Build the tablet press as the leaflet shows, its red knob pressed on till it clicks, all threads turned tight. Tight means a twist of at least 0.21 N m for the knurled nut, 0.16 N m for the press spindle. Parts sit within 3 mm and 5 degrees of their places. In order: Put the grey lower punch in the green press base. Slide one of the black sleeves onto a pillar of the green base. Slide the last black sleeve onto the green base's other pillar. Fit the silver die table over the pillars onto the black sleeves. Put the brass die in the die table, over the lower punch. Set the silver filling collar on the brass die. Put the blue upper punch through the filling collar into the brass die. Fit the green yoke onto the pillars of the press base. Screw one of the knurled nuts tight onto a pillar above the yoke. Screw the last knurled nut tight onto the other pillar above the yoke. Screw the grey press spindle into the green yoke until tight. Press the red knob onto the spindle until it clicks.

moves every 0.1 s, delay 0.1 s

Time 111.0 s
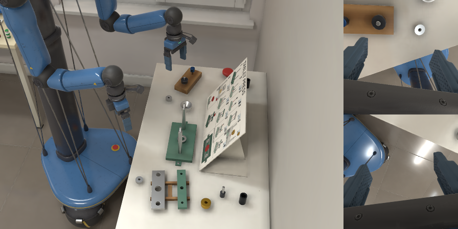C547 R454809532509600499543496410094e378776560 L505809618505599489439495421094e432776653

hold
R498501499500498501500 L501501501500502500500
R496502496499495502500 L501503501501506501500
R492503492498489504500 L503506503503513502500
R487504488497482506500 L505509504504520504500
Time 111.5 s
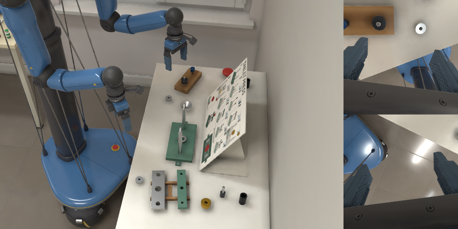C547 R452810531507600499548496412094e378776560 L506810618503599490434495425094e432776652

R484504484495477507500 L506511506506525504500
R484501483494475508500 L507511507507529504500
R484498483493474508500 L507510508508530503500
R485496484492473507500 L508509508508530502500
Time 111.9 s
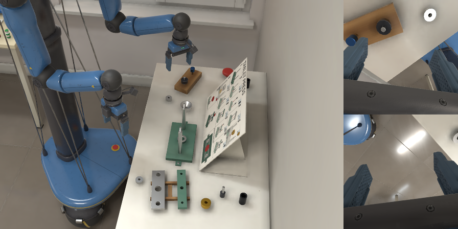C547 R446811524497600492575496434094e378776560 L509815621495600500410496456094e438775650

R486494485491473506500 L508506510508531502500
R487492485490474505500 L508501511508531501500
R488491485490474504500 L507496511508530499500
R489491485490473503500 L505492510508530498500
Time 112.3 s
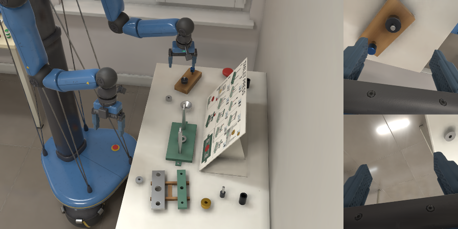C547 R440808517496597476595497470094e374776562 L512817625496599514400496501094e442775648

R490491485490473502500 L503489509508531497500
R490490486489474501500 L503488507508530497500
R490489486489474500500 L502488505507530496500
R491489486489473499500 L502487505507530495500
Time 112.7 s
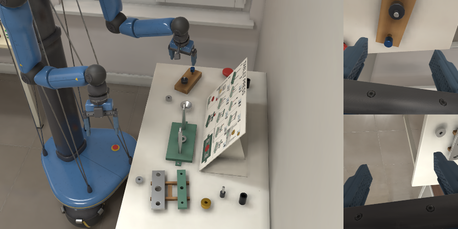C547 R436804510506592461599498510094e365776565 L514812629510596525411498545094e439775649

R492488486489473498500 L501487504507530494500
R492487487490474497500 L501488502506530494500
R491486488490475496500 L500488501505531493500
R491486488491476496500 L499487500504531493500
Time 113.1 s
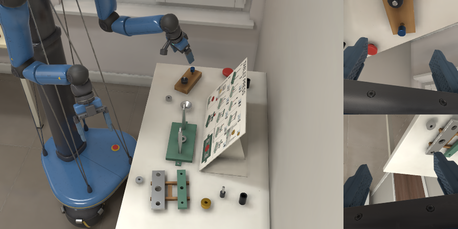C547 R432799504527585454587499549094e355774573 L515807630530592524440498580094e431776652

R493488490494481497500 L498487499503530493500
R495492493496488497500 L498487497502530492500
R498496496497493498500 L497487496501530491500
L495487495500530492500
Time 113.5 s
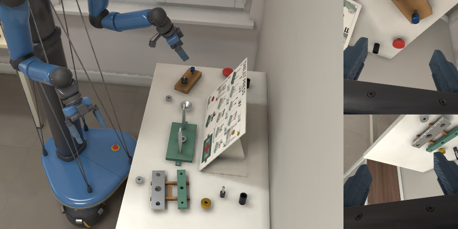C547 R429794500543579456572499569094e353773581 L514801629549587509483499598094e420776659

L494487495499529492500
L494487494499527492500
L494489495499521494500
L496492497499514496500
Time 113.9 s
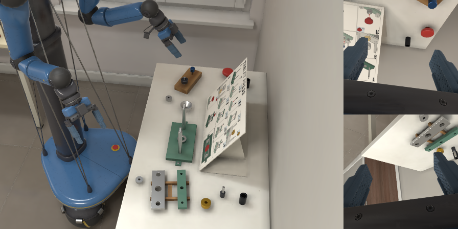C547 R429794500543579456571500570094e352773582 L511795627558580486524500597094e407773663

L498496498499508498500
hold
R500499500
hold
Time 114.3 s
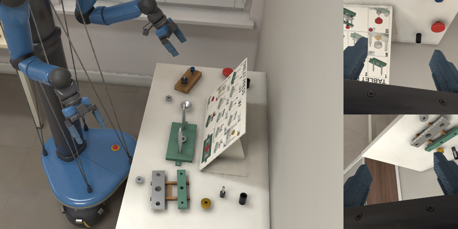C547 R429794500543579456571500570094e352773582 L510794626558579479534500594094e404772662

hold
hold
B500499501
B503495510
B509489524
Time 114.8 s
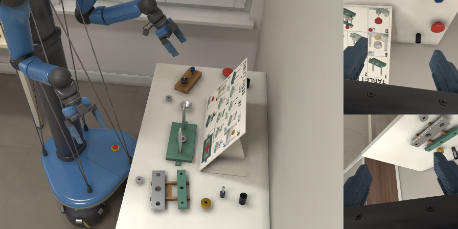C547 R430794500543579456571500570094e352773582 L510794627558579479533500594094e404772662

B515481540
B520475553
B523471563
B525469568
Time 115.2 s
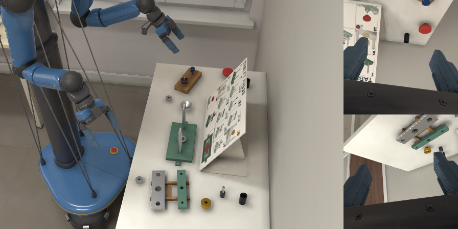C547 R446794497549579462561500579094e358773570 L509794633561579487521500598094e400772655

B526469569
B524471566
L501500502 B521474559
B517478548
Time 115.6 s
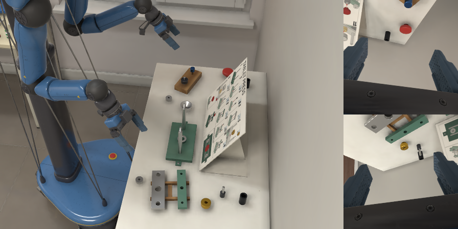C547 R473794495555579473544500590094e371773548 L507794641562579500500500600094e395772641

B512484534
B506492518
hold
hold
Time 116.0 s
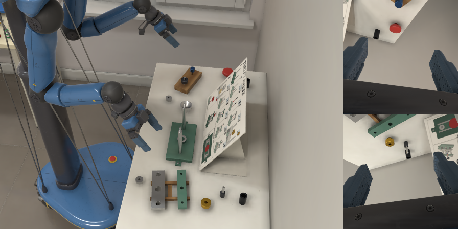C547 R485794496557579478536500593094e380773538 L506794644561579506491500600094e393773633

hold
hold
hold
hold
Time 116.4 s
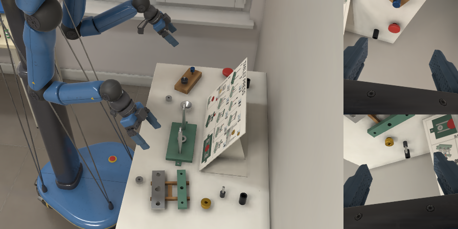C547 R484794497558579478536500593094e380773539 L505794645562579505491500600094e393773633

hold
hold
hold
hold
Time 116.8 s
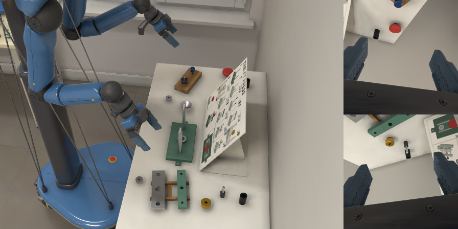C547 R484794496558579478536500593094e380773539 L505794644562579505491500600094e393773633

R500504500e500504500 L500504500e500504500
R500512499e500512500 L500511499e500512500
R500519499e500519500 L500519499e500519500
R500524500e499521500 L500524500e499521500
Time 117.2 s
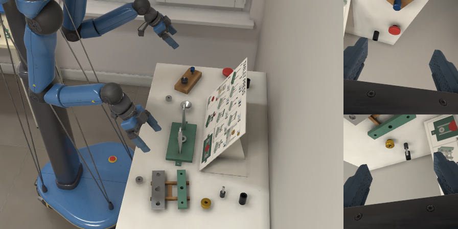C547 R484798496558579478536500593094e380775539 L505797644562579505491500600094e393775633

R500526501e498520501 L500527501e498520500
R500523501e499520500 L500523501e499520500
R500520500e500520500 L500520500e500520500
R500519500e500520500 L500518500e500520500
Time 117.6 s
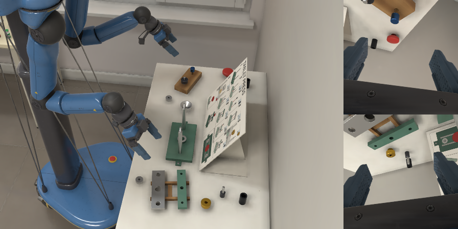C547 R484808497558579478536500593094e379784539 L505808645562579505491500600094e393784633

R500519500e500520500 L500519500e500520500
R500518500e501520500 L500518500e501520500
R500515500e502521499 L500515500e502521500
R500508500e503516499 L500508500e503516500
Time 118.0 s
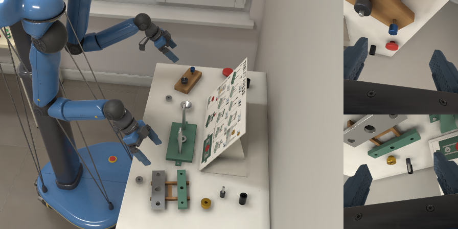C547 R484817496558579478536500593094e379793539 L505817645561579505491500600094e393793633

hold
hold
hold
hold
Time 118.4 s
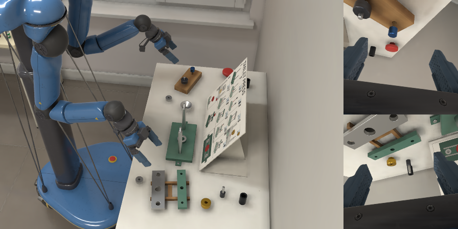C547 R484818496558579478536500593094e380797539 L505818645562579505491500600094e394797633

R506502497
R514503494
R527506490500499499500
R538509486499499498460
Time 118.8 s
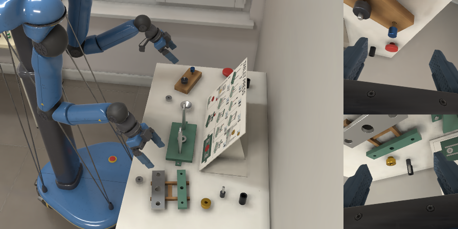C547 R488819495558579478536500593094e383798537 L505818645562579505491500600094e393797633

R546511483499499498460
R550512482499499498460
R551512481499498498500
R550512481499498498460
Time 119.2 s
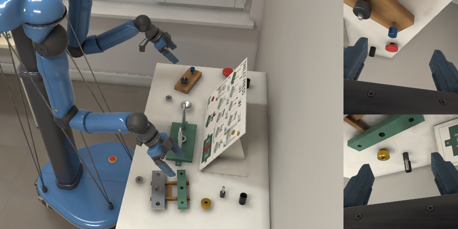C547 R509824487560577478534500594080e400800531 L505818645562579505491500600094e393797633

R550511481499499497461
R550511482499499497500
R547511483500498498500
R542509484
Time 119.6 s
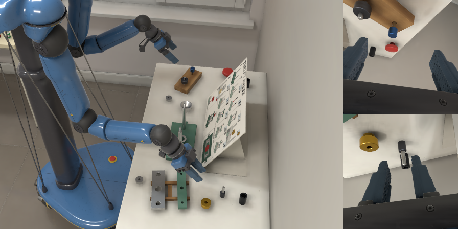C547 R531829480563574479532500595034e418799523 L505818645562579505491500600094e393797633

R530506488499500499500
R518504493499500499500
R508502497
hold
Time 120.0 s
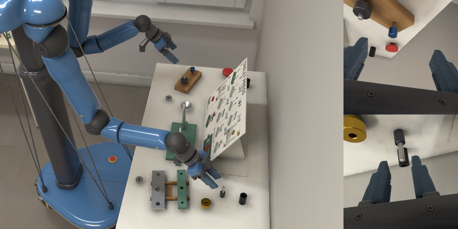C547 R543832475564574479531500595034e431795518 L505818645562579505491500600094e393797633

hold
hold
R503503499
R506507499
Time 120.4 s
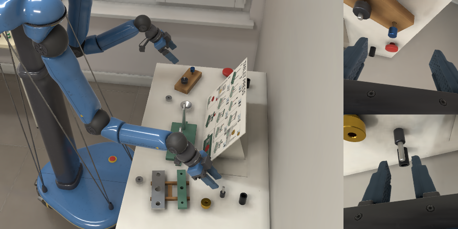C547 R543832475564573479531500595034e431795518 L505818645562579505491500600094e393797633

R511512498
R514516496
R515516495
R512515496
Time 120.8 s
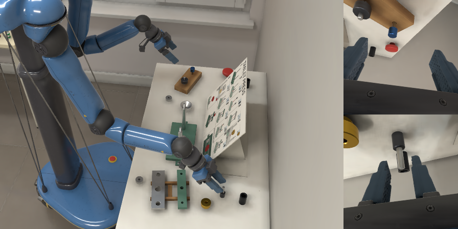C547 R548838474564574479531500595034e435793516 L505818645562579505491500600094e393797633

R509510497
R505505499
hold
R500500500
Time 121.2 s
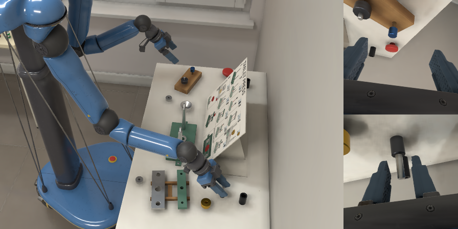C547 R552842473564574479531500595034e440791515 L505818645562579505491500600094e393797633

R499500500500500500466
hold
hold
hold
R500500500
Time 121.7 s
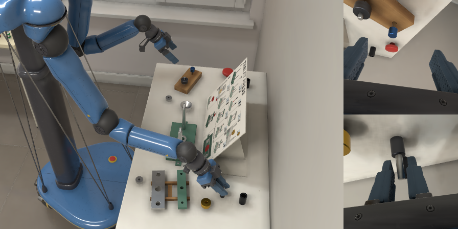C547 R552842473564574479531500595015e440791515 L505818645562579505491500600094e393797633

hold
hold
hold
R500495500
R499489501
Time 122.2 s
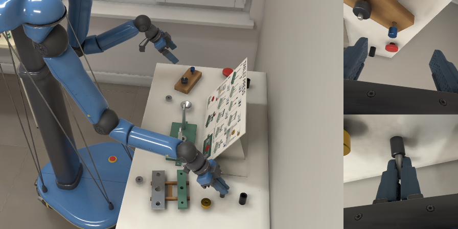C547 R552842473564574479531500595009e440791515 L505818645562579505491500600094e393797633

R497475505500499500500
R493464511500498500500
R486460522500497500500
R480462532500497500500
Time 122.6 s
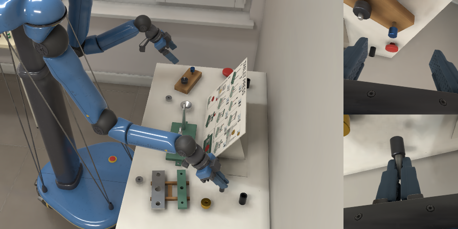C547 R550832475565574480530500596009e437792516 L505818645562579505491500600094e393797633

R478465539500496500500
R477469542500496500500
R478472544500496500500
R480473545500495500500
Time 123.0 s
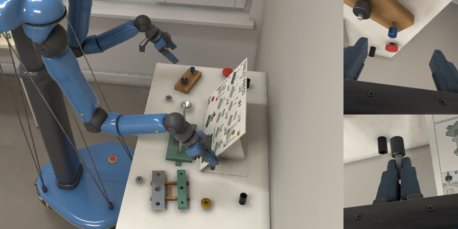C547 R540817491565574483524501597009e428796522 L505818645562579505491500600094e393797633

R482475547501495500500
R482480550501495500500
R479489551500495500500
R475499550500495500500
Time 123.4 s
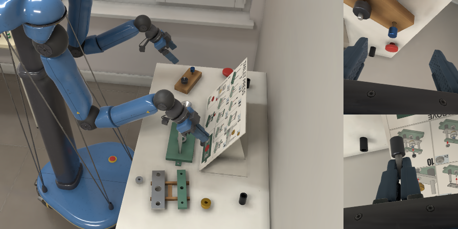C547 R532807511567574488518500598009e421798527 L505818645562579505491500600094e393797633

R472511546500495500500
R472521542500495500500
R475533534501495500500
R480542525501495500500
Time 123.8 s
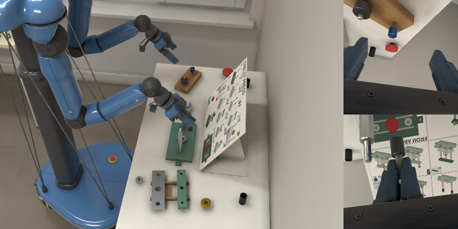C547 R520811531567574492511501599009e408800529 L505818645562579505491500600094e393797633

R488545515500496500500
R494542508500497500500
R498529503
R499514501
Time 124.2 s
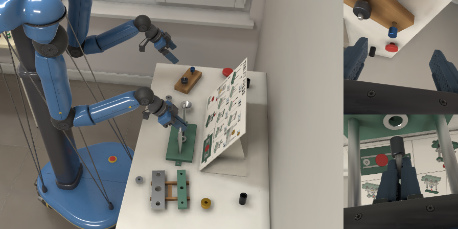C547 R514829538568574496505500600009e397800528 L505818645562579505491500600094e393797633

R499505500
hold
hold
R500499500
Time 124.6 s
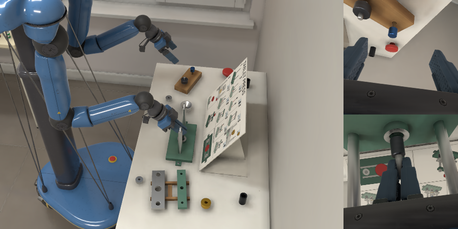C547 R514833539568574497505500600009e396800528 L505818645562579505491500600094e393797633

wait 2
R500500500
R501502500
R501503501
R500504501
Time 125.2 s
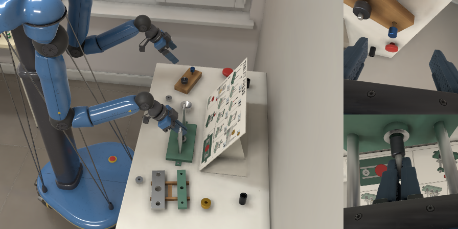C547 R514834539567574497505500600009e396800528 L505818645562579505491500600094e393797633

R500505500
R500505500
R499505500
R499505500
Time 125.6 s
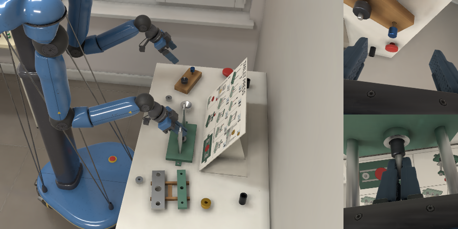C547 R514836539568574497505500600009e396800528 L505818645562579505491500600094e393797633

R500504500
hold
hold
R500500500500500500513
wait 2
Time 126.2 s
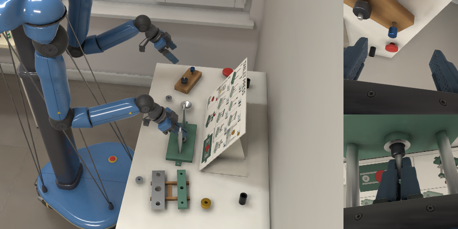C547 R514838539568574497505500600009e396800528 L505818645562579505491500600094e393797633

hold
hold
hold
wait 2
R497497500
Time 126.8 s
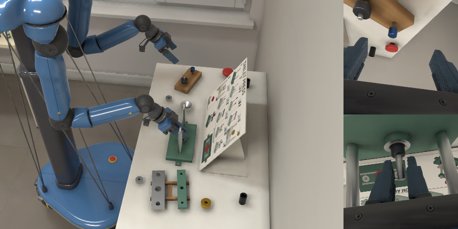C547 R514838539568574497505500600022e396800528 L505818645562579505491500600094e393797633

R493493500
R487486501
R481479500
R476472496500501500500
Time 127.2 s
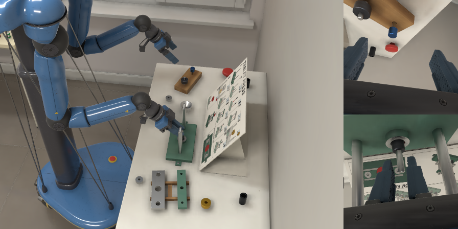C547 R510833539568574497505500600022e393800527 L505818645562579505491500600094e393797633

R473469489500502499529
R476470476500502499500
R482473464500503499500
R491479455500504499500
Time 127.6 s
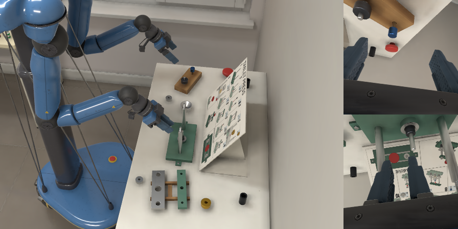C547 R499820531568573495507500600032e383798527 L505818645562579505491500600094e393797633

R501485451500504499500
R512492451499504499500
R521498452499504499500
R528505457500504499500
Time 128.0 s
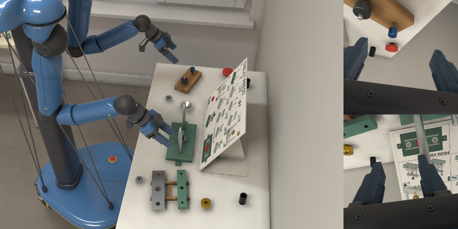C547 R501815511569572491513500599051e385798533 L505818645562579505491500600094e393797633

R534509462500504499500
R539513467499504499500
R541515471499505499500
R541516473499505499500
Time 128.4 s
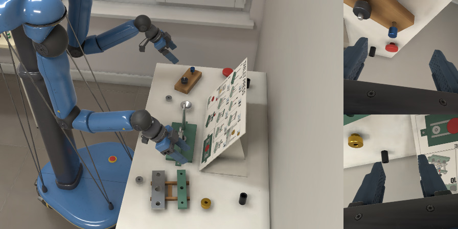C547 R517819495569571487518500598051e402800529 L505818645562579505491500600094e393797633

R542517474500504499500
R543517475500504499500
R543517476499504499500
R542518476499504499500
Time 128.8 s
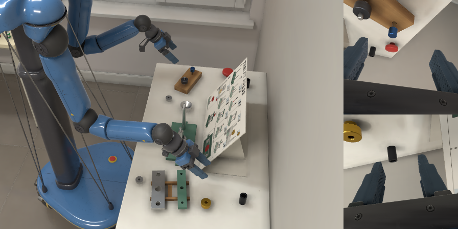C547 R536827483570570483525500597051e419799523 L505818645562579505491500600094e393797633

R542518476500503499500
R540516478500503499500
R535514480500503499500
R525510486
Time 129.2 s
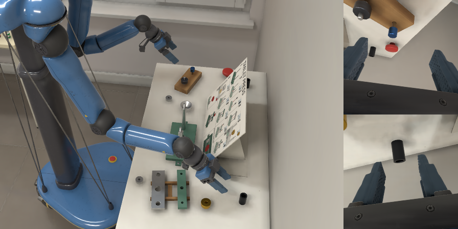C547 R553834473569569479529500596051e436793516 L505818645562579505491500600094e393797633

R515506493499501499500
R507503498
R502500500500500500500
R500500501
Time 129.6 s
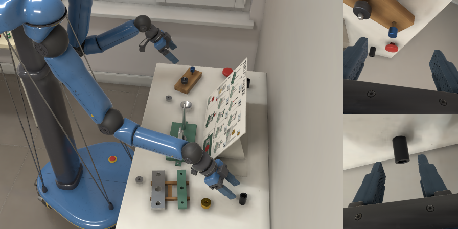C547 R559837469570568478530500595051e444789512 L505818645562579505491500600094e393797633

hold
hold
hold
R503503499
R507506498
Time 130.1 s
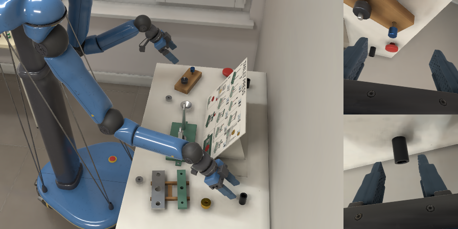C547 R560837469570568478530500595051e445788512 L505818645562579505491500600094e393797633

R512511496
R516515495
R516515495
R514513496
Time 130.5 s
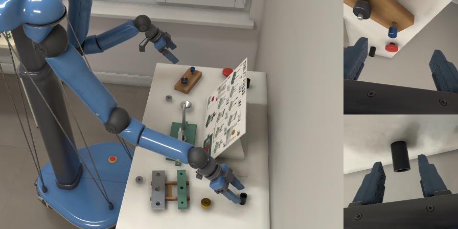C547 R565842468570568478530500595051e451784510 L505818645562579505491500600094e393797633

R510509497
R505505498
hold
R500500500
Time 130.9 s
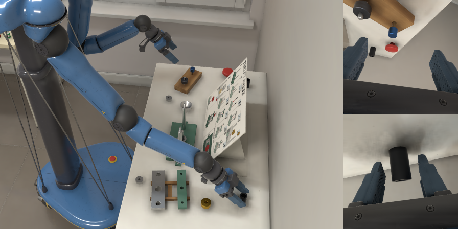C547 R569846467570568478530500595051e458778507 L505818645562579505491500600094e393797633

R500499500500500500460
R500499500500500500460
R500500500500500500460
hold
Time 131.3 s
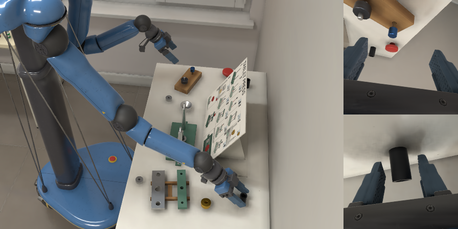C547 R569846467570568478530500595051e458778507 L505818645562579505491500600094e393797633

R500499500500500500460
R500499500500500500469
hold
hold
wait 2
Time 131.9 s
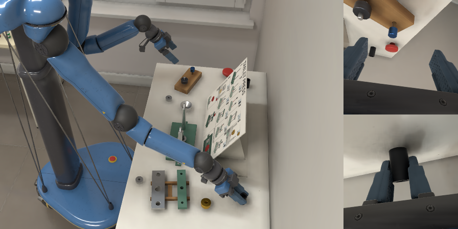C547 R569846467570568478530500595026e459778507 L505818645562579505491500600094e393797633

R500495500
R499488501
R496475504500499500500
R492463508500498500500
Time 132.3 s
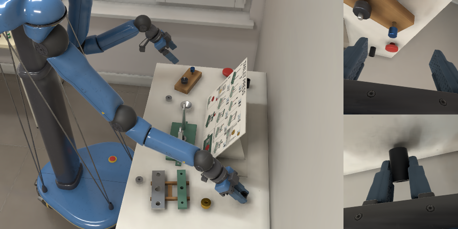C547 R569843467569569478530500595026e457779508 L505818645562579505491500600094e393797633

R485457515500497500500
R477457523500496500500
R472460528500496499500
R470463530500495499500
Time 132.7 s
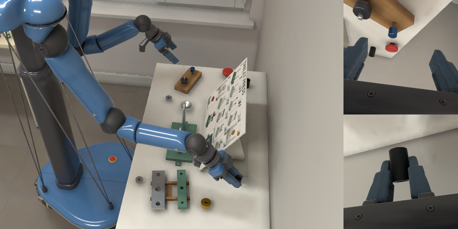C547 R561824474570568481526500597026e447787512 L505818645562579505491500600094e393797633

R469465531500495500500
R468466531500495500500
R468467532500495500500
R467468532500495500500
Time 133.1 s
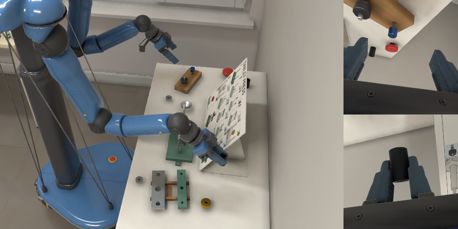C547 R547809487572568486519500598026e434794519 L505818645562579505491500600094e393797633

R466469533500495500500
R466472535500495501500
R465477536500496501500
R463482538501496500500
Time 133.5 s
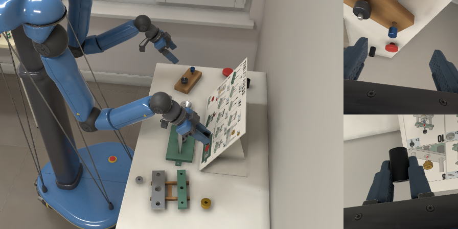C547 R532796502572568491512500599026e424798523 L505818645562579505491500600094e393797633

R462489539501496500500
R463497539500496500500
R469513533500496500500
R477528525500497500500
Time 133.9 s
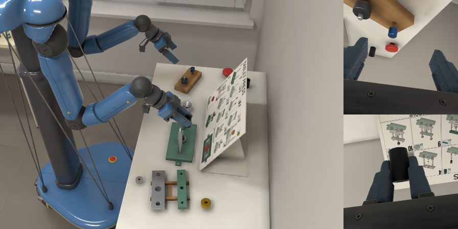C547 R515793518573568495507500600026e411800528 L505818645562579505491500600094e393797633

R487531514
R496527505
R500519500
R500511500
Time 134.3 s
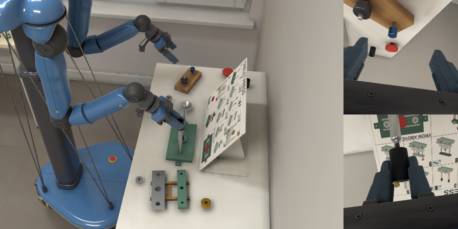C547 R511805523573568496505500600026e397800529 L505818645562579505491500600094e393797633

hold
hold
hold
R500500500
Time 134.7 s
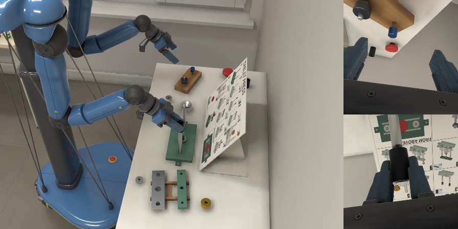C547 R511807523573568496505500600026e395800530 L505818645562579505491500600094e393797633

hold
hold
R500501500
R500504500
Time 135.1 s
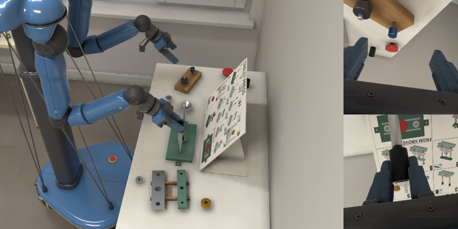C547 R511807523573568496505500600026e395800530 L505818645562579505491500600094e393797633

R499506500
R499509500
R500514500
R500525500
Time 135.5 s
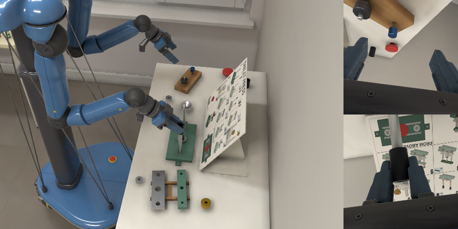C547 R511811523573568496505500600026e394800530 L505818645562579505491500600094e393797633

R500535500
R500540500
R500541500
R499540500
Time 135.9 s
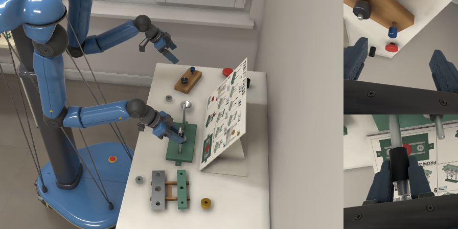C547 R511827523573568496505500600026e390799530 L505818645562579505491500600094e393797633

R499536500
R500526500
R500515500
R500506500
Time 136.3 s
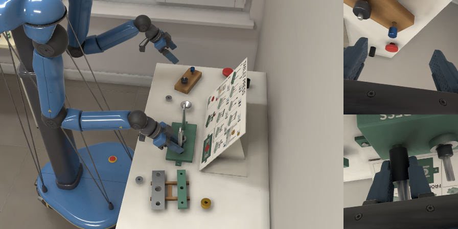C547 R511841523573568496505500600026e388799530 L505818645562579505491500600094e393797633

R499502500
hold
R500501500
hold
hold
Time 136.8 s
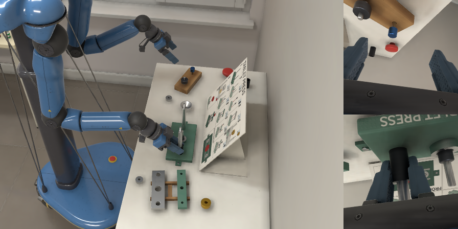C547 R511842523573568496505500600026e388799530 L505818645562579505491500600094e393797633

R500500500
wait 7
R500500500500500500513
hold
hold
hold
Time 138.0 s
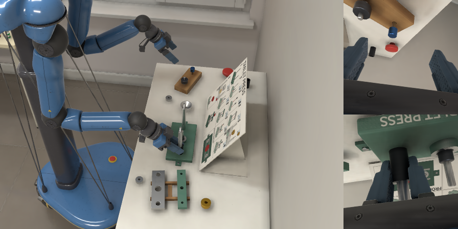C547 R511842523573568496505500600026e388799530 L505818645562579505491500600094e393797633

hold
hold
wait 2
R497497500 L506501498
R494494500 L514503496
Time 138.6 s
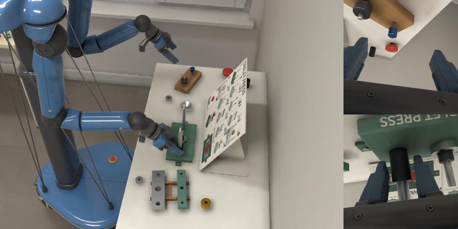C547 R511842523573568496505500600039e388799530 L505818645562579505491500600094e393797633

R488490501 L525506494500501499500
R482485501 L536508492500502498460
R477479498500502501500 L543510490500502497460
R474476493500504502500 L547511489500502497460
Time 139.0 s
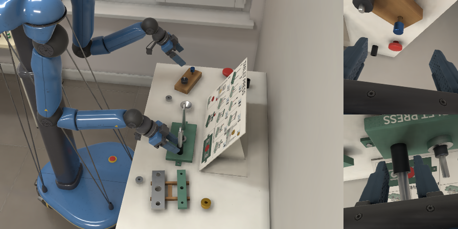C547 R506837523573568496505500600039e383798530 L516821642563578505493500600094e403799635

R474477482501508504500 L547511488500503497500
R475479471501511505500 L548511488500503497470
R477480465501513506500 L548511488500503497500
R478482463501513506500 L548511489500503496500
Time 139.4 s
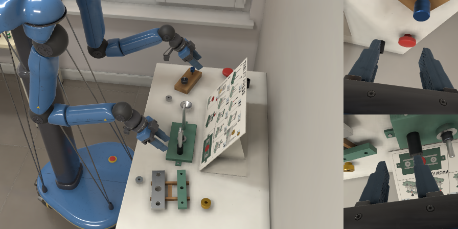C547 R494827516569572489516500599039e376796533 L536826637566575502497500600053e420800636

R480484464501512506500 L547512489500503496500
R483486467501510505500 L547511488500503497500
R488490476501507503500 L547511488500502497500
R493494485501504502500 L547511489500502497500
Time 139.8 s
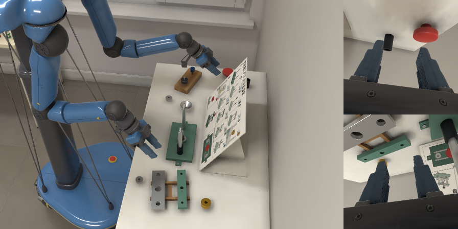C547 R486820500560578480533500594039e378796538 L558831633570572499501500600051e437798635

R497497493 L545510489499502497500
L540509491499502498500
R500500500 L528507494500502498500
L516504496
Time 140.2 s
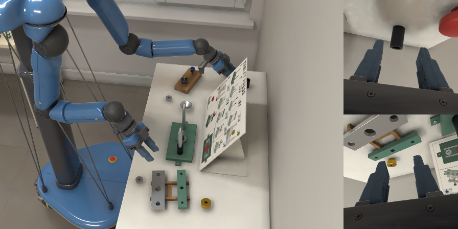C547 R484818496557579478536499593039e380797539 L577836628572569497504500600051e455793634

L507501498
hold
hold
hold
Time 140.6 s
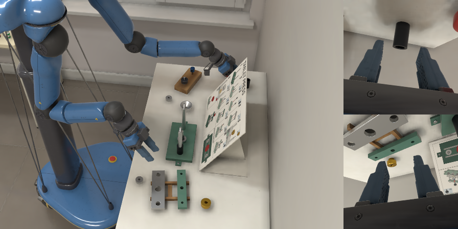C547 R484818496557579478536500593039e380797539 L582837627573568496505500600051e459790633

L503503500
L507507500
L513511500
L517515499
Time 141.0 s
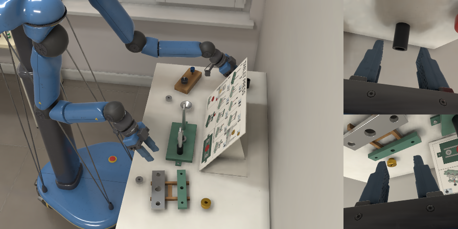C547 R484818496557579478536500593039e380797539 L583838627573568496505500600051e461790633

L517515499
L514514499
L509509500
L505504500
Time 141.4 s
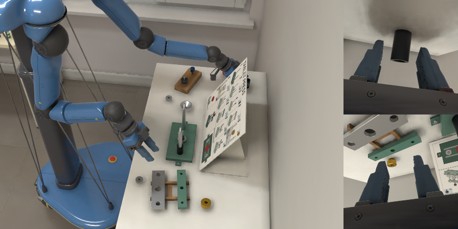C547 R484818496557579478536500593039e380797539 L590845627573568496505500600051e470784633

L502502500
hold
hold
L500499500500500500460
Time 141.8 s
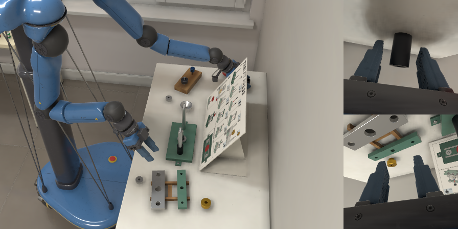C547 R484818496557579478536500593039e380797539 L592846627573568496505500600051e473782633

L500500500500500500460
L500500500500500500460
L500499500500500500460
L500499500500500500467
hold
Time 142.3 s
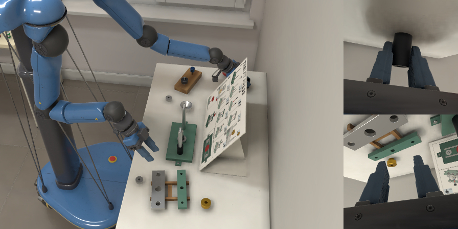C547 R484818496557579478536500593039e380797539 L592846627573568496505500600027e473782633

hold
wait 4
R500498500 L499498500
R500493500e499493500 L499492500e499493500
R499485500e499484500 L500485500e500484500
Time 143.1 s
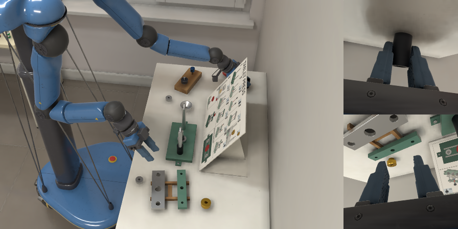C547 R484818496557579478536500593039e380797539 L592846627573568496505500600026e473782633

R499479500e499479500 L500478500e500479500
R499474500e501479499 L499474500e498480500
R500473500e502479499 L499473500e498481500
R500477500e500479500 L500476500e499480500
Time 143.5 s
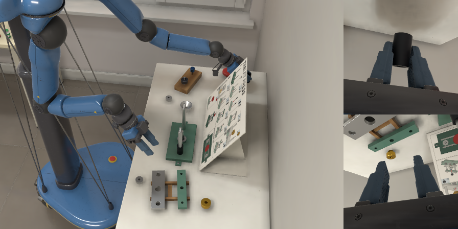C547 R484808496557579478536500593039e380789539 L592835627573568496505500600026e472775633

R500479500e500480500 L500478500e500480500
R500480500e500480500 L500479500e500480500
R500480500e500480500 L500480500e500480500
R499481500e499480500 L500480500e500480500
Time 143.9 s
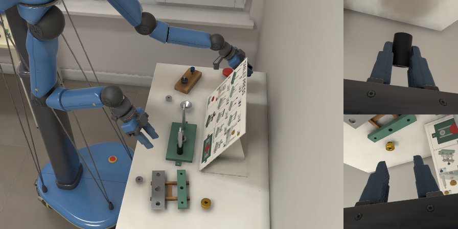C547 R484798496557579478536500593039e381780539 L592826627573568496505500600026e472766633

R499481500e499480500 L500480500e500480500
R500482500e499480500 L499481500e500480500
R500486500e498479501 L499485500e502478500
R500492500e498486501 L500492500e503485500
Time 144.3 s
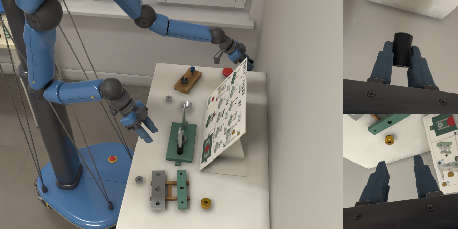C547 R484790496557579478536500593039e381771539 L592818627573568496505500600026e472757633

L500498500
hold
hold
hold
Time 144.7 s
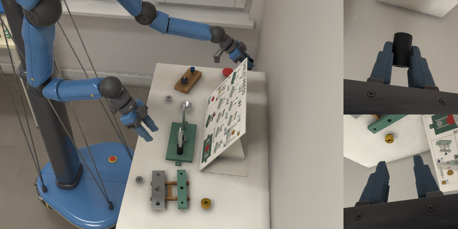C547 R484789496557579478536500593039e380768539 L592817627573568496505500600026e473753633

L494497498500501500500
L486494495500502500500
L474490490500503500500
L465485485500505500500
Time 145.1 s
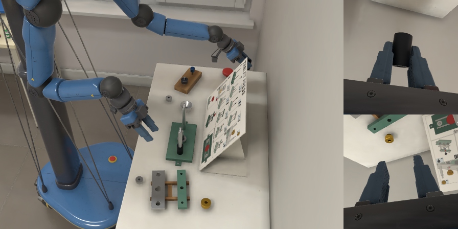C547 R484789496557579478536500593039e380768539 L588816625573569495507500600026e469756633

L458483481500507499500
L455481478500508499500
L455481475500509500500
L457481473500510500500
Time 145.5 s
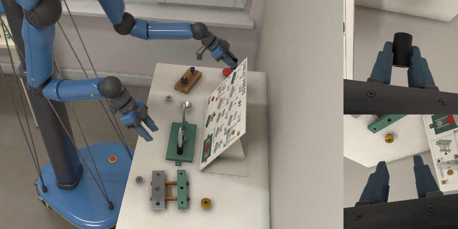C547 R484789496557579478536500593039e380768539 L569808616572568488517500599026e450765632

L459482471499510500500
L461481467499510500500
L463481465500510500500
L464481463500510500500
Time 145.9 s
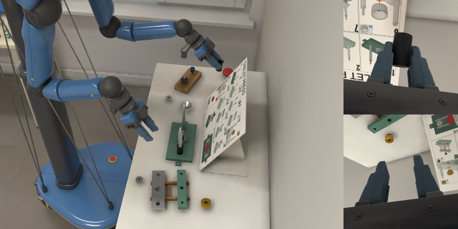C547 R484789496557579478536500593039e380768539 L552800603570568477531500595026e434770633

L465482461500510500500
L466483459500510500500
L467485458500510500500
L467486457499510500500
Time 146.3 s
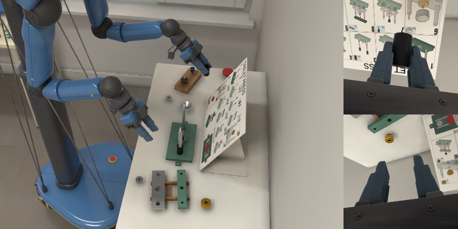C547 R484789496557579478536500593039e380768539 L536792586566568468545499589026e426771633

L468489456499510501500
L469493455500509501500
L470501455500509500500
L472509457499508500500
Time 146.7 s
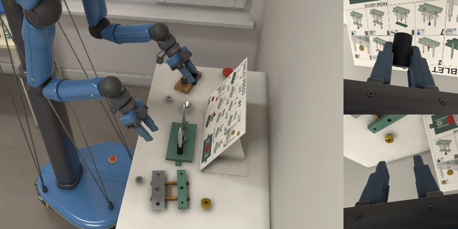C547 R484789496557579478536500593039e380768539 L523789567560569459557500582026e423771633

L478524467499507500500
L486535478500506500500
L494534490
L498526498
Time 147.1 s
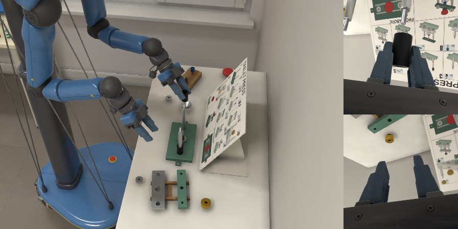C547 R484789496557579478536500593039e380768539 L515800554556568453564500577026e422771633

L500517501
L500510501
L500504500
hold
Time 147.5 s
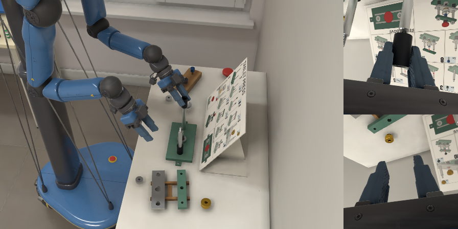C547 R484789496557579478536500593039e380768539 L515807554556568453564500577026e421771633

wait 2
L500500500
L500501500
L500504500
L500506500
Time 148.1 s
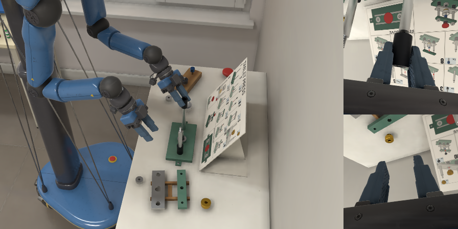C547 R484789496557579478536500593039e380768539 L515807554556569453564500577026e421771633

L500509500
L499514500
L499524500
L499535501
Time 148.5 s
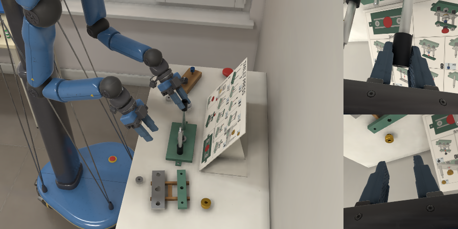C547 R484789496557579478536500593039e380768539 L515812554556568453564500577026e421771633

L500540500
L500541500
L500540500
L499536500
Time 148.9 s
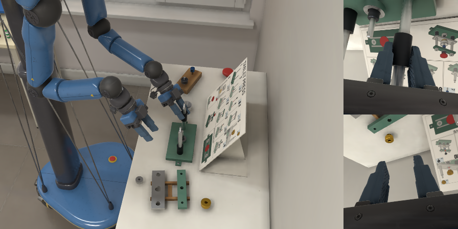C547 R484789496557579478536500593039e380768539 L515829554556568453564500577026e423771632

L499526501
L500515501
L500507500
hold
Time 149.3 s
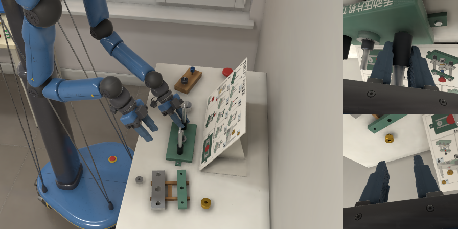C547 R484789496557579478536500593039e380768539 L515841554556568453564500577026e426771630

L499500500
hold
hold
hold
L500500500500500500513
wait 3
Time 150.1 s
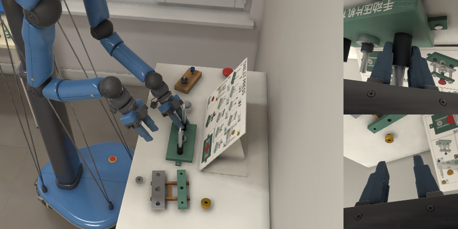C547 R484789496557579478536500593039e380768539 L515842554556568453564500577026e426771629

hold
hold
hold
hold
R500503498500502501500 L497496502
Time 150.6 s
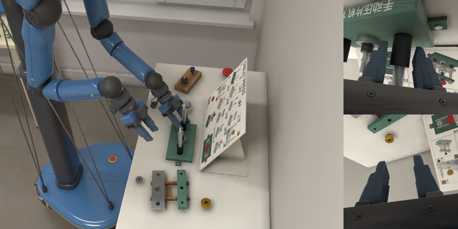C547 R484789496557579478536500593039e380768539 L515842554556568453564500577039e426771629

R500507496501504502500 L494492505
R501513493502508504500 L489487510
R501517491502511505500 L485480515
R501519490503514506500 L481474522500497500500
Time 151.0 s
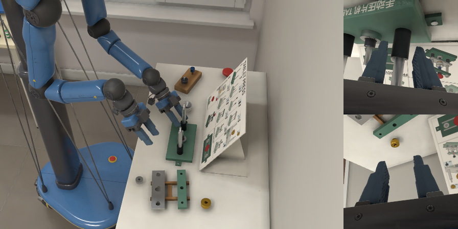C547 R484794494552582475544500590039e382768538 L511837557556569453564500577039e422771633

R500520491504515507500 L481469530501493501500
R501520491505515507500 L486469539501490502500
R500519491506515507500 L492471545501488502500
R500518491506515507500 L496473548501487502500
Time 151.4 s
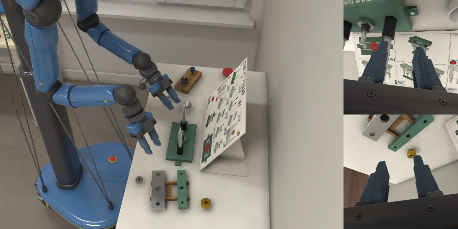C547 R485803490537588471563499578039e389770534 L504824571559570460555500583039e409770643

R500518492506515506529 L499474550502486502500
R501517493506515506500 L501475551502486502500
R501517493506515506500 L502476552501485502500
R501517493507515505500 L503477553501484502500
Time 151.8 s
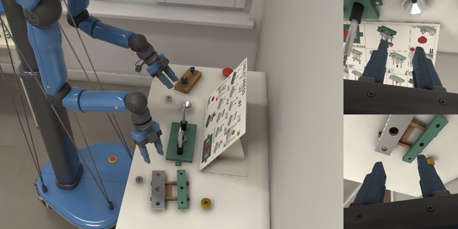C547 R485810486522594472579500561056e398771531 L503813593563573474538500593039e398768649

R501517493507515504500 L503477552501484503500
R501517493507515504500 L503477552501485503500
R501517494508515504500 L504476553501485503500
R501517494508515503500 L503476553501485503500
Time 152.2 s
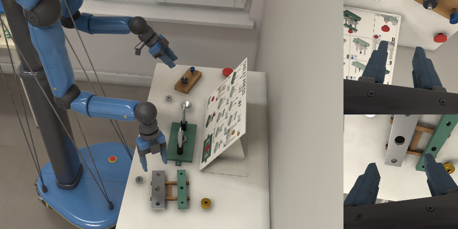C547 R485818483509597479591500541068e406771528 L504803616564576489516501599039e390766645

R502518493508515502500 L503476552501486502500
R502519493508515502500 L503478548501488502500
R502519493508515502500 L503480543501490502500
R503518493508514501500 L503485532501493501500
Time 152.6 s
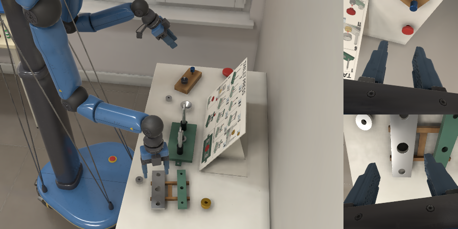C547 R486827480502599490598500519068e413770524 L504793637562578501497501600039e390766636

R503517493507513500500 L502491520500496501500
R502514495505509500500 L501496510
R502509497503505500500
hold
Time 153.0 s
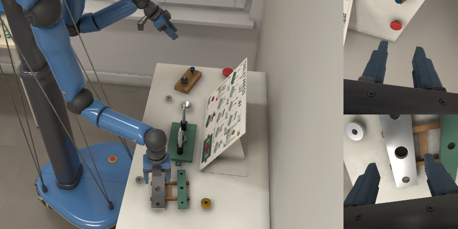C547 R487834478500600499600500503068e419769520 L505789645561579504492501600039e393768633

hold
hold
R500500500
R500501500
R500505500
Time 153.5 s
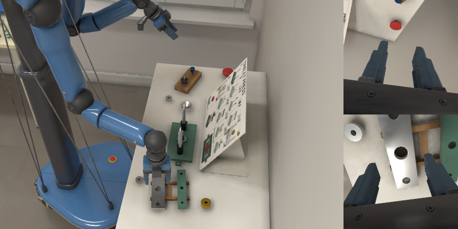C547 R487834478500600500600500502068e419769519 L505789645561579505492501600039e393768633

R500509500
R500516500
R501522500
R500523501
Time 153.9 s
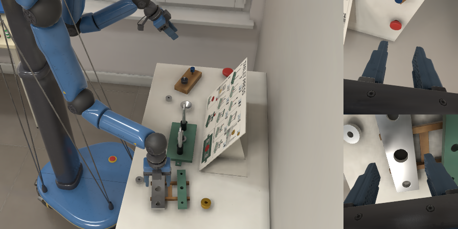C547 R488838478500600500600500502068e420769519 L505789645561579505492500600039e393768633

R500521501
R500515500
R500508500
hold
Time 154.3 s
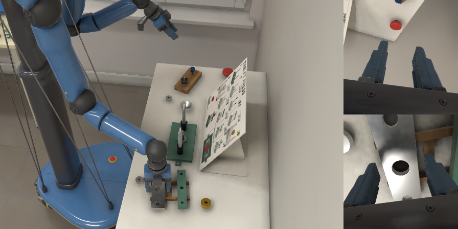C547 R488847478500600500600500502068e421769518 L505789645561579505492500600039e393768633

hold
R500499500500501500460
R500500500500501500460
R500500500500500500460
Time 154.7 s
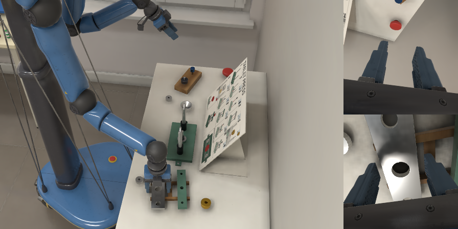C547 R488848478500600500600500501065e422769518 L505789645561579505492500600039e393768633

R500500500500500500460
R500500500500500500490
R500500500500500500490
R500500500500500500490
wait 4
R500495500
R500488500
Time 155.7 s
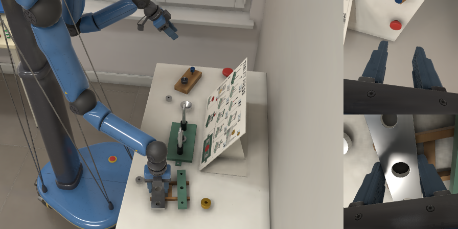C547 R488848478500600500600500501050e422769518 L505789645561579505492500600039e393768633

R501472500499500497500
R500459503498501494500
R498449510498502491500
R498447518498502488500
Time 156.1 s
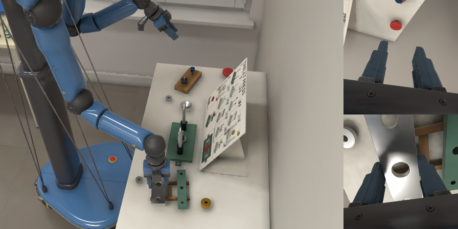C547 R488838478504600498600496500050e417770521 L505789644561579505492500600039e393768633

R500453529497502487500
R504461538497502488500
R511468543499502491500
R517472546500502493500
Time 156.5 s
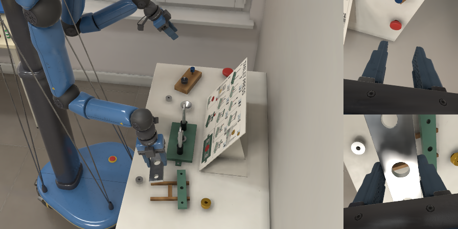C547 R488818490522597494597478498050e404771529 L505789645561579505492500600039e393768633

R522475547501503498500
R524478546502503502500
R526478545502503506500
R526479546503503510500
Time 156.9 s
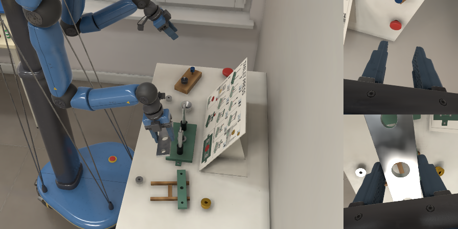C547 R496808510525597494596474493050e405771529 L505789645561579505492500600039e393768633

R526480547504503512500
R525485546504502513500
R522501540503502511500
R517516532502502508500
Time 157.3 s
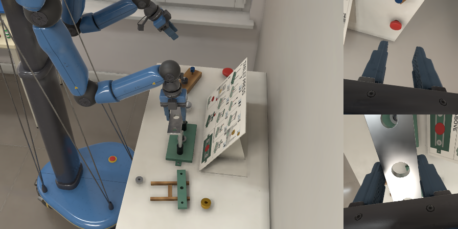C547 R506801530508600498599492488050e426768530 L505789645561579505492500600039e393768633

R509523518502501504500
R503522506
R500516500500500500500
R500509499
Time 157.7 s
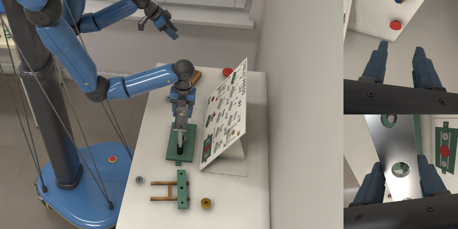C547 R511810539500600500599500486050e433766532 L505789645561579505492500600039e393768633

hold
R500499500
hold
hold
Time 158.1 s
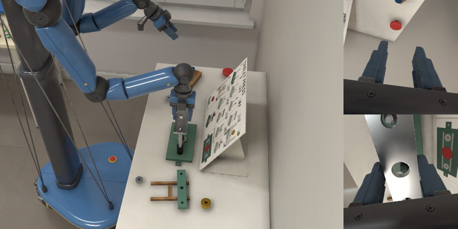C547 R511813539500600499599500486050e432766532 L505789645561579505492500600039e393768633

R499498500
hold
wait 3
R499498500
R499500500
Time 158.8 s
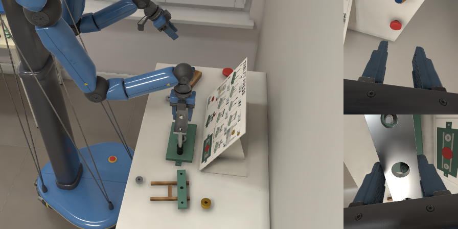C547 R511813539500600499599500486050e432766532 L505789645561579505492500600039e393768633

R499502500
R499504500
R500506500
R499511500
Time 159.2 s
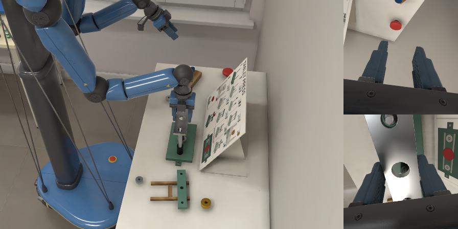C547 R511815539500600500599500486050e432766532 L505789645561579505492500600039e393768633

R499521500
R499530500
R500534500
R499532501
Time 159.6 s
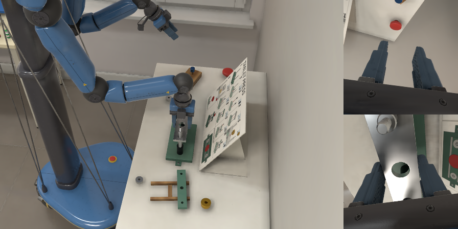C547 R511826539500600499599500487050e431767532 L505789645561579505492500600039e393768633

R499523501
R499513500501501500500
R499505500
R499501500
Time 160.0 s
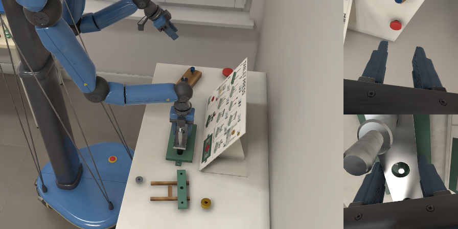C547 R511836539500600500599500486050e432766532 L505789645561579505492500600039e393768633

hold
hold
R499500500500500500512
hold
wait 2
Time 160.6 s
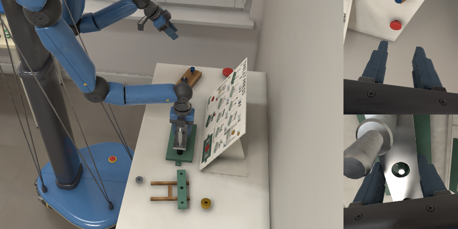C547 R511836539500600500599500486051e432766532 L505789645561579505492500600039e393768633

hold
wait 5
R501500500
hold
hold
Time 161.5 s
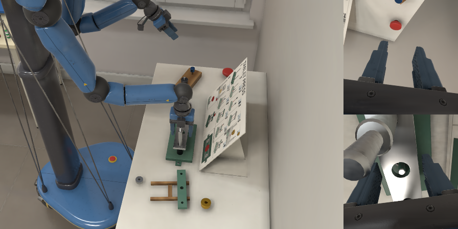C547 R511836539500600500599500486062e432766532 L505789645561579505492500600039e393768633

hold
R500495501
R500489500
R499479499499499500500
R499470497498496500500
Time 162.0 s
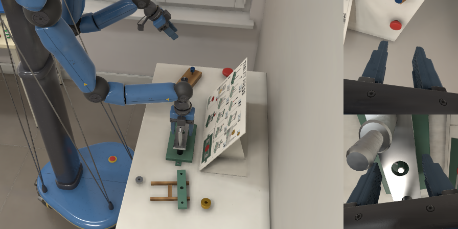C547 R511834539500600500599500486062e432766532 L505789645561579505492500600039e393768633

R498466488495491501500
R497467477492487501500
R497473469491484500500
R497481465490484500500
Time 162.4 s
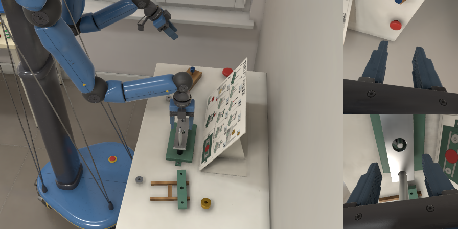C547 R510820534501600493600499499062e431767531 L505789645561579505492501600039e393768633

R498487464490484500500
R500491464490484499500
R502494464491484498500
R503497464491484497500
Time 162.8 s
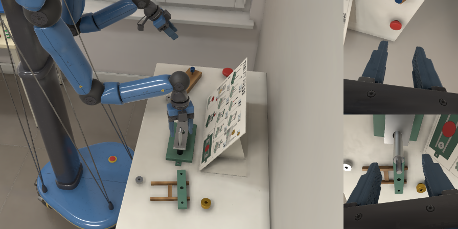C547 R510814518505598479597500523062e428768529 L505789645561579505492500600039e393768633

R505500465491484496500
R507502466491484496500
R509505467491484496500
R510508467491484495500
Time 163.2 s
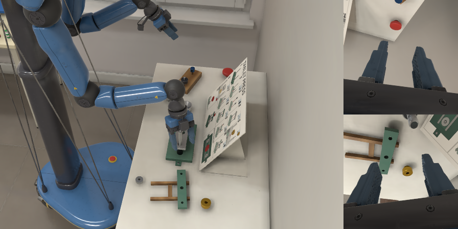C547 R512813503517594469589499546062e424769527 L505789645561579505492501600039e393768633

R511511468492484494500
R511513469492484494500
R511516470493484494500
R511518471493484493500
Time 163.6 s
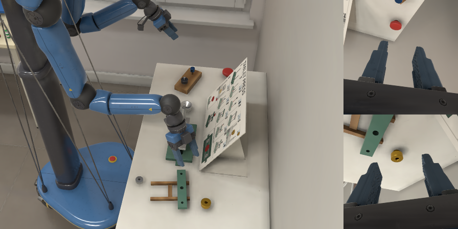C547 R517818488532588464575500567062e420769526 L505789645561579505492501600039e393768633

R512521470494484492500
R513523470495484492500
R514523470495485492500
R512523471496487493500
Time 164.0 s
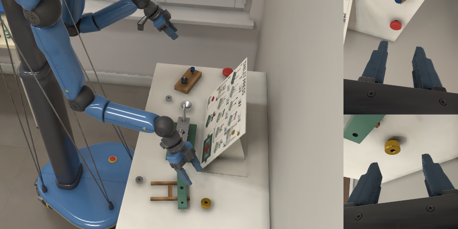C547 R523827475549580467556500583062e419769523 L505789645561579505492501600039e393768633

R508517478497491495500
R505511486498495496500
R503505494
hold
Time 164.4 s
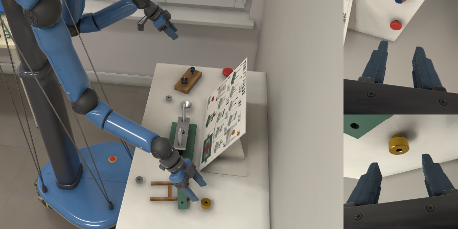C547 R527835465560574471543500590062e423768518 L505789645561579505492500600039e393768633

hold
hold
R502503499500499500500
R506508498
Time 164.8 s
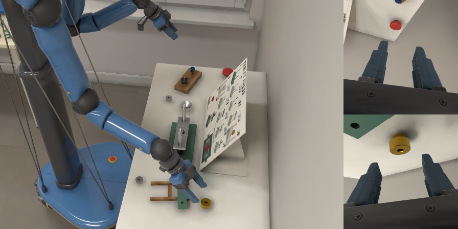C547 R527835465561574471543500590062e424768518 L505789645561579505492501600039e393768633

R510513495
R514517494
R514517494
R512515495
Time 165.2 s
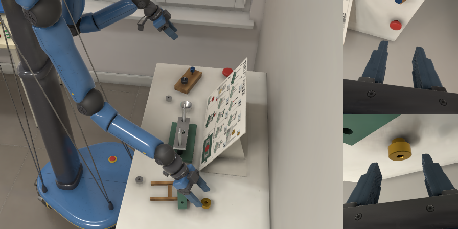C547 R531841463561574471543500591062e430766515 L505789645561579505492500600039e393768633

R508510496
R505505498
hold
hold
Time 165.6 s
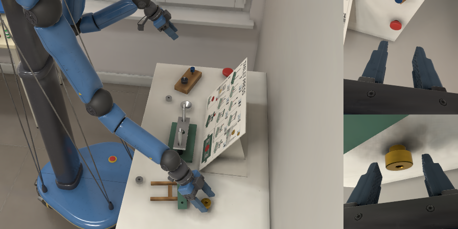C547 R535846461561574471542500591062e438762511 L505789645561579505492500600039e393768633

R499500500500500500460
R500500499500500500460
R500500499500500500460
hold
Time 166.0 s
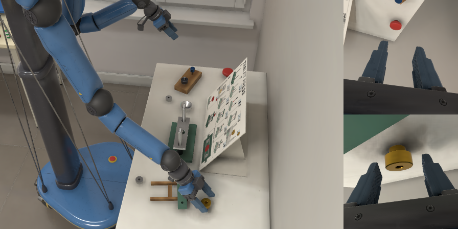C547 R535846461561574471542500591062e438762511 L505789645561579505492501600039e393768633

R499500501500500500460
R500499501500500500460
R500499500500500500490
R500499500500500500490
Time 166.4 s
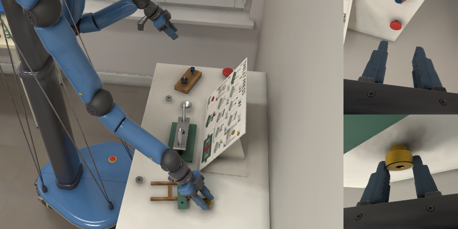C547 R535846461561574471542500591036e438762511 L505789645561579505492500600039e393768633

R500499500500500500490
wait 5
R500495500
R500489501
R499476505500499500500
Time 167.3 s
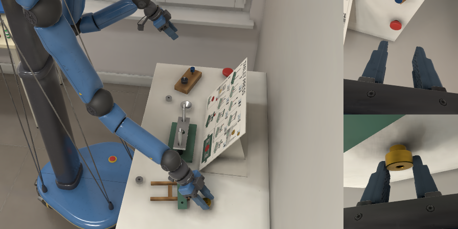C547 R535845461561574471542500591036e438762511 L505789645561579505492500600039e393768633

R499464510500497500500
R498459521500496500500
R498459531500495500500
R498462538500494500500
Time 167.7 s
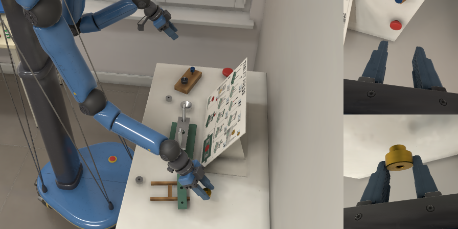C547 R535832466562574474539500592036e429766516 L505789645561579505492500600039e393768633

R497466541500494499500
R495470544500494499500
R494472546500493500500
R492473547500493500500
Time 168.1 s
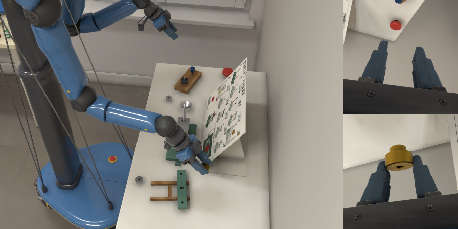C547 R533816484564574479531500595036e420769523 L505789645561579505492500600039e393768633

R490475547500493500500
R488479548500494500500
R486482548500494500500
R483487550501493499500
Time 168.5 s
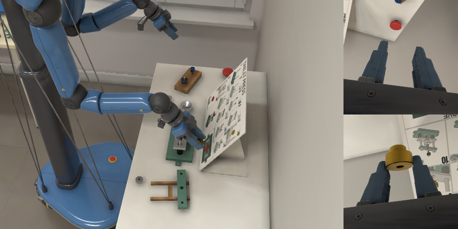C547 R528806504565574485522501598036e411771528 L505789645561579505492500600039e393768633

R481492550501494499500
R481500549500494500500
R481510546500494500500
R484526538500495500500
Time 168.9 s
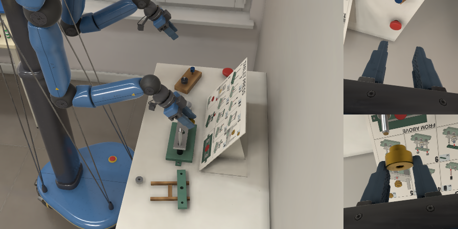C547 R520802526567574491513501599036e402771529 L505789645561579505492500600039e393768633

R489539528500495500500
R494543516501496500500
R497539507501497500500
R498527503
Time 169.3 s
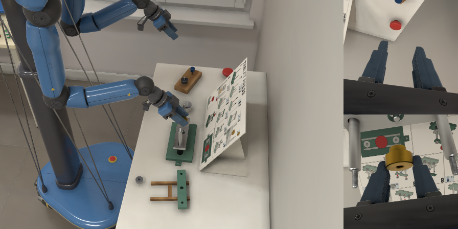C547 R514817538567574495506500600036e396771528 L505789645561579505492501600039e393768633

R499513501
R500504500
hold
hold
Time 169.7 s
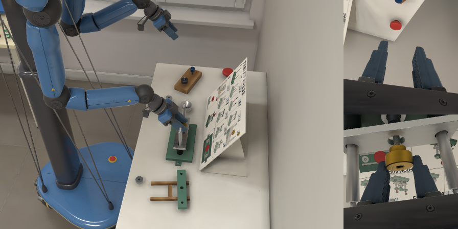C547 R514825539567574497505500600036e396771528 L505789645561579505492500600039e393768633

hold
R500501500
R499502500
R499503500
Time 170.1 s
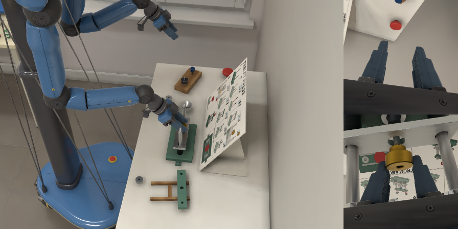C547 R514825539567574497505500600036e396771528 L505789645561579505492500600039e393768633

R499505500
R500505500
R500505500
R500504500
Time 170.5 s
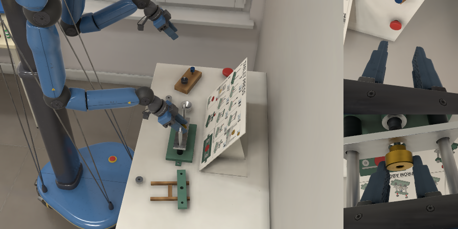C547 R514827539567574497505500600036e397771528 L505789645561579505492500600039e393768633

R500505500
R500505500
R499505500
R499504500
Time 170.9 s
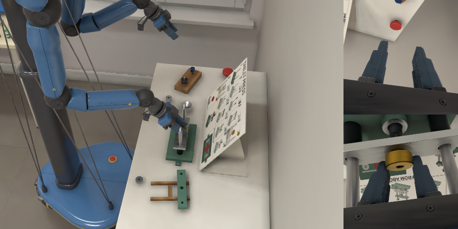C547 R514830539567574497505500600036e397771528 L505789645561579505492500600039e393768633

hold
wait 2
R500500500500500500514
hold
hold
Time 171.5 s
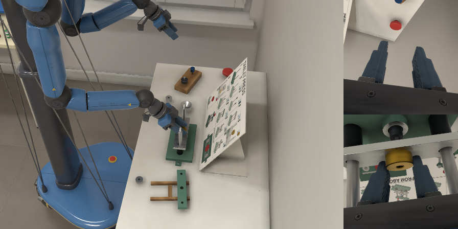C547 R514831539567574496505500600036e397771528 L505789645561579505492500600039e393768633

hold
hold
hold
R497497501
R493492501
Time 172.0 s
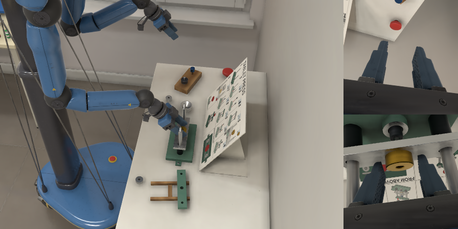C547 R514831539567574497505500600050e397771528 L505789645561579505492500600039e393768633

R486486501
R481480503500499500500
R476477511500496500500
R475478523500492500528
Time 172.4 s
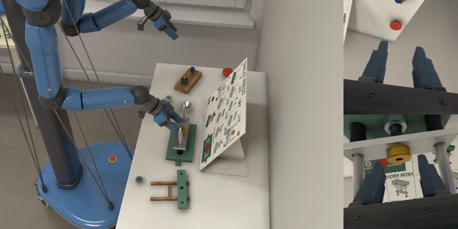C547 R509825540567574497504500600050e391770527 L505789645561579505492500600039e393768633

R482490538500488501500
R491503550500485501500
R499512554500484501500
R505517554500484501500
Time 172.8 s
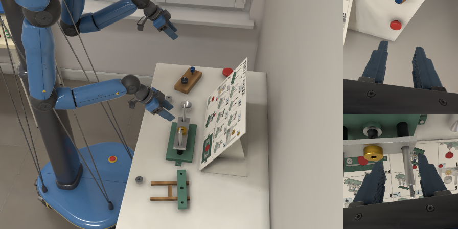C547 R500820555566574508488500599055e387769523 L505789645561579505492500600039e393768633

R511522551501484501500
R516525546501485501500
R520526539500487500500
R521525532500489500500
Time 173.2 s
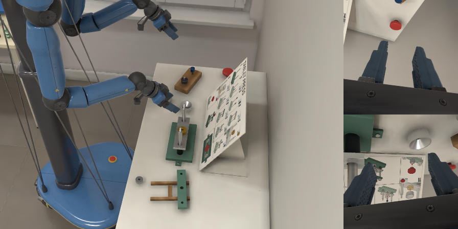C547 R504829576562575523466500594078e398771526 L505789645561579505492500600039e393768633

R517519522500492501500
R511511513
R505505506500498500500
hold
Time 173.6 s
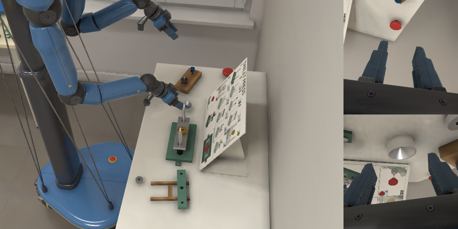C547 R511838587559576529455500589078e409771532 L505789645561579505492500600039e393768633

hold
R503503501
R506507503
R511512505
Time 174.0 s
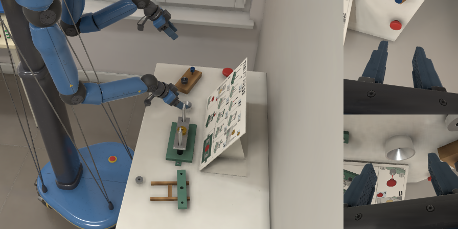C547 R512839587558575530454500589078e411771533 L505789645561579505492500600039e393768633

R514517507
R514517507501500500500
R511514505
R507510503
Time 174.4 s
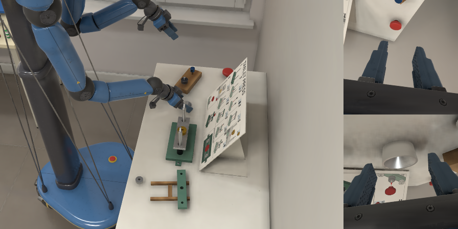C547 R517845590558575530454500589078e418769537 L505789645561579505492500600039e393768633

R504506502
hold
hold
R500500500500500500460
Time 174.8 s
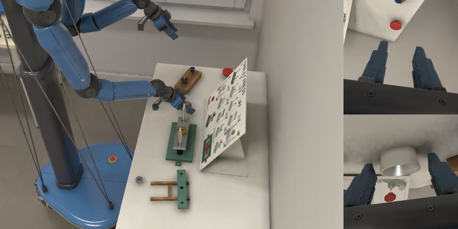C547 R519848591558575531454500589078e422769539 L505789645561579505492500600039e393768633

R500500500500500500460
R500499500500500500460
hold
R500500500500500500460
R500500500500500500460
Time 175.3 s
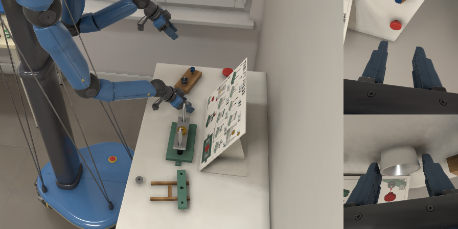C547 R519848591558575531454500589055e422769539 L505789645561579505492500600039e393768633

R500500500500500500490
R500500500500500500490
R500500500500500500490
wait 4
R500496500
R499489499
R496478495500502500500
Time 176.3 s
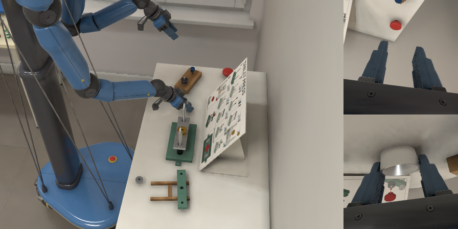C547 R519848591558575531454499589053e422769539 L505789645561579505492500600039e393768633

R490470489500505500500
R483466480500507500500
R477468472500509500500
R475471466500510499500
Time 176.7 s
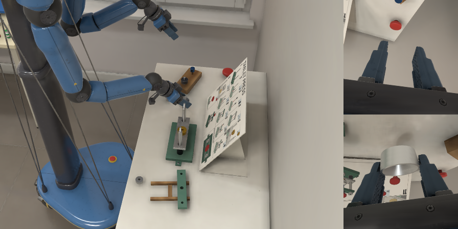C547 R515836586560576527460499591053e412771534 L505789645561579505492501600039e393768633

R475473464500511499500
R477475462500511500500
R481476460500511500500
R486476457500511500500
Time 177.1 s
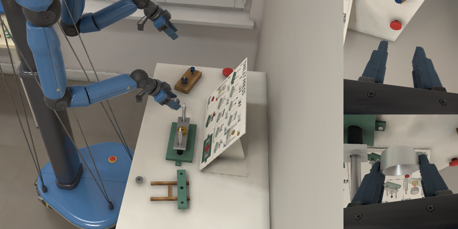C547 R505824571564575517475499597053e396771526 L505789645561579505492501600039e393768633

R492476455500511500500
R502479455500510500500
R513484456499510500500
R526497463499510500500
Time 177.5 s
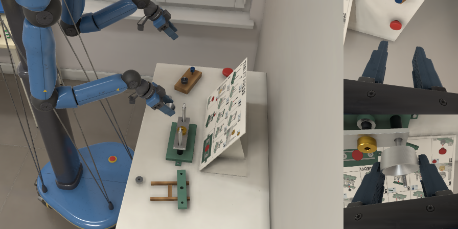C547 R501813552565575508490499599053e386769524 L505789645561579505492501600039e393768633

R533512473500509500500
R527525484500507500500
R515532493499505500500
R505525498
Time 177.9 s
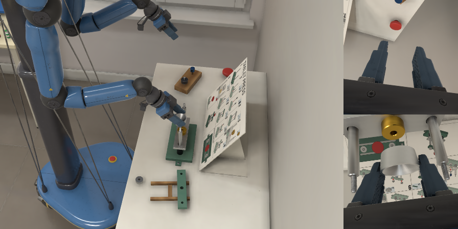C547 R513817539566576499503499600053e395771528 L505789645561579505492501600039e393768633

R500512500
R499504500
hold
hold
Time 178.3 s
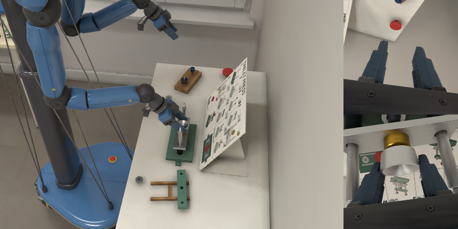C547 R514825539566575497505500600053e397771528 L505789645561579505492500600039e393768633

hold
hold
hold
R500501500
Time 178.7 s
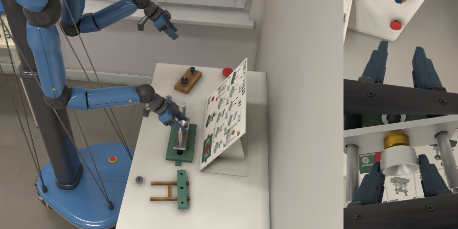C547 R514825539566575497505500600053e397771528 L505789645561579505492500600039e393768633

R500502501
R500504500
R500505500
R500505500501500500500
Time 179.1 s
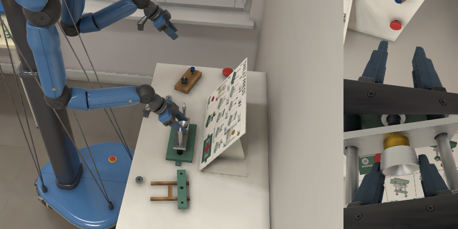C547 R514826539566575497505500600053e397771528 L505789645561579505492500600039e393768633

R500504500
R500502500
hold
hold
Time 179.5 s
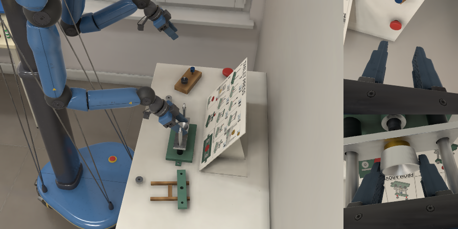C547 R514828539566575498505499600053e398771528 L505789645561579505492500600039e393768633

R499501500500500500513
hold
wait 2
R500500500
hold
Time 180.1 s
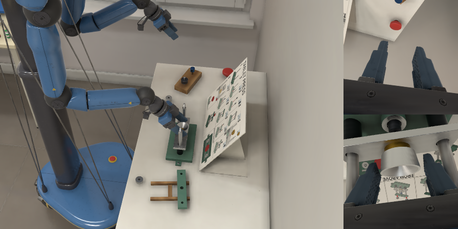C547 R514828539566575498505499600066e397771528 L505789645561579505492500600039e393768633

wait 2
R497496500 L502505499
R493492501 L504511499
R487486501 L508521498500500499500
R481479500 L512531498501500499507
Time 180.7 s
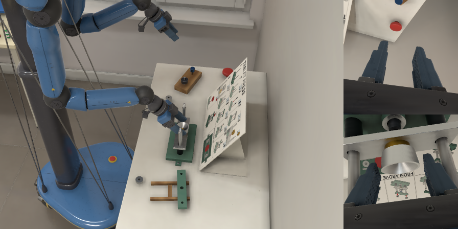C547 R513826539566575498505499600066e396771528 L506792644561579505492501600039e394768633

R474471496500502500500 L514537498501500499500
R471467489500505501500 L515539497
R472467477500507501500 L515541496500499499500
R474470466500508501500 L515541497
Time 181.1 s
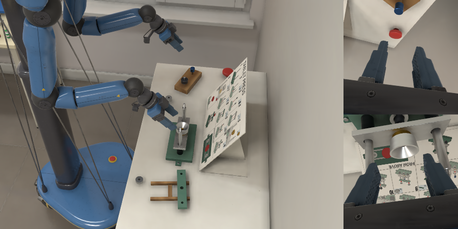C547 R502814537565576495508499600066e385769526 L512807643562578505492500600045e396768634

R477473459500509502500 L514538497500500499500
R479474456500510502500 L513534497
R481475454499511502500 L509525498500500499500
R483475453499510502500 L506514499
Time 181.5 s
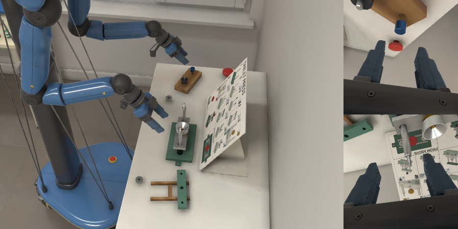C547 R492802520562577488521499598066e376767530 L518824642563577506491500600046e402770635

R485476455500509502500 L502506500
R487479460500507501500
R491485471500505501500
R495490481 L500500500
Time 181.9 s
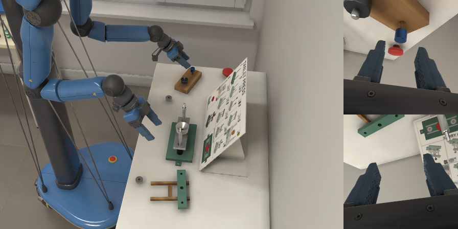C547 R485792501558579480533499594066e378767537 L520828642564577506491500600046e403770635

R498495491499502500500
hold
R500500500
hold
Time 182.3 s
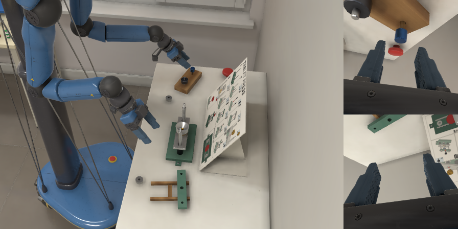C547 R484789497558579478536500593066e380768539 L520828642564577506491500600046e404770635

L500500500
L503503500
L506507500
L511513500
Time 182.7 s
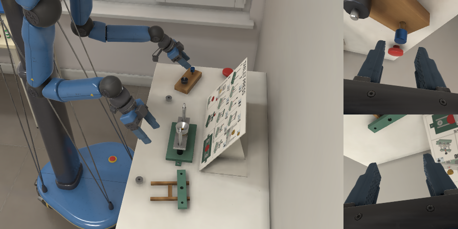C547 R484789496558579478536500593066e380768539 L521829642564577506491500600046e404770635

L515517501
L515517501
L512515501
L509511501
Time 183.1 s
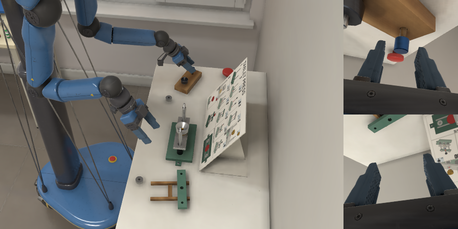C547 R484789496557579477536500593066e380768539 L527836642564577506491500600046e411771635

L505506501
L501502500
hold
L500499500500500500460
L500500500500500500460
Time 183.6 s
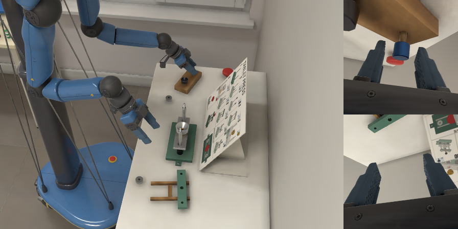C547 R484789496557579477536500593066e380768539 L529839642564577506491500600046e414771636

L500500500500500500460
hold
L500499500500500500460
L500500500500500500471
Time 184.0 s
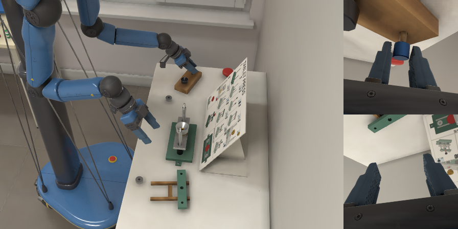C547 R484789496557579477536500593066e380768539 L529839642564577506491500600022e414771636

hold
hold
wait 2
L500495500
L500489500
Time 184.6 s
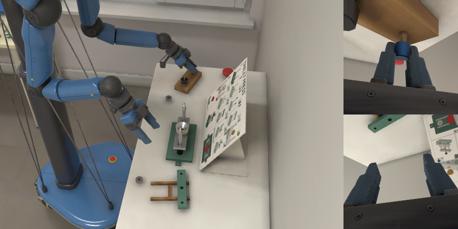C547 R484789496557579477536500593066e380768539 L529839642564577506491500600021e414771636

L500479500
L499470498500501500500
L497462487500503500500
L495459475500505499500
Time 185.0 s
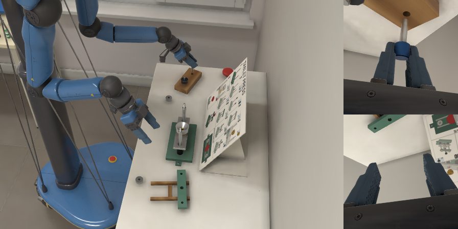C547 R484789496557579477536500593066e380768539 L528828642564577505492500600021e412771636

L493462465500506499500
L492468458500507500500
L491473454500507500500
L491476452500508500500
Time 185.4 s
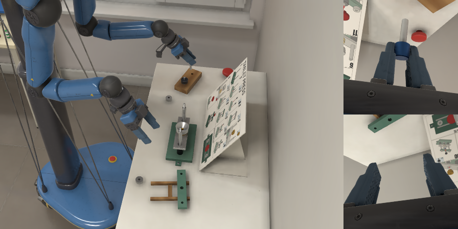C547 R484789496557579477536500593066e380768539 L525812626564577500501499600021e408771637

L492477451500509500500
L493478450499509500500
L492480449499509500500
L493481449500509500500
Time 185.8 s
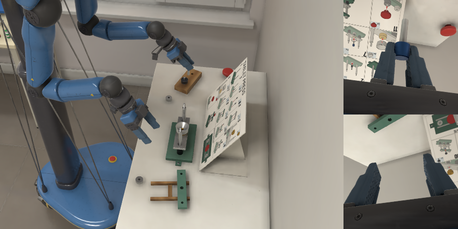C547 R484789496557579477536500593066e380768539 L522803604564576492514499599021e410771639

L493483449500509501500
L494484448500510501500
L493486447499510500500
L493488447499509500500
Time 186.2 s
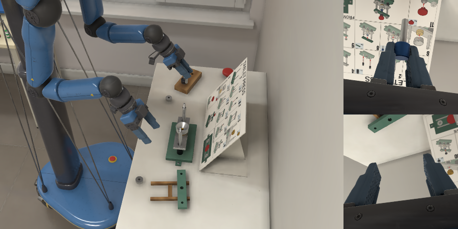C547 R484789496557579477536500593066e380768539 L519795582562577483527499596021e418771636

L493490447500509500500
L494494446500510500500
L494501446500509500500
L494508448500509500500
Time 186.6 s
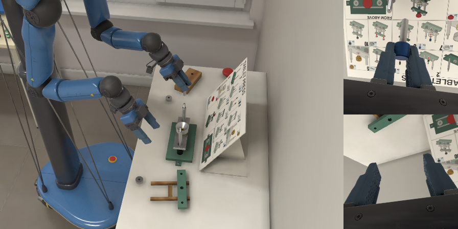C547 R484789496557579477536500593066e380768539 L516792558559577475540499591021e426770628

L494519453499509500500
L495530461499508500500
L496537476500506500500
L498537489500505500500
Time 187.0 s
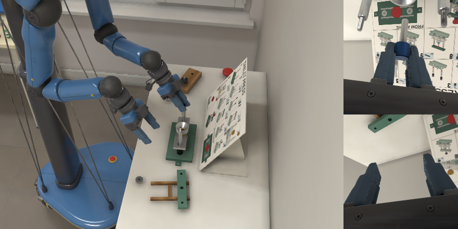C547 R484789496557579477536500593066e380768539 L514802539556577468551499586021e432769620

L499527497
L500515501
hold
hold
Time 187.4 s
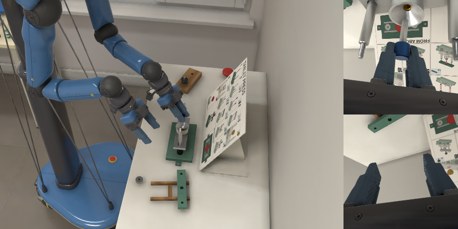C547 R484789496557579477536500593066e380768539 L514812537555577466554499584021e432769619

hold
L499501500
L499502500
L500503501
L500504501
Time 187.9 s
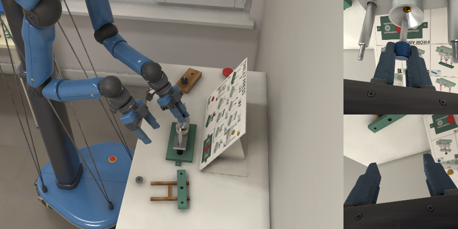C547 R484789496557579478536500593066e380768539 L514813537555577466554499584021e432769619

L500505500
L500506500
L500505500
L500505500
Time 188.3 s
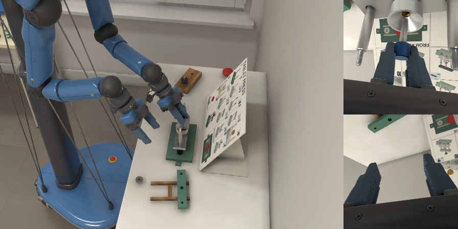C547 R484789496557579477536500593066e380768539 L514815537555577466554499584021e432769619

L500505500
L500505500
L499505500
L499505500
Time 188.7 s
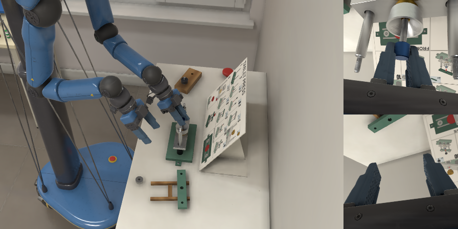C547 R484789496557579478536500593066e380768539 L514817537555577466554499584021e432769619

L500505500
L500505500
L500505501
hold
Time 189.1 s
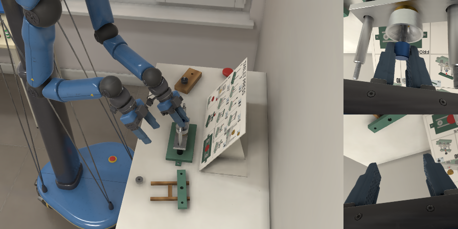C547 R484789496557579478536500593066e380768539 L514820537555577466554499584021e432769619

hold
L500501500500500501513
hold
hold
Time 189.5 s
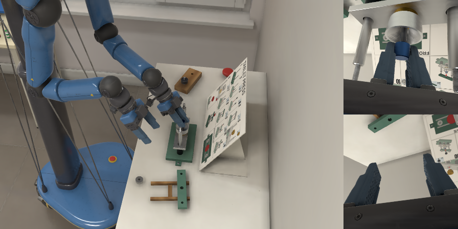C547 R484789496558579477536500593066e380768539 L514820537554577466554499584021e432769619

hold
hold
hold
hold
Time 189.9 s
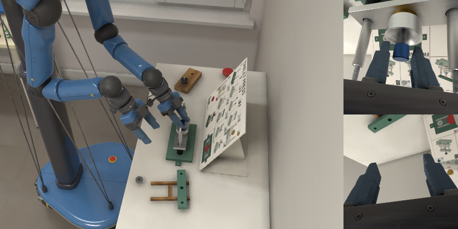C547 R484789496557579478536500593066e380768539 L514821537554577466554499584034e432769619

hold
R502503498501502501500 L497496502
R504507496501504502500 L494492504
R507513494502508504500 L489485507
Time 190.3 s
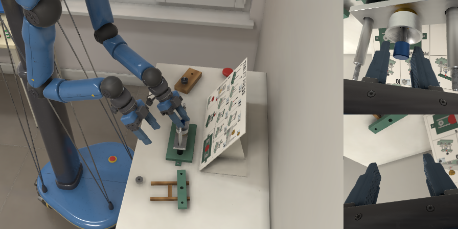C547 R484790496556579477538500592066e381768538 L513820538554577466554500584034e432769620

R510518492503511506500 L485478511
R511520490504513507500 L482472519500497500500
R511520490504515507486 L481470528500495500500
R510519491504516507500 L485473538500493500500
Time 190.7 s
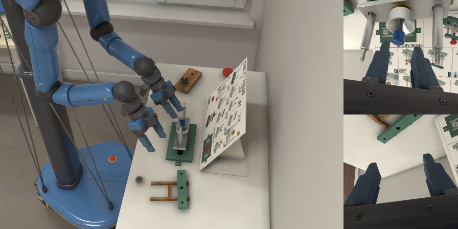C547 R489798492544585472554500584066e389770534 L506809544555577467551500586034e426770626

R509518492505515507500 L490478547501492500500
R509518492506515506500 L494483553501490501500
R510518493506515506500 L497487555500489501500
R510517493506515506500 L499489555500489500500
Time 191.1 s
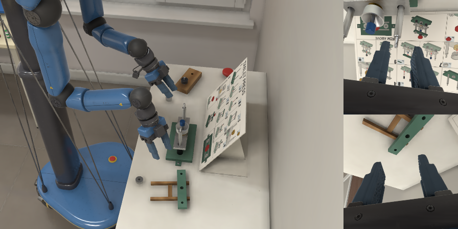C547 R493806488529591470572500570052e401771530 L501800565558578475540500592034e417771637

R509517493507515505500 L501490555500489500500
R509517493507515504500 L502491556500489500500
R509517493507515504500 L502491556501489500500
R509517494508515504500 L503492556501488500500
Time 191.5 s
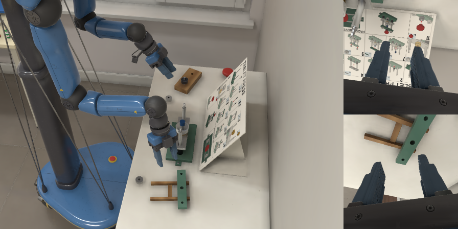C547 R497814485515596475586500551052e412771526 L501796589561578484525500597034e406770646

R510517494508515504500 L504493556501488501500
R511517493508515503500 L504493556500489501500
R511518493508515502500 L505493556500489500500
R512519493508515502500 L505494557501489500500
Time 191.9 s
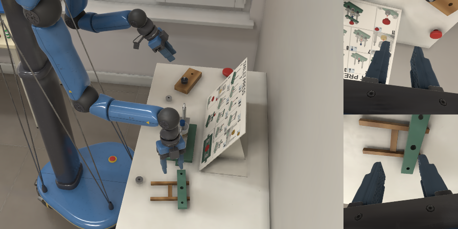C547 R502822482505599485595500530052e424768521 L502793613561579494509501600034e396768646

R513519493508514502500 L505494556501490500500
R513518493508514501500 L505494553501492500500
R512518493507513500500 L505495547501493500500
R509514495505509500500 L504496534500495500500
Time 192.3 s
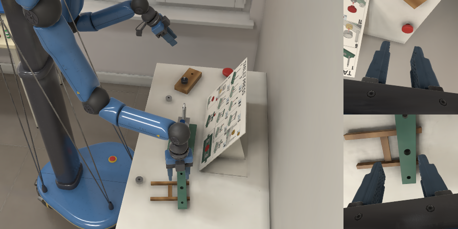C547 R508831479500600496600500508052e434765515 L504790636562579502496500600034e391767637

R506508497503505500500 L503498522500497500500
R503503499 L501499511501498500500
hold
hold
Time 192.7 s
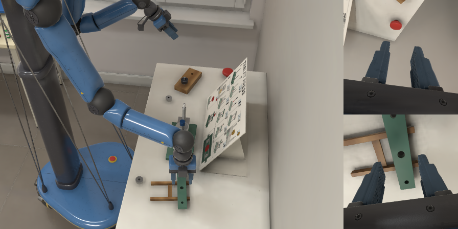C547 R510834478500600500600500501052e439762512 L505789644561579505492500600034e393768633

hold
R500504499
R500510499
R501517500
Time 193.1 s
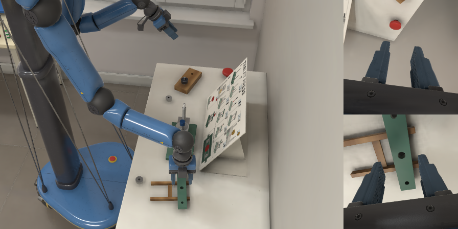C547 R510835478500600500600500502052e439762512 L505789644561579505492500600034e393768633

R501522500
R500522500
R500520500
R500514500
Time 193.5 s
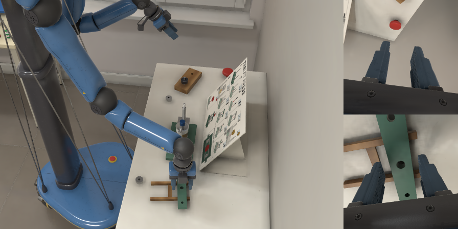C547 R510845478500600500600500502052e441761511 L505789644561579505492500600034e393768633

R500507500
hold
R500500500
R500500500500501500460
R500500500500501500460
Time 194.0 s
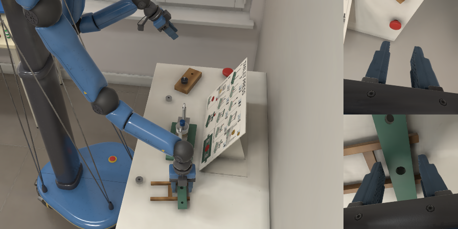C547 R510848478500600500600500502052e443760510 L505789644561579505492500600034e393768633

R500500500500500500460
hold
R499500500500500500463
hold
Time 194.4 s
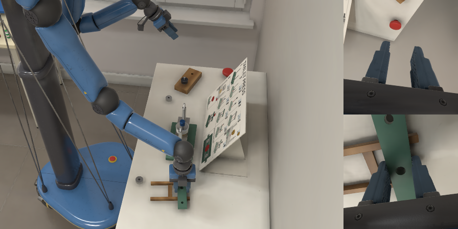C547 R510848478500600500600500501034e443760510 L505789644561579505492500600034e393768633

hold
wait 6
R500495500
R499489500
R499475501499500497500
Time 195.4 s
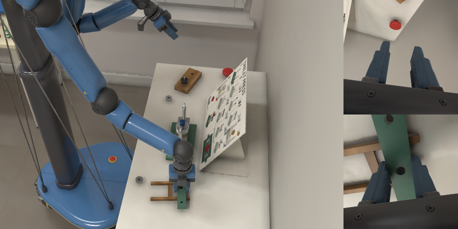C547 R510847478499600500600501501034e443760510 L505789644561579505492500600034e393768633

R496463504498500495500
R488454509497500494500
R482452513497500492500
R478454515496500490500
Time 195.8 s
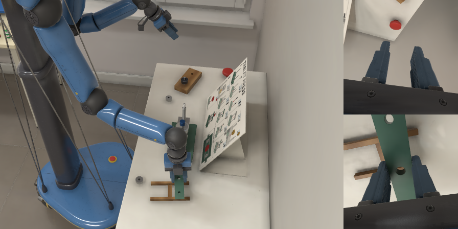C547 R506831481507600497600493501034e432765515 L505789644561579506492500600034e393768633

R477457515496500490500
R476458516496500490500
R476458516496500490500
R475458517496500490500
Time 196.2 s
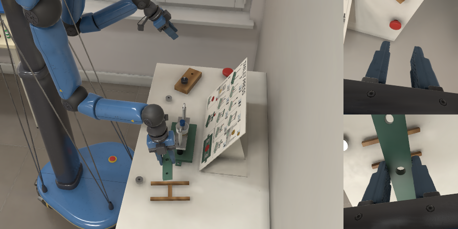C547 R496813488522597491597478502034e413770524 L505789644561579505492500600034e393768633

R476458517496500490500
R478460516496500491500
R482463514497500492500
R488473510498500494500
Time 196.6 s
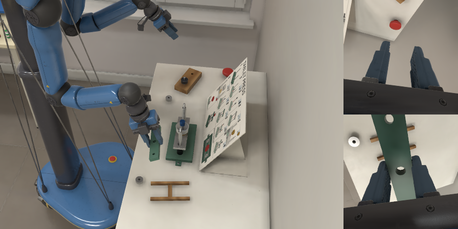C547 R485796495535592486594465503034e398771531 L505789644561579505492500600034e393768633

R493483506
R497491503
R500496501500500499500
hold
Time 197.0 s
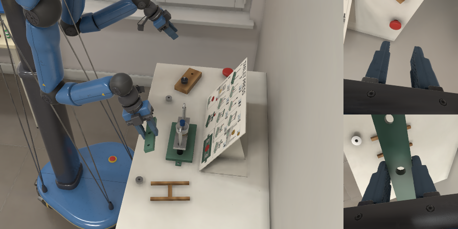C547 R482790497539591485592461504034e393770533 L505789644561579505492500600034e393768633

hold
B500501499
B498505491
B494514476
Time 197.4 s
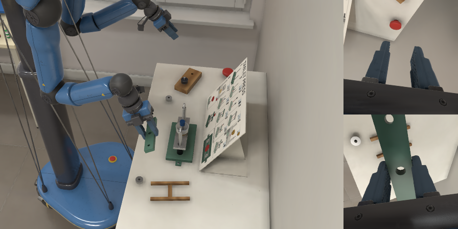C547 R482790497539591485592461503034e393770534 L505789644561579505492500600034e393768633

B490524459
B487533445
B485537438
R498496505 B485539436
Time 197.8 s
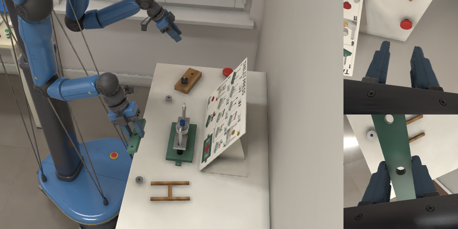C547 R467790496537591480592461491034e385770543 L510789639561579497506499600034e397768642

B486536439
B489532445
B492523458
B495514474
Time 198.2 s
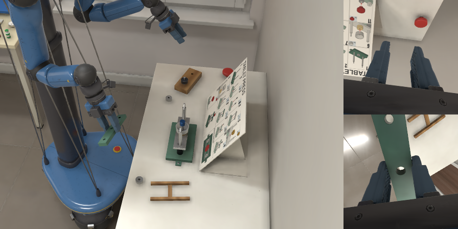C547 R447789502533591473588460475034e374770562 L514789635560579486523500597034e404768657

hold
hold
hold
hold
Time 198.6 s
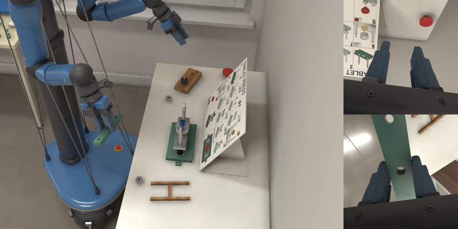C547 R444790502532591473588461472034e372770567 L515789633560579484526500597034e406768660

hold
hold
R506497506500500500500 B500500500
R513498508501499501500
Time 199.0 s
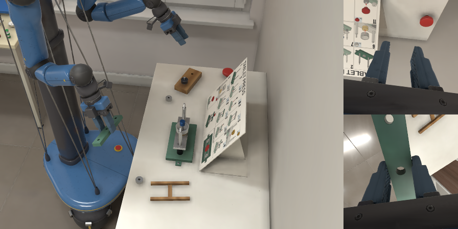C547 R444790502532591473588461472034e372770567 L515789633560579484526500597034e406768660

R525499513502498503500
R536499519503497504500
R543497525504497505500
R547496528505497506500
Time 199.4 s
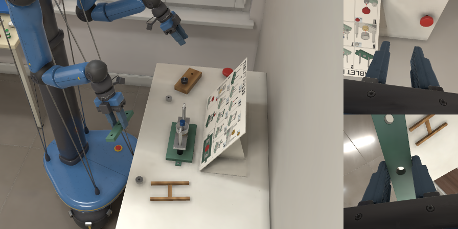C547 R457790509528593477590466474034e377771560 L515789633560579484526499597034e406768660

R549497529506496506500
R548497528506495506500
R547498527506495507500
R547499526505495507500
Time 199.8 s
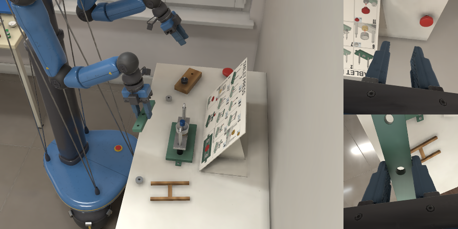C547 R478790521519597486595478477034e396769553 L515789633560579484526500597034e406768660

R547502526505496507500
R547504526505496507500
R547509525505496507500
R543516523505496506500
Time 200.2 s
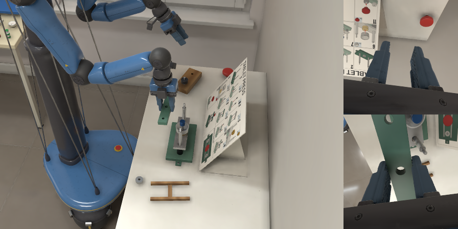C547 R499792533508600494598491482034e418763551 L515789633560579484526499597034e406768660

R532525517504496505500
R519530510503497504500
R508523504
R501511500
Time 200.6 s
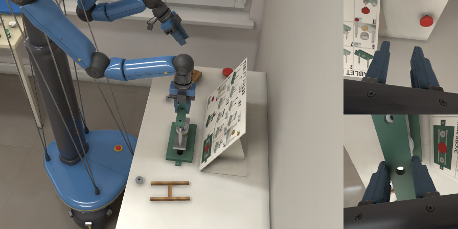C547 R511804540499600499599500487034e432755551 L515789633559579484526500597034e406768660

R499502499
hold
R499498500
hold
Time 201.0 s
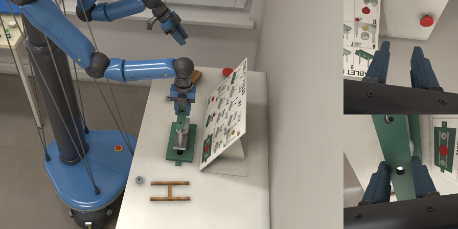C547 R511806540500600500599500487034e432754551 L515789633560579484526500597034e406768660

hold
R499499499
R499501498
R499502499
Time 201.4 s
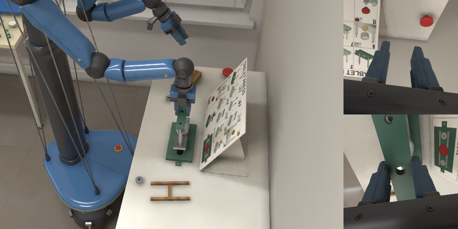C547 R511807539500600500599500487034e432754551 L515789633559579484526500597034e406768660

R500503500
R499503500
R499503500
R500503500
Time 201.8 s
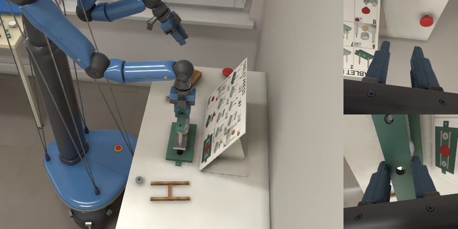C547 R511809539500600500599500487034e432755551 L515789633560579484526500597034e406768660

R500503501
R499503501
R499504500
R499504500
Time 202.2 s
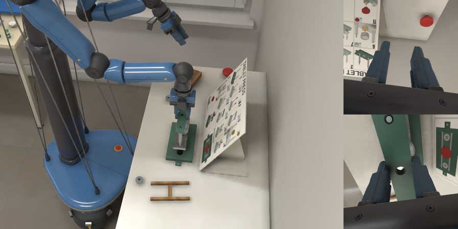C547 R511812539500600500599500487034e432755551 L515789633560579484526500597034e406768660

R500503500
hold
R500500501
hold
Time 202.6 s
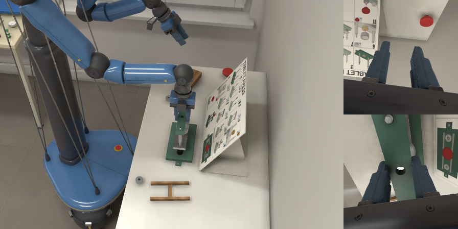C547 R511814539500600500599500487034e432755551 L515789633560579484526500597034e406768660

hold
R499500500500500500512
hold
hold
hold
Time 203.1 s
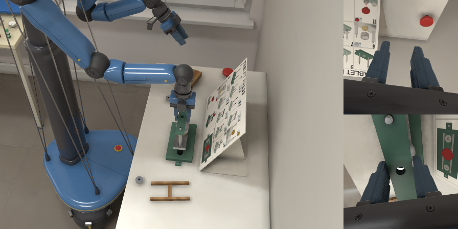C547 R511814539500600500599500487044e432755551 L515789633560579484526500597034e406767660

hold
hold
R500495500 L498505497500501502500
R499489500 L495513492501502504500
R499478500499499500500 L491524485502504508500
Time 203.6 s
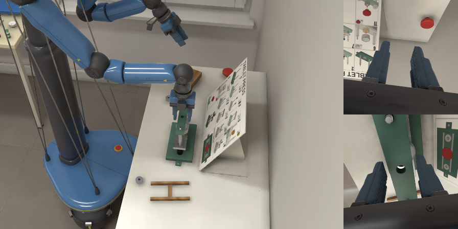C547 R511812539500600500599500487046e432755551 L514791632558580484527500596034e406768660

R496469498497497500500 L487533479504506511500
R483467492494492501500 L485538476505507514500
R468471486492487501500 L485539476506507516520
R460480482490485501500 L484538477506508516500
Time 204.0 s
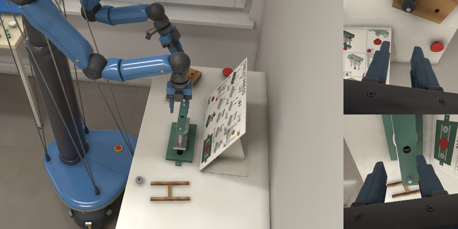C547 R506800537500600493600499495046e430756552 L509806623541590485535500594034e411769662

R458488480489484500500 L484537477506508516500
R459493480489484500500 L484537477507508516500
R461495479489484499500 L484537477508508515500
R464496479490484499500 L485537478507508514500
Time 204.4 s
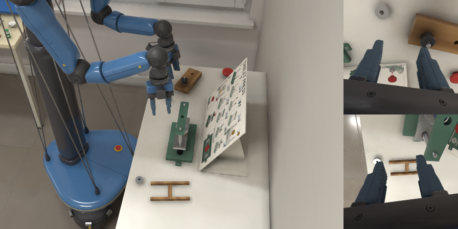C547 R489794528505598478598499519046e414764553 L502823612517598491546500589054e422771659

R466496479490484498500 L486534479506507512500
R466496479490485497500 L489526484505504508500
R466497479490485496500 L493515490503502504500
R466496479490484496500 L497506496501501502500
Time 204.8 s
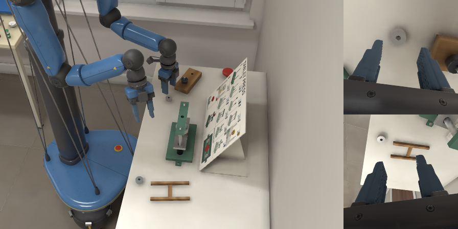C547 R474793519516593467591499542046e396770555 L497836604501600500553500584054e432771653

R466495479490484495500 L499501499
R466495478491485494500
R465496478491485494500
R465495479492486494500
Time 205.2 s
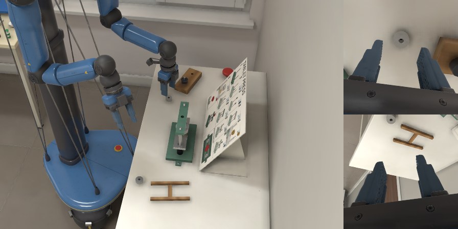C547 R459791509533586460578499563046e375771561 L497837604500600500554500584054e433771652

R466495481493487495500
R474496485495491496500
R484498491497495497500
R493499496
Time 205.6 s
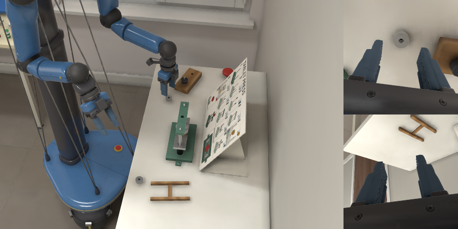C547 R446789501546579460567500575046e362768574 L497837604500600500554500584054e433771652

hold
hold
hold
L500504500
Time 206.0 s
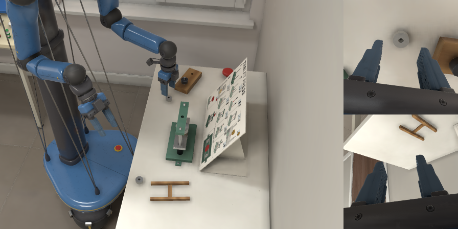C547 R445789501546579459566500575046e362768576 L497837604500600500554500584054e433771652

L500510500
L501517500
L501522500
L500523500
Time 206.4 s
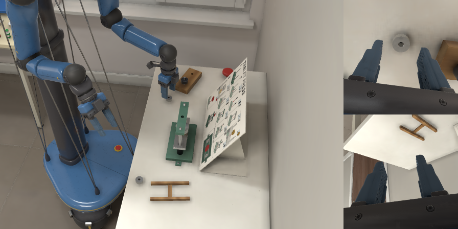C547 R445789501546579459566500575046e362768576 L497843604500600500554500584054e434771652

L500520500
L500513500
L500507500
L500503500
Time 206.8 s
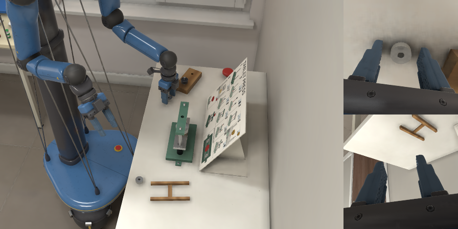C547 R445789501546579459566500575046e362768576 L497850604500600500554500584054e435771651

L500501500
hold
L500500500500500500460
L500500500500500500460
L500499500500500500460
L500499500
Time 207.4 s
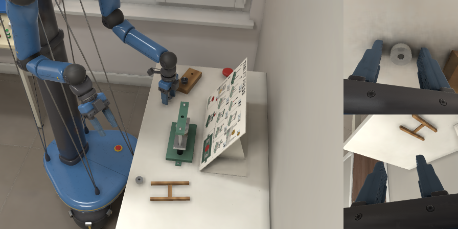C547 R445789501546579459566500575046e362768576 L497851604500600500554500584053e435771650

L500500500500500500460
L500500500500500500468
hold
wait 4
L500496500
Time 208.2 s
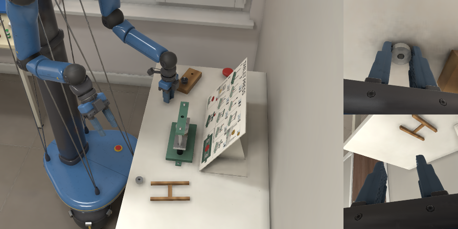C547 R445789501546579459566500575046e362768576 L497851604500600500554500584029e436771650

L500489499
L501477497498499499500
L503466493496498497500
L505459486494497494500
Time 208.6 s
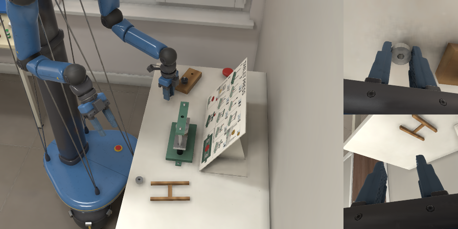C547 R445789501546579459566500575046e362768576 L498843603502600498553501585029e434771651

L507456479492496493500
L509456474491495492500
L510458471492495493500
L510460470494495495500
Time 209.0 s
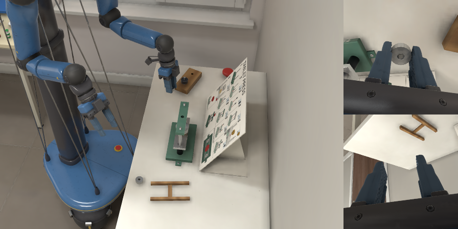C547 R445789501546579459566500575046e362768576 L501824593513598487548505588029e432771653

L511460469495495497500
L511462468498495500500
L510464468501495503500
L510468465504495506500
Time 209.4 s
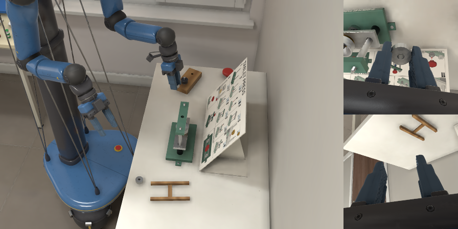C547 R445789501546579459566500575046e362768576 L506807579517597483541508591029e439770646

L511473462507496508500
L512482460508496509500
L512492459508496509500
L509509469506496507500
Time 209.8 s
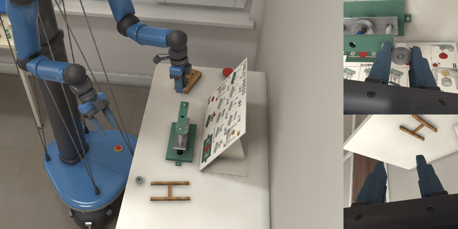C547 R445789501546579459566500575046e362768576 L511798563506600494534503594029e455763627

L505522481504497504500
L502521492
L500511498500500500500
L499504501
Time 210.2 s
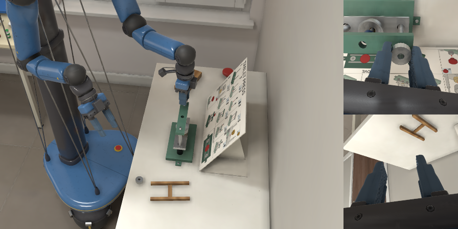C547 R445789501546579459566500575046e362768576 L513805555500600500531500595029e462757616

L500501501
hold
hold
L500500500
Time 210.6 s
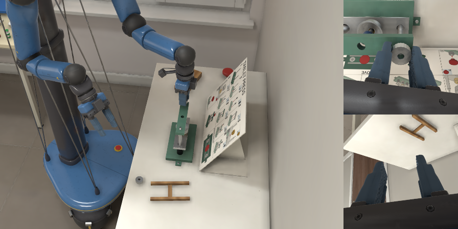C547 R445789501546579459566500575046e362768576 L513806555500600500531500595029e462757616

L500501500
L501503500
L501504500
L500504500
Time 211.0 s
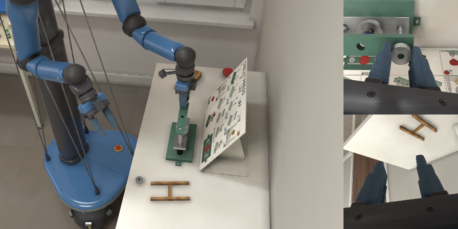C547 R445789501546579459566500575046e362768576 L513807555500600500531500595029e462757616

L500505500
L500505500
hold
hold
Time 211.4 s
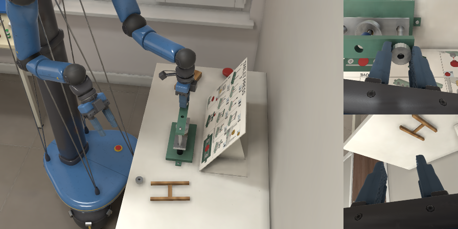C547 R445789501546579459566500575046e362768576 L513808555500600500531500595029e462757616

hold
L500501500499508500500
L500501500499518500500
L500501500500532500500
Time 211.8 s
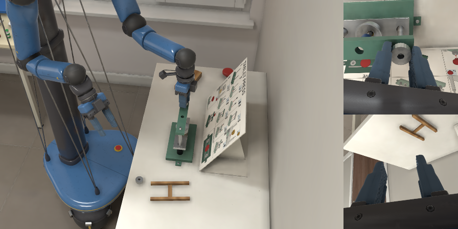C547 R445789501546579459566500575046e362768576 L513808555500600500539500592029e462757616

L500501500500545500500
L500502500500551500500
L500502500500552500500
L500502500500553500500
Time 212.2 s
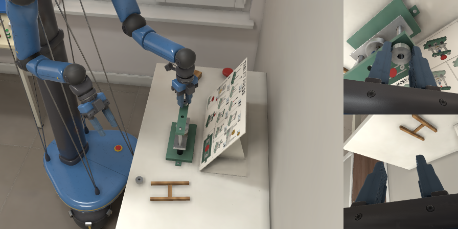C547 R445789501546579459566500575046e362768576 L513808555500600500587500549029e462757616

L500502500500552500500
L500502500500552500500
L500502500500552500500
L500502500500552500500
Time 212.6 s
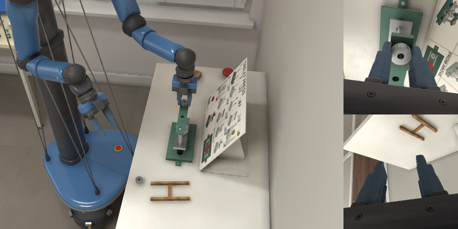C547 R445789501546579459566500575046e362768576 L513808555500600500596500473029e462757616

L500502500500552500500
L500502500500553499500
L500502500500553499500
L500502500500552500500
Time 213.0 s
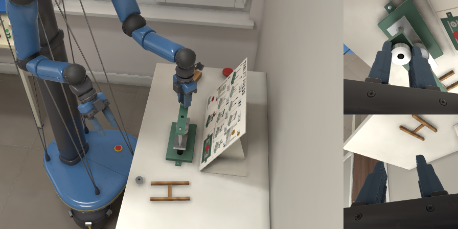C547 R445789501546579459566500575046e362768576 L513808555500600500550499413029e462757616

L500502500500552500500
L500502500500552499500
L500502500500550499500
L500502500500542500500
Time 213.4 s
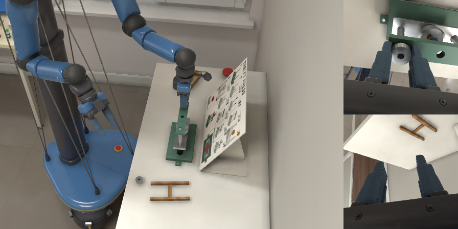C547 R445789501546579459566500575046e362768576 L513809555500600500475500403029e462757616

L500502500500531500510
L500502500500517500500
L500502500500507500500
hold
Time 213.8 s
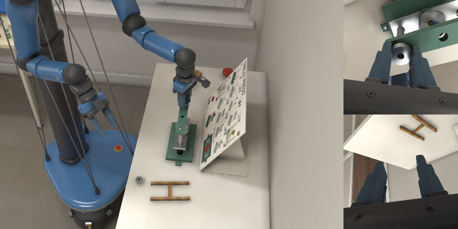C547 R445789501546579459566500575046e362768576 L513809555500600499441500420029e462757616

hold
hold
hold
hold
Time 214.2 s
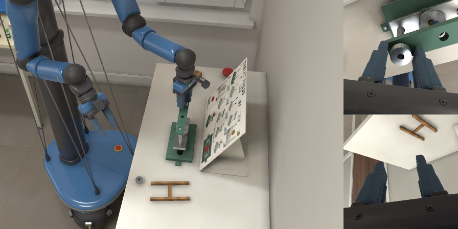C547 R445789501546579459566500575046e362768576 L513809555500600500440500420039e462757616

hold
hold
hold
L500499500500492500500
L500499500500482500500
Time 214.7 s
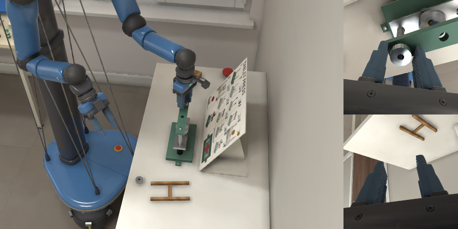C547 R445789501546579459566500575046e362768576 L513809555500600499441500419039e462757616

L500500500500468500500
L500500500500455500500
L499500500500449501500
L499500500500448501500
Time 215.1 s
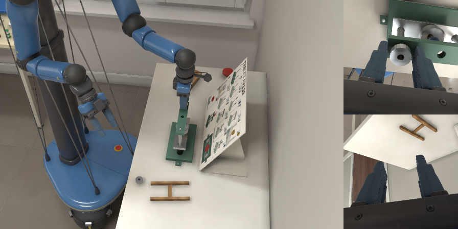C547 R445789501546579459566500575046e362768576 L513809555500600500491500400039e462757616

L500500500500449500500
L501499500500449500500
L500499500500448500500
L500500500500448500500
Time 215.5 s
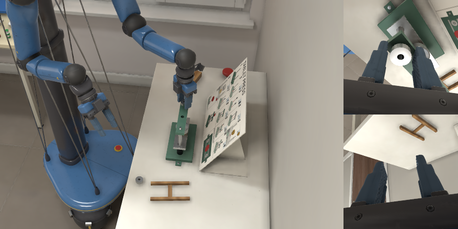C547 R445789501546579459566500575046e362768576 L513809555500600499564500423039e462757616

L499500500500449500500
L500500500500449500500
L500500500500448501500
L500500500500448501500
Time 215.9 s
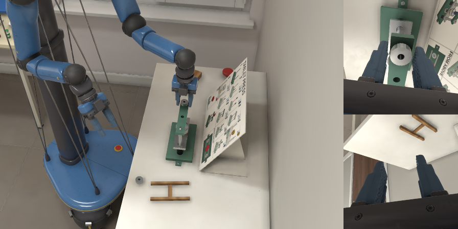C547 R445789501546579459566500575046e362768576 L513809555500600500600500490039e462757616

L500499501500448500500
L500499501500448500500
L500500500500449500500
L500500500500449500500
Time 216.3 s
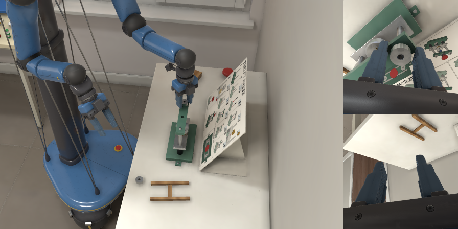C547 R445789501546579459566500575046e362768576 L513809555500600500577500564039e462757616

L500500500500448500500
L500500500500448500500
L500500500500448500500
L499499500500449500500
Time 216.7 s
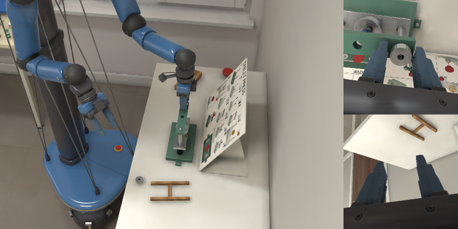C547 R445789501546579459566500575046e362768576 L513809555500600500510500600039e462757616

L499499500500449500500
L500500500499448500500
L500500500499448500500
L500500500500448500500
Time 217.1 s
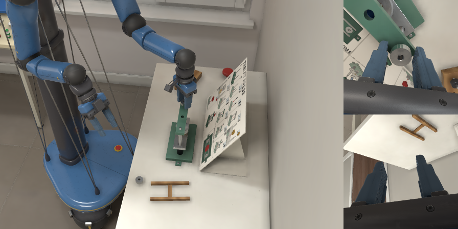C547 R445789501546579459566500575046e362768576 L513809555500600500437500577039e462757616

L500500500500448501500
L500500500500449500500
L500500500500449500500
L500499500500450500500
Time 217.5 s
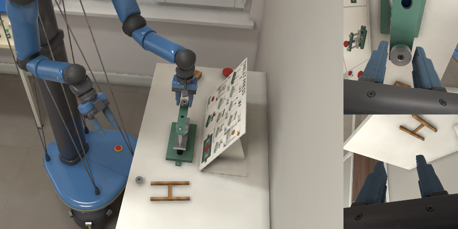C547 R445789501546579459566500575046e362768576 L513809555500600500401500511039e462757616

L500499501500459500500
L500500501500470500461
L500500500500484500500
L500500500500494500500
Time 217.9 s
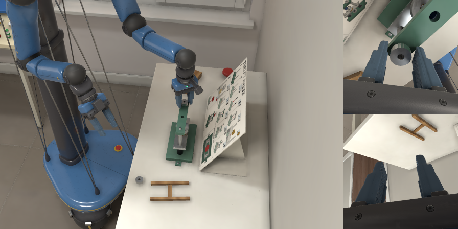C547 R445789501546579459566500575046e362768576 L513809555500600500410500457039e462757616

hold
hold
hold
hold
L500500500500508500500
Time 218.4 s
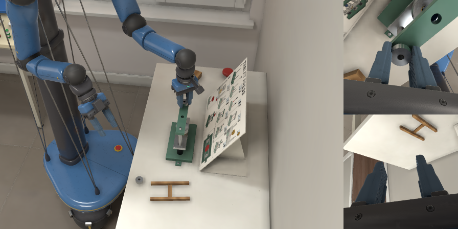C547 R445789501546579459566500575046e362768576 L513809555500600500411500455029e462757616

L500500500500518500500
L500500500500532500500
L500500500500545500500
L500500500500551500500
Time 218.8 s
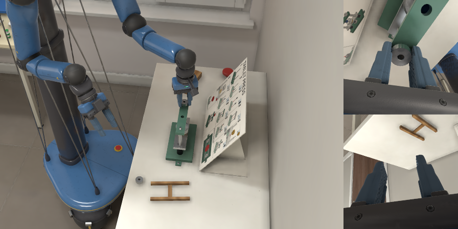C547 R445789501546579459566500575046e362768576 L513809555500600500401500490029e462757616

L500500500500552500500
L500500500500552500500
L500500500500551500500
L500500500500551500500
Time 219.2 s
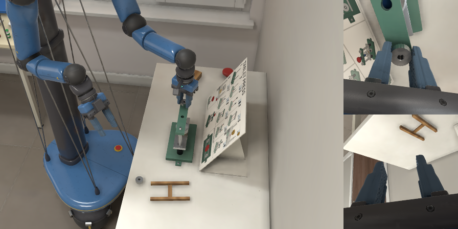C547 R445789501546579459566500575046e362768576 L513809555500600500422500563029e462757616

L500500500500552500500
L500500500500552500500
L500500500500552500500
L500500500500552500500
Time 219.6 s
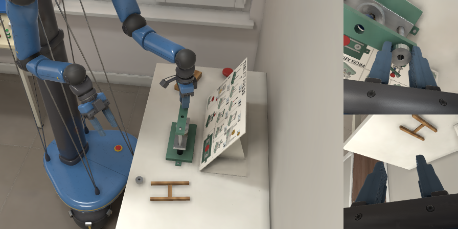C547 R445789501546579459566500575046e362768576 L513809555500600500489500599029e462757616

L500500500500552500500
L500500500500552500500
L500500500500551500500
L500500500500551500500
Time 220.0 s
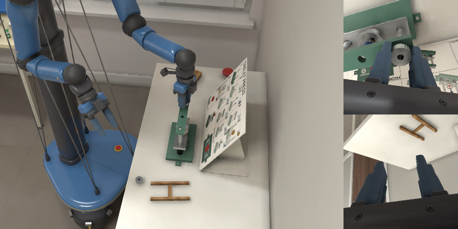C547 R445789501546579459566500575046e362768576 L513809555500600500562500578029e462757616

L500500500500552500500
L500500500500552500500
L500500500500552500500
L500500500500552500500
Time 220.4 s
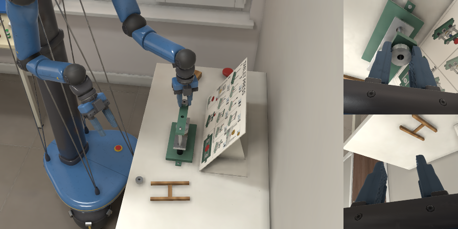C547 R445789501546579459566500575046e362768576 L513809555500600500599500512029e462757616

L500500500500551500500
L500500500500551500500
L500500500500552500500
L499500500500552500500
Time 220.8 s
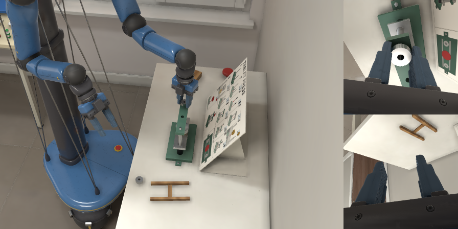C547 R445789501546579459566500575046e362768576 L513809555500600500579500439029e462757616

L499500500500552500500
L499500500500552500500
L499500500500552500500
L499500500500552500500
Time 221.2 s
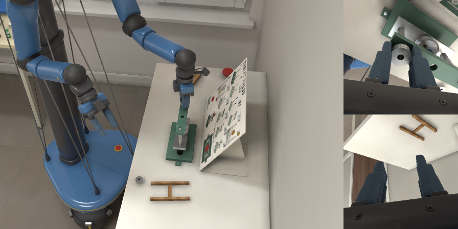C547 R445789501546579459566500575046e362768576 L513809555500600500512500401029e462757616

L499500500500550500500
L499500500500540500500
L499500500500529500510
L499500500500517500500
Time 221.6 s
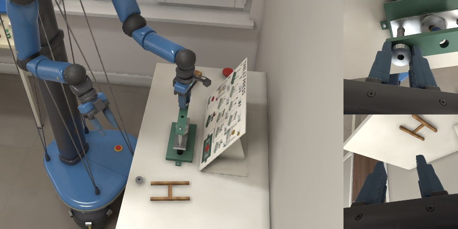C547 R445789501546579459566500575046e362768576 L513809555500600500449500414029e462757616

L499500500500507500500
hold
L500500500
hold
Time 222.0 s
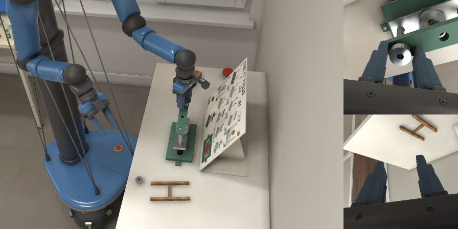C547 R445789501546579459566500575046e362768576 L513809555500600500439500420039e462757616

hold
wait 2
L500499500500492500500
L500499500500482500500
L500500500500468500500
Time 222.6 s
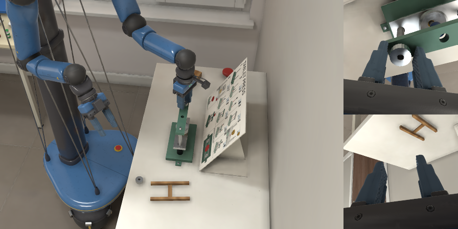C547 R445789501546579459566500575046e362768576 L513809555500600500444500417039e462757616

L500500500500455500500
L500500500500449500500
L500500500500448500500
L500500500500449500500
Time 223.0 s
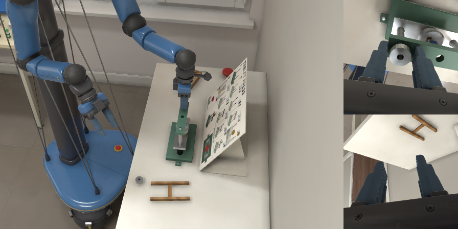C547 R445789501546579459566500575046e362768576 L513809555500600500501500400039e462757616

L499499500500449500500
L499499501500448500500
L500500501500448500500
L500500500500448500500
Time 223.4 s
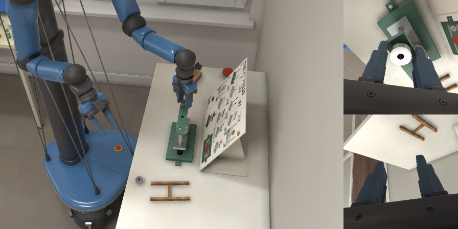C547 R445789501546579459566500575046e362768576 L513809555500600500571500430039e462757616

L500500500500448500500
L500500500500449500500
L500500500500449500500
L500499500500448500500
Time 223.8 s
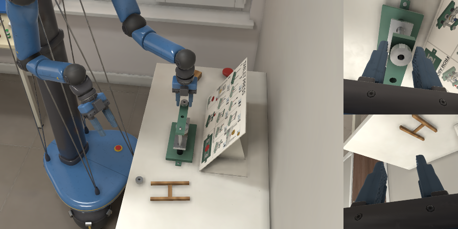C547 R445789501546579459566500575046e362768576 L513810555500600500600500501039e462757616

L500499500500448500500
L500500500500449500500
L500500500499449500500
L500500500499448500500
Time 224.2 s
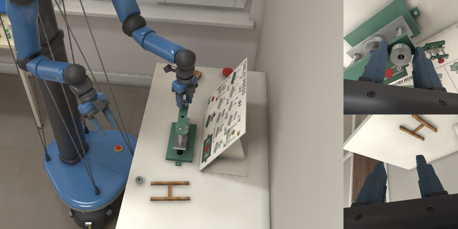C547 R445789501546579459566500575046e362768576 L513809555500600500571500571039e462757616

L500500500500448500500
L500499500500448501500
L500499500500448500500
L500500501500448500500
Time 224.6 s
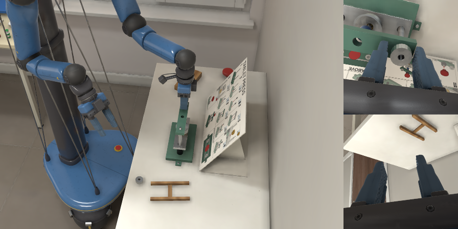C547 R445789501546579459566500575046e362768576 L513809555500600500500500600039e462757616

L499500500500449500500
L500500500500449500500
L500500500500448500500
L500500500500448500500
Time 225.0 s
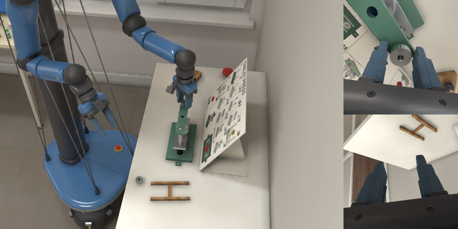C547 R445789501546579459566500575046e362768576 L513809555500600500430500571039e462757616

L500500500500449500500
L500499500500448500500
L500499500500450500500
L500500500500459500500
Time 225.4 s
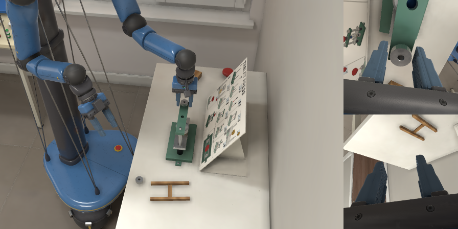C547 R445789501546579459566500575046e362768576 L513809555500600500400500501039e462757616

L499500501500471500461
L499500501500484500500
L500500500500493500500
hold
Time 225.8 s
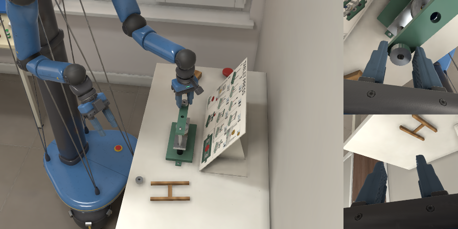C547 R445789501546579459566500575046e362768576 L513809555500600500410500456039e462757616

hold
hold
hold
hold
L500499500500508500500
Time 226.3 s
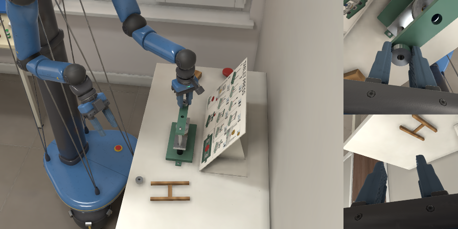C547 R445789501546579459566500575046e362768576 L513809555500600500411500454029e462757616

L500499500500519500500
L500499500500533500500
L500499500500545500500
L500499500499550500500
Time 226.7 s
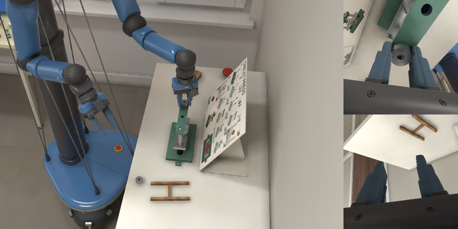C547 R445789501546579459566500575046e362768576 L513809555500600500400500490029e462757616

L500499500499551500500
L500500500500552500500
L500500500500552500500
L500500500500552500500
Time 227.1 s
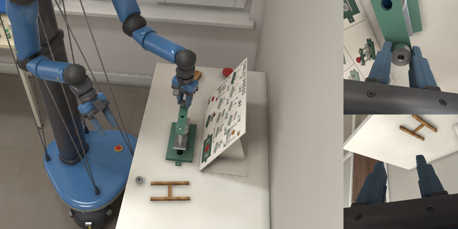C547 R445789501546579459566500575046e362768576 L513810555500600500422500563029e462757616

L500500500500552500500
L500500500500552500500
L500500500500551500500
L500500500499551500500
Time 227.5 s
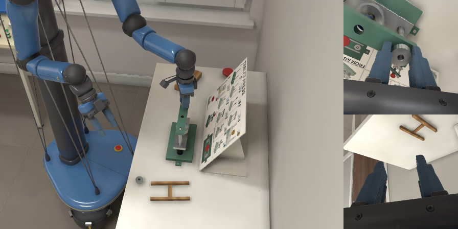C547 R445789501546579459566500575046e362768576 L513810555500600500489500599029e462757616

L500500500499552500500
L500500500500552500500
L500500500500552500500
L500500500500552500500
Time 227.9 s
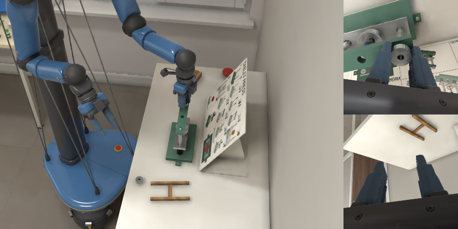C547 R445789501546579459566500575046e362768576 L513810555500600500562500578029e462757616

L500500500500552500500
L500500500500552500500
L500500500500552500500
L500500500500552500500
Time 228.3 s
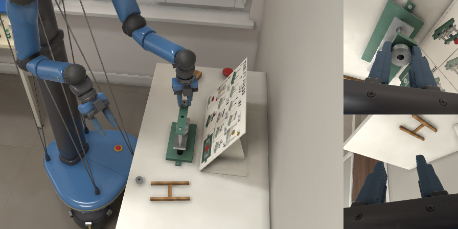C547 R445789501546579459566500575046e362768576 L513810555500600500599500511029e462757616

L500500500500552500500
L500500500500551500500
L500500500500552500500
L500500500500552500500
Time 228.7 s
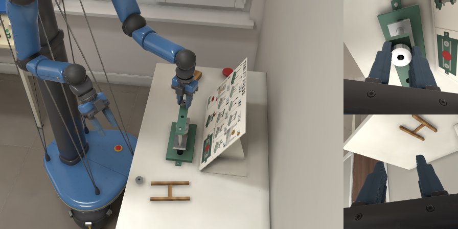C547 R445789501546579459566500575046e362768576 L513810555500600500579500438029e462757616

L500500500500552500500
L500500500500552500500
L500500500500552500500
L500500500500552500500
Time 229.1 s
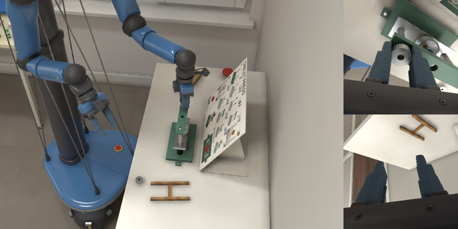C547 R445789501546579459566500575046e362768576 L513810555500600500512500401029e462757616

L500500500500550500500
L500500500500541500500
L500500500500529500510
L500500500500516500500
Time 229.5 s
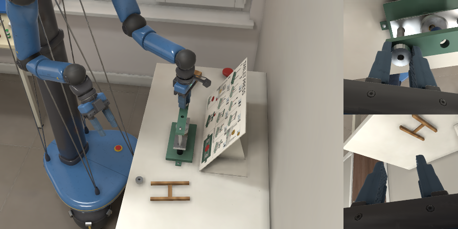C547 R445789501546579459566500575046e362768576 L513810555500600500448500415029e462757616

L500500500500507500500
hold
hold
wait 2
L499499500500492500500
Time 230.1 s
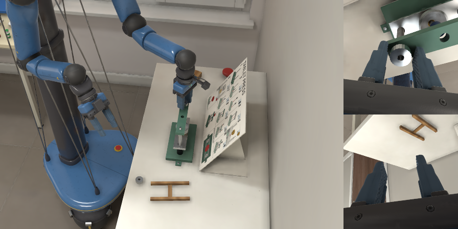C547 R445789501546579459566500575046e362768576 L513810555500600500439500421039e462757616

L499499500500481500500
L500500500500467500500
L500500500500455500500
L500500500500450500500
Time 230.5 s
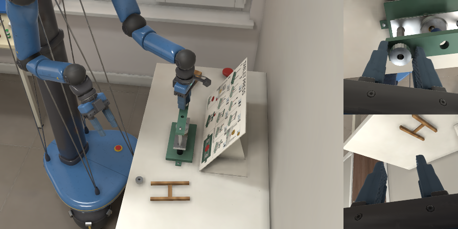C547 R445789501546579459566500575046e362768576 L513810555500600500464500407039e462757616

L500500500500449500500
L500500500500448500500
L500499500500448500500
L500499500500448500500
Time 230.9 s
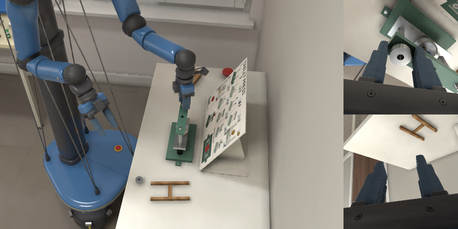C547 R445789501546579459566500575046e362768576 L513810555500600500539500408039e462757616

L500500500500449500500
L500500500500449500500
L500500501500448500500
L500499501500448500500
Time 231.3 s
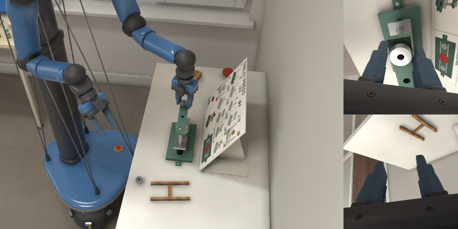C547 R445789501546579459566500575046e362768576 L513810555500600500592500462039e462757616

L500500500500448500500
L500500500500448500500
L500500500500449500500
L500499500500448500500
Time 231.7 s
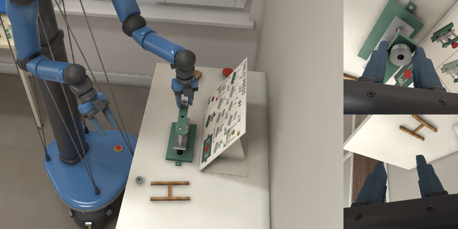C547 R445789501546579459566500575046e362768576 L513810555500600500592500539039e462757616

L500499500499448500500
L499500500499449500500
L499500500500448501500
L500499500500448501500
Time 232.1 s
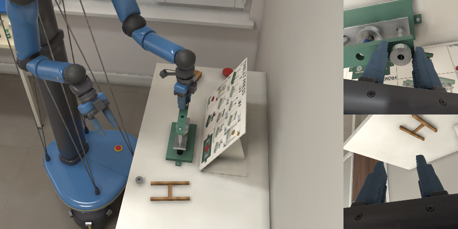C547 R445789501546579459566500575046e362768576 L513810555500600500538500592039e462757617

L500500500500449500500
L500500500500448500500
L500500500500448500500
L500500500500448500500
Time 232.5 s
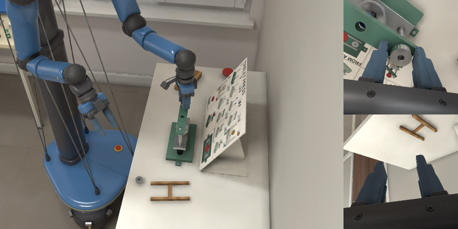C547 R445789501546579459566500575046e362768576 L513810555500600500462500592039e462757616

L500500501500448500500
L500499500500448500500
L500499500500449500500
L500500500500449500500
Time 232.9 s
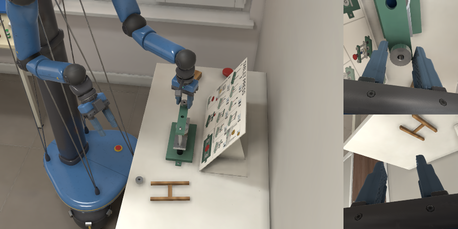C547 R445789501546579459566500575046e362768576 L513810555500600500408500538039e462757616

L500500500500450500500
L500500500500459500500
L499500500500471500461
L499500500500483500500
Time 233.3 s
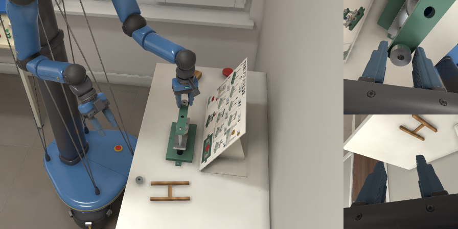C547 R445789501546579459566500575046e362768576 L513810555500600500405500469039e462757616

L500499500500493500500
hold
hold
hold
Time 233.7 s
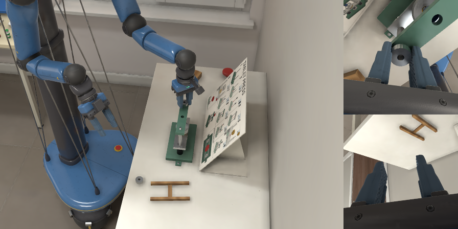C547 R445789501546579459566500575046e362768576 L513810555500600500411500454029e462757616

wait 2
L500500500500508500500
L500500500500518500500
L500500500500533500500
L500500500500545500500
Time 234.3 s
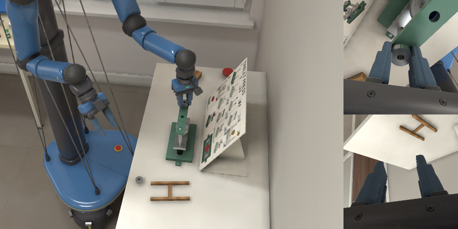C547 R445789501546579459566500575046e362768576 L513810555500600500406500466029e462757616

L500500500500550500500
L500500500500552500500
L500500500500552500500
L500500500500552500500
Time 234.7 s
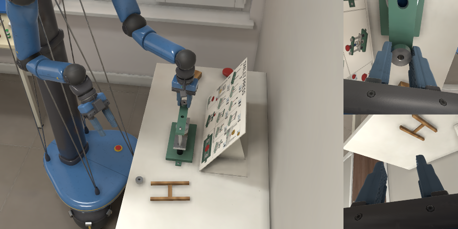C547 R445789501546579459566500575046e362768576 L513810555500600500407500537029e462757616

L500500500500552500500
L500500500500552500500
L500500500500552500500
L500500500500552500500
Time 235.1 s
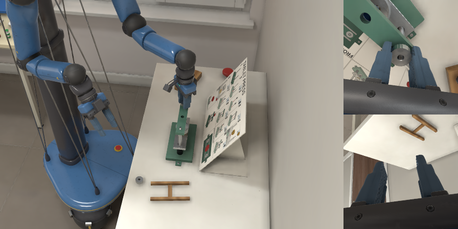C547 R445789501546579459566500575046e362768576 L513810555500600500461500592029e462757616

L500500500500552500500
L500500500500551500500
L500500500500551500500
L500500500500552500500
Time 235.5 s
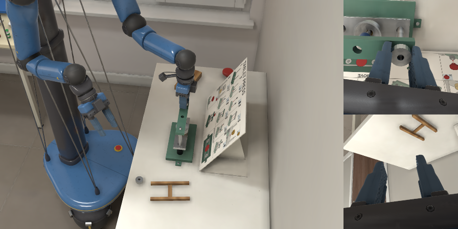C547 R445789501546579459566500575046e362768576 L513810555500600500537500593029e462757616

L500500500500552500500
L500500500500552500500
L500500500500552500500
L500500500500552500500
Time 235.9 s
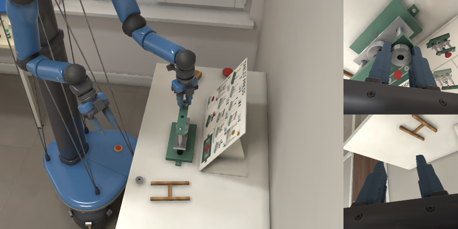C547 R445789501546579459566500575046e362768576 L513810555500600500592500540029e462757616

L500500500500552500500
L500500500500552500500
L500500500500551500500
L500500500500551500500
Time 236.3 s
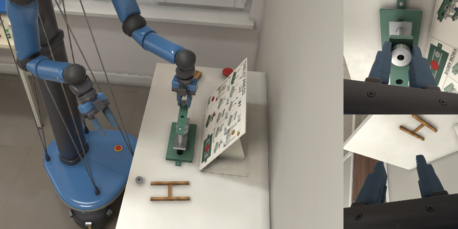C547 R445789501546579459566500575046e362768576 L513810555500600500593500463029e462757616

L499500500500552500500
L499500500500552500500
L499500500500552500500
L499500500500552500500
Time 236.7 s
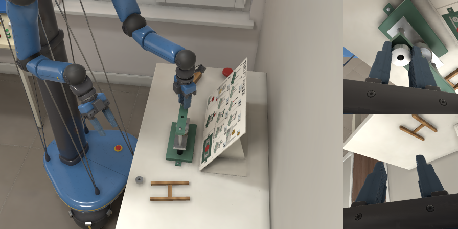C547 R445789501546579459566500575046e362768576 L513810555500600500541500409029e462757616

L499500500500552500500
L499500500500550500500
L499500500500541500500
L499500500500530500510
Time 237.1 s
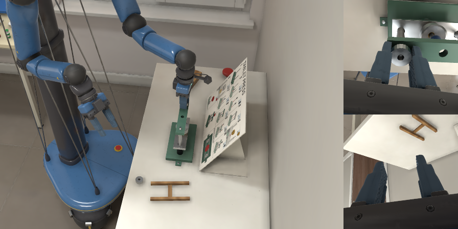C547 R445789501546579459566500575046e362768576 L513810555500600500465500406029e462757616

L499500500500517500500
hold
L499500500500501500500
hold
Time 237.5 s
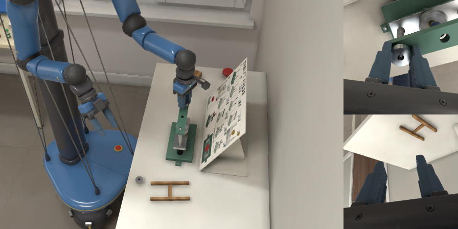C547 R445789501546579459566500575046e362768576 L513810555500600500440500420029e462757616

hold
hold
hold
hold
L501500500500492500500
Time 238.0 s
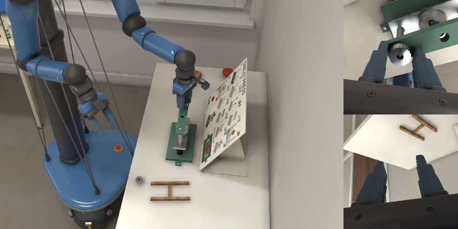C547 R445789501546579459566500575046e362768576 L513810555500600500439500420039e462757616

L500500500500482500500
L500499500500468500500
L500499500500455500500
L500500500500449500500
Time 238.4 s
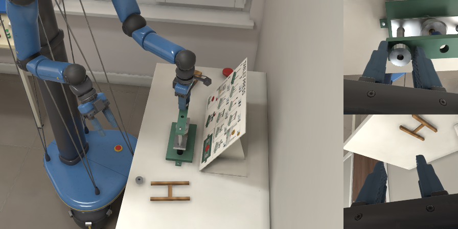C547 R445789501546579459566500575046e362768576 L513810555500600500472500404039e462757616

L500500501500449500500
L500500501500449500500
L500500500500448500500
L500500500500448500500
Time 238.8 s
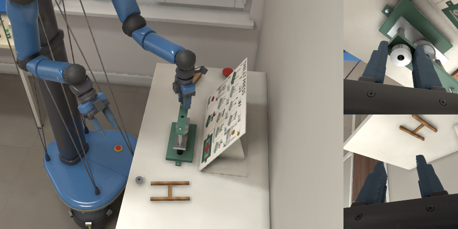C547 R445789501546579459566500575046e362768576 L513810555500600500547500412039e462757616

L500499500500448500500
L499499500500449500500
L499500500500449500500
L500500500500448500500
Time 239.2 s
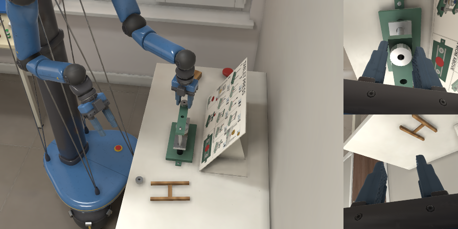C547 R445789501546579459566500575046e362768576 L513810555500600500596500471039e462757616

L500500500500448500500
L500499500500449500500
L500500500500448500500
L500500500500448500500
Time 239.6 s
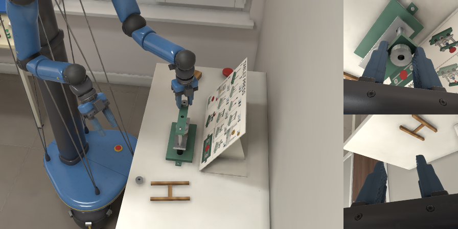C547 R445789501546579459566500575046e362768576 L513810555500600500588500547039e462757616

L500500500499449500500
L500499500499448500500
L500499501500448501500
L500499500500448501500
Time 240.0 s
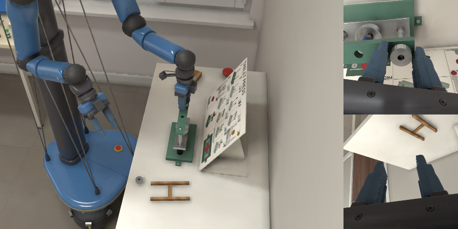C547 R445789501546579459566500575046e362768576 L513810555500600500529500596039e462757616

L500500500500448500500
L500500500500449500500
L500500500500449500500
L500500500500448500500
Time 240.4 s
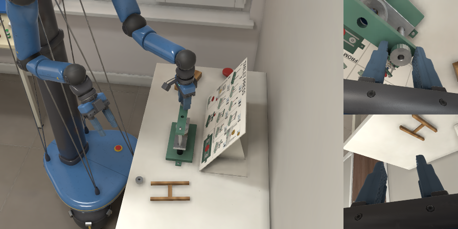C547 R445789501546579459566500575046e362768576 L513810555500600500454500589039e462757616

L499500500500448500500
L499500500500448500500
L500500500500449500500
L500500500500449500500
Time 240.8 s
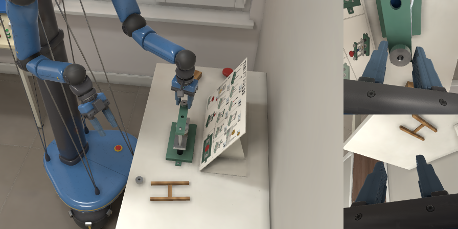C547 R445789501546579459566500575046e362768576 L513810555500600500405500530039e462757616

L500499500500450500500
L500499501500459500500
L500500501500471500461
L500500500500484500500
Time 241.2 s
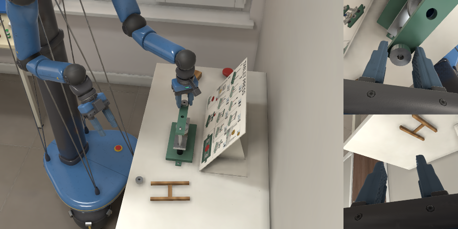C547 R445789501546579459566500575046e362768576 L513810555500600500407500465039e462757616

L500500500500493500500
hold
hold
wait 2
L500500500500508500500
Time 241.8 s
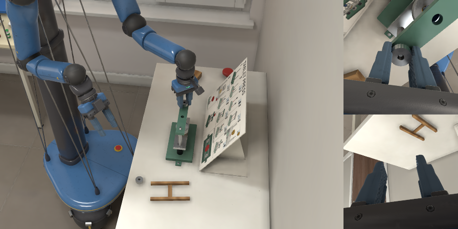C547 R445789501546579459566500575046e362768576 L513810555500600500411500455029e462757616

L500500500500518500500
L500500500500533500500
L500500500500545500500
L500500500500550500500
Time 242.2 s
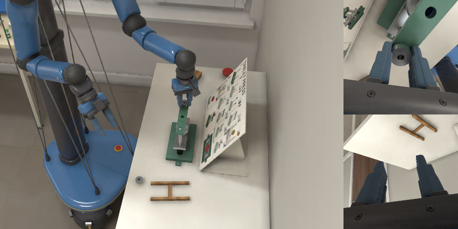C547 R445789501546579459566500575046e362768576 L513810555500600500402500481029e462757616

L500500500500552500500
L500500500500552500500
L500500500500552500500
L500500500500552500500
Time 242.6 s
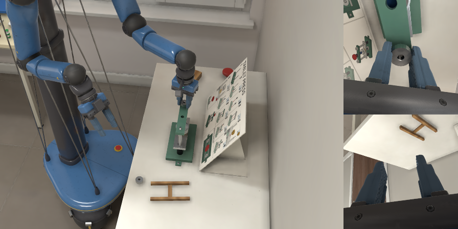C547 R445789501546579459566500575046e362768576 L513810555500600500416500555029e462757616

L500500500500552500500
L500500500500552500500
L500500500499552500500
L500500500500552500500
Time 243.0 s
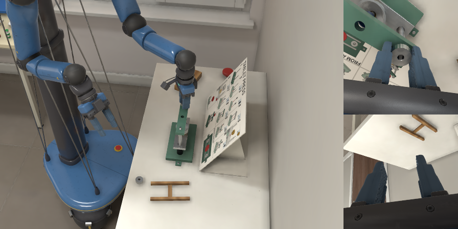C547 R445789501546579459566500575046e362768576 L513810555500600500480500598029e462757616

L500500500500551500500
L500500500500551500500
L500500500500552500500
L500500500500552500500
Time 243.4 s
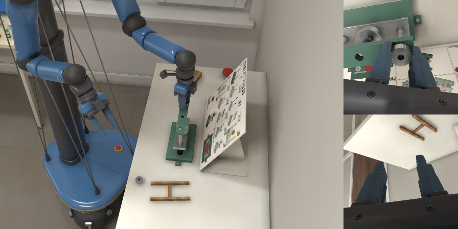C547 R445789501546579459566500575046e362768576 L513810555500600500554500584029e462757616

L500500500500552500500
L500500500500552500500
L500500500500552500500
L500500500500552500500
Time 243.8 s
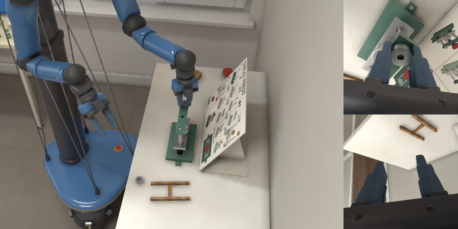C547 R445789501546579459566500575046e362768576 L513810555500600500598500521029e462757616

L500500500500549500500
L500500500500537500500
L500500500500524500500
L500500500500518500500
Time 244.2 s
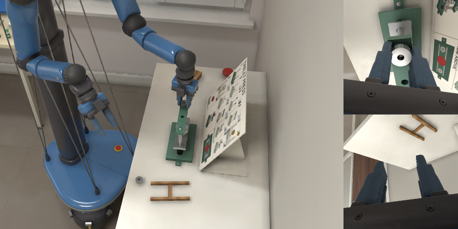C547 R445789501546579459566500575046e362768576 L513810555500600500589500454029e462757616

L500500500500517500500
L500500500500516500500
L500500500500517500500
L500500500500518500500
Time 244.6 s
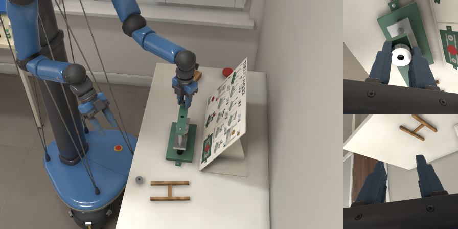C547 R445789501546579459566500575046e362768576 L513810555500600500574500433029e462757616

L500500500500518500500
L500500500500518500500
L500500500500518500500
L500500500500518500500
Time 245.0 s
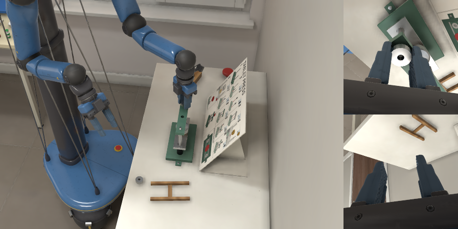C547 R445789501546579459566500575046e362768576 L513810555500600500556500417029e462757616

L500500500500517500500
L500500500500510500500
hold
hold
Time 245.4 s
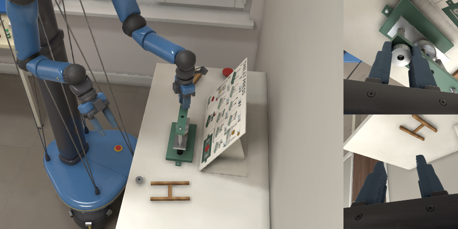C547 R445789501546579459566500575046e362768576 L513810555500600500536500407029e462757616

L500500500500500500514
hold
hold
hold
hold
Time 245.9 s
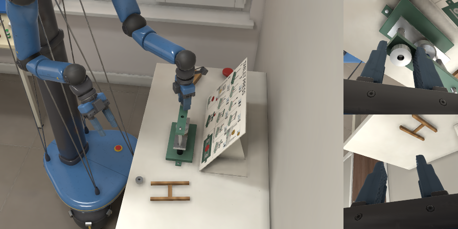C547 R445789501546579459566500575046e362768576 L513810555500600500536500407043e462757616

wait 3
L500499500500500500460
L500499500500500500460
L500500500500500500460
hold
L499500500500500500470
hold
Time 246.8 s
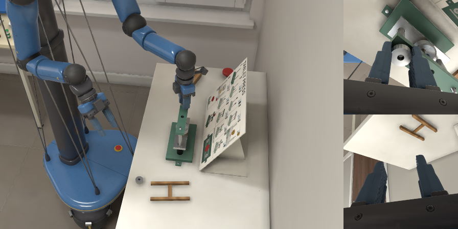C547 R445789501546579459566500575046e362768576 L513810555500600500536500407029e462757616

L500500500500504500500
L500500500500511500500
L500500500499516500500
L500500500500518500500
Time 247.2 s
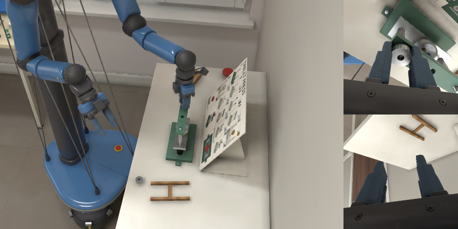C547 R445789501546579459566500575046e362768576 L513810555500600500530500405029e462757616

L500500500500519500500
L500500500500519500500
L500499500500515500500
hold
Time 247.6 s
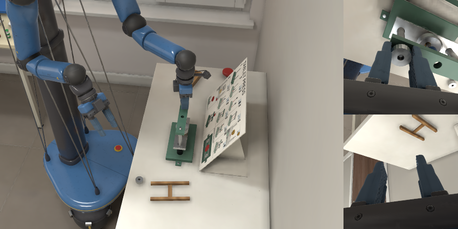C547 R445789501546579459566500575046e362768576 L513810555500600500505500400029e462757616

hold
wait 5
L499498500500501500513
hold
hold
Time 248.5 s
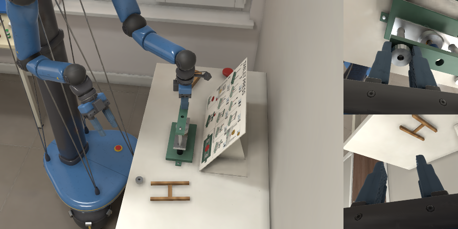C547 R445789501546579459566500575046e362768576 L513810555500600500499500400029e462757616

hold
hold
hold
hold
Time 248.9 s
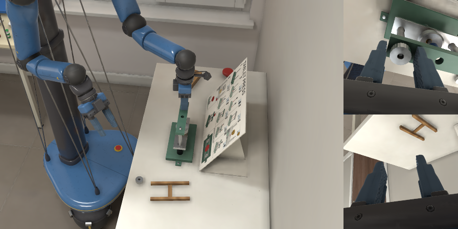C547 R445789501546579459566500575046e362768576 L513810555500600500498500400042e462757616

hold
hold
hold
L500501500
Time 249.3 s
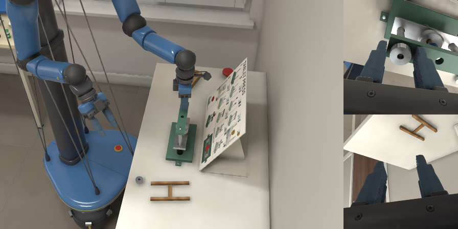C547 R445789501546579459566500575046e362768576 L513810555500600500498500400042e462757616

hold
hold
L500500501
hold
hold
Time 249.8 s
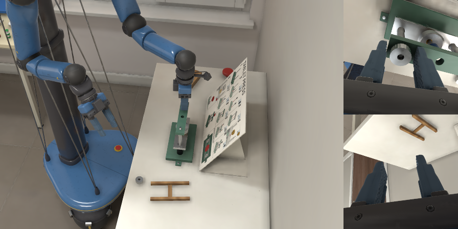C547 R445789501546579459566500575046e362768576 L513810555500600500498500400042e462757616

R503506499501499502500 L500496500
R508515497503498504500 L500491500
R514528493506498507500 L500482500500497501500
R520539490509497511508 L500474502500493502500
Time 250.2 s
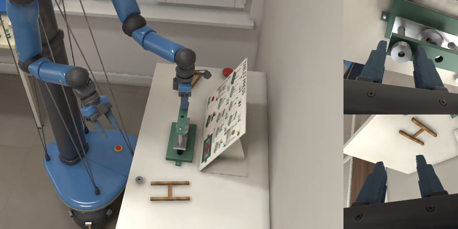C547 R447793500544582463565500576046e364768573 L513808555500600500499500400042e462757616

R524547489512496514500 L501475509499483504500
R525550489514495517500 L502481518499474506500
R525550490514495518500 L502490523499470507500
R524549490513495518500 L502497525498469507500
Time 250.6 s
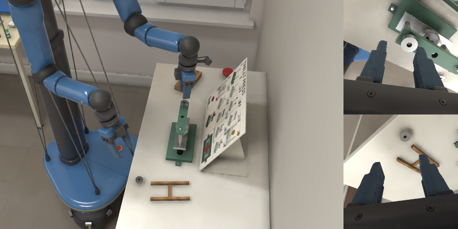C547 R458814495525595481559500580054e380771559 L514798560494600497528499404042e464757618

R522547490512496516500 L502502526497469507500
R520541491510497513500 L502504525496470506500
R514529494506497509500 L501504524496470505500
R508518496503498506500 L500504523495469505500
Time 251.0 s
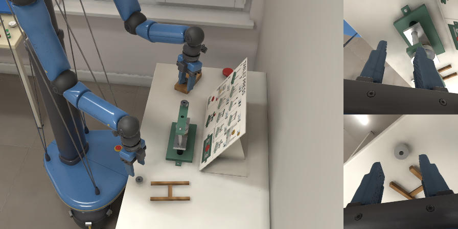C547 R468834491503600498555500584054e401767542 L515799571487598487568499427042e463761627

R503508499 L499503523494469505500
L498502523494470504500
R498500501 L497500523494470503500
L496498522494469502500
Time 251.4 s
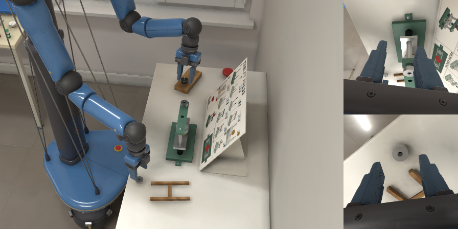C547 R469837490500600500554501584054e407765538 L514800581490596473594500466042e456766637

R500500500 L496496522493469501500
L496495523493470500500
L497494524493470500500
L499493526493469499500
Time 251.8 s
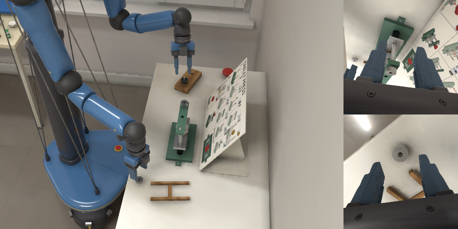C547 R469837490500600500554501584054e407765538 L512798591505592462599500512042e444770647

L501493528494469498500
L502493529494470497500
L503494531494470497500
L504494533495469496500
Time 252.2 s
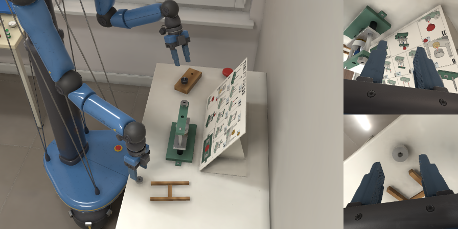C547 R469837490500600499554501584054e407765538 L513795604527588460583500556042e429771655

L504493537496469495500
L504492540496470494500
L504492541496471494500
L503492540497474495500
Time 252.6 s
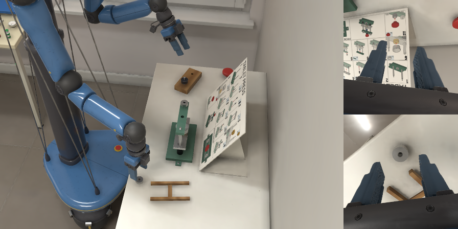C547 R469837490500600499554501584054e407765538 L514792621550582472549500587042e414770659

L502494532499482496500
L502497521500489497500
L502498510500494499500
hold
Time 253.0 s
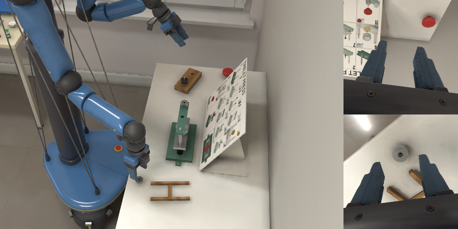C547 R469837490500600499554501584054e407765538 L515790633559579483527500596042e406768660

L500500500
hold
hold
hold
R500504500
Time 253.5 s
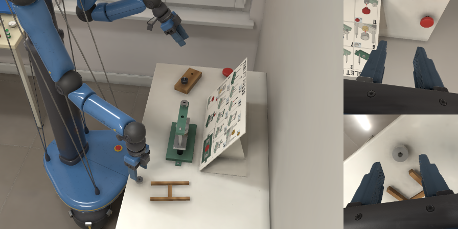C547 R469837490500600499554501584054e407765538 L515790633559579484526500597042e406768660

R500510499
R500517499
R499522500
R499523500
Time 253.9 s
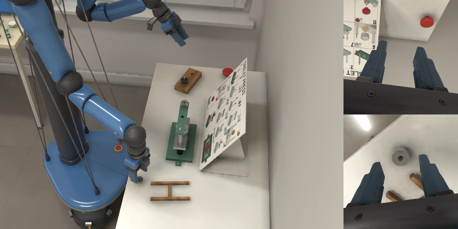C547 R469843490500600500554501584054e407764538 L515790633559579484526500597042e406768660

R500520499
R500513500
R500507500
R500503500
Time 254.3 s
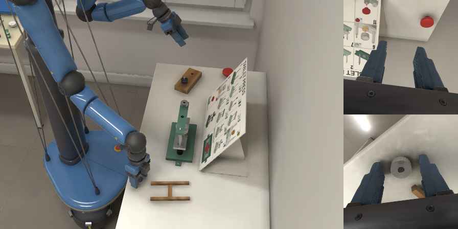C547 R469850490500600500554501584054e410763536 L515790633559579484526500597042e406768660

hold
hold
R500500500501500500460
R500500500501500500460
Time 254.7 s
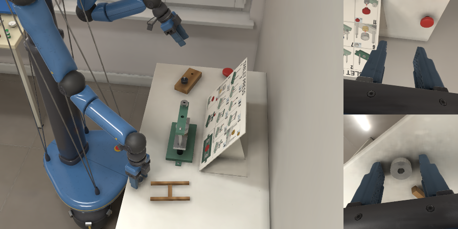C547 R469851490500600500554500584054e410763536 L515790633559579484526500597042e406768660

R500499500500500500460
hold
hold
R500500500500500500460
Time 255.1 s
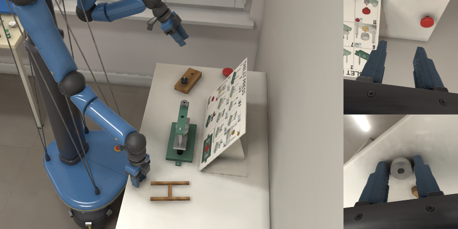C547 R469851490500600500554500584033e410763535 L515790633559579484526500597042e406768660

hold
hold
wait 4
R500495500
R501489500500499500500
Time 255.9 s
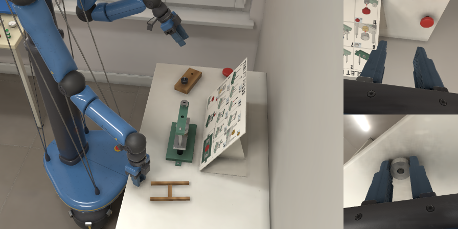C547 R469851490500600500554500584028e410763535 L515790633559579484526500597042e406768660

R503477502499495498500
R505465505498491496500
R509461510496487494500
R514462513495485493500
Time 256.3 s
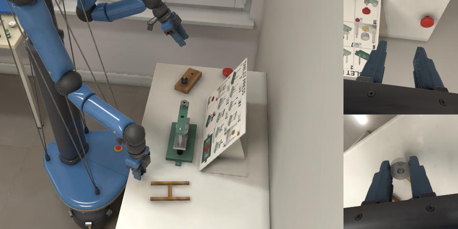C547 R471839491504600498545500589028e406765539 L515790633559579484526500597042e406768660

R517465515495484493500
R519467516495484493500
R520469517494484494500
R520469518494483496500
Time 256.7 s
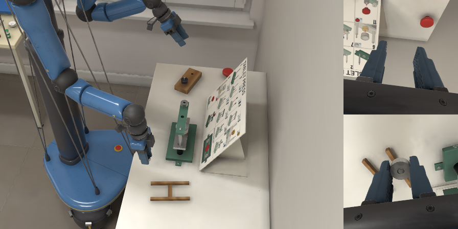C547 R478824498516598492523504597028e401767545 L515790633559579484526500597042e406768660

R521469519495483498500
R522468520496482500500
R523469520498482503500
R523471521499483506500
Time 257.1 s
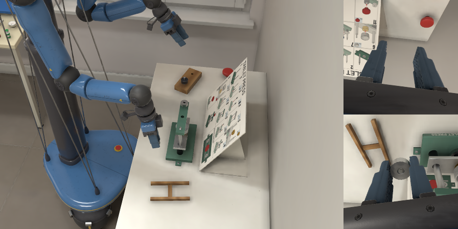C547 R487810507521597490496511599028e404767547 L515790633559579484526500597042e406768660

R525473522500484508500
R527475522502484509500
R530481522503485509500
R532490522503486509500
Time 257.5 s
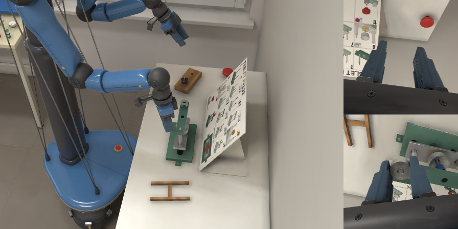C547 R499799516510599495471508595028e417762545 L515790633559579484526500597042e406768660

R526508518503487508500
R517523511503490506500
R508522504502495503500
R502512501
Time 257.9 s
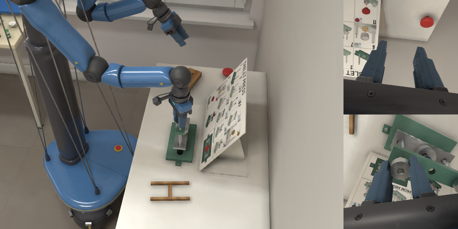C547 R509804523499600500455500589028e432754544 L515790633559579484526500597042e406768660

hold
hold
hold
R500500500
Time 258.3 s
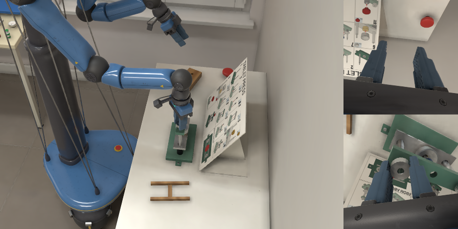C547 R509806523500600500454500589028e432753544 L515790633559579484526500597042e406768660

hold
R501502500
R501503500500500499500
R500503500
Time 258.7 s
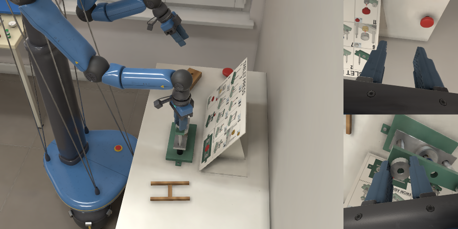C547 R509806523499600500454500589028e432753544 L515790633559579484526500597042e406768660

R499504500
R499505500
R500505500
R500503500
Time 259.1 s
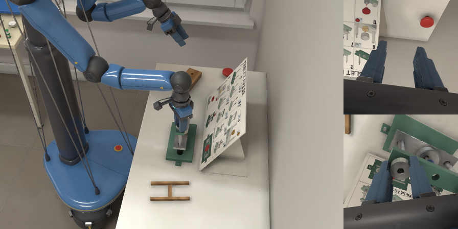C547 R509808523500600500454500589028e432754544 L515790633559579484526500597042e406768660

hold
hold
hold
R500501500500508500500
R500501500500518500500
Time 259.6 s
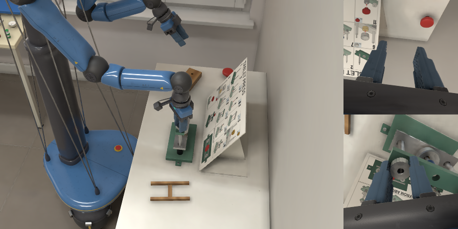C547 R509809523500600500454500589028e432754544 L515790633559579484526500597042e406768660

R500501500500533500500
R500501500500547500500
R500501500500554500500
R500501500500555500500
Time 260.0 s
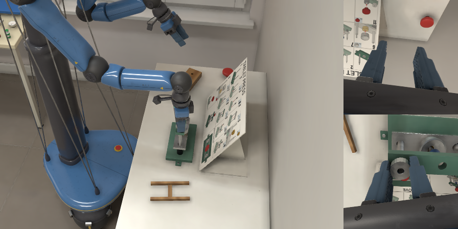C547 R509809523500600500499500600028e432754544 L515790633559579484526500597042e406768660

R500501500500555500500
R500501500500555500500
R500501500500556500500
R500501500500556500500
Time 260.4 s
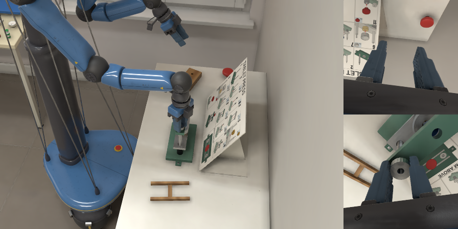C547 R509809523500600500573500569028e432754544 L515790633559579484526500597042e406768660

R500501500500555500500
R500501500500555500500
R500501500500555500500
R500501500500555500500
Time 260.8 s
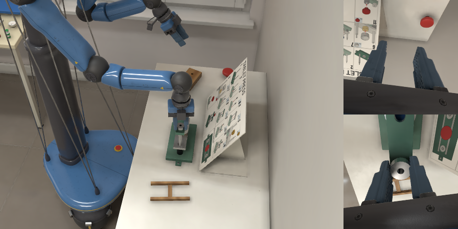C547 R509809523500600500600500493028e432753544 L515790633559579484526500597042e406768660

R500501500500555500500
R500501500500556500500
R500501500500556500500
R500501500500553500500
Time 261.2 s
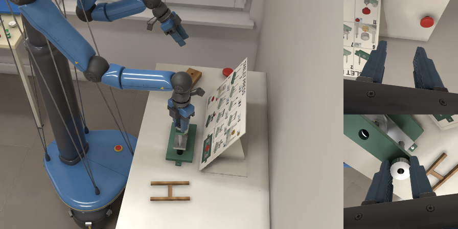C547 R509809523500600500563500422028e432753544 L515790633559579484526500597042e406768660

R500501500500543500500
R500502500500532500511
R500502500500519500500
R500502500500508500500
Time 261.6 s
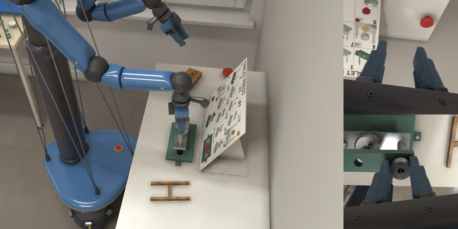C547 R509809523500600500503500400028e432753544 L515790633559579484526500597042e406768660

hold
hold
hold
hold
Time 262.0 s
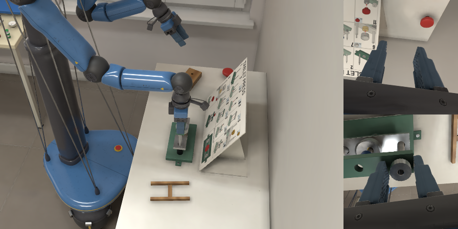C547 R509809523500600500496500400039e432753544 L515790633559579484526500597042e406768660

hold
hold
hold
R500499500500492500500
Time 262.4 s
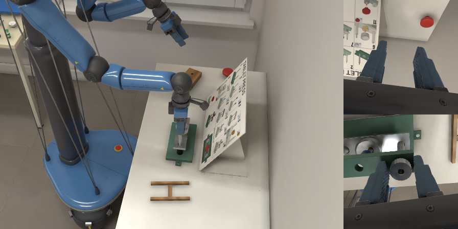C547 R509809523500600500496500400039e432753544 L515790633559579484526500597042e406768660

R500499500500482500500
R500500500500468500500
R500500500500455500500
R500499500500450500500
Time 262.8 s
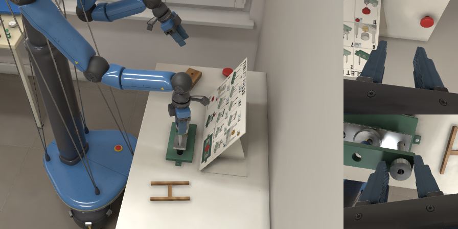C547 R509809523500600500532500405039e432753544 L515790633559579484526500597042e406768660

R500499501500448500500
R500500501500448500500
R499500500500449500500
R499500500500449500500
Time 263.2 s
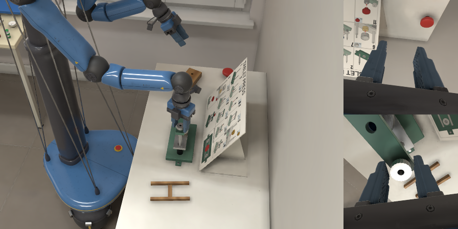C547 R509809523500600500589500455039e432753544 L515790633559579484526500597042e406768660

R500500500500448500500
R500500500500448500500
R500499500500448500500
R500500500500449500500
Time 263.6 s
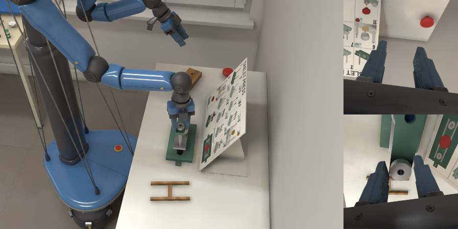C547 R509809523500600499595500531039e432754545 L515790633559579484526500597042e406768660

R500500500500449500500
R500500500500448501500
R500499500500448501500
R500499500500448500500
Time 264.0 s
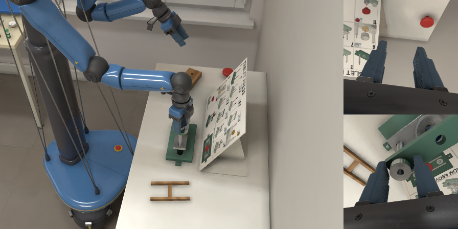C547 R509809523500600500545500589039e432754544 L515790633559579484526500597042e406768660

R499500500500449500500
R499500500500449500500
R500500500500448500500
R500500500500448500500
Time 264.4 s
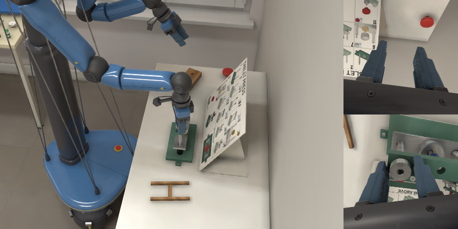C547 R509809523500600500470500595039e432754544 L515790633559579484526500597042e406768660

R500499500500448500500
R500499500500449500500
R500500500500449500500
R500500500500448500500
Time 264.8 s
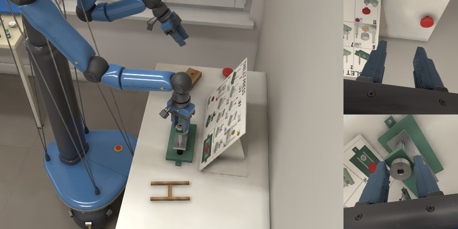C547 R509809523500600500411500546039e432754544 L515790633559579484526500597042e406768660

R500500500500448500500
R500500500500449500500
R500500500500449500500
R500499500500448500500
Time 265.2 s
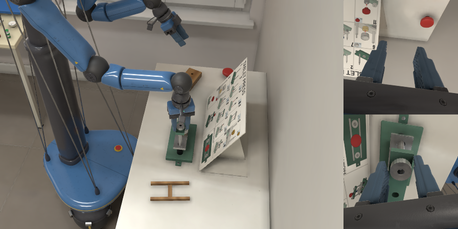C547 R509809523500600500404500471039e432754544 L515790633559579484526500597042e406768660

R500499500500450500500
R500500500500459500500
R499500500500470500461
R499500500500484500500
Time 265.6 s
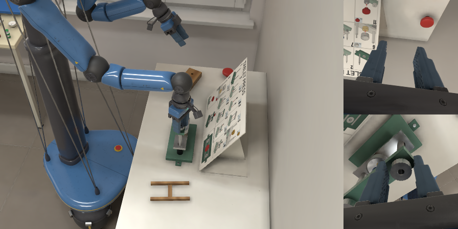C547 R509809523500600500444500417039e432753544 L515790633559579484526500597042e406768660

R500500500500494500500
hold
hold
hold
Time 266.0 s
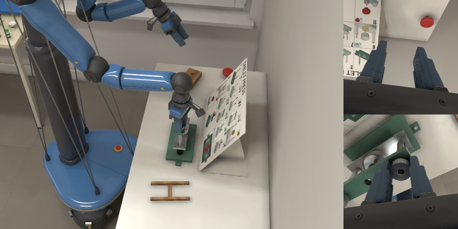C547 R509809523500600500452500412029e432753544 L515790633559579484526500597042e406768660

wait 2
R500499500500508500500
R500499500500518500500
R500499500500532500500
R500500500500545500500
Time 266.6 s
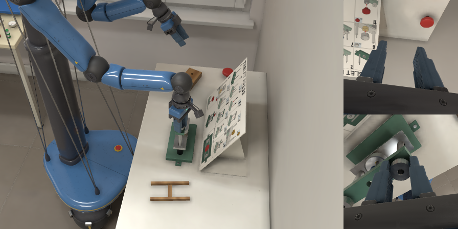C547 R509809523500600500441500419028e432753544 L515790633559579484526500597042e406768660

R500500501500551500500
R500500501500552500500
R500500501500551500500
R500500500500551500500
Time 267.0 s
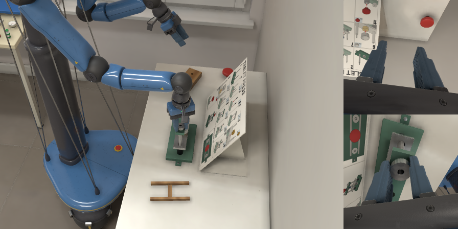C547 R509809523500600500402500479028e432753544 L515790633559579484526500597042e406768660

R500500500500552500500
R500500500500552500500
R500500500500552500500
R500500501500552500500
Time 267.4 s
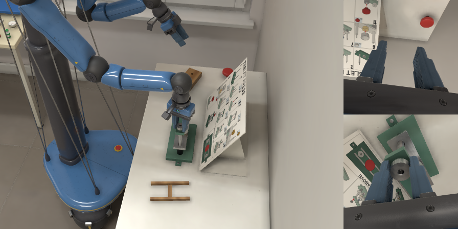C547 R509809523500600500415500553028e432753544 L515790633559579484526500597042e406768660

R500500501500552500500
R500500500500551500500
R500500500500551500500
R500500500500552500500
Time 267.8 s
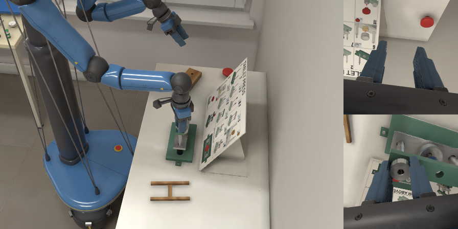C547 R509809523500600500477500597028e432754544 L515790633559579484526500597042e406768660

R500500500500552500500
R500500500500552500500
R500500500500552500500
R500500500500552500500
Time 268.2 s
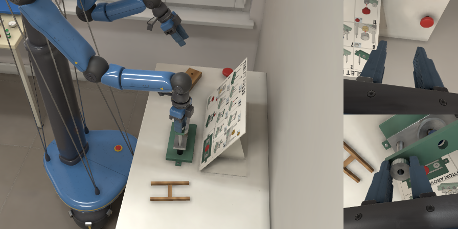C547 R509809523500600500553500585028e432754544 L515790633559579484526500597042e406768660

R500500500500552500500
R500500500500551500500
R500500500500551500500
R500500500500552500500
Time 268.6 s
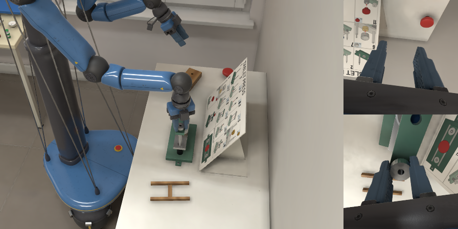C547 R509809523500600500597500523028e432754544 L515790633559579484526500597042e406768660

R500500500500552500500
R500500500500552500500
R500500500500552500500
R500500500500551500500
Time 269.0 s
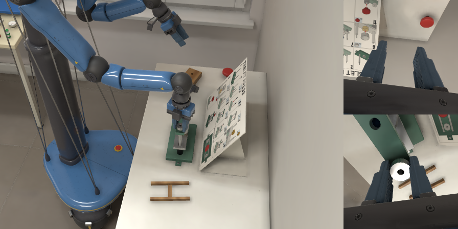C547 R509810523500600500585500448028e432753544 L515790633559579484526500597042e406768660

R500500500500551500500
R500500500500550500500
R500500500500541500500
R500500500500530500511
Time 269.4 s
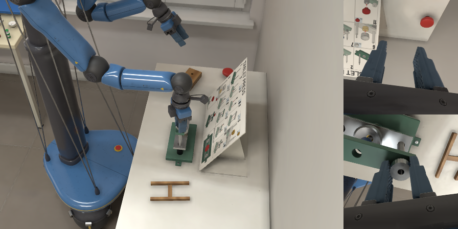C547 R509810523500600500525500403028e432753544 L515790633559579484526500597042e406768660

R500500500500517500500
R500500500500506500500
R500500500500501500500
hold
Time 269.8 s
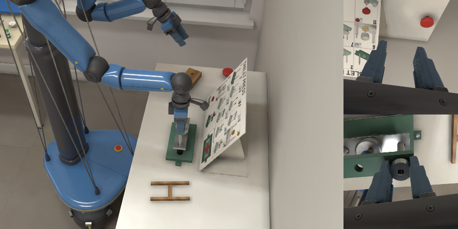C547 R509810523500600500496500400028e432753544 L515790633559579484526500597042e406768660

hold
hold
hold
R499499500500492500500
R499499500500482500500
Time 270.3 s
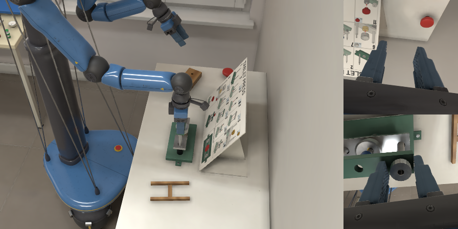C547 R509810523500600500497500400039e432753544 L515790633559579484526500597042e406768660

R500500500500468500500
R500500500500455500500
R500500501500450500500
R500500501500449500500
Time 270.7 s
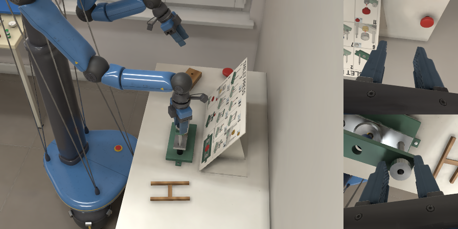C547 R509810523500600500549500413039e432753544 L515790633559579484526500597042e406768660

R500500500500448500500
R500499500500448500500
R500499500500448500500
R500500500500448500500
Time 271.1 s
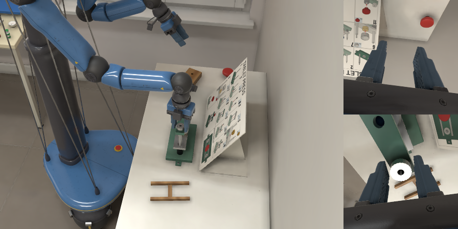C547 R509809523500600500596500473039e432754544 L515790633559579484526500597042e406768660

R500500500500449500500
R499500500500449500500
R499500500500448500500
R500500500500448500500
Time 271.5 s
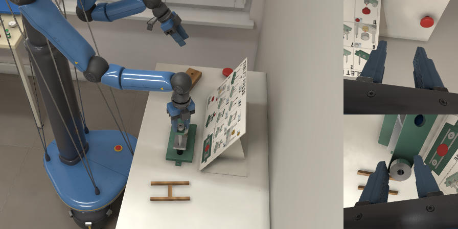C547 R509810523500600500587500548039e432754544 L515790633559579484526500597042e406768660

R500499500500448500500
R500499500500448500500
R500500500500449500500
R500500500500449500500
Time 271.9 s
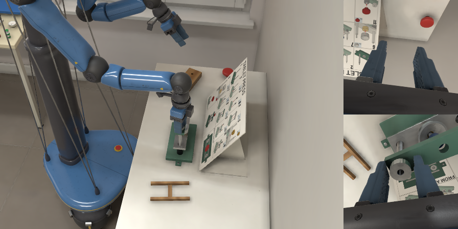C547 R509810523500600500527500596039e432754544 L515790633559579484526500597042e406768660

R500499500500448500500
R500499500500448500500
R500500500500449500500
R500500500500449500500
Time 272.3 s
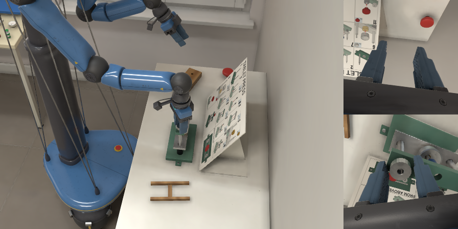C547 R509810523500600500452500588039e432754544 L515790633559579484526500597042e406768660

R500500500499448500500
R499500500499448500500
R499500500500448500500
R500499500500449500500
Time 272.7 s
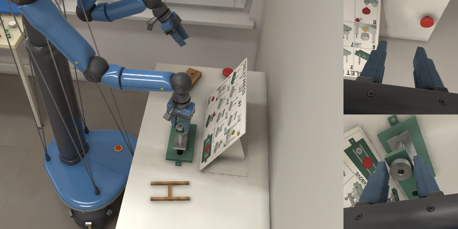C547 R509810523500600500404500528039e432754544 L515790633559579484526500597042e406768660

R500499500500449500500
R500500500500448500500
R500500500500448500500
R500500500500450500500
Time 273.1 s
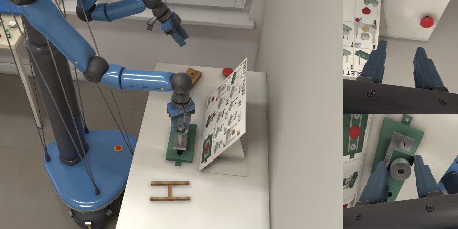C547 R509810523500600500412500452039e432754544 L515790633559579484526500597042e406768660

R500499500500459500500
R500499500500471500461
R500500500500484500500
R500500501500494500500
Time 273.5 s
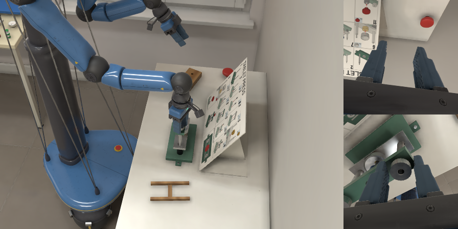C547 R509809523500600500450500414039e432753544 L515790633559579484526500597042e406768660

R500500501500498500500
hold
hold
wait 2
R499500500500508500500
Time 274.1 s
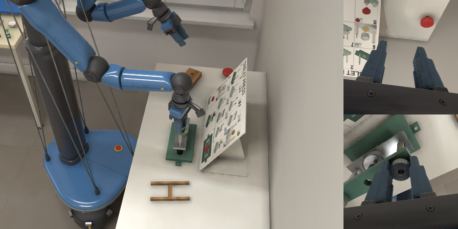C547 R509810523500600500452500412029e432753544 L515790633559579484526500597042e406768660

R499500500500518500500
R500500500500533500500
R500500501500545500500
R500500501500550500500
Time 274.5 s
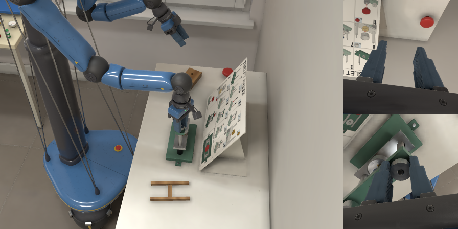C547 R509810523500600500430500429029e432753544 L515790633559579484526500597042e406768660

R500500501500552500500
R500500501500552500500
R500500501500552500500
R500500501500552500500
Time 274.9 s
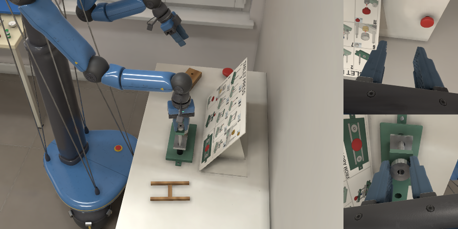C547 R509810523500600500400500497029e432753544 L515790633559579484526500597042e406768660

R500500501500551500500
R500500501500552500500
R500500501500552500500
R500500501500552500500
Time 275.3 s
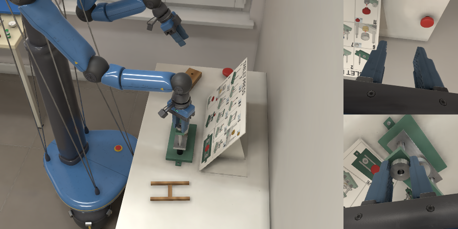C547 R509810523500600500427500569029e432754544 L515790633559579484526500597042e406768660

R500500500500552500500
R500500500500551500500
R500500500500552500500
R500500500500552500500
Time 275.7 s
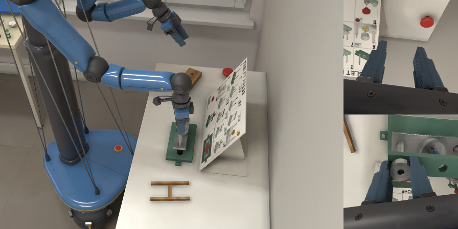C547 R509810523500600500497500600029e432754544 L515790633559579484526500597042e406768660

R500500500500552500500
R500500500500552500500
R500500500500552500500
R500500500500551500500
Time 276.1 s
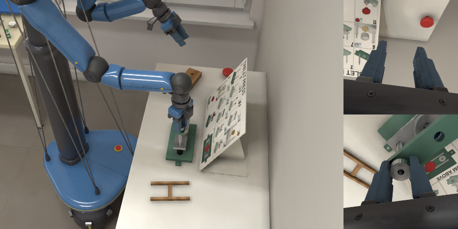C547 R509810523500600500569500573029e432754544 L515790633559579484526500597042e406768660

R500500500500552500500
R500500500500552500500
R500500500500552500500
R500500500500551500500
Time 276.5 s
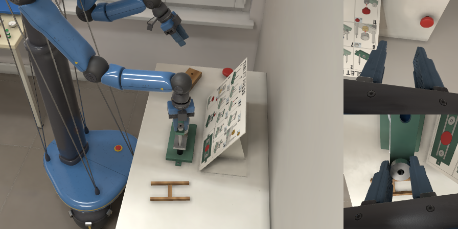C547 R509810523500600500600500503029e432754544 L515790633559579484526500597042e406768660

R500500500500551500500
R500500500500552500500
R500500500500552500500
R500500500500552500500
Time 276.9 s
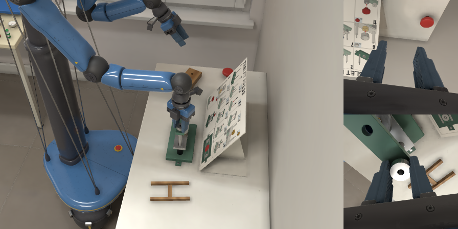C547 R509810523500600500573500432029e432754544 L515790633559579484526500597042e406768660

R500500500500550500500
R500500500500541500500
R499500500500530500511
R499500500500516500500
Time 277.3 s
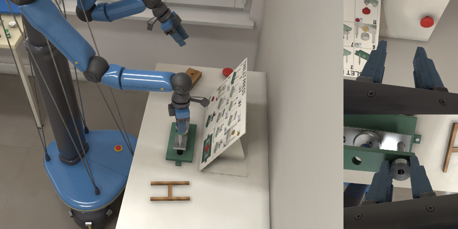C547 R509810523500600500511500401029e432753544 L515790633559579484526500597042e406768660

R499500500500506500500
hold
hold
R500499500500500500500
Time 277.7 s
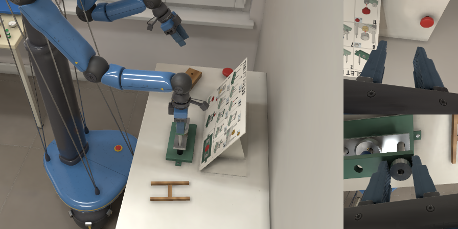C547 R509810523500600500496500400040e432754544 L515790633559579484526500597042e406768660

hold
hold
hold
R500500500500492500500
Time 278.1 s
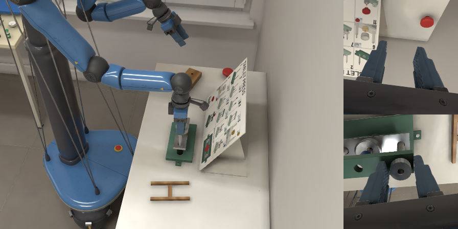C547 R509810523500600500495500400040e432754544 L515790633559579484526500597042e406768660

R500500500500482500500
R500500500500468500500
R500500500500455500500
R500500501500449500500
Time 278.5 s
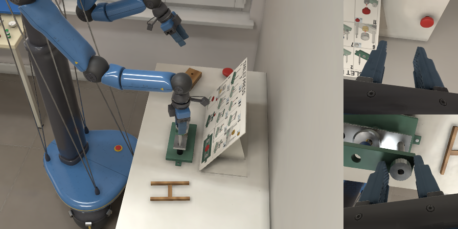C547 R509810523500600500531500405040e432754544 L515790633559579484526500597042e406768660

R500500501500448500500
R500499500500449500500
R500499500500449500500
R499500500500448500500
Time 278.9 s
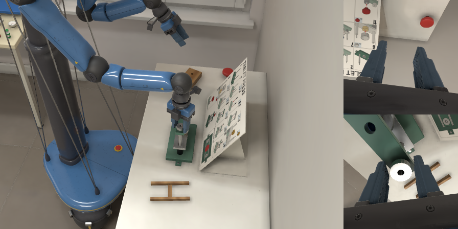C547 R509810523500600500589500454040e432754544 L515790633559579484526500597042e406768660

R499500500500448500500
R500500500500448500500
R500499500500448500500
R500499500500449500500
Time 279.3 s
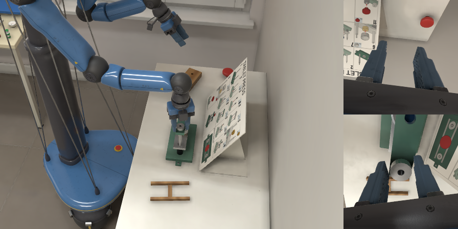C547 R509810523500600500595500531040e432754544 L515790633559579484526500597042e406768660

R500500500500449500500
R500500500500448500500
R500500500500448500500
R500499500500448500500
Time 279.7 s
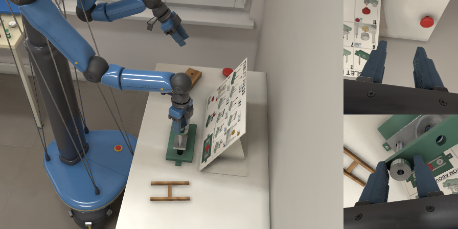C547 R509810523500600500546500589040e432754544 L515790633559579484526500597042e406768660

R500499500500449500500
R500500500500449500500
R500500500500448500500
R500500500499448500500
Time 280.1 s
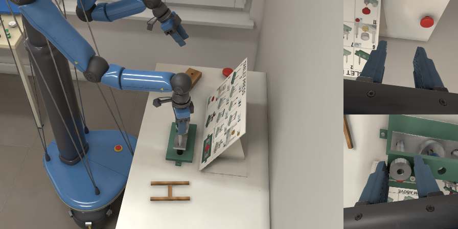C547 R509810523500600500470500595040e432754544 L515790633559579484526500597042e406768660

R499500500499449500500
R499500500500449500500
R500499500500448500500
R500499500500448500500
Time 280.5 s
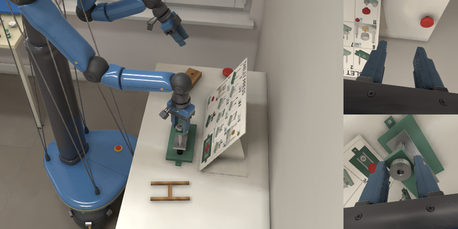C547 R509810523500600500412500547040e432754544 L515790633559579484526500597042e406768660

R500500500500448500500
R500500500500448500500
R500500500500448500500
R500500500500449500500
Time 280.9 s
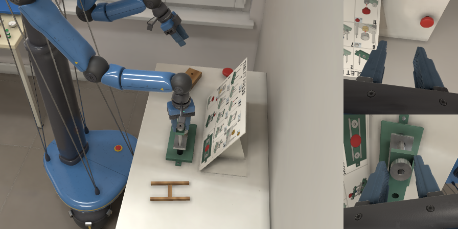C547 R509810523500600500405500470040e432754544 L515790633559579484526500597042e406768660

R500500500500450500500
R499500500500459500500
R499500500500471500461
R500499500500484500500
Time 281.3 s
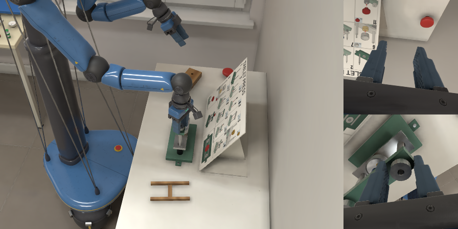C547 R509810523500600500443500418040e432753544 L515790633559579484526500597042e406768660

R500499500500493500500
hold
hold
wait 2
R500500501500508500500
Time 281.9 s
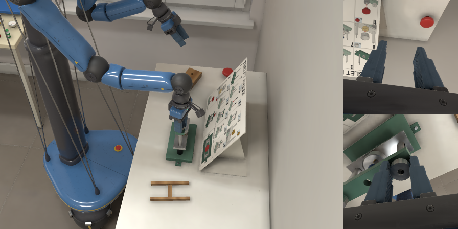C547 R509810523500600500453500412029e432753544 L515790633559579484526500597042e406768660

R500500501500519500500
R500500501500533500500
R500500500500545500500
R500500500500550500500
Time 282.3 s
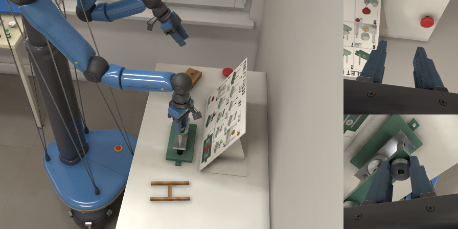C547 R509810523500600500430500429029e432753544 L515790633559579484526500597042e406768660

R500500500500551500500
R500500501500552500500
R500500501500552500500
R500500501500552500500
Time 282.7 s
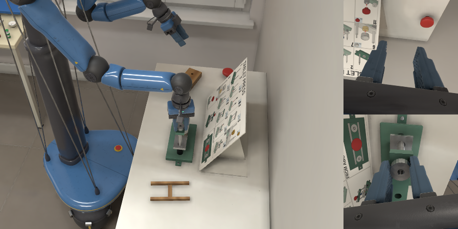C547 R509810523500600500400500498029e432753544 L515790633559579484526500597042e406768660

R500500501500552500500
R500500501500552500500
R500500501500552500500
R500500500500552500500
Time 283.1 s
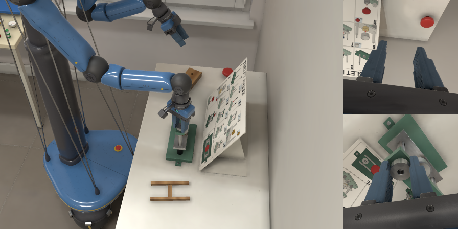C547 R509810523500600500428500569029e432754544 L515790633559579484526500597042e406768660

R500500500500552500500
R500500500500552500500
R500500500500551500500
R500500500500551500500
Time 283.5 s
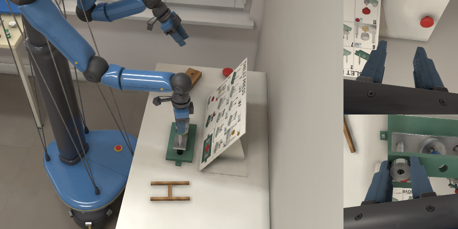C547 R509810523500600500497500600029e432754544 L515790633559579484526500597042e406768660

R500500500500552500500
R500500500500552500500
R500500500500552500500
R500500500500552500500
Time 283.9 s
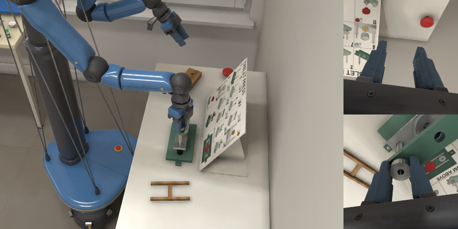C547 R509810523500600500568500573029e432754544 L515790633559579484526500597042e406768660

R500500500500552500500
R500500500500552500500
R500501500500552500500
R500501500500552500500
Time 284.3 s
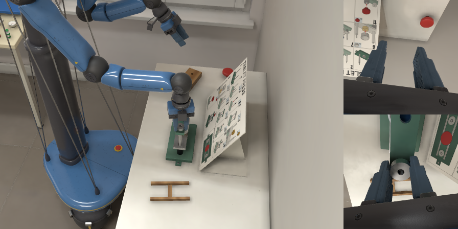C547 R509810523500600500600500503029e432754544 L515790633559579484526500597042e406768660

R500501500500551500500
R500501500500551500500
R500501500500552500500
R500501500500552500500
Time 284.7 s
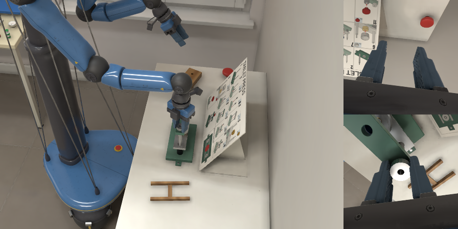C547 R509810523500600500574500432029e432753544 L515790633559579484526500597042e406768660

R500501500500550500500
R499501500500541500500
R499501500500530500510
R499500500500517500500
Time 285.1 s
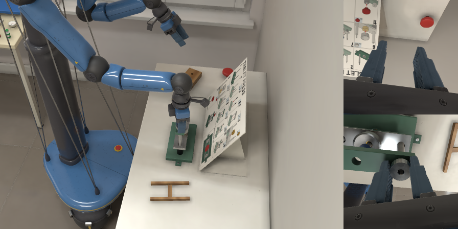C547 R509810523500600500511500401029e432753544 L515790633559579484526500597042e406768660

R500500500500506500500
hold
R500500500
hold
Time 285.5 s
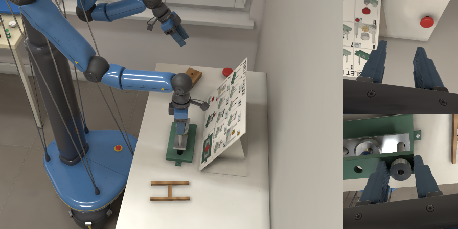C547 R509810523500600500495500400039e432753544 L515790633559579484526500597042e406768660

hold
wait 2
R500499500500493500500
R500499500500482500500
R500500500500468500500
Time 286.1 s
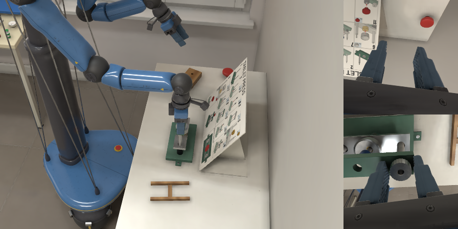C547 R509810523500600500504500400039e432753544 L515790633559579484526500597042e406768660

R500500501500455500500
R500500501500449500500
R499500500500449500500
R499500500500449500500
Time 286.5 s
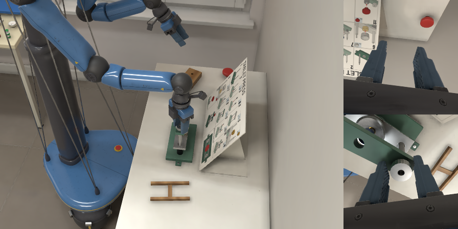C547 R509810523500600500565500424039e432753544 L515790633559579484526500597042e406768660

R500499500500448500500
R500499500501448500500
R500499500501448500500
R500500500500449500500
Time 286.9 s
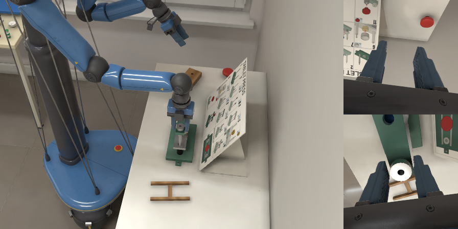C547 R509810523500600500600500492039e432754544 L515790633559579484526500597042e406768660

R500500500500449500500
R500500500500448500500
R500500500500448500500
R500500500500448500500
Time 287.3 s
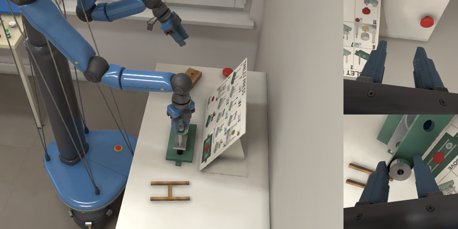C547 R509810523500600500576500564039e432753544 L515790633559579484526500597042e406768660

R500499500500448500500
R499499500500449500500
R499500500500449500500
R500500500500448500500
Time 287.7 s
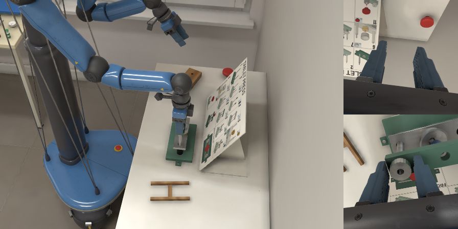C547 R509810523500600500509500600039e432753544 L515790633559579484526500597042e406768660

R500500500500448500500
R500500500500448500500
R500500500500449500500
R500499500500449500500
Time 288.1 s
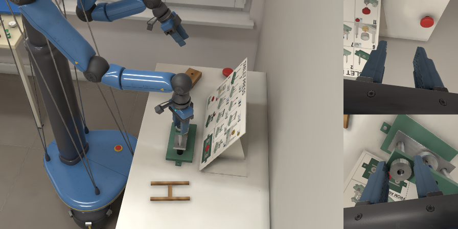C547 R509810523500600500436500577039e432753544 L515790633559579484526500597042e406768660

R500499500500448500500
R500500500500448500500
R500500500500449500500
R500500500500448499500
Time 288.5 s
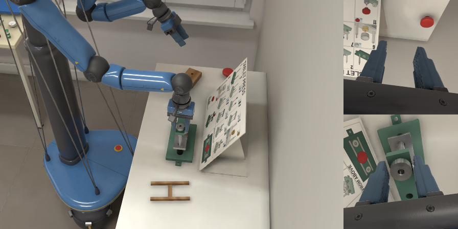C547 R509810523499600500400500510039e432753544 L515790633559579484526500597042e406768660

R500500500500448499500
R499500500500449500500
R499499500500450500500
R500499500500459500500
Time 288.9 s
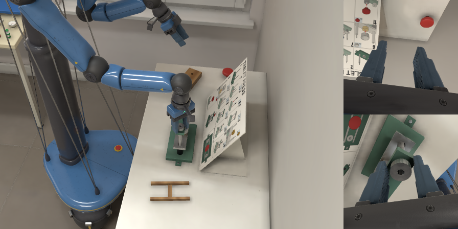C547 R509810523500600500422500437039e432754544 L515790633559579484526500597042e406768660

R500500500500471500461
R500500501500484500500
R500500501500493500500
hold
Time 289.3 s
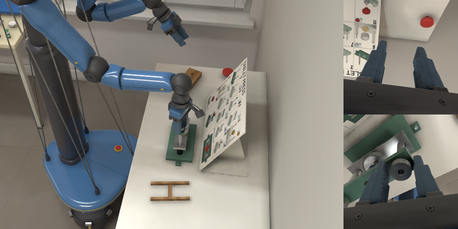C547 R509810523500600500451500413032e432754544 L515790633559579484526500597042e406768660

hold
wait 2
R500500500500508500500
R500500500500519500500
R500500500500534500500
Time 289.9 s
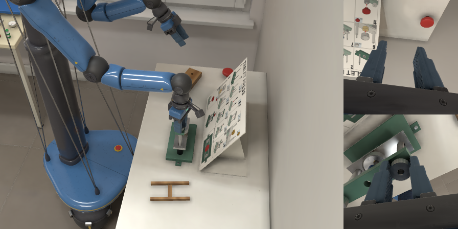C547 R509810523500600500448500415029e432754544 L515790633559579484526500597042e406768660

R500500500500547500500
R500500500500554500500
R500500500500555500500
R500500500500555500500
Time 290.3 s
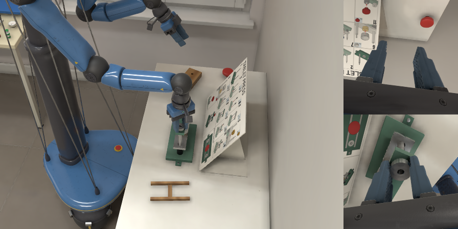C547 R509810523500600500407500463029e432754544 L515790633559579484526500597042e406768660

R500500500500555500500
R500500500500555500500
R500500500500555500500
R500500500500555500500
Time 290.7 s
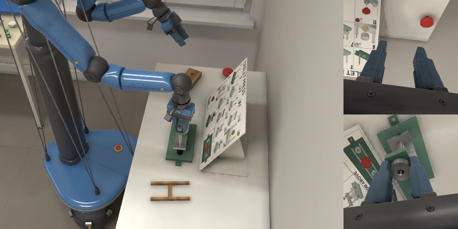C547 R509810523500600500410500544029e432754544 L515790633559579484526500597042e406768660

R500500500500556500500
R500500500500556500500
R500500500500555500500
R500500500500555500500
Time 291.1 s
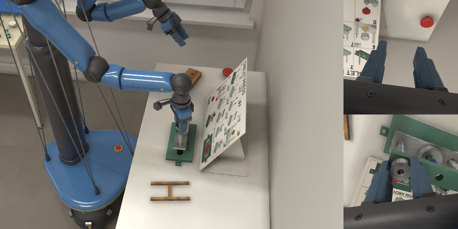C547 R509810523500600500473500596029e432754544 L515790633559579484526500597042e406768660

R500500500500555500500
R500500500500555500500
R500500500500555500500
R500500500500555500500
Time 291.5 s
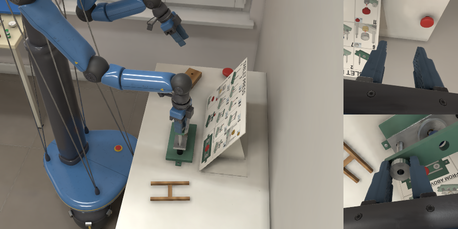C547 R509810523500600500552500585029e432754544 L515790633559579484526500597042e406768660

R500500500500553500500
R500500500500539500500
R500500501500524500500
R500500501500518500500
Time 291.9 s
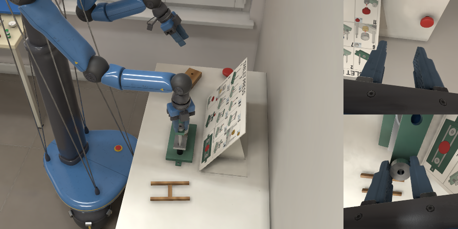C547 R509810523500600500596500528029e432754544 L515790633559579484526500597042e406768660

R500500501500517500500
R500500500500516500500
R500500500500516500500
R500500500500517500500
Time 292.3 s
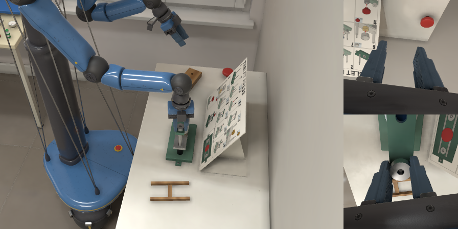C547 R509811523500600500600500503029e432754544 L515790633559579484526500597042e406768660

R500500500500517500500
R500500500500517500500
R500500500500517500500
R500500500500518500500
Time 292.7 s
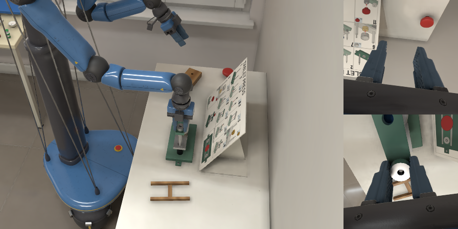C547 R509811523500600500598500479028e432754544 L515790633559579484526500597042e406768660

R500500500500517500500
R500500500500511500500
hold
hold
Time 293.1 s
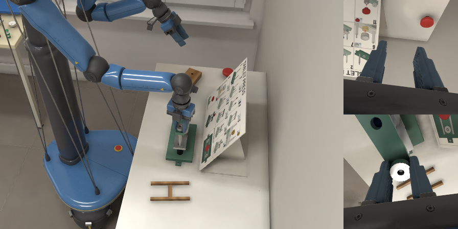C547 R509811523500600500591500459028e432754544 L515790633559579484526500597042e406768660

R500500500500502500514
hold
hold
hold
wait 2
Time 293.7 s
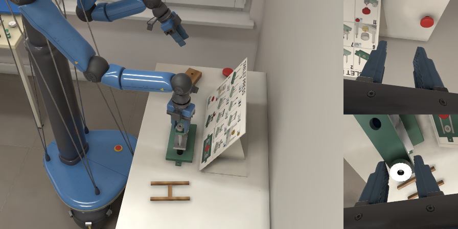C547 R509811523500600500591500458042e432754544 L515790633559579484526500597042e406768660

hold
hold
R500496500 L500507499501500502500
R500491500500499500500 L501516497502501506515
R499480500499497501500 L501530494504501513500
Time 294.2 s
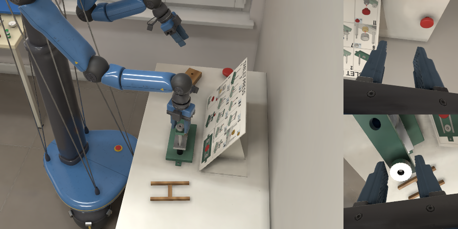C547 R509810523500600500591500458042e432754544 L515791633558580484526500597042e407768660

R495470498497494501500 L501542491506501519500
R480468491493486502500 L500548490507502524500
R463473485489477504500 L499549491508502526500
R455481481486473504500 L499547491508502525500
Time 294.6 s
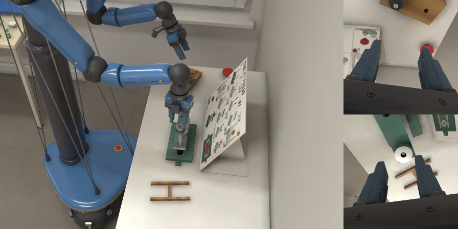C547 R505799521499600494595499468042e430755545 L516808629535593490528500596057e420770657

R453490481485473502500 L498542491507502522500
R453495482486473501500 L499531493505501515500
R454496483486472500500 L499519496503500508500
R455497484486472498500 L499509499501500504500
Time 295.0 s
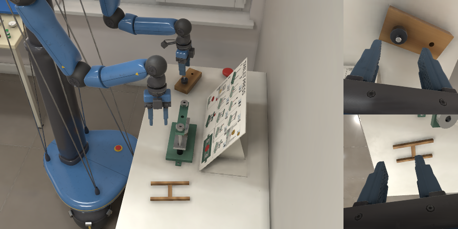C547 R486793513503596474600499509042e412765549 L516826626503600499530500595057e438771652

R454497485486473496500
R453497486486473494500
R452497486487473493500
R451496486489475493500
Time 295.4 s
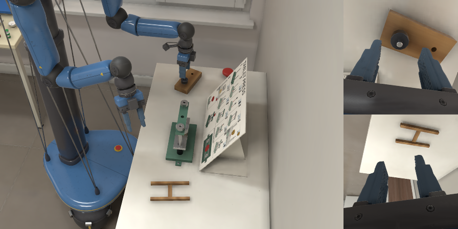C547 R466792506523589460587499549042e384771557 L515829625500600500530500595057e440771651

R455495488491479494500
R467495492494486495500
R480497495496492497500
R492499497
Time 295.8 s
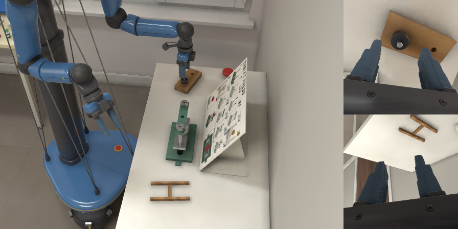C547 R447790501545580460568499573042e363768573 L515828625500600500530500595057e440771651

R498500499499499500500 L501500499
hold
hold
R500500500
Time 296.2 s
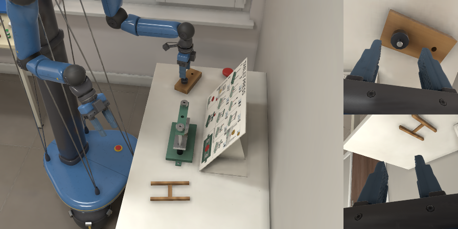C547 R445789501547578459565500576042e361767576 L516829625500600500530500595057e440771651

R500500500
L500502500
L500507500
L500513500
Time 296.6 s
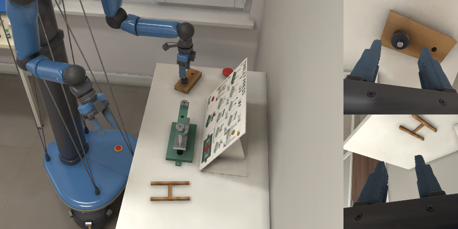C547 R445789501547578459565500576042e361768576 L515829625500600500530500595057e440771651

L500520500
L500523500
L500522500
L501517500
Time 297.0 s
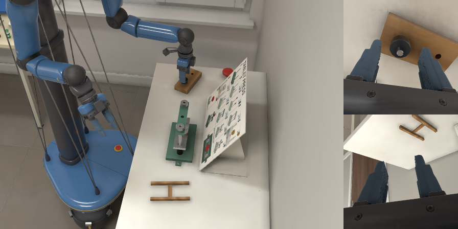C547 R445789500547578459565500576042e362768576 L515837625500600500530500595057e440771651

L501510500
L500505500
hold
hold
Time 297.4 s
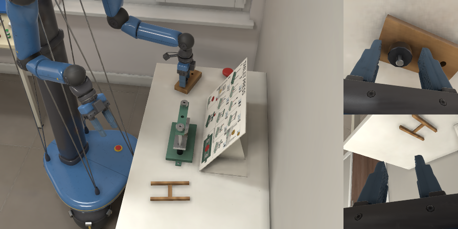C547 R445789501547578459565500576042e362768576 L516842625500600500530500595057e441770650

L500499500500500500460
L500499500500500500460
L500500500500500500460
hold
L500500500500500500460
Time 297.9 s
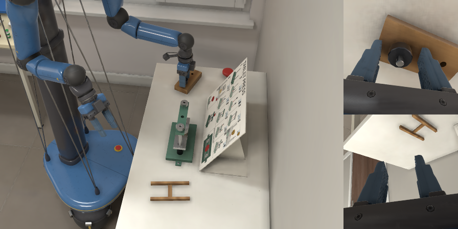C547 R445789501547578459565500576042e362768576 L516842625500600500530500595049e441770650

L500499500500500500460
hold
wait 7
L500494500
L500488500
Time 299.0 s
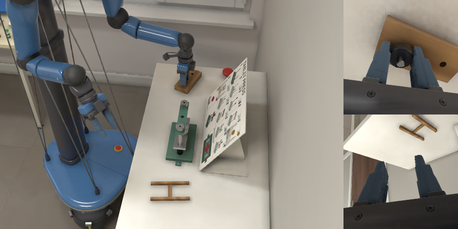C547 R445789501547578459565500576042e362768576 L516842625500600500530500595033e441770650

L499478499500500499500
L499468497499500499500
L498460487496500495500
L497456475492500492500
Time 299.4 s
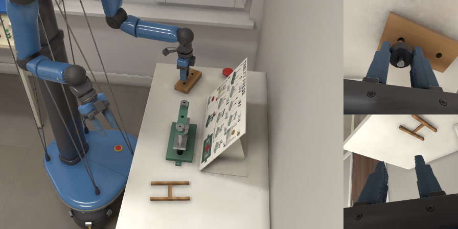C547 R445789501547578459565500576042e362768576 L516833624501600500530500595033e439771651

L496458465490500489500
L497462458488500487500
L497466454488501487500
L497468453489500488500
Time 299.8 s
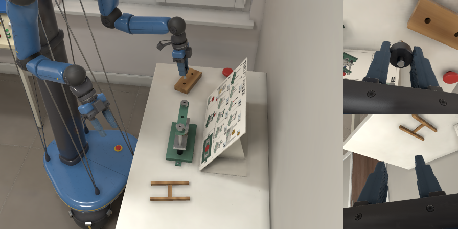C547 R445789501547578459565500576042e362768576 L514815610517597486531508595033e433771653

L498469452491500490500
L499471452494500493500
L499474451
L499477450500500501500
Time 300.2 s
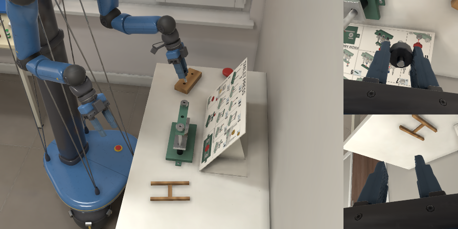C547 R445789501547578459565500576042e362768576 L513802589532591474533515593033e434771651

L499479450503500505500
L498482450506500508500
L497486450509501511500
L496490450511501513500
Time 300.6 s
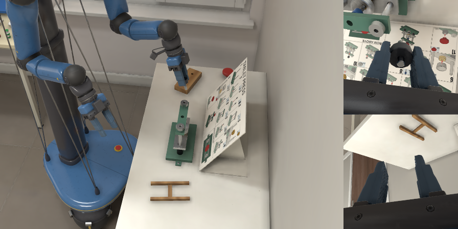C547 R445789501547578459565500576042e361768576 L513793567526594478532513594033e448767635

L496496449512500513500
L495503452511500513500
L495516464508500510500
L497527478505500506500
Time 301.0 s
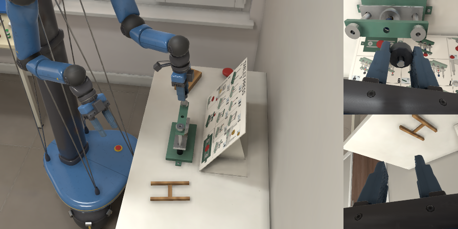C547 R445789500547578459566500576042e361768576 L512792545506600495531502595033e462754610

L498523490502500503500
L500513499
hold
L500502502
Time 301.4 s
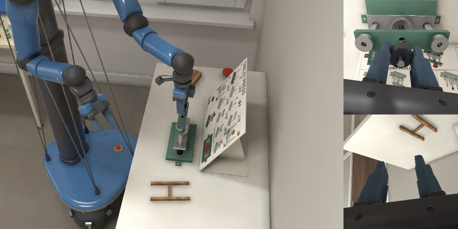C547 R445789500547579459565500576042e361768576 L511800539500600500531500595033e465748604

hold
hold
hold
L500499500
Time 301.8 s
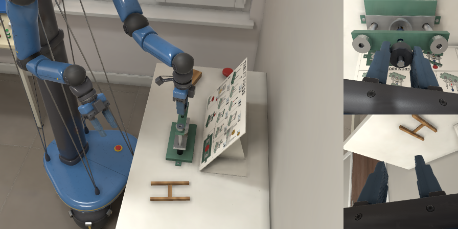C547 R445789501547578459565500576042e362768576 L511801539500600500530500595033e465748605

L500500500
L501501500
L501502500
L501504500
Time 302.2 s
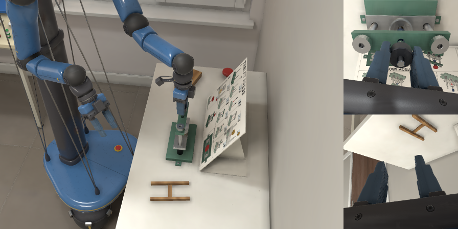C547 R445789501547578459565500576042e362768576 L511801539500600500530500595033e465748604

L500505500
L500505500
L500505500
L500505500
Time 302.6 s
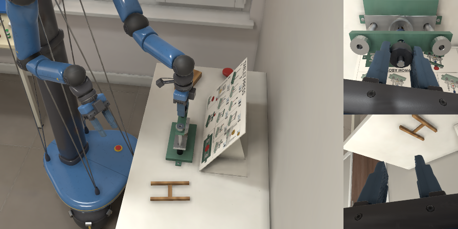C547 R445789500547578459565500576042e362768576 L511804539500600500530500595033e465748604

L499505500
L499504500
L500502500
L500500500500500500500
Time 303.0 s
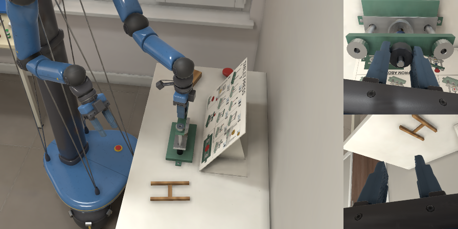C547 R445789501547578459565500576042e362768576 L511806539500600501530499595033e465748604

hold
hold
hold
L500500500500508500500
L500500500500518500500
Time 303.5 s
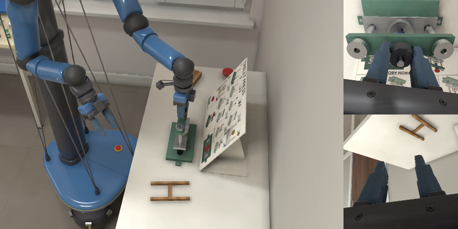C547 R445789501547578459565500576042e362768576 L511806539500600500532499595033e465748604

L500500500500533500500
L500500500500546500500
L500500500500551500500
L500500500501553500500
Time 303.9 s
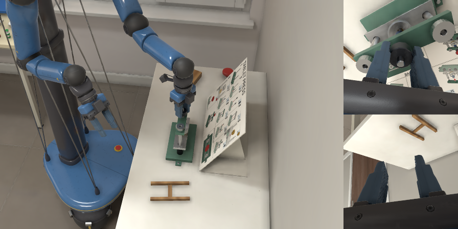C547 R445789501547578459565500576042e362768576 L511806539501600500577499564033e465748605

L500500500501553500500
L500500500501553500500
L500500500501553500500
L500500500501553500500
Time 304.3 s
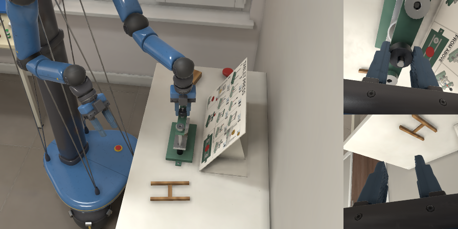C547 R445789501547578459565500576042e362768576 L511806539501600500599499489033e465748605

L500500500501553500500
L500500500501553500500
L500500500501553500500
L500500500501553500500
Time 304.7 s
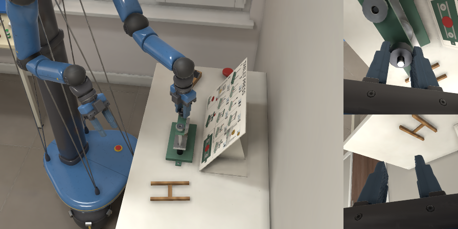C547 R445789501547578459565500576042e362768576 L511806539500600500561500421033e465748605

L500500500501553500500
L500500500501553500500
L500500500501553499500
L500500500501552499500
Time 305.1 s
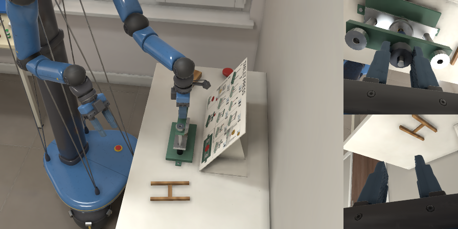C547 R445789501547578459565500576042e362768576 L511806539500600500486500401033e465748605

L500500500501542500500
L500501500501530500510
L500501500501517499500
L500501500501507499500
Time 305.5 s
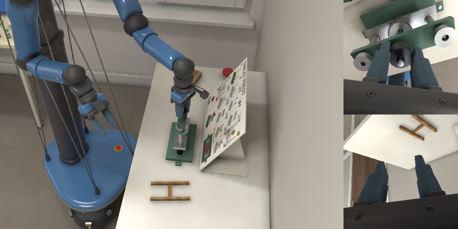C547 R445789501547578459565500576042e362768576 L511806539500600500436500424033e465748605

hold
hold
hold
hold
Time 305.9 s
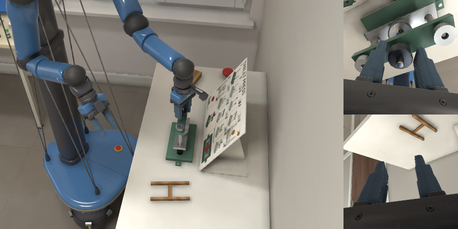C547 R445789500547579459565500576042e362768576 L511807539501600500433501426043e465748604

hold
hold
L500500500500492500500
L500500500499482501500
L500499500499468501500
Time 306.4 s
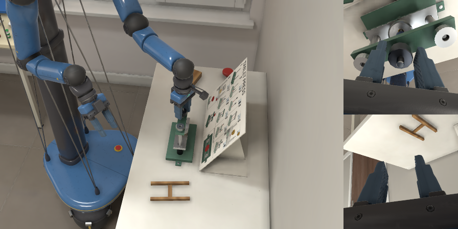C547 R445789501547578459565500576042e362768576 L511807539501600500440501420043e465748604

L499499500500455500500
L499499500500450500500
L500500500500449500500
L500500500500448500500
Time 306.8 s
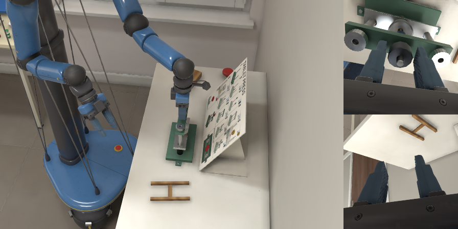C547 R445789501547578459565500576042e362768576 L511807539500600500502500400043e465748604

L500500500500448500500
L500500500500449500500
L500500500500448500500
L500499500500448500500
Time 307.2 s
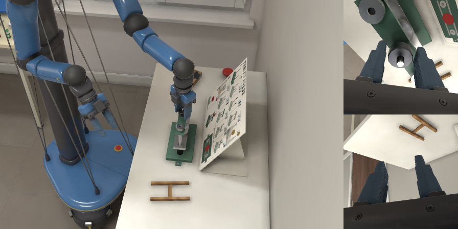C547 R445789500547578459565500576042e362768576 L511807539500600500572500430043e465748604

L500499501500448500500
L500500501500448500500
L500500500500449500500
L500500500500449500500
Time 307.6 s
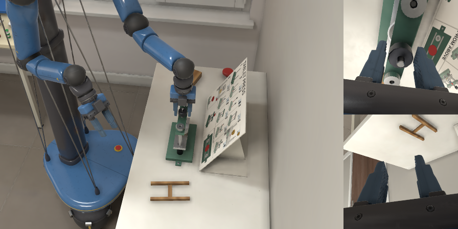C547 R445789501547578459565500576042e362768576 L511807539500600500600500502043e465748604

L500500500500448500500
L499500500500448500500
L499499500500449500500
L500499500500449500500
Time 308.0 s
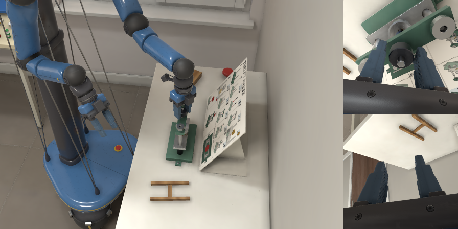C547 R445789500547578459565500576042e362768576 L511807539500600500570500572043e465748604

L500500500499448500500
L500500500499448500500
L500500501500449500500
L500499500500448500500
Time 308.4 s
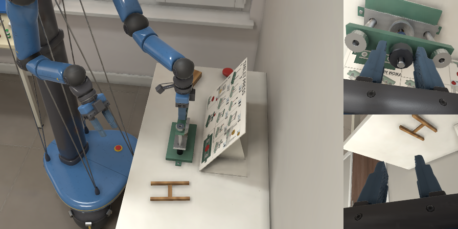C547 R445789501547578459565500576042e362768576 L511807539500600500499500600043e465748605

L500500500500448500500
L500500500500449500500
L500500500500449500500
L500499500500448500500
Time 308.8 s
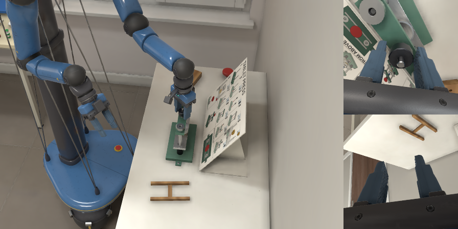C547 R445789500547578459565500576042e362768576 L511807539500600500429500571043e465748604

L500499500500448500500
L500500500500449500500
L500500500500450500500
L500500500500459500500
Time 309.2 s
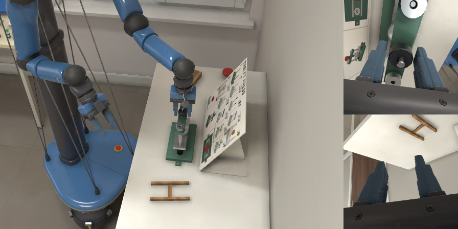C547 R445789501547578459565500576042e362768576 L511807539500600500400500500043e465748604

L499500501500471499460
L499500501500484499460
L500500500500493500460
hold
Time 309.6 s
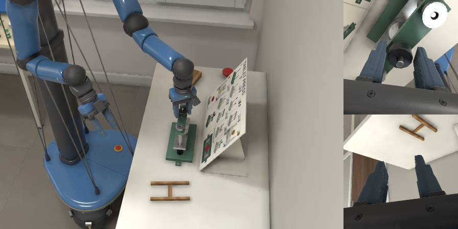C547 R445789501547578459565500576042e362768576 L511807539500600500407501463039e465748605

L500499500500500500467
hold
hold
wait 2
L500499500500508500500
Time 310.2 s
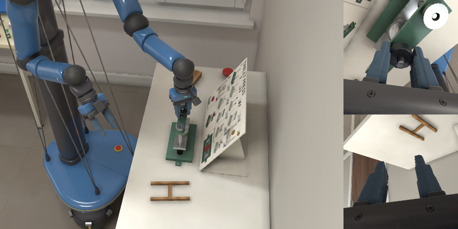C547 R445789500547578459565500576042e362768576 L511807539500600500407500463033e465748604

L500499500500518500500
L500499500500533500500
L500499500500545500500
L500499500500550500500
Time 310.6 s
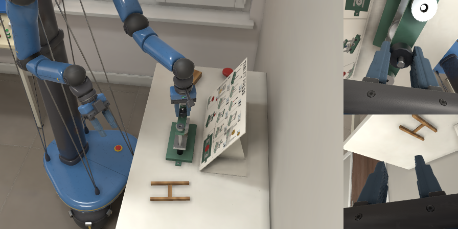C547 R445789500547578459565500576042e362768576 L511807539500600500400500499033e465748604

L500499500500552500500
L500499500500552500500
L500499500500552500500
L500499500500552500500
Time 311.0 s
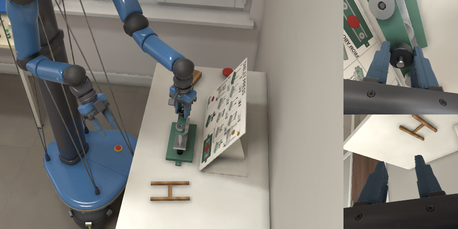C547 R445789500547578459565500576042e362768576 L511807539500600500428500569033e465748605

L500499500500552500500
L500499500500551500500
L500499500500551500500
L500499500501552500500
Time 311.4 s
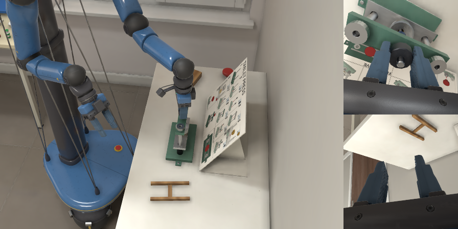C547 R445789500547578459565500576042e362768576 L511807539500600500497500600033e465748605

L500499500501552500500
L500499500500552500500
L500499500500552500500
L500499500501552500500
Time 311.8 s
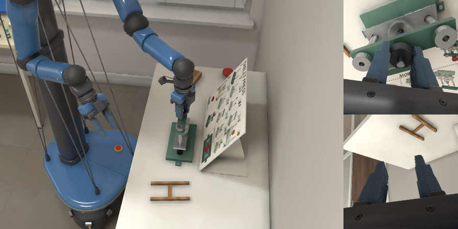C547 R445789501547578459565500576042e362768576 L511807539500600500569500572033e465748605

L500500500500552500500
L500500500500552500500
L500500500500551499500
L500500500500551499500
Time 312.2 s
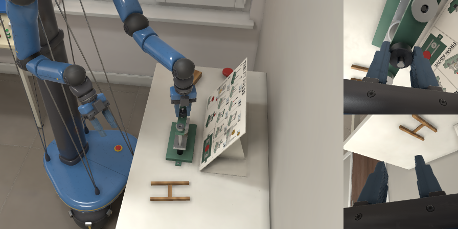C547 R445789501547578459565500576042e362768576 L511807539500600500600500503033e465748605

L500500500500552500500
L500500500500552500500
L500500500500552499500
L500500500500552499500
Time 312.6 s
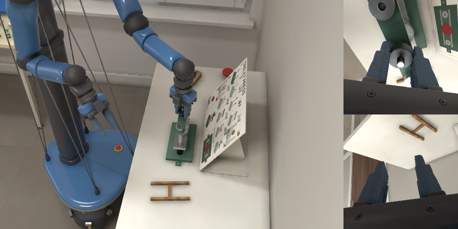C547 R445789501547578459565500576042e362768576 L511807539500600500573500432033e465748604

L500500500500552500500
L500500500500551500500
L500500500500551500500
L500500500500552500500
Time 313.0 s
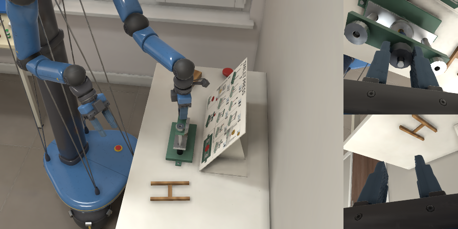C547 R445789501547578459565500576042e362768576 L511807539500600500504500400033e465748604

L500500500500550500500
L500500500500541500500
L500499500500530500510
L500499500500517500500
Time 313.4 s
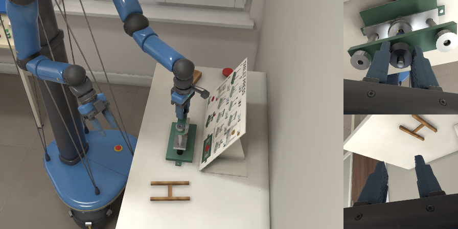C547 R445789501547578459565500576042e362768576 L511807539500600500441500419033e465748604

L500499500500506500500
L499500500500501500500
hold
hold
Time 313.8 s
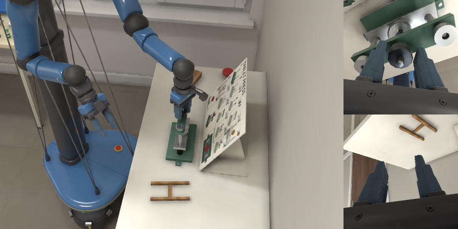C547 R445789500547578459565500576042e362768576 L511807539500600500433500426043e465748604

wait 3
L500499500500492500500
L500499500500482500500
L500500500500468500500
L500500500500455500500
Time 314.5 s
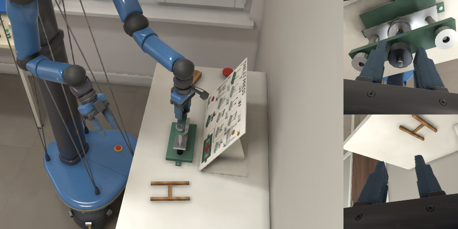C547 R445789501547578459565500576042e362768576 L511807539500600500443500418043e465748604

L500500500500450500500
L500500500500449500500
L500500500500448500500
L500499500500448500500
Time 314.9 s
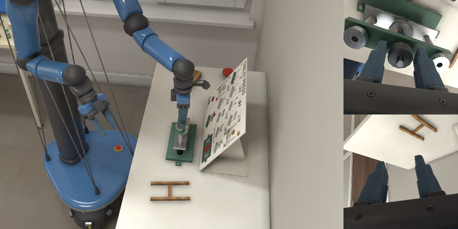C547 R445789500547578459565500576042e362768576 L511808539500600500511500401043e465748604

L500499501500448500500
L500500501500448500500
L500500500500448500500
L500500500500449500500
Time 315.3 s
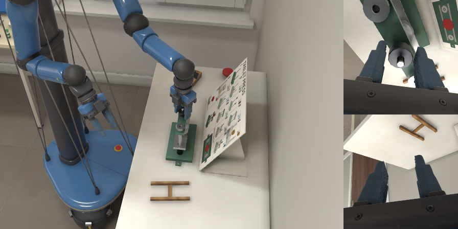C547 R445789500547578459565500576042e362768576 L511807539500600500578500438043e465748604

L500499500500449500500
L499500500500448500500
L499500500500448500500
L500500500500448500500
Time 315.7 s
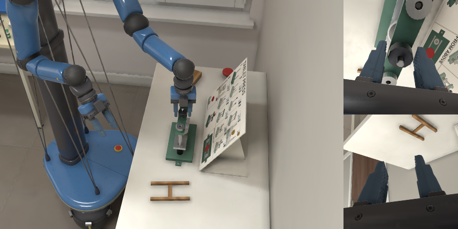C547 R445789500547578459565500576042e362768576 L511807539500600500599500511043e465748604

L500499500500449500500
L500499500500449500500
L500500500500448500500
L500500500500448500500
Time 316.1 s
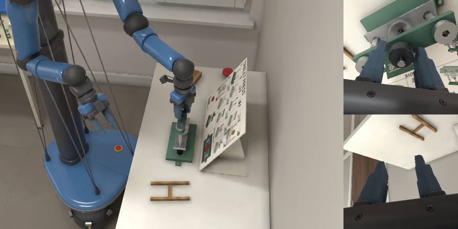C547 R445789501547578459565500576042e362768576 L511807539500600500563500578043e465748604

L500500500500449500500
L500500500500449500500
L500499501500448500500
L500499501500448500500
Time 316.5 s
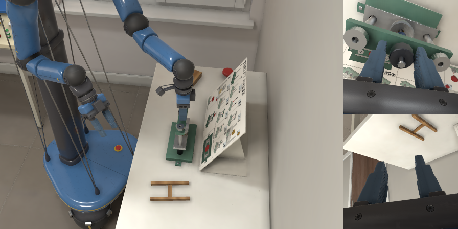C547 R445789500547578459565500576042e362768576 L511808539500600500490500599043e465748604

L500500500500448500500
L500500500500448500500
L500500500500449499500
L500500500500449499500
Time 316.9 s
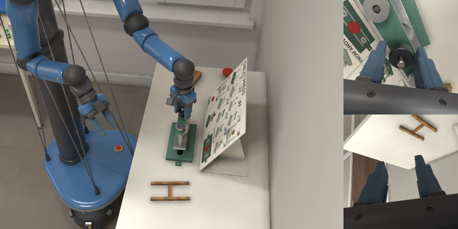C547 R445789501547578459565500576042e362768576 L511807539500600500422500563043e466748604

L499500500499448500500
L500499500499450500500
L500499500500459500500
L500499500500471500460
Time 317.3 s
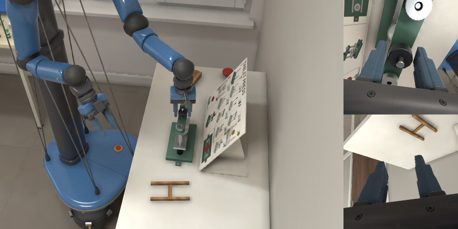C547 R445789500547578459565500576042e362768576 L511807539500600500400500491043e465748605

L500500500500484500460
L500500500500493500460
hold
L499500501500500500466
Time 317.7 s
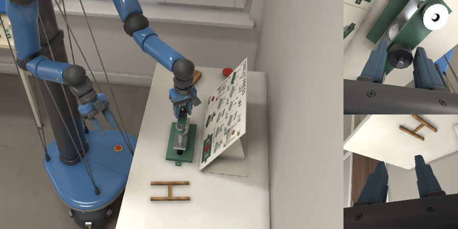C547 R445789500547578459565500576042e362768576 L511807539500600500407500463034e465748604

hold
hold
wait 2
L499500500500508500500
L499500500500518500500
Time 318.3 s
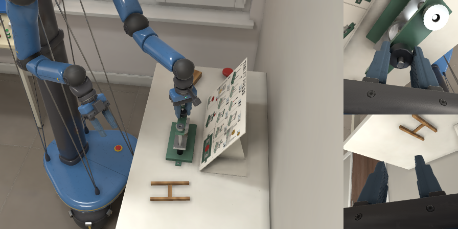C547 R445789500547579459565500576042e362768576 L511807539500600500407500463033e465748604

L499500500500533500500
L500500501500546500500
L500500501500551500500
L500500501500551500500
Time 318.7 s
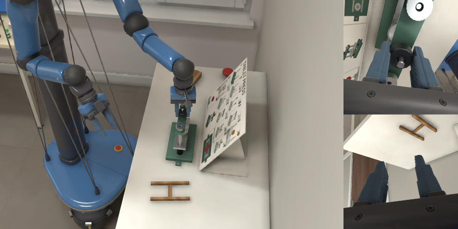C547 R445789501547578459565500576042e362768576 L511807539500600500400500509033e465748604

L500500500500551500500
L500500500500552500500
L500500500500552500500
L500500500500551500500
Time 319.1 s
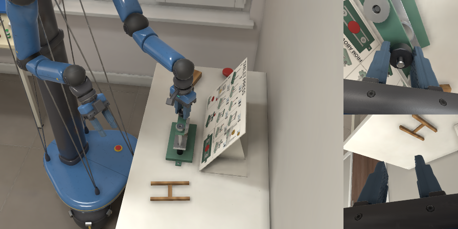C547 R445789501547578459565500576042e361768576 L511808539500600500435500576033e465748605

L500500500500552500500
L501500500500552500500
L501500500500552500500
L501500500500552500500
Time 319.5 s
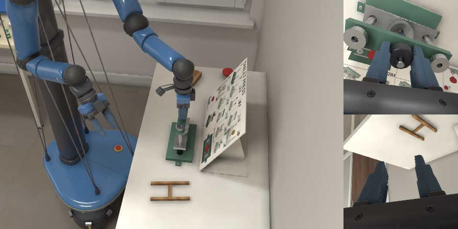C547 R445789501547578459565500576042e362768576 L511808539500600500507500600033e465748605

L501500499500551500500
L500500499500551500500
L500500499500552500500
L500500499500552500500
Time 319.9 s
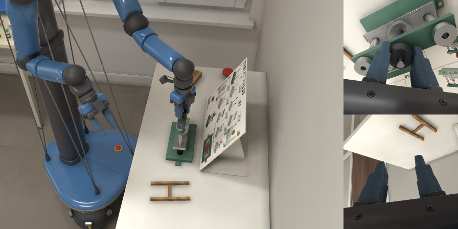C547 R445789501547578459565500576042e362768576 L511808539500600500575500566033e465748605

L500500499500552500500
L500500499500552500500
L500500499500552500500
L500500499500552500500
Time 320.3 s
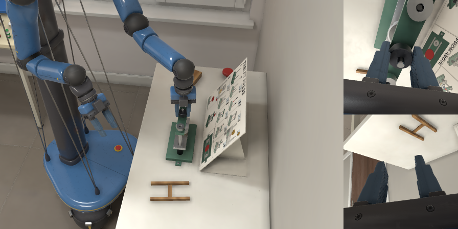C547 R445789501547578459565500576042e362768576 L511808539500600500600500493033e465748605

L500500499500551500500
L499500499500552500500
L499500499500552500500
L499500499500552500500
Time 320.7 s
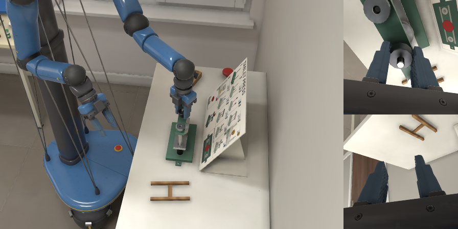C547 R445789501547578459565500576042e362768576 L511808539500600500566500425033e465748604

L499500499500552500500
L499500499500552500500
L499500499500552500500
L499500500500550500500
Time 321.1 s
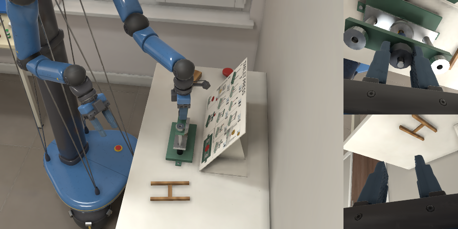C547 R445789501547578459565500576042e362768576 L511808539500600500494500400033e465748604

L499500500500541500500
L499500500500530500510
L499500500500517500509
L499500500500506500500
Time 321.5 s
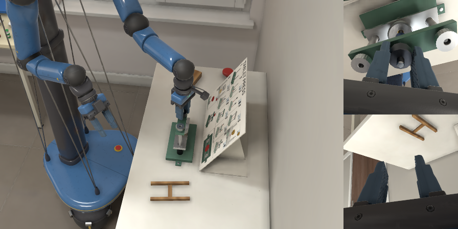C547 R445789500547578459565500576042e362768576 L511808539500600500437500422033e465748604

L499500500500501500500
hold
hold
hold
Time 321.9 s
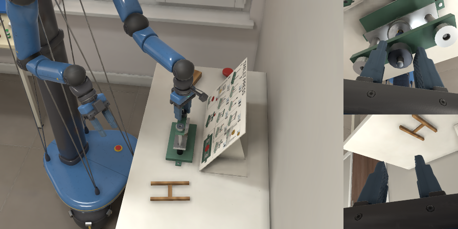C547 R445789500547578459565500576042e362768576 L511808539500600500433500426042e465748604

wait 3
L500500500500492500500
L500500500500482500500
L500499500500468500500
L500499500500455500500
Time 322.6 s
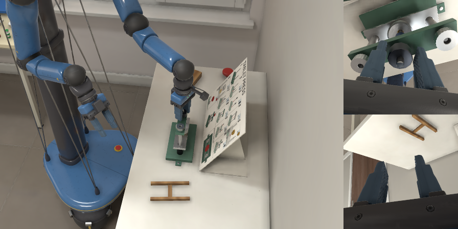C547 R445789501547578459565500576042e362768576 L511808539500600500443500418042e465748604

L500500500500450500500
L500500500500449500500
L500500500500448500500
L500500501500448500500
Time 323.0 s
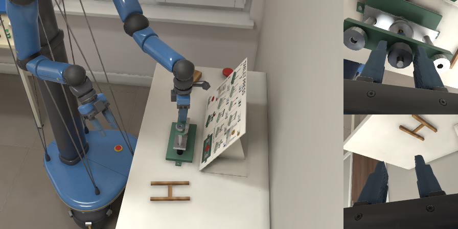C547 R445789501547578459565500576042e362768576 L511808539500600500511500401042e465748604

L499500501500448500500
L499499500500448500500
L500499500500449500500
L500500500500449500500
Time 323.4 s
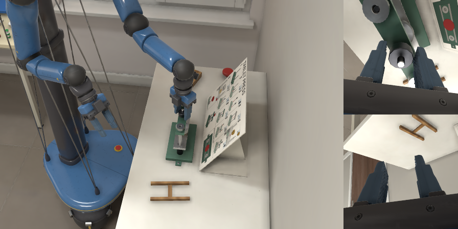C547 R445789501547578459565500576042e362768576 L511808539500600500579500438042e465748604

L500500500500448500500
L500500500500448500500
L500499500500448500500
L500499500500448500500
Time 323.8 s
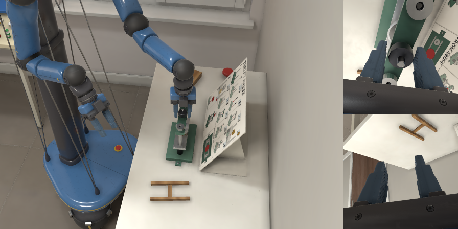C547 R445789500547578459565500576042e362768576 L511808539500600500599500511042e465748604

L500500500500449500500
L500500500500449500500
L500500500500448500500
L500500500500448500500
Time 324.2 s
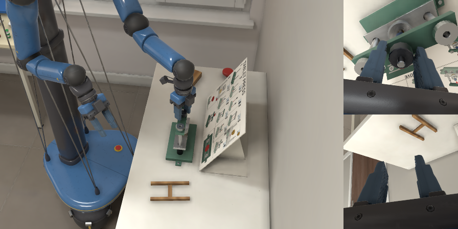C547 R445789501547578459565500576042e362768576 L511808539500600500563500578042e465748604

L500500500500448500500
L500499500500448500500
L499499501500449500500
L499500501500449500500
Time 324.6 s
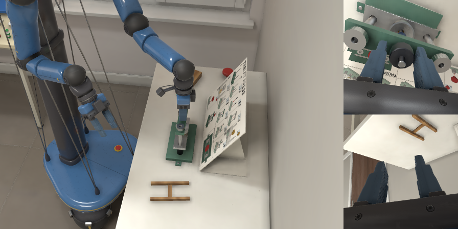C547 R445789500547578459565500576042e362768576 L511808539500600500489500599042e466748604

L500500500500448500500
L500500500500448499500
L500500500500449499500
L500500500500449500500
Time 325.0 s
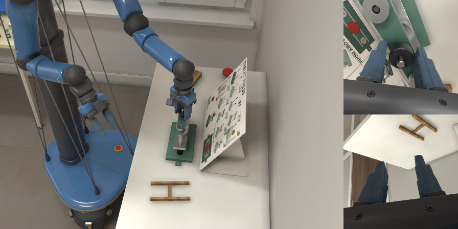C547 R445789501547578459565500576042e362768576 L511808539500600500422500563042e465748604

L500499500499448500500
L500499500499450500500
L500500500500459500500
L500500500500471500460
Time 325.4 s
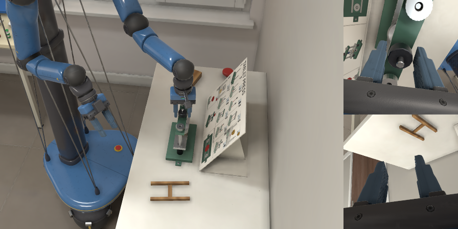C547 R445789500547578459565500576042e362768576 L511808539500600500400500491042e465748605

L500500500500484500460
L500500500500493500460
L500499500
L500499500500500500460
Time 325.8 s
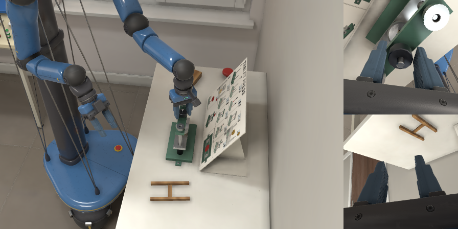C547 R445789500547578459565500576042e362768576 L511808539500600500407500463041e465748604

hold
hold
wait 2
L499499500500508500500
L499499500500518500500
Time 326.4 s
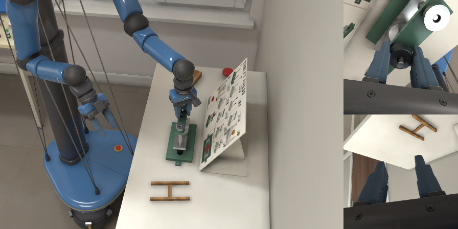C547 R445789500547578459565500576042e362768576 L511808539500600500407500464033e465748604

L499500500500533500500
L500500501500545500500
L500500501500550500500
L500500500500551500500
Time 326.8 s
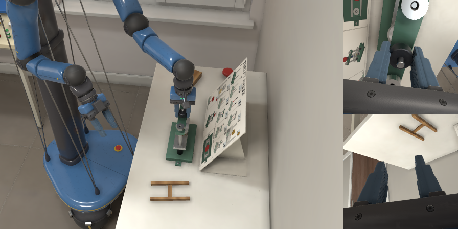C547 R445789500547578459565500576042e362768576 L511808539500600500402500518033e465748604

L500500500500552500500
L500500500500552500500
L500500500500552500500
L500500500500552500500
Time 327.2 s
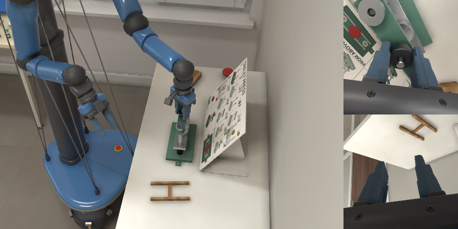C547 R445789501547578459565500576042e361768576 L511808539500600500443500582033e465748604

L500500500500552500500
L500500500500552500500
L501500500500552500500
L501500500500551500500
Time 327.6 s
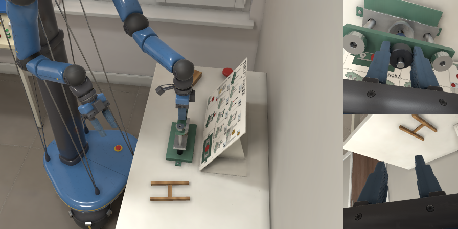C547 R445789501547578459565500576042e362768576 L511808539500600500517500598033e465748605

L501500499500551500500
L500500499500552500500
L500500499500552500500
L500500499500552500500
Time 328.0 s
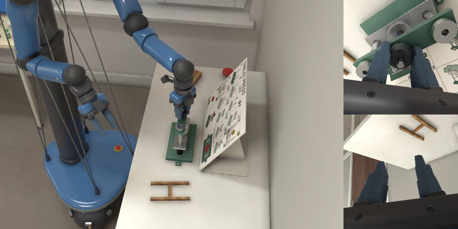C547 R445789501547578459565500576042e362768576 L511809539500600500582500558033e465748604

L500500499500552500500
L500500499500552500500
L500500499500552500500
L500500499500552500500
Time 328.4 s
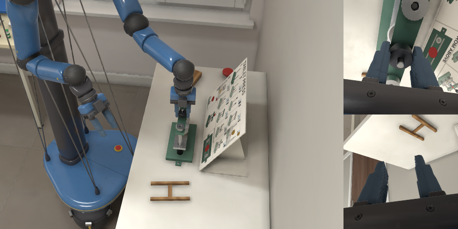C547 R445789501547578459565500576042e362768576 L511809539500600500599500483033e465748605

L500500499500552500500
L499500499500552500500
L499500499500551500500
L499500499500551500500
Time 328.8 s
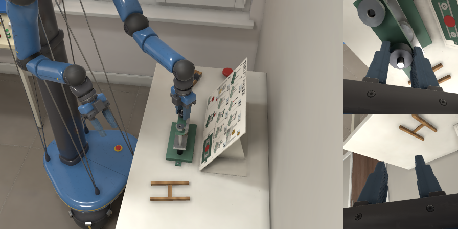C547 R445789501547578459565500576042e362768576 L511809539500600500558500419033e465748604

L499500499500552500500
L499500499500552500500
L499500499500552500500
L499500500500550500500
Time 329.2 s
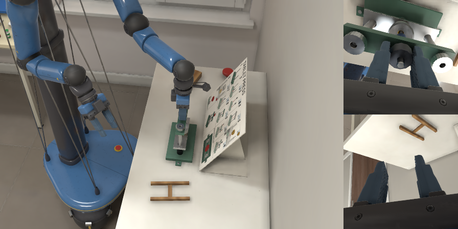C547 R445789501547578459565500576042e362768576 L511809539500600500484500401033e465748604

L499500500500541500500
L499500500500530500510
L499500500500517500509
hold
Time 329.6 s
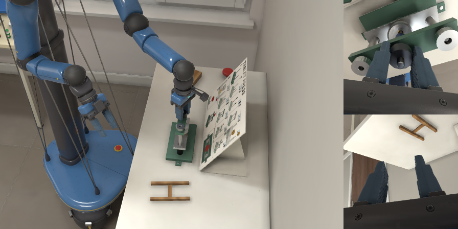C547 R445789500547578459565500576042e362768576 L511809539500600500435500424033e465748604

L499499500500501500500
hold
L500500500
hold
hold
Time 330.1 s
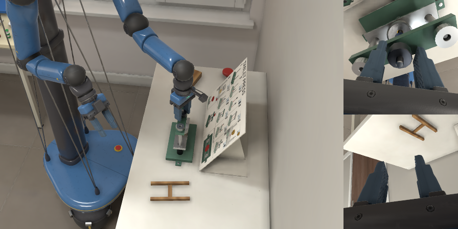C547 R445789500547578459565500576042e361768576 L511809539500600500433500426042e465748604

hold
L500500500500492500500
L500500500500482500500
L500499501500468500500
L500499501500455500500
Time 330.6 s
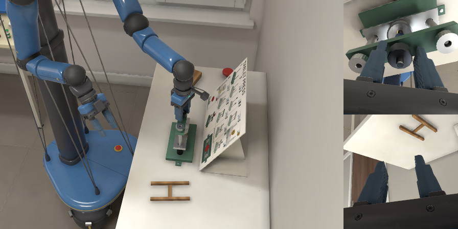C547 R445789500547578459565500576042e362768576 L511809539500600500448500414042e465748604

L500500500500449500500
L500500500500449500500
L500500500500449500500
L500500500500448500500
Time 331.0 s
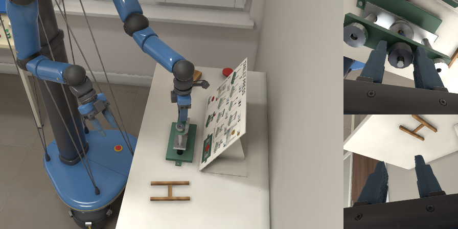C547 R445789501547578459565500576042e362768576 L511809539500600500521500402042e465748604

L500499500500448500500
L500499500500448500500
L500500500500449500500
L499500500500449500500
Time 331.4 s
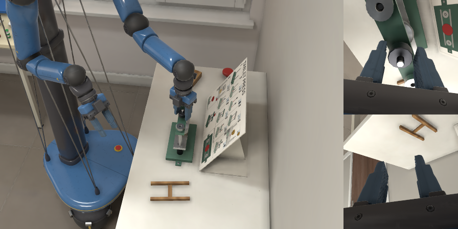C547 R445789500547578459565500576042e362768576 L511809539500600500584500446042e465748604

L499500500500448500500
L500500500500448500500
L500500500500448500500
L500499501500448500500
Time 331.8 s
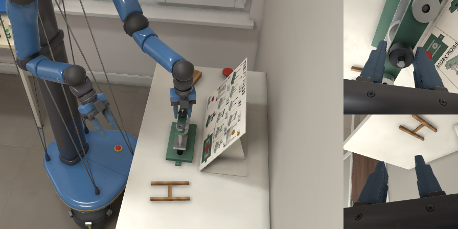C547 R445789501547578459565500576042e362768576 L511809539500600500598500521042e465748604

L500500501500448500500
L500500500500449500500
L500499500500449500500
L500499500500449500500
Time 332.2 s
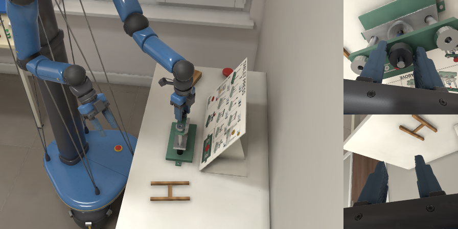C547 R445789501547578459565500576042e362768576 L511809539500600500555500584042e465748604

L500500500500448500500
L500500500500448500500
L500500500499448500500
L500500500499448500500
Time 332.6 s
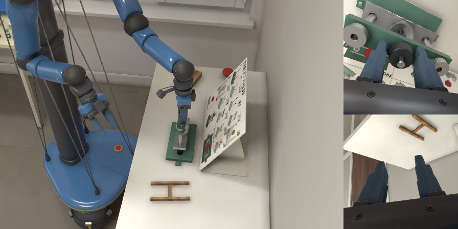C547 R445789500547578459565500576042e362768576 L511809539500600500480500598042e465748604

L500500501500449500500
L500499500500449500500
L499499500500448500500
L499500500500448500500
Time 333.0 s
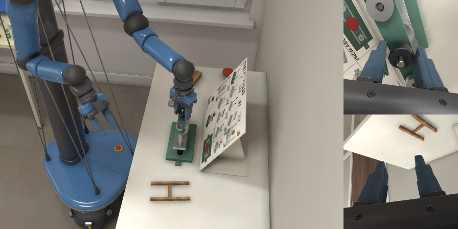C547 R445789501547578459565500576042e362768576 L511809539500600500417500555042e465748604

L500500500500449500500
L500500500500450500500
L500499500500459500500
L500500500500471500460
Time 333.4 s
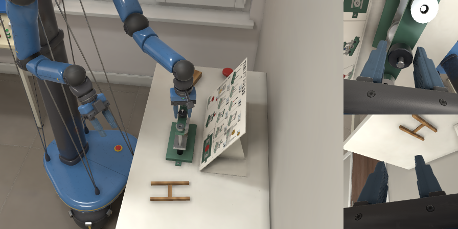C547 R445789500547578459565500576042e362768576 L511809539500600500401500483042e465748604

L500500500500484500460
L500500500500493500460
L500499500500498500467
hold
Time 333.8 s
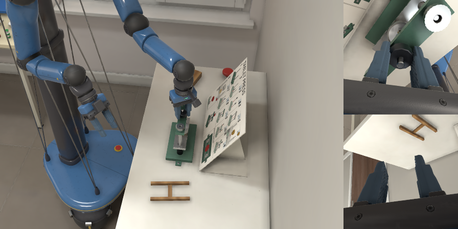C547 R445789501547578459565500576042e362768576 L511809539500600500407500463033e465748604

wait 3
L499499500500508500500
L499499500500518500500
L500500500500533500500
L500500500500545500500
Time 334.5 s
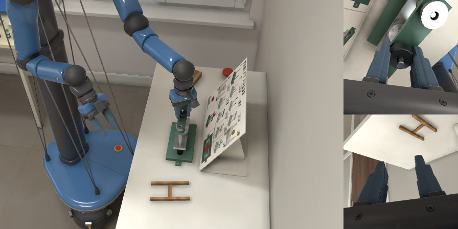C547 R445789500547579459565500576042e362768576 L511809539500600500403500475033e465748604

L500500500500549500500
L500500500500550500500
L500500500500551500500
L500500500500551500500
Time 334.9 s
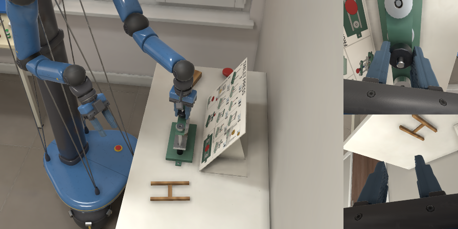C547 R445789501547578459565500576042e362768576 L511809539500600500410500544033e465748604

L500500500500551500500
L500500500500551500500
L500500500500551500500
L500500500500551500500
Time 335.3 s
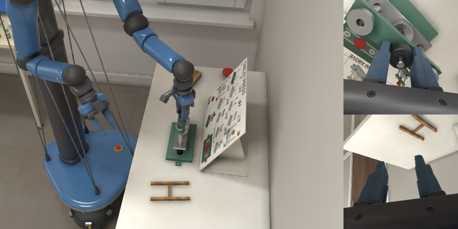C547 R445789501547578459565500576042e362768576 L511809539500600500466500594033e465748604

L500500500500551500500
L500500500500551500500
L500500499500551500500
L500500499500551500500
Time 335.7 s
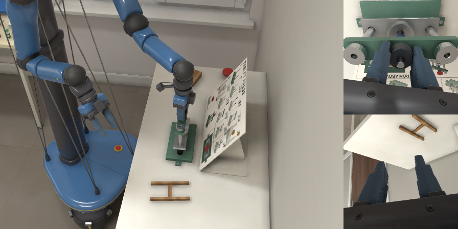C547 R445789501547578459565500576042e362768576 L511809539500600500542500591033e465748605

L500500499500551500500
L500500499500551500500
L500500499500551500500
L500500499500551500500
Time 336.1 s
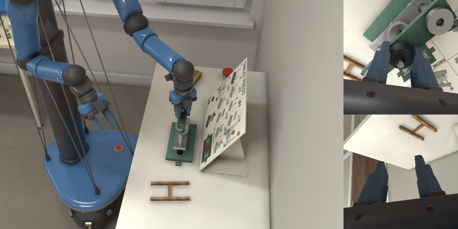C547 R445789501547578459565500576042e362768576 L511809539500600500593500536033e465748604

L500500499500551500500
L500500499500549500500
L500500499500538500500
L500500499500526500500
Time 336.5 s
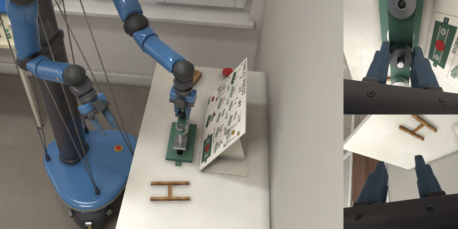C547 R445789501547578459565500576042e362768576 L511809539500600500593500463033e465748604

L499500499500521500500
L499500499500520500500
L500500500500520500500
L500500500500520500500
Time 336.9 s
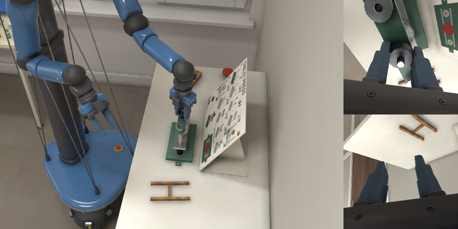C547 R445789501547578459565500576042e362768576 L511809539500600500575500434033e465748604

L500500500500514500500
hold
hold
L501500500500502500512
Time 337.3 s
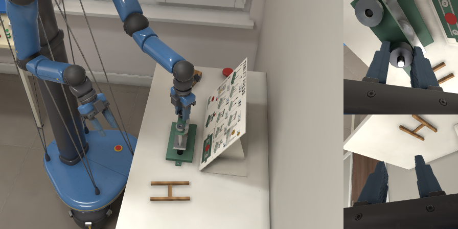C547 R445789501547578459565500576042e361768576 L511809539500600500563500422033e465748604

hold
hold
hold
hold
hold
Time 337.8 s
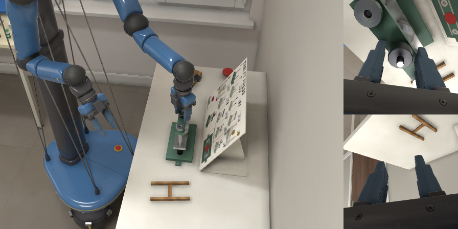C547 R445789500547578459565500576042e362768576 L511810539500600500562500421045e466748604

hold
hold
L500496500
L500491500
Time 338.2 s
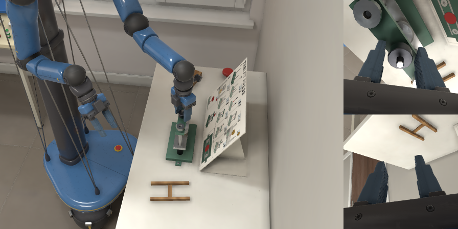C547 R445789501547578459565500576042e362768576 L511809539500600500561500421045e466748604

L501480501499498500500
L502471505499495501500
L508469521497487503500
L514473538496479505533
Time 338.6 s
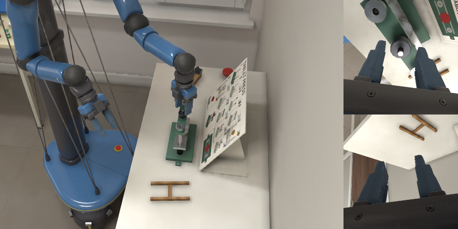C547 R445789500547579459565500576042e362768576 L512800541499600498566499425045e466749605

L518486549494474505500
L520498553493472505500
L521507551493471505500
L521511547493471504500
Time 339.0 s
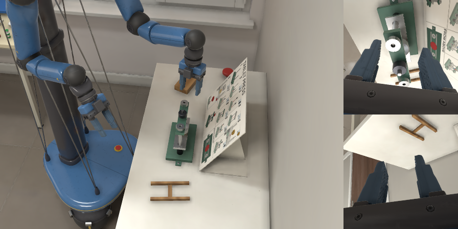C547 R445789501547578459565500576042e362768576 L520795562495599487590499456065e466756619

L520514544492471502500
L519516541492472501500
L519518539492472501500
L520520538491471500500
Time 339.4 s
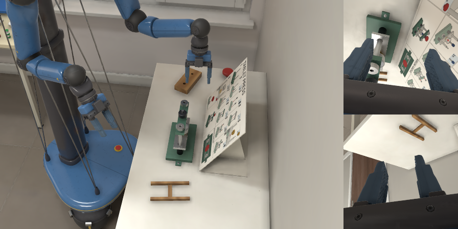C547 R445789500547578459565500576042e362768576 L529801581500596473600500498078e462763634

L520521538492471498500
L520521537492472497500
L521522537492472496500
L521523537493471496500
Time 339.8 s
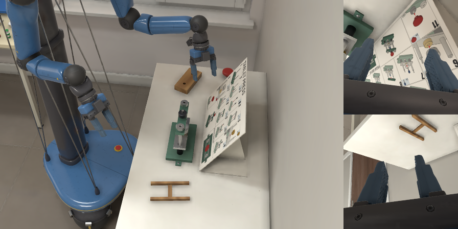C547 R445789501547578459565500576042e362768576 L537811597516592464591500541078e455767645

L521522538493471495500
L522522539494471494500
L523522541495471493500
L523523543495472493500
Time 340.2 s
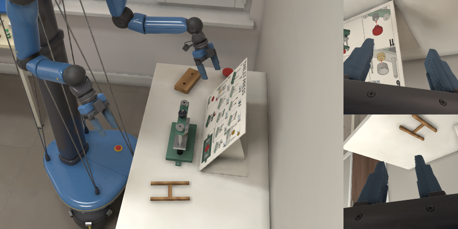C547 R445789501547578459565500576042e362768576 L547821614539586467564500576078e447770650

L524524545496472492500
L525524547497472492500
L524523547498473492500
L522521543499476493500
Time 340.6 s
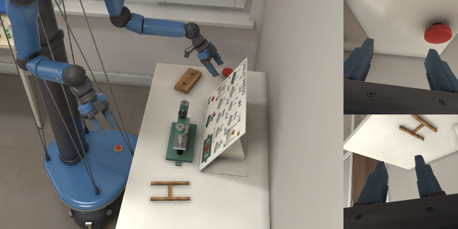C547 R445789501547578459565500576042e362768576 L557831635559579483527501596078e444770653

L516515532500483495500
L510509520501490497500
L505504509501496498500
hold
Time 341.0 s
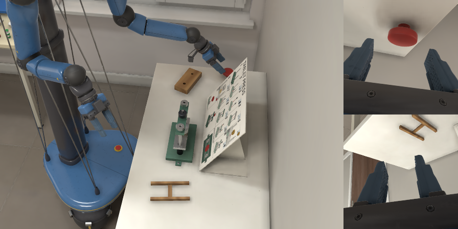C547 R445789501547578459565500576042e362768576 L563837647566575496505501600078e447770653

hold
hold
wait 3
L500501500
hold
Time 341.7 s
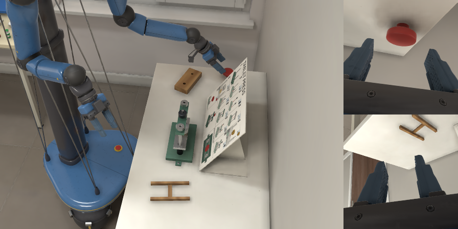C547 R445789501547578459565500576042e362768576 L563837647567574496505500600078e448770653

L500500500
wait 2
L503503500
L507506499
L512511499
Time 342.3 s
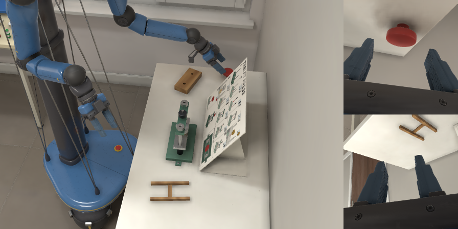C547 R445789501547578459565500576042e362768576 L564838647567574496505500600078e449769653

L515516499
L515517499
L513514499
L509509500
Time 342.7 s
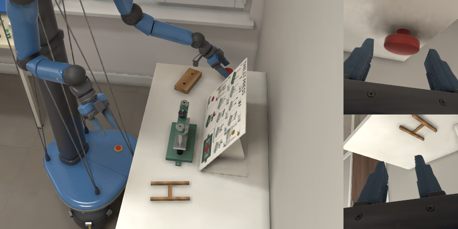C547 R445789501547578459565500576042e362768576 L570844647567574496505500600078e458767653

L505505500
hold
hold
L499500500
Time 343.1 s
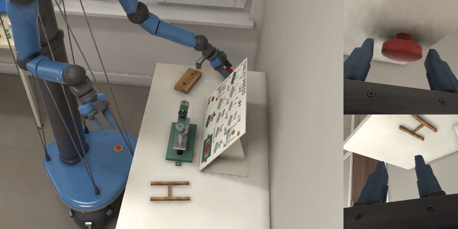C547 R445789501547578459565500576042e362768576 L573847647567574496505500600078e463765652

L500500500500500500460
L500500500500500500460
L500500500500500500460
L500500500500500500460
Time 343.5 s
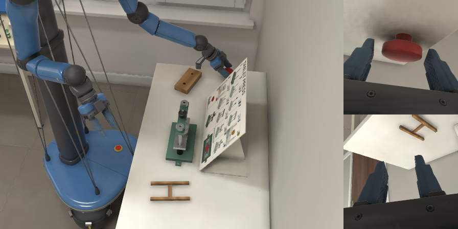C547 R445789501547578459565500576042e362768576 L572847647567574496505500600070e463765652

L500500500500500500460
L500499500500500500490
L500499500500500500490
L500500500500500500490
hold
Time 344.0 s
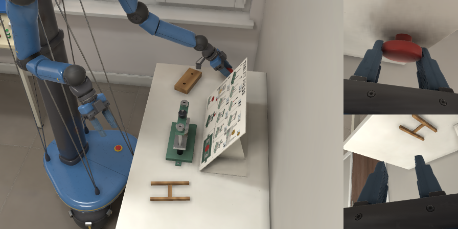C547 R445789501547578459565500576042e362768576 L572847646567574496505500600052e463765652

hold
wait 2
L500495500
L500489499
L497478495500502500500
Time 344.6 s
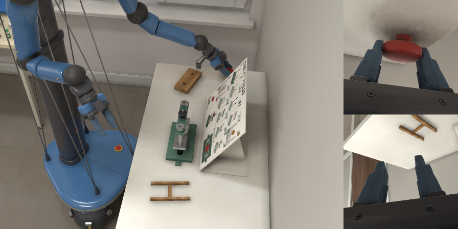C547 R445789501547578459565500576042e362768576 L572846646567574496505500600052e463765652

L492467488500505500500
L487462478500507500500
L482463470500508500500
L479466465500509500500
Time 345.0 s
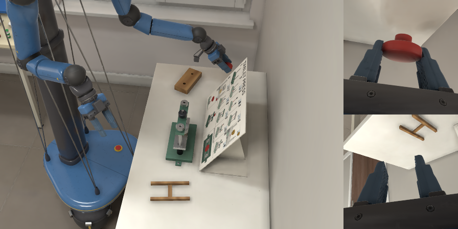C547 R445789501547578459565500576042e362768576 L568832639566575491513500599052e454768652

L478469462500510500500
L478471460500511500500
L477472459499511500500
L477473458499511500500
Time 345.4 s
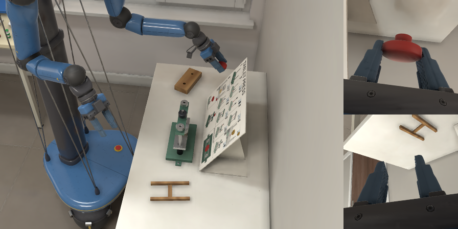C547 R445789500547578459565500576042e362768576 L559818623564575482527500596052e444770651

L477474458500511500500
L477474458500511500500
L477475457500512500500
L477476457500512500500
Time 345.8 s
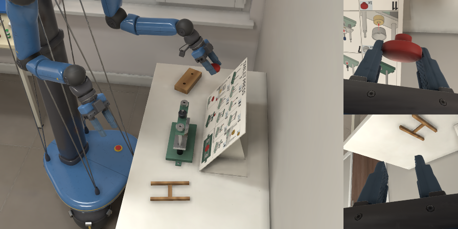C547 R445789501547578459565500576042e362768576 L548807605560575472543500590052e439771651

L477476457499511500500
L477477456499511500500
L477478456500511500500
L477479455500511500500
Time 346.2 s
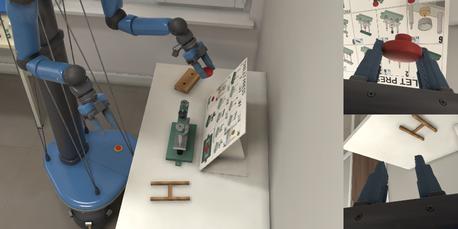C547 R445789501547578459565500576042e362768576 L538796586555575462557500582052e439771649

L477481455499511500500
L476484454499511501500
L475485453500510501500
L475488453500509500500
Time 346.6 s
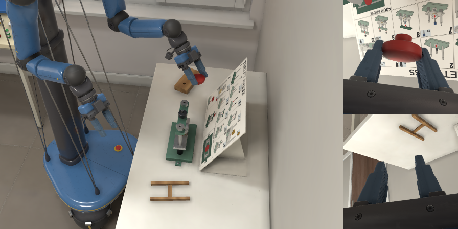C547 R445789501547578459565500576042e362768576 L528789566548575454570500572052e443770644

L476492453500509500500
L476499453500509500500
L476506456500508500500
L481517466499507500500
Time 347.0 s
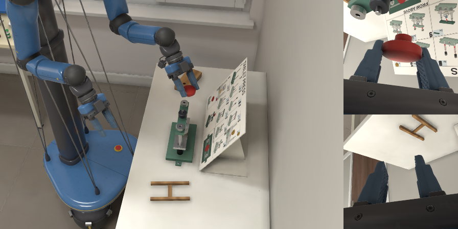C547 R445789500547578459565500576042e362768576 L518787545541575448578500562052e446768636

L488524477499505500500
L494521490500503500500
L498512498
hold
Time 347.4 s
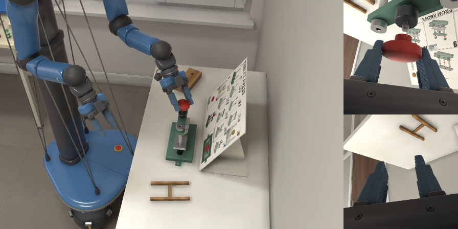C547 R445789500547578459565500576042e362768576 L513795536538575446582500557052e446767632

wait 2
L500500500
hold
L500501501
L500503502500500501500
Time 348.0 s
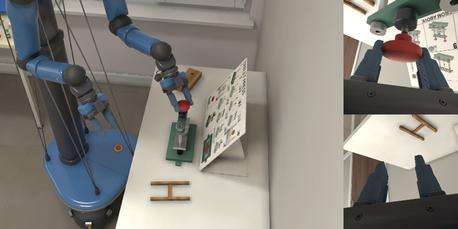C547 R445789500547578459565500576042e362768576 L513796536538575446582500557052e446767632

L499505501
L499505500
L500505500
L500505500
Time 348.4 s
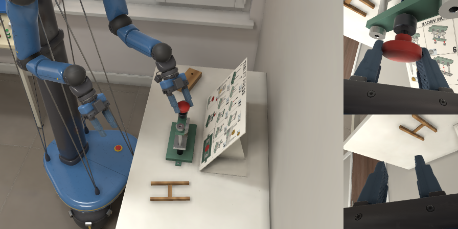C547 R445789501547578459565500576042e362768576 L513798536537575446582500557052e446767633

L500505500
L500505501
L500505501
L500506500
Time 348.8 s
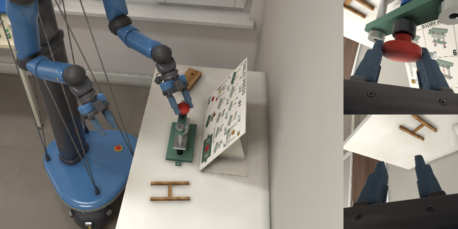C547 R445789501547578459565500576042e362768576 L513800536537575445582500557052e445767633

L500509500
L500511500
L500513500
L500516501
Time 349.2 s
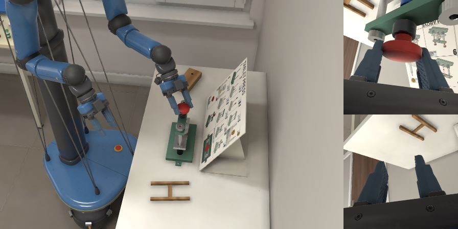C547 R445789501547578459565500576042e361767576 L513800536538574445582500557052e445767633

L500518500
L502501499500500500500
L501502499501500501500
hold
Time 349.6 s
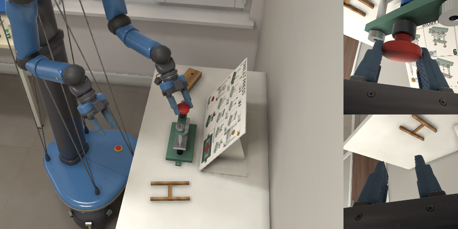C547 R445789501547578459565500576042e361768576 L513800536538574444582500557052e445768634

hold
hold
hold
L500501500501500501500
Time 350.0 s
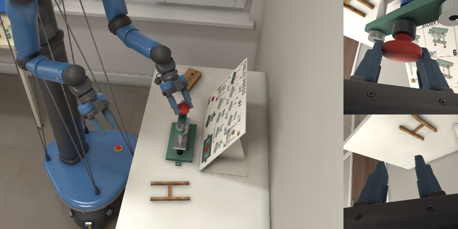C547 R445789501547578459565500576042e362768576 L513800536538574445582500557052e445768634

L500500500
L500498500
hold
hold
hold
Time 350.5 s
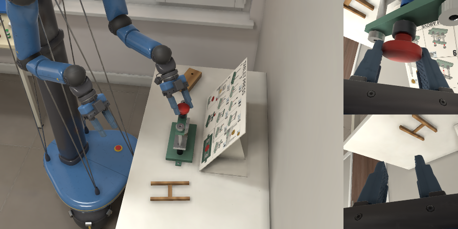C547 R445789500547579459565500576042e362768576 L513800536538575445582500557052e445768633

L500498500500500500515
hold
hold
hold
hold
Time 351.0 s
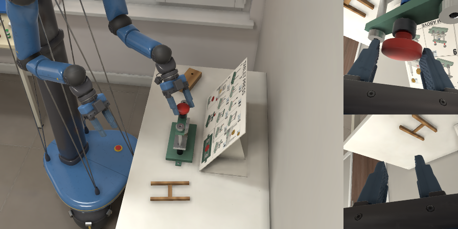C547 R445789500547578459565500576042e362768576 L513800536538574445582500557067e445768633

hold
L500500500
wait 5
L499500501
hold
hold
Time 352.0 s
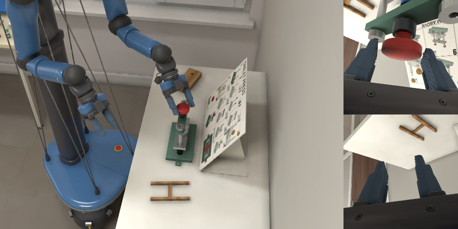C547 R445789501547578459565500576042e362768576 L513800537538575445582500557067e445768633

hold
L498496503
L495490507
L491482513
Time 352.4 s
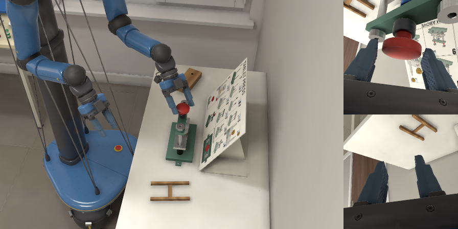C547 R445789500547578459565500576042e362768576 L512798537538575445582500557067e445768634

L487475519
L485469523
L484467524
L484468523
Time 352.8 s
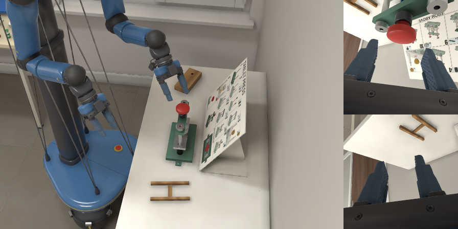C547 R445789501547578459565500576042e362768576 L507787546538575445582500557067e441769639

L486472521
L490480515
L494488509
L497494504
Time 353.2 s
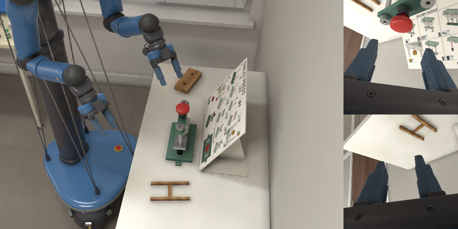C547 R445789501547578459565500576042e362768576 L501776554538575445582500557067e438770643

hold
hold
hold
hold
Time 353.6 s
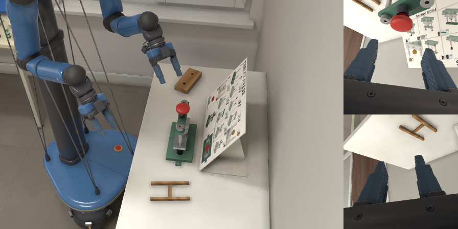C547 R445789500547578459565500576042e362768576 L501775554538575445582500557067e438770644

hold
hold
hold
hold
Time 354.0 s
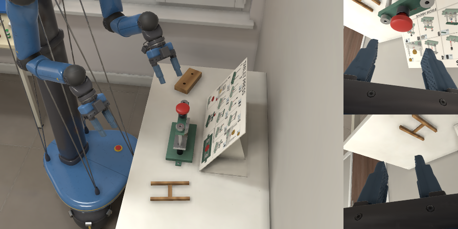C547 R445789501547578459565500576042e362768576 L501775554538575445582500557067e438770644

hold
hold
hold
hold
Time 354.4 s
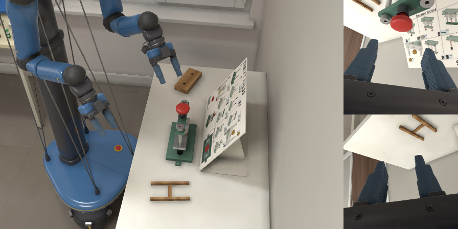C547 R445789501547578459565500576042e362768576 L501775554538575445582500557067e438770644

done
